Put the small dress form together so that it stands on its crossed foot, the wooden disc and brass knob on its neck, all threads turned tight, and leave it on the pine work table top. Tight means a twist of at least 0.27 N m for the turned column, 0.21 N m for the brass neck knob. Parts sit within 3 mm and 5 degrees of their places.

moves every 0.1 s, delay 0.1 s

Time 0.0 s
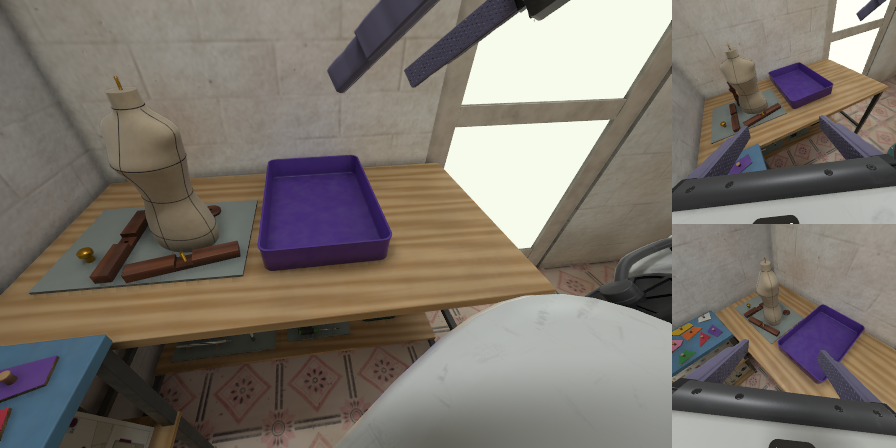C539 R510516334439566544567513573128e606521312 L424538267517552583598501479128e391532145 E458539

hold
E510500
E534500
E567499
E600499
E623499
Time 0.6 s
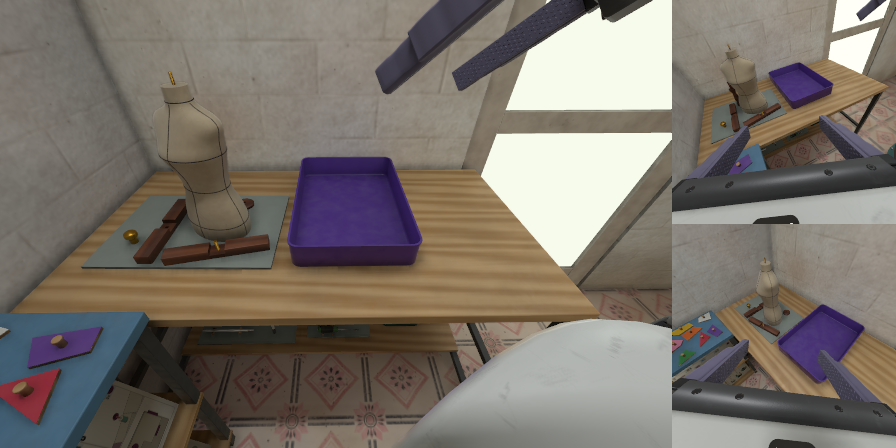C538 R527516330448566554579513561128e619521292 L431538279531552579593501463128e378532165 E468539

E631499
E623499
E599499
E564499
hold
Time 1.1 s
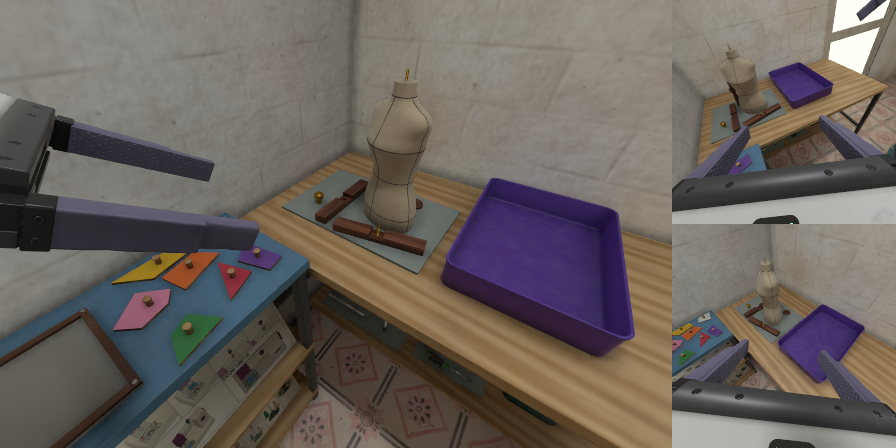C538 R582516293490566574599513502128e633521209 L474538309572552545553501415128e364532249 E504539

hold
hold
hold
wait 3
R500497500e500497500 L500497500e500497500
R500490500e500490500 L500490500e500490500
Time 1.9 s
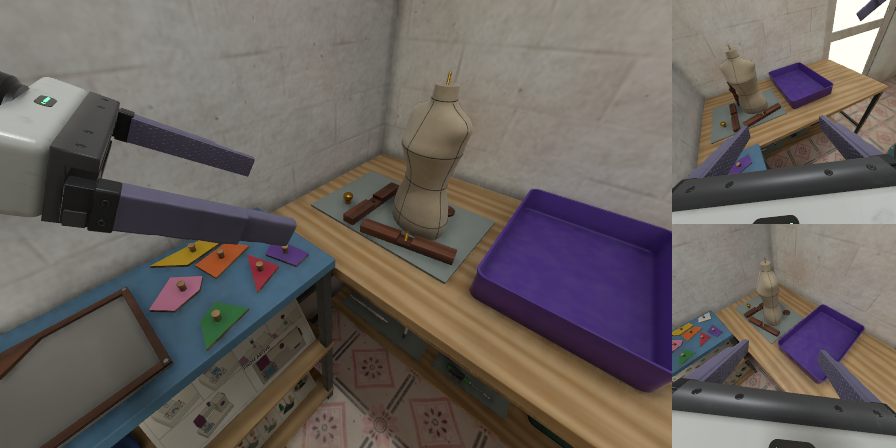C538 R586516287495566575599513495128e632521199 L480538311575552540547501411128e366533258 E508538

R500482500e500482500 L500482500e500483500
R500477500e499476499 L500477500e500478501
R500473500e498472497 L500473500e501476502
R500474500e499474498 L500474500e501477501
R500478500e500478500 L500477500e500478500
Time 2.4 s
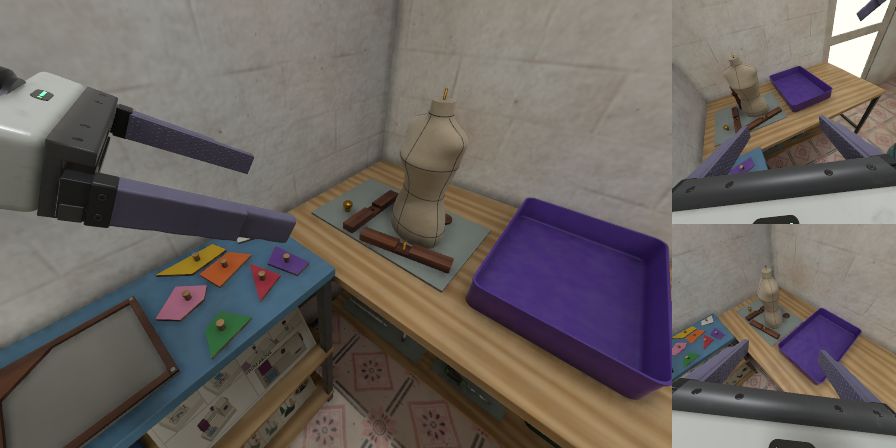C538 R586515287495566575599513495128e631520198 L480537311575552540547500412128e366532259 E508538

R500479500e500479501 L500479500e500478500
R500479500e500480501 L500479500e500479500
R500481500e500481500 L500481500e500481500
R500484500e502485502 L500485500e499482499
R500490500e503491504 L500491500e499485497
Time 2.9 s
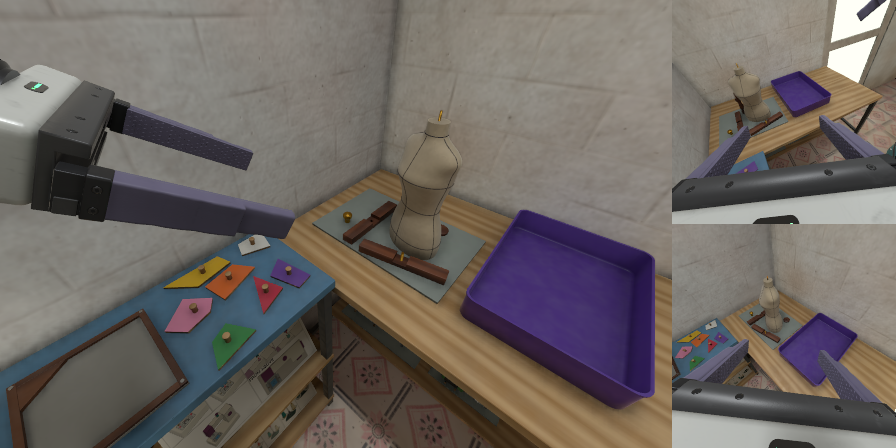C538 R586515287495567574599513495128e631519198 L480536311575552540547501412128e366532259 E508538

hold
L500500500
R500500500
hold
hold
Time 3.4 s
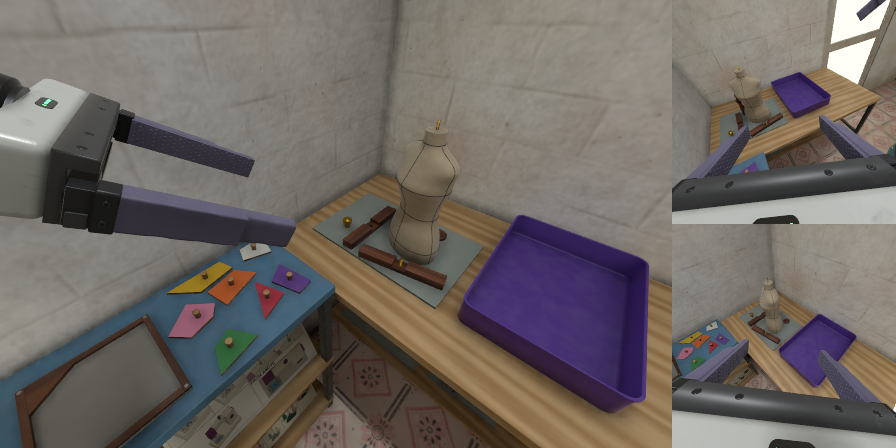C538 R586517287495566575599513495128e632522199 L480538311575552540547501411128e366533258 E508538

B500500497
B500500489
B500500478
L501500500 B500500466
R501500499 B500500455
L501500500 B500500445
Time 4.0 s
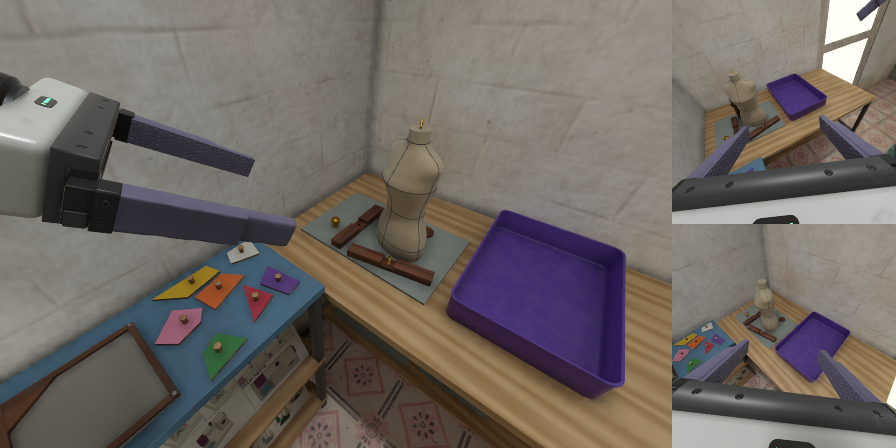C538 R586517287495566575599513495128e632522199 L480538311575552540547501411128e366533258 E508538

B500500437
B500500431
B500500427
B500500424
R501500499 B500500422
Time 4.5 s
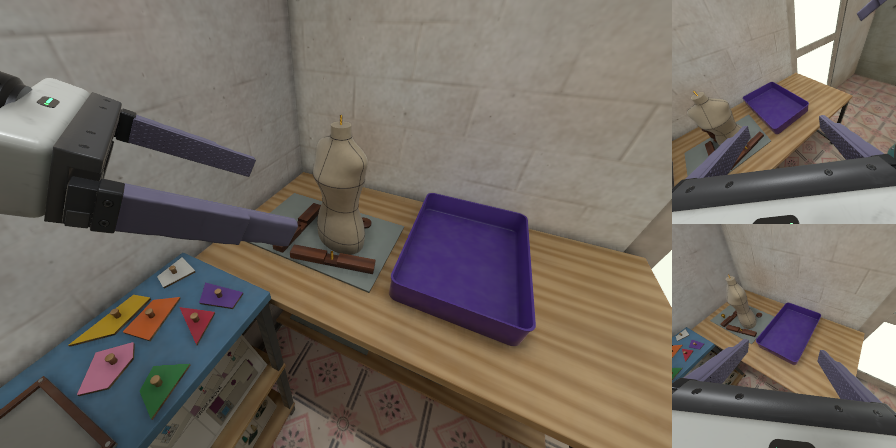C538 R587517287495566575599513495128e632522199 L481538311575552540546500411128e366532259 E508538

L501500500 B500500423
R500500500 B500500426
B500500431
B500500437
L499499500 B500500445
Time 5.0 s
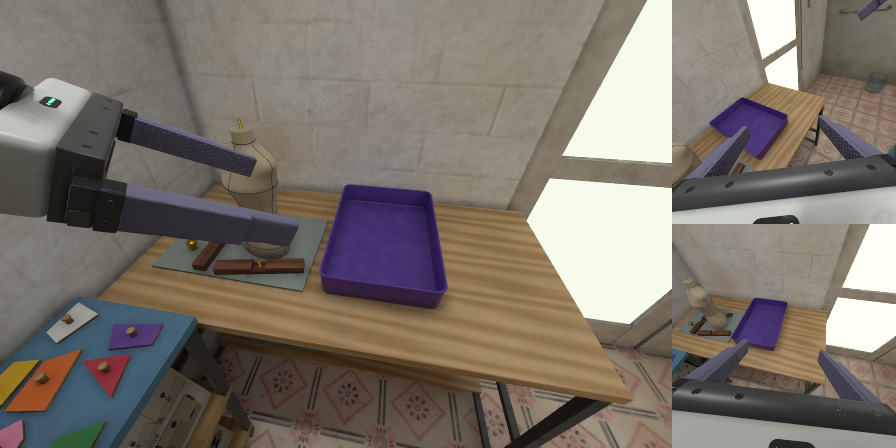C538 R587517287495566575599513495128e631522196 L481538311575552540546500411128e367532262 E508538

B500500454
L499500500 B500500465
R499500501 B500500476
L499500500 B500500488
R499500501 B503500497
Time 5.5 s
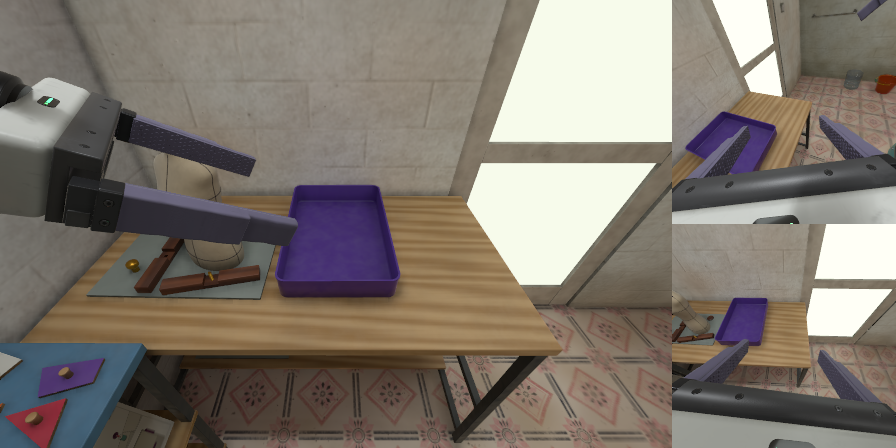C538 R587517287495566575599513495128e632522199 L481538311575552540546501411128e366532259 E508538

L499500500 B512500501
B525500501
B537500500
B547500500
B555500500
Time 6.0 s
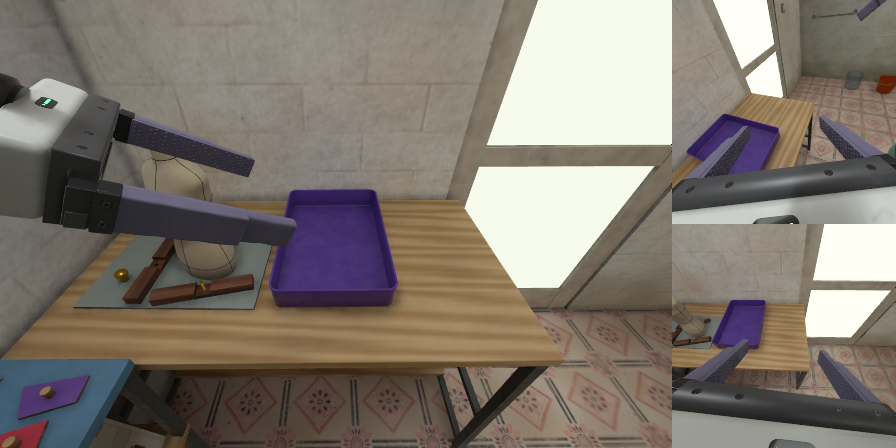C538 R586517287495566575599513495128e632522200 L480538311575552540547501412128e366533259 E508538

B561500500
L500500501 B564500500
B565500500
B563500500
B558500501
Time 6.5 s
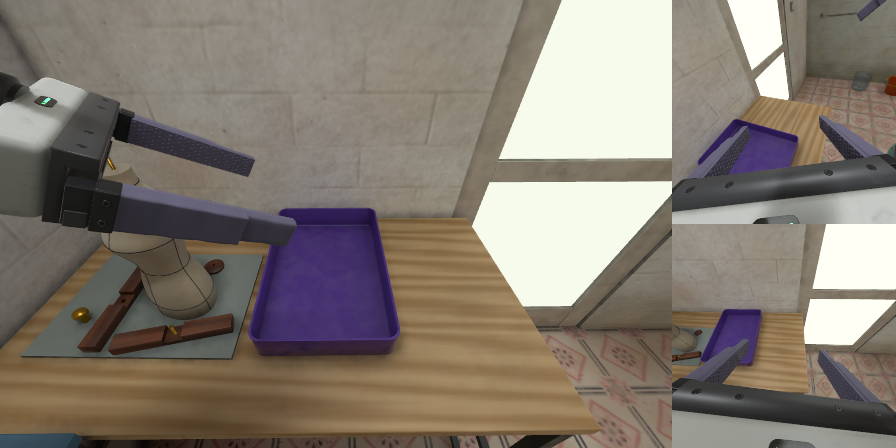C538 R586517287495566575599513495128e632522199 L480538311575552540547500411128e366533258 E508538

B551500501
B543500500
B533500500
B521500500
B509500501
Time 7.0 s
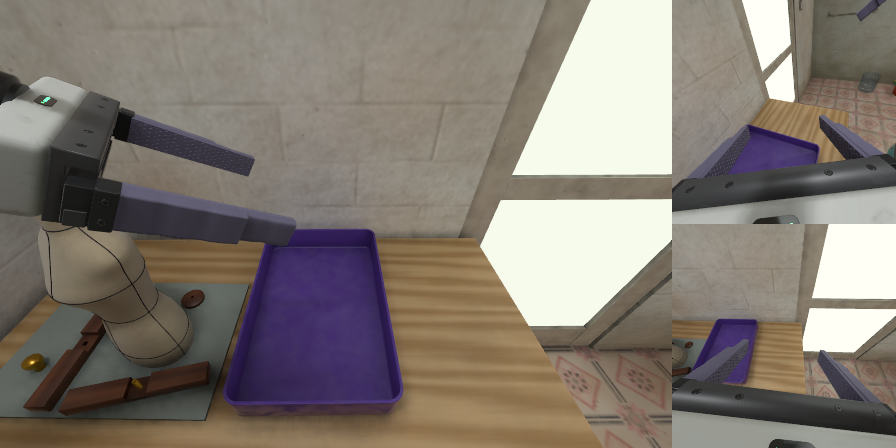C538 R586517287495567574599513495128e632521200 L480538311575552540546500411128e366532259 E508538

B501500506
B498500518
B499500532
R499500502 B500500545
L499501501 B501500556
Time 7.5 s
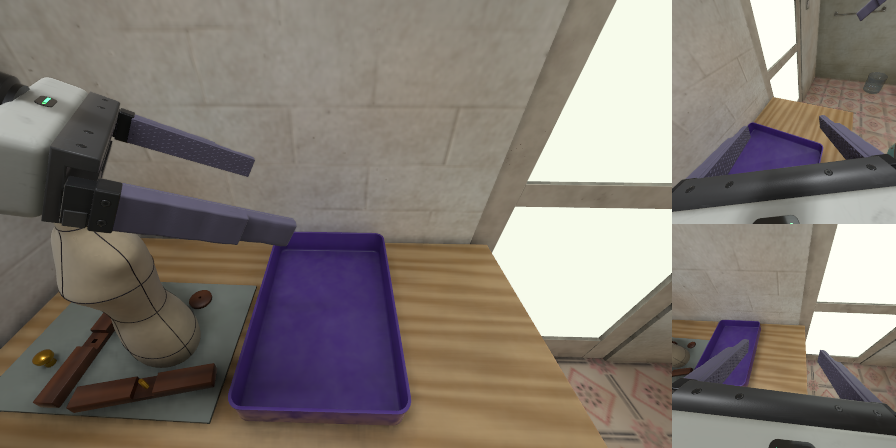C538 R586517287495566575599513495128e632522199 L480538311575552540547501411128e365533259 E508538

B501500564
L499500499 B501500570
B500500574
B500500574
R499500500 B500500572
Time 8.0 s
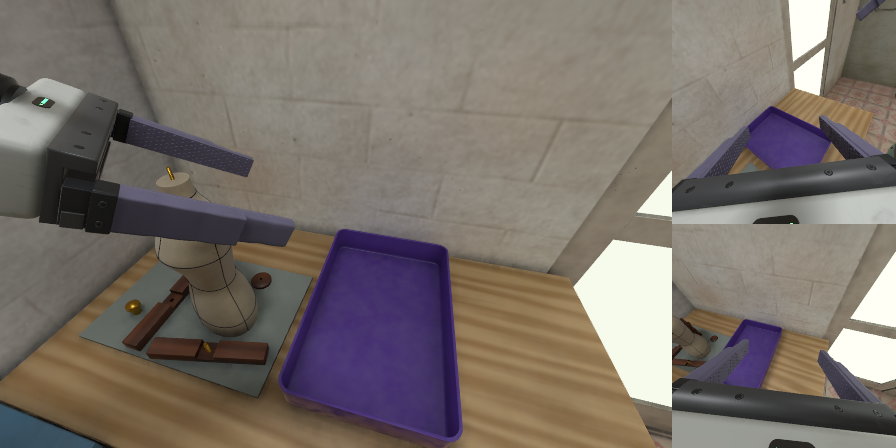C538 R586517287495567574599513495128e632521203 L480538311575552540547500412128e364533254 E508538

B500500567
B500500559
B500500549
R501500499 B500500537
B500500524
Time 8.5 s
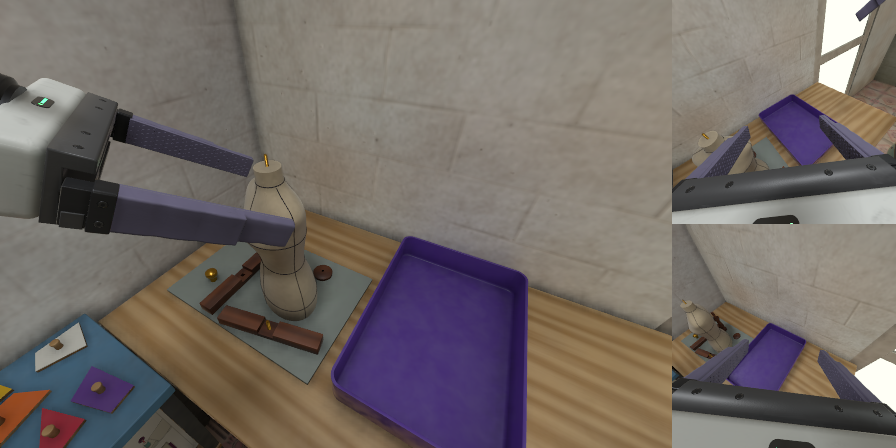C538 R586517287495567574599513495128e632521201 L480538311575552540547501412128e365533256 E508538

L501500500 B500500511
R501500499 L502500501
hold
L500500500
hold
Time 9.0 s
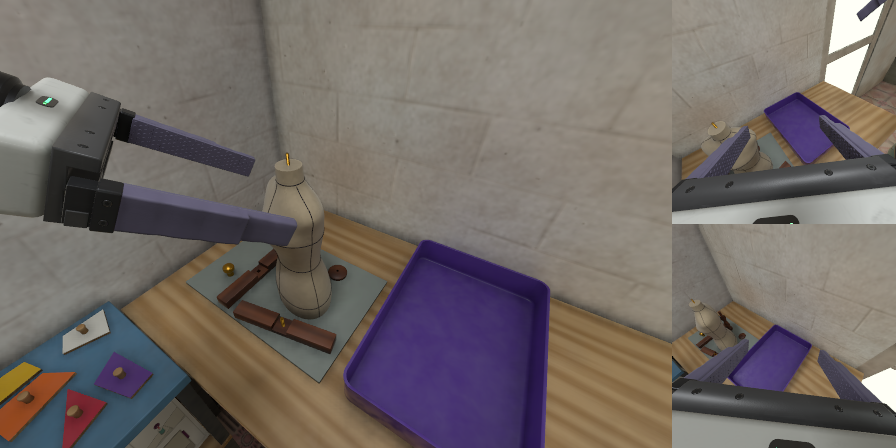C538 R586517287495566575599513495128e632522199 L481538311575552540547501411128e366533259 E508538

hold
hold
R498505502500498501460 L499504502500499501460
R495512505500496501460 L496509505499499501460
R490522509500492502460 L493516510498498502460
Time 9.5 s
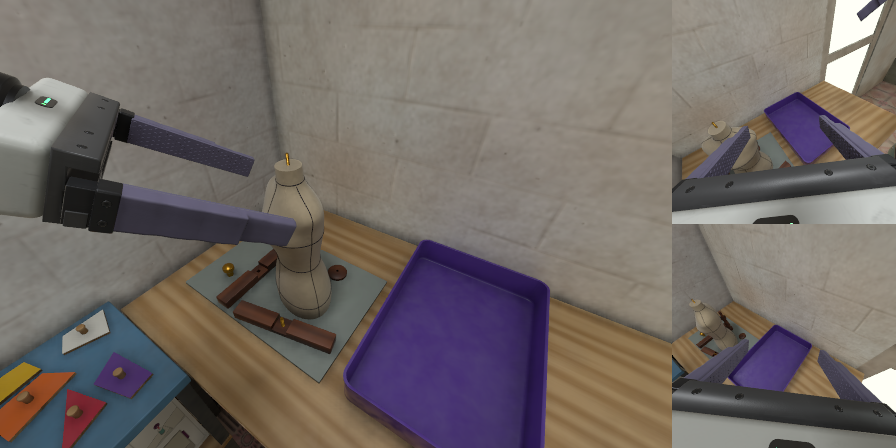C538 R586517287494566575599513496128e632523200 L480539311575553540547501412128e366533258 E508538

R485531512499488503500 L490521514497497503500
R481538515499485503460 L489527517496496504500
R477543517499484503460 L487532519496495504500
R473544517499483502500 L485533520496495504460
R471542516499482501500 L485533519496495504462
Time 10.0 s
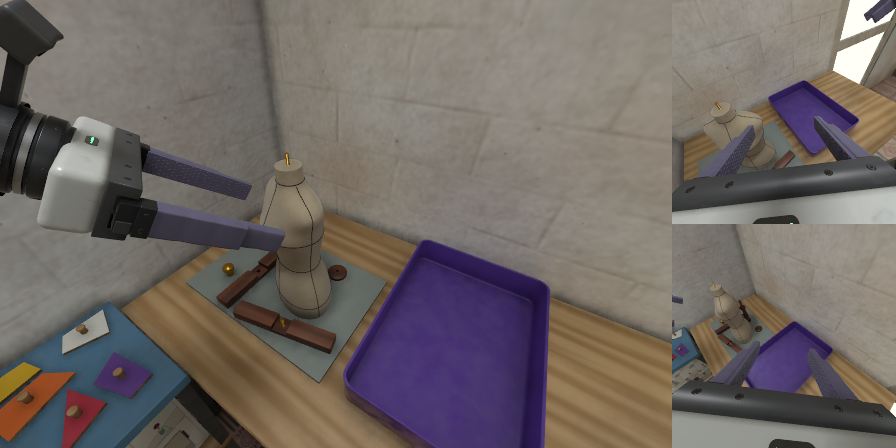C538 R577535294474566570597518518088e635543212 L475551319569559541552498415098e365535257 E508538

R470541515498483501500 L485533519496495505500
R469541514498483500500 L485532520497495505500
R468540514499484499500 L485532520497495505500
R467538515499484499500e497513520 L486532519496495504500
R467537515499484499500e491527534 L486533519496495504500
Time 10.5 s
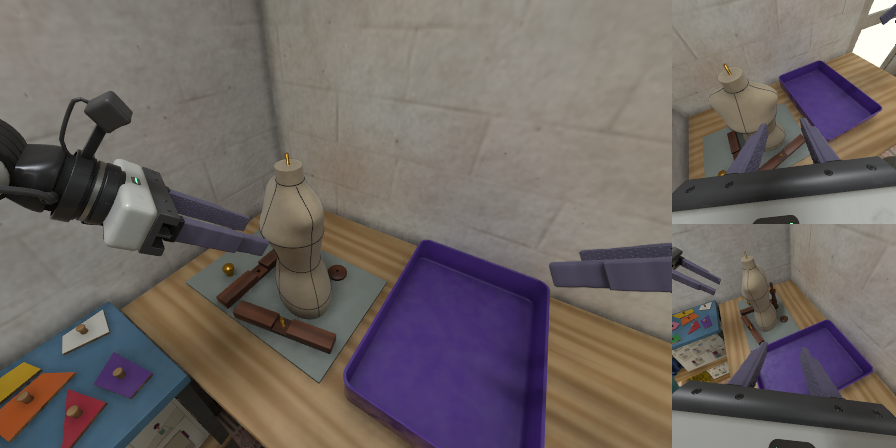C538 R562556302454568557587520545060e634553218 L467567328562566542559497419060e365537258 E508538

R466537515499485498500 L485533520496495505500
R465538514499486497500 L485532520496495505500
R465537513500486497500 L485532519496495504500
R466537513500486497500 L485532519496495504500e504502511
R466537513499487496500 L485533519496495505500e506500513
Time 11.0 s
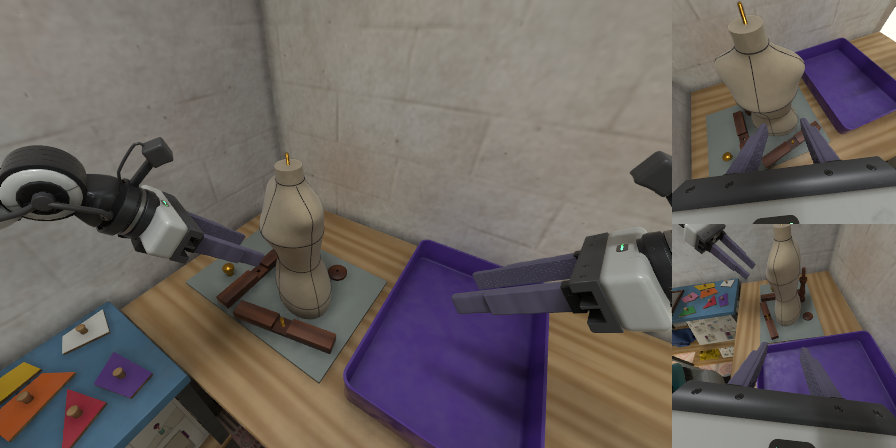C538 R543576309442571541571518568060e626569237 L460585339552574542566496425060e367540263 E508538

R465537514500488495500 L486532519497495505500e506502512
R465537514500489495500 L486532519497495504500e507505513
R466536513500490495500 L485532519496495504500e508506514
R466536513500490495500 L485532519496495505500e509507515
R466536513500491494500 L485532519496495505500
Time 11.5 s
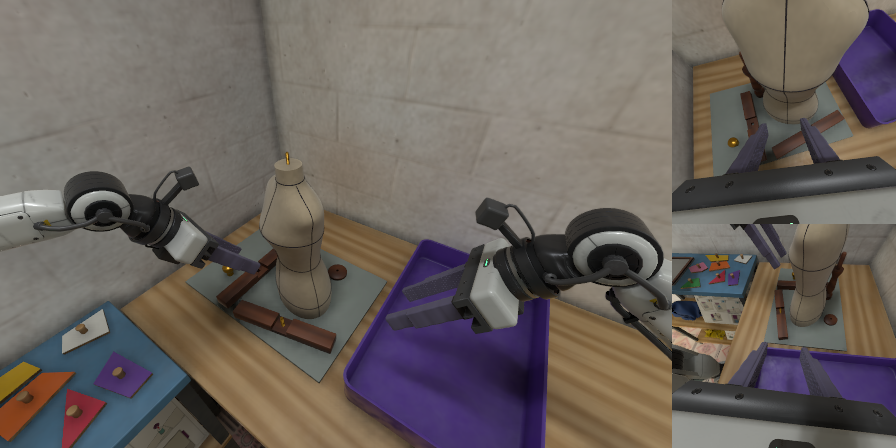C538 R522598317440576525552513584060e611580254 L451604351541582540574496432060e371541270 E508538

R466537513500492493500 L485532519496495504500
R466536514501493493500 L485532519497495504500
R466536514501494493500 L485532518497495505500
R467537513501496492500 L486531518496495505500
R468537513501497491500 L486531519496495504500
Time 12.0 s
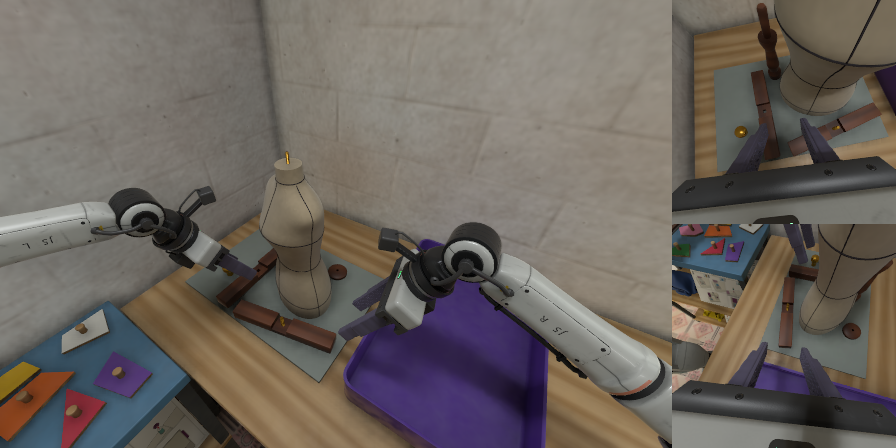C538 R503618324448584516540508592060e593585267 L443622361531588537580498440060e377546279 E508538

R471533513501498492500 L487529517497495504500
R476527511501498493500 L489524514498496504500
R483519507501499495500 L492516509498497503500
R490512505501500497500 L495510506
R495505503 L498505503
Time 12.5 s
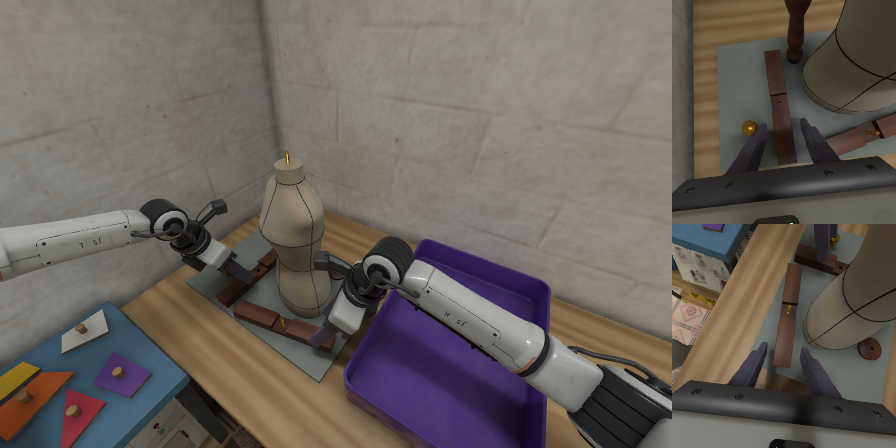C538 R489635330459590514535501594060e576585275 L437636369522592533584499446060e384551286 E508538

R499501501501500499500
hold
hold
R499503500 L500502501
R497507501 L501506502
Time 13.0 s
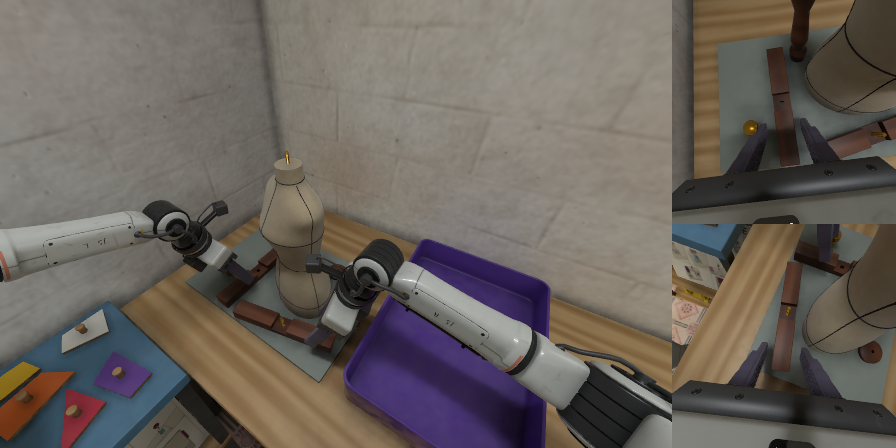C538 R488636331461591515535499594060e574585276 L436637370521592533584500446060e384551287 E508538

R495513501 L503512503
R494517502 L504515505
R494518503 L505516506
R494516503500501501460 L504515506500500500460
R495511502500501501460 L503510504500500500460
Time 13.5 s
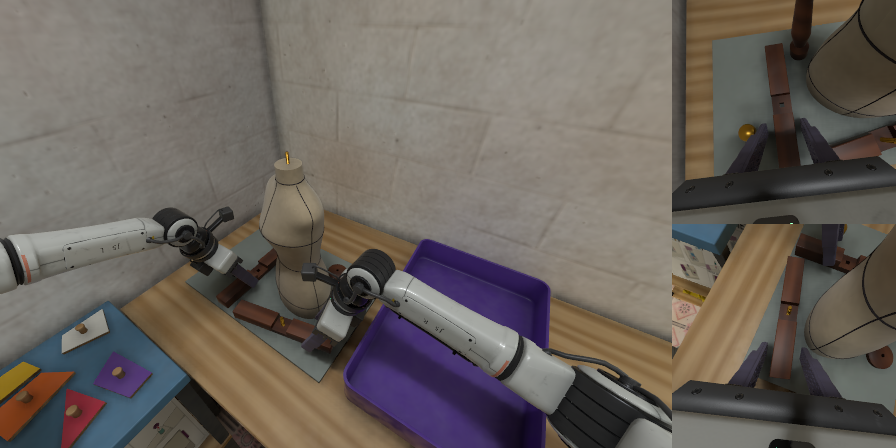C538 R485643332461591515535500594060e571587275 L437643372521592533584500446060e388554289 E508538

R497507501500500500460 L502505502500500500460
L501502501
L500501500500500501460
R500500500500500500461 L499501500500500500490
L499501500500500500490
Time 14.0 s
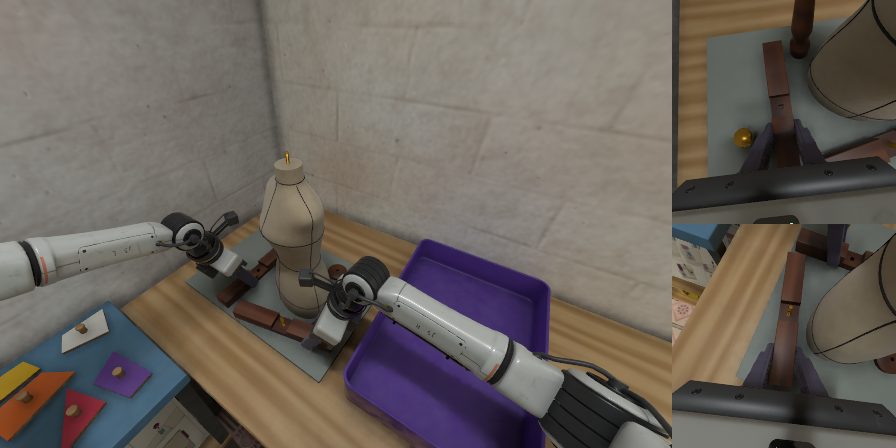C538 R483647332460591515536500593038e569588275 L439646373521592533584500446038e390556290 E508538

L499500500500500500490
hold
hold
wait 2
R500498500 L500498500
R500495500 L500496500
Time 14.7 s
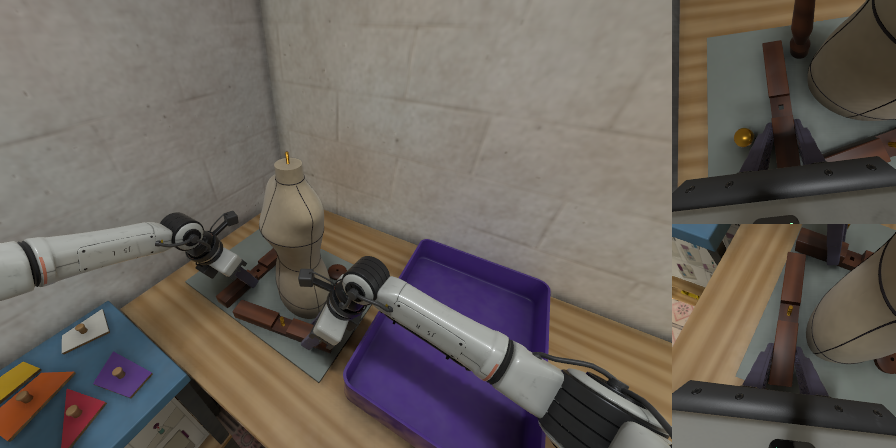C538 R483647332460591515536500593038e569588275 L438646373521592533584500446038e390556290 E508538

R500491500 L501490501
R499487500 L501485501
R499484499 L500480500
R499482498500501501500e501498500 L499475499500499498500
R498483493499503501500 L498468499500498496500
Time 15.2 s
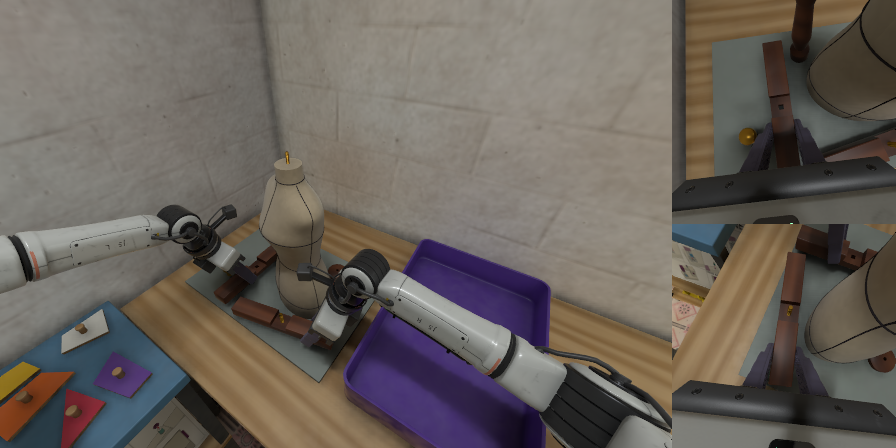C538 R484643332461591515536500593038e569586276 L438642373521592532584500446038e388554289 E508538

R496485486499505501500 L497463498499497495500
R494485477498508501500 L496457496498496493500
R492485470496511501500 L496451496498495492500
R493484466496513501500 L496448494499496491500e485484486
R494481464497514501500 L498448492501498490500e484484484
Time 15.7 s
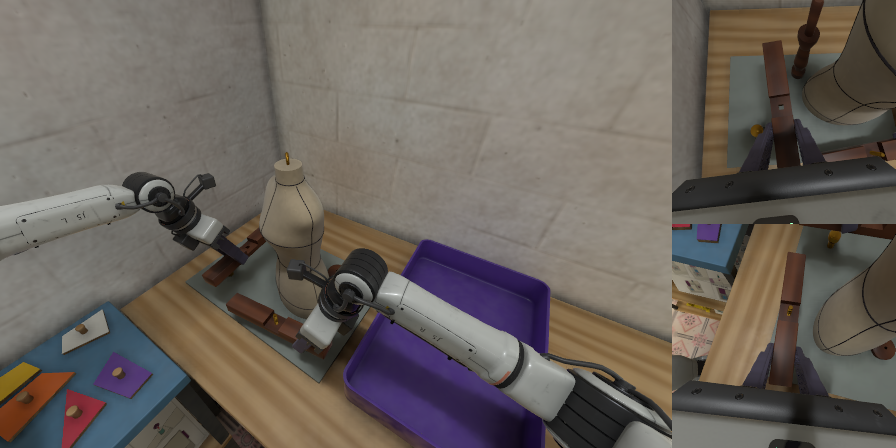C538 R481634323463591516548503588038e570588274 L436620371528591532587490452038e382547285 E508538

R497479464497514501500 L499448491502499490500
R499478467497514501500 L500448490502500491500
R503477471498514501500 L502448489502501492500
R506477475499515501500e501495505 L504449488503502492500
R508479479500515501500e504489509 L506449486504503491500
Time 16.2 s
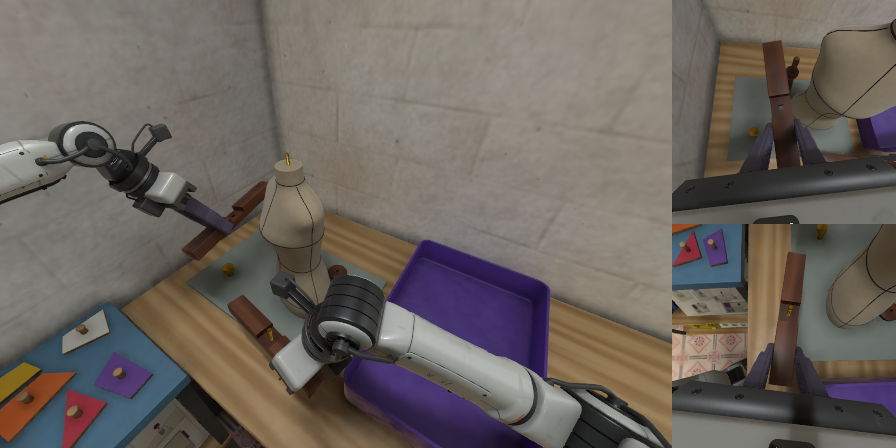C538 R480625306467592521568508573038e569592271 L436595367541584534585477453038e374540276 E508538

R510483483500514500500e504487510 L507449484504504492500
R512486486500514500500e504487509 L509451482504505493500
R514489489501515500500e505488509 L512453480504506493500
R514493492501515500500e505488508 L516456477503508494500
R514496494501515500500e504488507 L519460474502509496500
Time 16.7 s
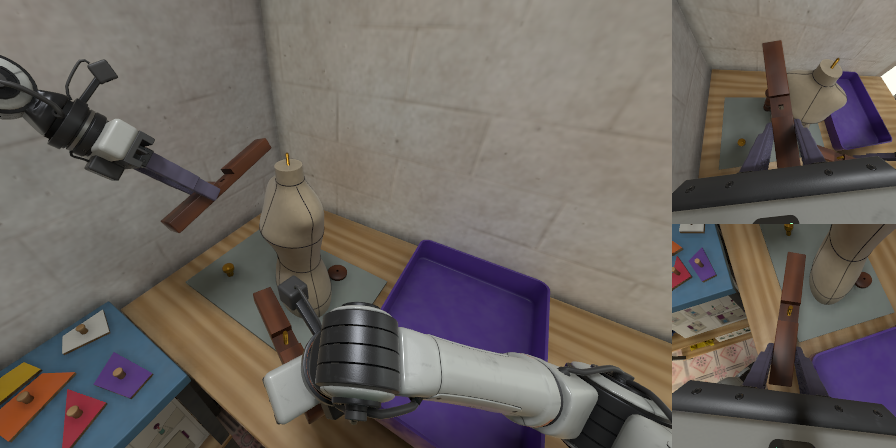C538 R486614295475592530587507549038e571585276 L440566357557574536577468444038e370536268 E508538

R515498496501515499500e504488507 L525467471501511497500
R516500497502515499500e504489507 L529476468500512499500
R516503498502514499500e505489506 L533489467497513502500
R516505499502514499500e505490505 L535501466494513504500
R516507500501515499500e504490505 L536513468492513505500
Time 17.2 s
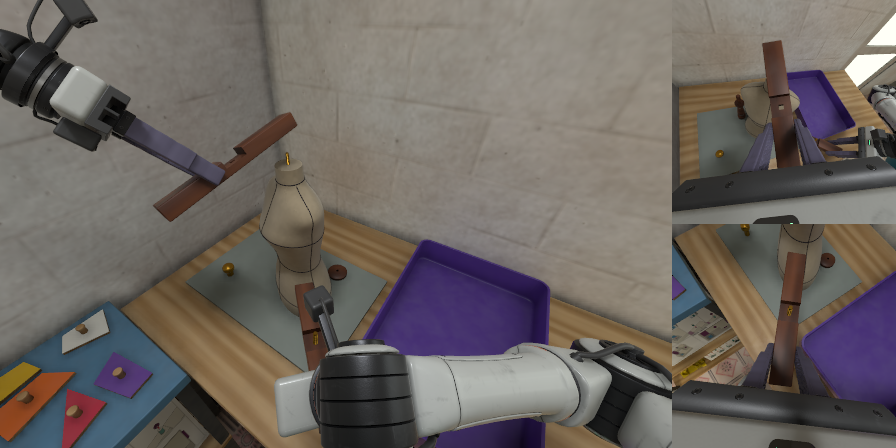C538 R495614293487592538597505522038e573579280 L454551341564573523563467430038e371533270 E508538

R516508501502515499500e503490505 L534523471490511507500
R516510501502514498500e502491504 L532530474489510508500
R515511501502514498500e501491504 L530533477489509509500
R514511501502513498500e501491505 L526532480490507508500
R512509502502511499500e501490505 L522527484491506506500
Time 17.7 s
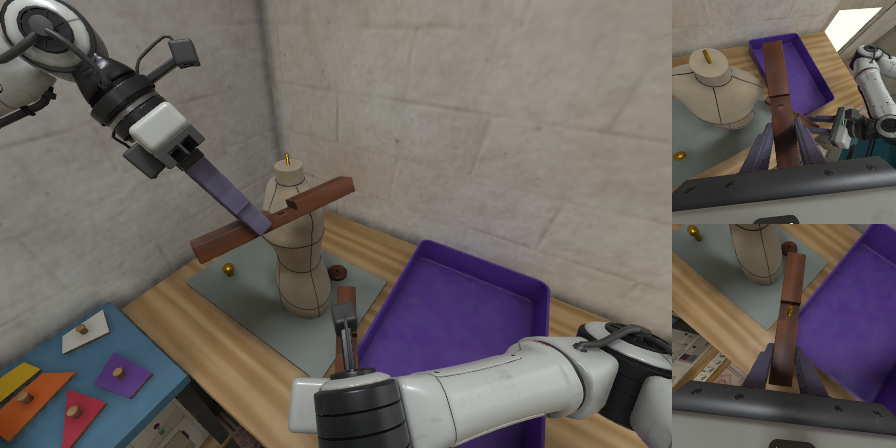C538 R502619293499591541600502497038e574574282 L471562327557582498553461425038e381532283 E508538

R508506501501508499500e500492504 L515520488494504504500
R505503501501505499500e499494503 L509512493497502503500
Re499496502 L504505496499501501500
hold
R500499500
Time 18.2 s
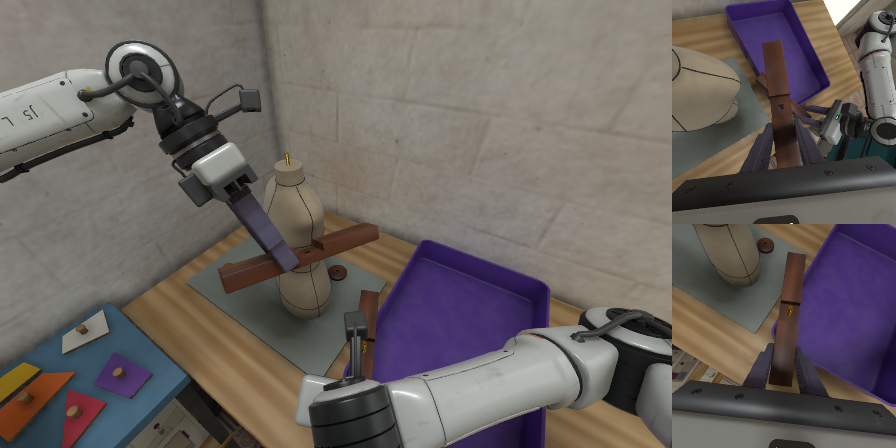C538 R507624294508590542598500481038e574571284 L480574320547587483551457426038e388533290 E508538

hold
B500500499
B500500493
B500500483
B500500470
L501499500 B500500458
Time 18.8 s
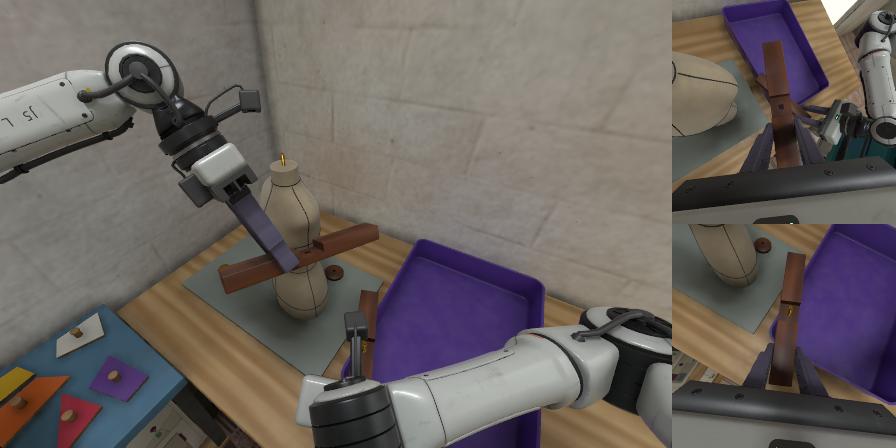C538 R507624294508590542598500481038e575571283 L480574320548586483551457425038e388533291 E508538

R501499500501501500500 L502499500 B500500448
B500500439
B500500432
B500500427
B500500425
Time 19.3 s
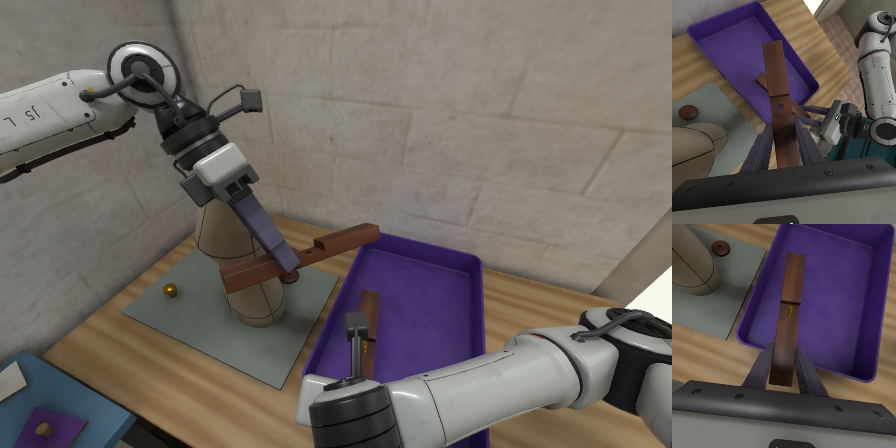C538 R508624294508590542598500480038e575571284 L480574320547586483551457425038e388533291 E508538

B500500424
B500500425
B500500429
B500500435
B500500442
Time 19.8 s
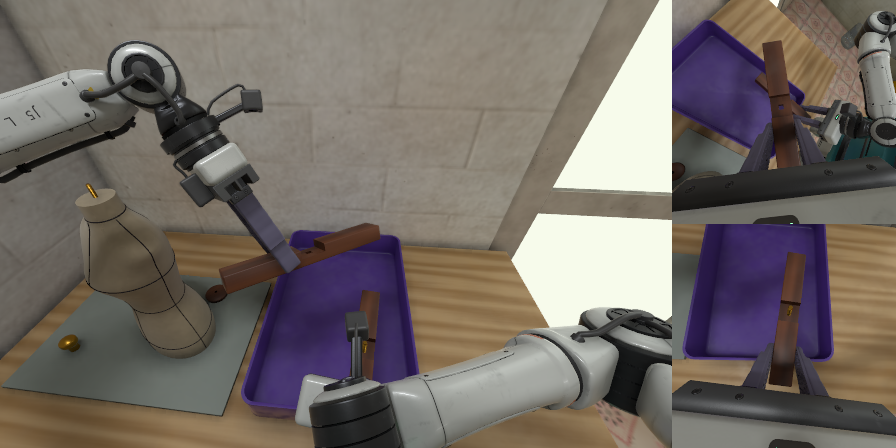C538 R507624294508590542598500480038e574571284 L480574320547586483551457425038e388533291 E508538

B500500451
B500500462
B500500474
L499499500 B500500486
R499499500 L498499500
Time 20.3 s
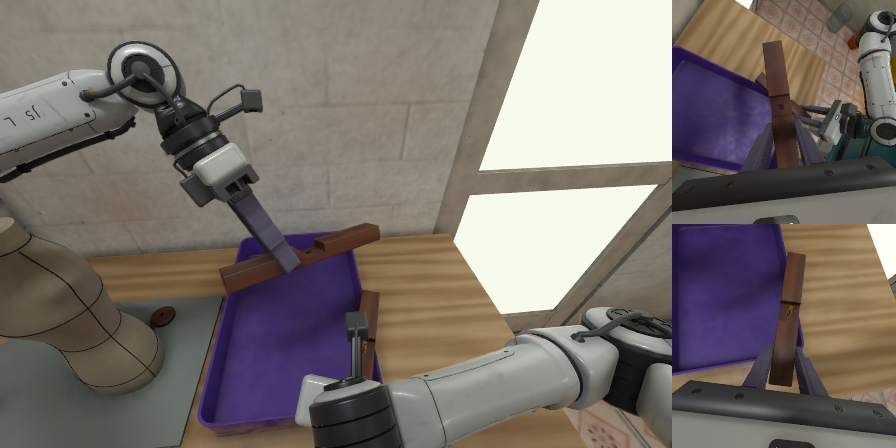C538 R507624294508590542598500480038e574571284 L480574320547586483551457425038e388533291 E508538

B500500499
B500500498
B500500495
B500500494
B500500492
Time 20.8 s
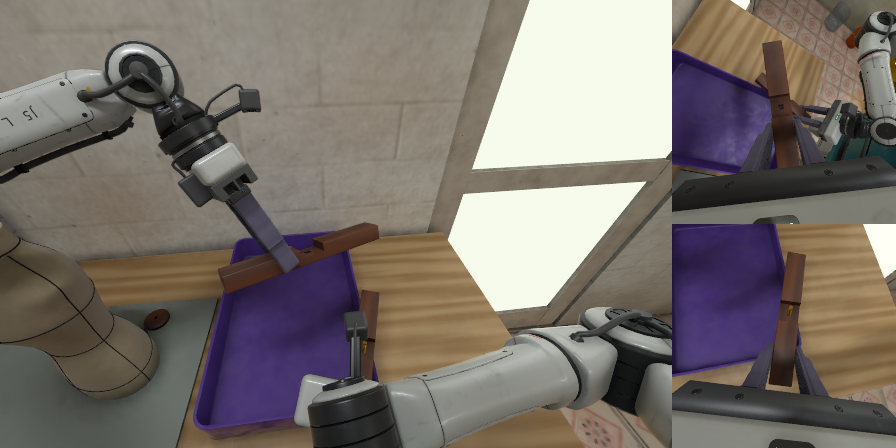C538 R507624294508590542598500480038e575571284 L480574320548586483551457425038e388533291 E508538

B500500491
B500500490
B500500489
B500500487
B500500486
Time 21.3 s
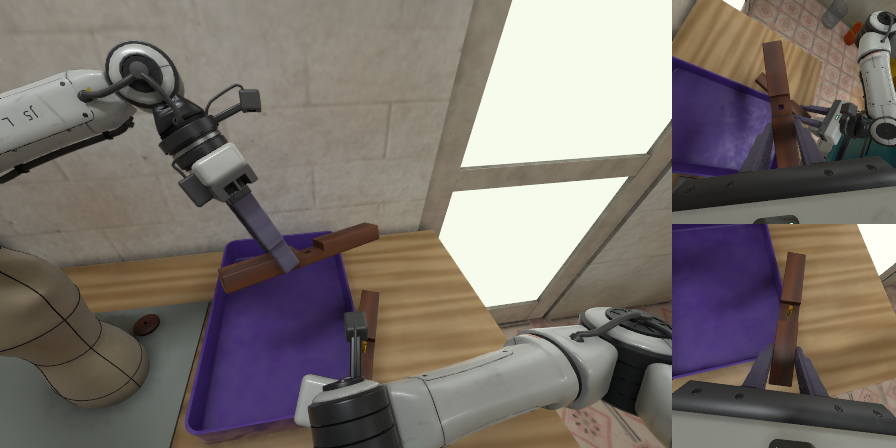C538 R507624294508590542598500480038e574571284 L480574320547586483551457425038e388533290 E508538

B500500486
B500500485
B500500484
B500500483
B500500483
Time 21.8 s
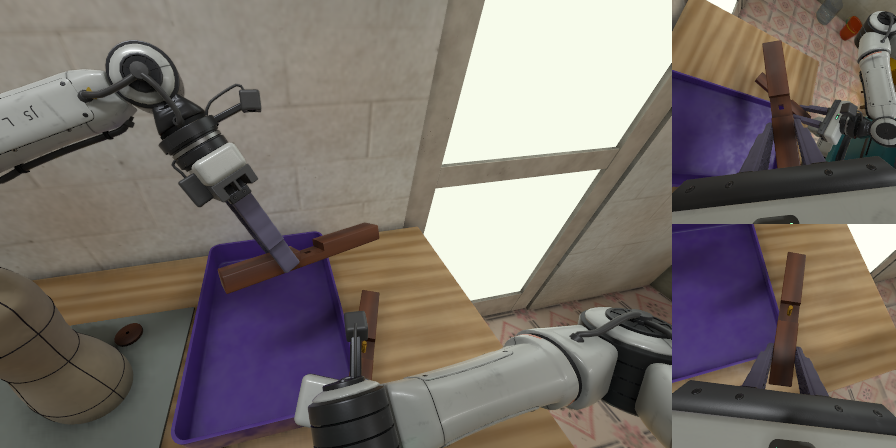C538 R507624294508590542598500480038e574571284 L480574320547586483551457425038e388533290 E508538

B500500483
B500500483
B500500482
B500500482
B500500483
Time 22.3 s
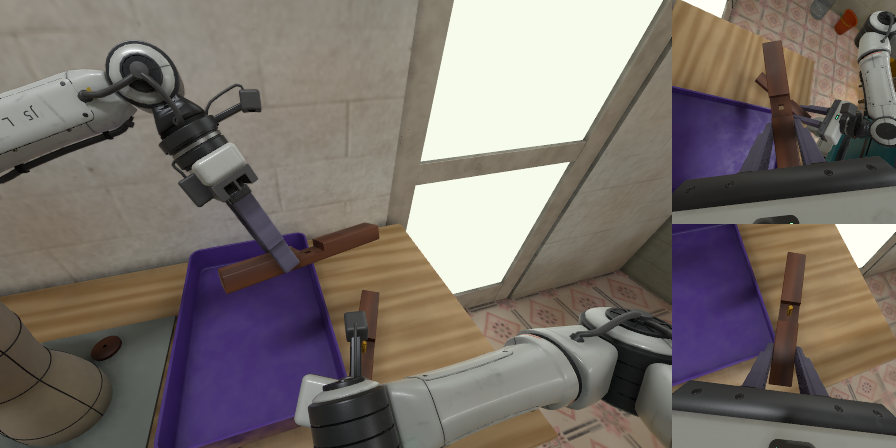C538 R507624294508590542598500480038e574571284 L480574320547586483551457425038e388533290 E508538

B500500483
B500500483
B500500484
B500500485
B500500486
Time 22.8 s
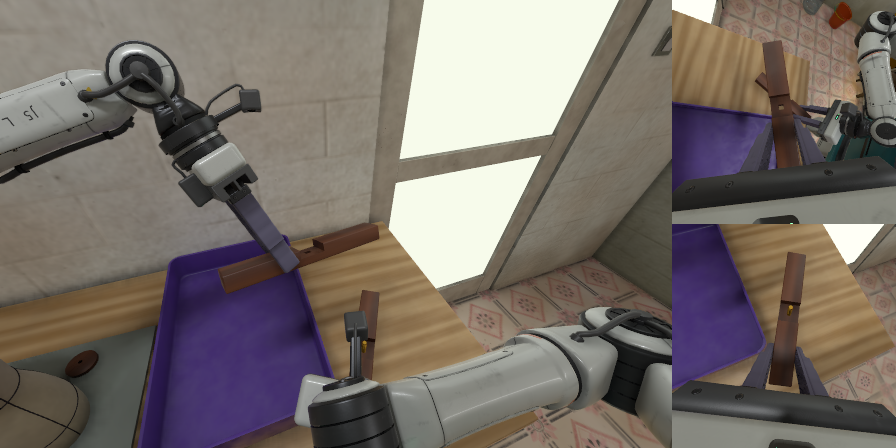C538 R507624294508590542598500480038e574571284 L480574320547586483551457425038e388533290 E508538

B500500487
B500500488
B500500489
B500500490
B500500491
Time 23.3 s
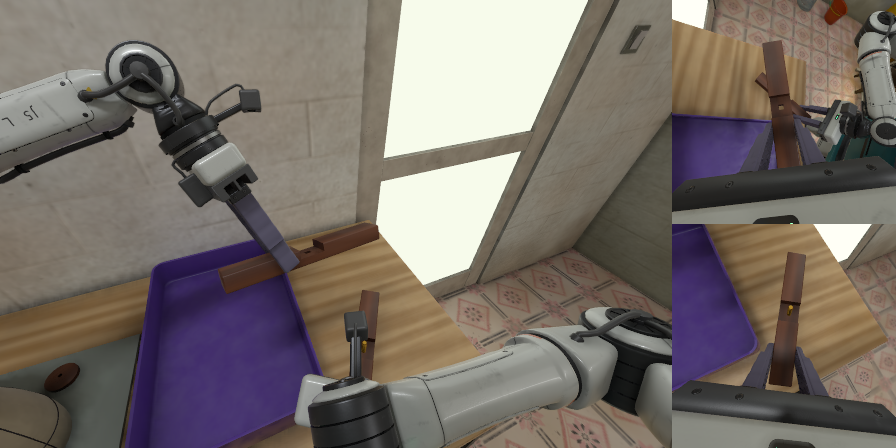C538 R507624294508590542598500480038e574571284 L480574320547586483551457425038e388533290 E508538

B500500493
B500500495
B500500496
B500500497
hold
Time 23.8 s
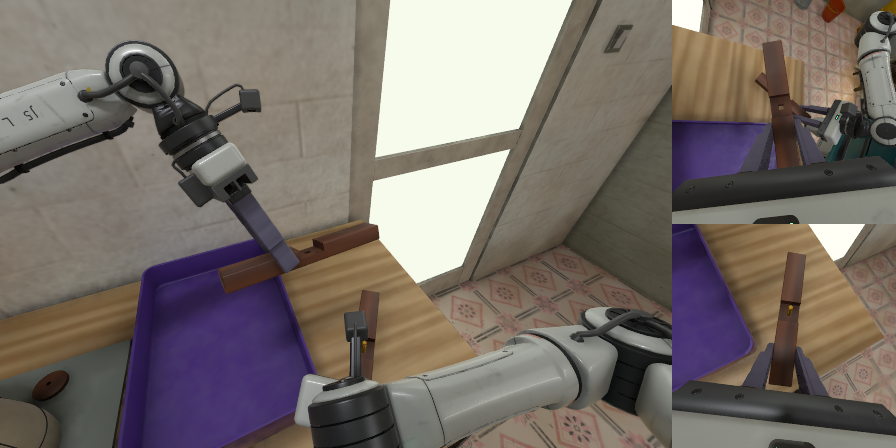C538 R507624294508590542598500480038e574571284 L480574320547586483551457425038e388533291 E508538

hold
hold
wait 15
R502504499500501500500e501499500
R504511497500502500500e502497501
R507520494500504500500e502494502
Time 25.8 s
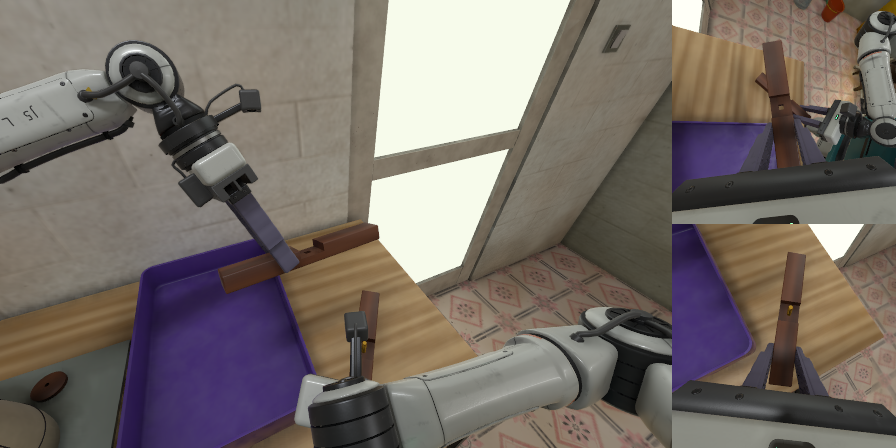C538 R508624294508591541598500480038e575571284 L480574320547586483551457425038e388533290 E508538

R509527491500506499500e500493503
R510533489501507500500e498494503
R509534489501507500500e494496503
R506530491501505500500e493497503
R503524494501503500500e494503500
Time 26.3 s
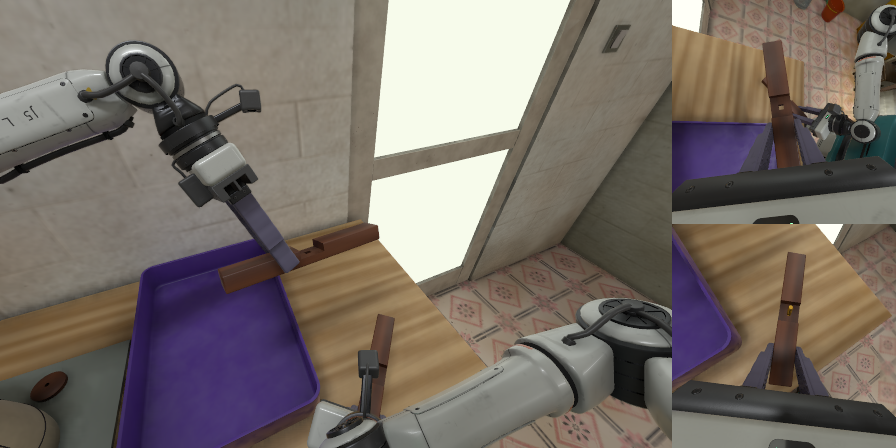C538 R512638290512591540596500471038e574568285 L480574320547586483551457425038e388533290 E508538

R502517497e497506498
R501511498e498505498
R500506500
R499503500
hold
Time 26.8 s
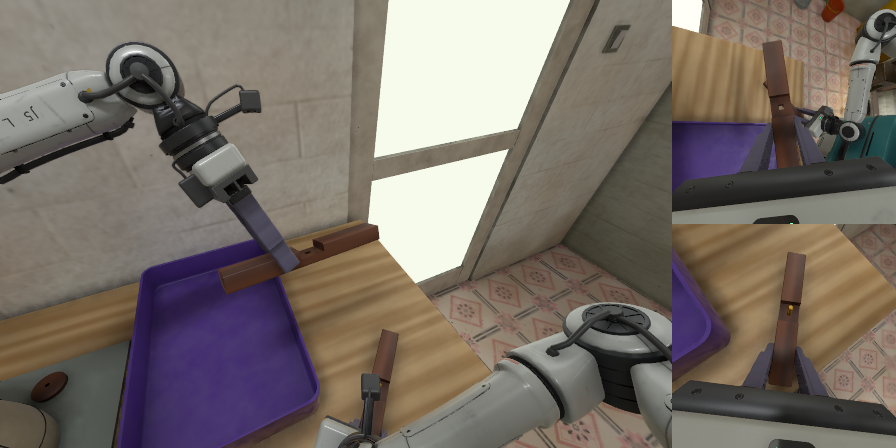C538 R513649288514591540594500467038e573570285 L480574320547586483551457425038e388533290 E508538

hold
hold
R500500500500500500523
hold
hold
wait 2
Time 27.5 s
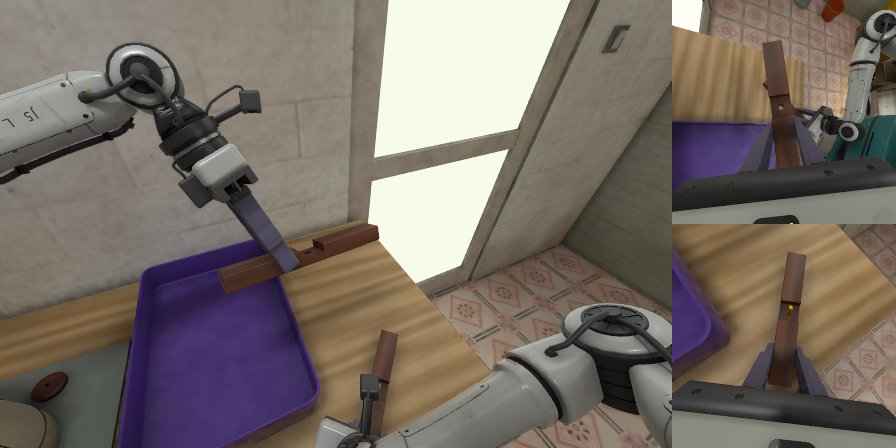C538 R513650288514591540594500467048e573570285 L480574320547586483551457425038e388533290 E508538

hold
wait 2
R500497499 L500499501499499499500
R500494497 L501498503498497498500
R498490495 L503498506495495497500
R497485495 L504497509493494496500
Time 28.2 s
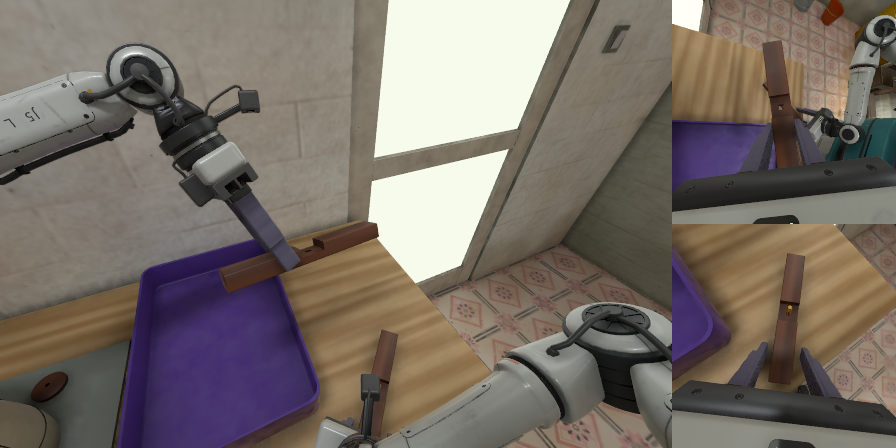C538 R513648287514591540594500467061e573570285 L480574321549585482553455428038e387533290 E508538

R496479496500501502500 L504497511492492495500
R496473498500502505500e502483506 L504496513491490494500
R495467503501504508500e507472509 L505496513490490494500
R493462507501505511500e516473506 L506496514490490494500
R493458511500506514500e524480499 L506496514491490494500
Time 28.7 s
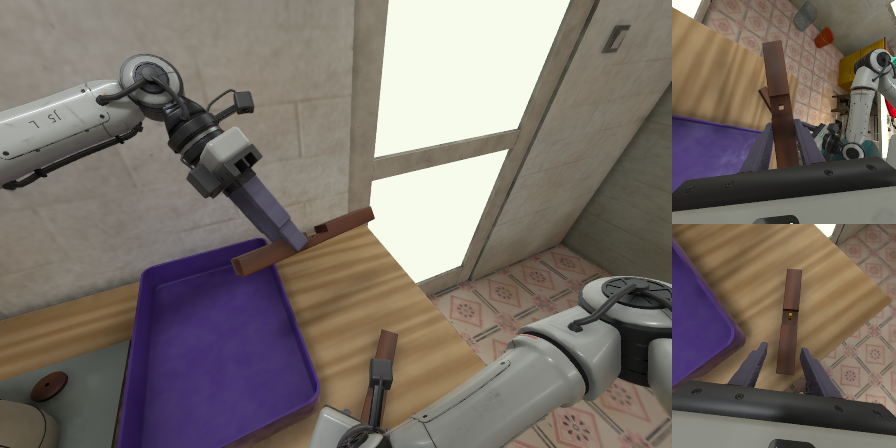C538 R510633287507591540593509463061e574563288 L483572327560576477558438447038e389536292 E508538

R493455514500506515500e528482496 L505496513491490494500
R493454516501506516500e529482494 L505495513490490495500
R492455517501506516500e528483493 L505495514490490494500
R493455518501506516500e526493490 L505496514491490494500
R493454518501506517500 L505496514491489494500
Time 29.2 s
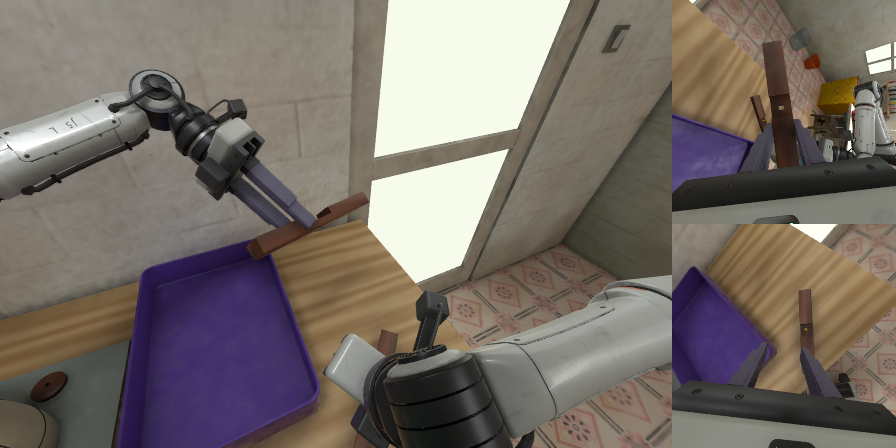C538 R506609295485590541581535453061e588552286 L486570335572565476558424471038e390539293 E508538

R494455519501506517500 L505496515490490494500
R494456520501506516500 L505496515490490494500
R494456522502506516500 L505496515490490494500
R495457522502506516500 L505495514490490494500
R496458523502506517500e514496490 L505495515491490494500
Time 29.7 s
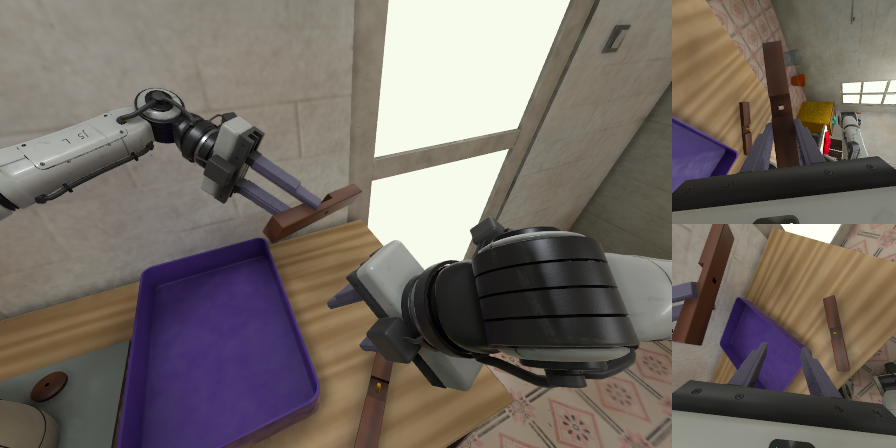C538 R503584305463581546561558446061e600549280 L488568343583552480553415497038e392542294 E508538

R495460524502506517500e513497491 L505495515491490495500
R495462526502506517500e510499492 L504496515490490494500
R496464527502505517500 L504496515490490494500
R497467529502505517500 L504497516490490494500
R497470531501505517500 L505496515491490494500
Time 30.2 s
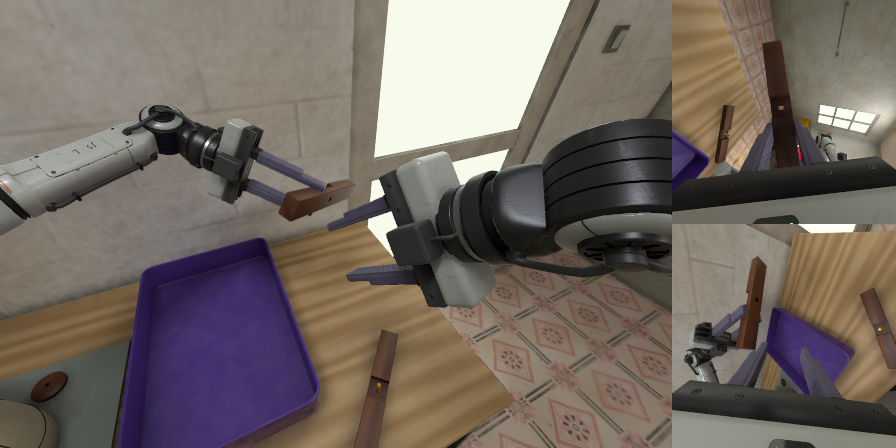C538 R501565318447567552536574443061e606548275 L491566351590541487543412520038e393545294 E508538

R496476532501505517500 L504495515491490494500
R496480533502505517500 L503495515490490494500
R496486535502505517500 L504496516490490494500
R497492536501504517500 L504496516491490495500
R497497534501504515500e497518497 L504496514491491495500
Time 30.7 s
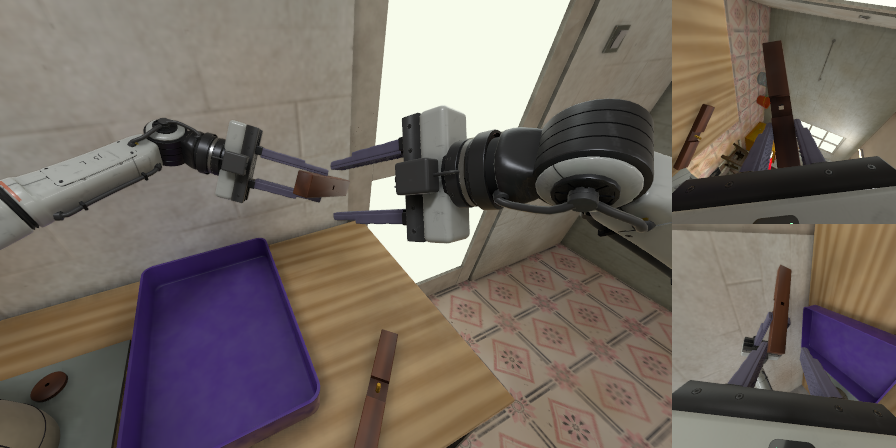C538 R499552338433544559503582442061e606556274 L493564360596529499526415546038e393548294 E508538

R497500529501504513500 L503497512493492495500
R497502520501503509500 L502498508495494496500
R498503513500502506500 L500498505497497498500
R499501506
hold
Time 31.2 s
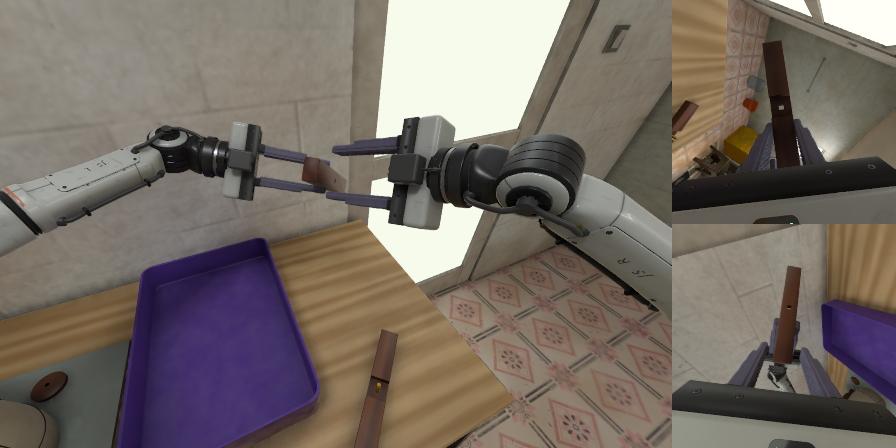C538 R497553350429532563485580442061e604564273 L494563365597523507515419557038e393549294 E508538

L501499500500500500500
hold
hold
R498501502
R496502504
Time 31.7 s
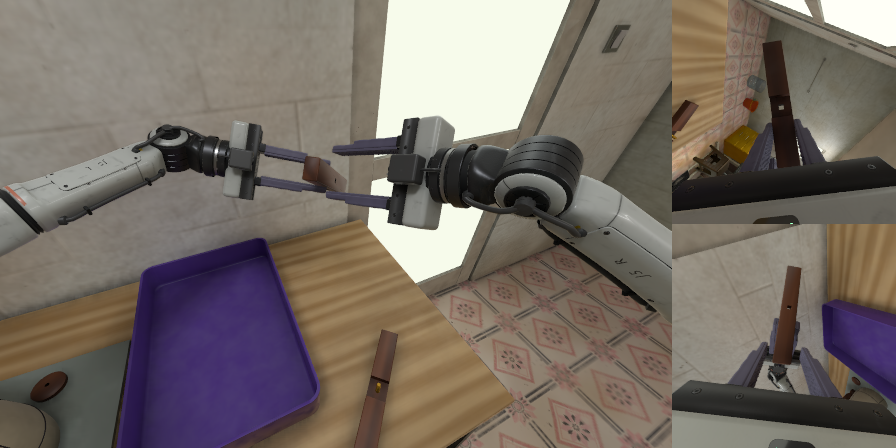C538 R497553350429531563485581443061e604564273 L494563365597523507515419557038e393549294 E508538

R492503507
R489505510500500501500
R487506511
R489506510500500500460
R492503507500500500460
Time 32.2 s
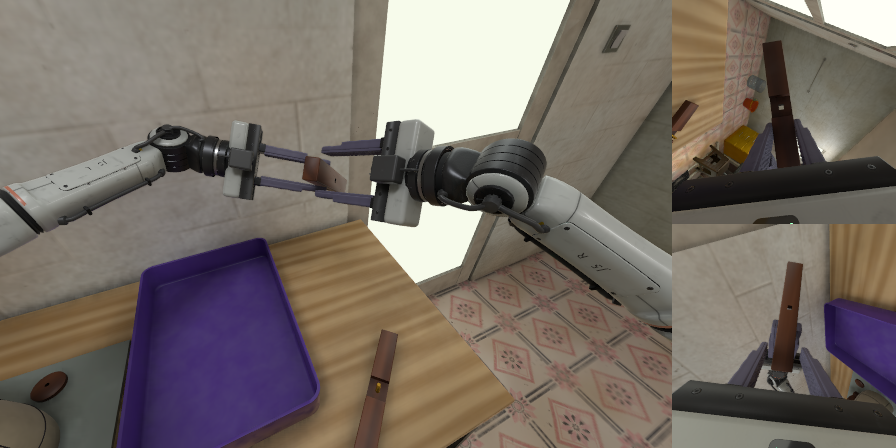C538 R492555355428531563484580443061e599565276 L494563365597524507515419557038e393549294 E508538

R496501504500500500460
R498500502
R500500501500500500460
R500500500500500500490 L500500499
R500500500500500500490
R500500500500500500490
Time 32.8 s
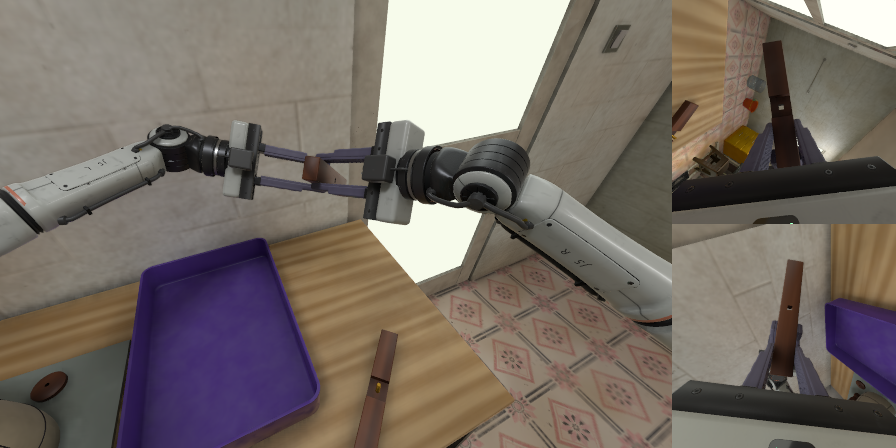C538 R490556356428531562485580442037e596566277 L494563365597523507515419557038e393549294 E508538

hold
hold
hold
hold
hold
L500500499500500500523
hold
L500499500
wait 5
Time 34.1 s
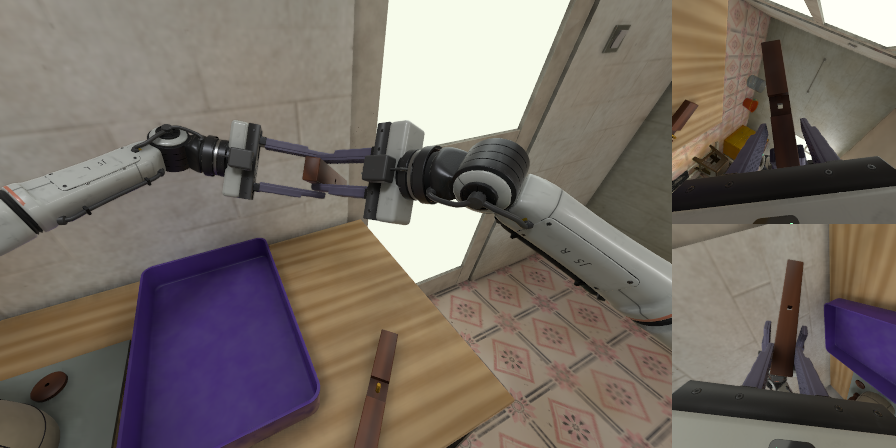C538 R490556356429532562485580442037e596566277 L494563365597523507515419557061e393549294 E508538

R502498498 L497500500
R504497496 L494499499
R507497494501500500500 L490498499
R509498491502499499500 L486497498500500500484
R512502486503498496500e517496490 L481497498501501500500
R514507483504496494500 L479497495502503501500
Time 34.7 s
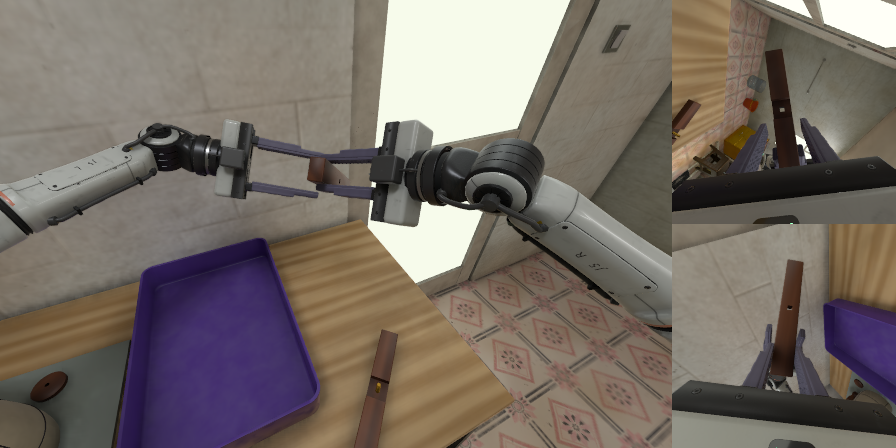C538 R493555354428532562486581443037e599566275 L490562365597523507515419557061e391549293 E508538

R515513481506493491500 L476500492504505502500
R516518479508492488500 L474503490506507503500
R515521478508491487500 L472507487507510505500
R515522479508491487500 L471509484508512505500
R514522480509490487500 L470509484509513505500
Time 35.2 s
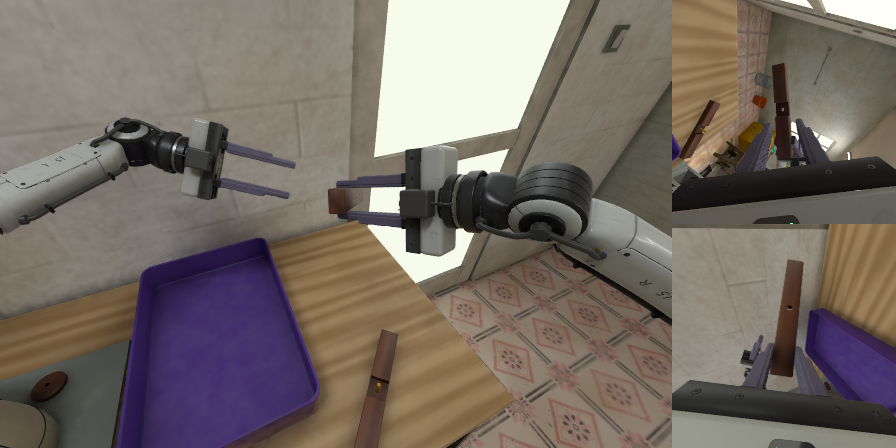C538 R500562344428537558504587450037e610563267 L478562361596527501523416550045e387548290 E508538

R513523480509490487500 L468509484510512506500
R512522481509490487500 L466508485511511506500
R512521481509490487500e512494486 L463508485511511507500
R511520483509490488500e511493487 L462508486510511507500
R510521484509489488500e510494488 L461508486510511507500
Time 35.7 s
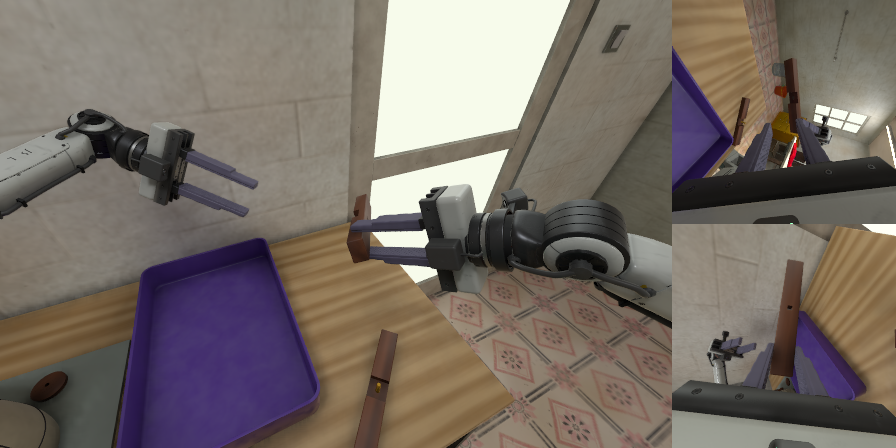C538 R508574334427546551533589468037e619561258 L460567353591538486541413527045e385546288 E508538

R509521485509489488500 L460507487511511507500
R508520486509489488500 L459507487511510507500
R508520487509489488500 L458507487511510507500e492490492
R507520487510489489500 L456507487511510507500
R507520488510489489500 L456506488511510507500
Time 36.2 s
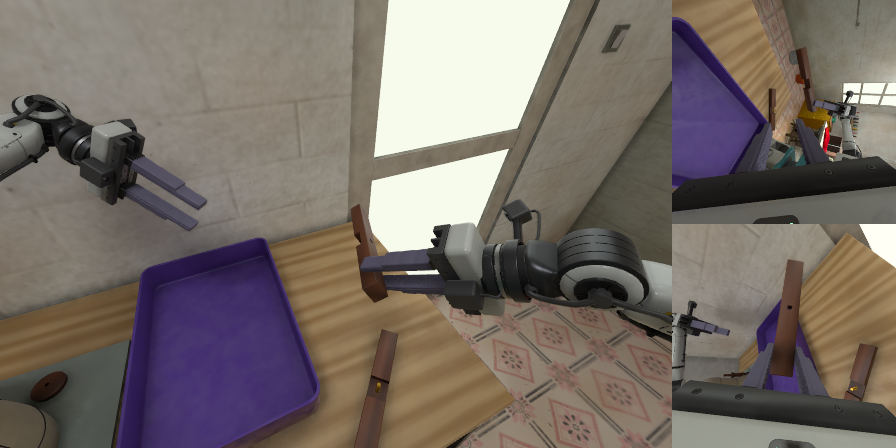C538 R513587325429555544559581494037e623559253 L436572344581555478556417497045e381542284 E508538

R506519489510489489500 L455506488511510507500
R506519490509488490500 L454506488511509507500
R506519490509488490500 L454506487511509507500
R507519490509489490500 L454506487512509508500
R507518491510488490500 L453506488512509508500
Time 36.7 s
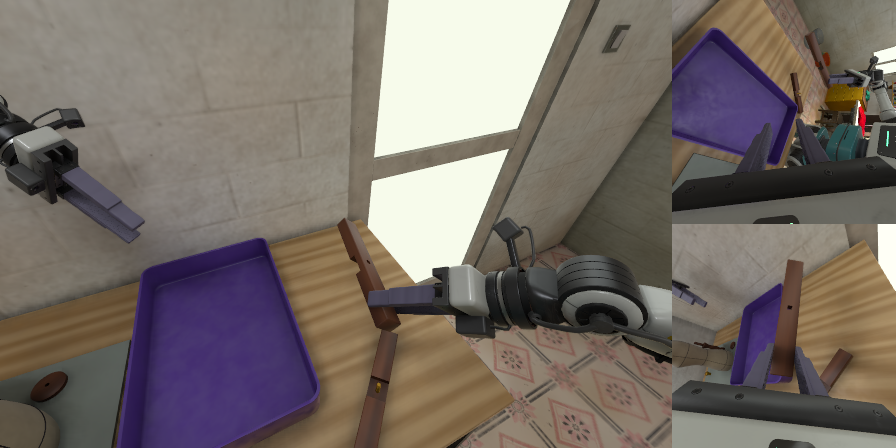C538 R516597319431561539571568519037e625559249 L414575338570568478562427472045e376539279 E508538

R507518491510488490500 L453506487511510508500e492492487
R507519491509488490500 L453506487511510508500e491490486
R508519491509488490500 L453506486511509508500e490492483
R509518491509487491500 L453507486510509507500e492495483
R510518490509487491500 L453507485510509507500
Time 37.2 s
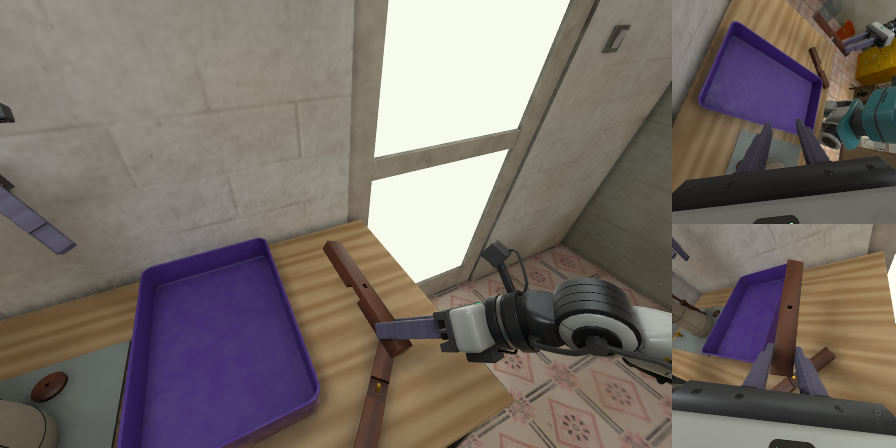C538 R520608313435568534574546549037e626559247 L385578330554582484564447445045e371535270 E508538

R512518490508487491500 L454507485510510507500
R513518488508487491500 L454507484510510507500
R513518488508487491500 L455508483510510507500
R514519488508487491500 L456509482510510507500
R516519487508487491500 L457509481510511506500
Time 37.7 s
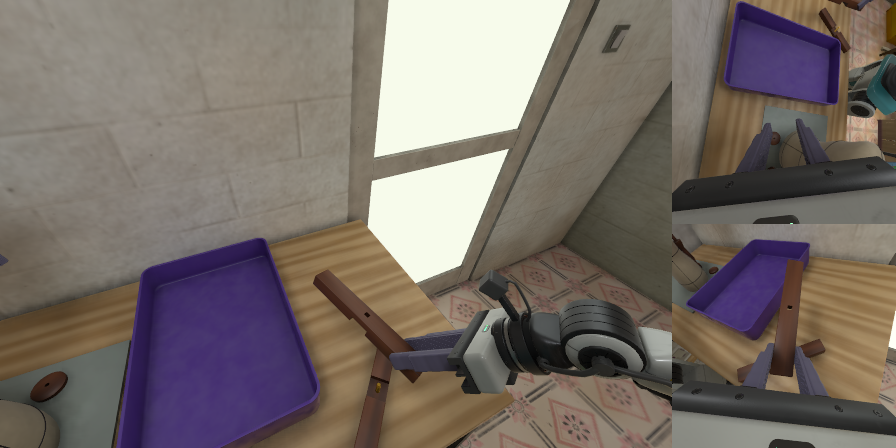C538 R527619307440574529565525572037e627559243 L360582322541591492558467425045e367535262 E508538

R518519487507486491500 L458510479509512505500
R518519486507486491500 L459511477509512505500
R519519486507486492500 L462512475509512504500
R518519486506487492500e504494491 L465513472508512503500
R514518489505489493500 L468515470507513502500
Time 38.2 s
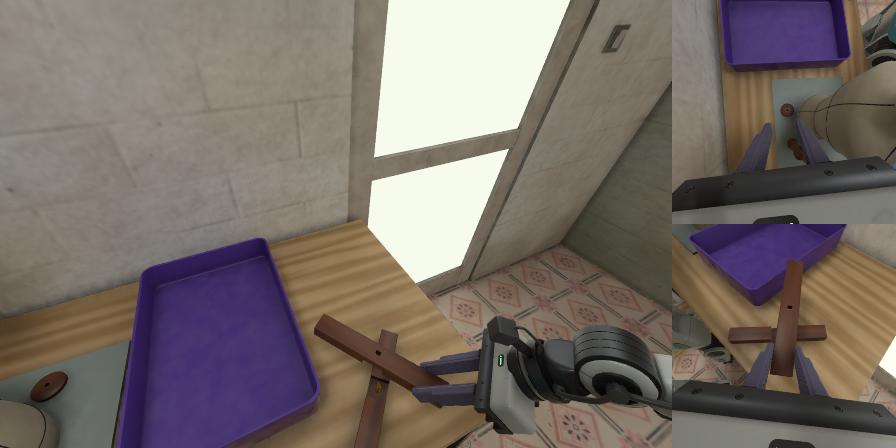C538 R536630300446581524546504589037e630558238 L338588310533595501542487410045e363537252 E508538

R509517493504492495500 L472517468507514500500
R502515496502495498500 L478516470506513499500
R498512500501497499500 L483514473505511499500
R496508501 L489510481503508500500
R497505501 L492507488502505500500
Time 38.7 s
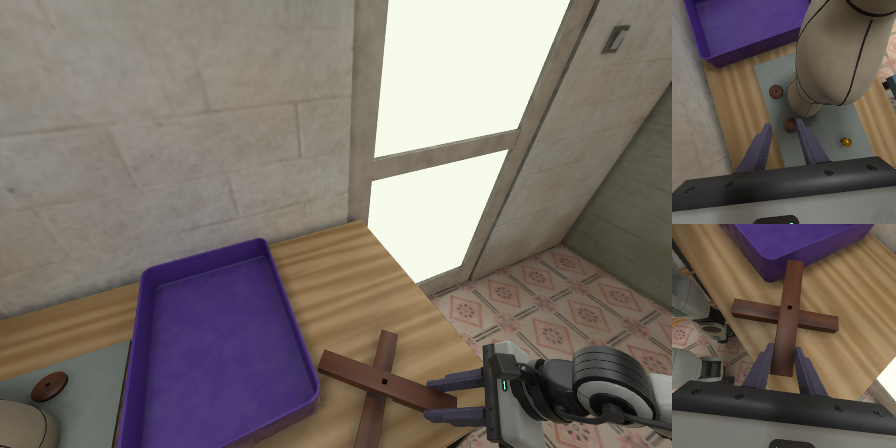C538 R540639297450584522533495594037e630559238 L324596294533594505520498402045e362539245 E508538

R498502501501500501500 L496503495501503500500
hold
hold
hold
R498495500500500500500 L501502500
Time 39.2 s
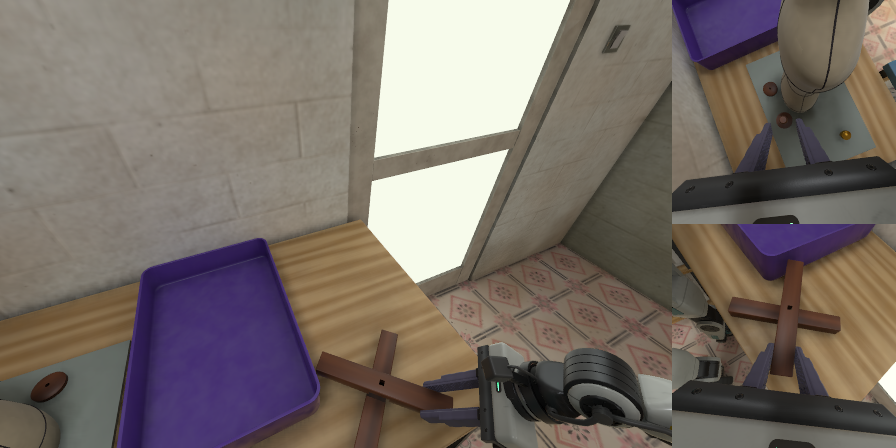C538 R539641297450584522532495594037e629560238 L322598290534594505515500401045e362539245 E508538

R496493501 L503506500
R496496501500500500500 L504512500
R499501500 L505516501
R500503500 L507519501
R500504500 L508521501
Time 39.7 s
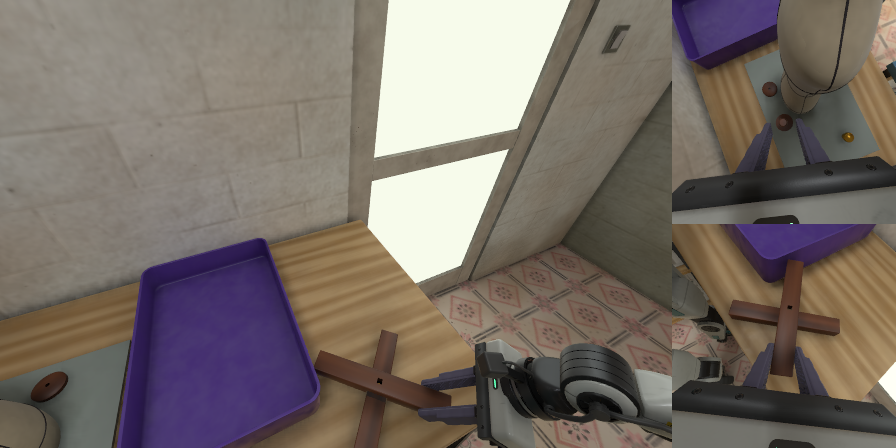C538 R538639297451585521533495594037e629560240 L324602291534594505515500401045e361539242 E508538

R500504499 L507519500
R500504498 L505515501500500500460
R501505497 L504510501500500500460
R501507497 L502506500500500500460
R502509497 L501503500
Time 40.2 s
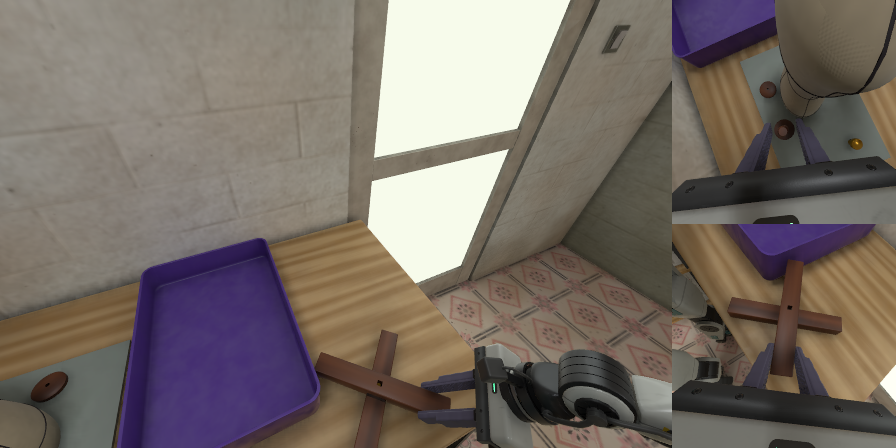C538 R538641297451584522533495594037e629561239 L327612291533594505515500401045e361540239 E508538

R502509496 L500501500500500500460
R500506499498500500500
R500506499497500501500
R500505500497500500500
R500505500497500500500
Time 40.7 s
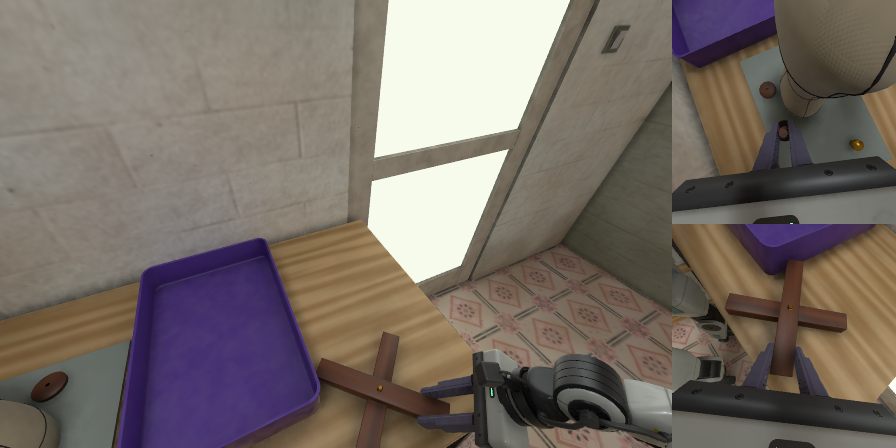C538 R539645296451585520533497594037e628562240 L327613291534594505515500401016e361540239 E508538

hold
R500500500
hold
hold
R500500500 L500497500e501503499
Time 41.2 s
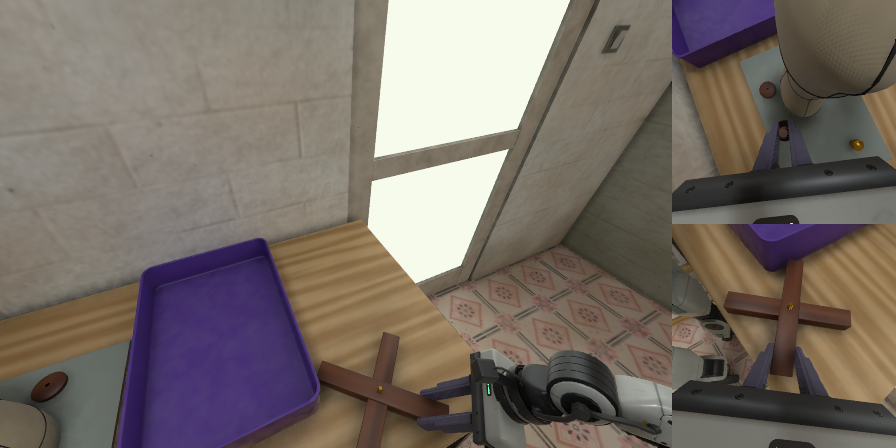C538 R539647296451585517533500594037e627563241 L327613291534594505515500401016e361540239 E508538

R500501500 L500494500e501503499
L500490500e501501498
R500500500 L500486500e501499498
L502483503500499500500e500499499
L505480507500498500500e500499497
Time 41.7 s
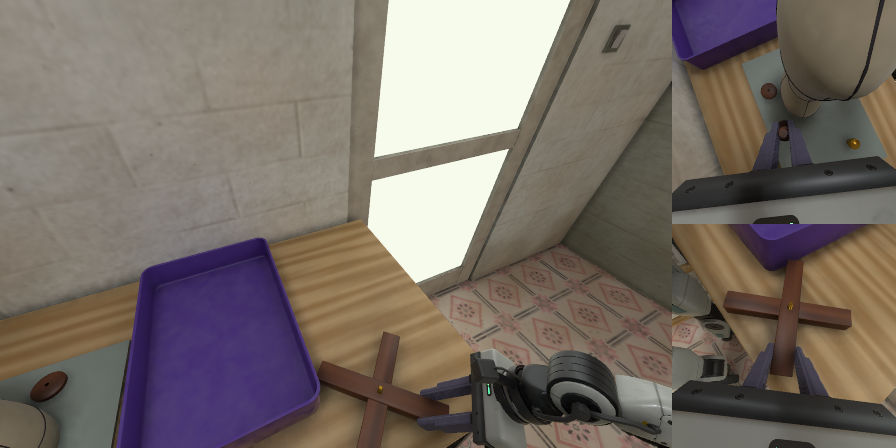C538 R539647296451585517533500594037e627563241 L327607291534594505515500401016e361540238 E508538

R500500500500500500500 L511479515500496502500e500500495
L517479522500493503500
L525479528500491503500
L532480531500490503500
L538481530500491502500
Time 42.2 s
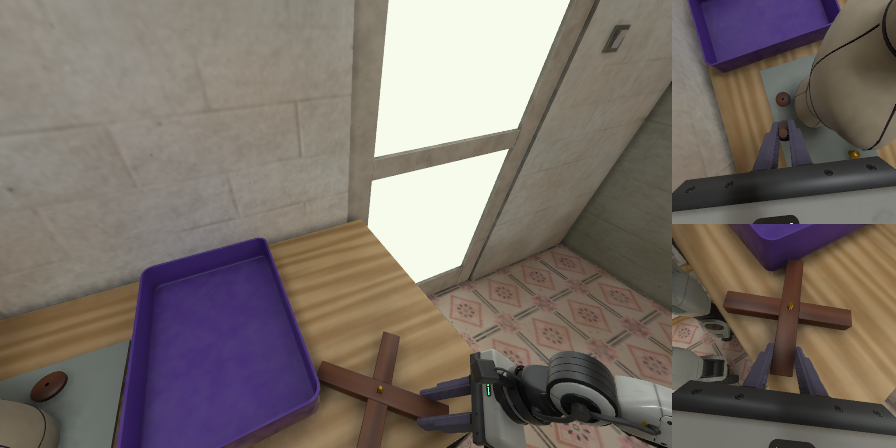C538 R539647296451585517533500594037e627563241 L336596302528596508527501404016e361540236 E508538

R500500500 L542483526501492501500
L546485522500493500500
L549486518500494500500
L550487516500495499500
L551489513499496499500
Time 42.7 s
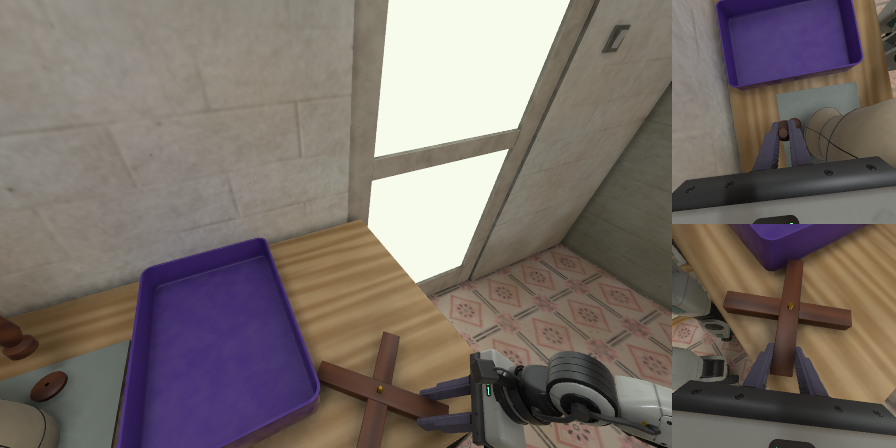C538 R539647296451585517533500594037e627563241 L361588315523596512540502408016e361539235 E508538

L552490511499497499500
L553491510499497499500
L553491508499497498500
L553492506499497498500
L553493505500498498500
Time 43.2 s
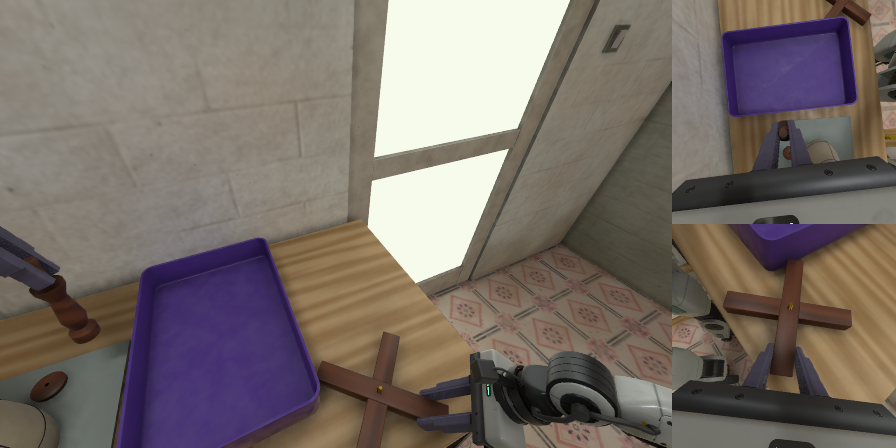C538 R539647296451585517533500594037e627563241 L389583320524596511545499411016e361538241 E508538

L554494504500498498500
L554496503499498498500
L554496502499498498500
L554497500e508495524
L554497500500499498500e509492524
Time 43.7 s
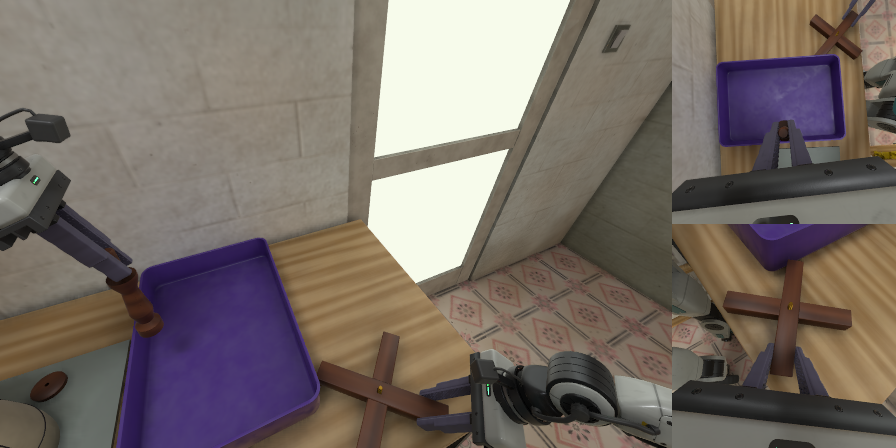C538 R539647296451585517533500594037e627563241 L416580322526596511548497412016e363537252 E508538

L554498499500498498500
L554499498499498498500
L554501497499498498500
L554502496500498498500
L554502495500498498500e520493532
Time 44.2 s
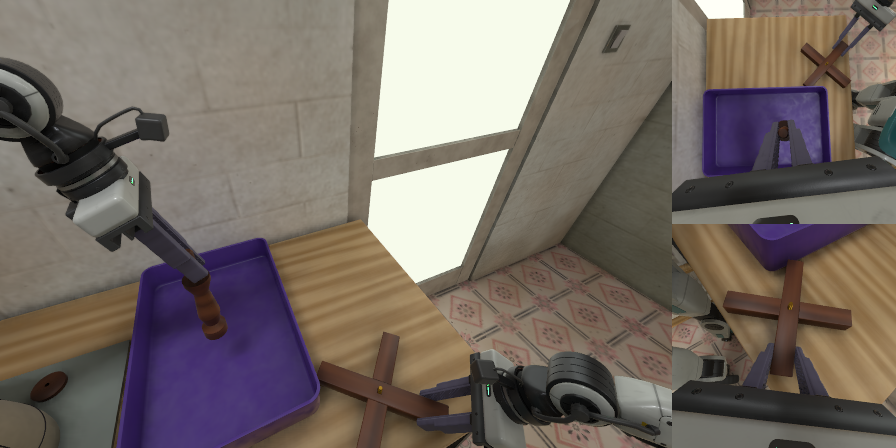C538 R539648296451585517533500594037e627563241 L445580321528595511551495414016e370534268 E508538

L554503494500498498500e524492533
L553505493500498498500e528492533
L553507492500498499500e530494533
L552508491501497499500e535493532
L552509490501497499500
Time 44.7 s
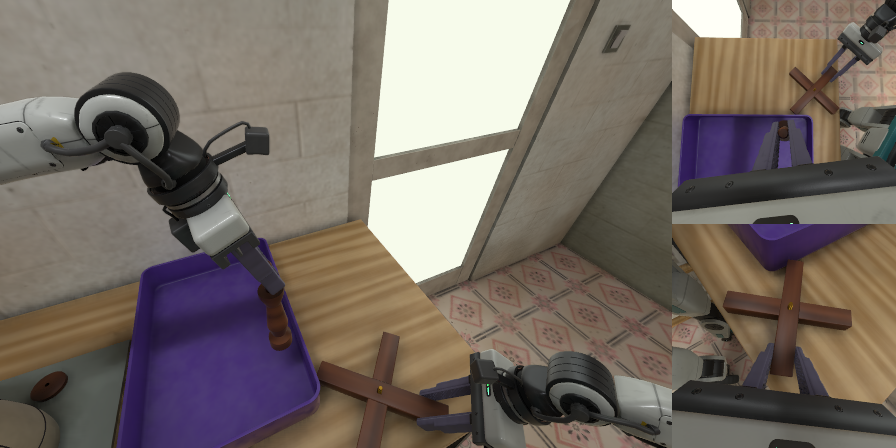C538 R539648296451585517533500594037e627563241 L478583318529595513555494416016e384530287 E508538

L551511489501496499500
L549514487501496499500
L548516486502495500500
L546518485502495500500
L542520484502495500500
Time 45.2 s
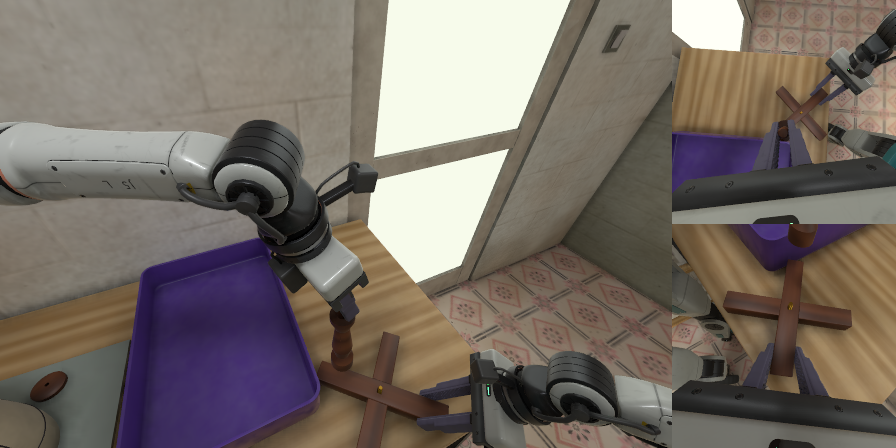C538 R539647296451585517533500594037e627563241 L505590311528594518561497421016e408528303 E508538

L536521484502495500500
L527519488502496500500e536503507
L518517492501497500500
L509511496
L503506498
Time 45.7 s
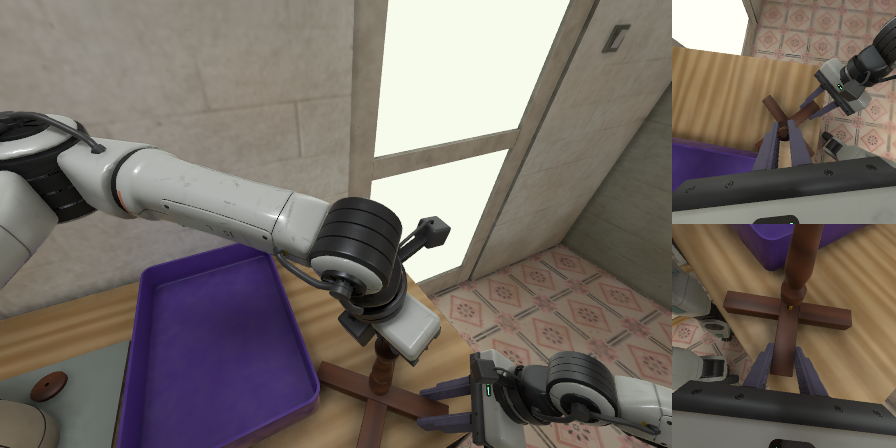C538 R539647296451585517533500594037e627563241 L520600305526594522567500425016e430530309 E508538

L500503500500500500500
L500501500
hold
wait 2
R500500500 L500500500
R500501500 L500501500
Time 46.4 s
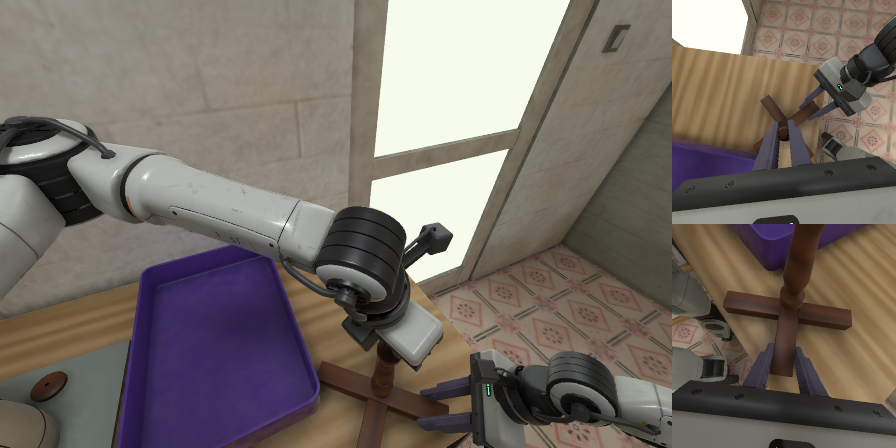C538 R539647296451585517533500594037e627563241 L521602304526594522567499426016e431531309 E508538

R500502500 L500503500
R500502500 L500504500
L500505500
L499507500
L499507500
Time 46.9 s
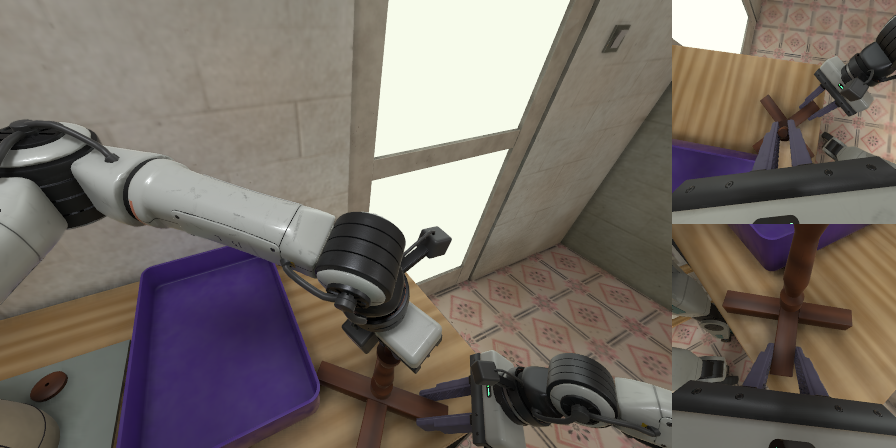C538 R539648296450585518533500594037e627563241 L521604304526594522567499426016e431532309 E508538

L500507500
L500506500
L500504500
L500502500
hold
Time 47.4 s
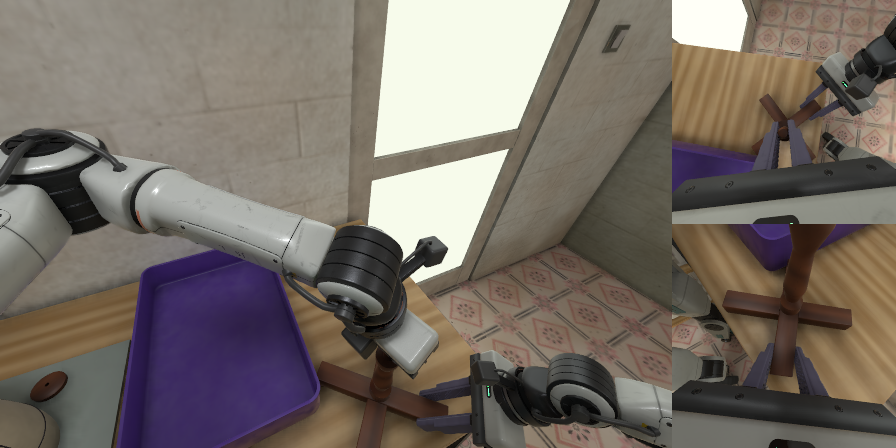C538 R539648296450585517533500595037e627563241 L521607304525594522567500426016e432534309 E508538

hold
L500501500500500500528
L500500500
hold
hold
hold
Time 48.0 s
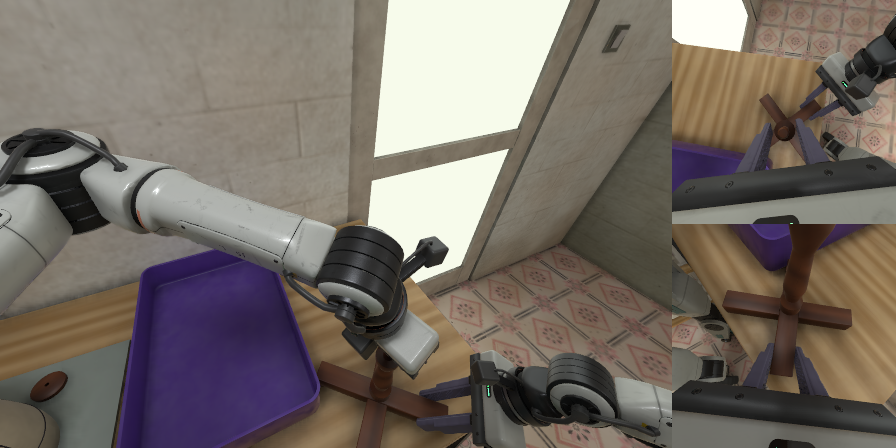C538 R539648296450585517533500595037e627563241 L521607304525594522567500426044e432534309 E508538

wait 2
L500501500499500501510
L499503499498500503500
L499505499495500505500
L498507499493500508500
L498509499492500510500
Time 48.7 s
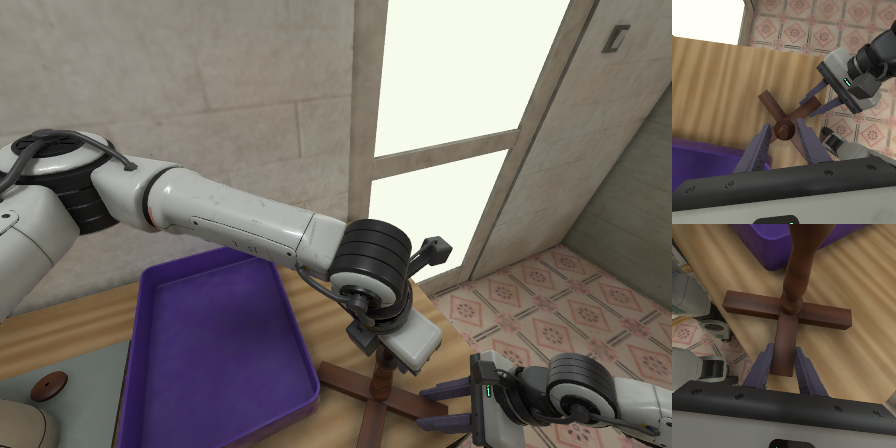C538 R539648296450585517533500594037e627563241 L520608304520596517567500426054e434534309 E508538

L498510498491500511500
L498510497491500510500
L498508498492500508500
L498505499495500506500
L499503500497496504500
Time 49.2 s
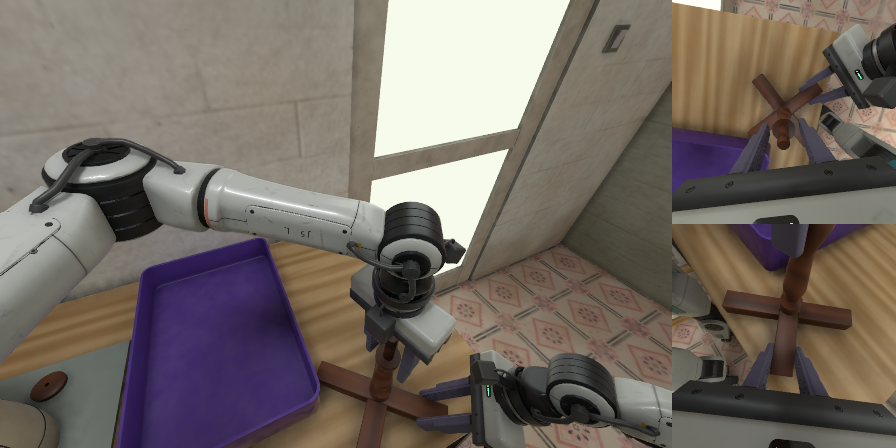C538 R539648296450585517533500595037e627563241 L519613303503600502567500426054e443536309 E508538

L500502500498477502500
L500501500499456500500
L500500500500447500500
L500500500501445500500
L500500500501445500500e499496500
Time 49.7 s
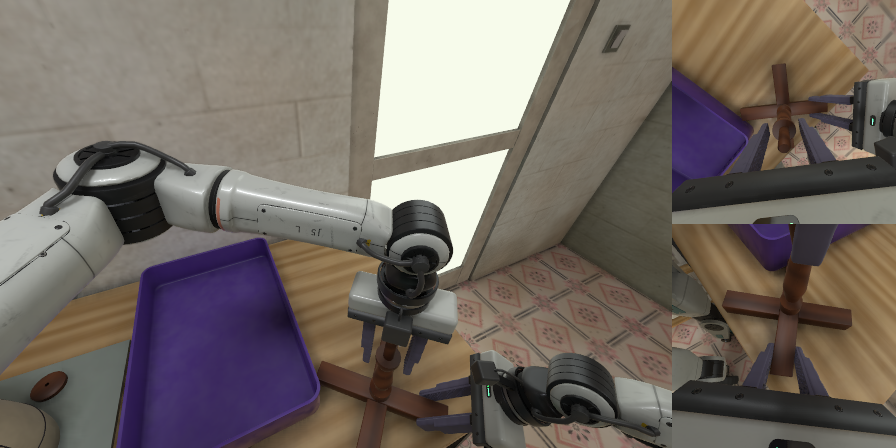C538 R539648296450585517533500594037e627563241 L519614303500600500598500481054e445537309 E508538

L500500500500445500500
L500500500500445500500
L500500500500445500460
L500500500500445500460
L500500500500449500460
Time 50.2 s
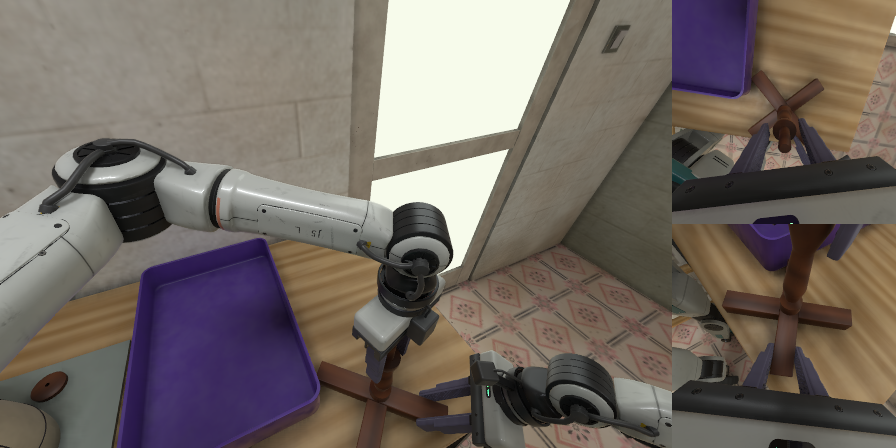C538 R539648296450585517533500594037e627563241 L519614303500600500574500567054e445536309 E508538

L500500500500468500500e499497500
L500500500500492500500
L500500500500521500500
L500500500500544500460
R501501500 L500500500500554500500
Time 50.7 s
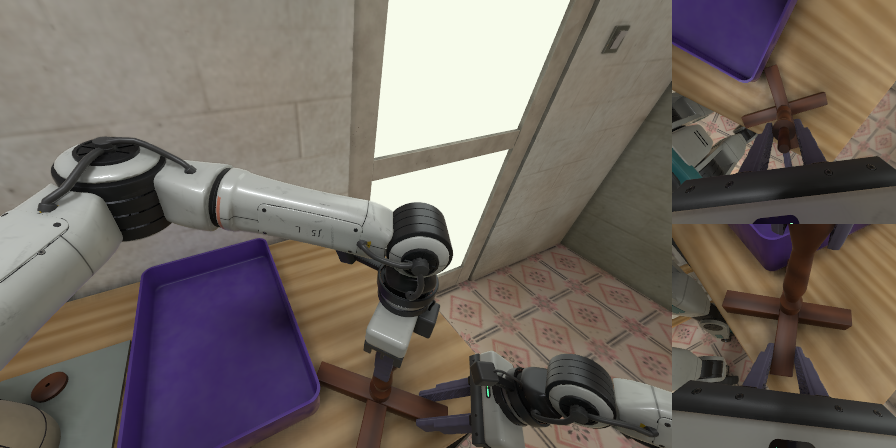C538 R539648296450585517533500594037e627563241 L519614303500600500554500584039e445536309 E508538

L500500500500555500500
L500500500500555500500
L500500500500556500500
L500500500500556500500
L499500500500556500500
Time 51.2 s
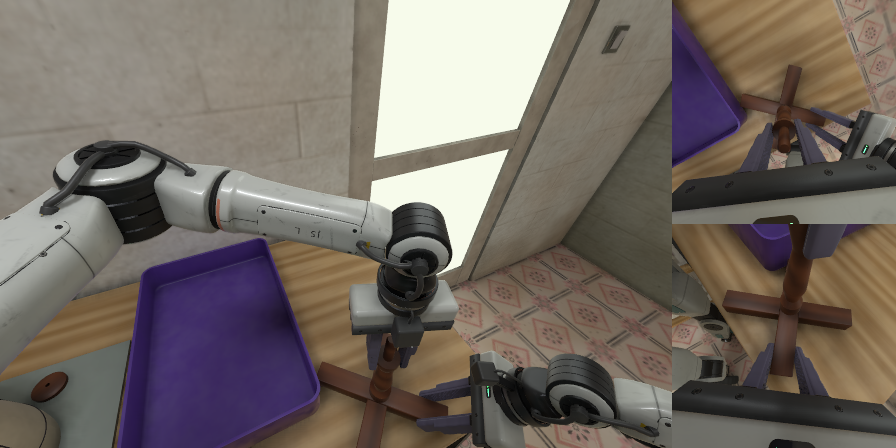C538 R539648296450585517533500595037e627563241 L519614303500600500600500496039e445537309 E508538

R500501500 L499500500500555500500
L500500500500555500500
L500500500500556501500
L500500500500556501500
L499500500500555500500
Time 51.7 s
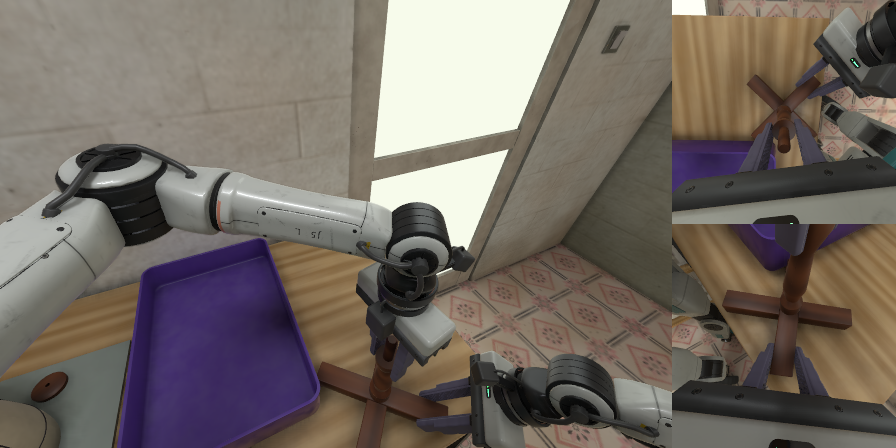C538 R539648296450585517533500595037e627563241 L519614303500600500556500417039e445537309 E508538

L499500500500555500500
L499500500500556500500
L500501500500556501500
L500501500500555500500
L500501500500555500500
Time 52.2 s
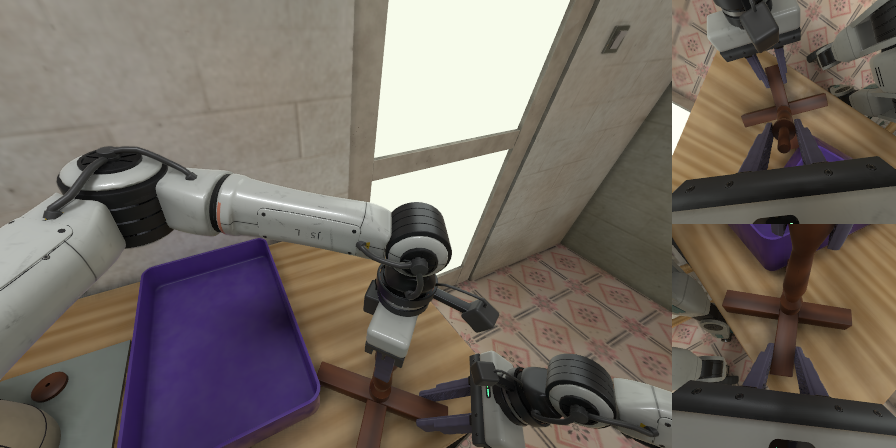C538 R539649296450585517533500595037e627563241 L519614303500600500447500415039e445538309 E508538

L500501500500556500500
L500501500500556500500
L500501500500555500500
L500501500500555500500
L500501500500556500500
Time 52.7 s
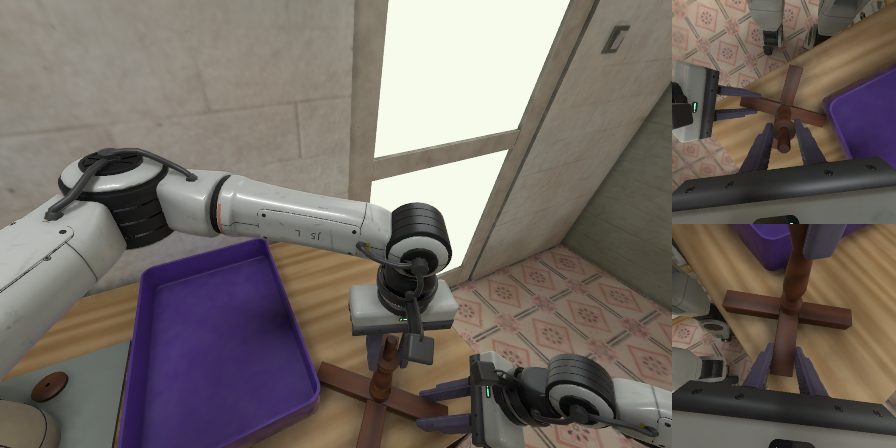C538 R539648296450585517533500594037e627563241 L519614303500600500400500502039e445539309 E508538

L500501500500556500500
L500501500500556500500
L500501500500555500513
L500501500500555500500
L500501500500552500500
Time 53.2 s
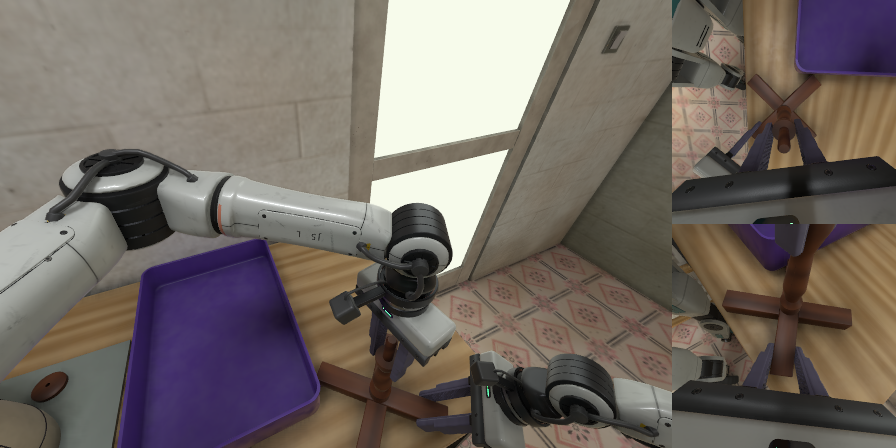C538 R539648296450585517533500594037e627563241 L519615303500600500451500587039e445539309 E508538

L500501500500533500500
hold
hold
L500501500500500500500
hold
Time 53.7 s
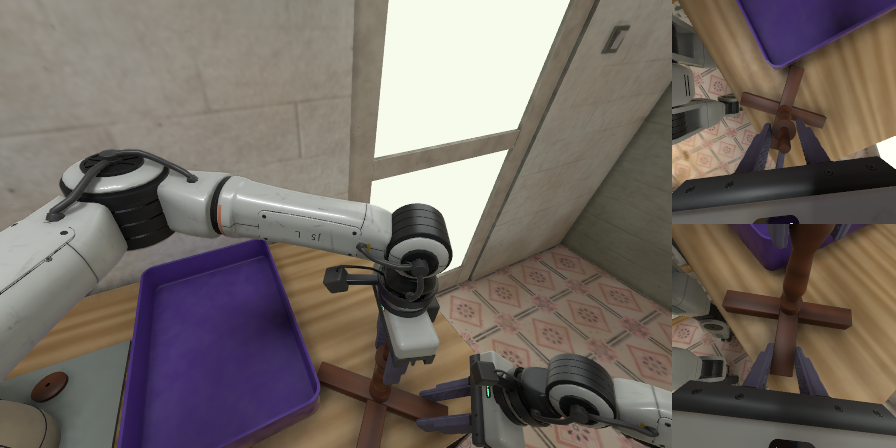C538 R539648296450585517533500594037e627563241 L519615303500600500489500599052e445539309 E508538

hold
hold
L500500500500477500500e499497500
L500500500500454500500
L500499500500445500500
L500500500500444500500
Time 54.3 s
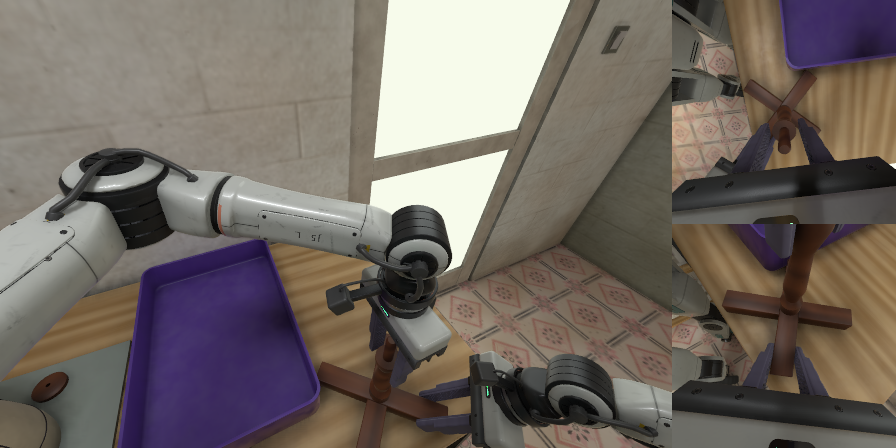C538 R539649296450585517533500594037e627563241 L519615303500600500457500590052e445539309 E508538

L500500501500444500500
L500500501500445500500
L500500500500445500500
L500500500500444500500e499497500
L500500500500444499500
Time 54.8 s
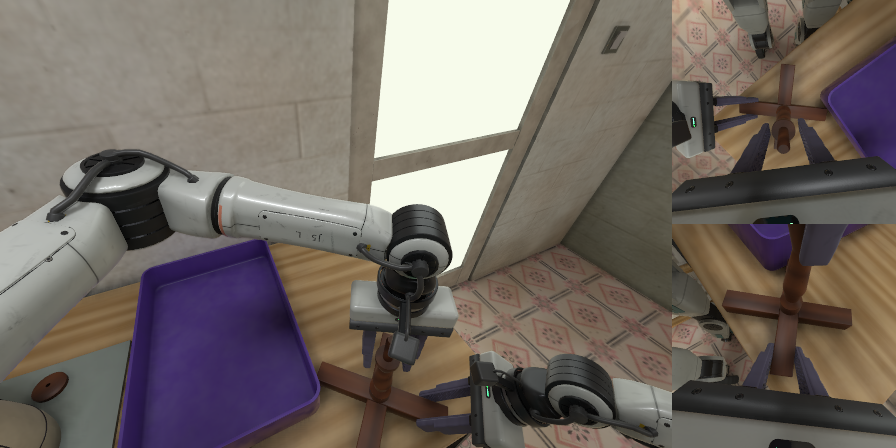C538 R539649296450585517533500594037e627563241 L519615303500600500400500498052e445539309 E508538

L500500500500445500500
L500500500500445500500
L501500500500444500500
L500500500500444500500
L500500500500445500500
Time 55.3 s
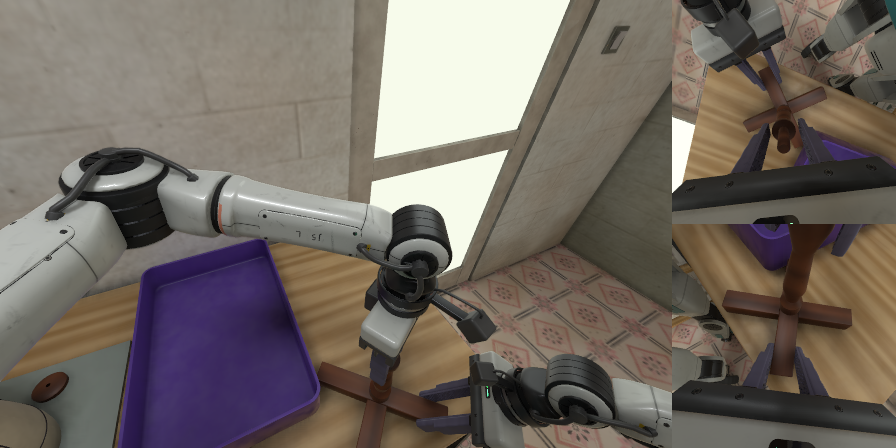C538 R539649296450585517533500594037e627563241 L519615303500600500452500413052e445538309 E508538

L500500500500445500500e498496500
L500500500500444500500
L500500500500444500500
L500500500500445500500
L500500500500445500500
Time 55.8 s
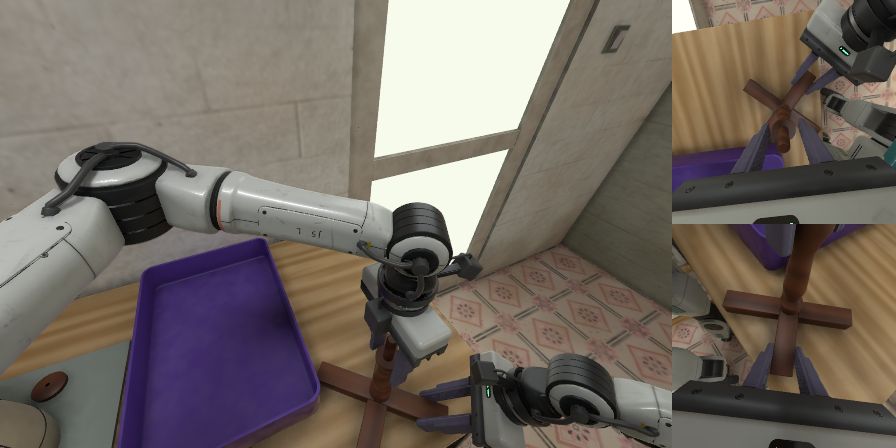C538 R539648296450585517533500594037e627563241 L519614303500600500551500414052e445537309 E508538

L500500500500444500500
L500500500500444500500
L500500500500445500500
L500500501500445500500
L500500501500445500500
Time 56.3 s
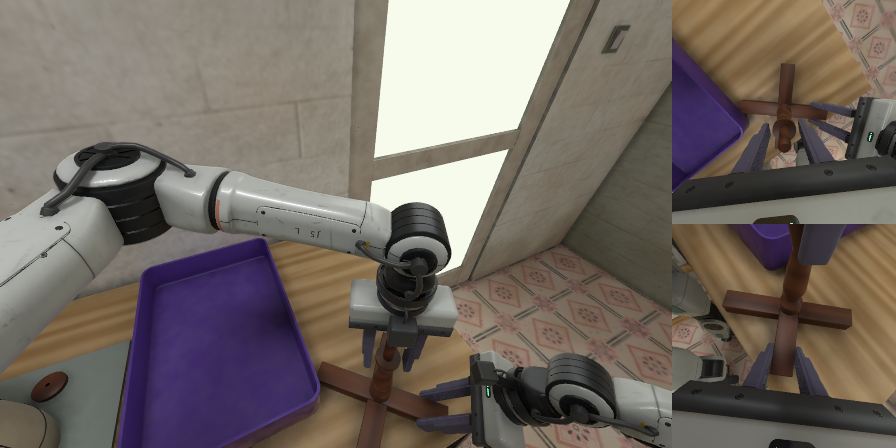C538 R539648296450585517533500594037e627563241 L519614303500600500600500500052e445537309 E508538

L500500500500444500500
L500500500500444501460e502495500
L500500500500445501460
L501500500500449500460
L500501500500468500461
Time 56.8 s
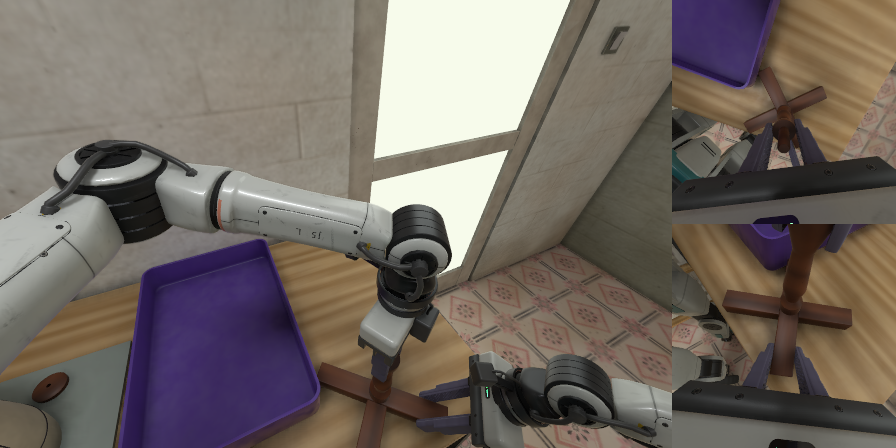C538 R539649296450585517533500595037e627564241 L519615303500600500559500581039e445536309 E508538

L500501500500492500500
L500501500500521500500
L500501500500544500500
L500501500500554500500
L500501500500555500500
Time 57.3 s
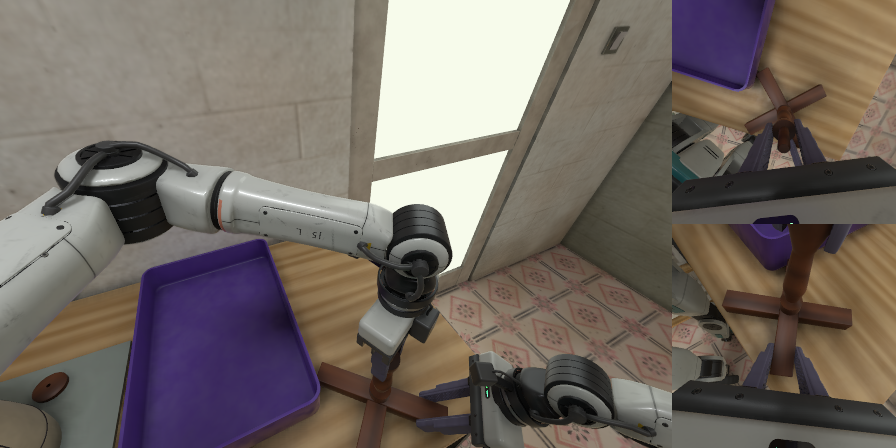C538 R539649296451585517533500594037e627564241 L519615303500600500570500571039e445537309 E508538

L500501500500555500500
L500501499500556500500
L500501499500556500500
L500501500500555500500
L499501500500555500500
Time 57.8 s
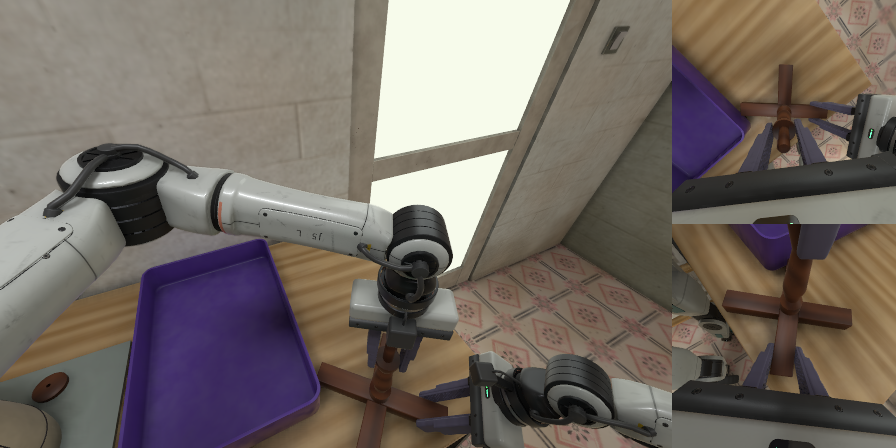C538 R539649296451585517533500595037e627564241 L519615303500600500599500485039e445537309 E508538

L499501500500556500500
L499501500500556500500
L500501500500555500500
L500501500500555501500
L500501500500556501500
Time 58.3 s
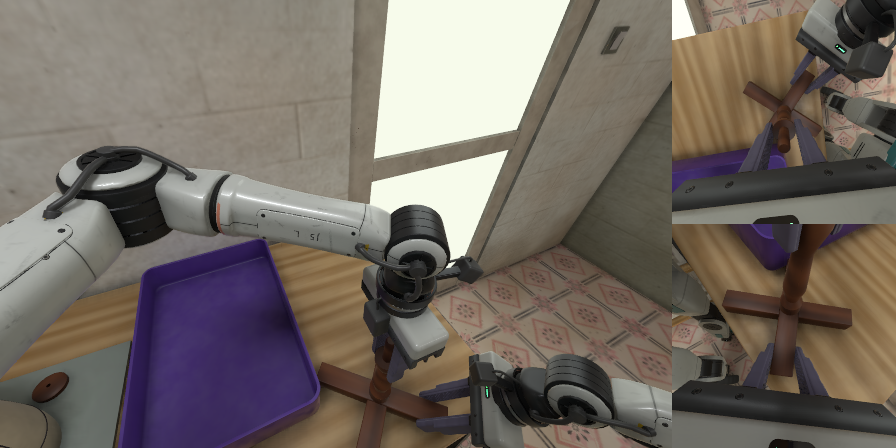C538 R539649296451585517533500594037e627564241 L519615303501600500538500407039e445538309 E508538

L499501500500556500500
L499501500500555500500
L499501500500555501500
L500501500500556501500
L499501500500556501500
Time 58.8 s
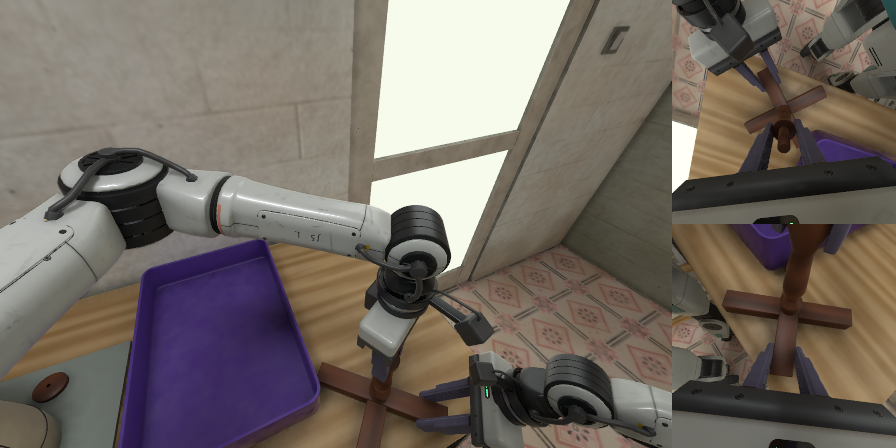C538 R539649296451585517533500594037e627564241 L519615303500600500431500427039e445538309 E508538

L499501500500555500500
L499501501500555500500
L500501500500556501500
L500501500501556501500
L500501501500556500500
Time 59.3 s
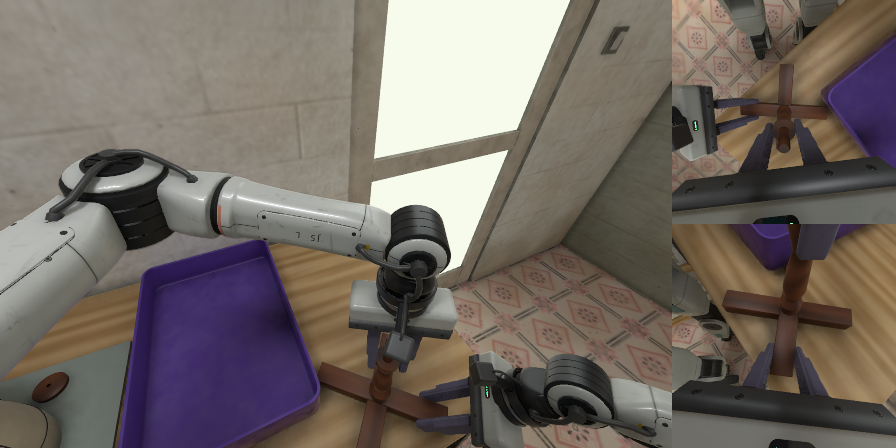C538 R539649296451585517533500594037e627564241 L519615303500600500403500523039e445539309 E508538

L500502501500555500500
L500502500501555500514
L500502500500556500500
L500502501500552500500
L500502500500532500500
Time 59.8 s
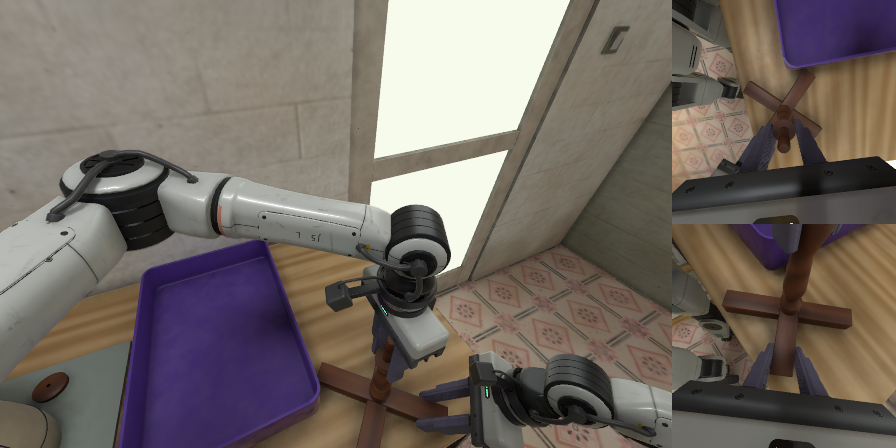C538 R539649296451585517533500594037e627564241 L519615303500600500470500595039e445539309 E508538

L500501500500512500500
hold
hold
hold
hold
L501500500500476500500
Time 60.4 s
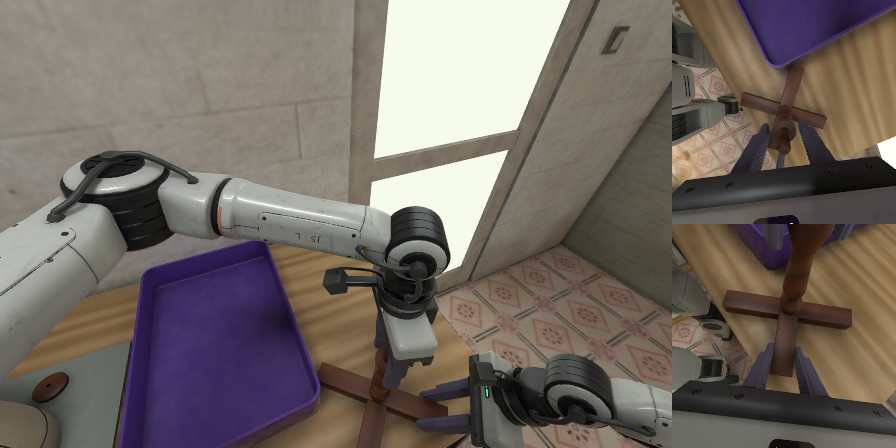C538 R539649296451585517533500594037e627564241 L519616303500600500489500599053e445539309 E508538

L501500500500453500500
L500500500500445500500
L500500500500445500500
L500500500500445500500e499496500
L500500500500445500500
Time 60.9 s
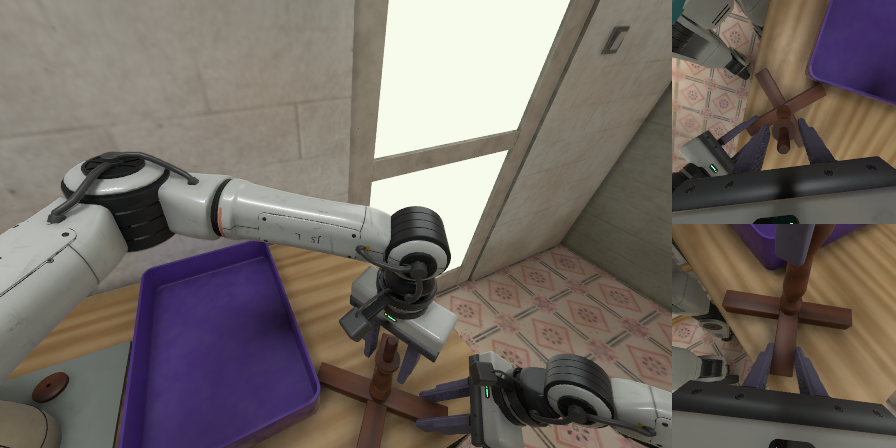C538 R539649296451585517533500595037e627564241 L519616303500600500424500565053e445539309 E508538

L500500500500444500500
L500500500500444500500
L500500500500445500500
L500500500500445500500
L500500500500444500500
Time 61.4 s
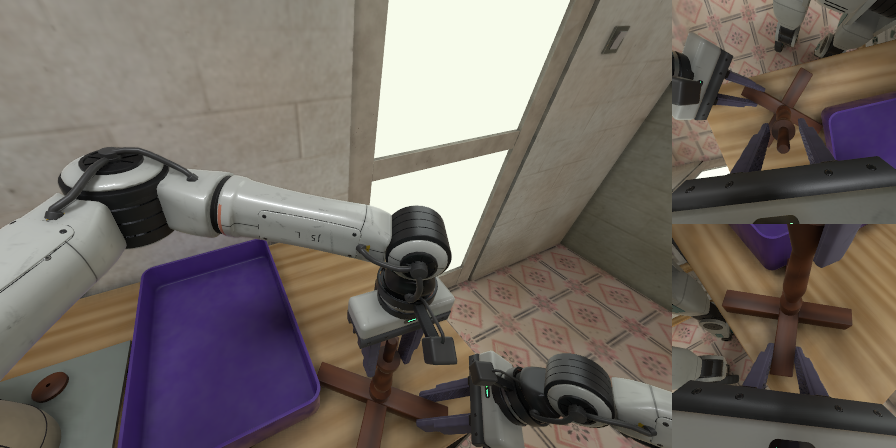C538 R539649296451585517533500594037e627563241 L519615303500600500409500458053e445538309 E508538

L500500500500444500500
L500500500500445500500
L500500500500445500500
L500500501500444500500e499497500
L500500500500444500500
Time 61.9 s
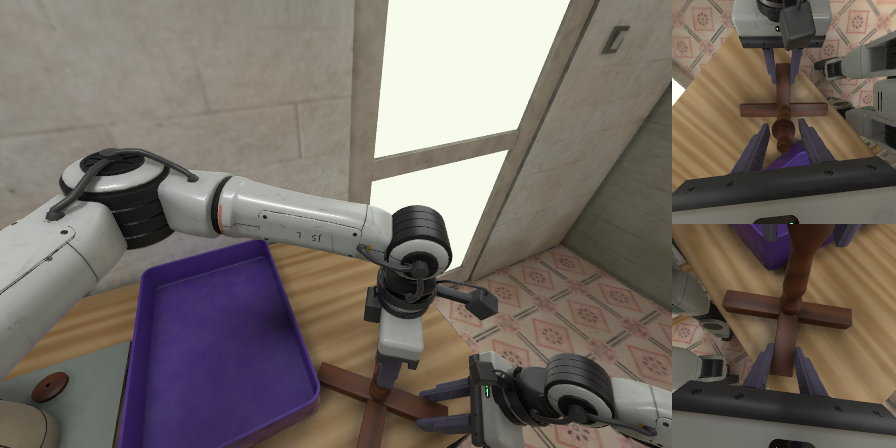C538 R539649296451585517533500594037e627563241 L519615303500600500491500400053e445539309 E508538

L500500500500445500500
L500500500500445500500
L500500501500444500500
L500500500500444500500
L500500500501445500500
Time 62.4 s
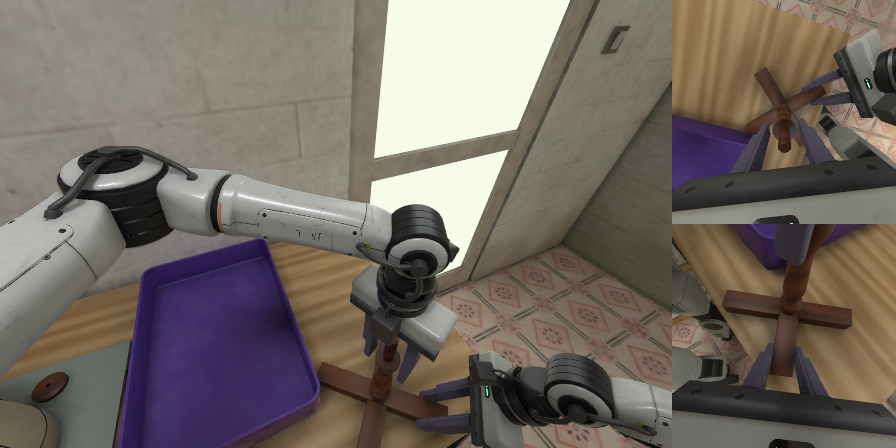C538 R539649296451585517533500594037e627563241 L519615303500600500582500442053e445538309 E508538

L500500500501445500500e501496500
L500500500500445500500
L501500500500445500500
L501500500500444500500
L500500500500444500460
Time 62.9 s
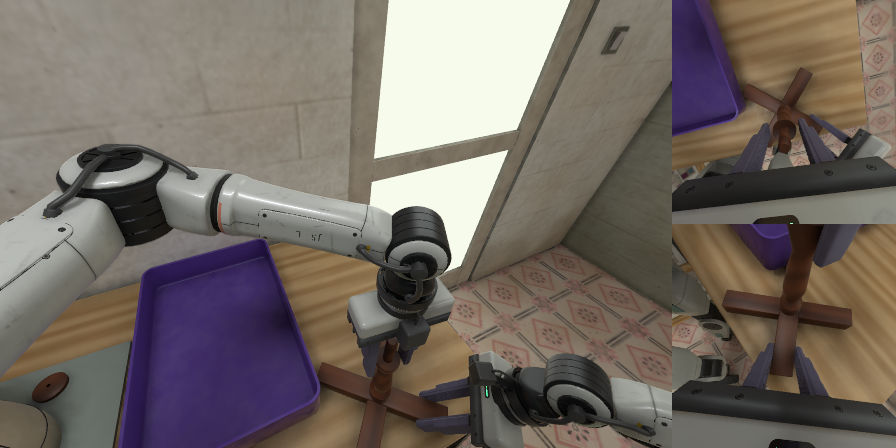C538 R539649296451585517533500594037e627564241 L519615303500600500591500540053e445537309 E508538

L500500500500444500460
L500500500500448500460e499498500
L500500500500468500500
L500500500500493500500
L500500500500521500461
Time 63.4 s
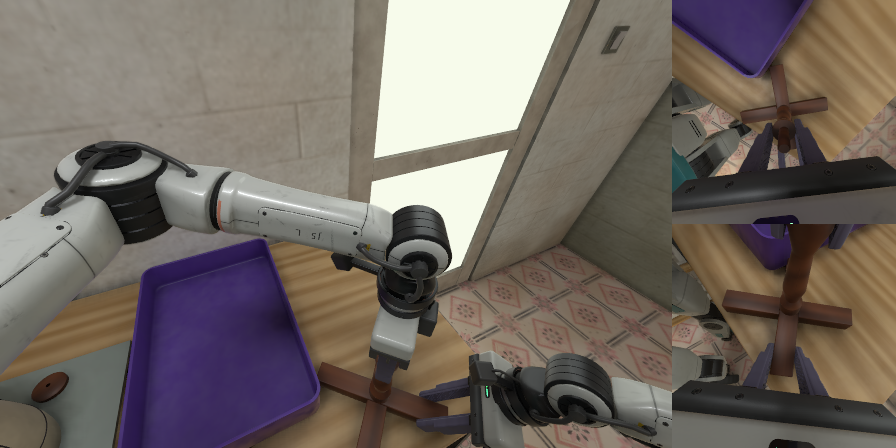C538 R539649296451585517533500595037e627563241 L519615303500600500534500594039e445537309 E508538

L500500500500544500500
L500500500500554500500
L500500500500555500500
L500500500500556500500
L500501500500556500500
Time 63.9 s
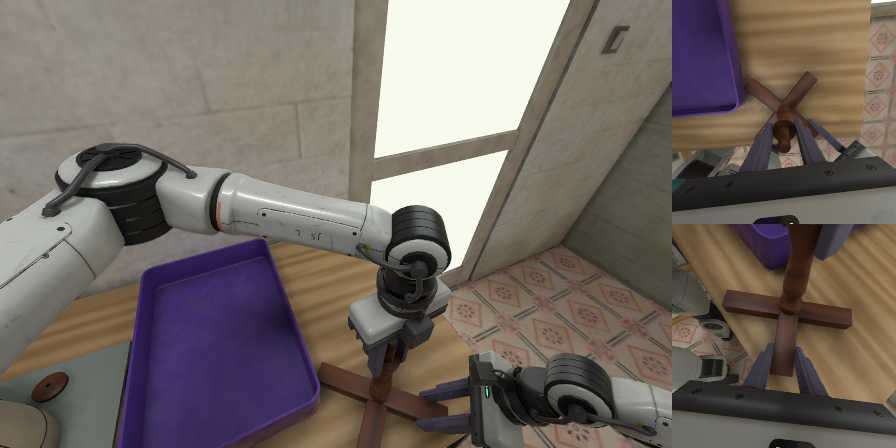C538 R539649296451585517533500595037e627563241 L519615303500600500593500537039e445537309 E508538

L500501500500555500500
L500501500500555500500
L500501500500556500500
L499501500500556500500
L499501500500555500500
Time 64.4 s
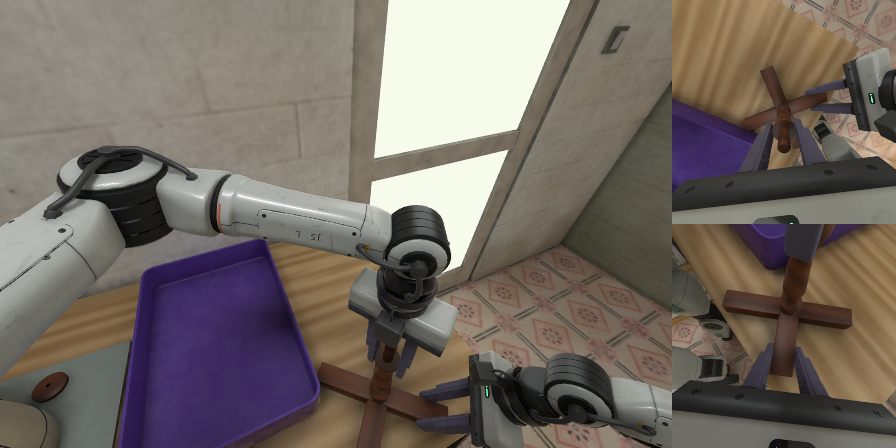C538 R539649296451585517533500595037e627563241 L519615303500600500578500438039e445538309 E508538

L499501500500555501500
L500501500500556501500
L500501500500556501500
L499501500500555500500
L499501500500555500500
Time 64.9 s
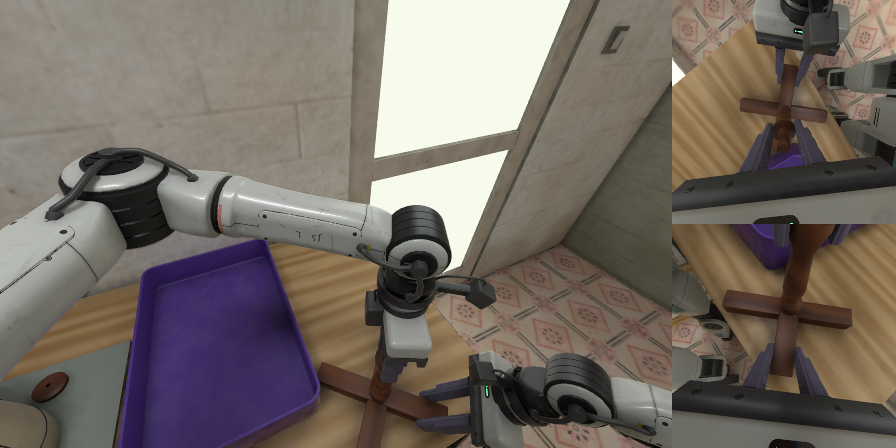C538 R539649296451585517533500595037e627564241 L519615303500600500497500400039e445538309 E508538

L499501500500556500500
L500501500501556501500
L500501500501555500500
L500501501500555500500
L500501501500556500500
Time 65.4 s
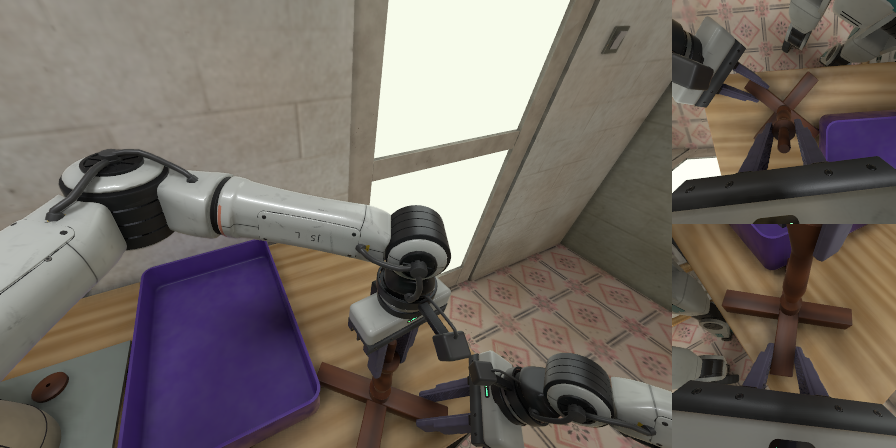C538 R539649296451585517533500595037e627564241 L519615303500600500412500452039e445539309 E508538

L500501500501556500500
L500501501500556500500
L500501501500555500500
L500501500500555500500
L500501500500556500513
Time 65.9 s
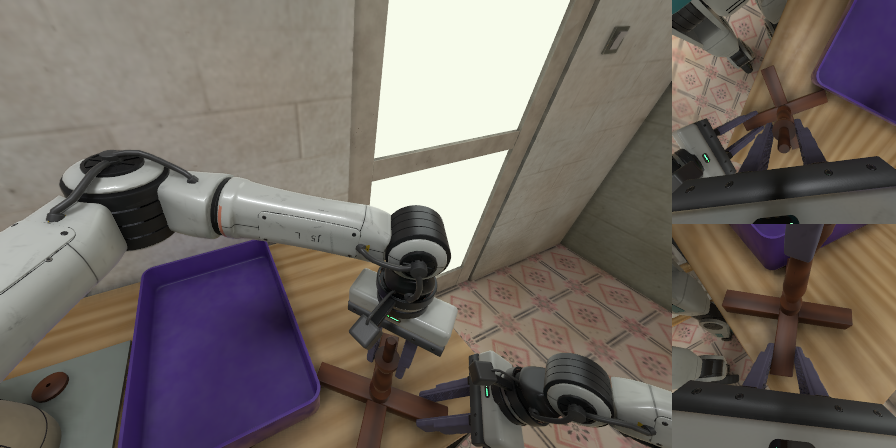C538 R539649296451585517533500595037e627564241 L519615303500600500420500560039e445539309 E508538

L500501500500556500500
L500501500500552500500
L500501500500532500500
L501500501500511500500
hold
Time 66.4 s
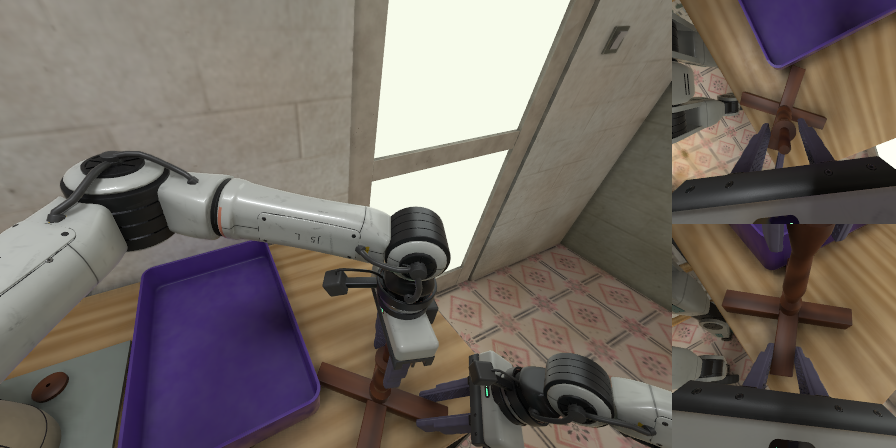C538 R539649296451585517533500594037e627563241 L519616303500600500487500599052e445539309 E508538

L501500500500500500500
hold
L500500500
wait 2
L500500500500477500500
L500500500500454500500
L500500500500445500500e499496500
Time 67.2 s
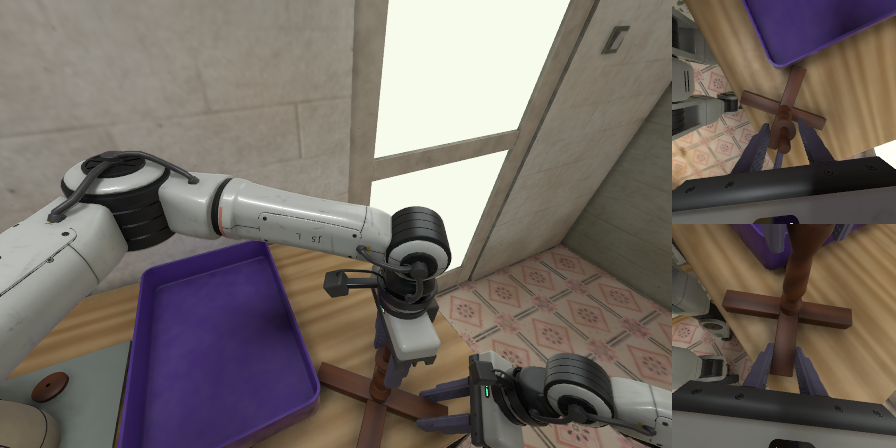C538 R539649296451585517533500594037e627563241 L519616303500600500476500597052e445539309 E508538

L500500500500444500500
L500500500500444500500
L500500500500445500500
L500500500500445500500
L500500500500445500500
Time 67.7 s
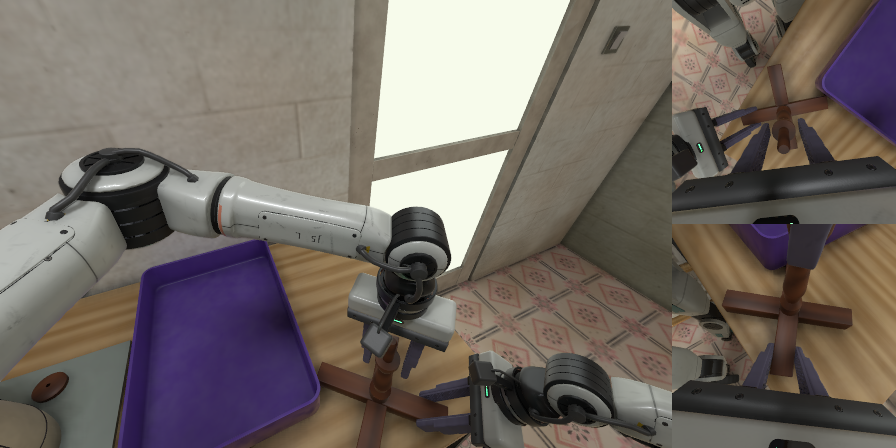C538 R539649296451586517533500594037e627564241 L519616303500600500404500529052e445538309 E508538

L500500500500444500500
L500500500500444500500
L500500500500445500500
L500500500500445500500
L501500500500444499500e499496500
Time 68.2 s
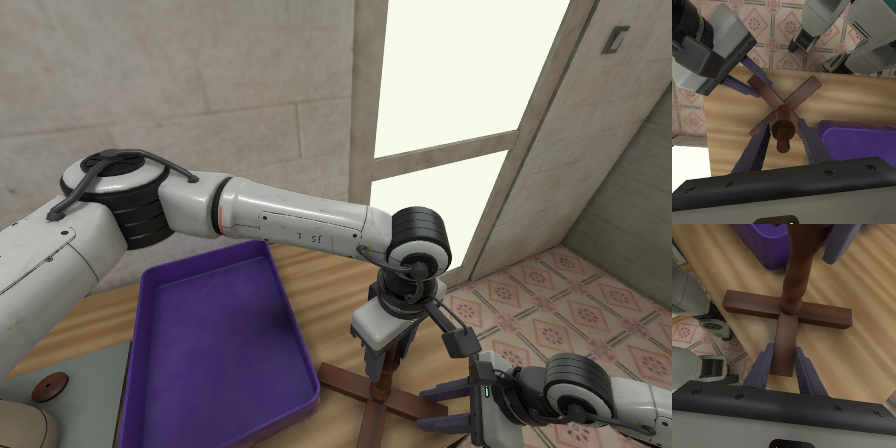C538 R539649296451585517533500594037e627564241 L519615303500600500420500440052e445539309 E508538

L501500500500444499500
L500500501500445500500
L500500500500445500500
L500500500500444500500
L500500500500444500500
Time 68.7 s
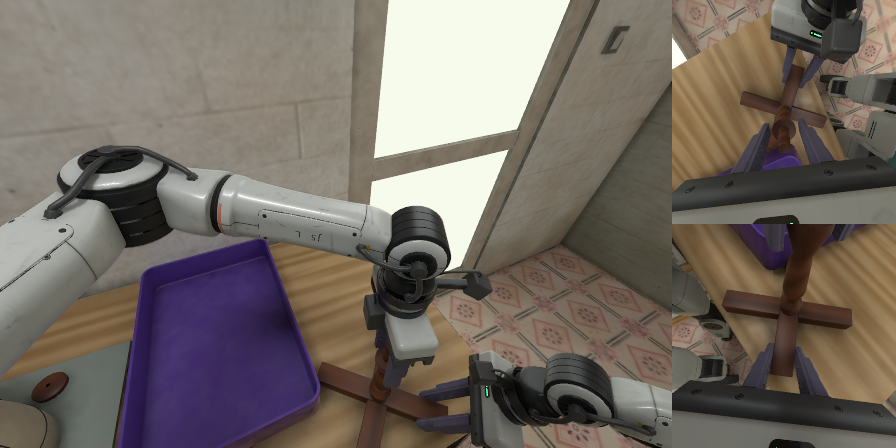C538 R539649296451586517533500594037e627563241 L519615303500600500522500402052e445538309 E508538

L500500500500445500500
L500500500500445500500
L500500500500445500500
L500500500500444500500
L500500500500444500500e501496500
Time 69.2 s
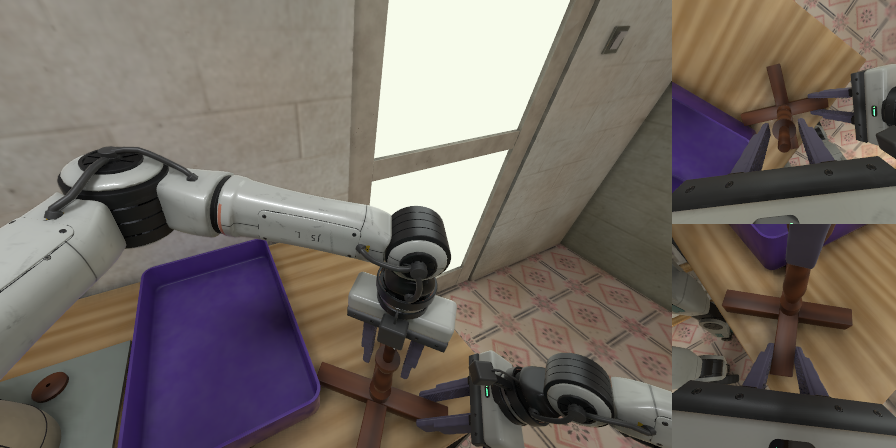C538 R539649296451586517533500594037e627563241 L519615303500600500595500469052e445538309 E508538

L500500500500445500500
L500500500500445500500
L500500500500444500460
L500500500500444500460
L501500500500449500460
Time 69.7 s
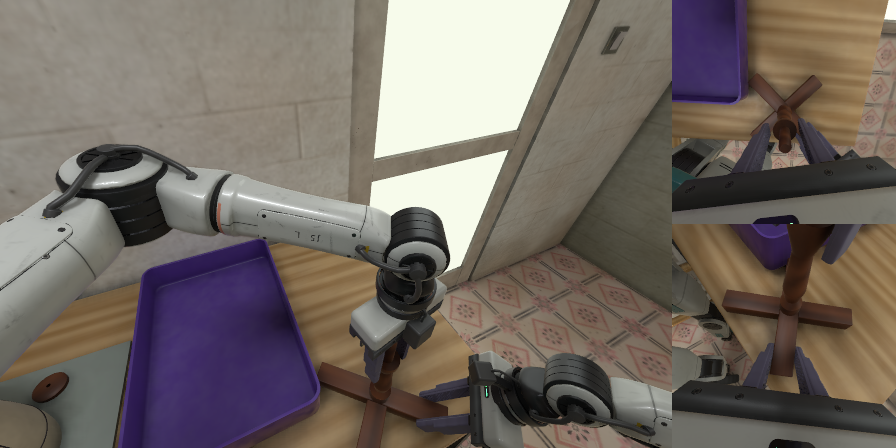C538 R539649296451585517533500594037e627564241 L519616303500600500574500567052e445537309 E508538

L500500500500468500461
L500500500500492500500
L500500500500521500500
L500500500500544500500
L500500500500554500500
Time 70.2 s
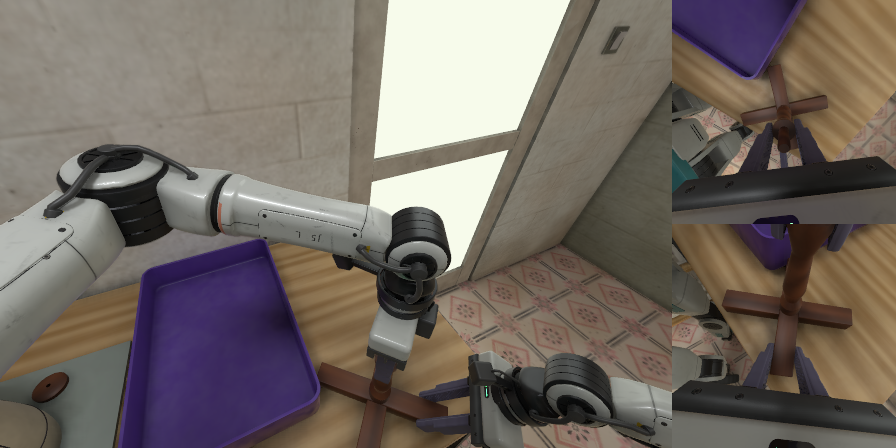C538 R539649296451586517533500595037e627564241 L519616303500600500546500589039e445537309 E508538

L500500500500555500500
L500501500500555500500
L500501500500556500500
L500501500500556500500
L500501500500555500500
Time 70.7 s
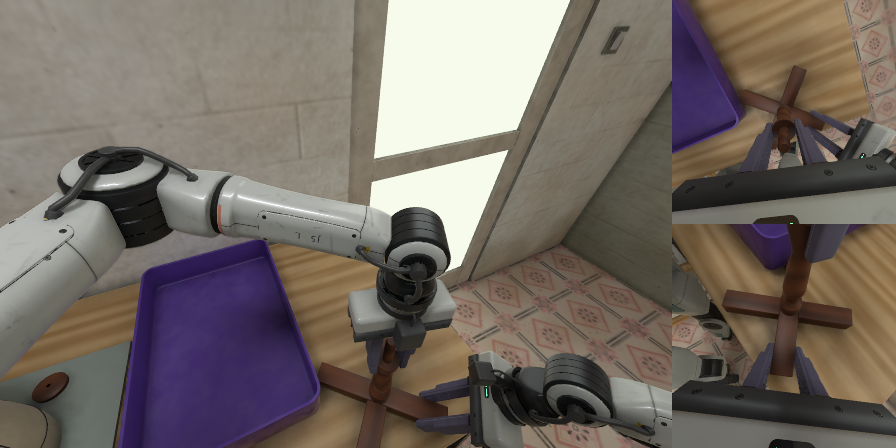C538 R539649296451586517533500595037e627564241 L519616303500600500600500506039e445538309 E508538

L500501500500555500500
L500501500500556500500
L500501500500556501500
L499501500500555501500
L499501500500555500500
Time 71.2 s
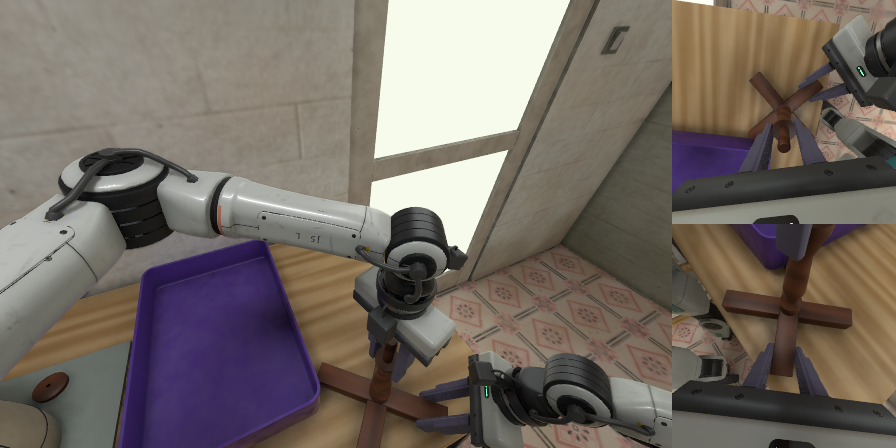C538 R539649296451586517533500595037e627564241 L519616303500600500564500423039e445538309 E508538

L499501500500556500500
L500501500500556501500
L500501500501556501500
L499501500500556500500
L499501500500555500500
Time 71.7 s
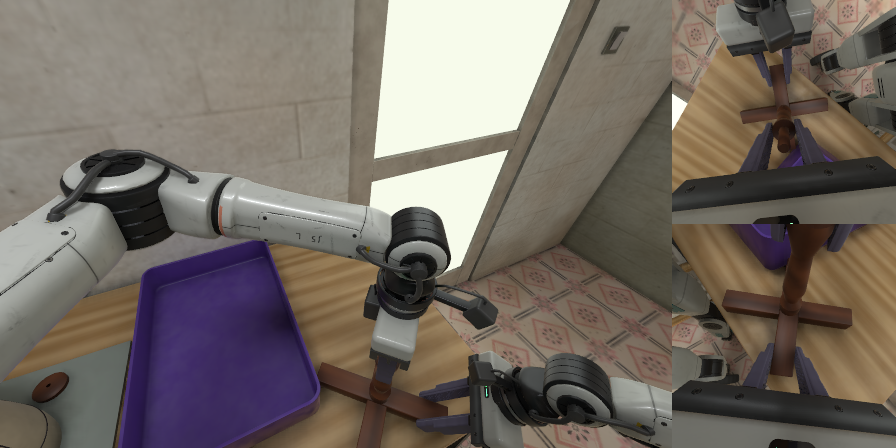C538 R539649296451586517533500595037e627564241 L519616303500600500456500410039e445539309 E508538

L500501500501555500500
L500501500501556500500
L500501500501556500500
L500501500501555500500
L500501500501555500500
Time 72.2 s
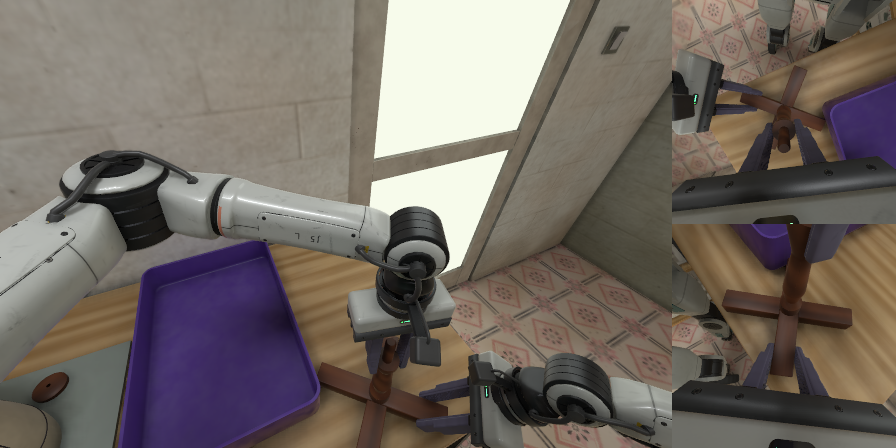C538 R539649296451586517533500595037e627564241 L519616303500600500400500492039e445539309 E508538

L500501500500556500500
L500501500500556500500
L500501500500556500500
L500501500500555500500
L500501500500551500500
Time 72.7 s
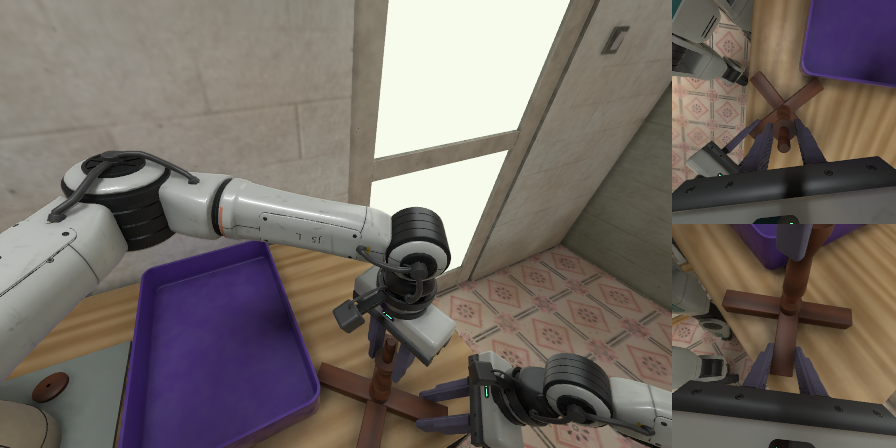C538 R539649296451586517533500595037e627564241 L519616303500600500443500582039e445539309 E508538

L500501500500533500500
hold
hold
hold
L500501500500500500514
hold
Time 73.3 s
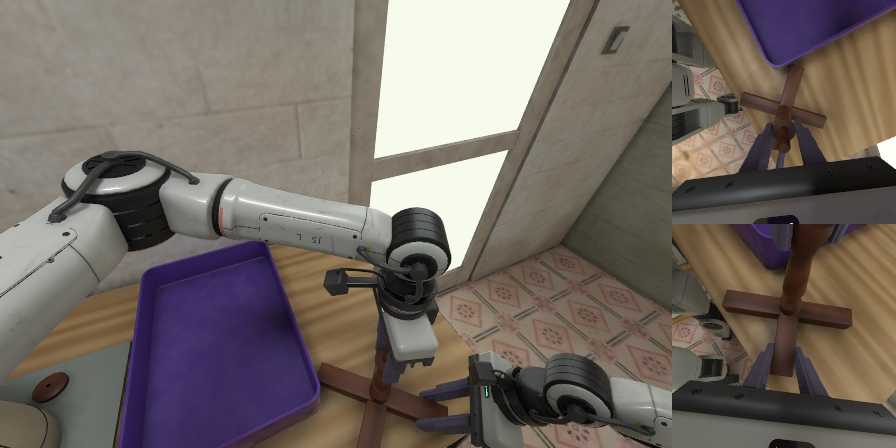C538 R539649296451586517533500595037e627564241 L519616303500600500489500599039e445539309 E508538

hold
hold
hold
hold
L500500501500487500500
L500500501500465500500
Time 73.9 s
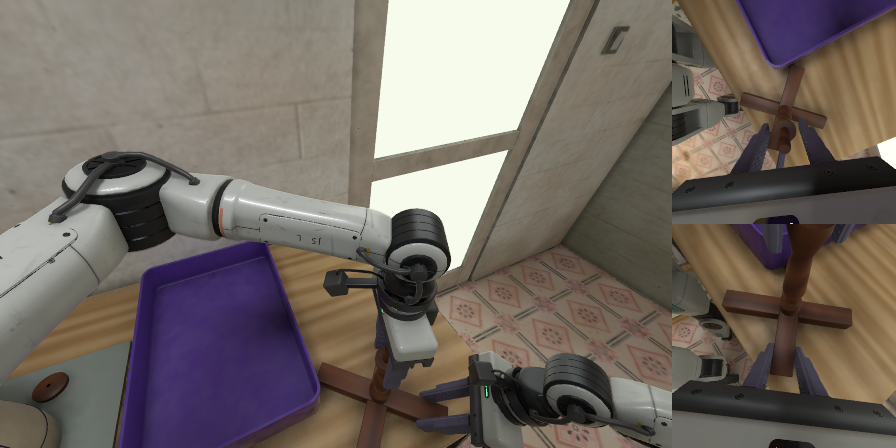C538 R539649296451586517533500594037e627564241 L519616303500600500487500599053e445539309 E508538

L500500500500450500500
L500500500500445500500
L500500500500445500500e500498499
L501500500500445500500
L501500500500444500500
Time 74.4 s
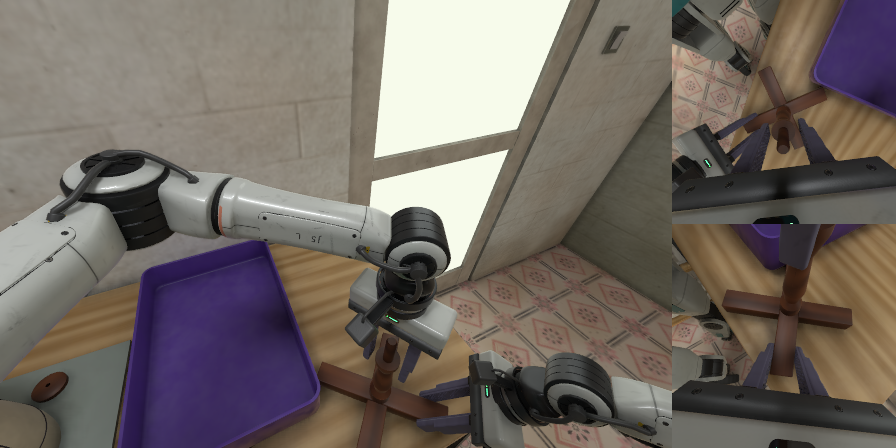C538 R539648296451586517533500594037e627563241 L519615303500600500412500548053e445538309 E508538

L500499500500444500500
L500500500500445500500
L500500500500445500500
L500500500500444500500
L500500500500444500500
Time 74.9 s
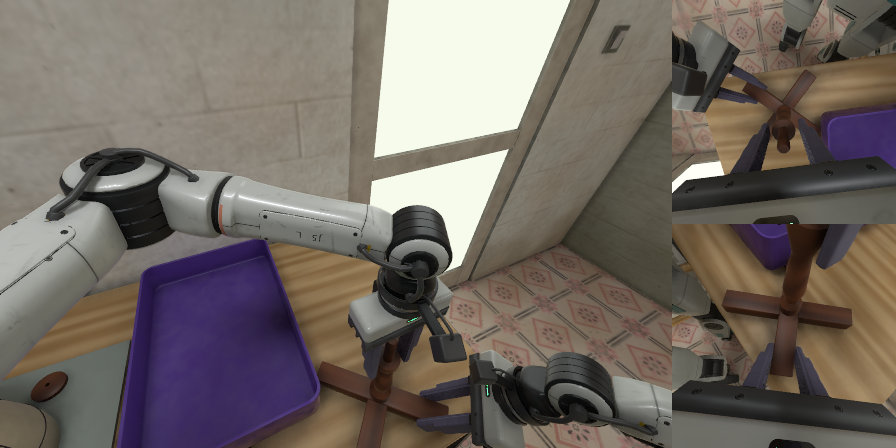C538 R539648296451586517533500594037e627563241 L519615303500600500409500458053e445538309 E508538

L500500500500445500500e499498500
L500500500500445500500
L500500500500444500500
L500500500500444500500
L500500501501445500500
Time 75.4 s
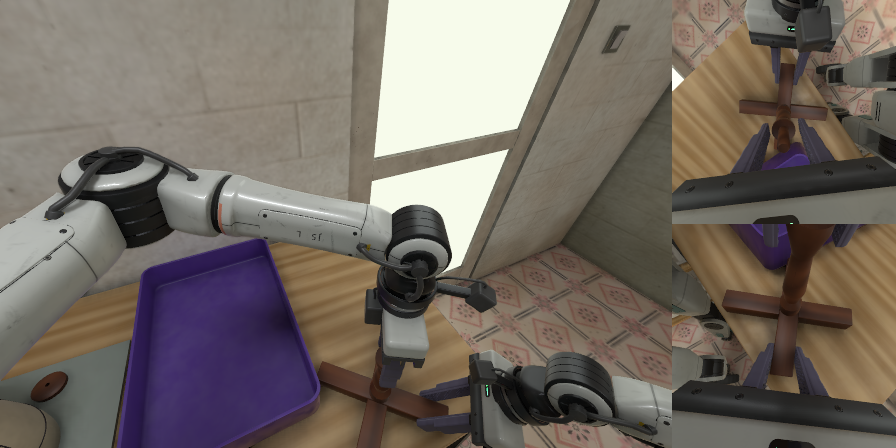C538 R539648296451586517533500594037e627563241 L519615303500600500491500400053e445538309 E508538

L500500501501445500500
L500500500500445500500e499498500
L500500500500444500500
L500500500500444500500
L501500500500445500500
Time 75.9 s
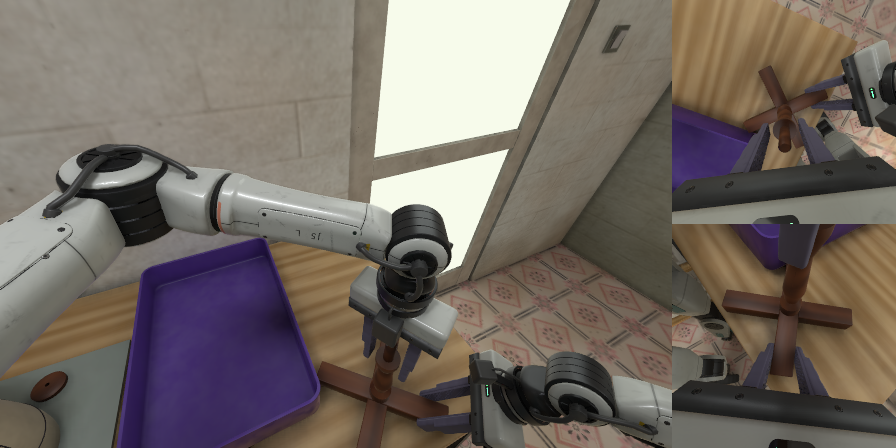C538 R539648296451586517533500594037e627563241 L519615303500600500587500451053e445537309 E508538

L501500500500445500500
L500500500500444500500
L500500500500444500500e499497500
L500500500500445500500
L500500500500445500460
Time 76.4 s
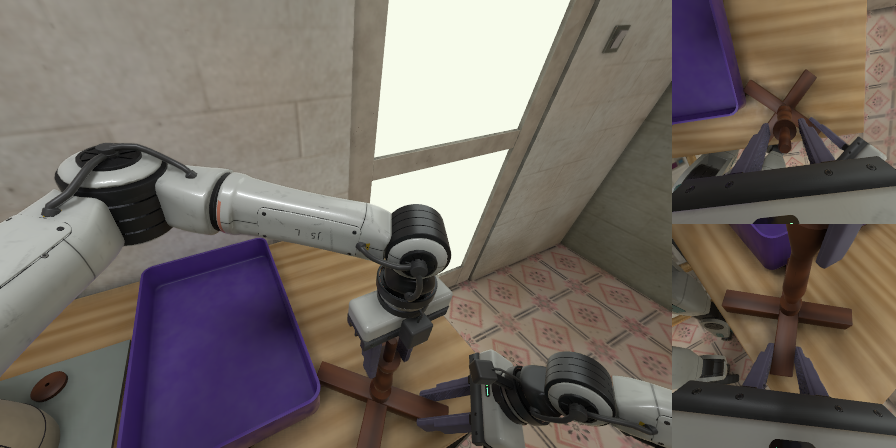C538 R539648296451586517533500594037e627563241 L519615303500600500586500550053e445537309 E508538

L500500500500444500460
L500500500500457500460
L501500500500479500500
L501500500500507500461
L500500500500534500500
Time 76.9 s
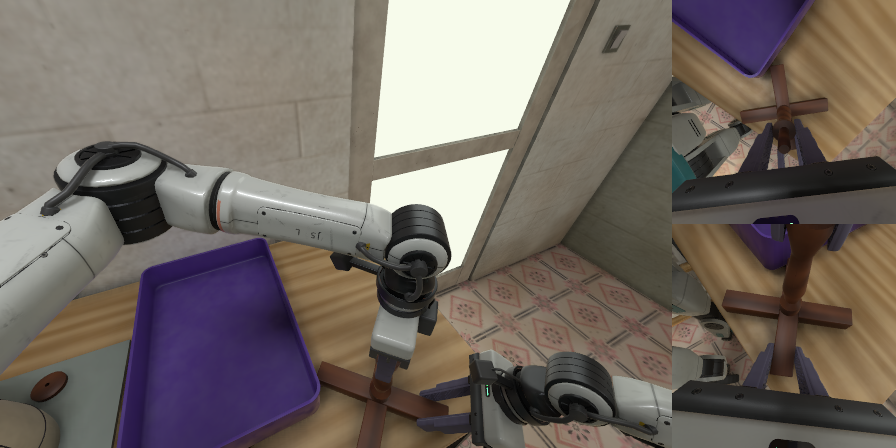C538 R539648296451586517533500594037e627563241 L519615303500600500535500594039e445537309 E508538

L500501500500551500500
L500501500500556500500
L500501499500556500500
L500501499500555500500
L500501499500555500500
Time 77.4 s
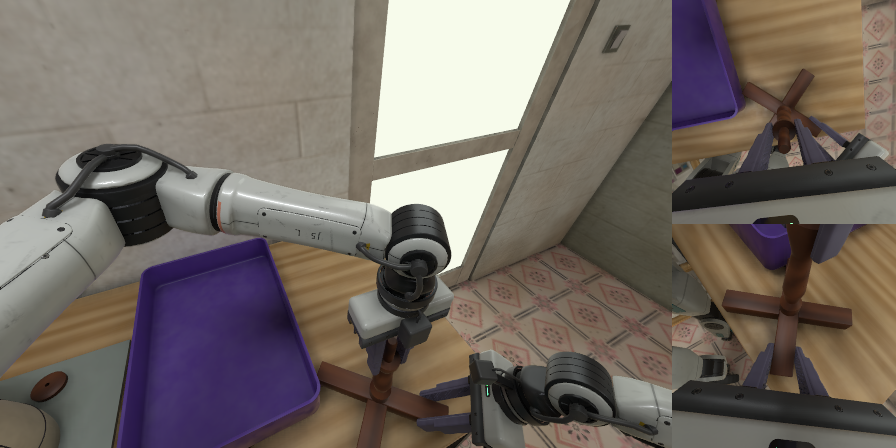C538 R539648296451586517533500595037e627563241 L519615303500600500596500526039e445537309 E508538

L500501499500556500500
L499501499500556500500
L499501500500556500500
L499501500500556500500
L499501500500556500500
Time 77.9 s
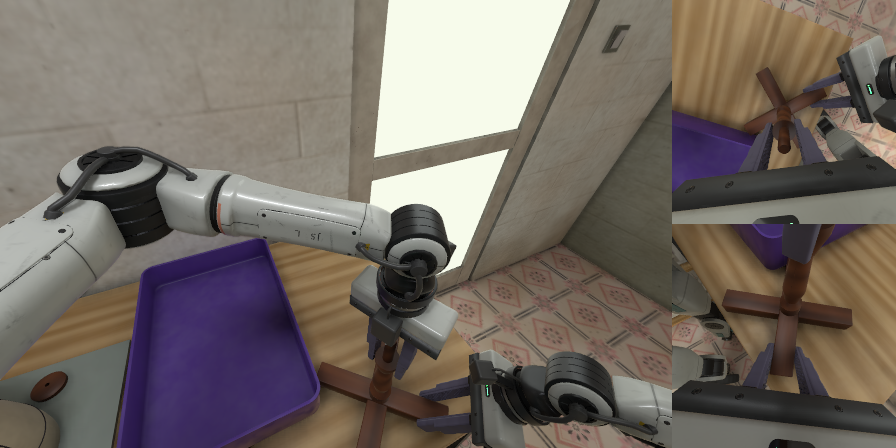C538 R539648296451586517532500595037e627563241 L519615303500600500571500430039e445538309 E508538

L499501500500556500500
L499501500501555501500e500498500
L499501500501543501500
L499501500500521501500
hold
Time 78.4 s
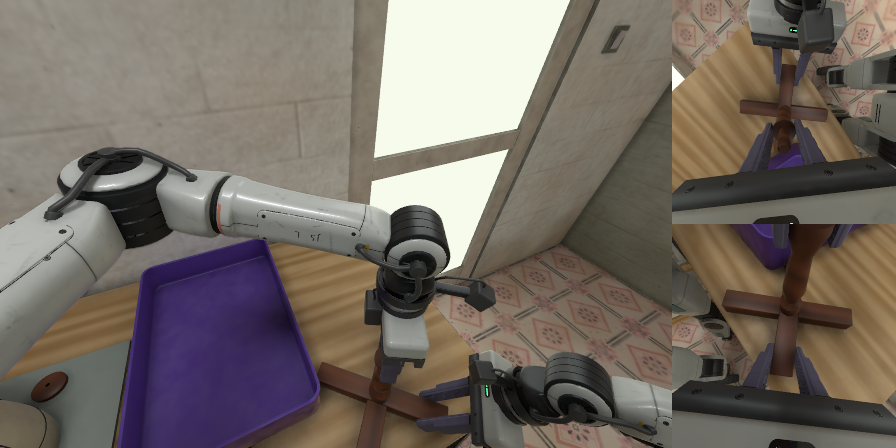C538 R539648296451586517533500595037e627563241 L519615303500600500489500401039e445538309 E508538

hold
L499501501500523501500
L499501501501546500500
L499501501501554500500
L500502501501555501500
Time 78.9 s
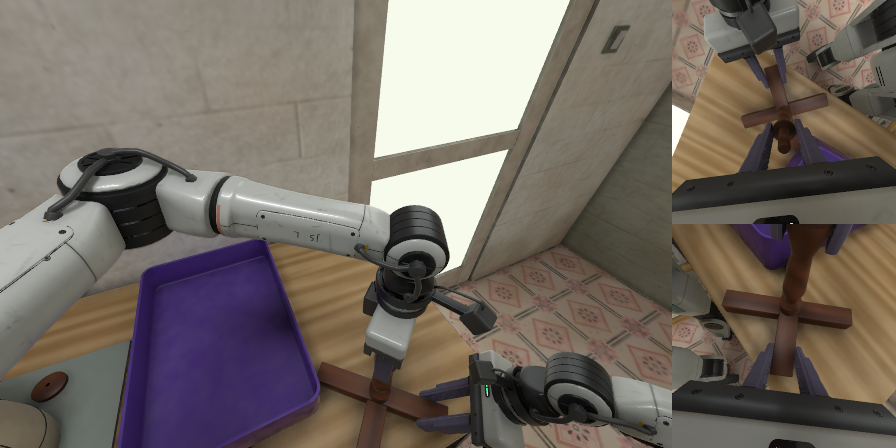C538 R539648296451586517533500595037e627563241 L519615303501600500456500410039e445538309 E508538

L500502501501556501500
L500501501500555500500
L499501501500555500500
L500501501500555500500
L500501501500555500500
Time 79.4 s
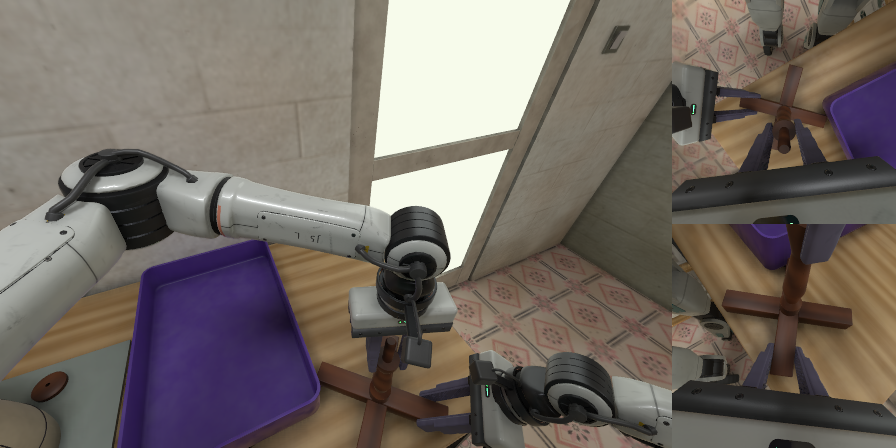C538 R539648296451586517533500595037e627563241 L519615303500600500400500503039e445539309 E508538

L500501501500555500500
L500501501500556500500
L500501501500556500500
L500501501500555500500
L500501500500551500500
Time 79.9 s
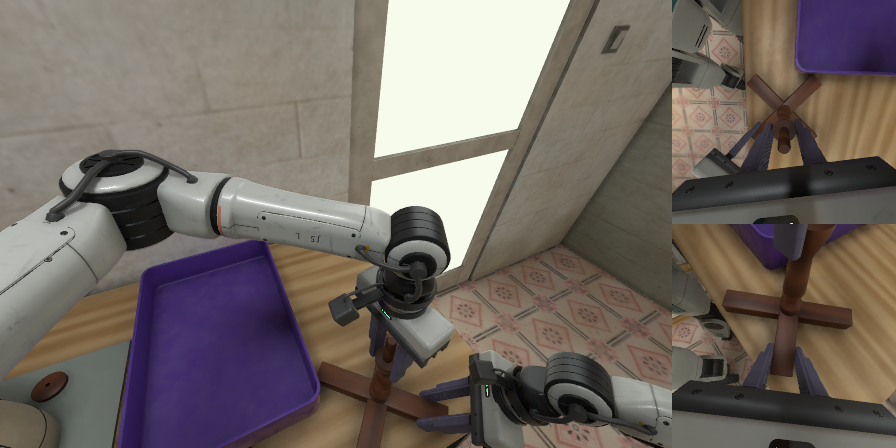C538 R539648296451586517533500594037e627563241 L519615303500600500452500588039e445539309 E508538

L500501500500533500500
hold
hold
hold
L500501500500502500513
hold
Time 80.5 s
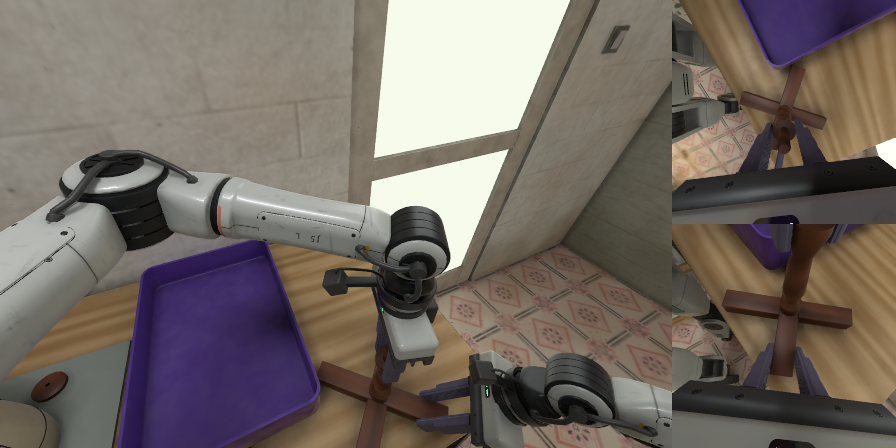C538 R539648296451586517533500594037e627563241 L519615303500600500488500599039e445539309 E508538

L501501500500501500500
hold
hold
L500500500
L500500500500488500500
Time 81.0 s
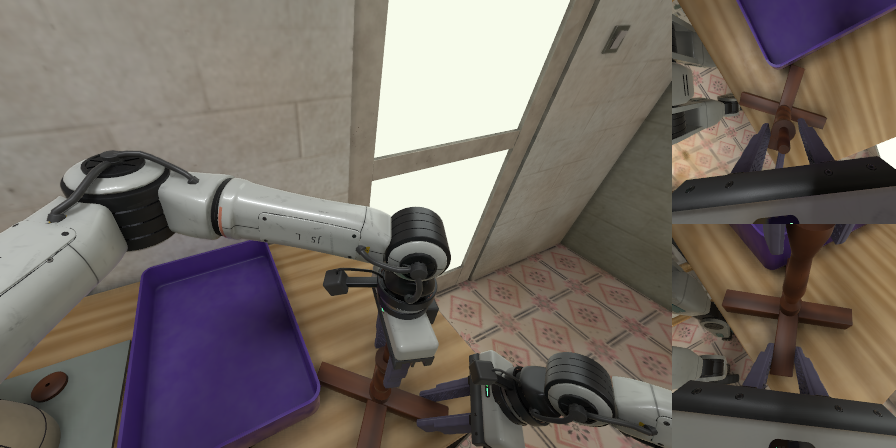C538 R539648296451586517533500594037e627563241 L519616303500600500489500599052e445539309 E508538

L500500500500466500500e499497500
L500500500500451500500
L500499500500447500500
L500500500500446500460
L500500500500446500460
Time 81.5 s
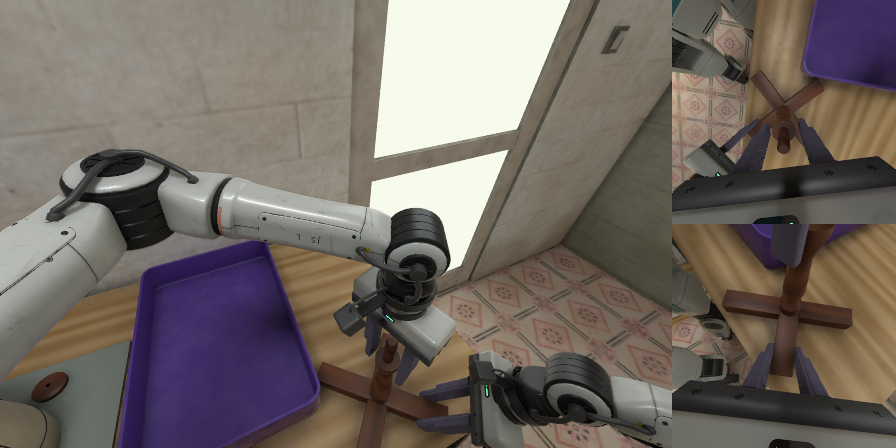C538 R539649296451586517533500595037e627563241 L519616303500600500432500573052e445539309 E508538

L500500500500458500460
L500499500500479500500
L500500500500506500460
L500500502500532500490
L500500501500549500490
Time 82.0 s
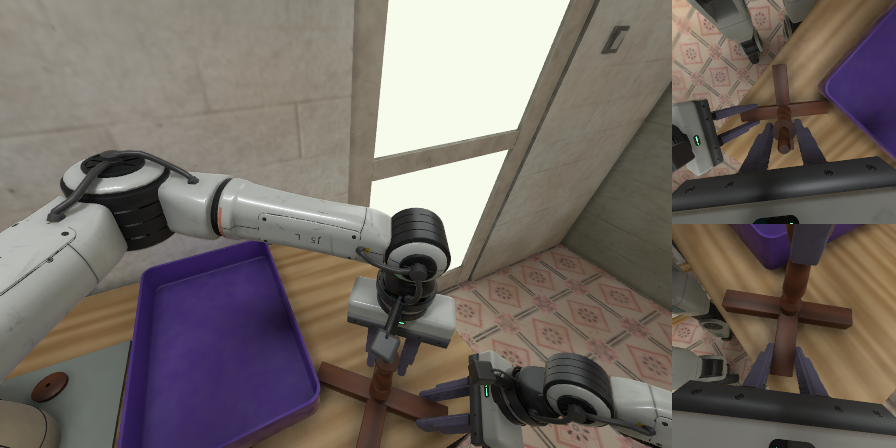C538 R539649296451586517533500594037e627564241 L519616303500600500404500529039e445539309 E508538

L500500500500554500490
L500501499500555500500
L499501498500558500500
L499501497500549500500
L499501497500530501500
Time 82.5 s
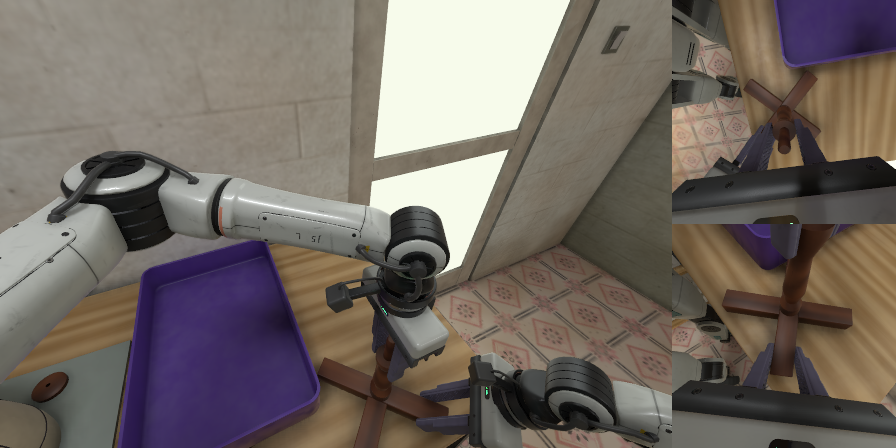C538 R539649296452586519538500593038e627564241 L519616304500600501467500594039e445539309 E508538

hold
hold
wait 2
R499501499500492500523 L499500497499512501521
R499500499 L500500499
hold
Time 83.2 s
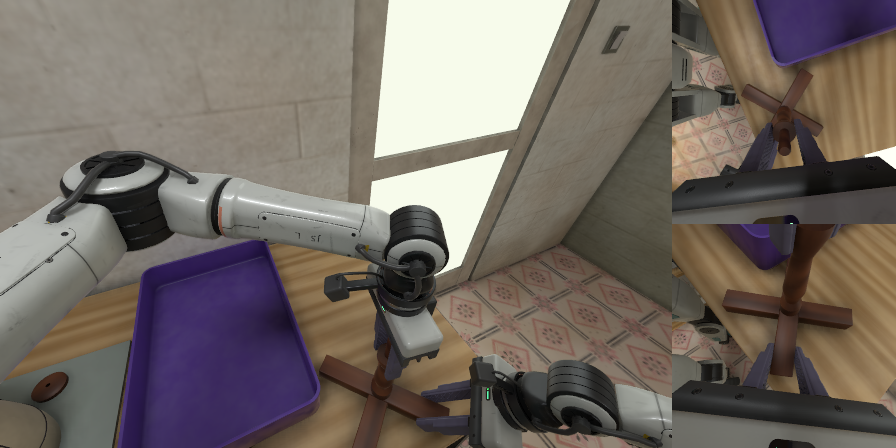C538 R539649296453586520540500592037e627564240 L520616304501600501475500597039e445539309 E508538

R499500498500491500500
R498499498
hold
hold
hold
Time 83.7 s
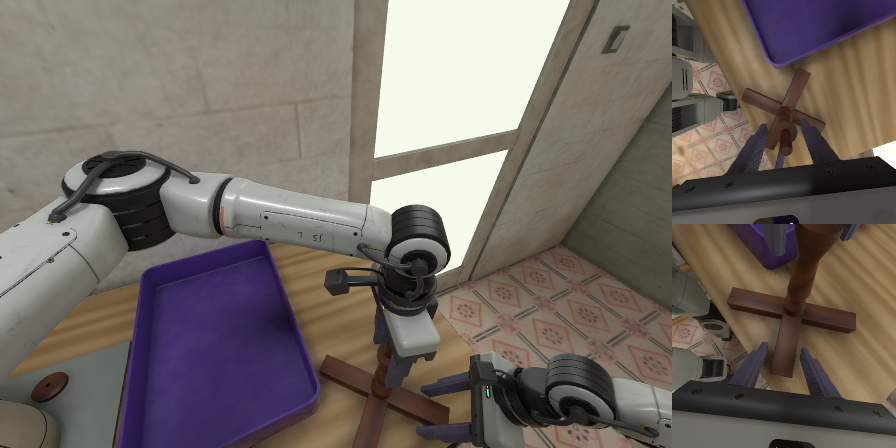C538 R539649296451586517534500594060e627563241 L519616304500600500484500599060e445539309 E508538

R501498500 L500500501500478500516
R503495499 L500500501500454500500
R506490498 L500500500500445500500e499496500
R508486498500500500540 L500500500500445500500
R508483499500500501500 L500500499500445500500
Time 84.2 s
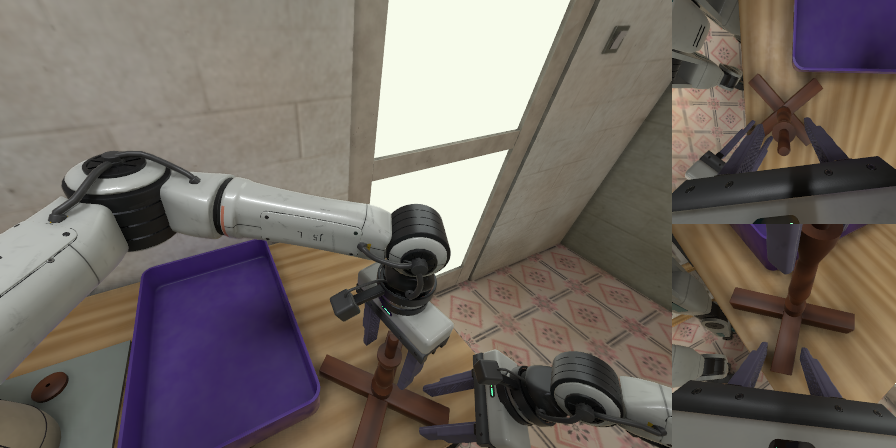C538 R540646295451586517533500595060e628562240 L519616304500600500436500577076e445539309 E508538

R507482501 L500500499500445500500
R507484506500500502500 L500500500500445500500
R504485510501500503500 L500500501500445500500
R502486514501500504500 L500500500500444500500
R501487515500499504500 L500500500500444500500
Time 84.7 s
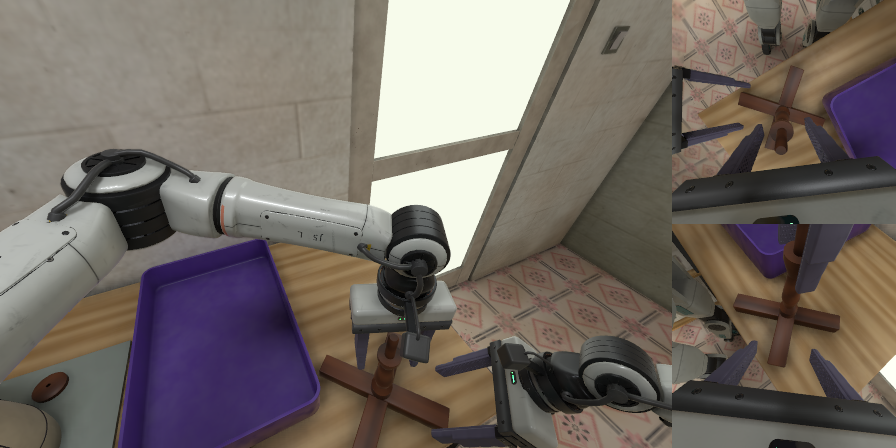C538 R544638297449584517533500594100e630557236 L519616304500600500401500484076e445539309 E508538

R501487515500499504500 L500500500500445500500
R500487515501500505500 L500500500500445500500
R500487515501500505500 L500500500500445500500e499497500
R500486515501500505500 L500500500500445500500
R499486515502500505500 L500500500500444500500
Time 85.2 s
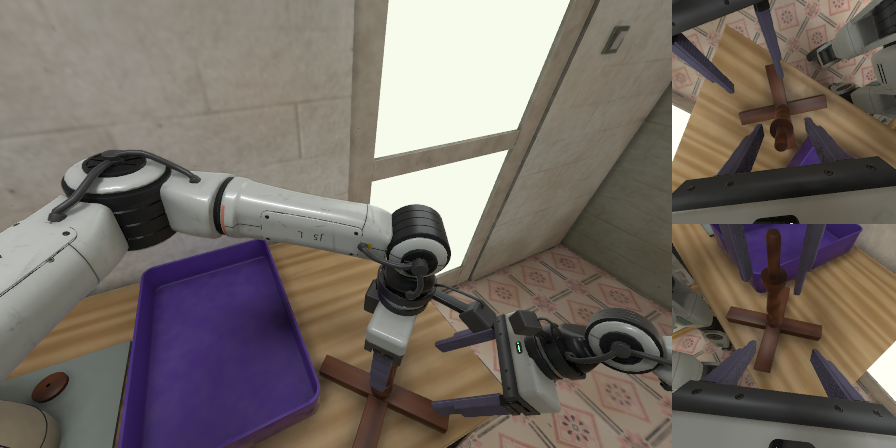C538 R544630306442579518532502595100e630557238 L519616304500600500464500407076e445538309 E508538

R498486514502500505500 L500500500500444500500
R497486514501501505500 L500500500500445500500
R497485514502501505500 L500499500501449500500
R496485514502500505500 L500497500501468500500
R495485514502500506500 L500493500500488500500
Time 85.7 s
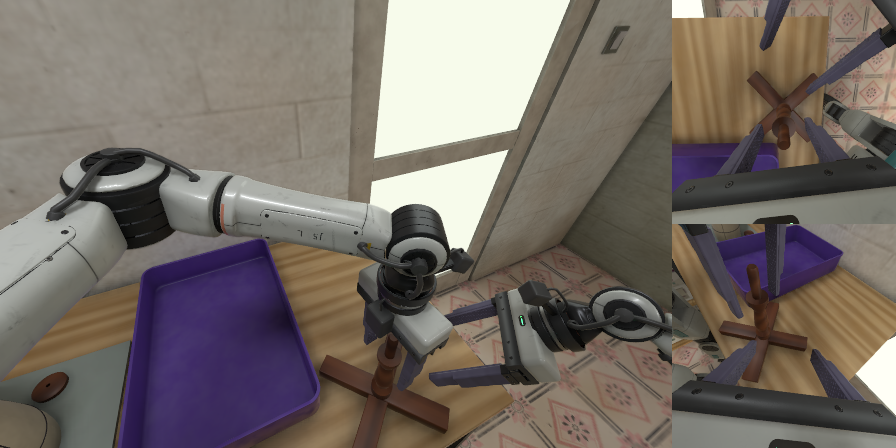C538 R543622313435573520532503595100e629557239 L519616304500600500560500420076e445538309 E508538

R494485514502501506500 L500486500
R493484513502501506500 L500481500
R492483513502501506500 L500476500
R491483513502501506500 L499472500500500500500
R490483514502501506500e498499508 L494471502501498500500
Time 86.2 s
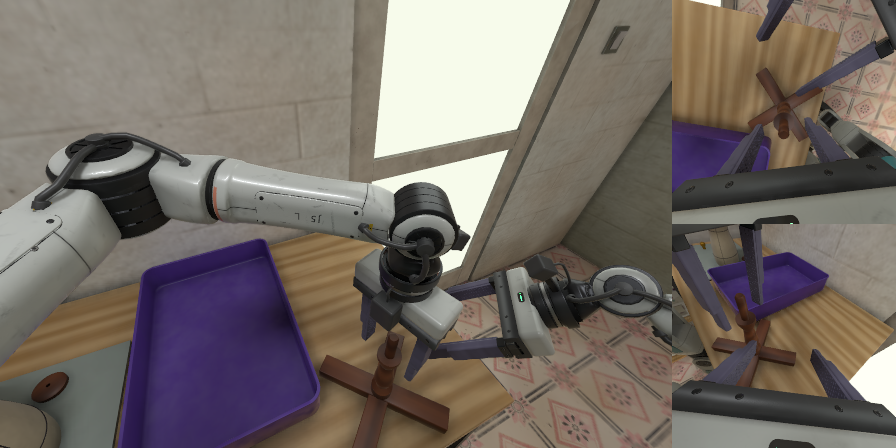C538 R540615320428565523533503594100e628558242 L520609304500600500569500427076e445534309 E508538

R488482514503500506500 L487471503502496500500e488480498
R486481513503500506500 L478470505503494500500
R485481513503501507500 L469470507504491501500
R483481513503501507500 L462471509504488501500
R481481513503500507500 L458471510505486501500
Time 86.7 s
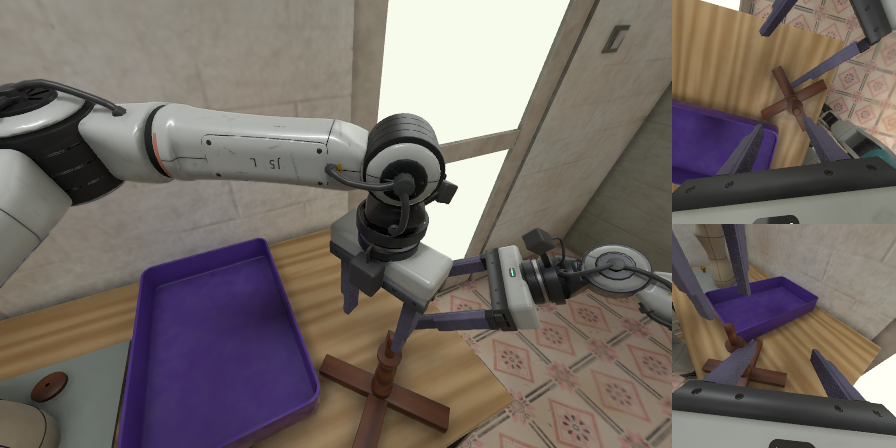C538 R534604327421556526533503594100e626558247 L512592306500600504574503433076e435523308 E508538

R479479514503500507500 L455472512506486501500
R477479514503501508500 L454473513506485501500
R475478514503501508500 L454475513505485501500
R474478513503500507500 L453476514505485500500
R472476514503500508500 L452478515505484500500
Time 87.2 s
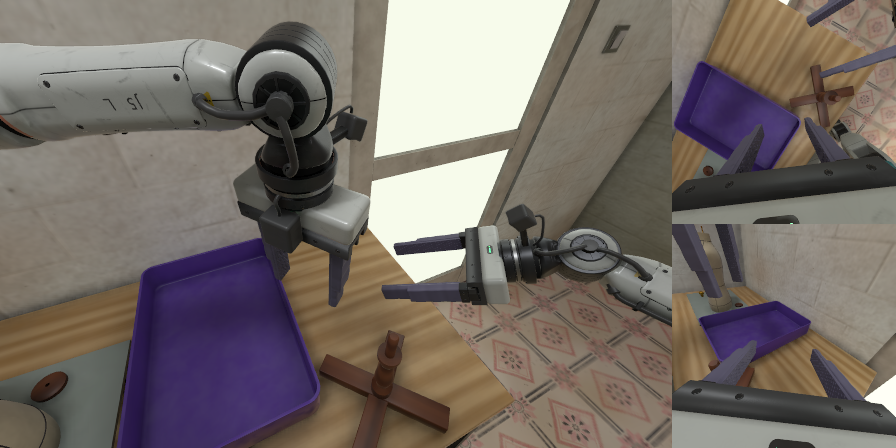C538 R521592336414541530534502594100e622561253 L486576313497599515590509458076e414516302 E508538

R469476514504500508500 L451480514504484500500
R467476514504500508500 L451481513504484499500
R465474514504500509500 L451482512504483498500e464500474
R462474514503500509500 L450483510504482498500e465501472
R461474514503499508500 L450483507503483498500
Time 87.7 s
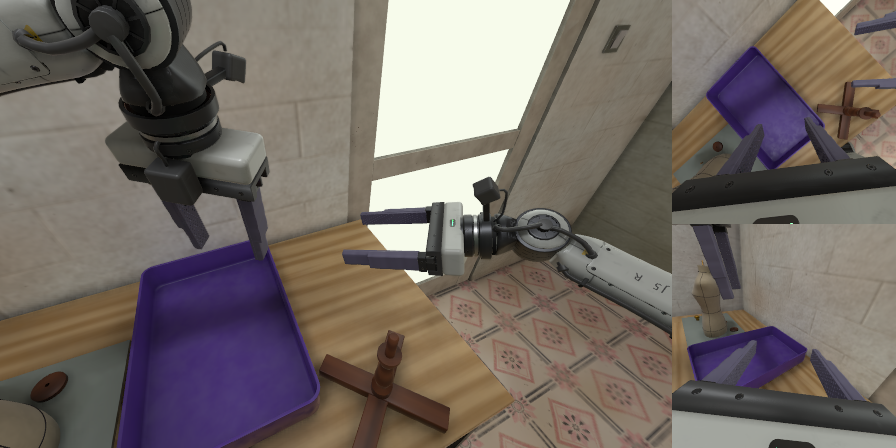C538 R504578343409526531533501595100e613565263 L459564320494597522599509488076e392515289 E508538

R458473514504499509500 L450482505503483497500
R457473514504500509500 L451481503503483497500
R460476512503500508500 L456482501503484497500
R467479510503499507500 L463485500503487497500
R477485508502500505500 L473488500502491499500
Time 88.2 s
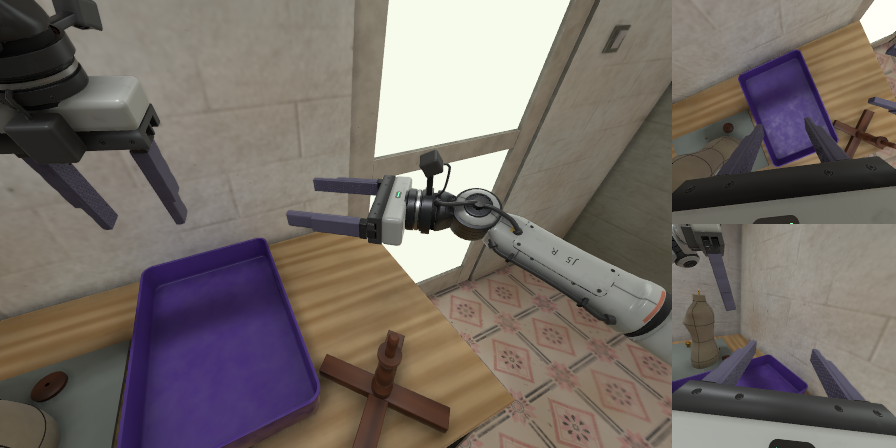C538 R484565350406511531531501595100e597569276 L435555322493597525598503517076e376519274 E508538

R485491505501500503500 L483493500501494500500
R494495502 L493497500
L498499500500499500500
R501500500
hold
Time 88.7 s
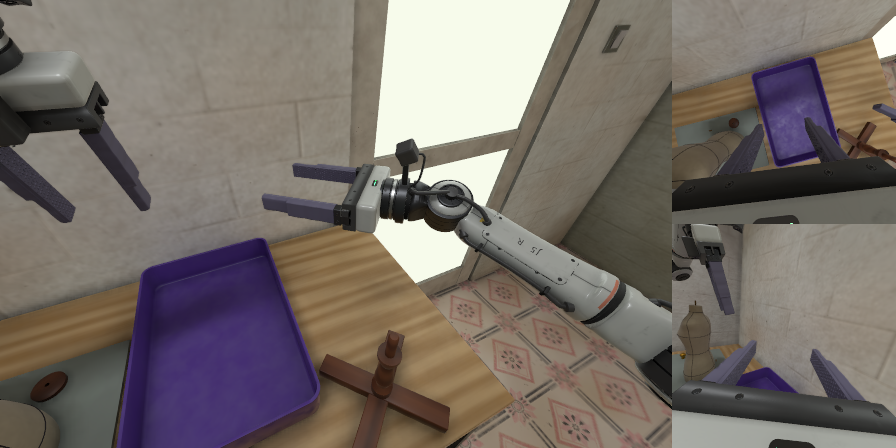C538 R474559353405504530530500595100e590570279 L425551322492596526596500530076e373521270 E508538

hold
B500500506
B500500516
R499500500 B500500527
R498500500 B500500537
L499500499 B500500547
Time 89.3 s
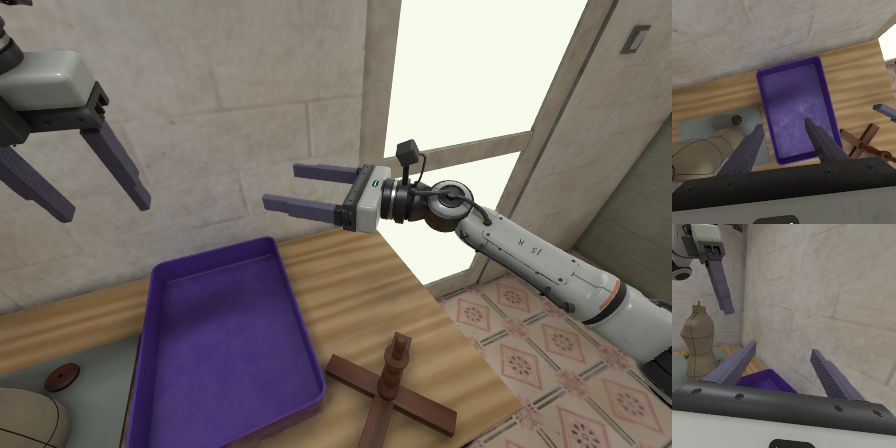C538 R474560353405504530530500595100e589570280 L425551322492596526596500530076e372521268 E508538

R499500500 B500500556
B500500563
R499500499 L499500500 B500500569
B500500574
B500500577
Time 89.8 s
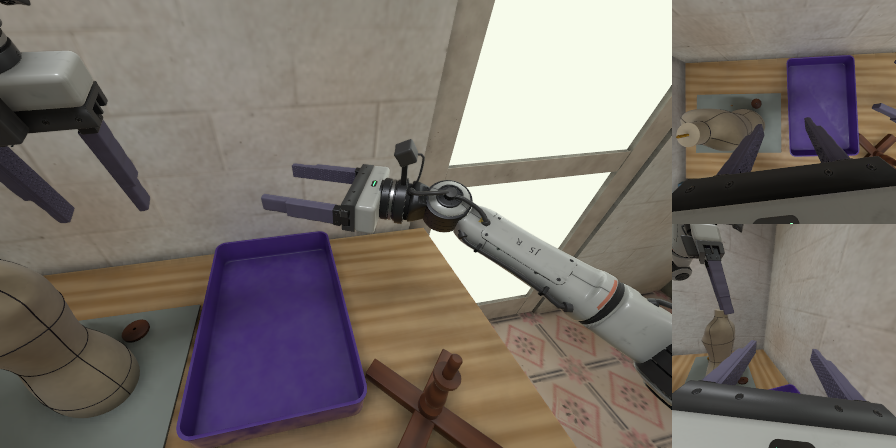C538 R474560353405504530530500595100e590570279 L424551322492596526596500530076e373521269 E508538

R499500500 B500500578
B500500578
B500500576
B500500573
R501500500 B500500568
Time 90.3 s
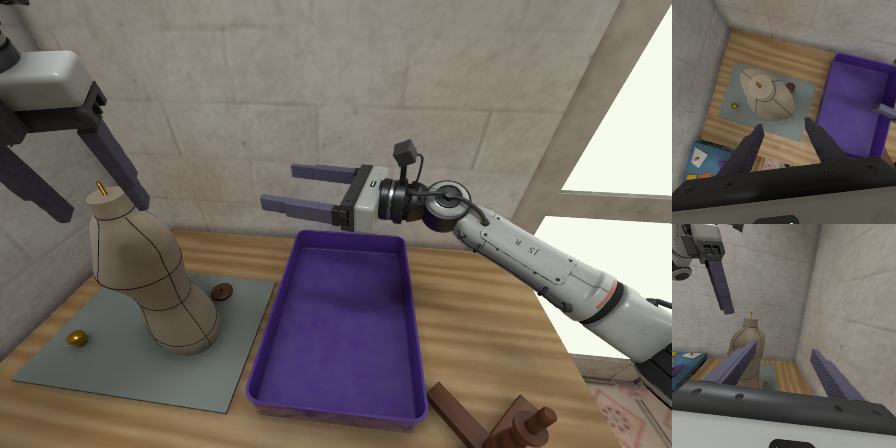C538 R473560353405504530530500595100e588570282 L424551322492596526596500530076e371521266 E508538

B500500562
B500500554
R501500500 B500500545
L501500500 B500500535
R502500500 B500500524
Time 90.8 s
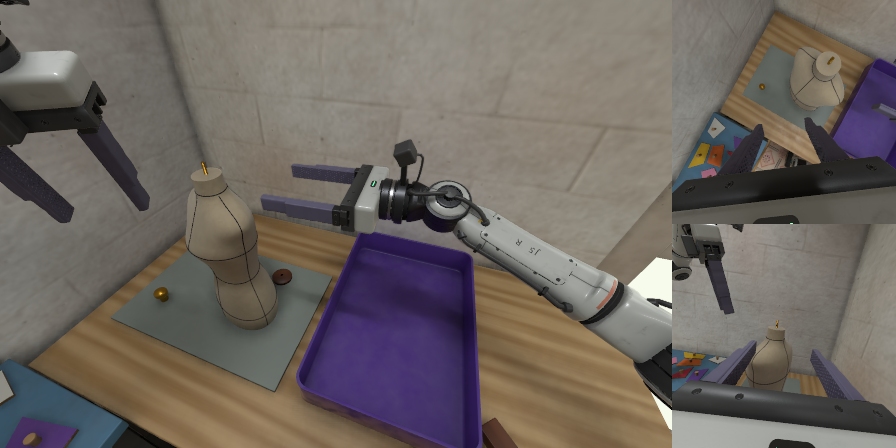C538 R474560353405504530530500595100e590570279 L424551322492596527596500530076e373521269 E508538

B500500513
R502500500 L501500501
hold
hold
L500500500
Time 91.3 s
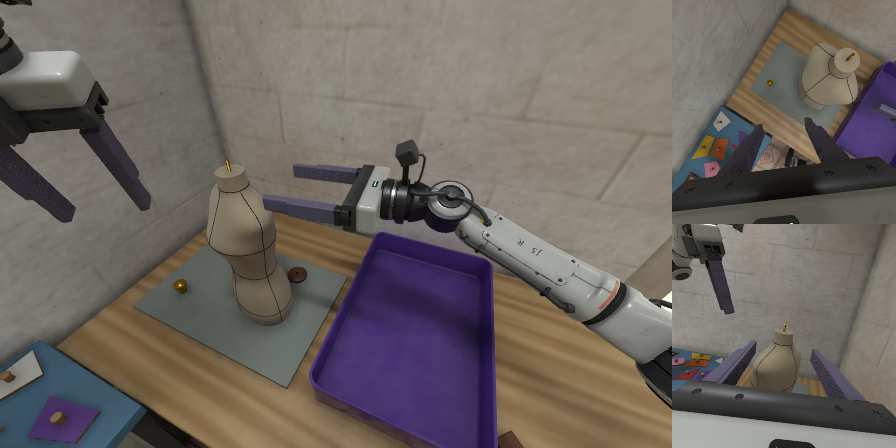C538 R474560353405504530530500595100e590570279 L425551322492596526596500530076e373521270 E508538

hold
hold
R497500501
R493500502
R486501504
R481501506
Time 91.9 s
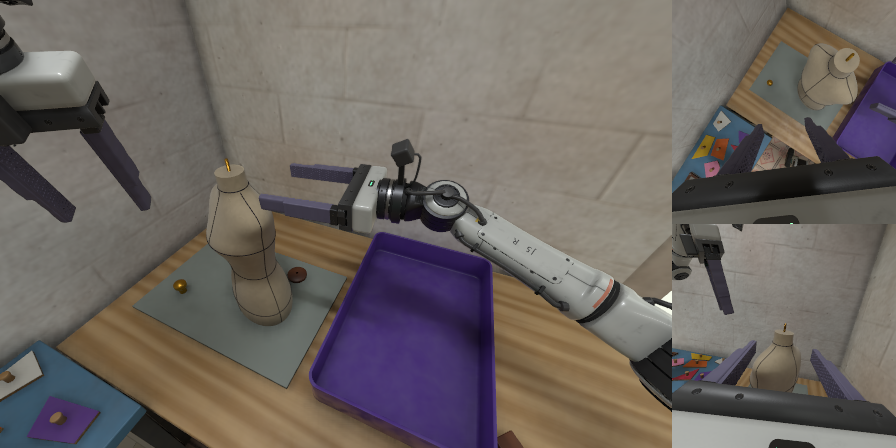C538 R472560353405504530530500595100e589570280 L425551322492596526596500530076e373521270 E508538

R476501507
R473501508
R472501509
R472501509
R472501509
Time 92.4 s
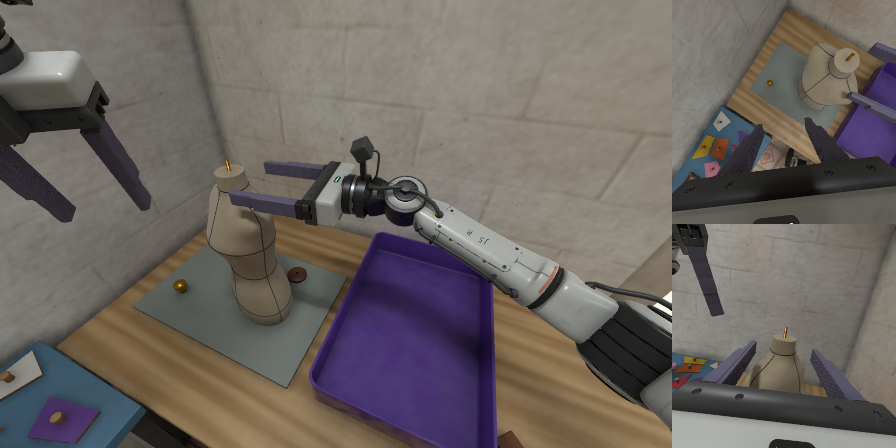C538 R460560357405504530530500595100e577569284 L425551322492596526596500530076e373521270 E508538

R473501508
R477500507
R482500506500500500460
R488501505500500500460
R493501503500501500460
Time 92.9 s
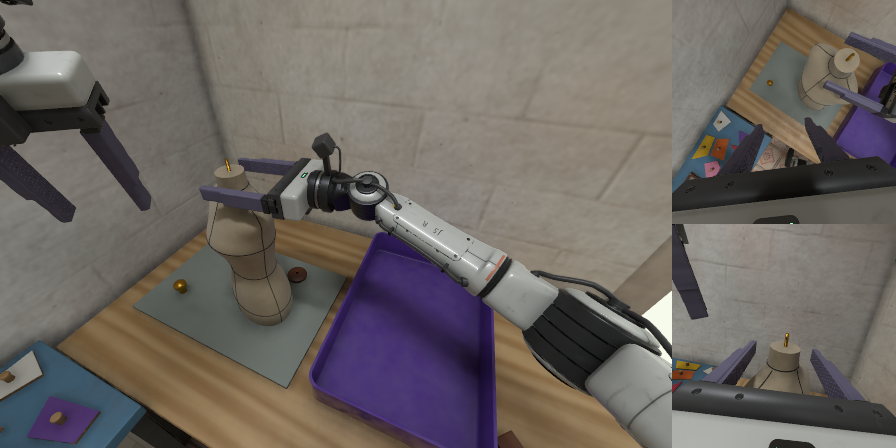C538 R446561361405504530530500596098e563568287 L425551322492596526596500530076e373521270 E508538

R497500501500501500460
R499500500500500500460
R500500500500500500460
R500500500500500500460
R500500500500500500460
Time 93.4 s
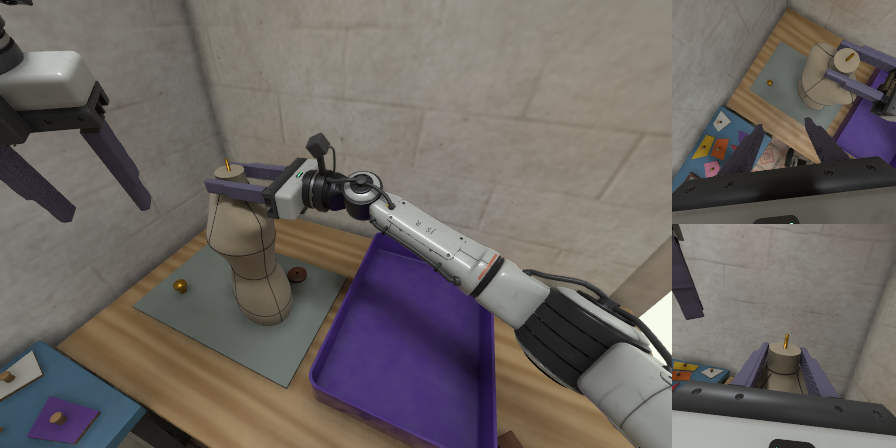C538 R445561362405504530530500595056e561567288 L425551322492596526596500530076e373521270 E508538

R500500500500500500490
R500500500500500500490
R500500500500500500490
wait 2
R500498500
R501495500
R503488498
R506482494501499501500
R513476488501498501500
R520472482501496501500
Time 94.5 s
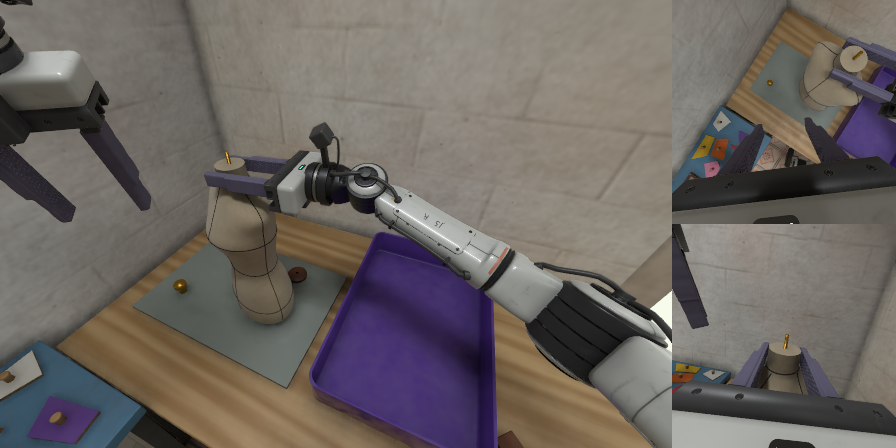C538 R446557361405504530530500595056e563565288 L425551322492596526596500530076e373521270 E508538

R527469477501495501500
R531468472502494501500
R534468470502493502500
R535468469501493502500
R536468469501492501500
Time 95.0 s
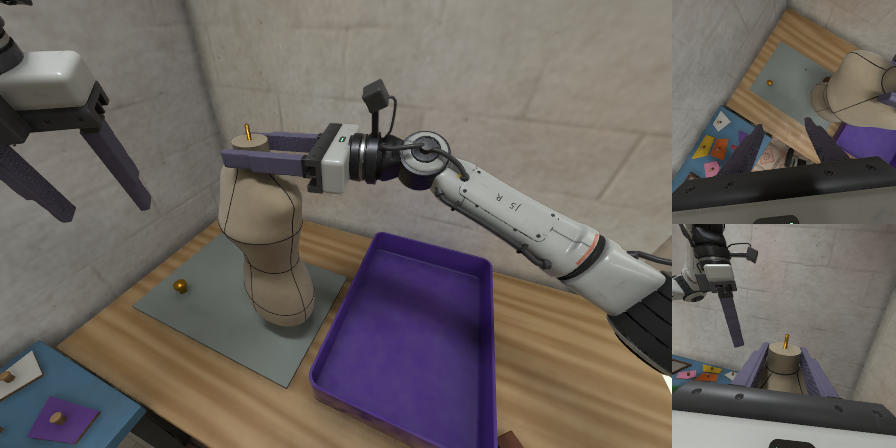C538 R461541348402502521521499598056e582559286 L425551322492596526596500530076e373521270 E508538

R536469468502492501500
R536470468502492501500
R536471468501491501500
R537472469500491501500
R538473469500491501500e523492486
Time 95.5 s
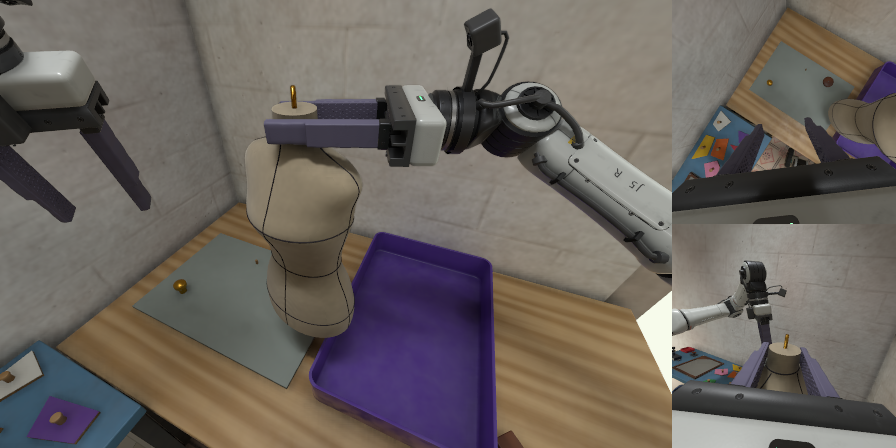C538 R480526331400502507507499600056e598555280 L425551322492596526596500530076e373521270 E508538

R539473468500491500500
R539473468501491500500
R539473468500491500500
R539474470500492500500
R536476474500494500500
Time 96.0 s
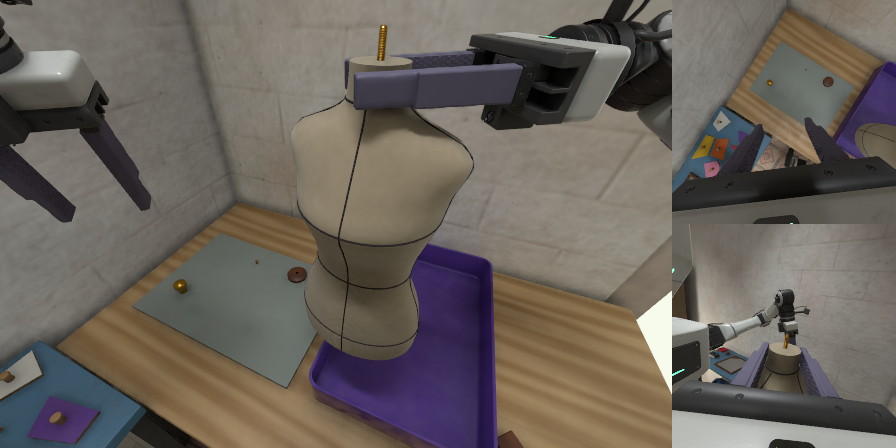C538 R503511312401504490490500599056e610550272 L425551322492596526596500530076e373521270 E508538

R530479478500496501500
R521484485500497501500
R514489491
R507493497
hold
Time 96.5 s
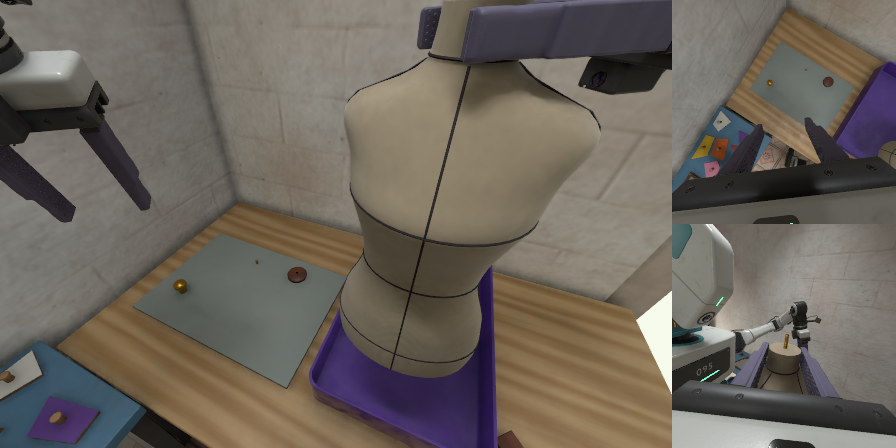C538 R515503303401504484484500599056e616547266 L425551322492596526596500530076e373521270 E508538

R500499500
hold
B500500499
B500500494
B500500484
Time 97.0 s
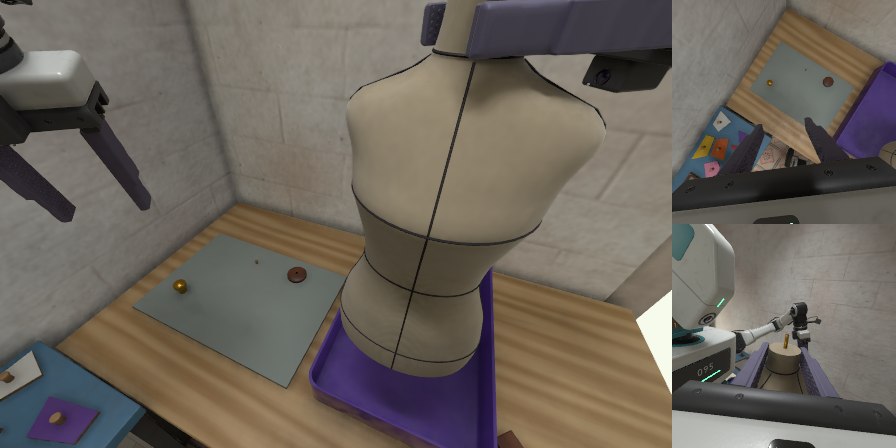C538 R516502303401504484484500599056e616547266 L425551322492596526596500530076e373521270 E508538

B500500473
L501500500 B500500461
B500500451
L501500500 B500500443
B500500436
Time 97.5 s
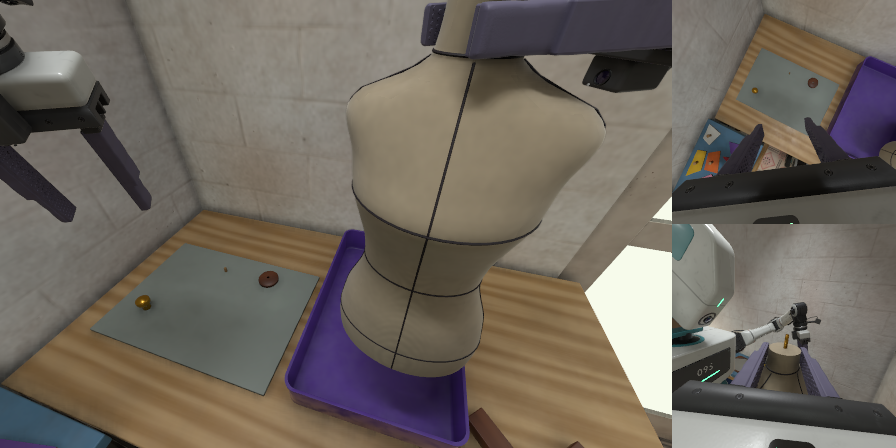C538 R516502303401504484484500599056e615547269 L425551322492596526596500530076e372521267 E508538

R501499499 L501500500 B500500430
B500500425
B500500423
L500499500 B500500422
B500500423
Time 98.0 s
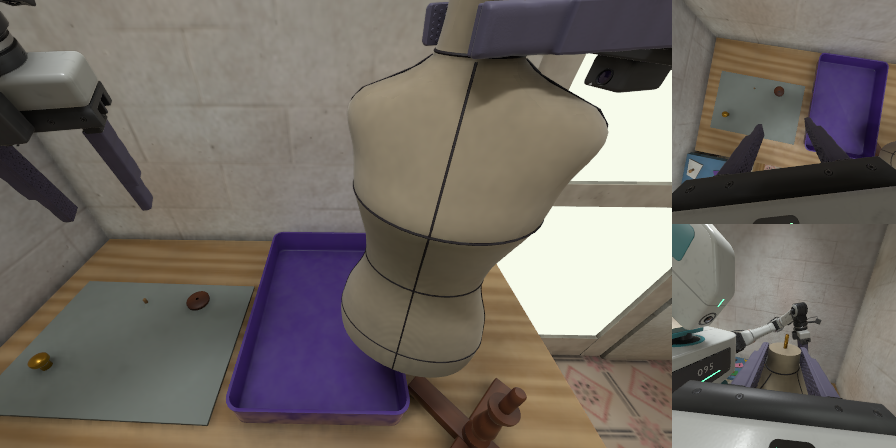C538 R516502303401504484484500599056e615547269 L425551322492596526596500530076e372520266 E508538

B500500426
B500500430
B500500436
B500500444
B500500453
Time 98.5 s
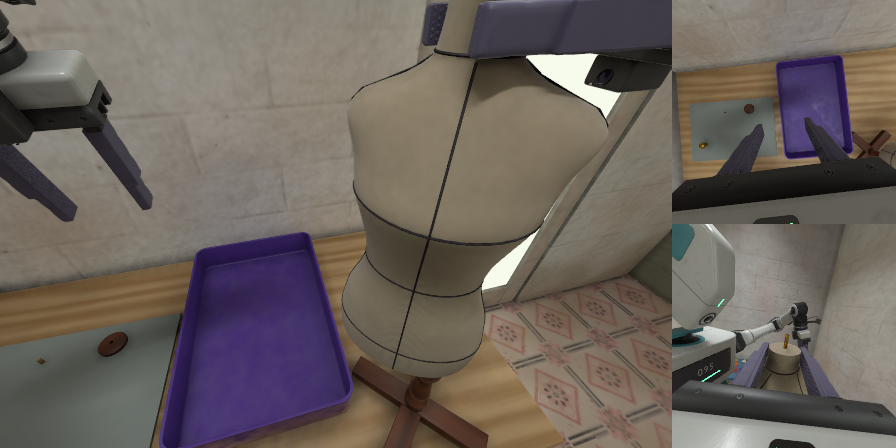C538 R516502303401504484484500599056e616547266 L425551322492596526596500530076e373520270 E508538

L499500499 B500500463
R499499500 B500500473
B500500485
R498500500 L498500499
hold
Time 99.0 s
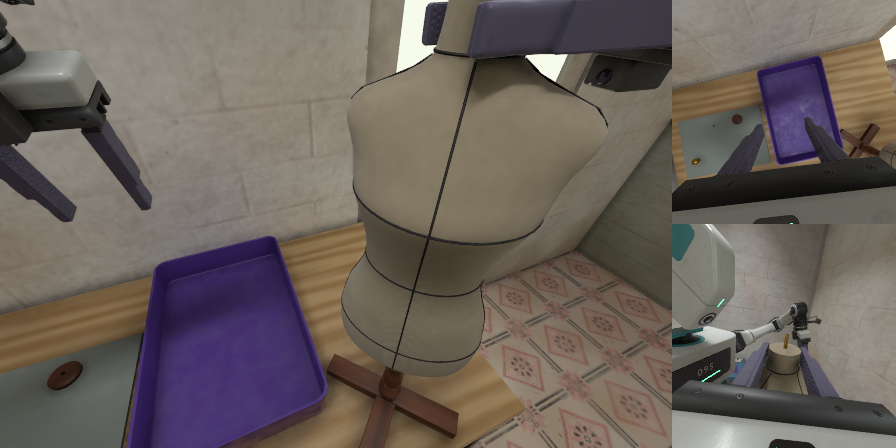C538 R516502303401504484484500599056e616547266 L425551322492596526596500530076e373520270 E508538

L499500500
hold
R501499500 L501500500
hold
hold
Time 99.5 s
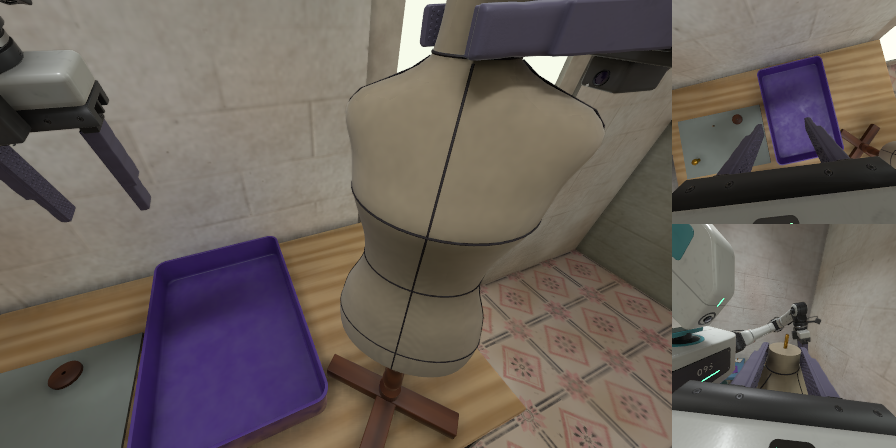C538 R516503303401504484484500599056e616547266 L425551322492596526596500530076e373521270 E508538

R500500500 L496504500
R501502499 L492510500500499500500
R502504499 L485519500499497500500
R503505498 L480527500499497500500
R504507498 L475534501499496499500
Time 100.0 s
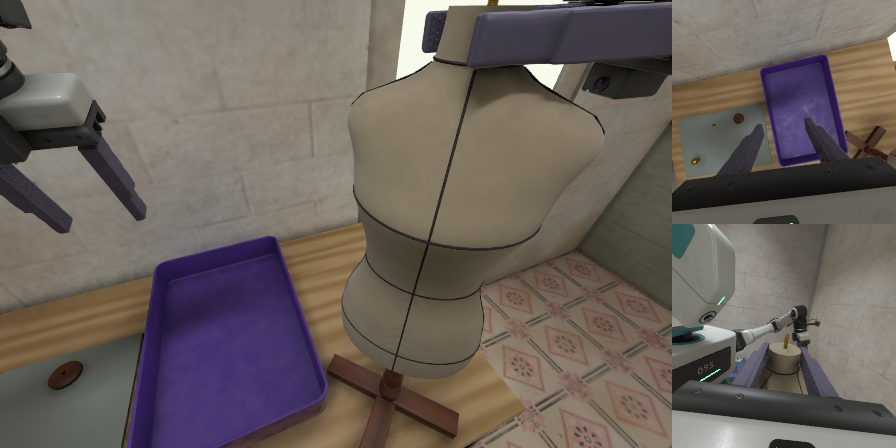C538 R516504303401504484484500599056e616548265 L420557322491596525595500532076e371524267 E508538

R503508498 L471539500499495499500
R502508499 L469540499499495500500
R502508499 L469540499500496501500
R501507499 L469540499500496500500
R500506500 L470541497500496500500
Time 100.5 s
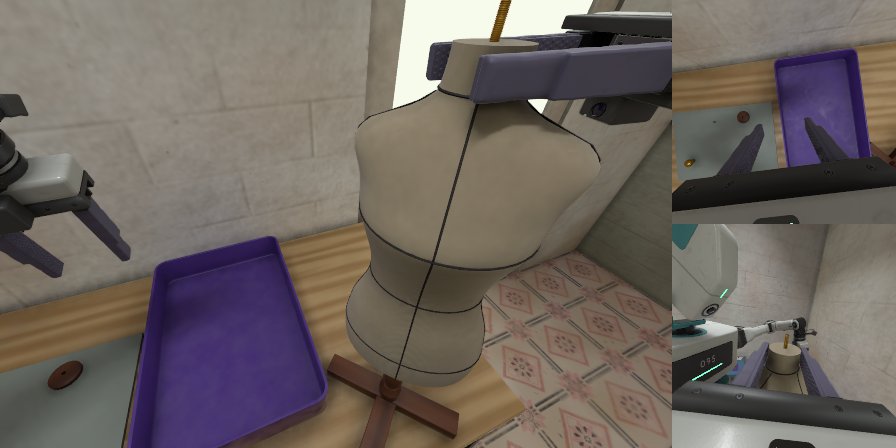C538 R518509302401504484484500599056e618550263 L404578322490597523592500540076e364534254 E508538

R500504500 L470540496500495501500
R500503500 L470540496501496501500
L471540495501496501500
L471540493501496501500
L471540493502496501500e499507476
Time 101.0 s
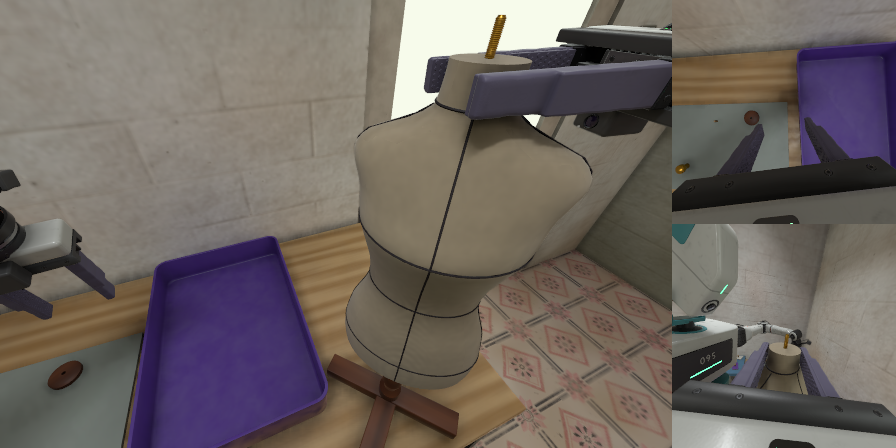C538 R518510303401504484484500599056e618552262 L388601320487597523588501547076e361540240 E508538

L471540492502497501500e500506478
L471539491502497501500e500504480
L471539491502497501500e500501482
L470540490502497501500e501503486
L471539490502497501500
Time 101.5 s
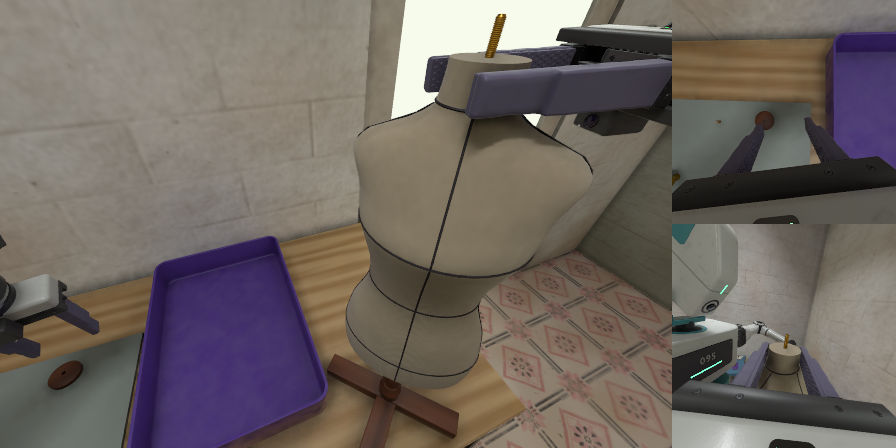C538 R518510303401504484484500599056e618552262 L372623315484596525585501552076e361542229 E508538

L474535491502497501500
L478529492502497501500
L485520494
L490513496
L495506498
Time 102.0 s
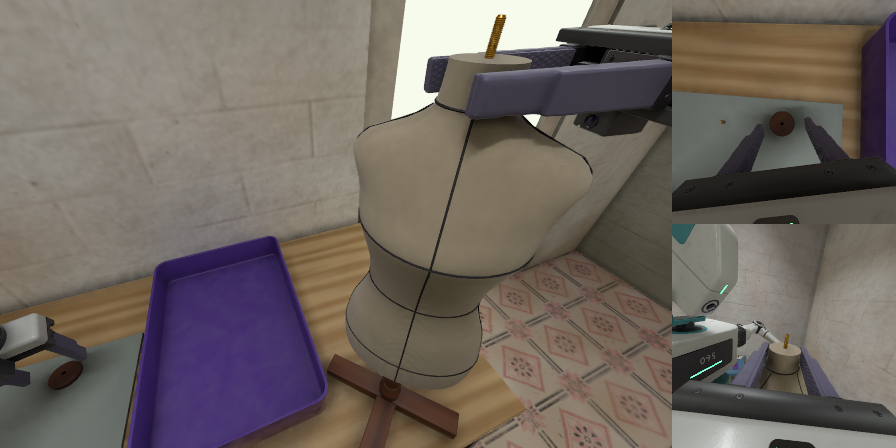C538 R518510303401504484484500599056e618552262 L361638311482595527583500556076e361542226 E508538

hold
hold
hold
R500501499 L500502501
R500504499 L499506502
R500508500 L498511503
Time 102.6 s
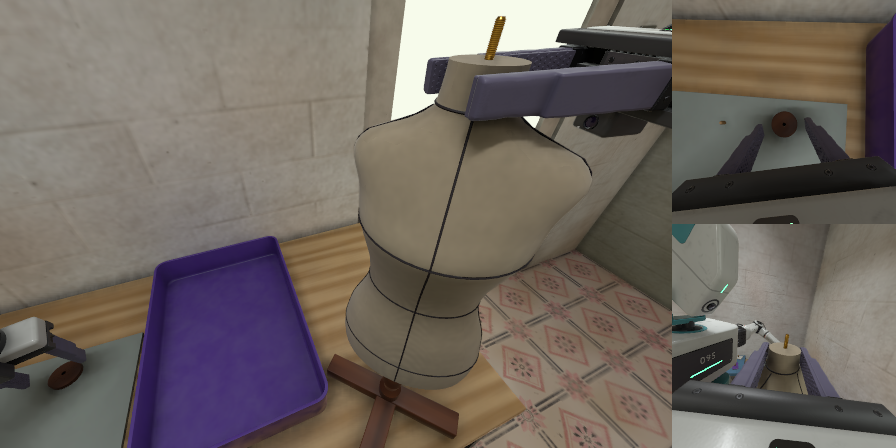C538 R518511302401504484484500599056e618552262 L360640311482595527583500556076e361542227 E508538

R500510500 L497514504
R500513500 L497514504501499500500
R500515500 L497512504501499500460
R500515500 L498509502500500500460
R500513500 L499505501500500500460
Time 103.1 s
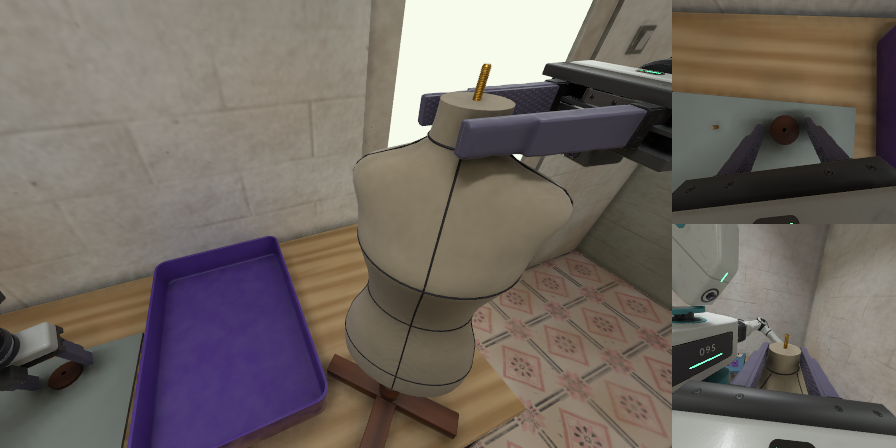C538 R518518303401503484484500599056e619555260 L358647313482595527583500556076e361542232 E508538

R500510500 L500502500500500500500
R500507499
R500505500 L500500500500500500460
R500502500 L500500500500500500490
L500500500500500500490
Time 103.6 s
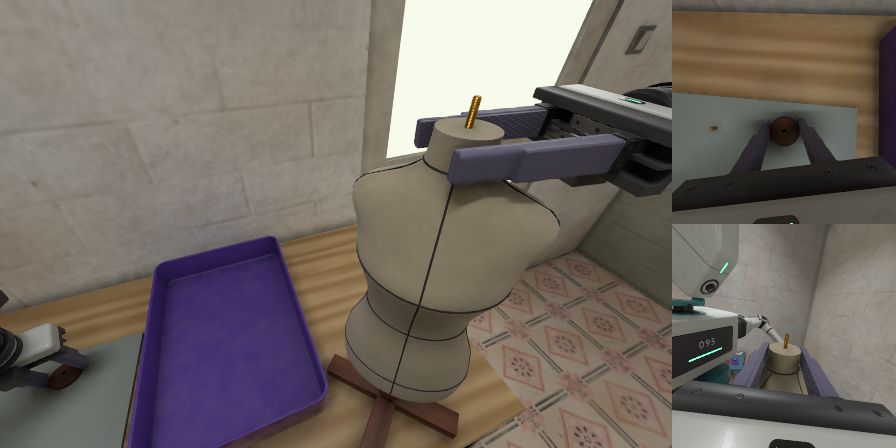C538 R518522303401503484484500599056e619558259 L358648313482594527583500556054e361542234 E508538

L500500500500500500490
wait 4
L500498500
L501495500
L503489501
L508484501499502499500
L516478502498503498500
L525474504497504496500
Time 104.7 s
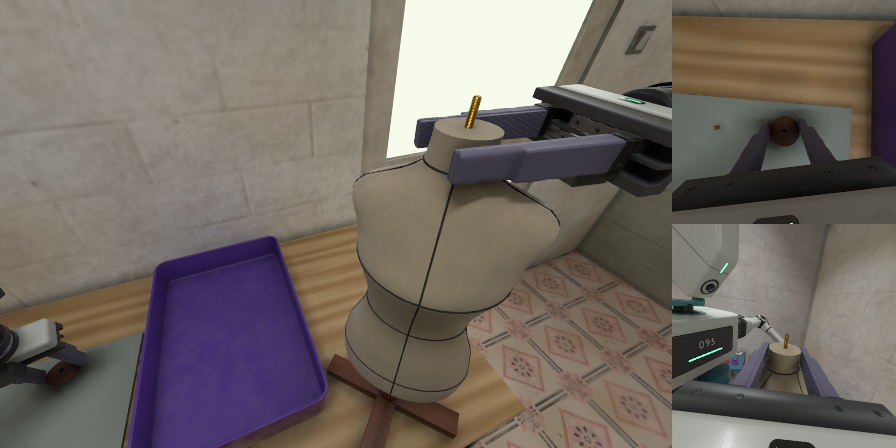C538 R518522303401503484484500599056e619558259 L360644313482595527583500555054e361542231 E508538

L534471506496506495500
R500502500 L540469507495507494500
L543467507495507494500
L543466506495508494500
L542465506496509495500
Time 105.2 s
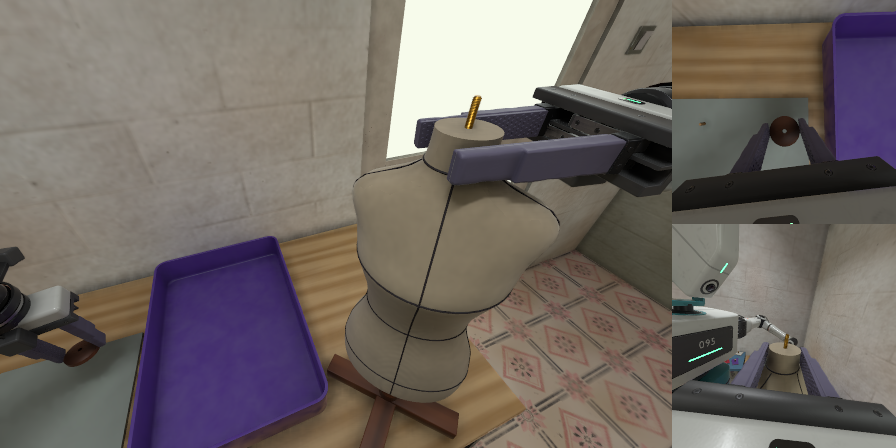C538 R518522303401503484484500599056e619558259 L378627316494598521588496546054e361541233 E508538

L541464505496509495500
L539463505497509495500
L537461505498510495500
L536460504498510496500
L535459504499511497500
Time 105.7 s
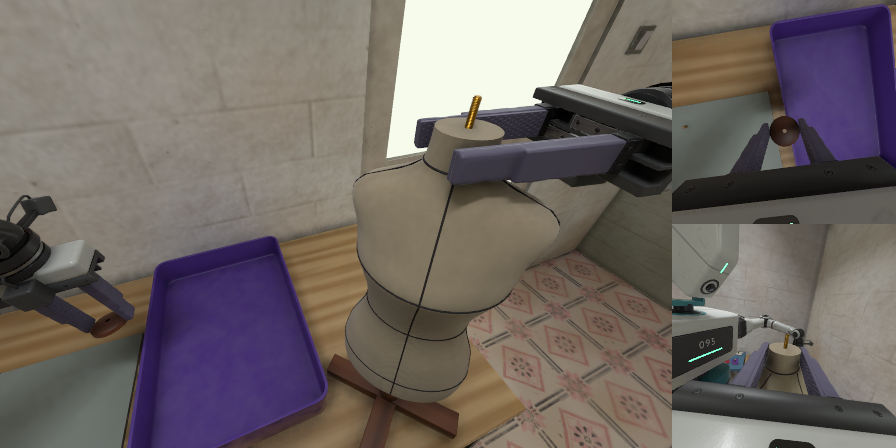C538 R518522303401503484484500599056e619558259 L400607319506599516595490531054e361540242 E508538

L534458503500511498500
L532457502500512498500
L531456502501512499500
L530455501502512499500e509485523
L530455500502513500500e509481522
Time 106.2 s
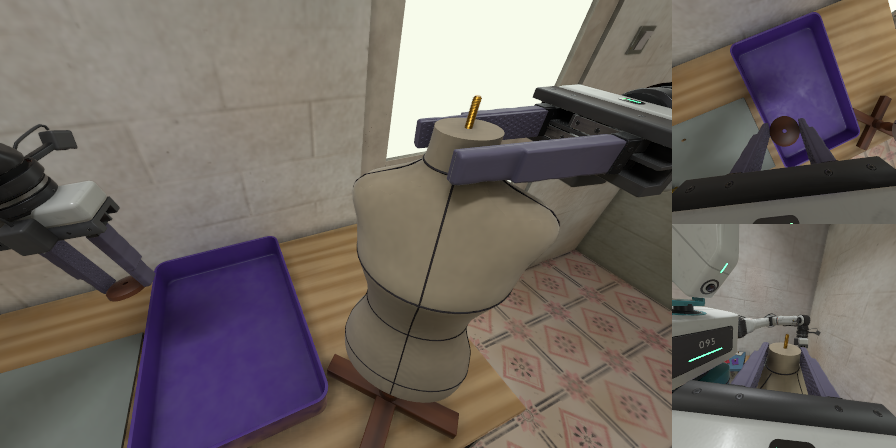C538 R518522303401503484484500599056e619558259 L418584321512598514599487510054e364536255 E508538

L529455499503513500500
L530456498503513501500
L530456498504513502500
L531457497504513502500
L532458496504513502500
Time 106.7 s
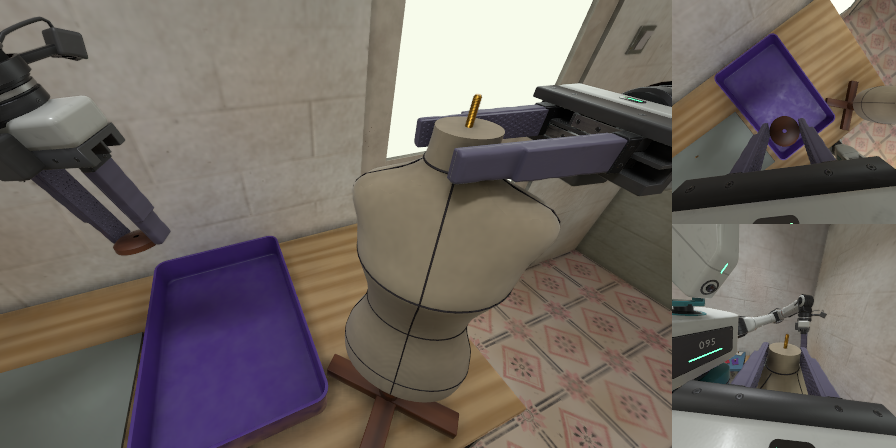C538 R518522303401503484484500599056e619558259 L434559320514598516598489484054e371525267 E508538

L533459494504513502500e522471519
L535460494504512502500
L537463493504511502500
L539466493504511502500
L542468493504510502500e531465508
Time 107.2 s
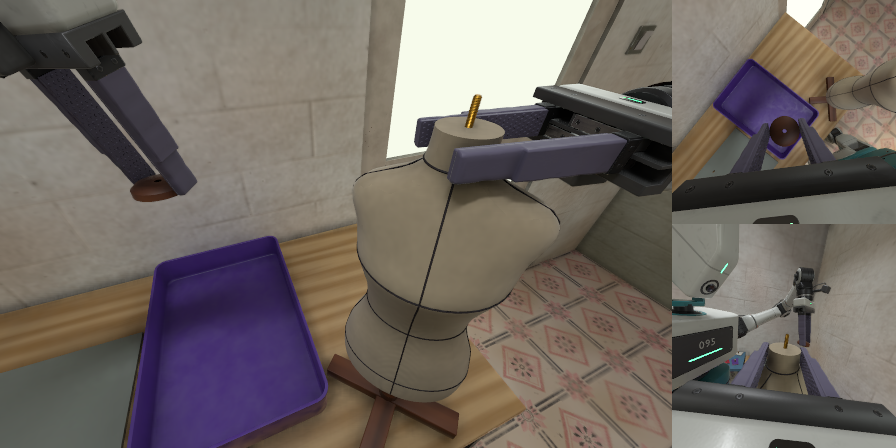C538 R518522303401503484484500599056e619558259 L453537317514597520592495461054e384509278 E508538

L544470493503509502500e533464505
L545472492503508501500e535470506
L546475492503507500500e537475507
L548477493503507500500e539477506
L549479493502506500500e541479504
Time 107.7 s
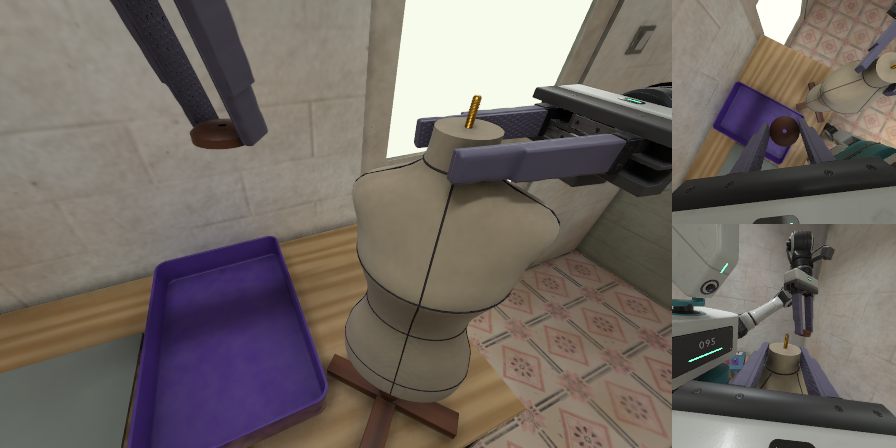C538 R518522303401503484484500599056e619558259 L474522313514596524585501448054e403492283 E508538

L550482492501505499500
L551484493502504498500
L552486493502504498500
L552487493501504498500
L549489494501503498500
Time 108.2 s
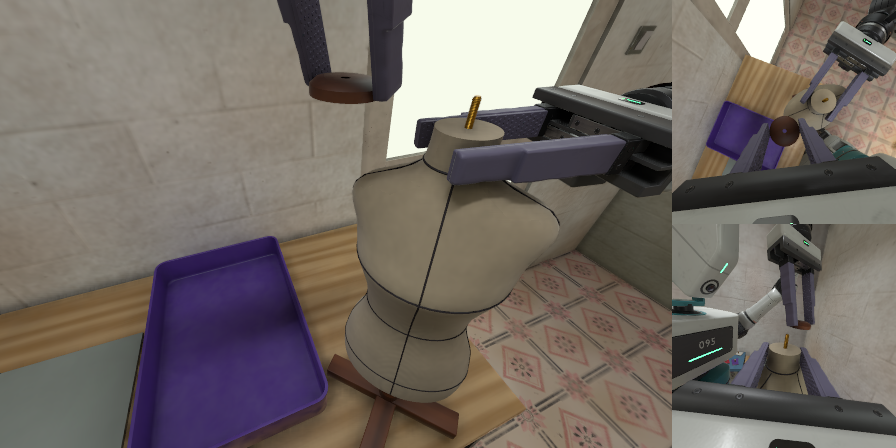C538 R518522303401503484484500599056e619558259 L504511308517595525579502439054e427483284 E508538

L543492495501502498500
L532497496501502498500
L522501497
L512504499500501499500
L504505500
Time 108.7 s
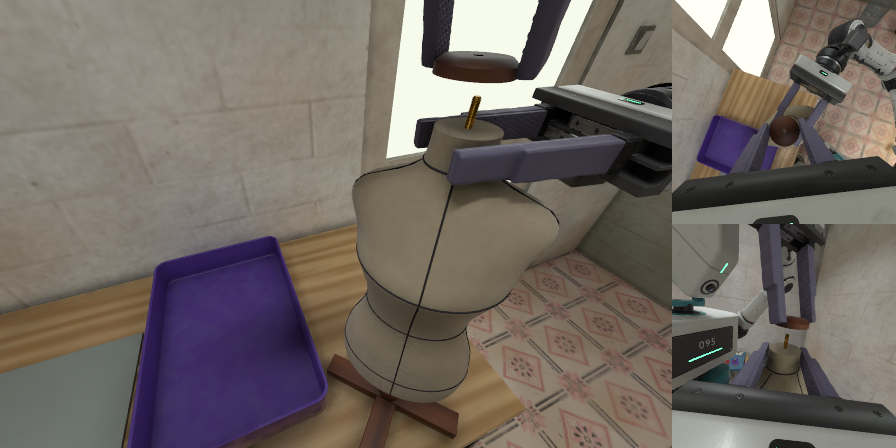C538 R518522303401503484484500599056e619558259 L525508305520595525577501436054e445480282 E508538

hold
hold
L500500500
hold
hold
hold
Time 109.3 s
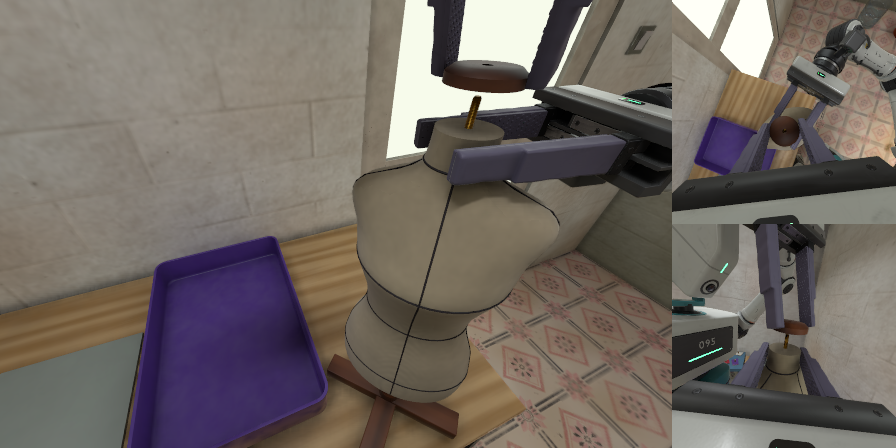C538 R518522303401503484484500599056e619558259 L526509305521595525576500435054e446480282 E508538

hold
L500501499
L500503499
L499504500
L499505500
L500505500
L500505500
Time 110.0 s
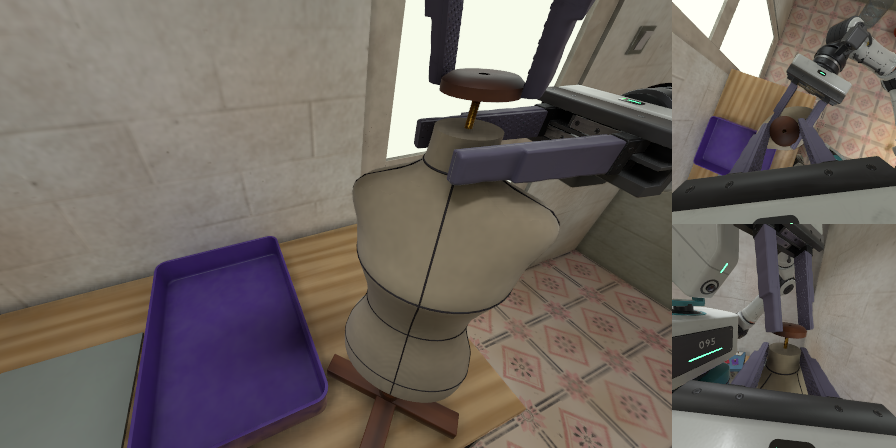C538 R518522303401503484484500599056e619558259 L525511305521595525576500435054e445481283 E508538

L500505500
hold
hold
hold
L500502500
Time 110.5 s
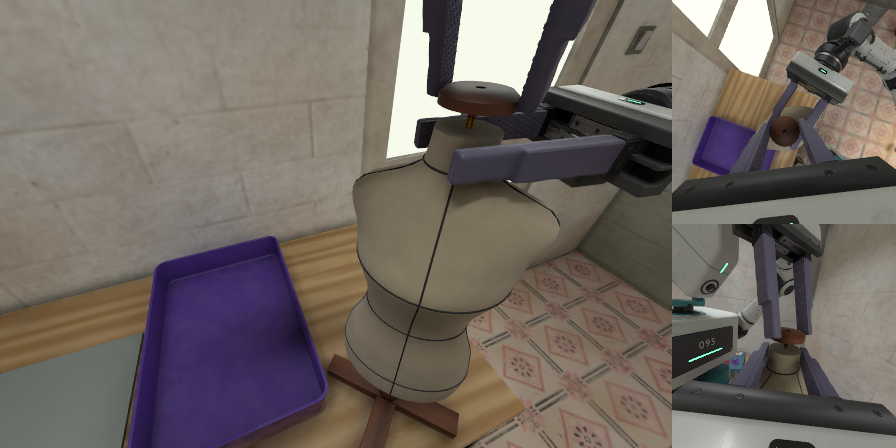C538 R518522303401503484484500599056e619558259 L525513305521595525576500435054e444481284 E508538

L500505500
L500507500
L500508500
L500508500
L500507500
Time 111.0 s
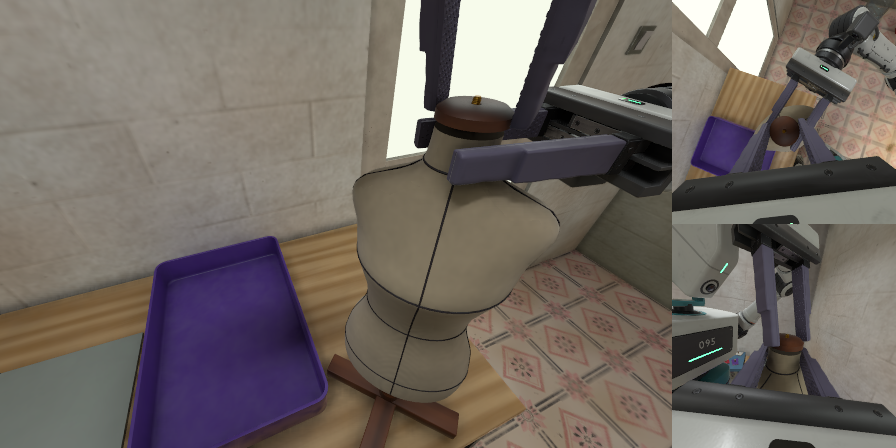C538 R518522303401503484484500599056e619558259 L525515305521595525576500435054e443482285 E508538

L500504500
L501502500
L501502501500500500500
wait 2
L500501500500500500523
L500500500
hold
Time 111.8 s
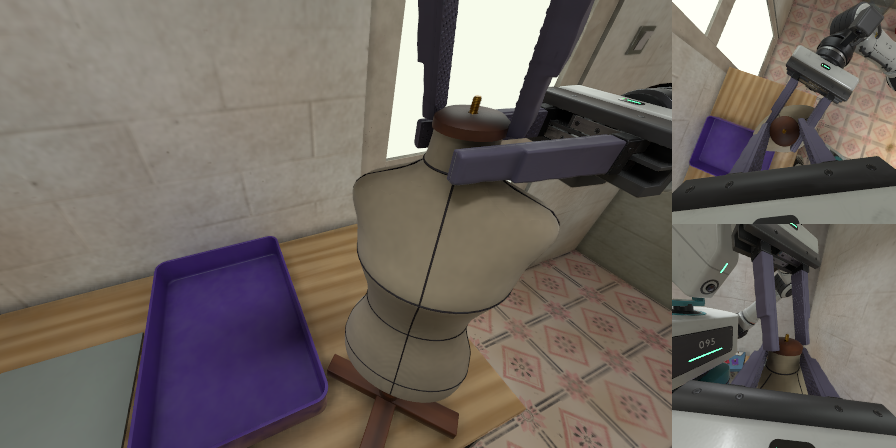C538 R518522303401503484484500599056e619558259 L525517305521595525576500436054e442483285 E508538

hold
hold
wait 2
L500497500
L499494499
L497490497
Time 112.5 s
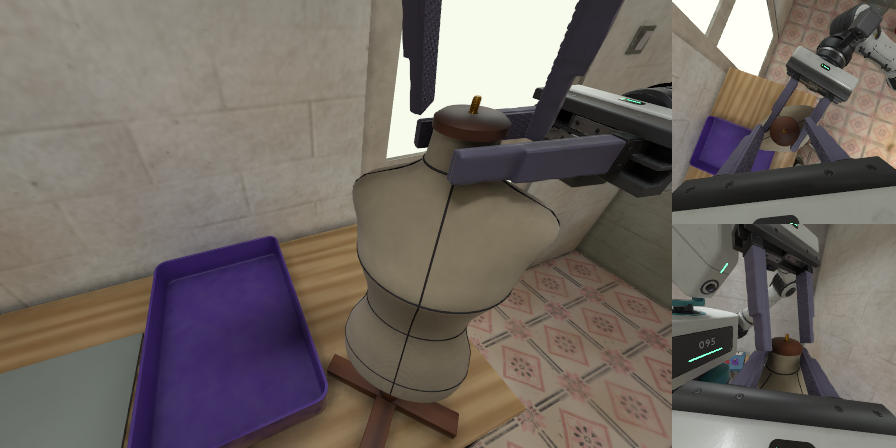C538 R518522303401503484484500599056e619558259 L525516305521595525576500436077e442483285 E508538

L495486496500500499475
L488485495498500498500
L480488496495499498500
L469494497490499496500
L461500497487498494500e458512509
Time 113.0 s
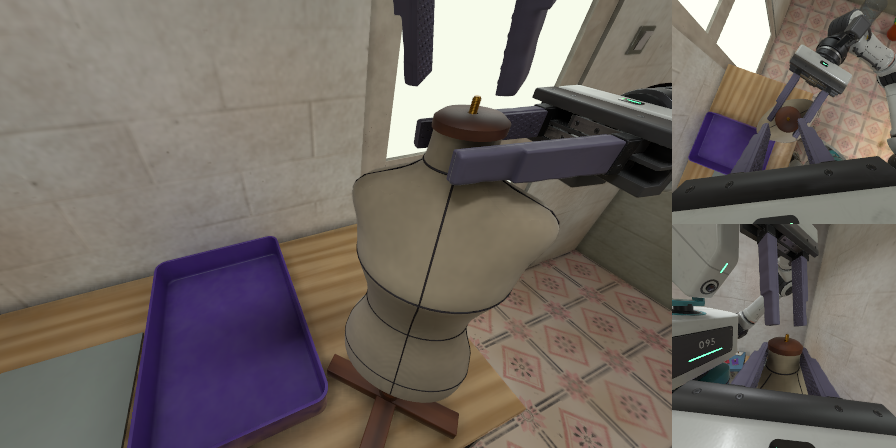C538 R518522303401503484484500599056e619558259 L519510302524595520577495436052e438481284 E508538

L453505498485498493500
L451507498484498493500
L451511500485497493500
L453516501486497493500
L455521502487496493500
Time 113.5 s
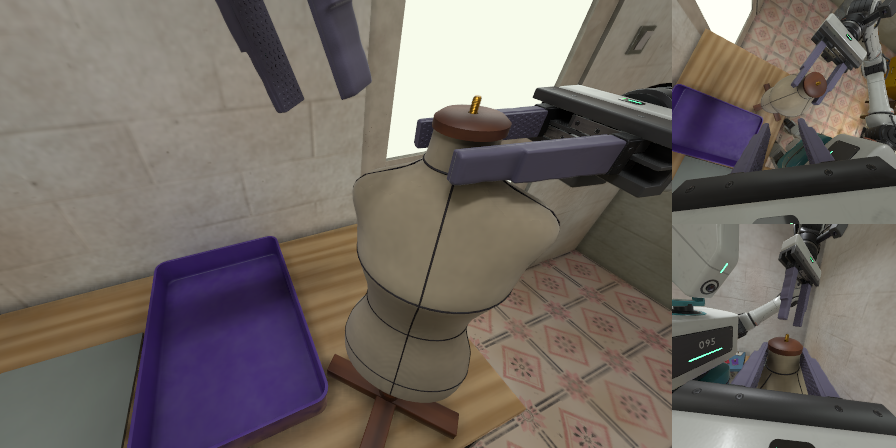C538 R518522303401503484484500599056e619558259 L493513302537593496577467445052e412493289 E508538

L457525503489495493500
L459529503490494493500
L461531504491493493500
L464534505493493493500e459535475
L466537505494492493500e462532469
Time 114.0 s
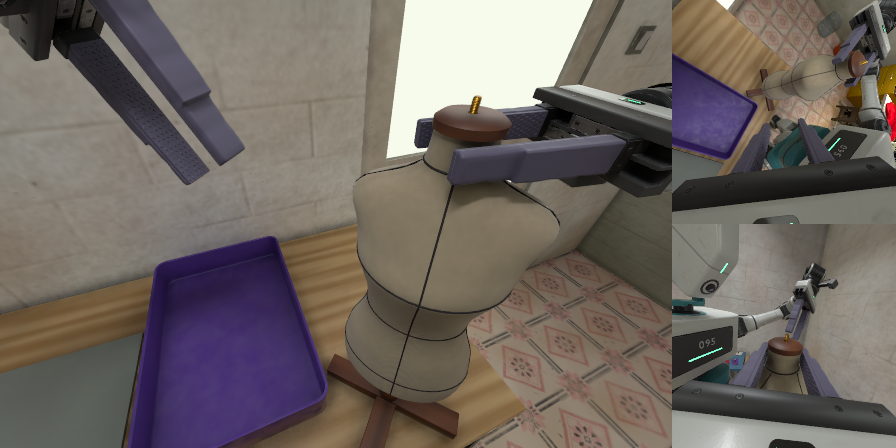C538 R518522303401503484484500599056e620558259 L471528303552584484575447462052e386514283 E508538

L468539504495491493500
L470540504495491494500
L471542504496491495500
L471543504497490495500
L472544503498490495500
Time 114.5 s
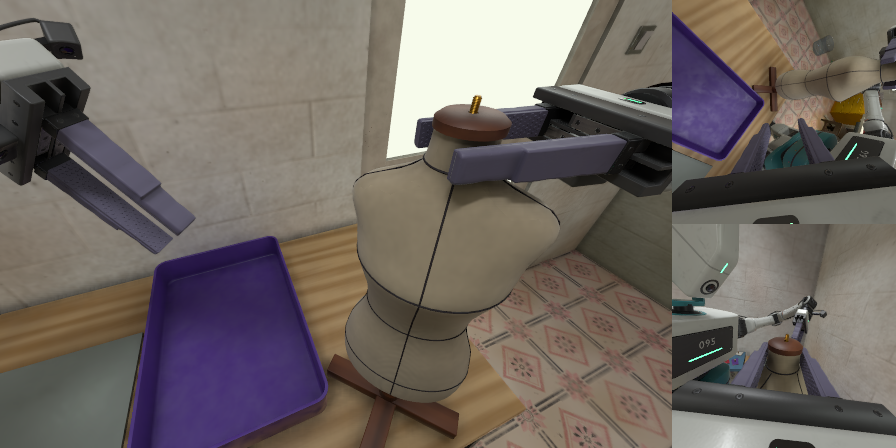C538 R518522303401503484484500599056e619558259 L455548305563576486573435478052e368531264 E508538

L473544503498490496500
L473544502498489497500
L472544501498489497500
L472544498499489498500
L471544497499489499500
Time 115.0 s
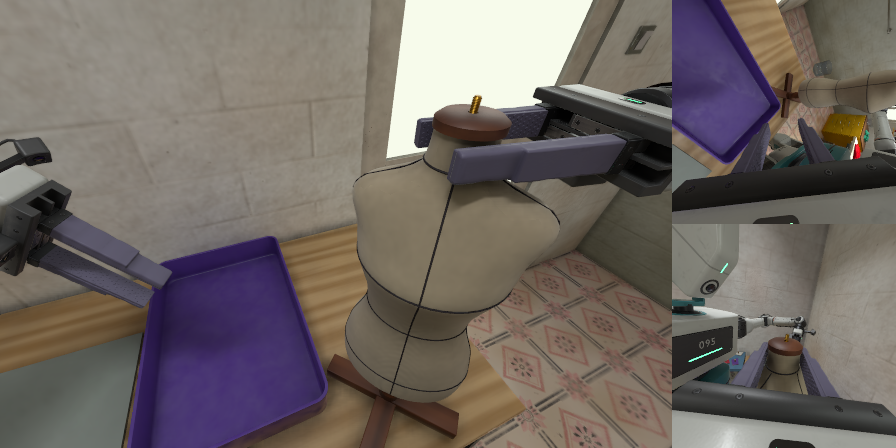C538 R518522303401503484484500599056e619558259 L440572306571570497570429495052e361539241 E508538

Re500500500 L470543496499488499500e500504467
L469543496498488500500e501503469
L468542494498488501500e503502471
L467541491498488502500
L465539489498488503500
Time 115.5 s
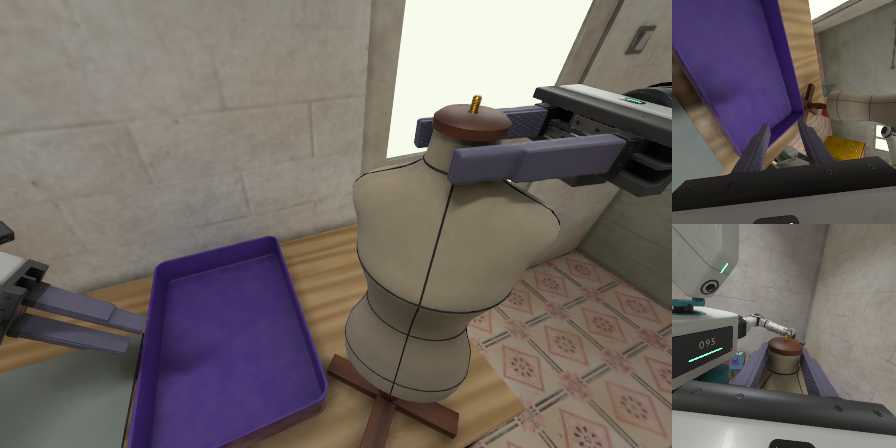C538 R518522303401503484484500599056e620558259 L424596304572569511568427512052e361540223 E508538

L463537487498488504500
L461535486498488505500
L460534485498488506500e505499478
L459532482497488507500e506498478
L458528481497489508500e506498480
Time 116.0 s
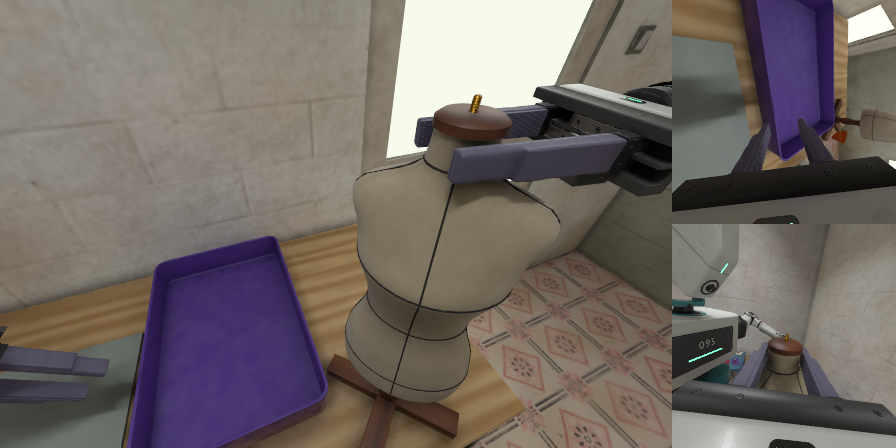C538 R518522303401503484484500599056e619558259 L401618295562575525568434532052e364539211 E508538

L455524478496489509500
L454521477496489510500
L453520475496489511500
L453519475496489512500e507491485
L452516474496489512500e507493486
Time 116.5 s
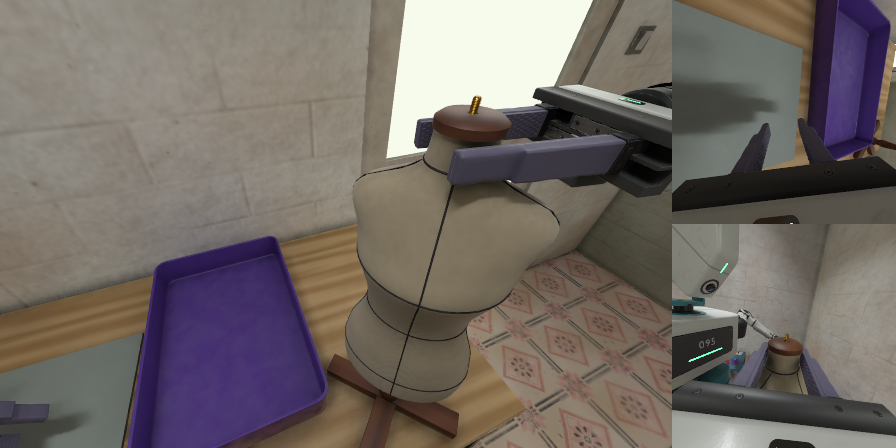C538 R518522303401503484484500599056e619558259 L379629284544585530569447549052e367536201 E508538

L452512473496490513500e507492487
L451508471496490514500
L451505471496491514500
L451503471495491515500
L450502470495491515500
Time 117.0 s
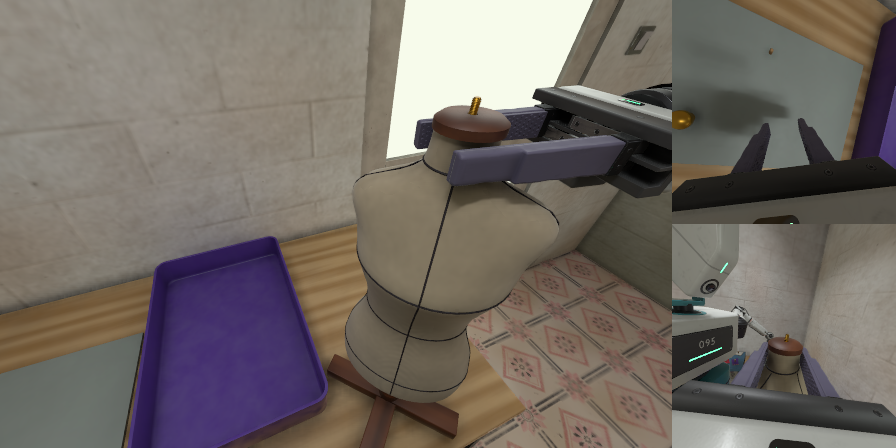C538 R518522303401503484484500599056e619558259 L350636267513595529569470566052e371531194 E508538

L450501470495491515500e505489495
L451500469495491515500e504490497
L456500472496492514500
L463500477496493512500
L473500484497495509500
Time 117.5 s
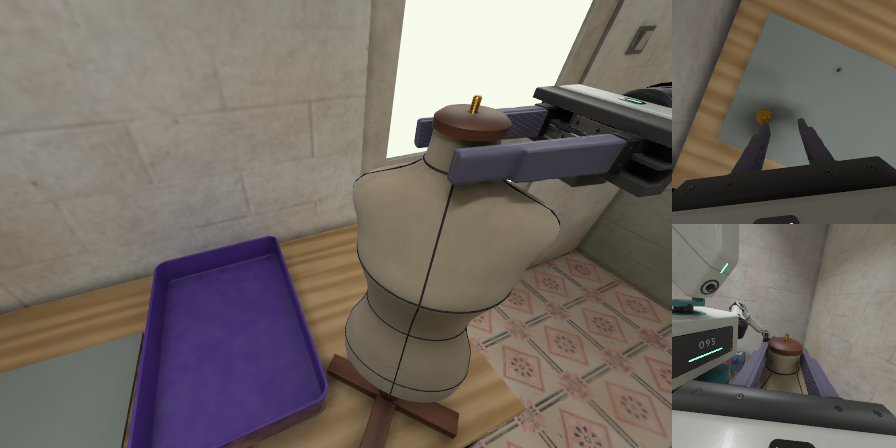C538 R518522303401503484484500599056e619558259 L324636251484597520562494579052e373524193 E508538

L484500490498497505500
L492500495
L497500498500500501500
L500500500
hold
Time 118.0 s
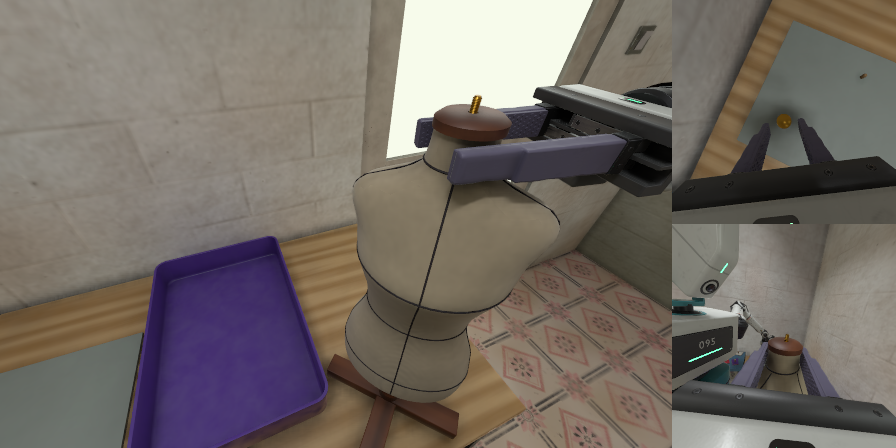C538 R518522303401503484484500599056e620558259 L318636247477596517559500581052e373522194 E508538

hold
hold
L499503501
L498507501
L497512502
L496516503
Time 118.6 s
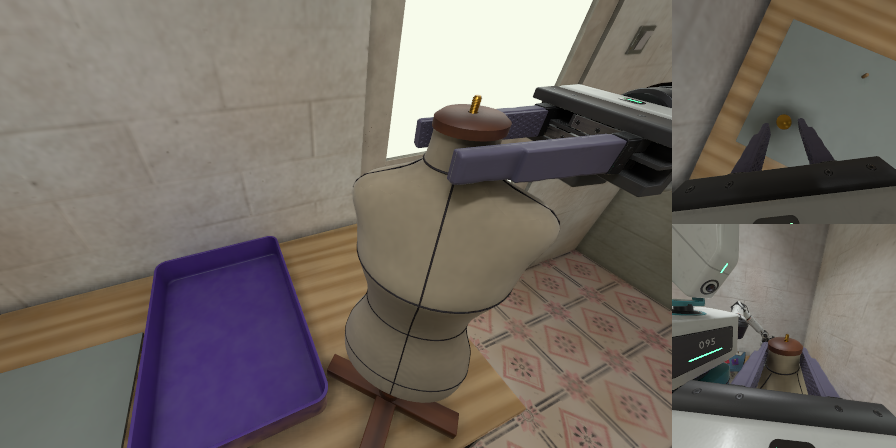C538 R518522303401503484484500599056e619558259 L318637248477596517559500581052e372523195 E508538

L496518504
L496517503500499500460e494511508
L497512502500499500460e496509505
L498506501500500501460e497505504
L499502501e499501502
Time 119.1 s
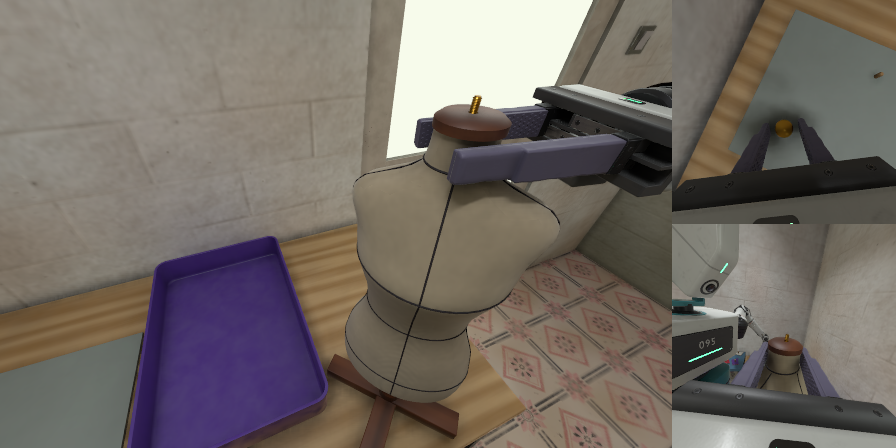C538 R518522303401503484484500599056e620558259 L315646249477596517558500581051e369528199 E508538

L500501500500500500460e499502501
hold
hold
hold
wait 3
L500498500
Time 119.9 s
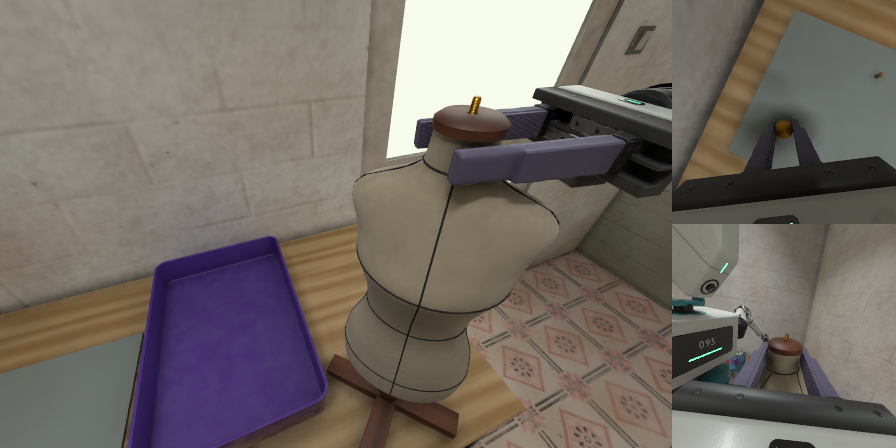C538 R518522303401503484484500599056e619558259 L315646249476596517558500581030e369529199 E508538

L501495500
L504490502500501499500
L509487505500502498500
L518484512499505495500
L527483518499508493500
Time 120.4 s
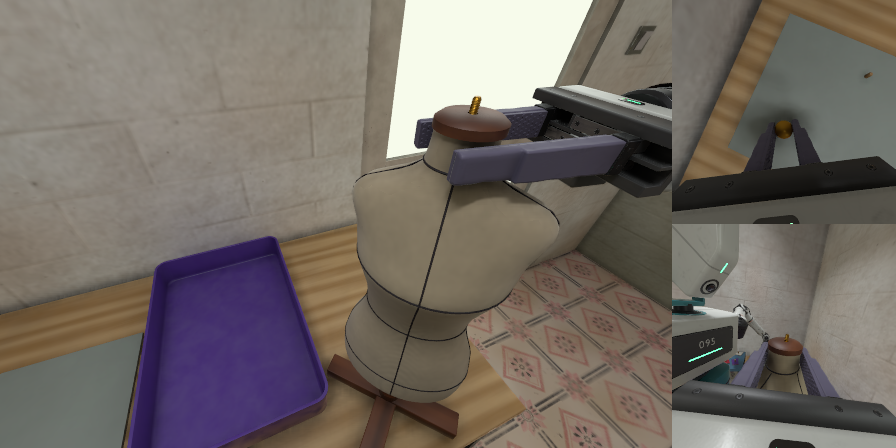C538 R518522303401503484484500599056e620558259 L317642250478596518559499580030e370526198 E508538

L537483523500510490500e503496496
L544483527500511488500e502500496
L547483529500512488500e499502501
L548483529500513487500e497502505
L548482528500513487500e496503507
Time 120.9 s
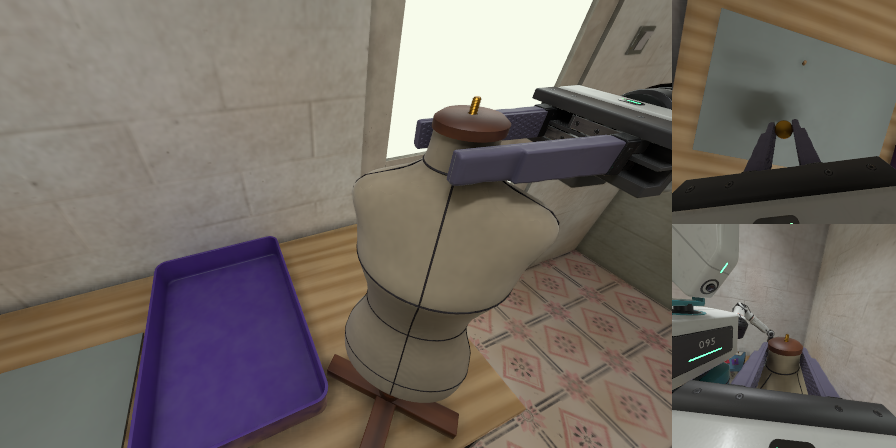C538 R518522303401503484484500599056e619558259 L340632264501598519574486566030e371524197 E508538

L548481528500513488500e495504509
L547479526501513489500e496504507
L546477525502513489500
L546475524502513490500
L546473523502514491500
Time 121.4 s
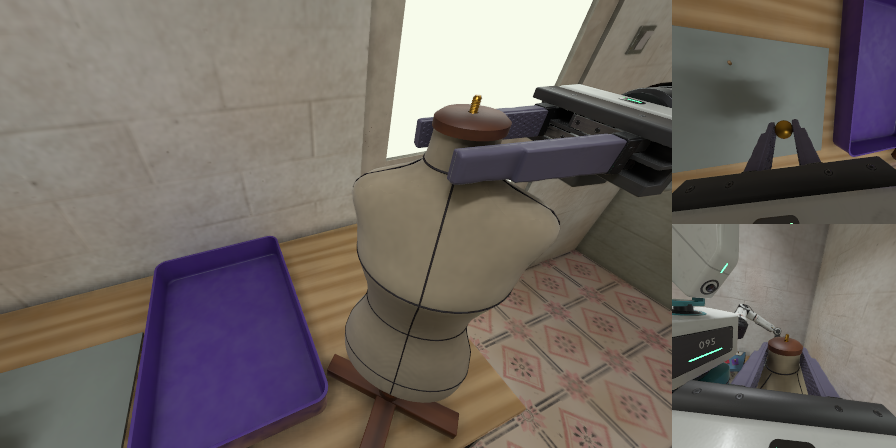C538 R518522303401503484484500599056e619558259 L363622277524596517582471549030e368526201 E508538

L545473522502514491500
L545473521502514491500e493509515
L544471520503514492500e494509513
L544469518504514493500e494509516
L543468516503514493500
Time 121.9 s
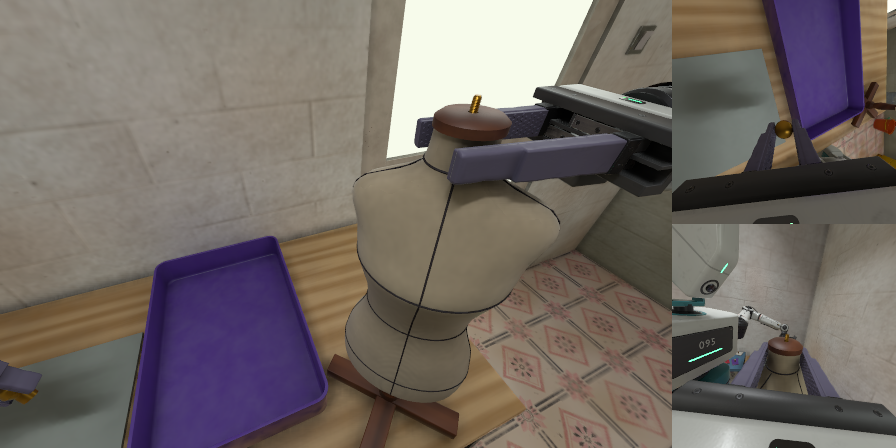C538 R518522303401503484484500599056e620558259 L388607289542590512586456524030e365528208 E508538

L542467516504514494500
L542467515504514494500
L542465514504513495500
L542465513505513495500
L541464511505514496500
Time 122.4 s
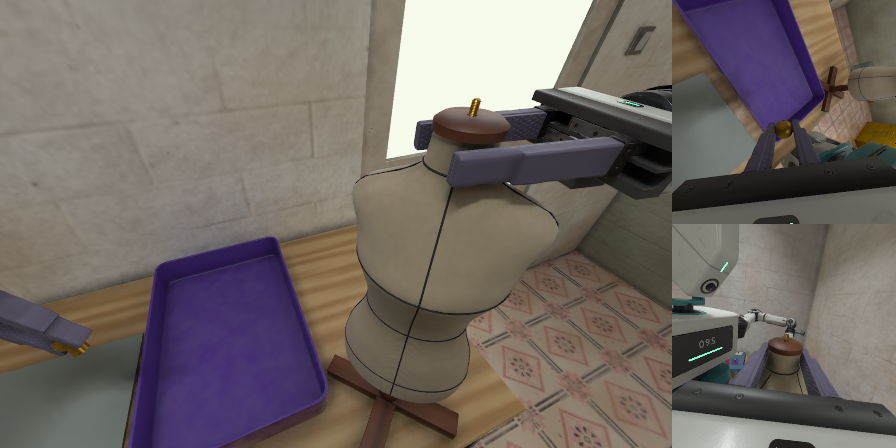C538 R518523303401503484484500599056e620558258 L413587298554584504584446496030e362533220 E508538

L540463510505514497500
L540463509505513497500
L540463508505513498500
L540463507505513498500
L539462506506512499500
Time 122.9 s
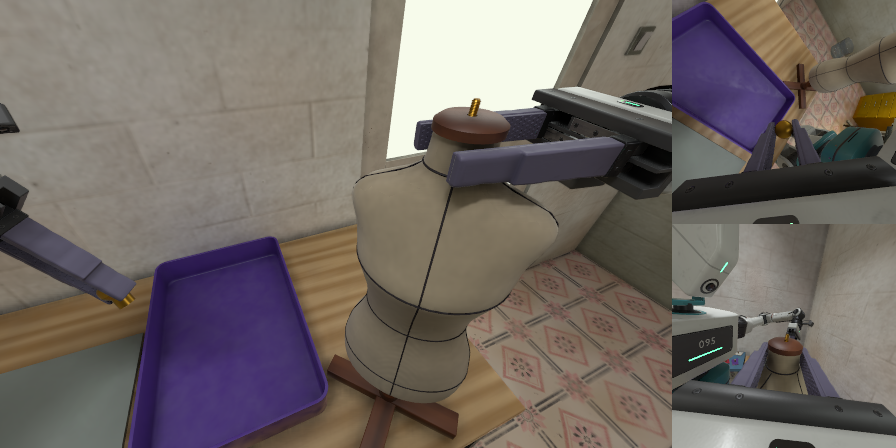C538 R518523303401503484484500599056e620558259 L435567303558582498577445469030e361536240 E508538

L539462505506511500500
L539462504506511501500
L539463503506512501500
L539463502506511501500e527485548
L539464501506510502500e531478544
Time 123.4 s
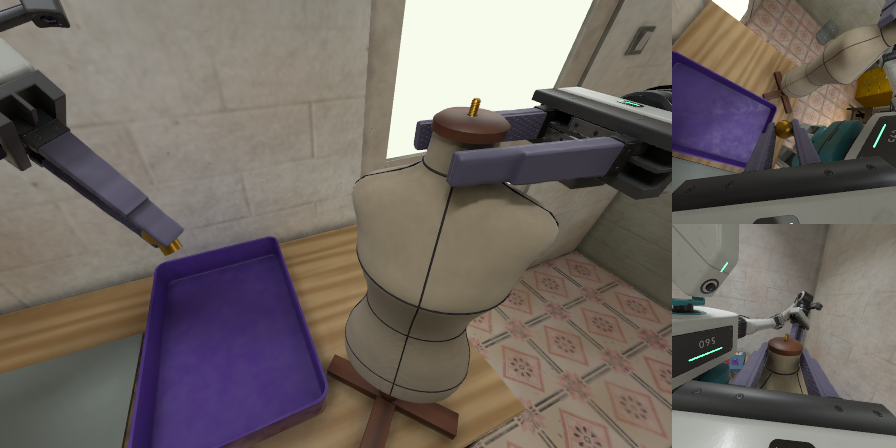C538 R518523303401503484484500599056e620558258 L456547305555583494569451447030e370536268 E508538

L540464500506510503500e536473541
L540465500507509504500e539473537
L541466500507508504500e543469532
L542467499507507504500
L542469499507506505500
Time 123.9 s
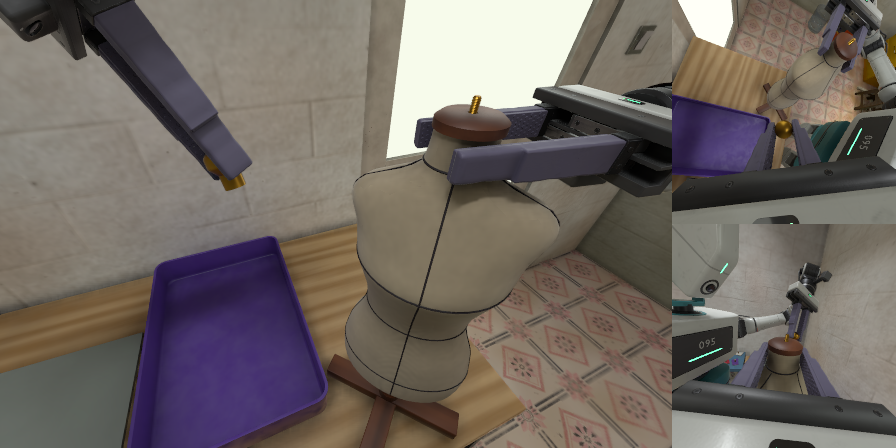C538 R518522303401503484484500599056e619558259 L478527305548588495562463430030e390521290 E508538

L543470499507505506500e545457507
L545473499508503507500e546454499
L546474498508502507500e546454492
L547477499508501507500e550458489
L547481500508499507500e551462483
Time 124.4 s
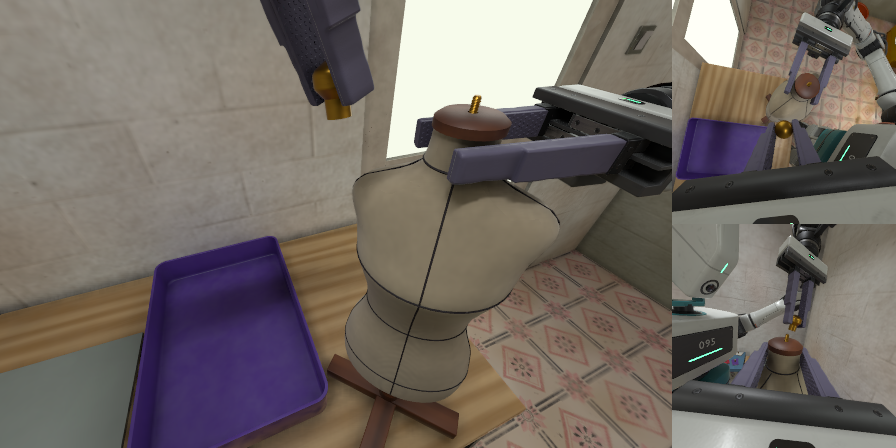C538 R518522303401503484484500599056e619558259 L502512304535594504560481422030e417497294 E508538

L546486500508498507500e550468479
L542489501508497506500e547476480
L532495501506497504500
L521500501504498502500
L510503501502499501500
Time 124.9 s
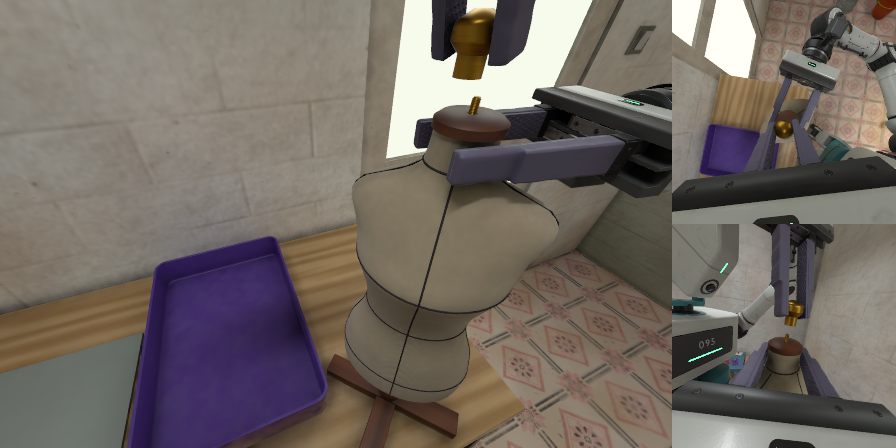C538 R518522303401503484484500599056e619558259 L523506304523596517565498424030e443482285 E508538

L504504501501500500500
hold
hold
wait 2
L500500499
L500501499
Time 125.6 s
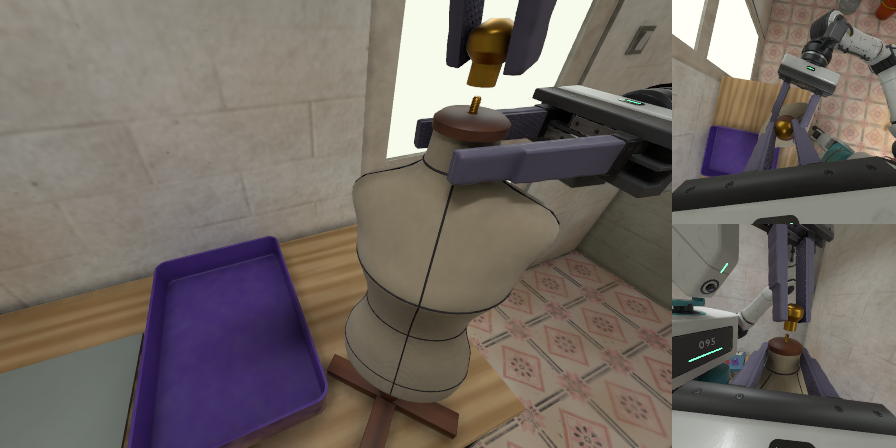C538 R518522303401503484484500599056e619558259 L525507305523595519565500424030e446482284 E508538

L500502499501500500500
L499503499
L499505499501500500500
L500506499
L500506500
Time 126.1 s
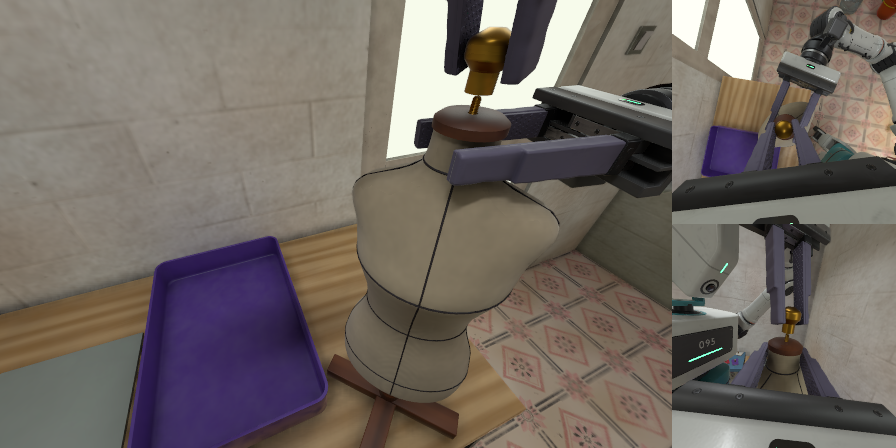C538 R518522303401503484484500599056e619558259 L525509304523595520565501424030e444482284 E508538

L500506500
L500505500
L500504500
hold
hold
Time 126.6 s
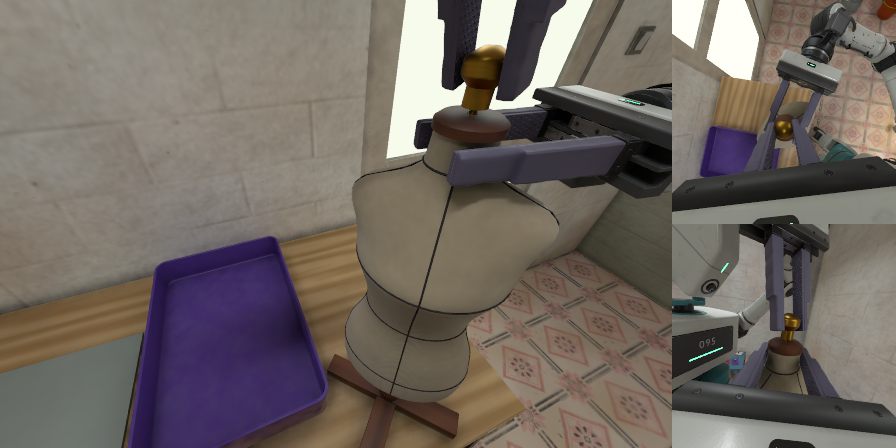C538 R518522302401503484484500599056e620558259 L525511304523595520565501424030e443483285 E508538

L500502500500500500522
L500501499
hold
L500500499
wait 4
L500501501499500502494
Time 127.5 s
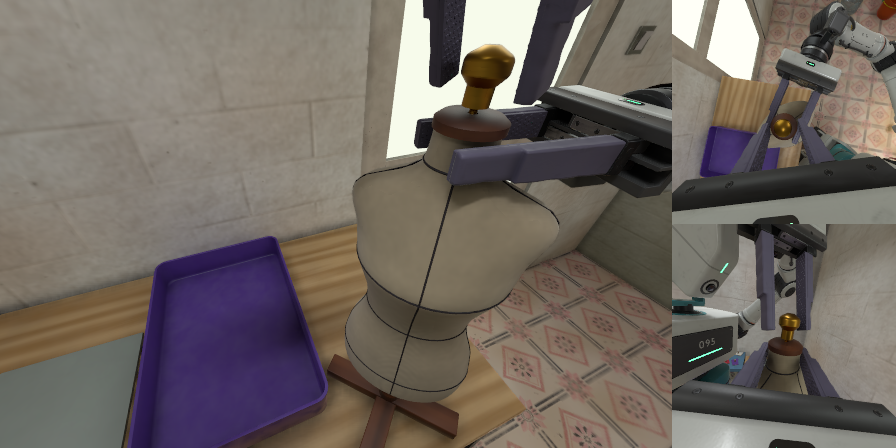C538 R518522303401503484484500599056e619558259 L525511303523595520565501424052e443483285 E508538

L500501501498500503500
L500502500496500505500
L499503500494500507500e517498494
L499503500492500509500e523496490
L500502499491500510500e527497488
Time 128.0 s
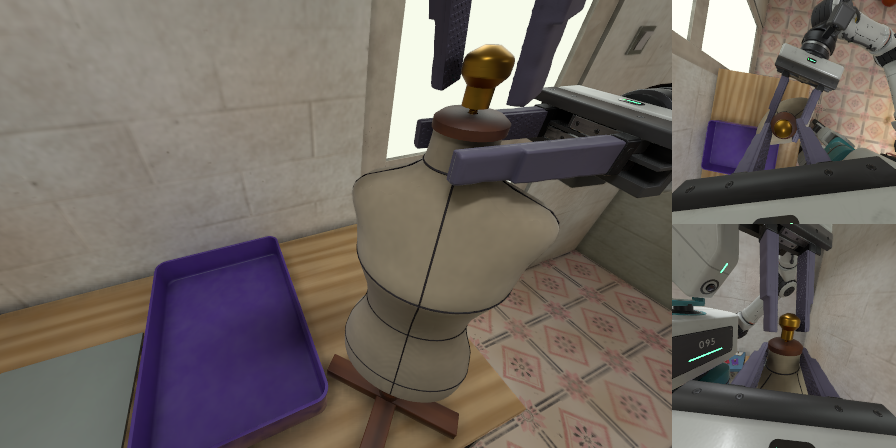C538 R518522303401503484484500599056e620558259 L524512304516598515565501424046e449482284 E508538

L500502499492500509500e528498489
L499502500494500508500e525499489
L499501500496500506500e519498488
L500501500497496503500e512496487
L500500500499478501500
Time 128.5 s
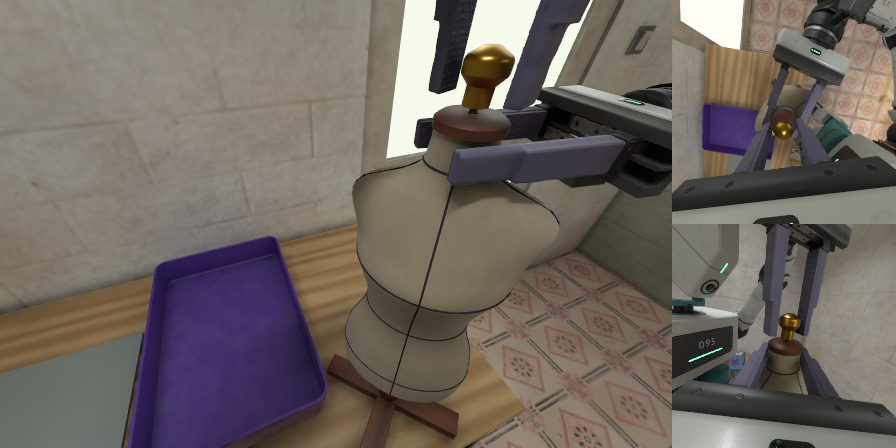C538 R518522303401503484484500599056e619558259 L524513303502600502565500424046e462481278 E508538

L500500501500458500500
L500500501500449500500
L500500500500447500500
L500500500500447500500e501494491
L500500500500447500500
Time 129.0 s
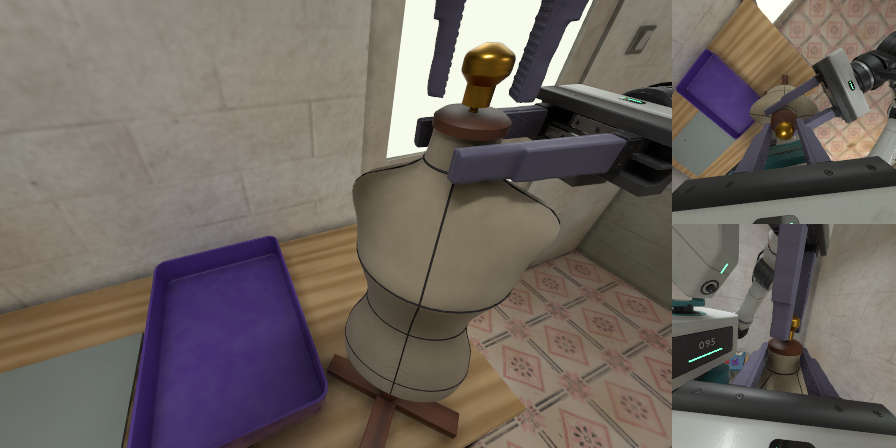C538 R518522303401503484484500599056e619558259 L524512303500600500599500485046e464479274 E508538

L500500500500447500500
L500500501500447500500
L500500501500447500500
L501500500500447500500
L500501499500447500500
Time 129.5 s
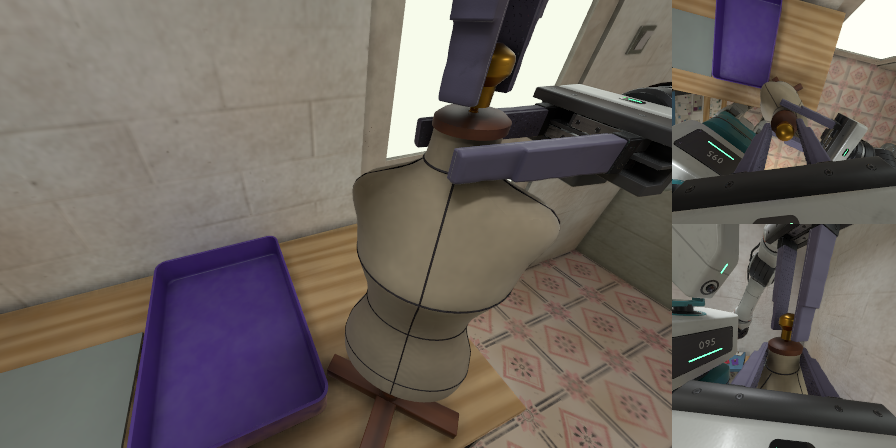C538 R518522303401503484484500599056e619558259 L524512303500600500566500575046e464477270 E508538

L500500500500447500460e504495490
L500500500500447500460
L501500500500450500460
L500500500500469500500
L500500501500493500461
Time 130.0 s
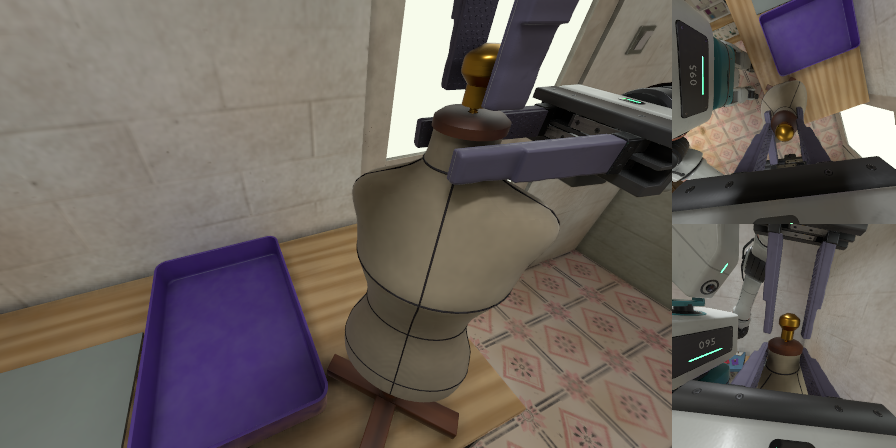C538 R518522303401503484484500599056e619558259 L524512303500600500474500597040e466475265 E508538

L500500500500521500500
L500500500500542500500
L500500500500552500500
L500500500500553500500
L500500500500553500500
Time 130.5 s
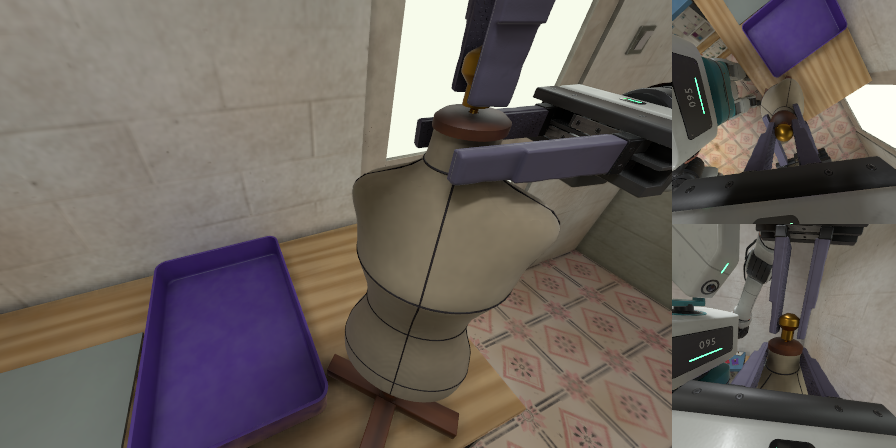C538 R518522302401503484484500599056e619558259 L524512303500600500506500600030e465475268 E508538

L500500500500553500500e499503506
L500500500499553500500
L500500499500553500500
L500500499500554500500
L500500499499554500500
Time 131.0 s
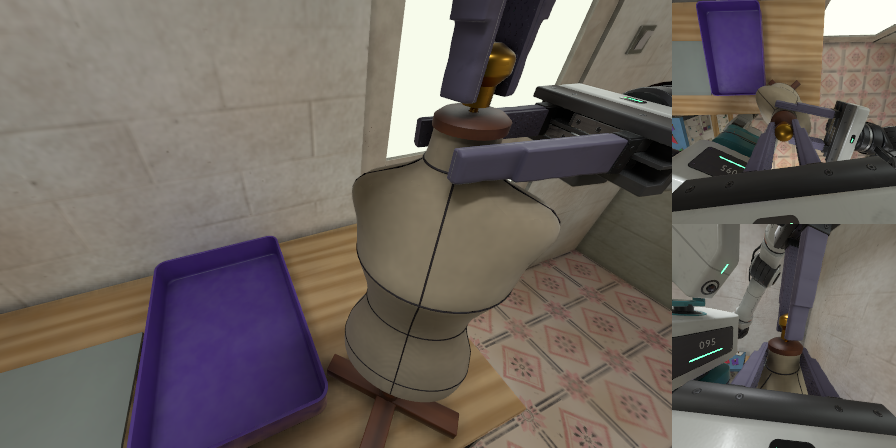C538 R518522302401503484484500599056e619558259 L524512303500600501592500540030e464477271 E508538

L500500500499553500500
L500500500499553500500e498502505
L499500499499553500500
L499500499500553500500
L499500499499553500500
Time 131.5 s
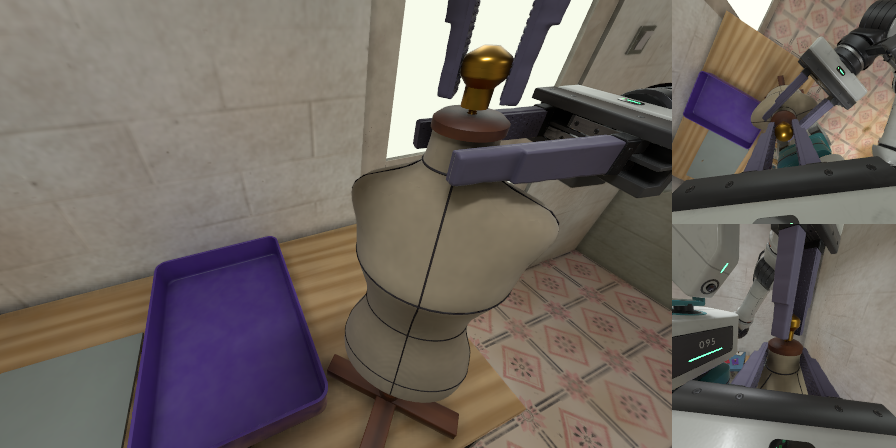C538 R518522302401503484484500599056e619558259 L524513303500600500588500453030e463479275 E508538

L499501500499553500500e501502503
L500501500499553500500
L499500499499553500500e500500500
L499501500499554500500
L499501500499554500500e500499500
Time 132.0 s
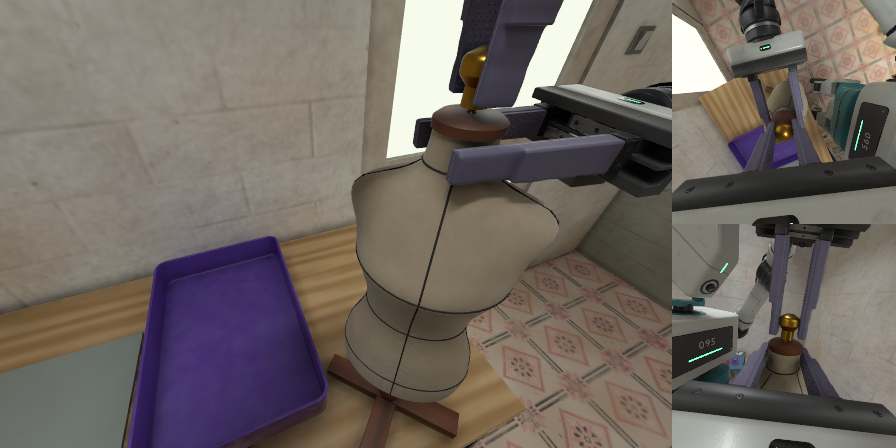C538 R517522302401503484484500599056e619558259 L524513303500600501498501400030e463481277 E508538

L499501500499553501500
L499501500499553501500e501500499
L499501500499553501500
L499501500499553501500e500501499
L499501500499553501500
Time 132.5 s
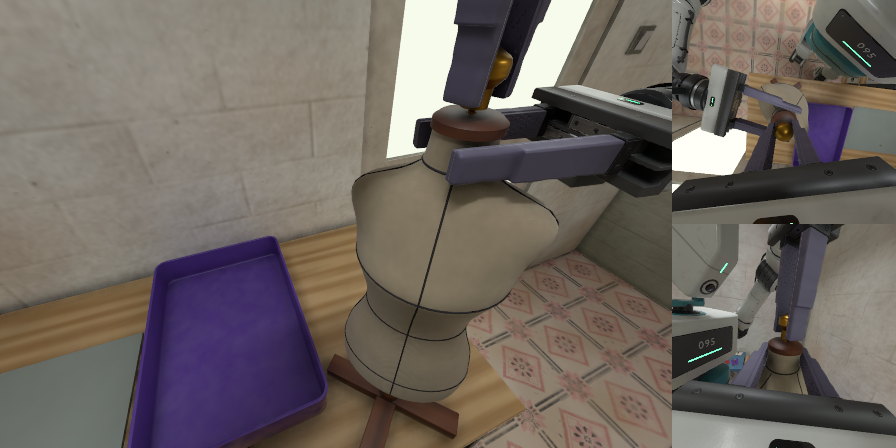C538 R518522303401503484484500599056e619558259 L524513303500600500415500448030e463481277 E508538

L499501500500553501500e501500499
L499501500500553501500e500499498
L499501500500553501514e501500499
L500501501500553501500e501500500
L500501501500550501500
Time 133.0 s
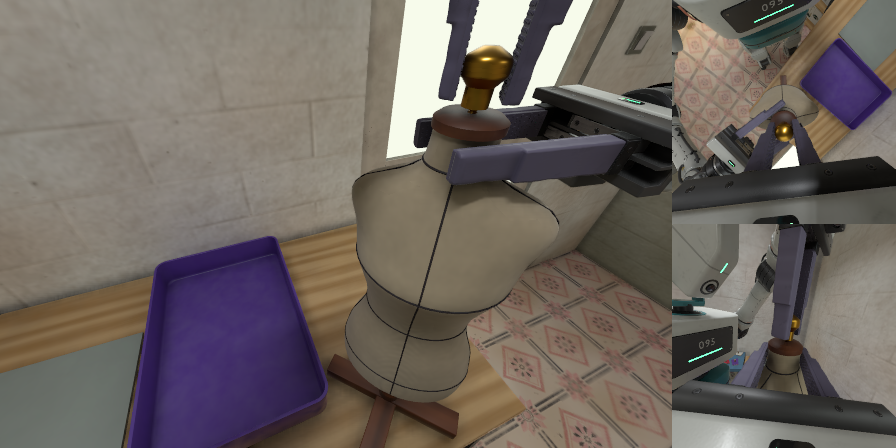C538 R518522303401503484484500599056e619558259 L524513303500600500410500543030e463481277 E508538

L500501500500531500500e501500500
L500500500500511500500
hold
hold
hold
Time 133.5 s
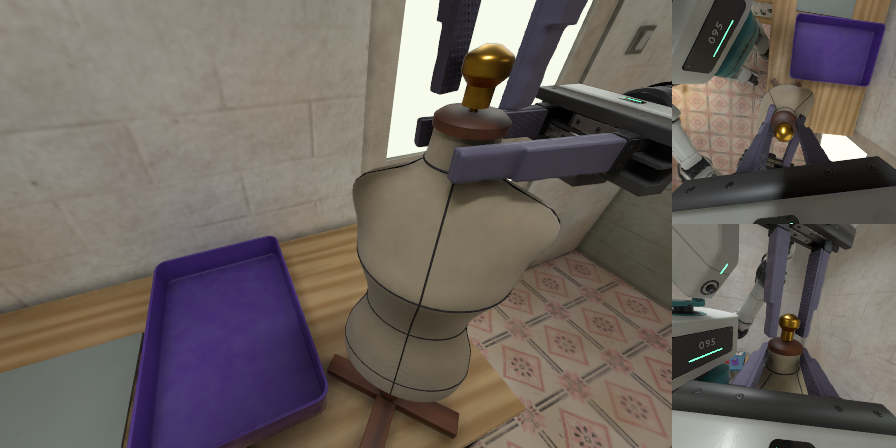C538 R518522303401503484484500599056e619558259 L524513303500600500440500580044e463481277 E508538

hold
L500500500500478500500
L500500500500456500500
L500500500500447500500
L500500500500447500500e501494492
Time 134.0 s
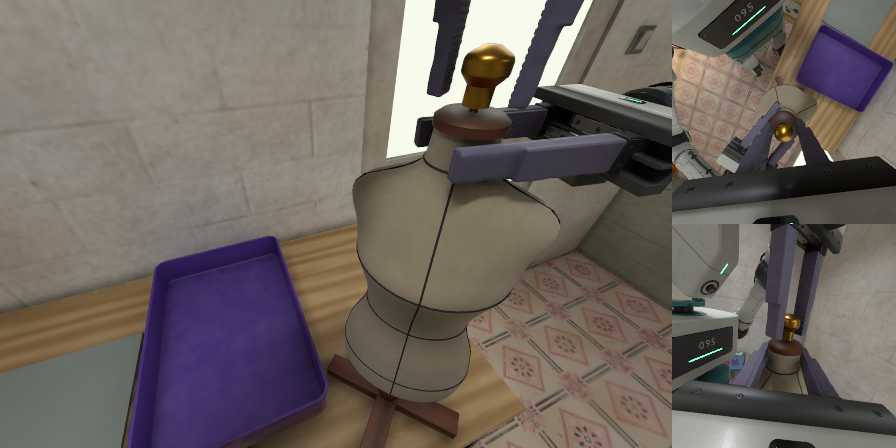C538 R518522303401503484484500599056e619558259 L524513303500600500412500548044e463480276 E508538

L501500500500447500500
L501500500500447500500
L500500500500447500500
L500500500500447499500e500494491
L500500500500446499500
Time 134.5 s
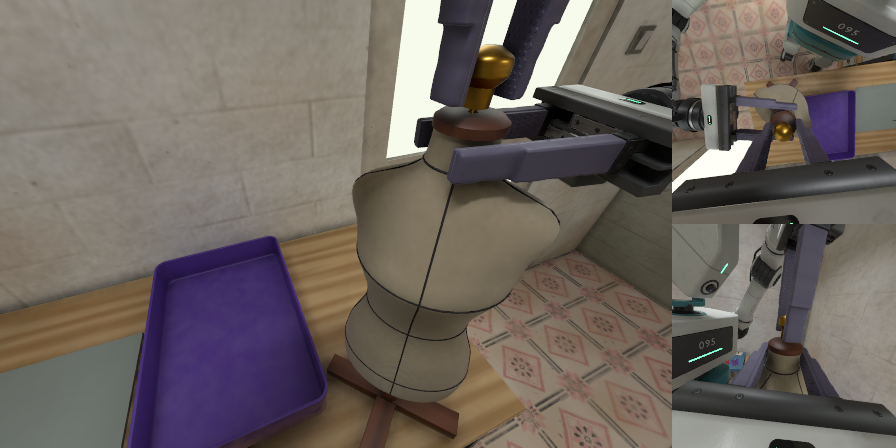C538 R518522303401503484484500599056e619558259 L524513303499600500412500453044e464478272 E508538

L500500500500446500500
L500500501500447500500
L500500501500447500500e503496491
L500500500500447500500e502497494
L501500500500447500500
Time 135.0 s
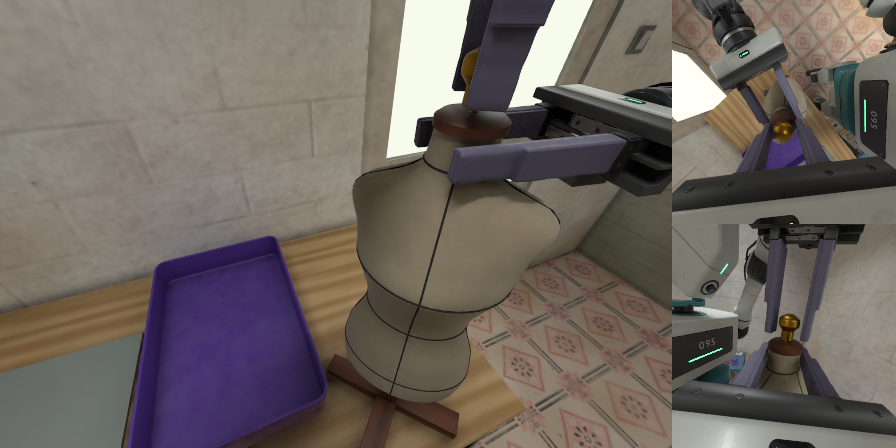C538 R518522303401503484484500599056e619558259 L524513303500600500493500400044e465476268 E508538

L500500500500447500500e499500501
L500500500500447500500
L500500500500447500500e499500500
L500500500500447500500
L500500501500447500500e500500500
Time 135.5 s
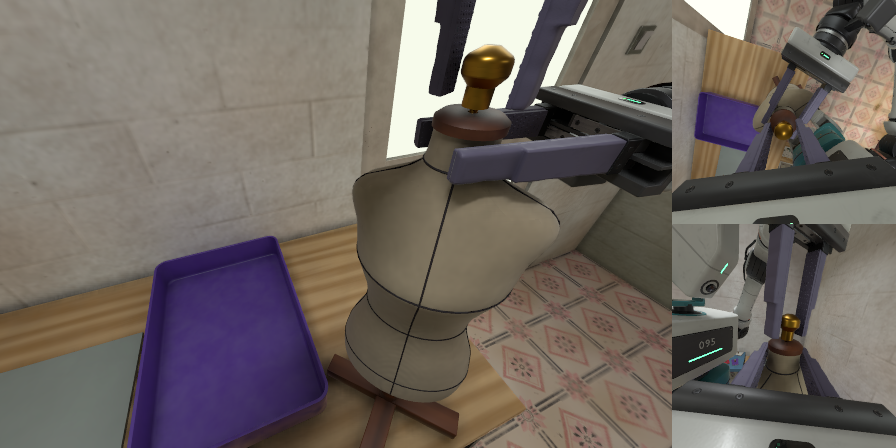C538 R518522303401503484484500599056e619558259 L524513303500600500573500432044e465475267 E508538

L500500501500447500500e499501502
L500500500500446500500
L500500500500446501500e500500500
L500500500500447501500
L500500500500447500500e500501501
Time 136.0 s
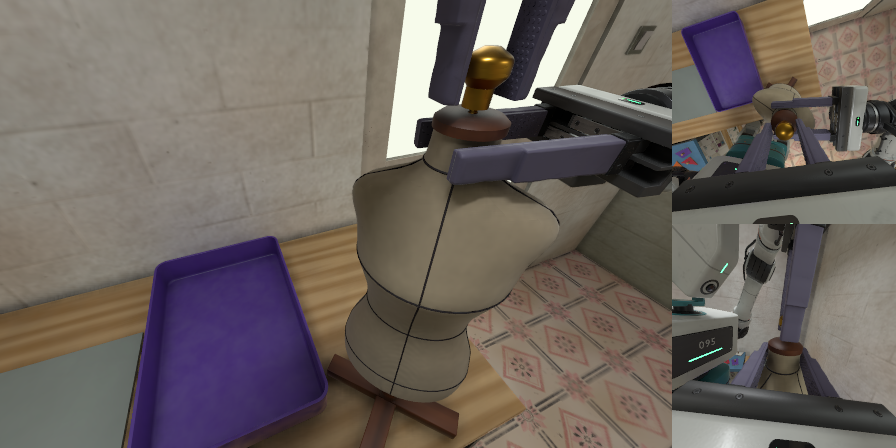C538 R518522303401503484484500599056e619558259 L524513303500600500597500526044e465475267 E508538

L500500500500447500500e499501502
L500500500500447500500
L500500501500447500500e500500500
L500500500500447500460
L500500500500446500460
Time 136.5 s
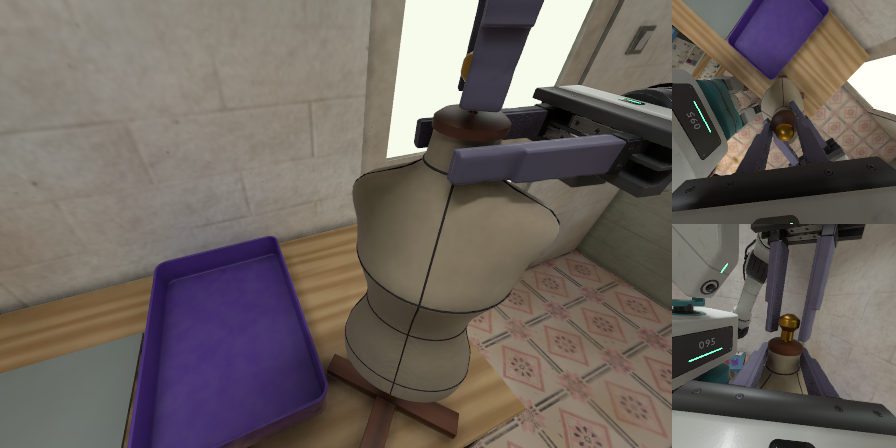C538 R518522303401503484484500599056e619558259 L524513303500600500531500595044e465475267 E508538

L500500500500450500460
L501500500500469500500
L501500500500493500467
L500500500500521500500
L500500500500542500500
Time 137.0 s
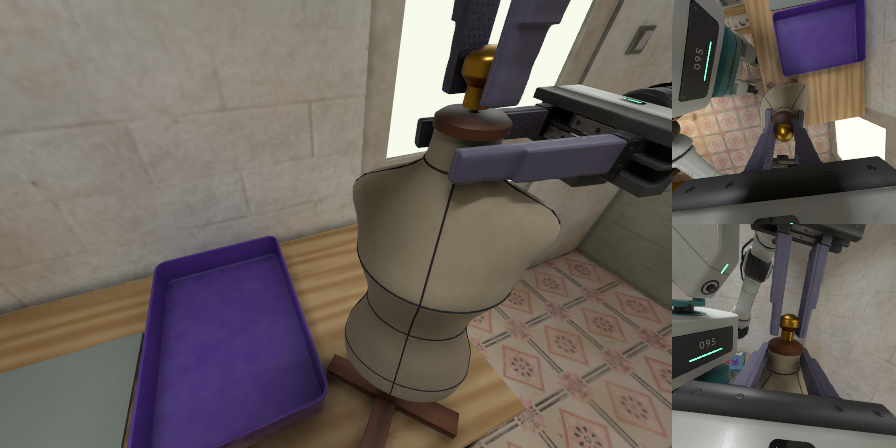C538 R518522303401503484484500599056e619558259 L524513303500600500466500594030e466475265 E508538

L500500500500552500500
L500500500500553500500
L500500500500553500500
L500500500499553500500
L501500500499554500500
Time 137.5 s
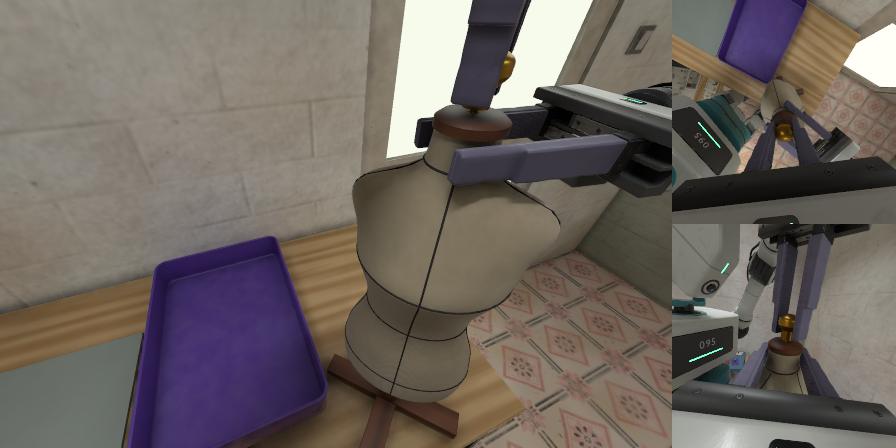C538 R518522302401503484484500599056e620558259 L524513303500600500561500579030e464476269 E508538

L500500499500554500500
L500500499500553500500
L500500499499553500500
L500501499499553500500e499503505
L500501499499553500500
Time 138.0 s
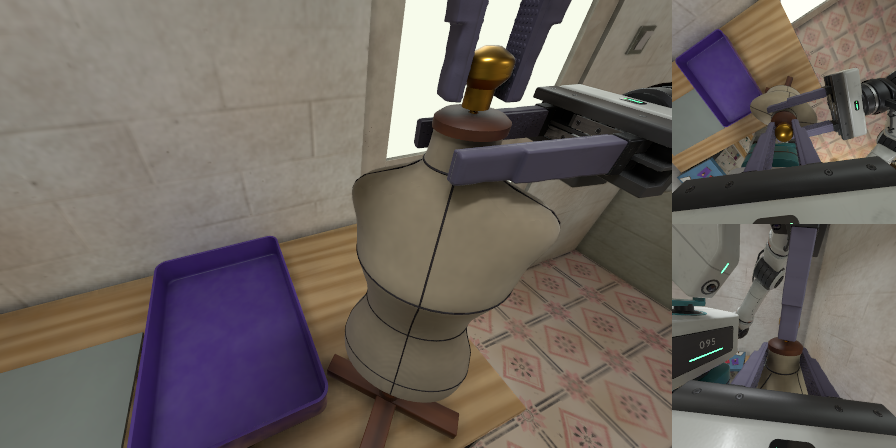C538 R518522302401503484484500599056e620558259 L524513304500600500600500491030e464479274 E508538

L499501499499554500500
L499501499499554500500
L499501499499553500500e499502504
L499501499499553501500
L499501499499553501500e500500501
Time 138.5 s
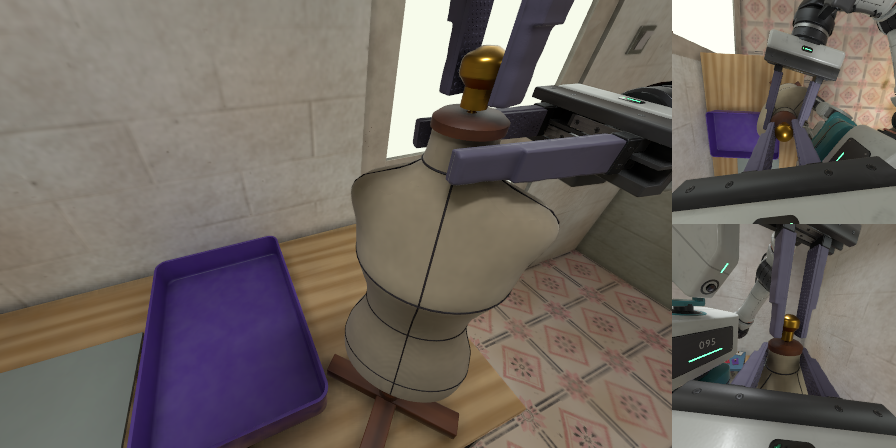C538 R517522302401504484484500599056e619558259 L524513303500600501546501411030e463480276 E508538

L499501500499553500500
L498501500499553500500e500499501
L499501500499553501500
L499501500499553501500e501500499
L499501500499554501500
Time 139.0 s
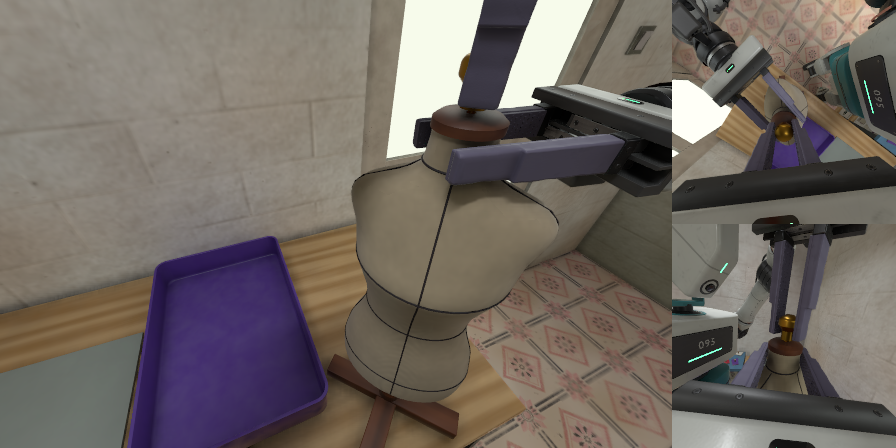C538 R518522303401503484484500599056e619558259 L524513303500600501451501413030e463481277 E508538

L498501500499553501500e500500500
L498501500500553501500
L499501500500553501500e500500499
L499501501499553501500e502500498
L499501501500553501500
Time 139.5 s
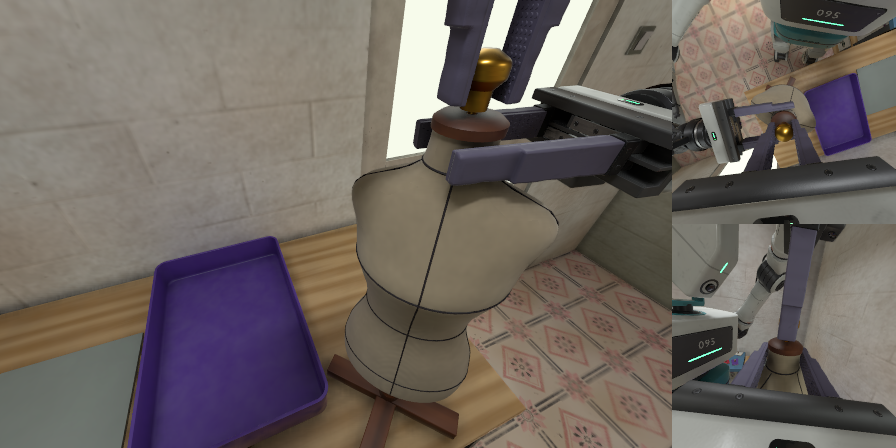C538 R518522303401503484484500599056e619558259 L524513303500600500400500494030e463481277 E508538

L499501500500553501514e501501500
L499501501500553500500e501499499
L500501500500550500500
L500501500500532501500e502500500
hold
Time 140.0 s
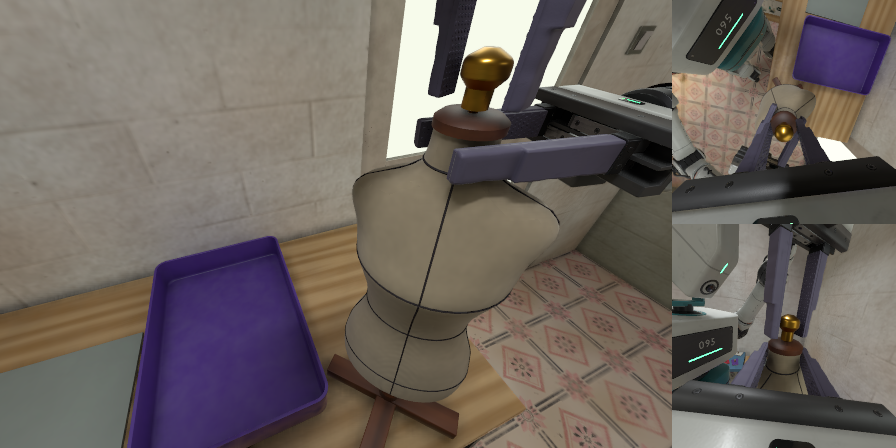C538 R518522303401503484484500599056e619558259 L524513303501600500432500573044e462481278 E508538

hold
hold
hold
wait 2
L501500500500478500500
L501500500500456500500
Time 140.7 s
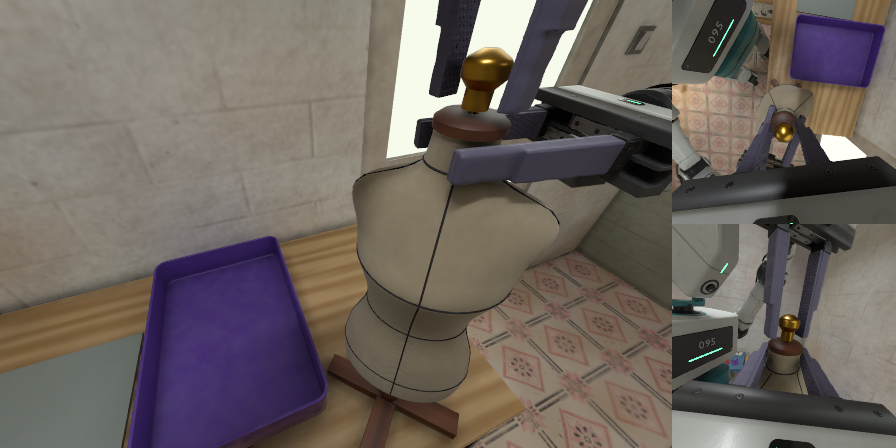C538 R518522303401503484484500599056e619558259 L524513303500600500439500580044e463481277 E508538

L500500500500448500500
L500500500500447500500e499494492
L500500501500446500500
L500500500500447500500
L500500500500447500500
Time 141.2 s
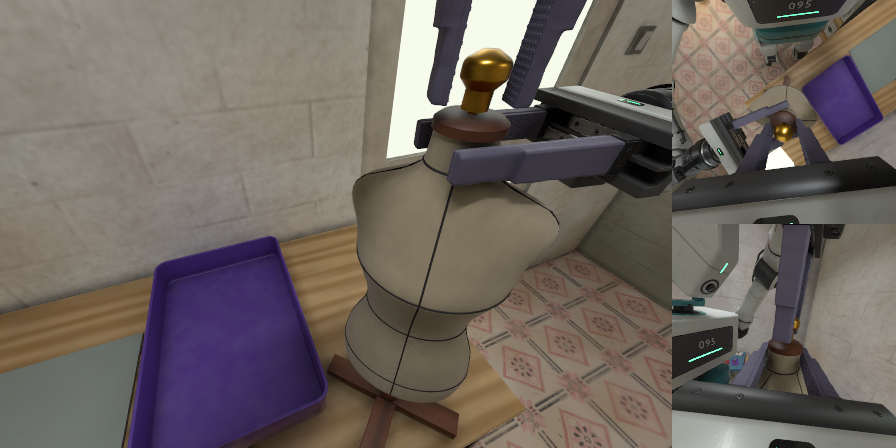C538 R518522303401503484484500599056e620558259 L524513303500600500400500500044e463479274 E508538

L500500501500447500500e501495490
L501500501501447500500
L501499500501447500500
L500500500500447500500
L500500500500447499500
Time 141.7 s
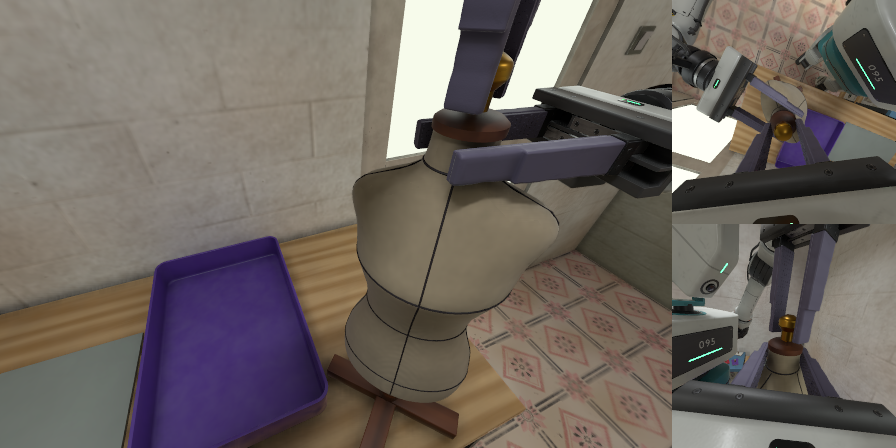C538 R518522303401503484484500599056e619558259 L524513303499600500446500416044e464476270 E508538

L500500500500447500500
L500500500500447500500
L500500500500447500500e500500499
L500500500500446500500
L500500501500446500500e500500500
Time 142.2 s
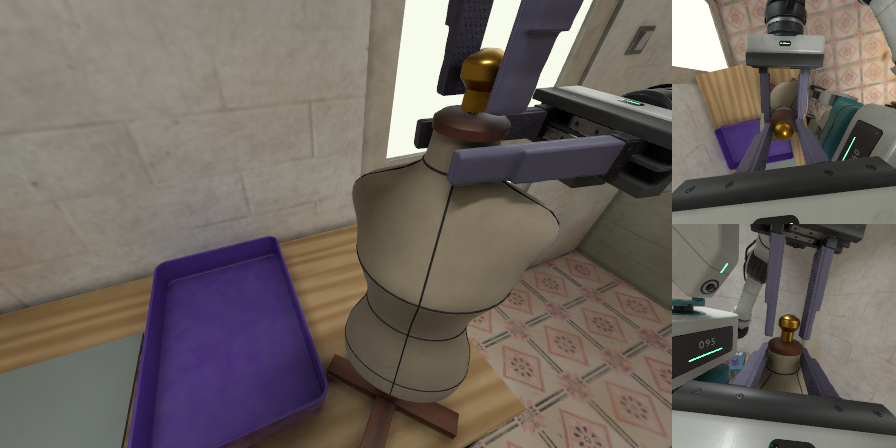C538 R518522303401503484484500599056e619558259 L524513303500600500541500409044e465475267 E508538

L500500500500447500500
L500500500500447500500e499500500
L500500500500447500500e500502502
L500500501500447500500
L500500501500447500500e501500500
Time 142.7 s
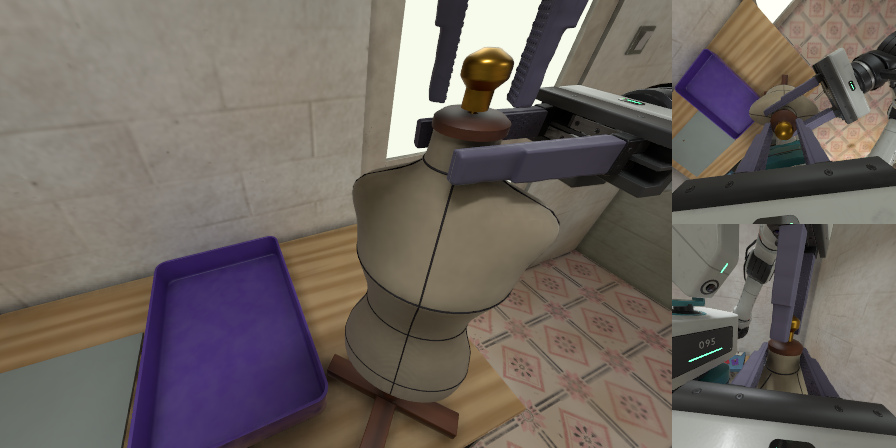C538 R518522303401503484484500599056e620558259 L524513303500600500599500486044e465475267 E508538

L500500500500447501500
L500500500500447501500e500500501
L500500500500447500500
L500500500500446500500e498500501
L500500500500446500500
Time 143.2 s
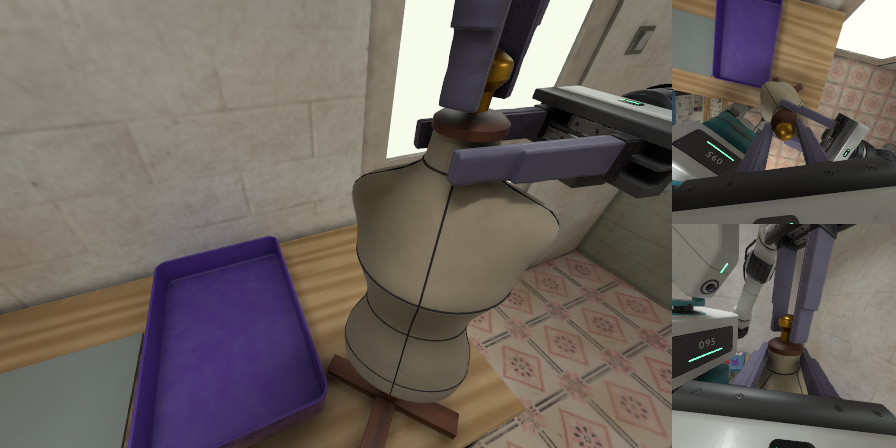C538 R518522303401503484484500599056e619558259 L524513303500600500573500568044e465475267 E508538

L500500500500447500460e501501499
L500500500500447500460
L500500500500451500460
L500500500500469500500
L501500500500492500500
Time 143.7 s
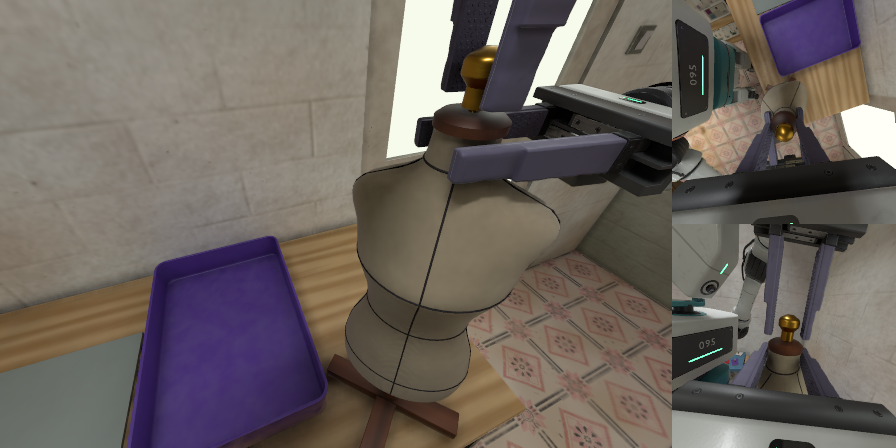C538 R518522303401503484484500599056e619558259 L524513303500600500474500597044e466475265 E508538

L501500500500520500490
L501500500500543500490
L500500500500552500490
L500500500499554500500
L500500500499554500500
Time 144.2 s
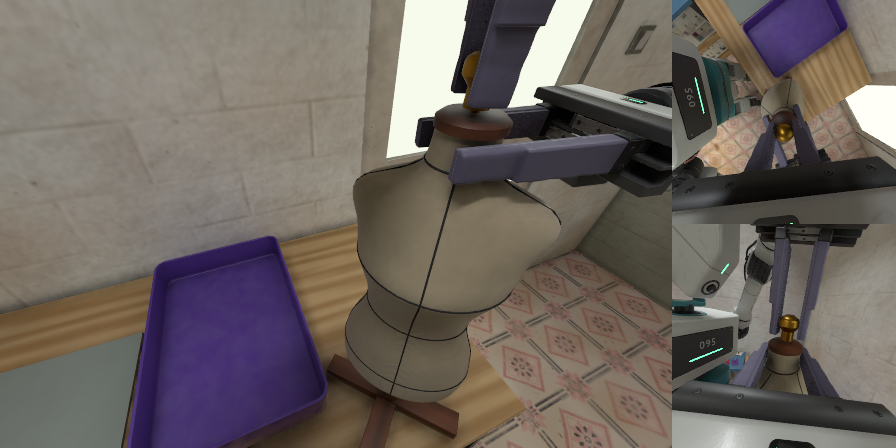C538 R518522302401503484484500599056e620558259 L524513303500600500506500600030e465475268 E508538

L500500499500554500500
L500500499500554500500
L500501499499554500500
L500501499499554500500
L500501499499554500500e498502506
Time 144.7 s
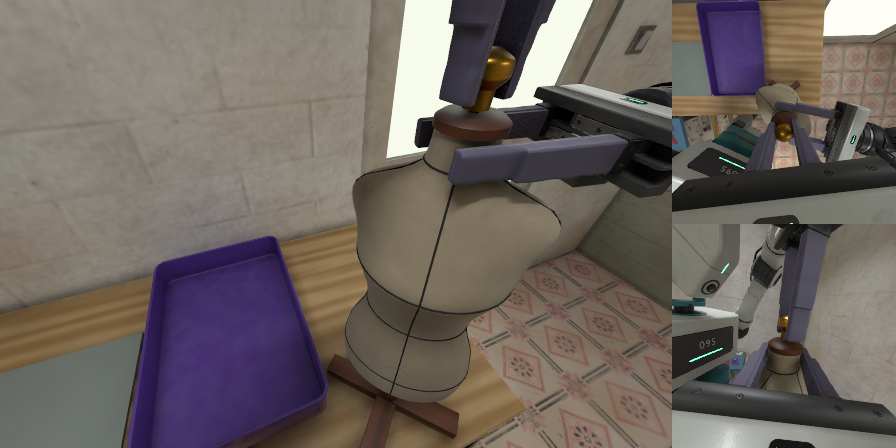C538 R518522302401503484484500599056e620558259 L524513304500600501592500540030e464478273 E508538

L500501499499554500500
L500501499499553500500
L499501499499553500500
L499501499499554500500
L499501499499554500500e500503504
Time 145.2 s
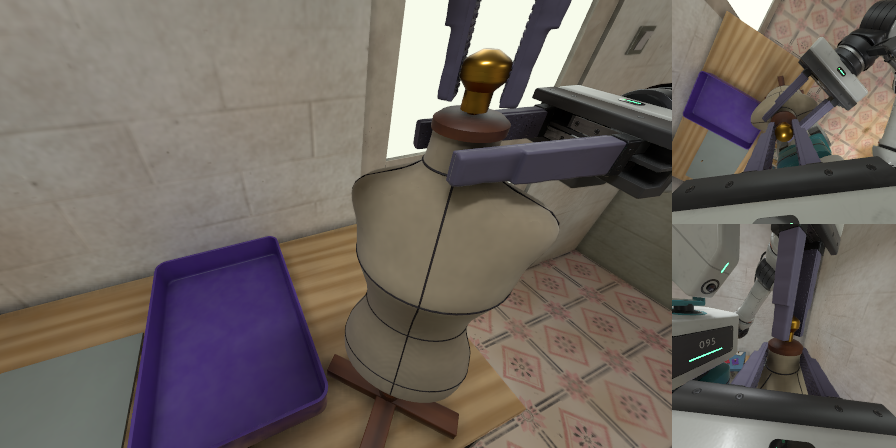C538 R517522302401503484484500599056e619558259 L524513304500600501583500445030e463480276 E508538

L499501499499554501500
L499501499499554501500e500501501
L499501500499554501500e499500499
L498501500499553500500
L498501500499553501500e499501500
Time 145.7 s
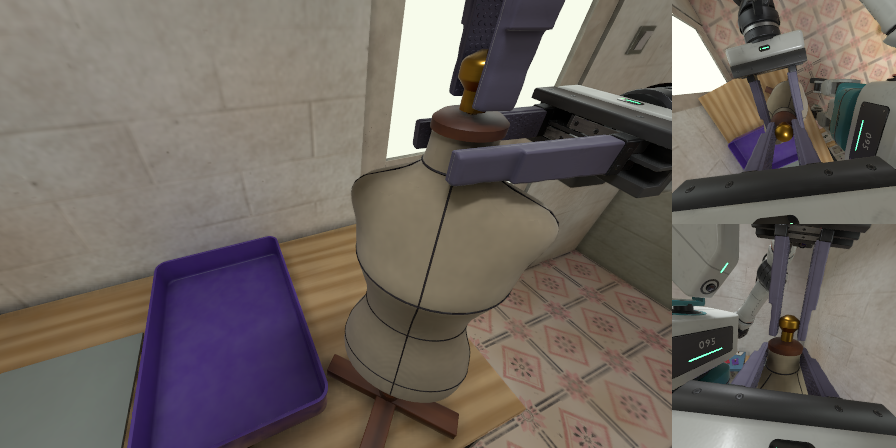C538 R517522302401503484484500599056e619558259 L524513303500600501497501400030e463481277 E508538

L498501500499554501500
L499501500500554501500e500500499
L499501501500554501500e500499499
L499501501499553501500e500501499
L499501501500553501500e500500500
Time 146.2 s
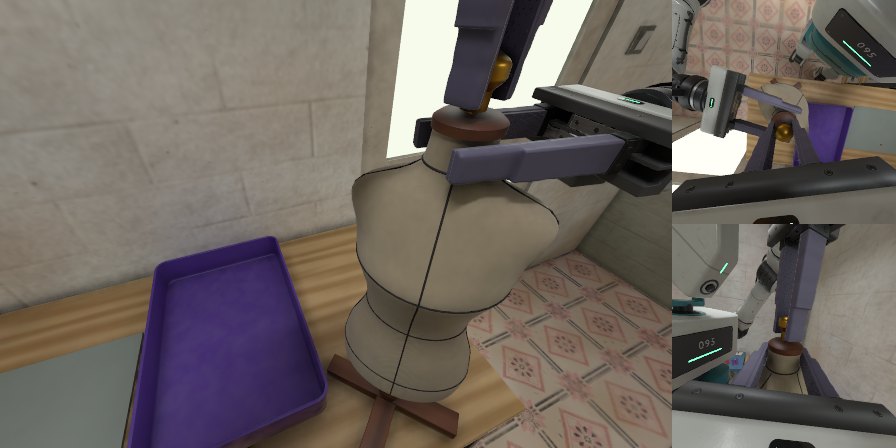C538 R518522303401503484484500599056e619558259 L524513303500600500414500449030e463481277 E508538

L499501500500553501500e500501500
L499501500500554500500e500500501
L499501501500554500514e500500500
L500501501500553501500e501500500
L500501501500549501500e501500500
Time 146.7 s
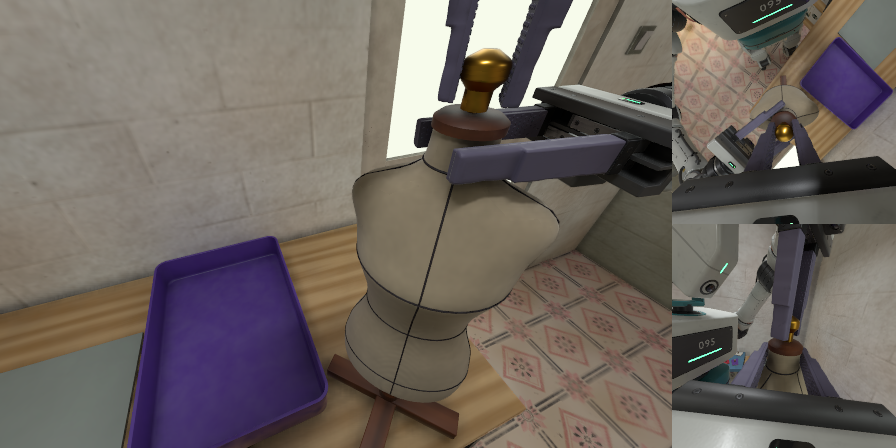C538 R518522303401503484484500599056e620558259 L524513303500600500410500545030e463481277 E508538

L500501500500531500500
L500500500500512500500
hold
hold
hold
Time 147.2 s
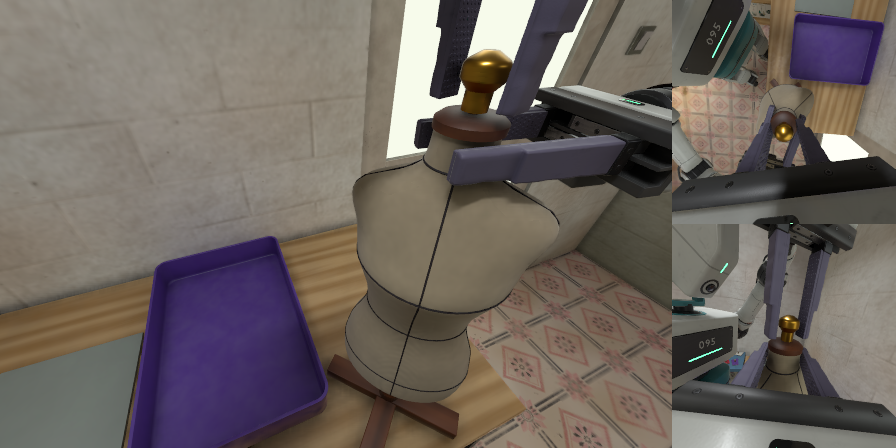C538 R518522303401503484484500599056e620558259 L524514303500600500441500581044e463481278 E508538

hold
L500500500500477500500
L500500500500455500500
L500500500500447500500
L500500500500447500500e500494491
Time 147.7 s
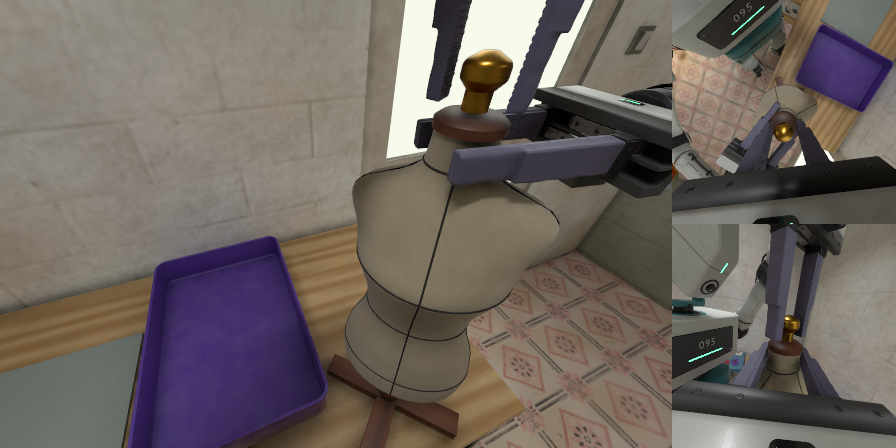C538 R518522303401503484484500599056e619558259 L524514303500600500418500558044e463481277 E508538

L501500500500447500500
L501500500500446500500
L500500500500446500500
L500500501500447500500e500495490
L500500500501447500500
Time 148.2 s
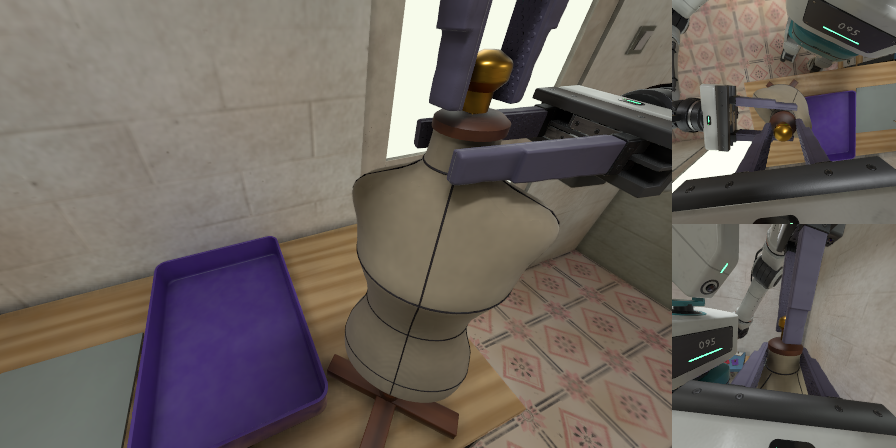C538 R518522303401503484484500599056e619558259 L524513303500600500412499453044e463478273 E508538

L500500500501447500500
L500500500500447500500
L500500501500446499500
L500500500500446500500
L500500500500447500500
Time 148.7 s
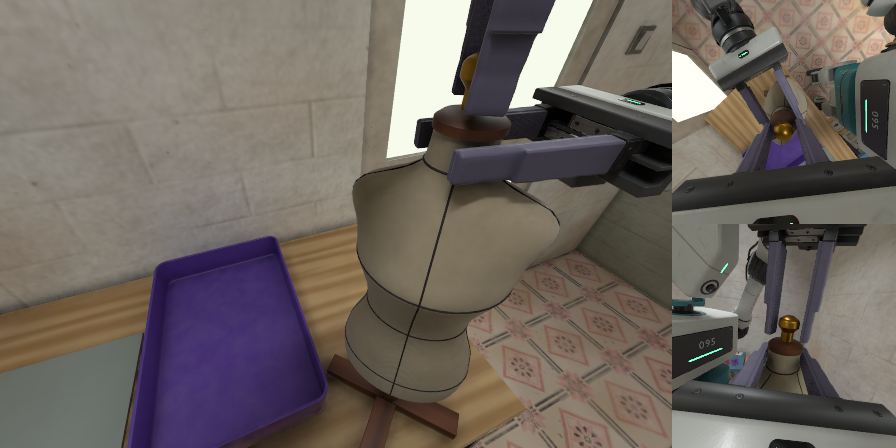C538 R518522303401503484484500599056e619558259 L524513303500600500493500400044e464476269 E508538

L501500500500447500500e501499498
L500500500500447500500
L500500501500447500500e499501501
L500500500500446500500
L500500500500446500500e500500500
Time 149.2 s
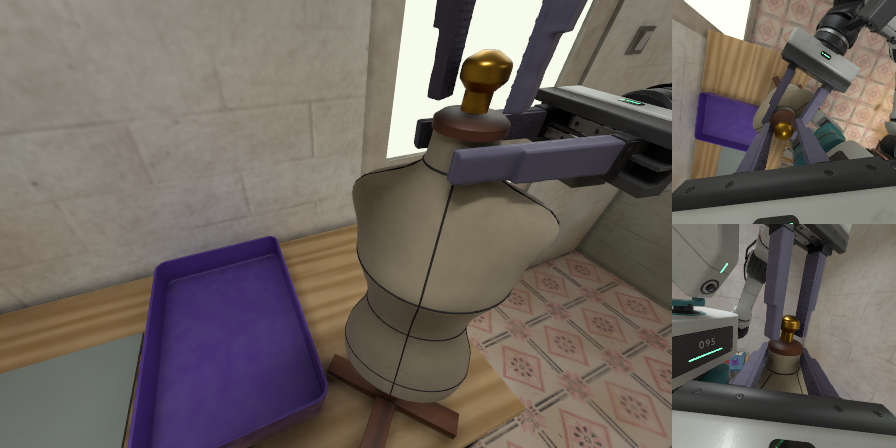C538 R518522303401503484484500599056e620558259 L524513303500600500580500440044e465475267 E508538

L500500500500447500500
L500500500500447500500e500501500
L500500500500446500500e500501502
L500500501500446500500
L500500501500447501500e501500501
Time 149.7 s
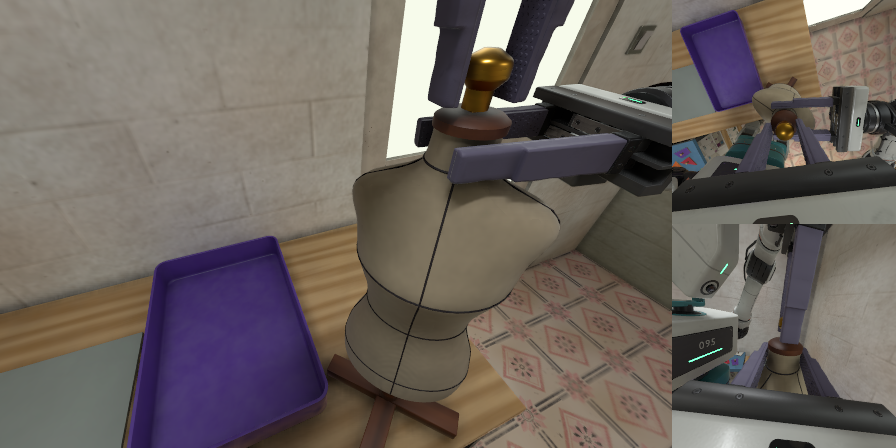C538 R518522303401503484484500599056e619558259 L524513303500600500594500535044e465475267 E508538

L500500500500447501500
L500500500500447500500e499501501
L500500500500446500500
L500500500500446500460
L501500500500447500460
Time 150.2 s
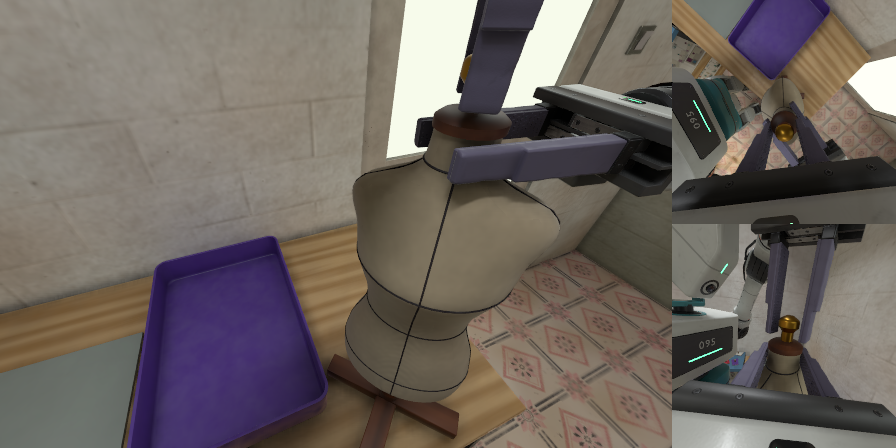C538 R518522303401503484484500599056e620558259 L524513303500600500520500598044e465475267 E508538

L500500500500451500460e501499498
L500500500500469500460
L500500500500492500490
L500500500500520500490
L500500500500543500490
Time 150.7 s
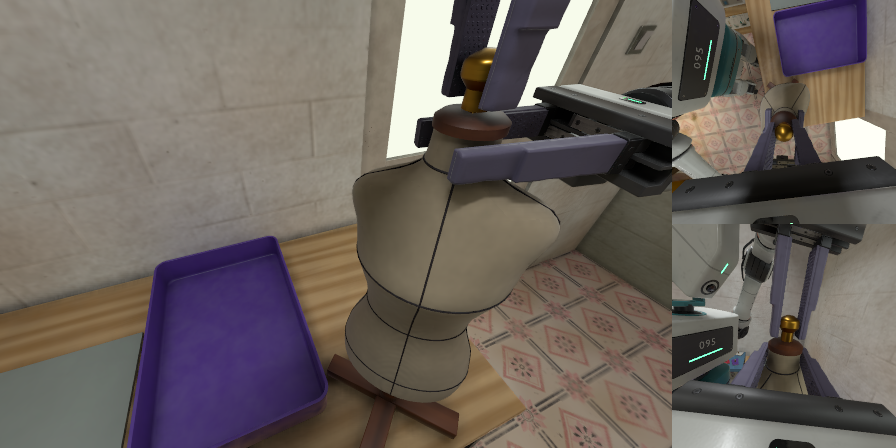C538 R518522302401503484484500599056e619558259 L524513303500600500469500595030e466475265 E508538

L500500500500552500500
L500500500500553500500
L500500500500554500500
L500500500500554500500e498502506
L500500500500553500500
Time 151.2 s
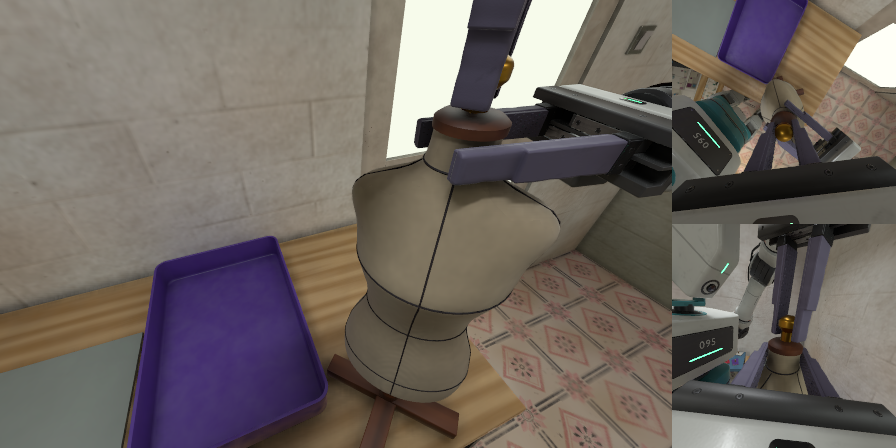C538 R518522302401503484484500599056e619558259 L524513303500600500553500585030e464476270 E508538

L500500499499553500500
L500500499499554500500
L500500499499554500500e498503506
L500500499499554500500
L500500499499554500500
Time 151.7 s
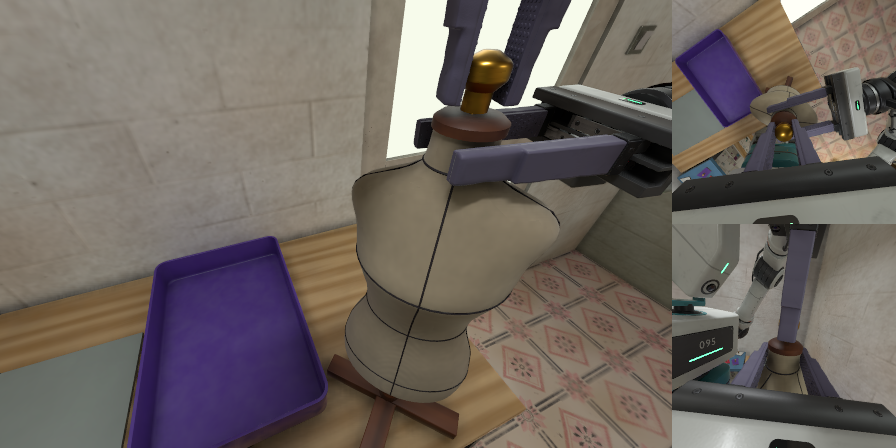C538 R518522302401503484484500599056e619558259 L524513303500600501600500491030e463478273 E508538

L500500499499554500500
L499500499499553500500
L499500499499553500500
L499500499499554500500e500503503
L499500499499554501500
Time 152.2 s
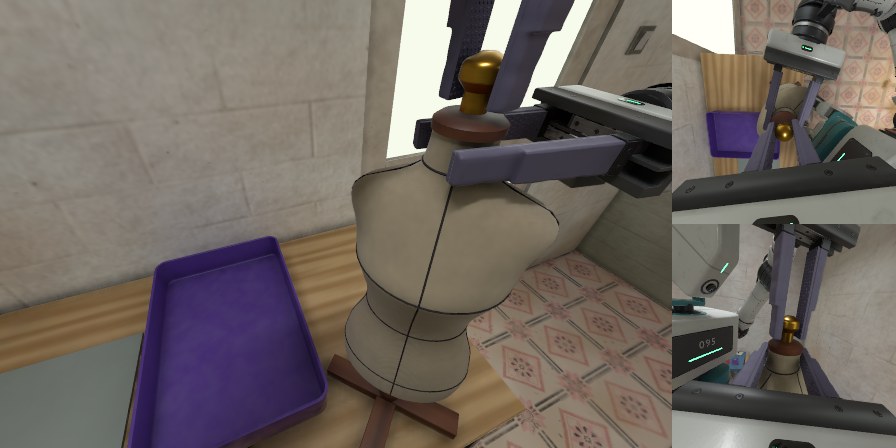C538 R518522302401503484484500599056e619558259 L524513303500600501555501416030e463481277 E508538

L499500499499553501500e500500500
L499501500499553501500e500499499
L498501500499554501500e500500499
L499501500499554501500
L499501500499553501500e501501500
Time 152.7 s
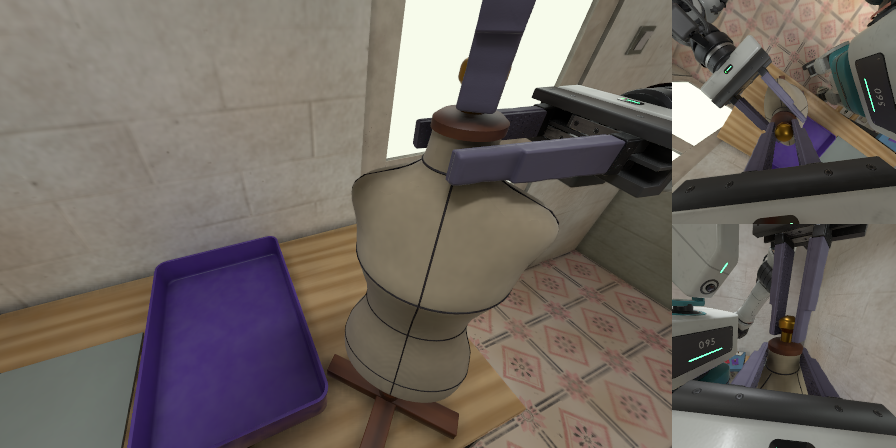C538 R518522303401503484484500599056e619558259 L524513303501600501458501409030e463481278 E508538

L499501500499553501500
L499501500500554501500e500500499
L499501500500554501500e501499498
L499501500500553501500e501500499
L499501501500553501500e501500500
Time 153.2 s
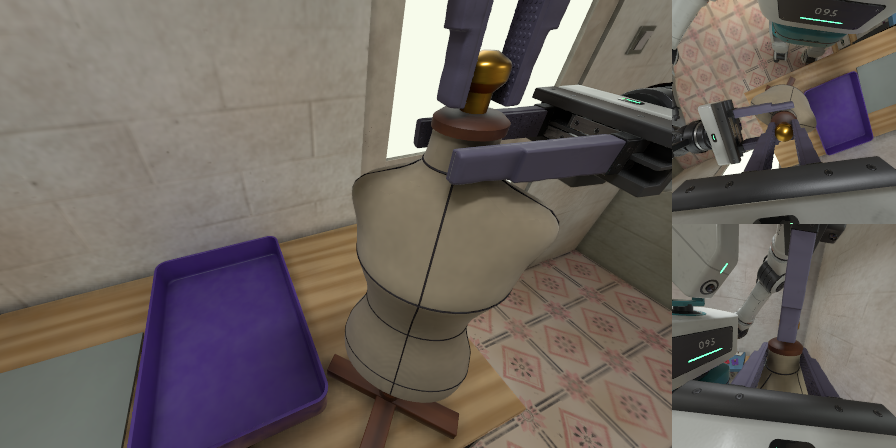C538 R518522303401503484484500599056e619558259 L524513303501600500400501497030e462481278 E508538

L499501501500554501500e501500500
L500501501500554501500e501500500
L500501500500550501500
L500501500500531500500e501500499
L500501500500511500500
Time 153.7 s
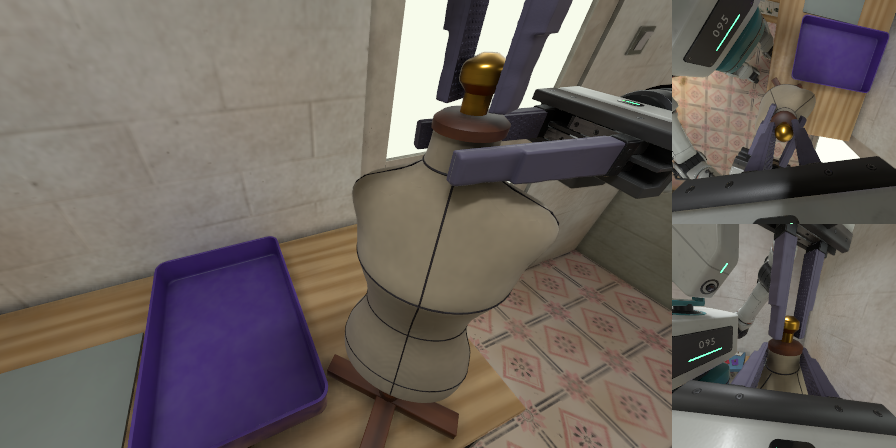C538 R518522303401503484484500599056e619558259 L524514303500600500439500579030e462482278 E508538

hold
hold
L500501500500500500514
hold
hold
hold
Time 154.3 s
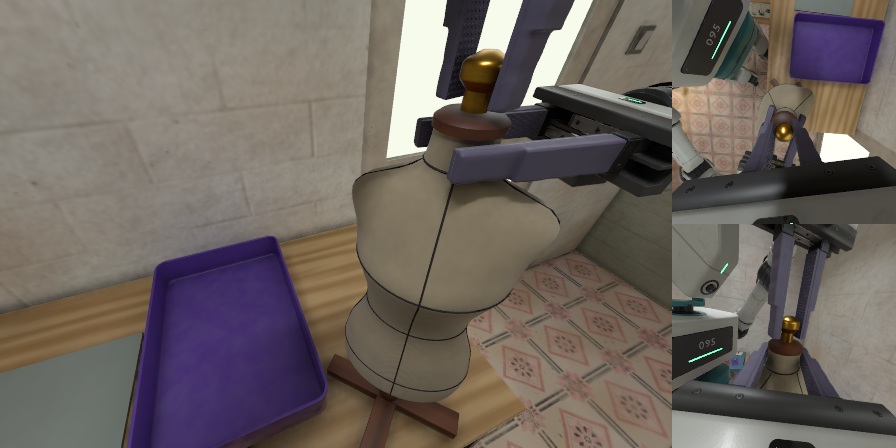C538 R518522303401503484484500599056e620558259 L524513303500600500442500582043e462481278 E508538

L500500501500496500500
L500499500500477500500
L501499500500458500500
L501500500500449500500
L500501500500447500500
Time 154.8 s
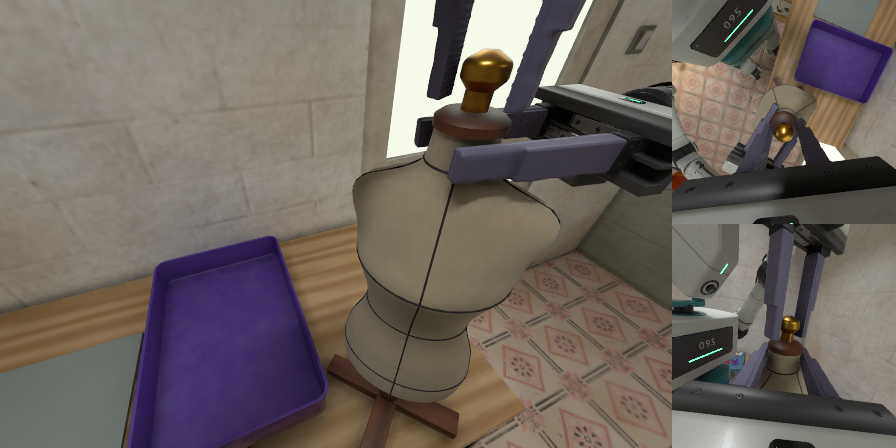C538 R518522303401503484484500599056e619558259 L524513303500600500425500566044e463480277 E508538

L500500500500446500500e500493492
L500499500500446500500
L500500500500447500500
L500501501500447500500
L500500501500447500500e503495490
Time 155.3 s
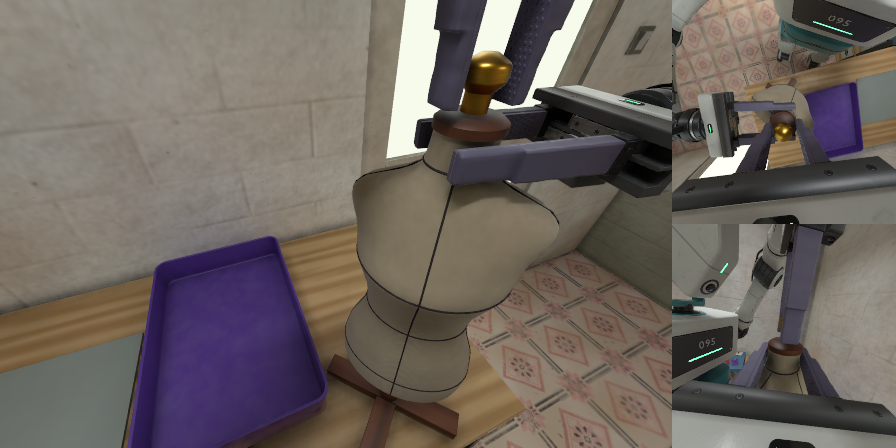C538 R518522303401503484484500599056e619558259 L524514303500600500407500463044e463478273 E508538

L501499500500447500500
L501500499500446500500
L500500500500446500500
L500500501500447500500
L500500501501447500500
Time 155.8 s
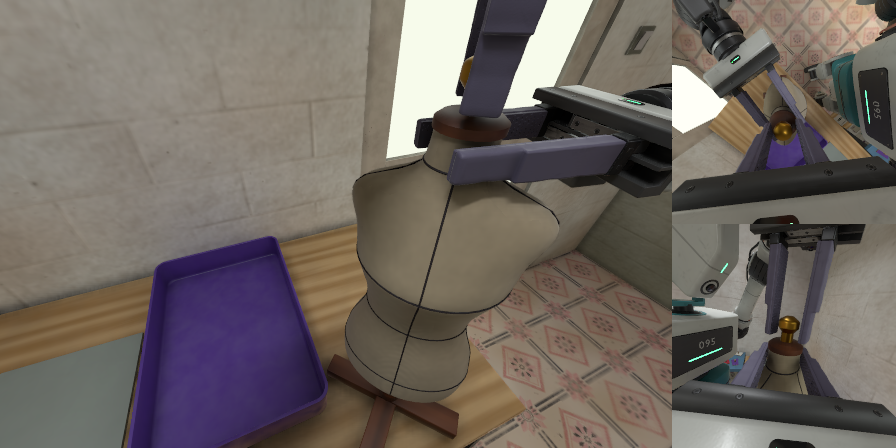C538 R518522303401503484484500599056e619558259 L524514303500600500481500402044e464476269 E508538

L500500500501447500500
L500500500500447500500e499499499
L500500500500447500500e499501503
L500500501500446500500
L500500500500446500500e499501500
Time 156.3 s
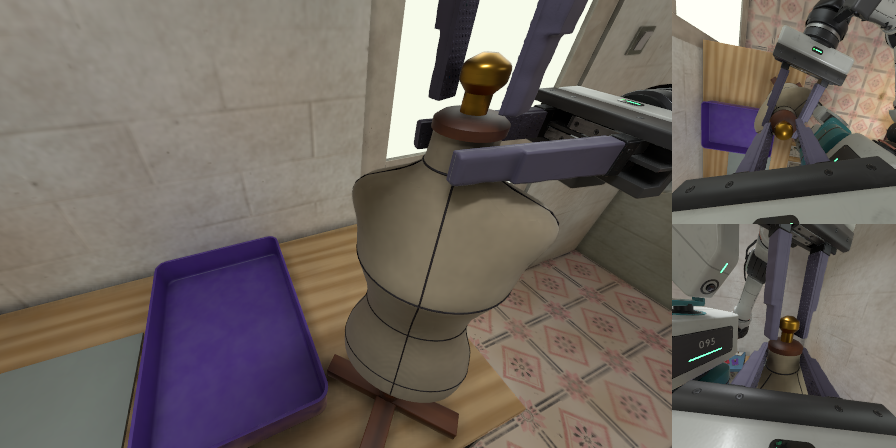C538 R518522303401503484484500599056e619558259 L524514303500600500572500431044e465475267 E508538

L500500499500447500500
L500500500500447500500e499500500
L500500501500446500500
L500500501500446500500e500500501
L500500500500447500500e500501502
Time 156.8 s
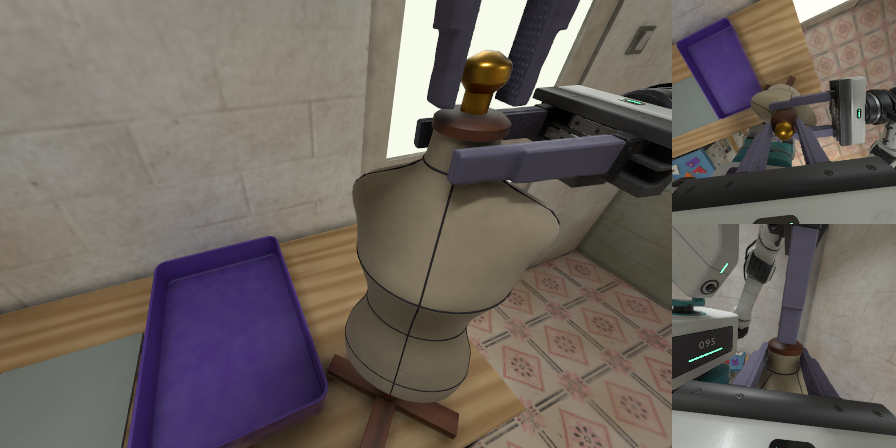C538 R518522303401503484484500599056e619558259 L524514303500600500597500524044e465475267 E508538

L500500500500447500500
L500500500500447500460e500500501
L501500500500447500460
L500501500500450500460
L500500500500468500500
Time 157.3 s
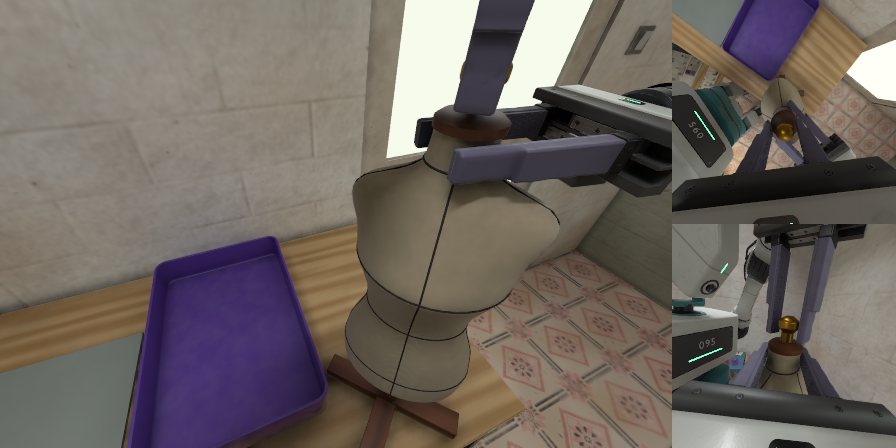C538 R518522303401503484484500599056e619558259 L524513303500600500532500595044e465475267 E508538

L500500500500492500500
L500500500500520500490
L500500500499540500490
L500500500499548500490
L500500499500550500500
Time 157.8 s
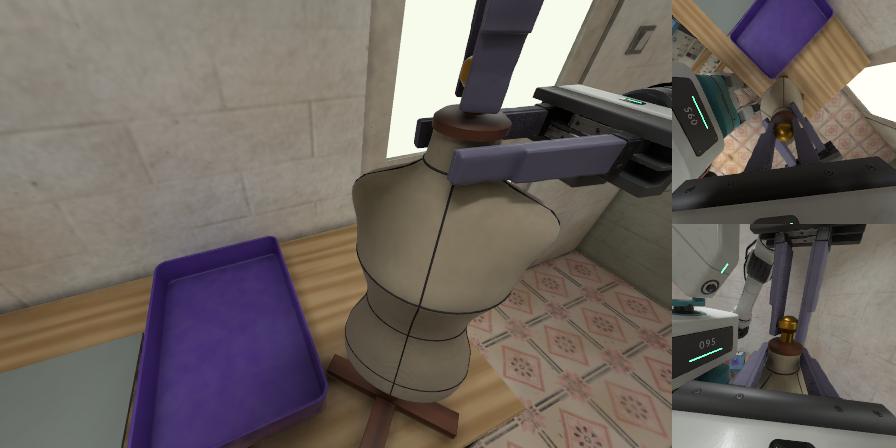C538 R518522302401503484484500599056e619558259 L524514303500600500534500594030e465475267 E508538

L500500499500550500500
L500500499500550500500
L500500500499550500500
L500500499499550500500
L500500499500550500500e499503505
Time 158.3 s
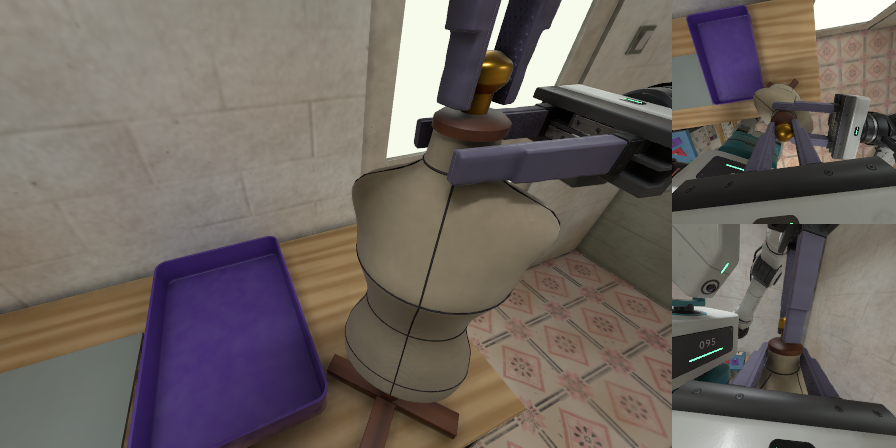C538 R518522302401503484484500599056e620558259 L524514303500600500596500528030e463477272 E508538

L499500499500550500500
L499500499499550500500
L500500500499550500500
L500500500499550500500
L499500499500550500500
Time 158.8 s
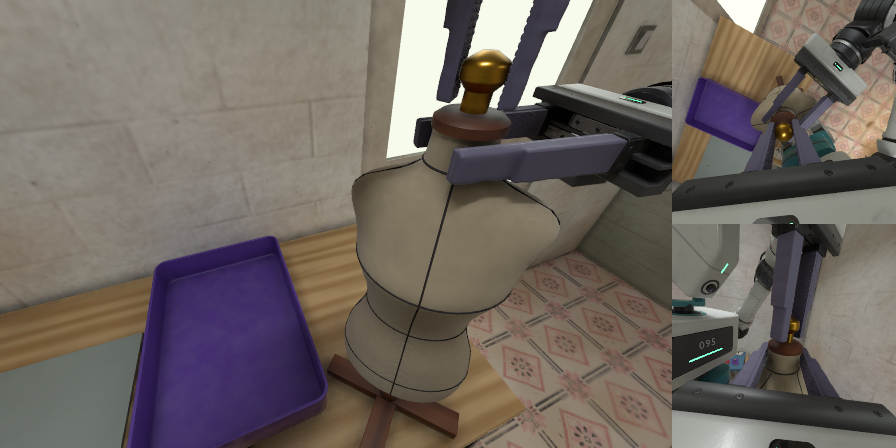C538 R518522302401503484484500599056e619558259 L524513303500600500579500439030e463480276 E508538

L499501499500550500500e498502504
L499501500499550500500
L499501500499550501500e500501502
L499501500499546501500
L499501500500529500500e500499500
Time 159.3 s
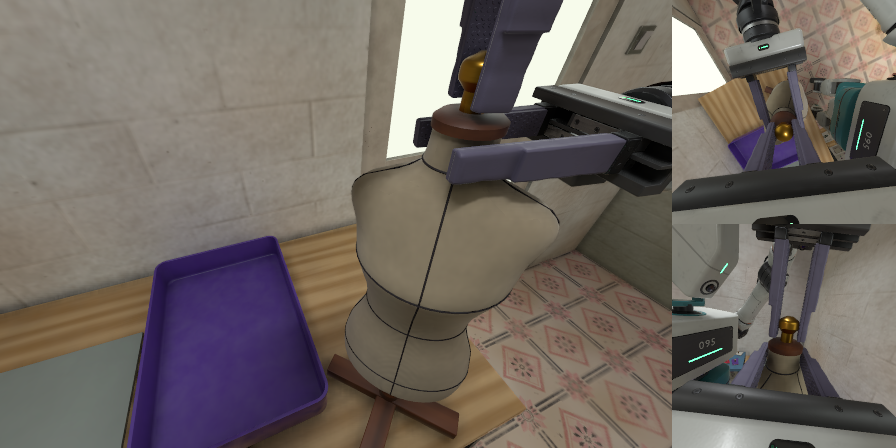C538 R517522302401503484484500599056e619558259 L524514303500600500497500400030e463481278 E508538

hold
hold
hold
L499501500499520501500
L499501500500541500500e500499502
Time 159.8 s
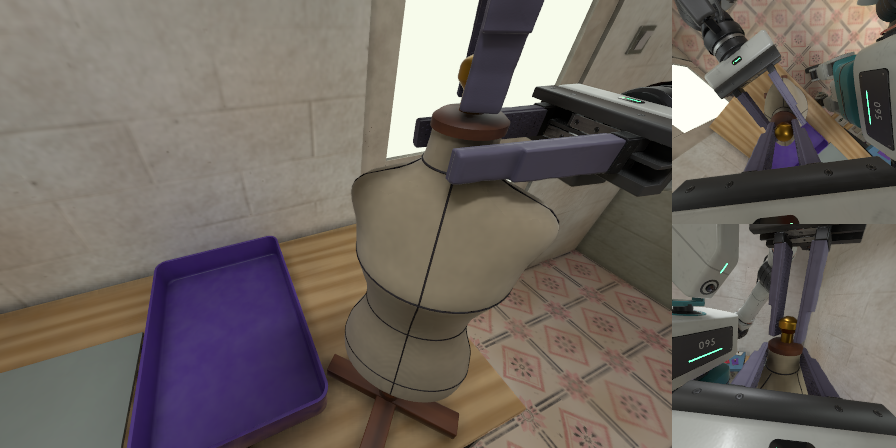C538 R517522302401503484484500599056e619558259 L524514303500600500472500404030e463481278 E508538

L499501500500549500500e499497500
L499501500499549500500e500499499
L500501501500549501500
L500501500500550501500e501500500
L499501501500550500500
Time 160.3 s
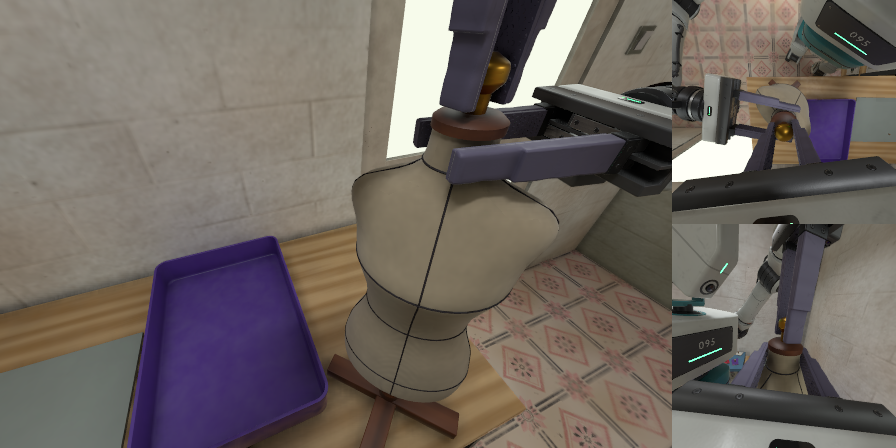C538 R518522303401503484484500599056e619558259 L524514303500600500409500458030e462482278 E508538

L499501500500549500500e500499500
L500501501500549500500e501499498
L500501500500550501500e501500499
L500501500500550501500e501500501
L500501500499546500500e500500500
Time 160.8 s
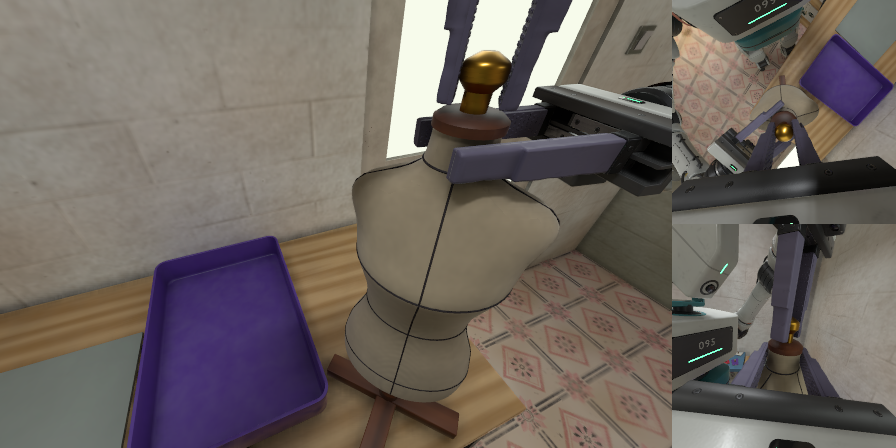C538 R518522303401503484484500599056e619558259 L524514303500600500412500548030e462481278 E508538

L500501500499529500500
hold
hold
hold
L500501500500500500514
hold
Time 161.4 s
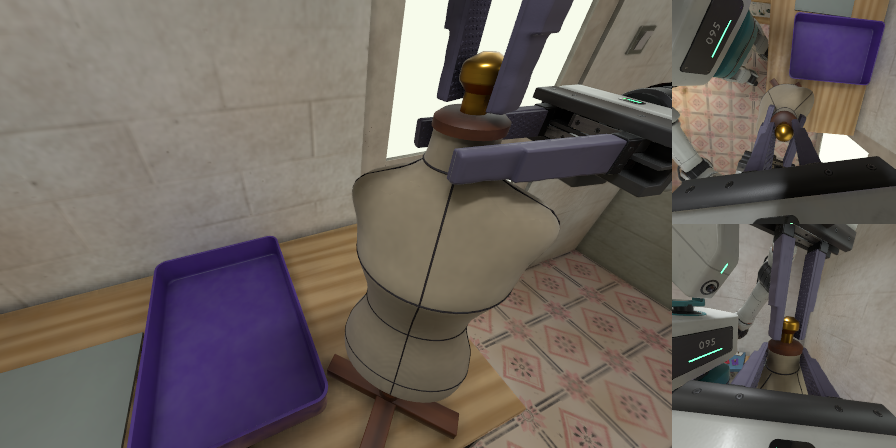C538 R518522303401503484484500599056e619558259 L524514303500600500441500581030e462481278 E508538

hold
hold
hold
hold
L500499500500489500500
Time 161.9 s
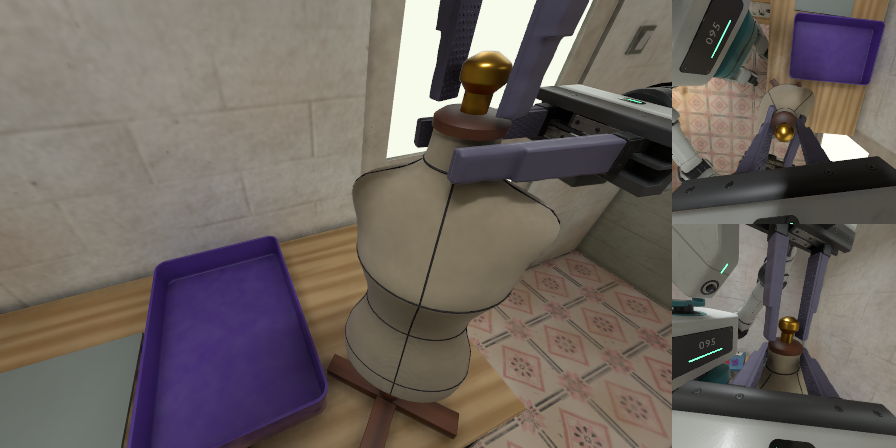C538 R518522303401503484484500599056e619558259 L524514303500600500442500581044e462481278 E508538

L500499500500469500500
L500500500500455500500
L500500501500451500500
L500500501500451500500e501494492
L501500500500451500500
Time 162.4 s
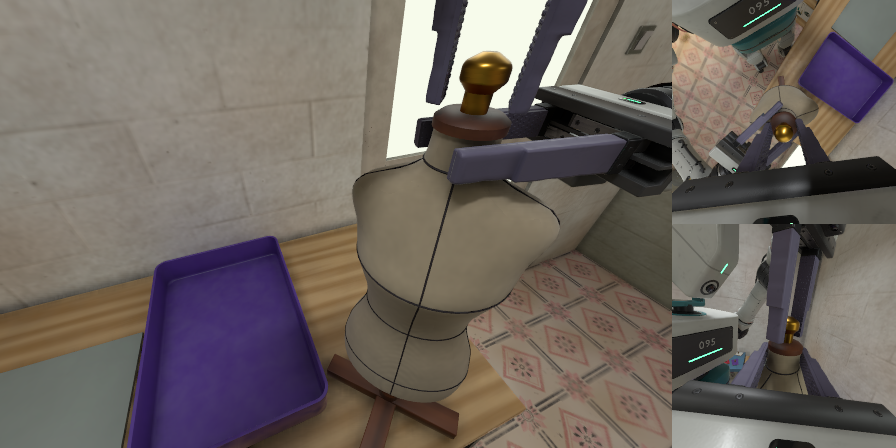C538 R518522303401503484484500599056e619558259 L524514303500600500407500536044e462480277 E508538

L500500500500451500500
L500499500500450500500
L500499500500450500500
L501500500500451500500e501495491
L500500500500451500500
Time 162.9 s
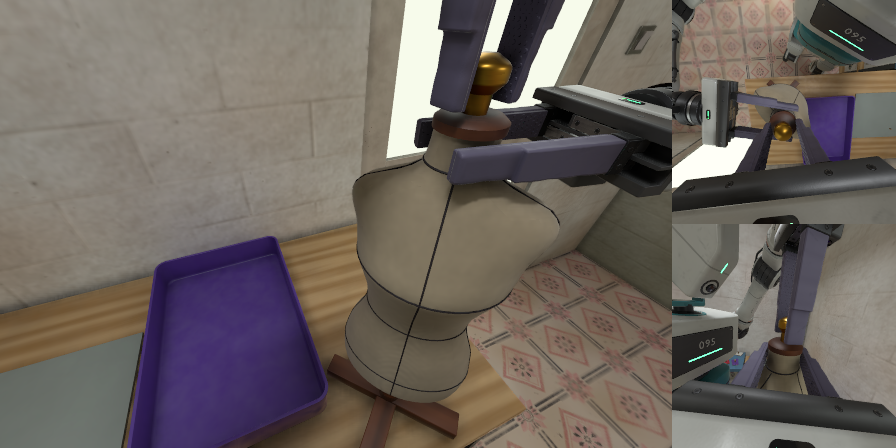C538 R518522303401503484484500599056e619558259 L524514303499600500411499454044e463478273 E508538

L500500500500451500500
L500500501500451500460
L500500501501451500460e502496490
L500500500501461500460
L500500499500481500463
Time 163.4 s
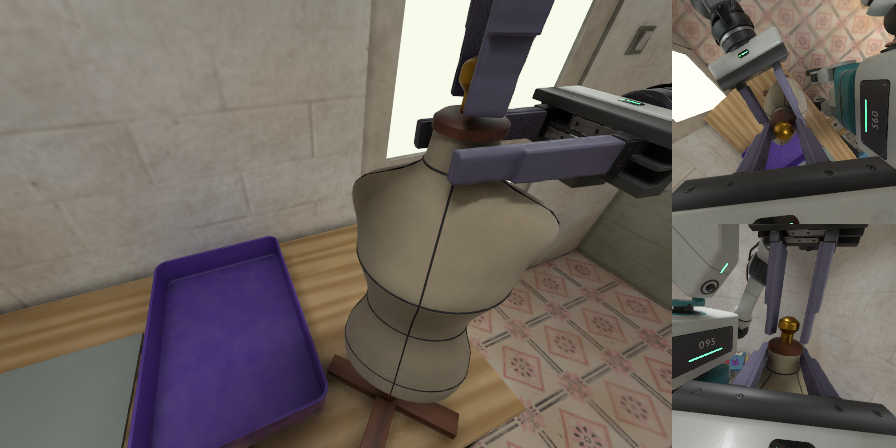C538 R518522303401503484484500599056e619558259 L524514303500600500492500400038e465476268 E508538

L500500500500507500500
L500500500499531500500
L500500500499545500500
L500500500499549500500e497503506
L500500499499550500500
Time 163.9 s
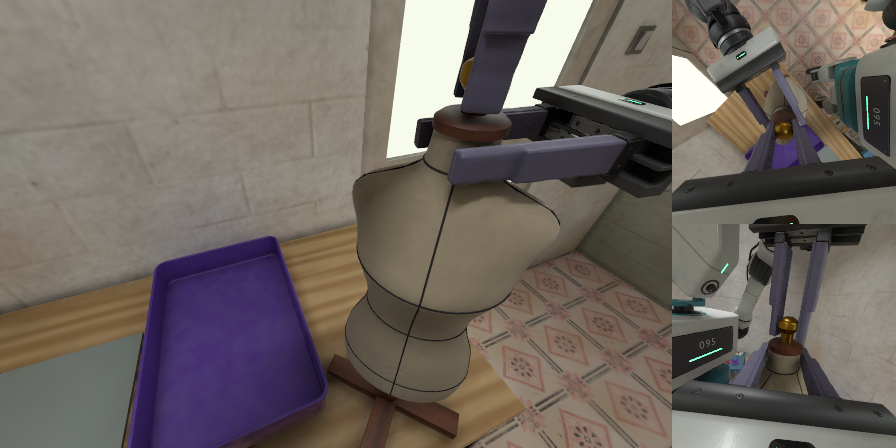C538 R518522302401503484484500599056e619558259 L524514303500600501470500405030e464476270 E508538

L500500499499550500500
L500500499499550500500
L500500499499549500500
L500501499499549500500e500504506
L500501499499550500500
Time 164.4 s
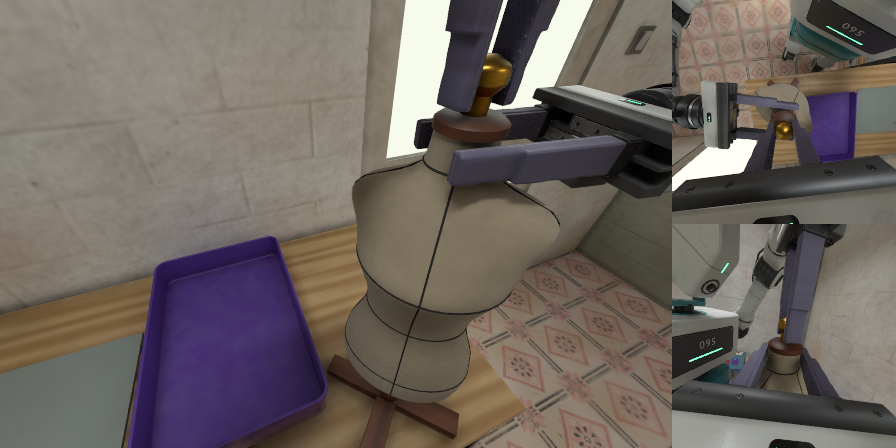C538 R518522302401503484484500599056e620558259 L524514303500600501405500467030e463478274 E508538

L500501499499550500500
L500501499499549501500
L499501499499549501500
L499501499499550501500e500504505
L499501499499540501500
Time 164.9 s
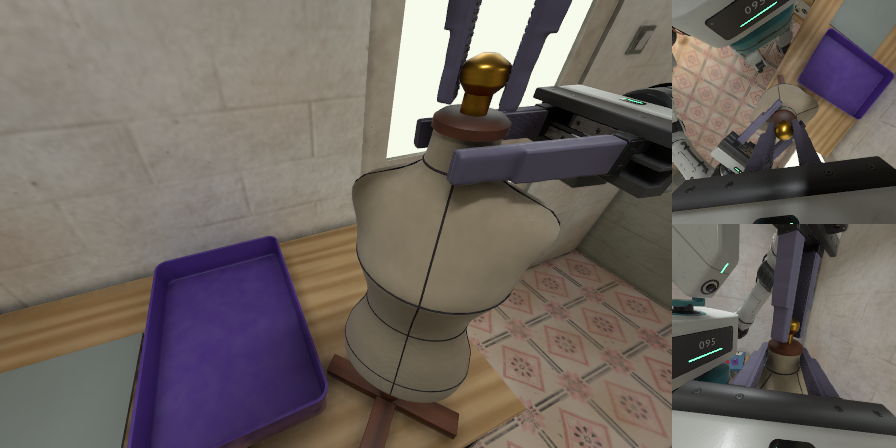C538 R518522302401503484484500599056e620558258 L524514303500600501412500548030e462481277 E508538

L499501499499521501500
hold
L499501498500505501500
hold
hold
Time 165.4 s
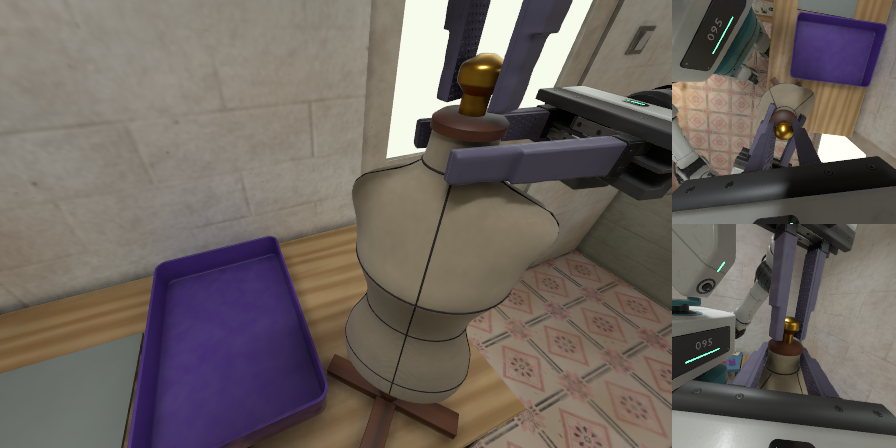C538 R517522303401503487487500599056e620558257 L524514304501600500439500579030e462482278 E508538

R501501499500496500528 L499501499499504501534
R500500499
L499500499
hold
hold
L501501500500501500500
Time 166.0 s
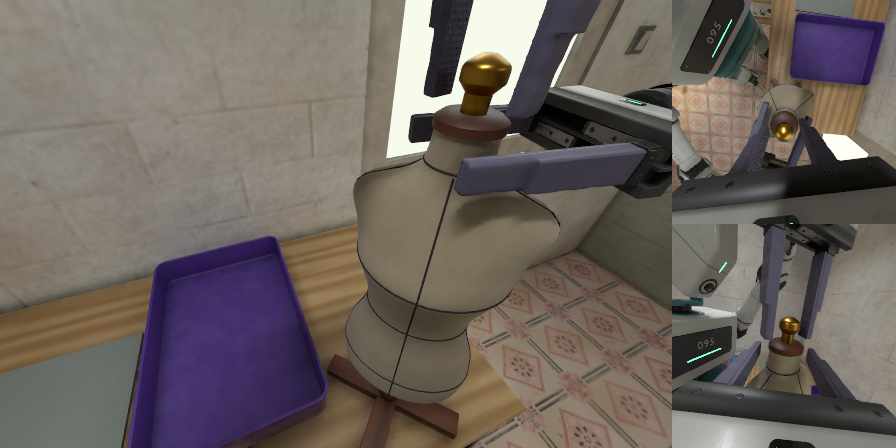C538 R518522302401503485485500599084e620558258 L524514303500600500441500581064e463482278 E508538

hold
L500500500
hold
hold
R502500500 L498499499500500499500
R506500501 L496498498500499497500
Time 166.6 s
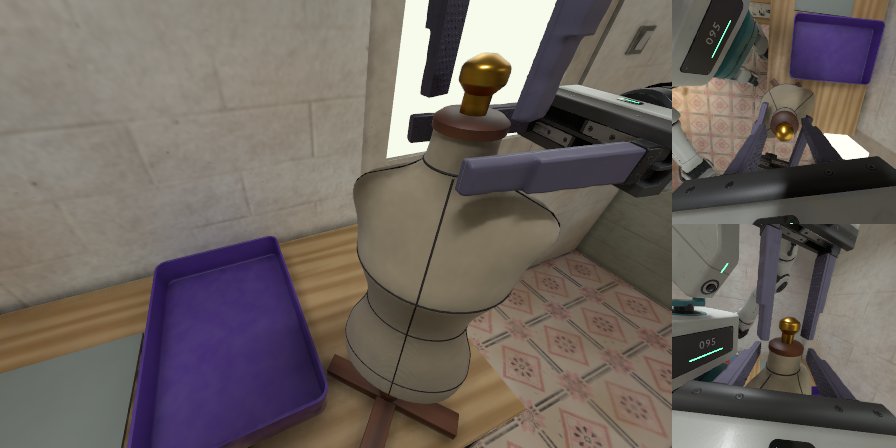C538 R517522302401503484484500599084e619558259 L524514303500600500442500581064e463482278 E508538

R510500502 L492496496500497495500
R514500502 L488494494500496493500e467491501
R518499503 L482493494499495490500
R521499502 L476493495499493488500
R522499504 L469494498498492487500
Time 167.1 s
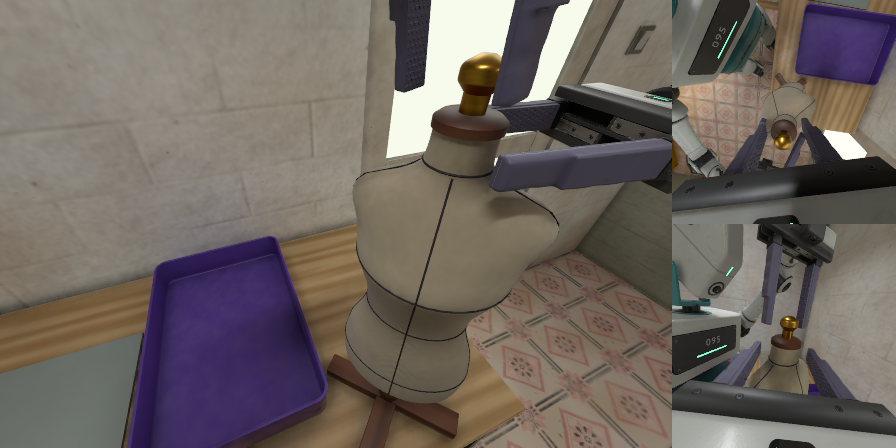C538 R524522303401503484484500599084e621558257 L519511301511599500438507578064e447478280 E508538

R524498505 L466496500498492487500
R529497506 L468498501498492488500e444509498
R534495506 L472498502498493490500
R535495506 L479498501498495493500
R532496506e503492498 L487500501498497496500
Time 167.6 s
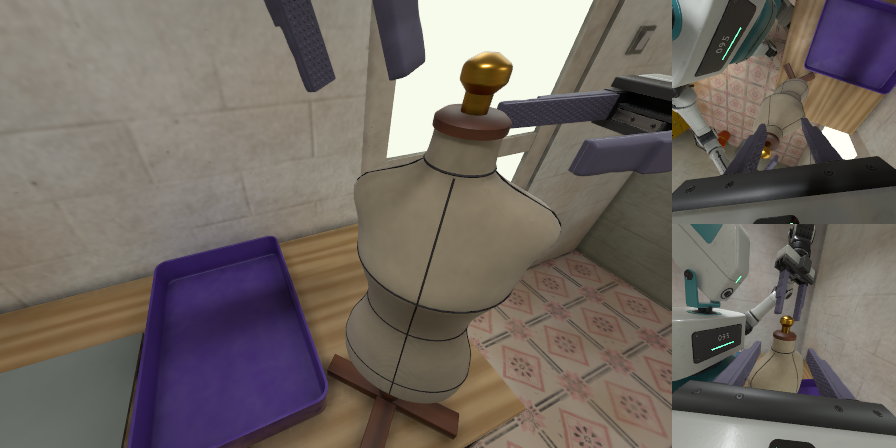C538 R541520306401503484484500599084e623556254 L501509301535594501430525567064e417482280 E508538

R524497505 L494500501499498498500
R516499504
R507499502
R502500500
hold
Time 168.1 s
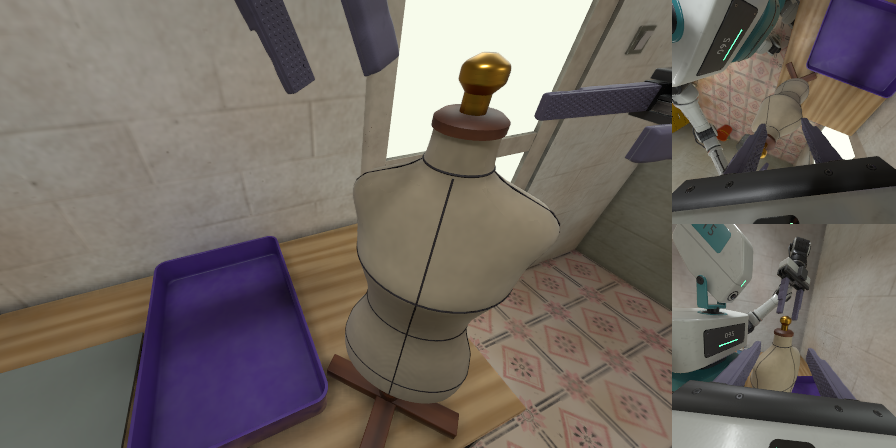C538 R550519308401503484484500599084e623553254 L498509301538593501429528565064e411484279 E508538

hold
hold
hold
hold
hold
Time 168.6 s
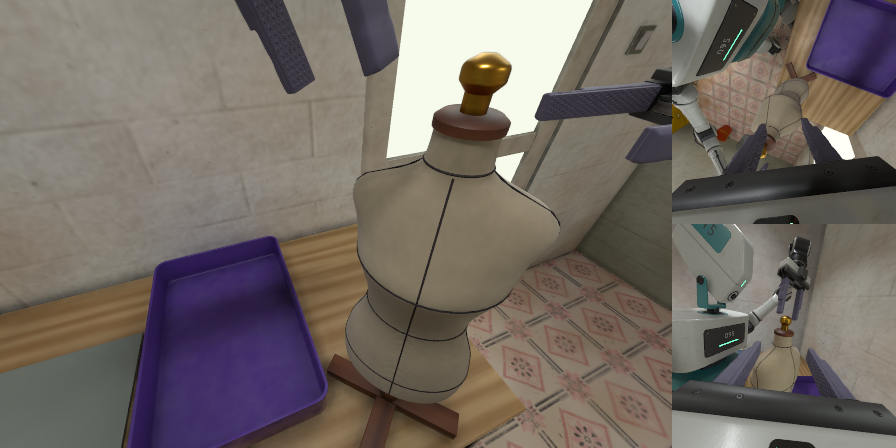C538 R550519308401503484484500599084e624553254 L498509301538593501429528565064e411484279 E508538

hold
hold
hold
hold
hold
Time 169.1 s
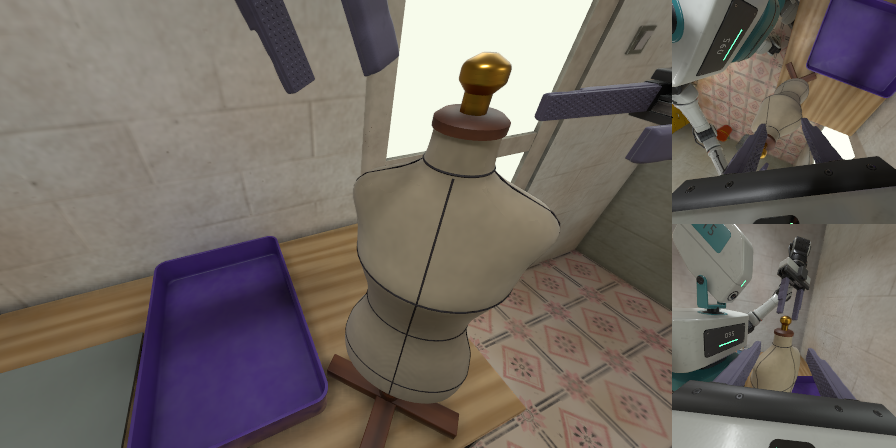C538 R550519308401503484484500599084e624553254 L498509301538593501429528565064e411484279 E508538

done
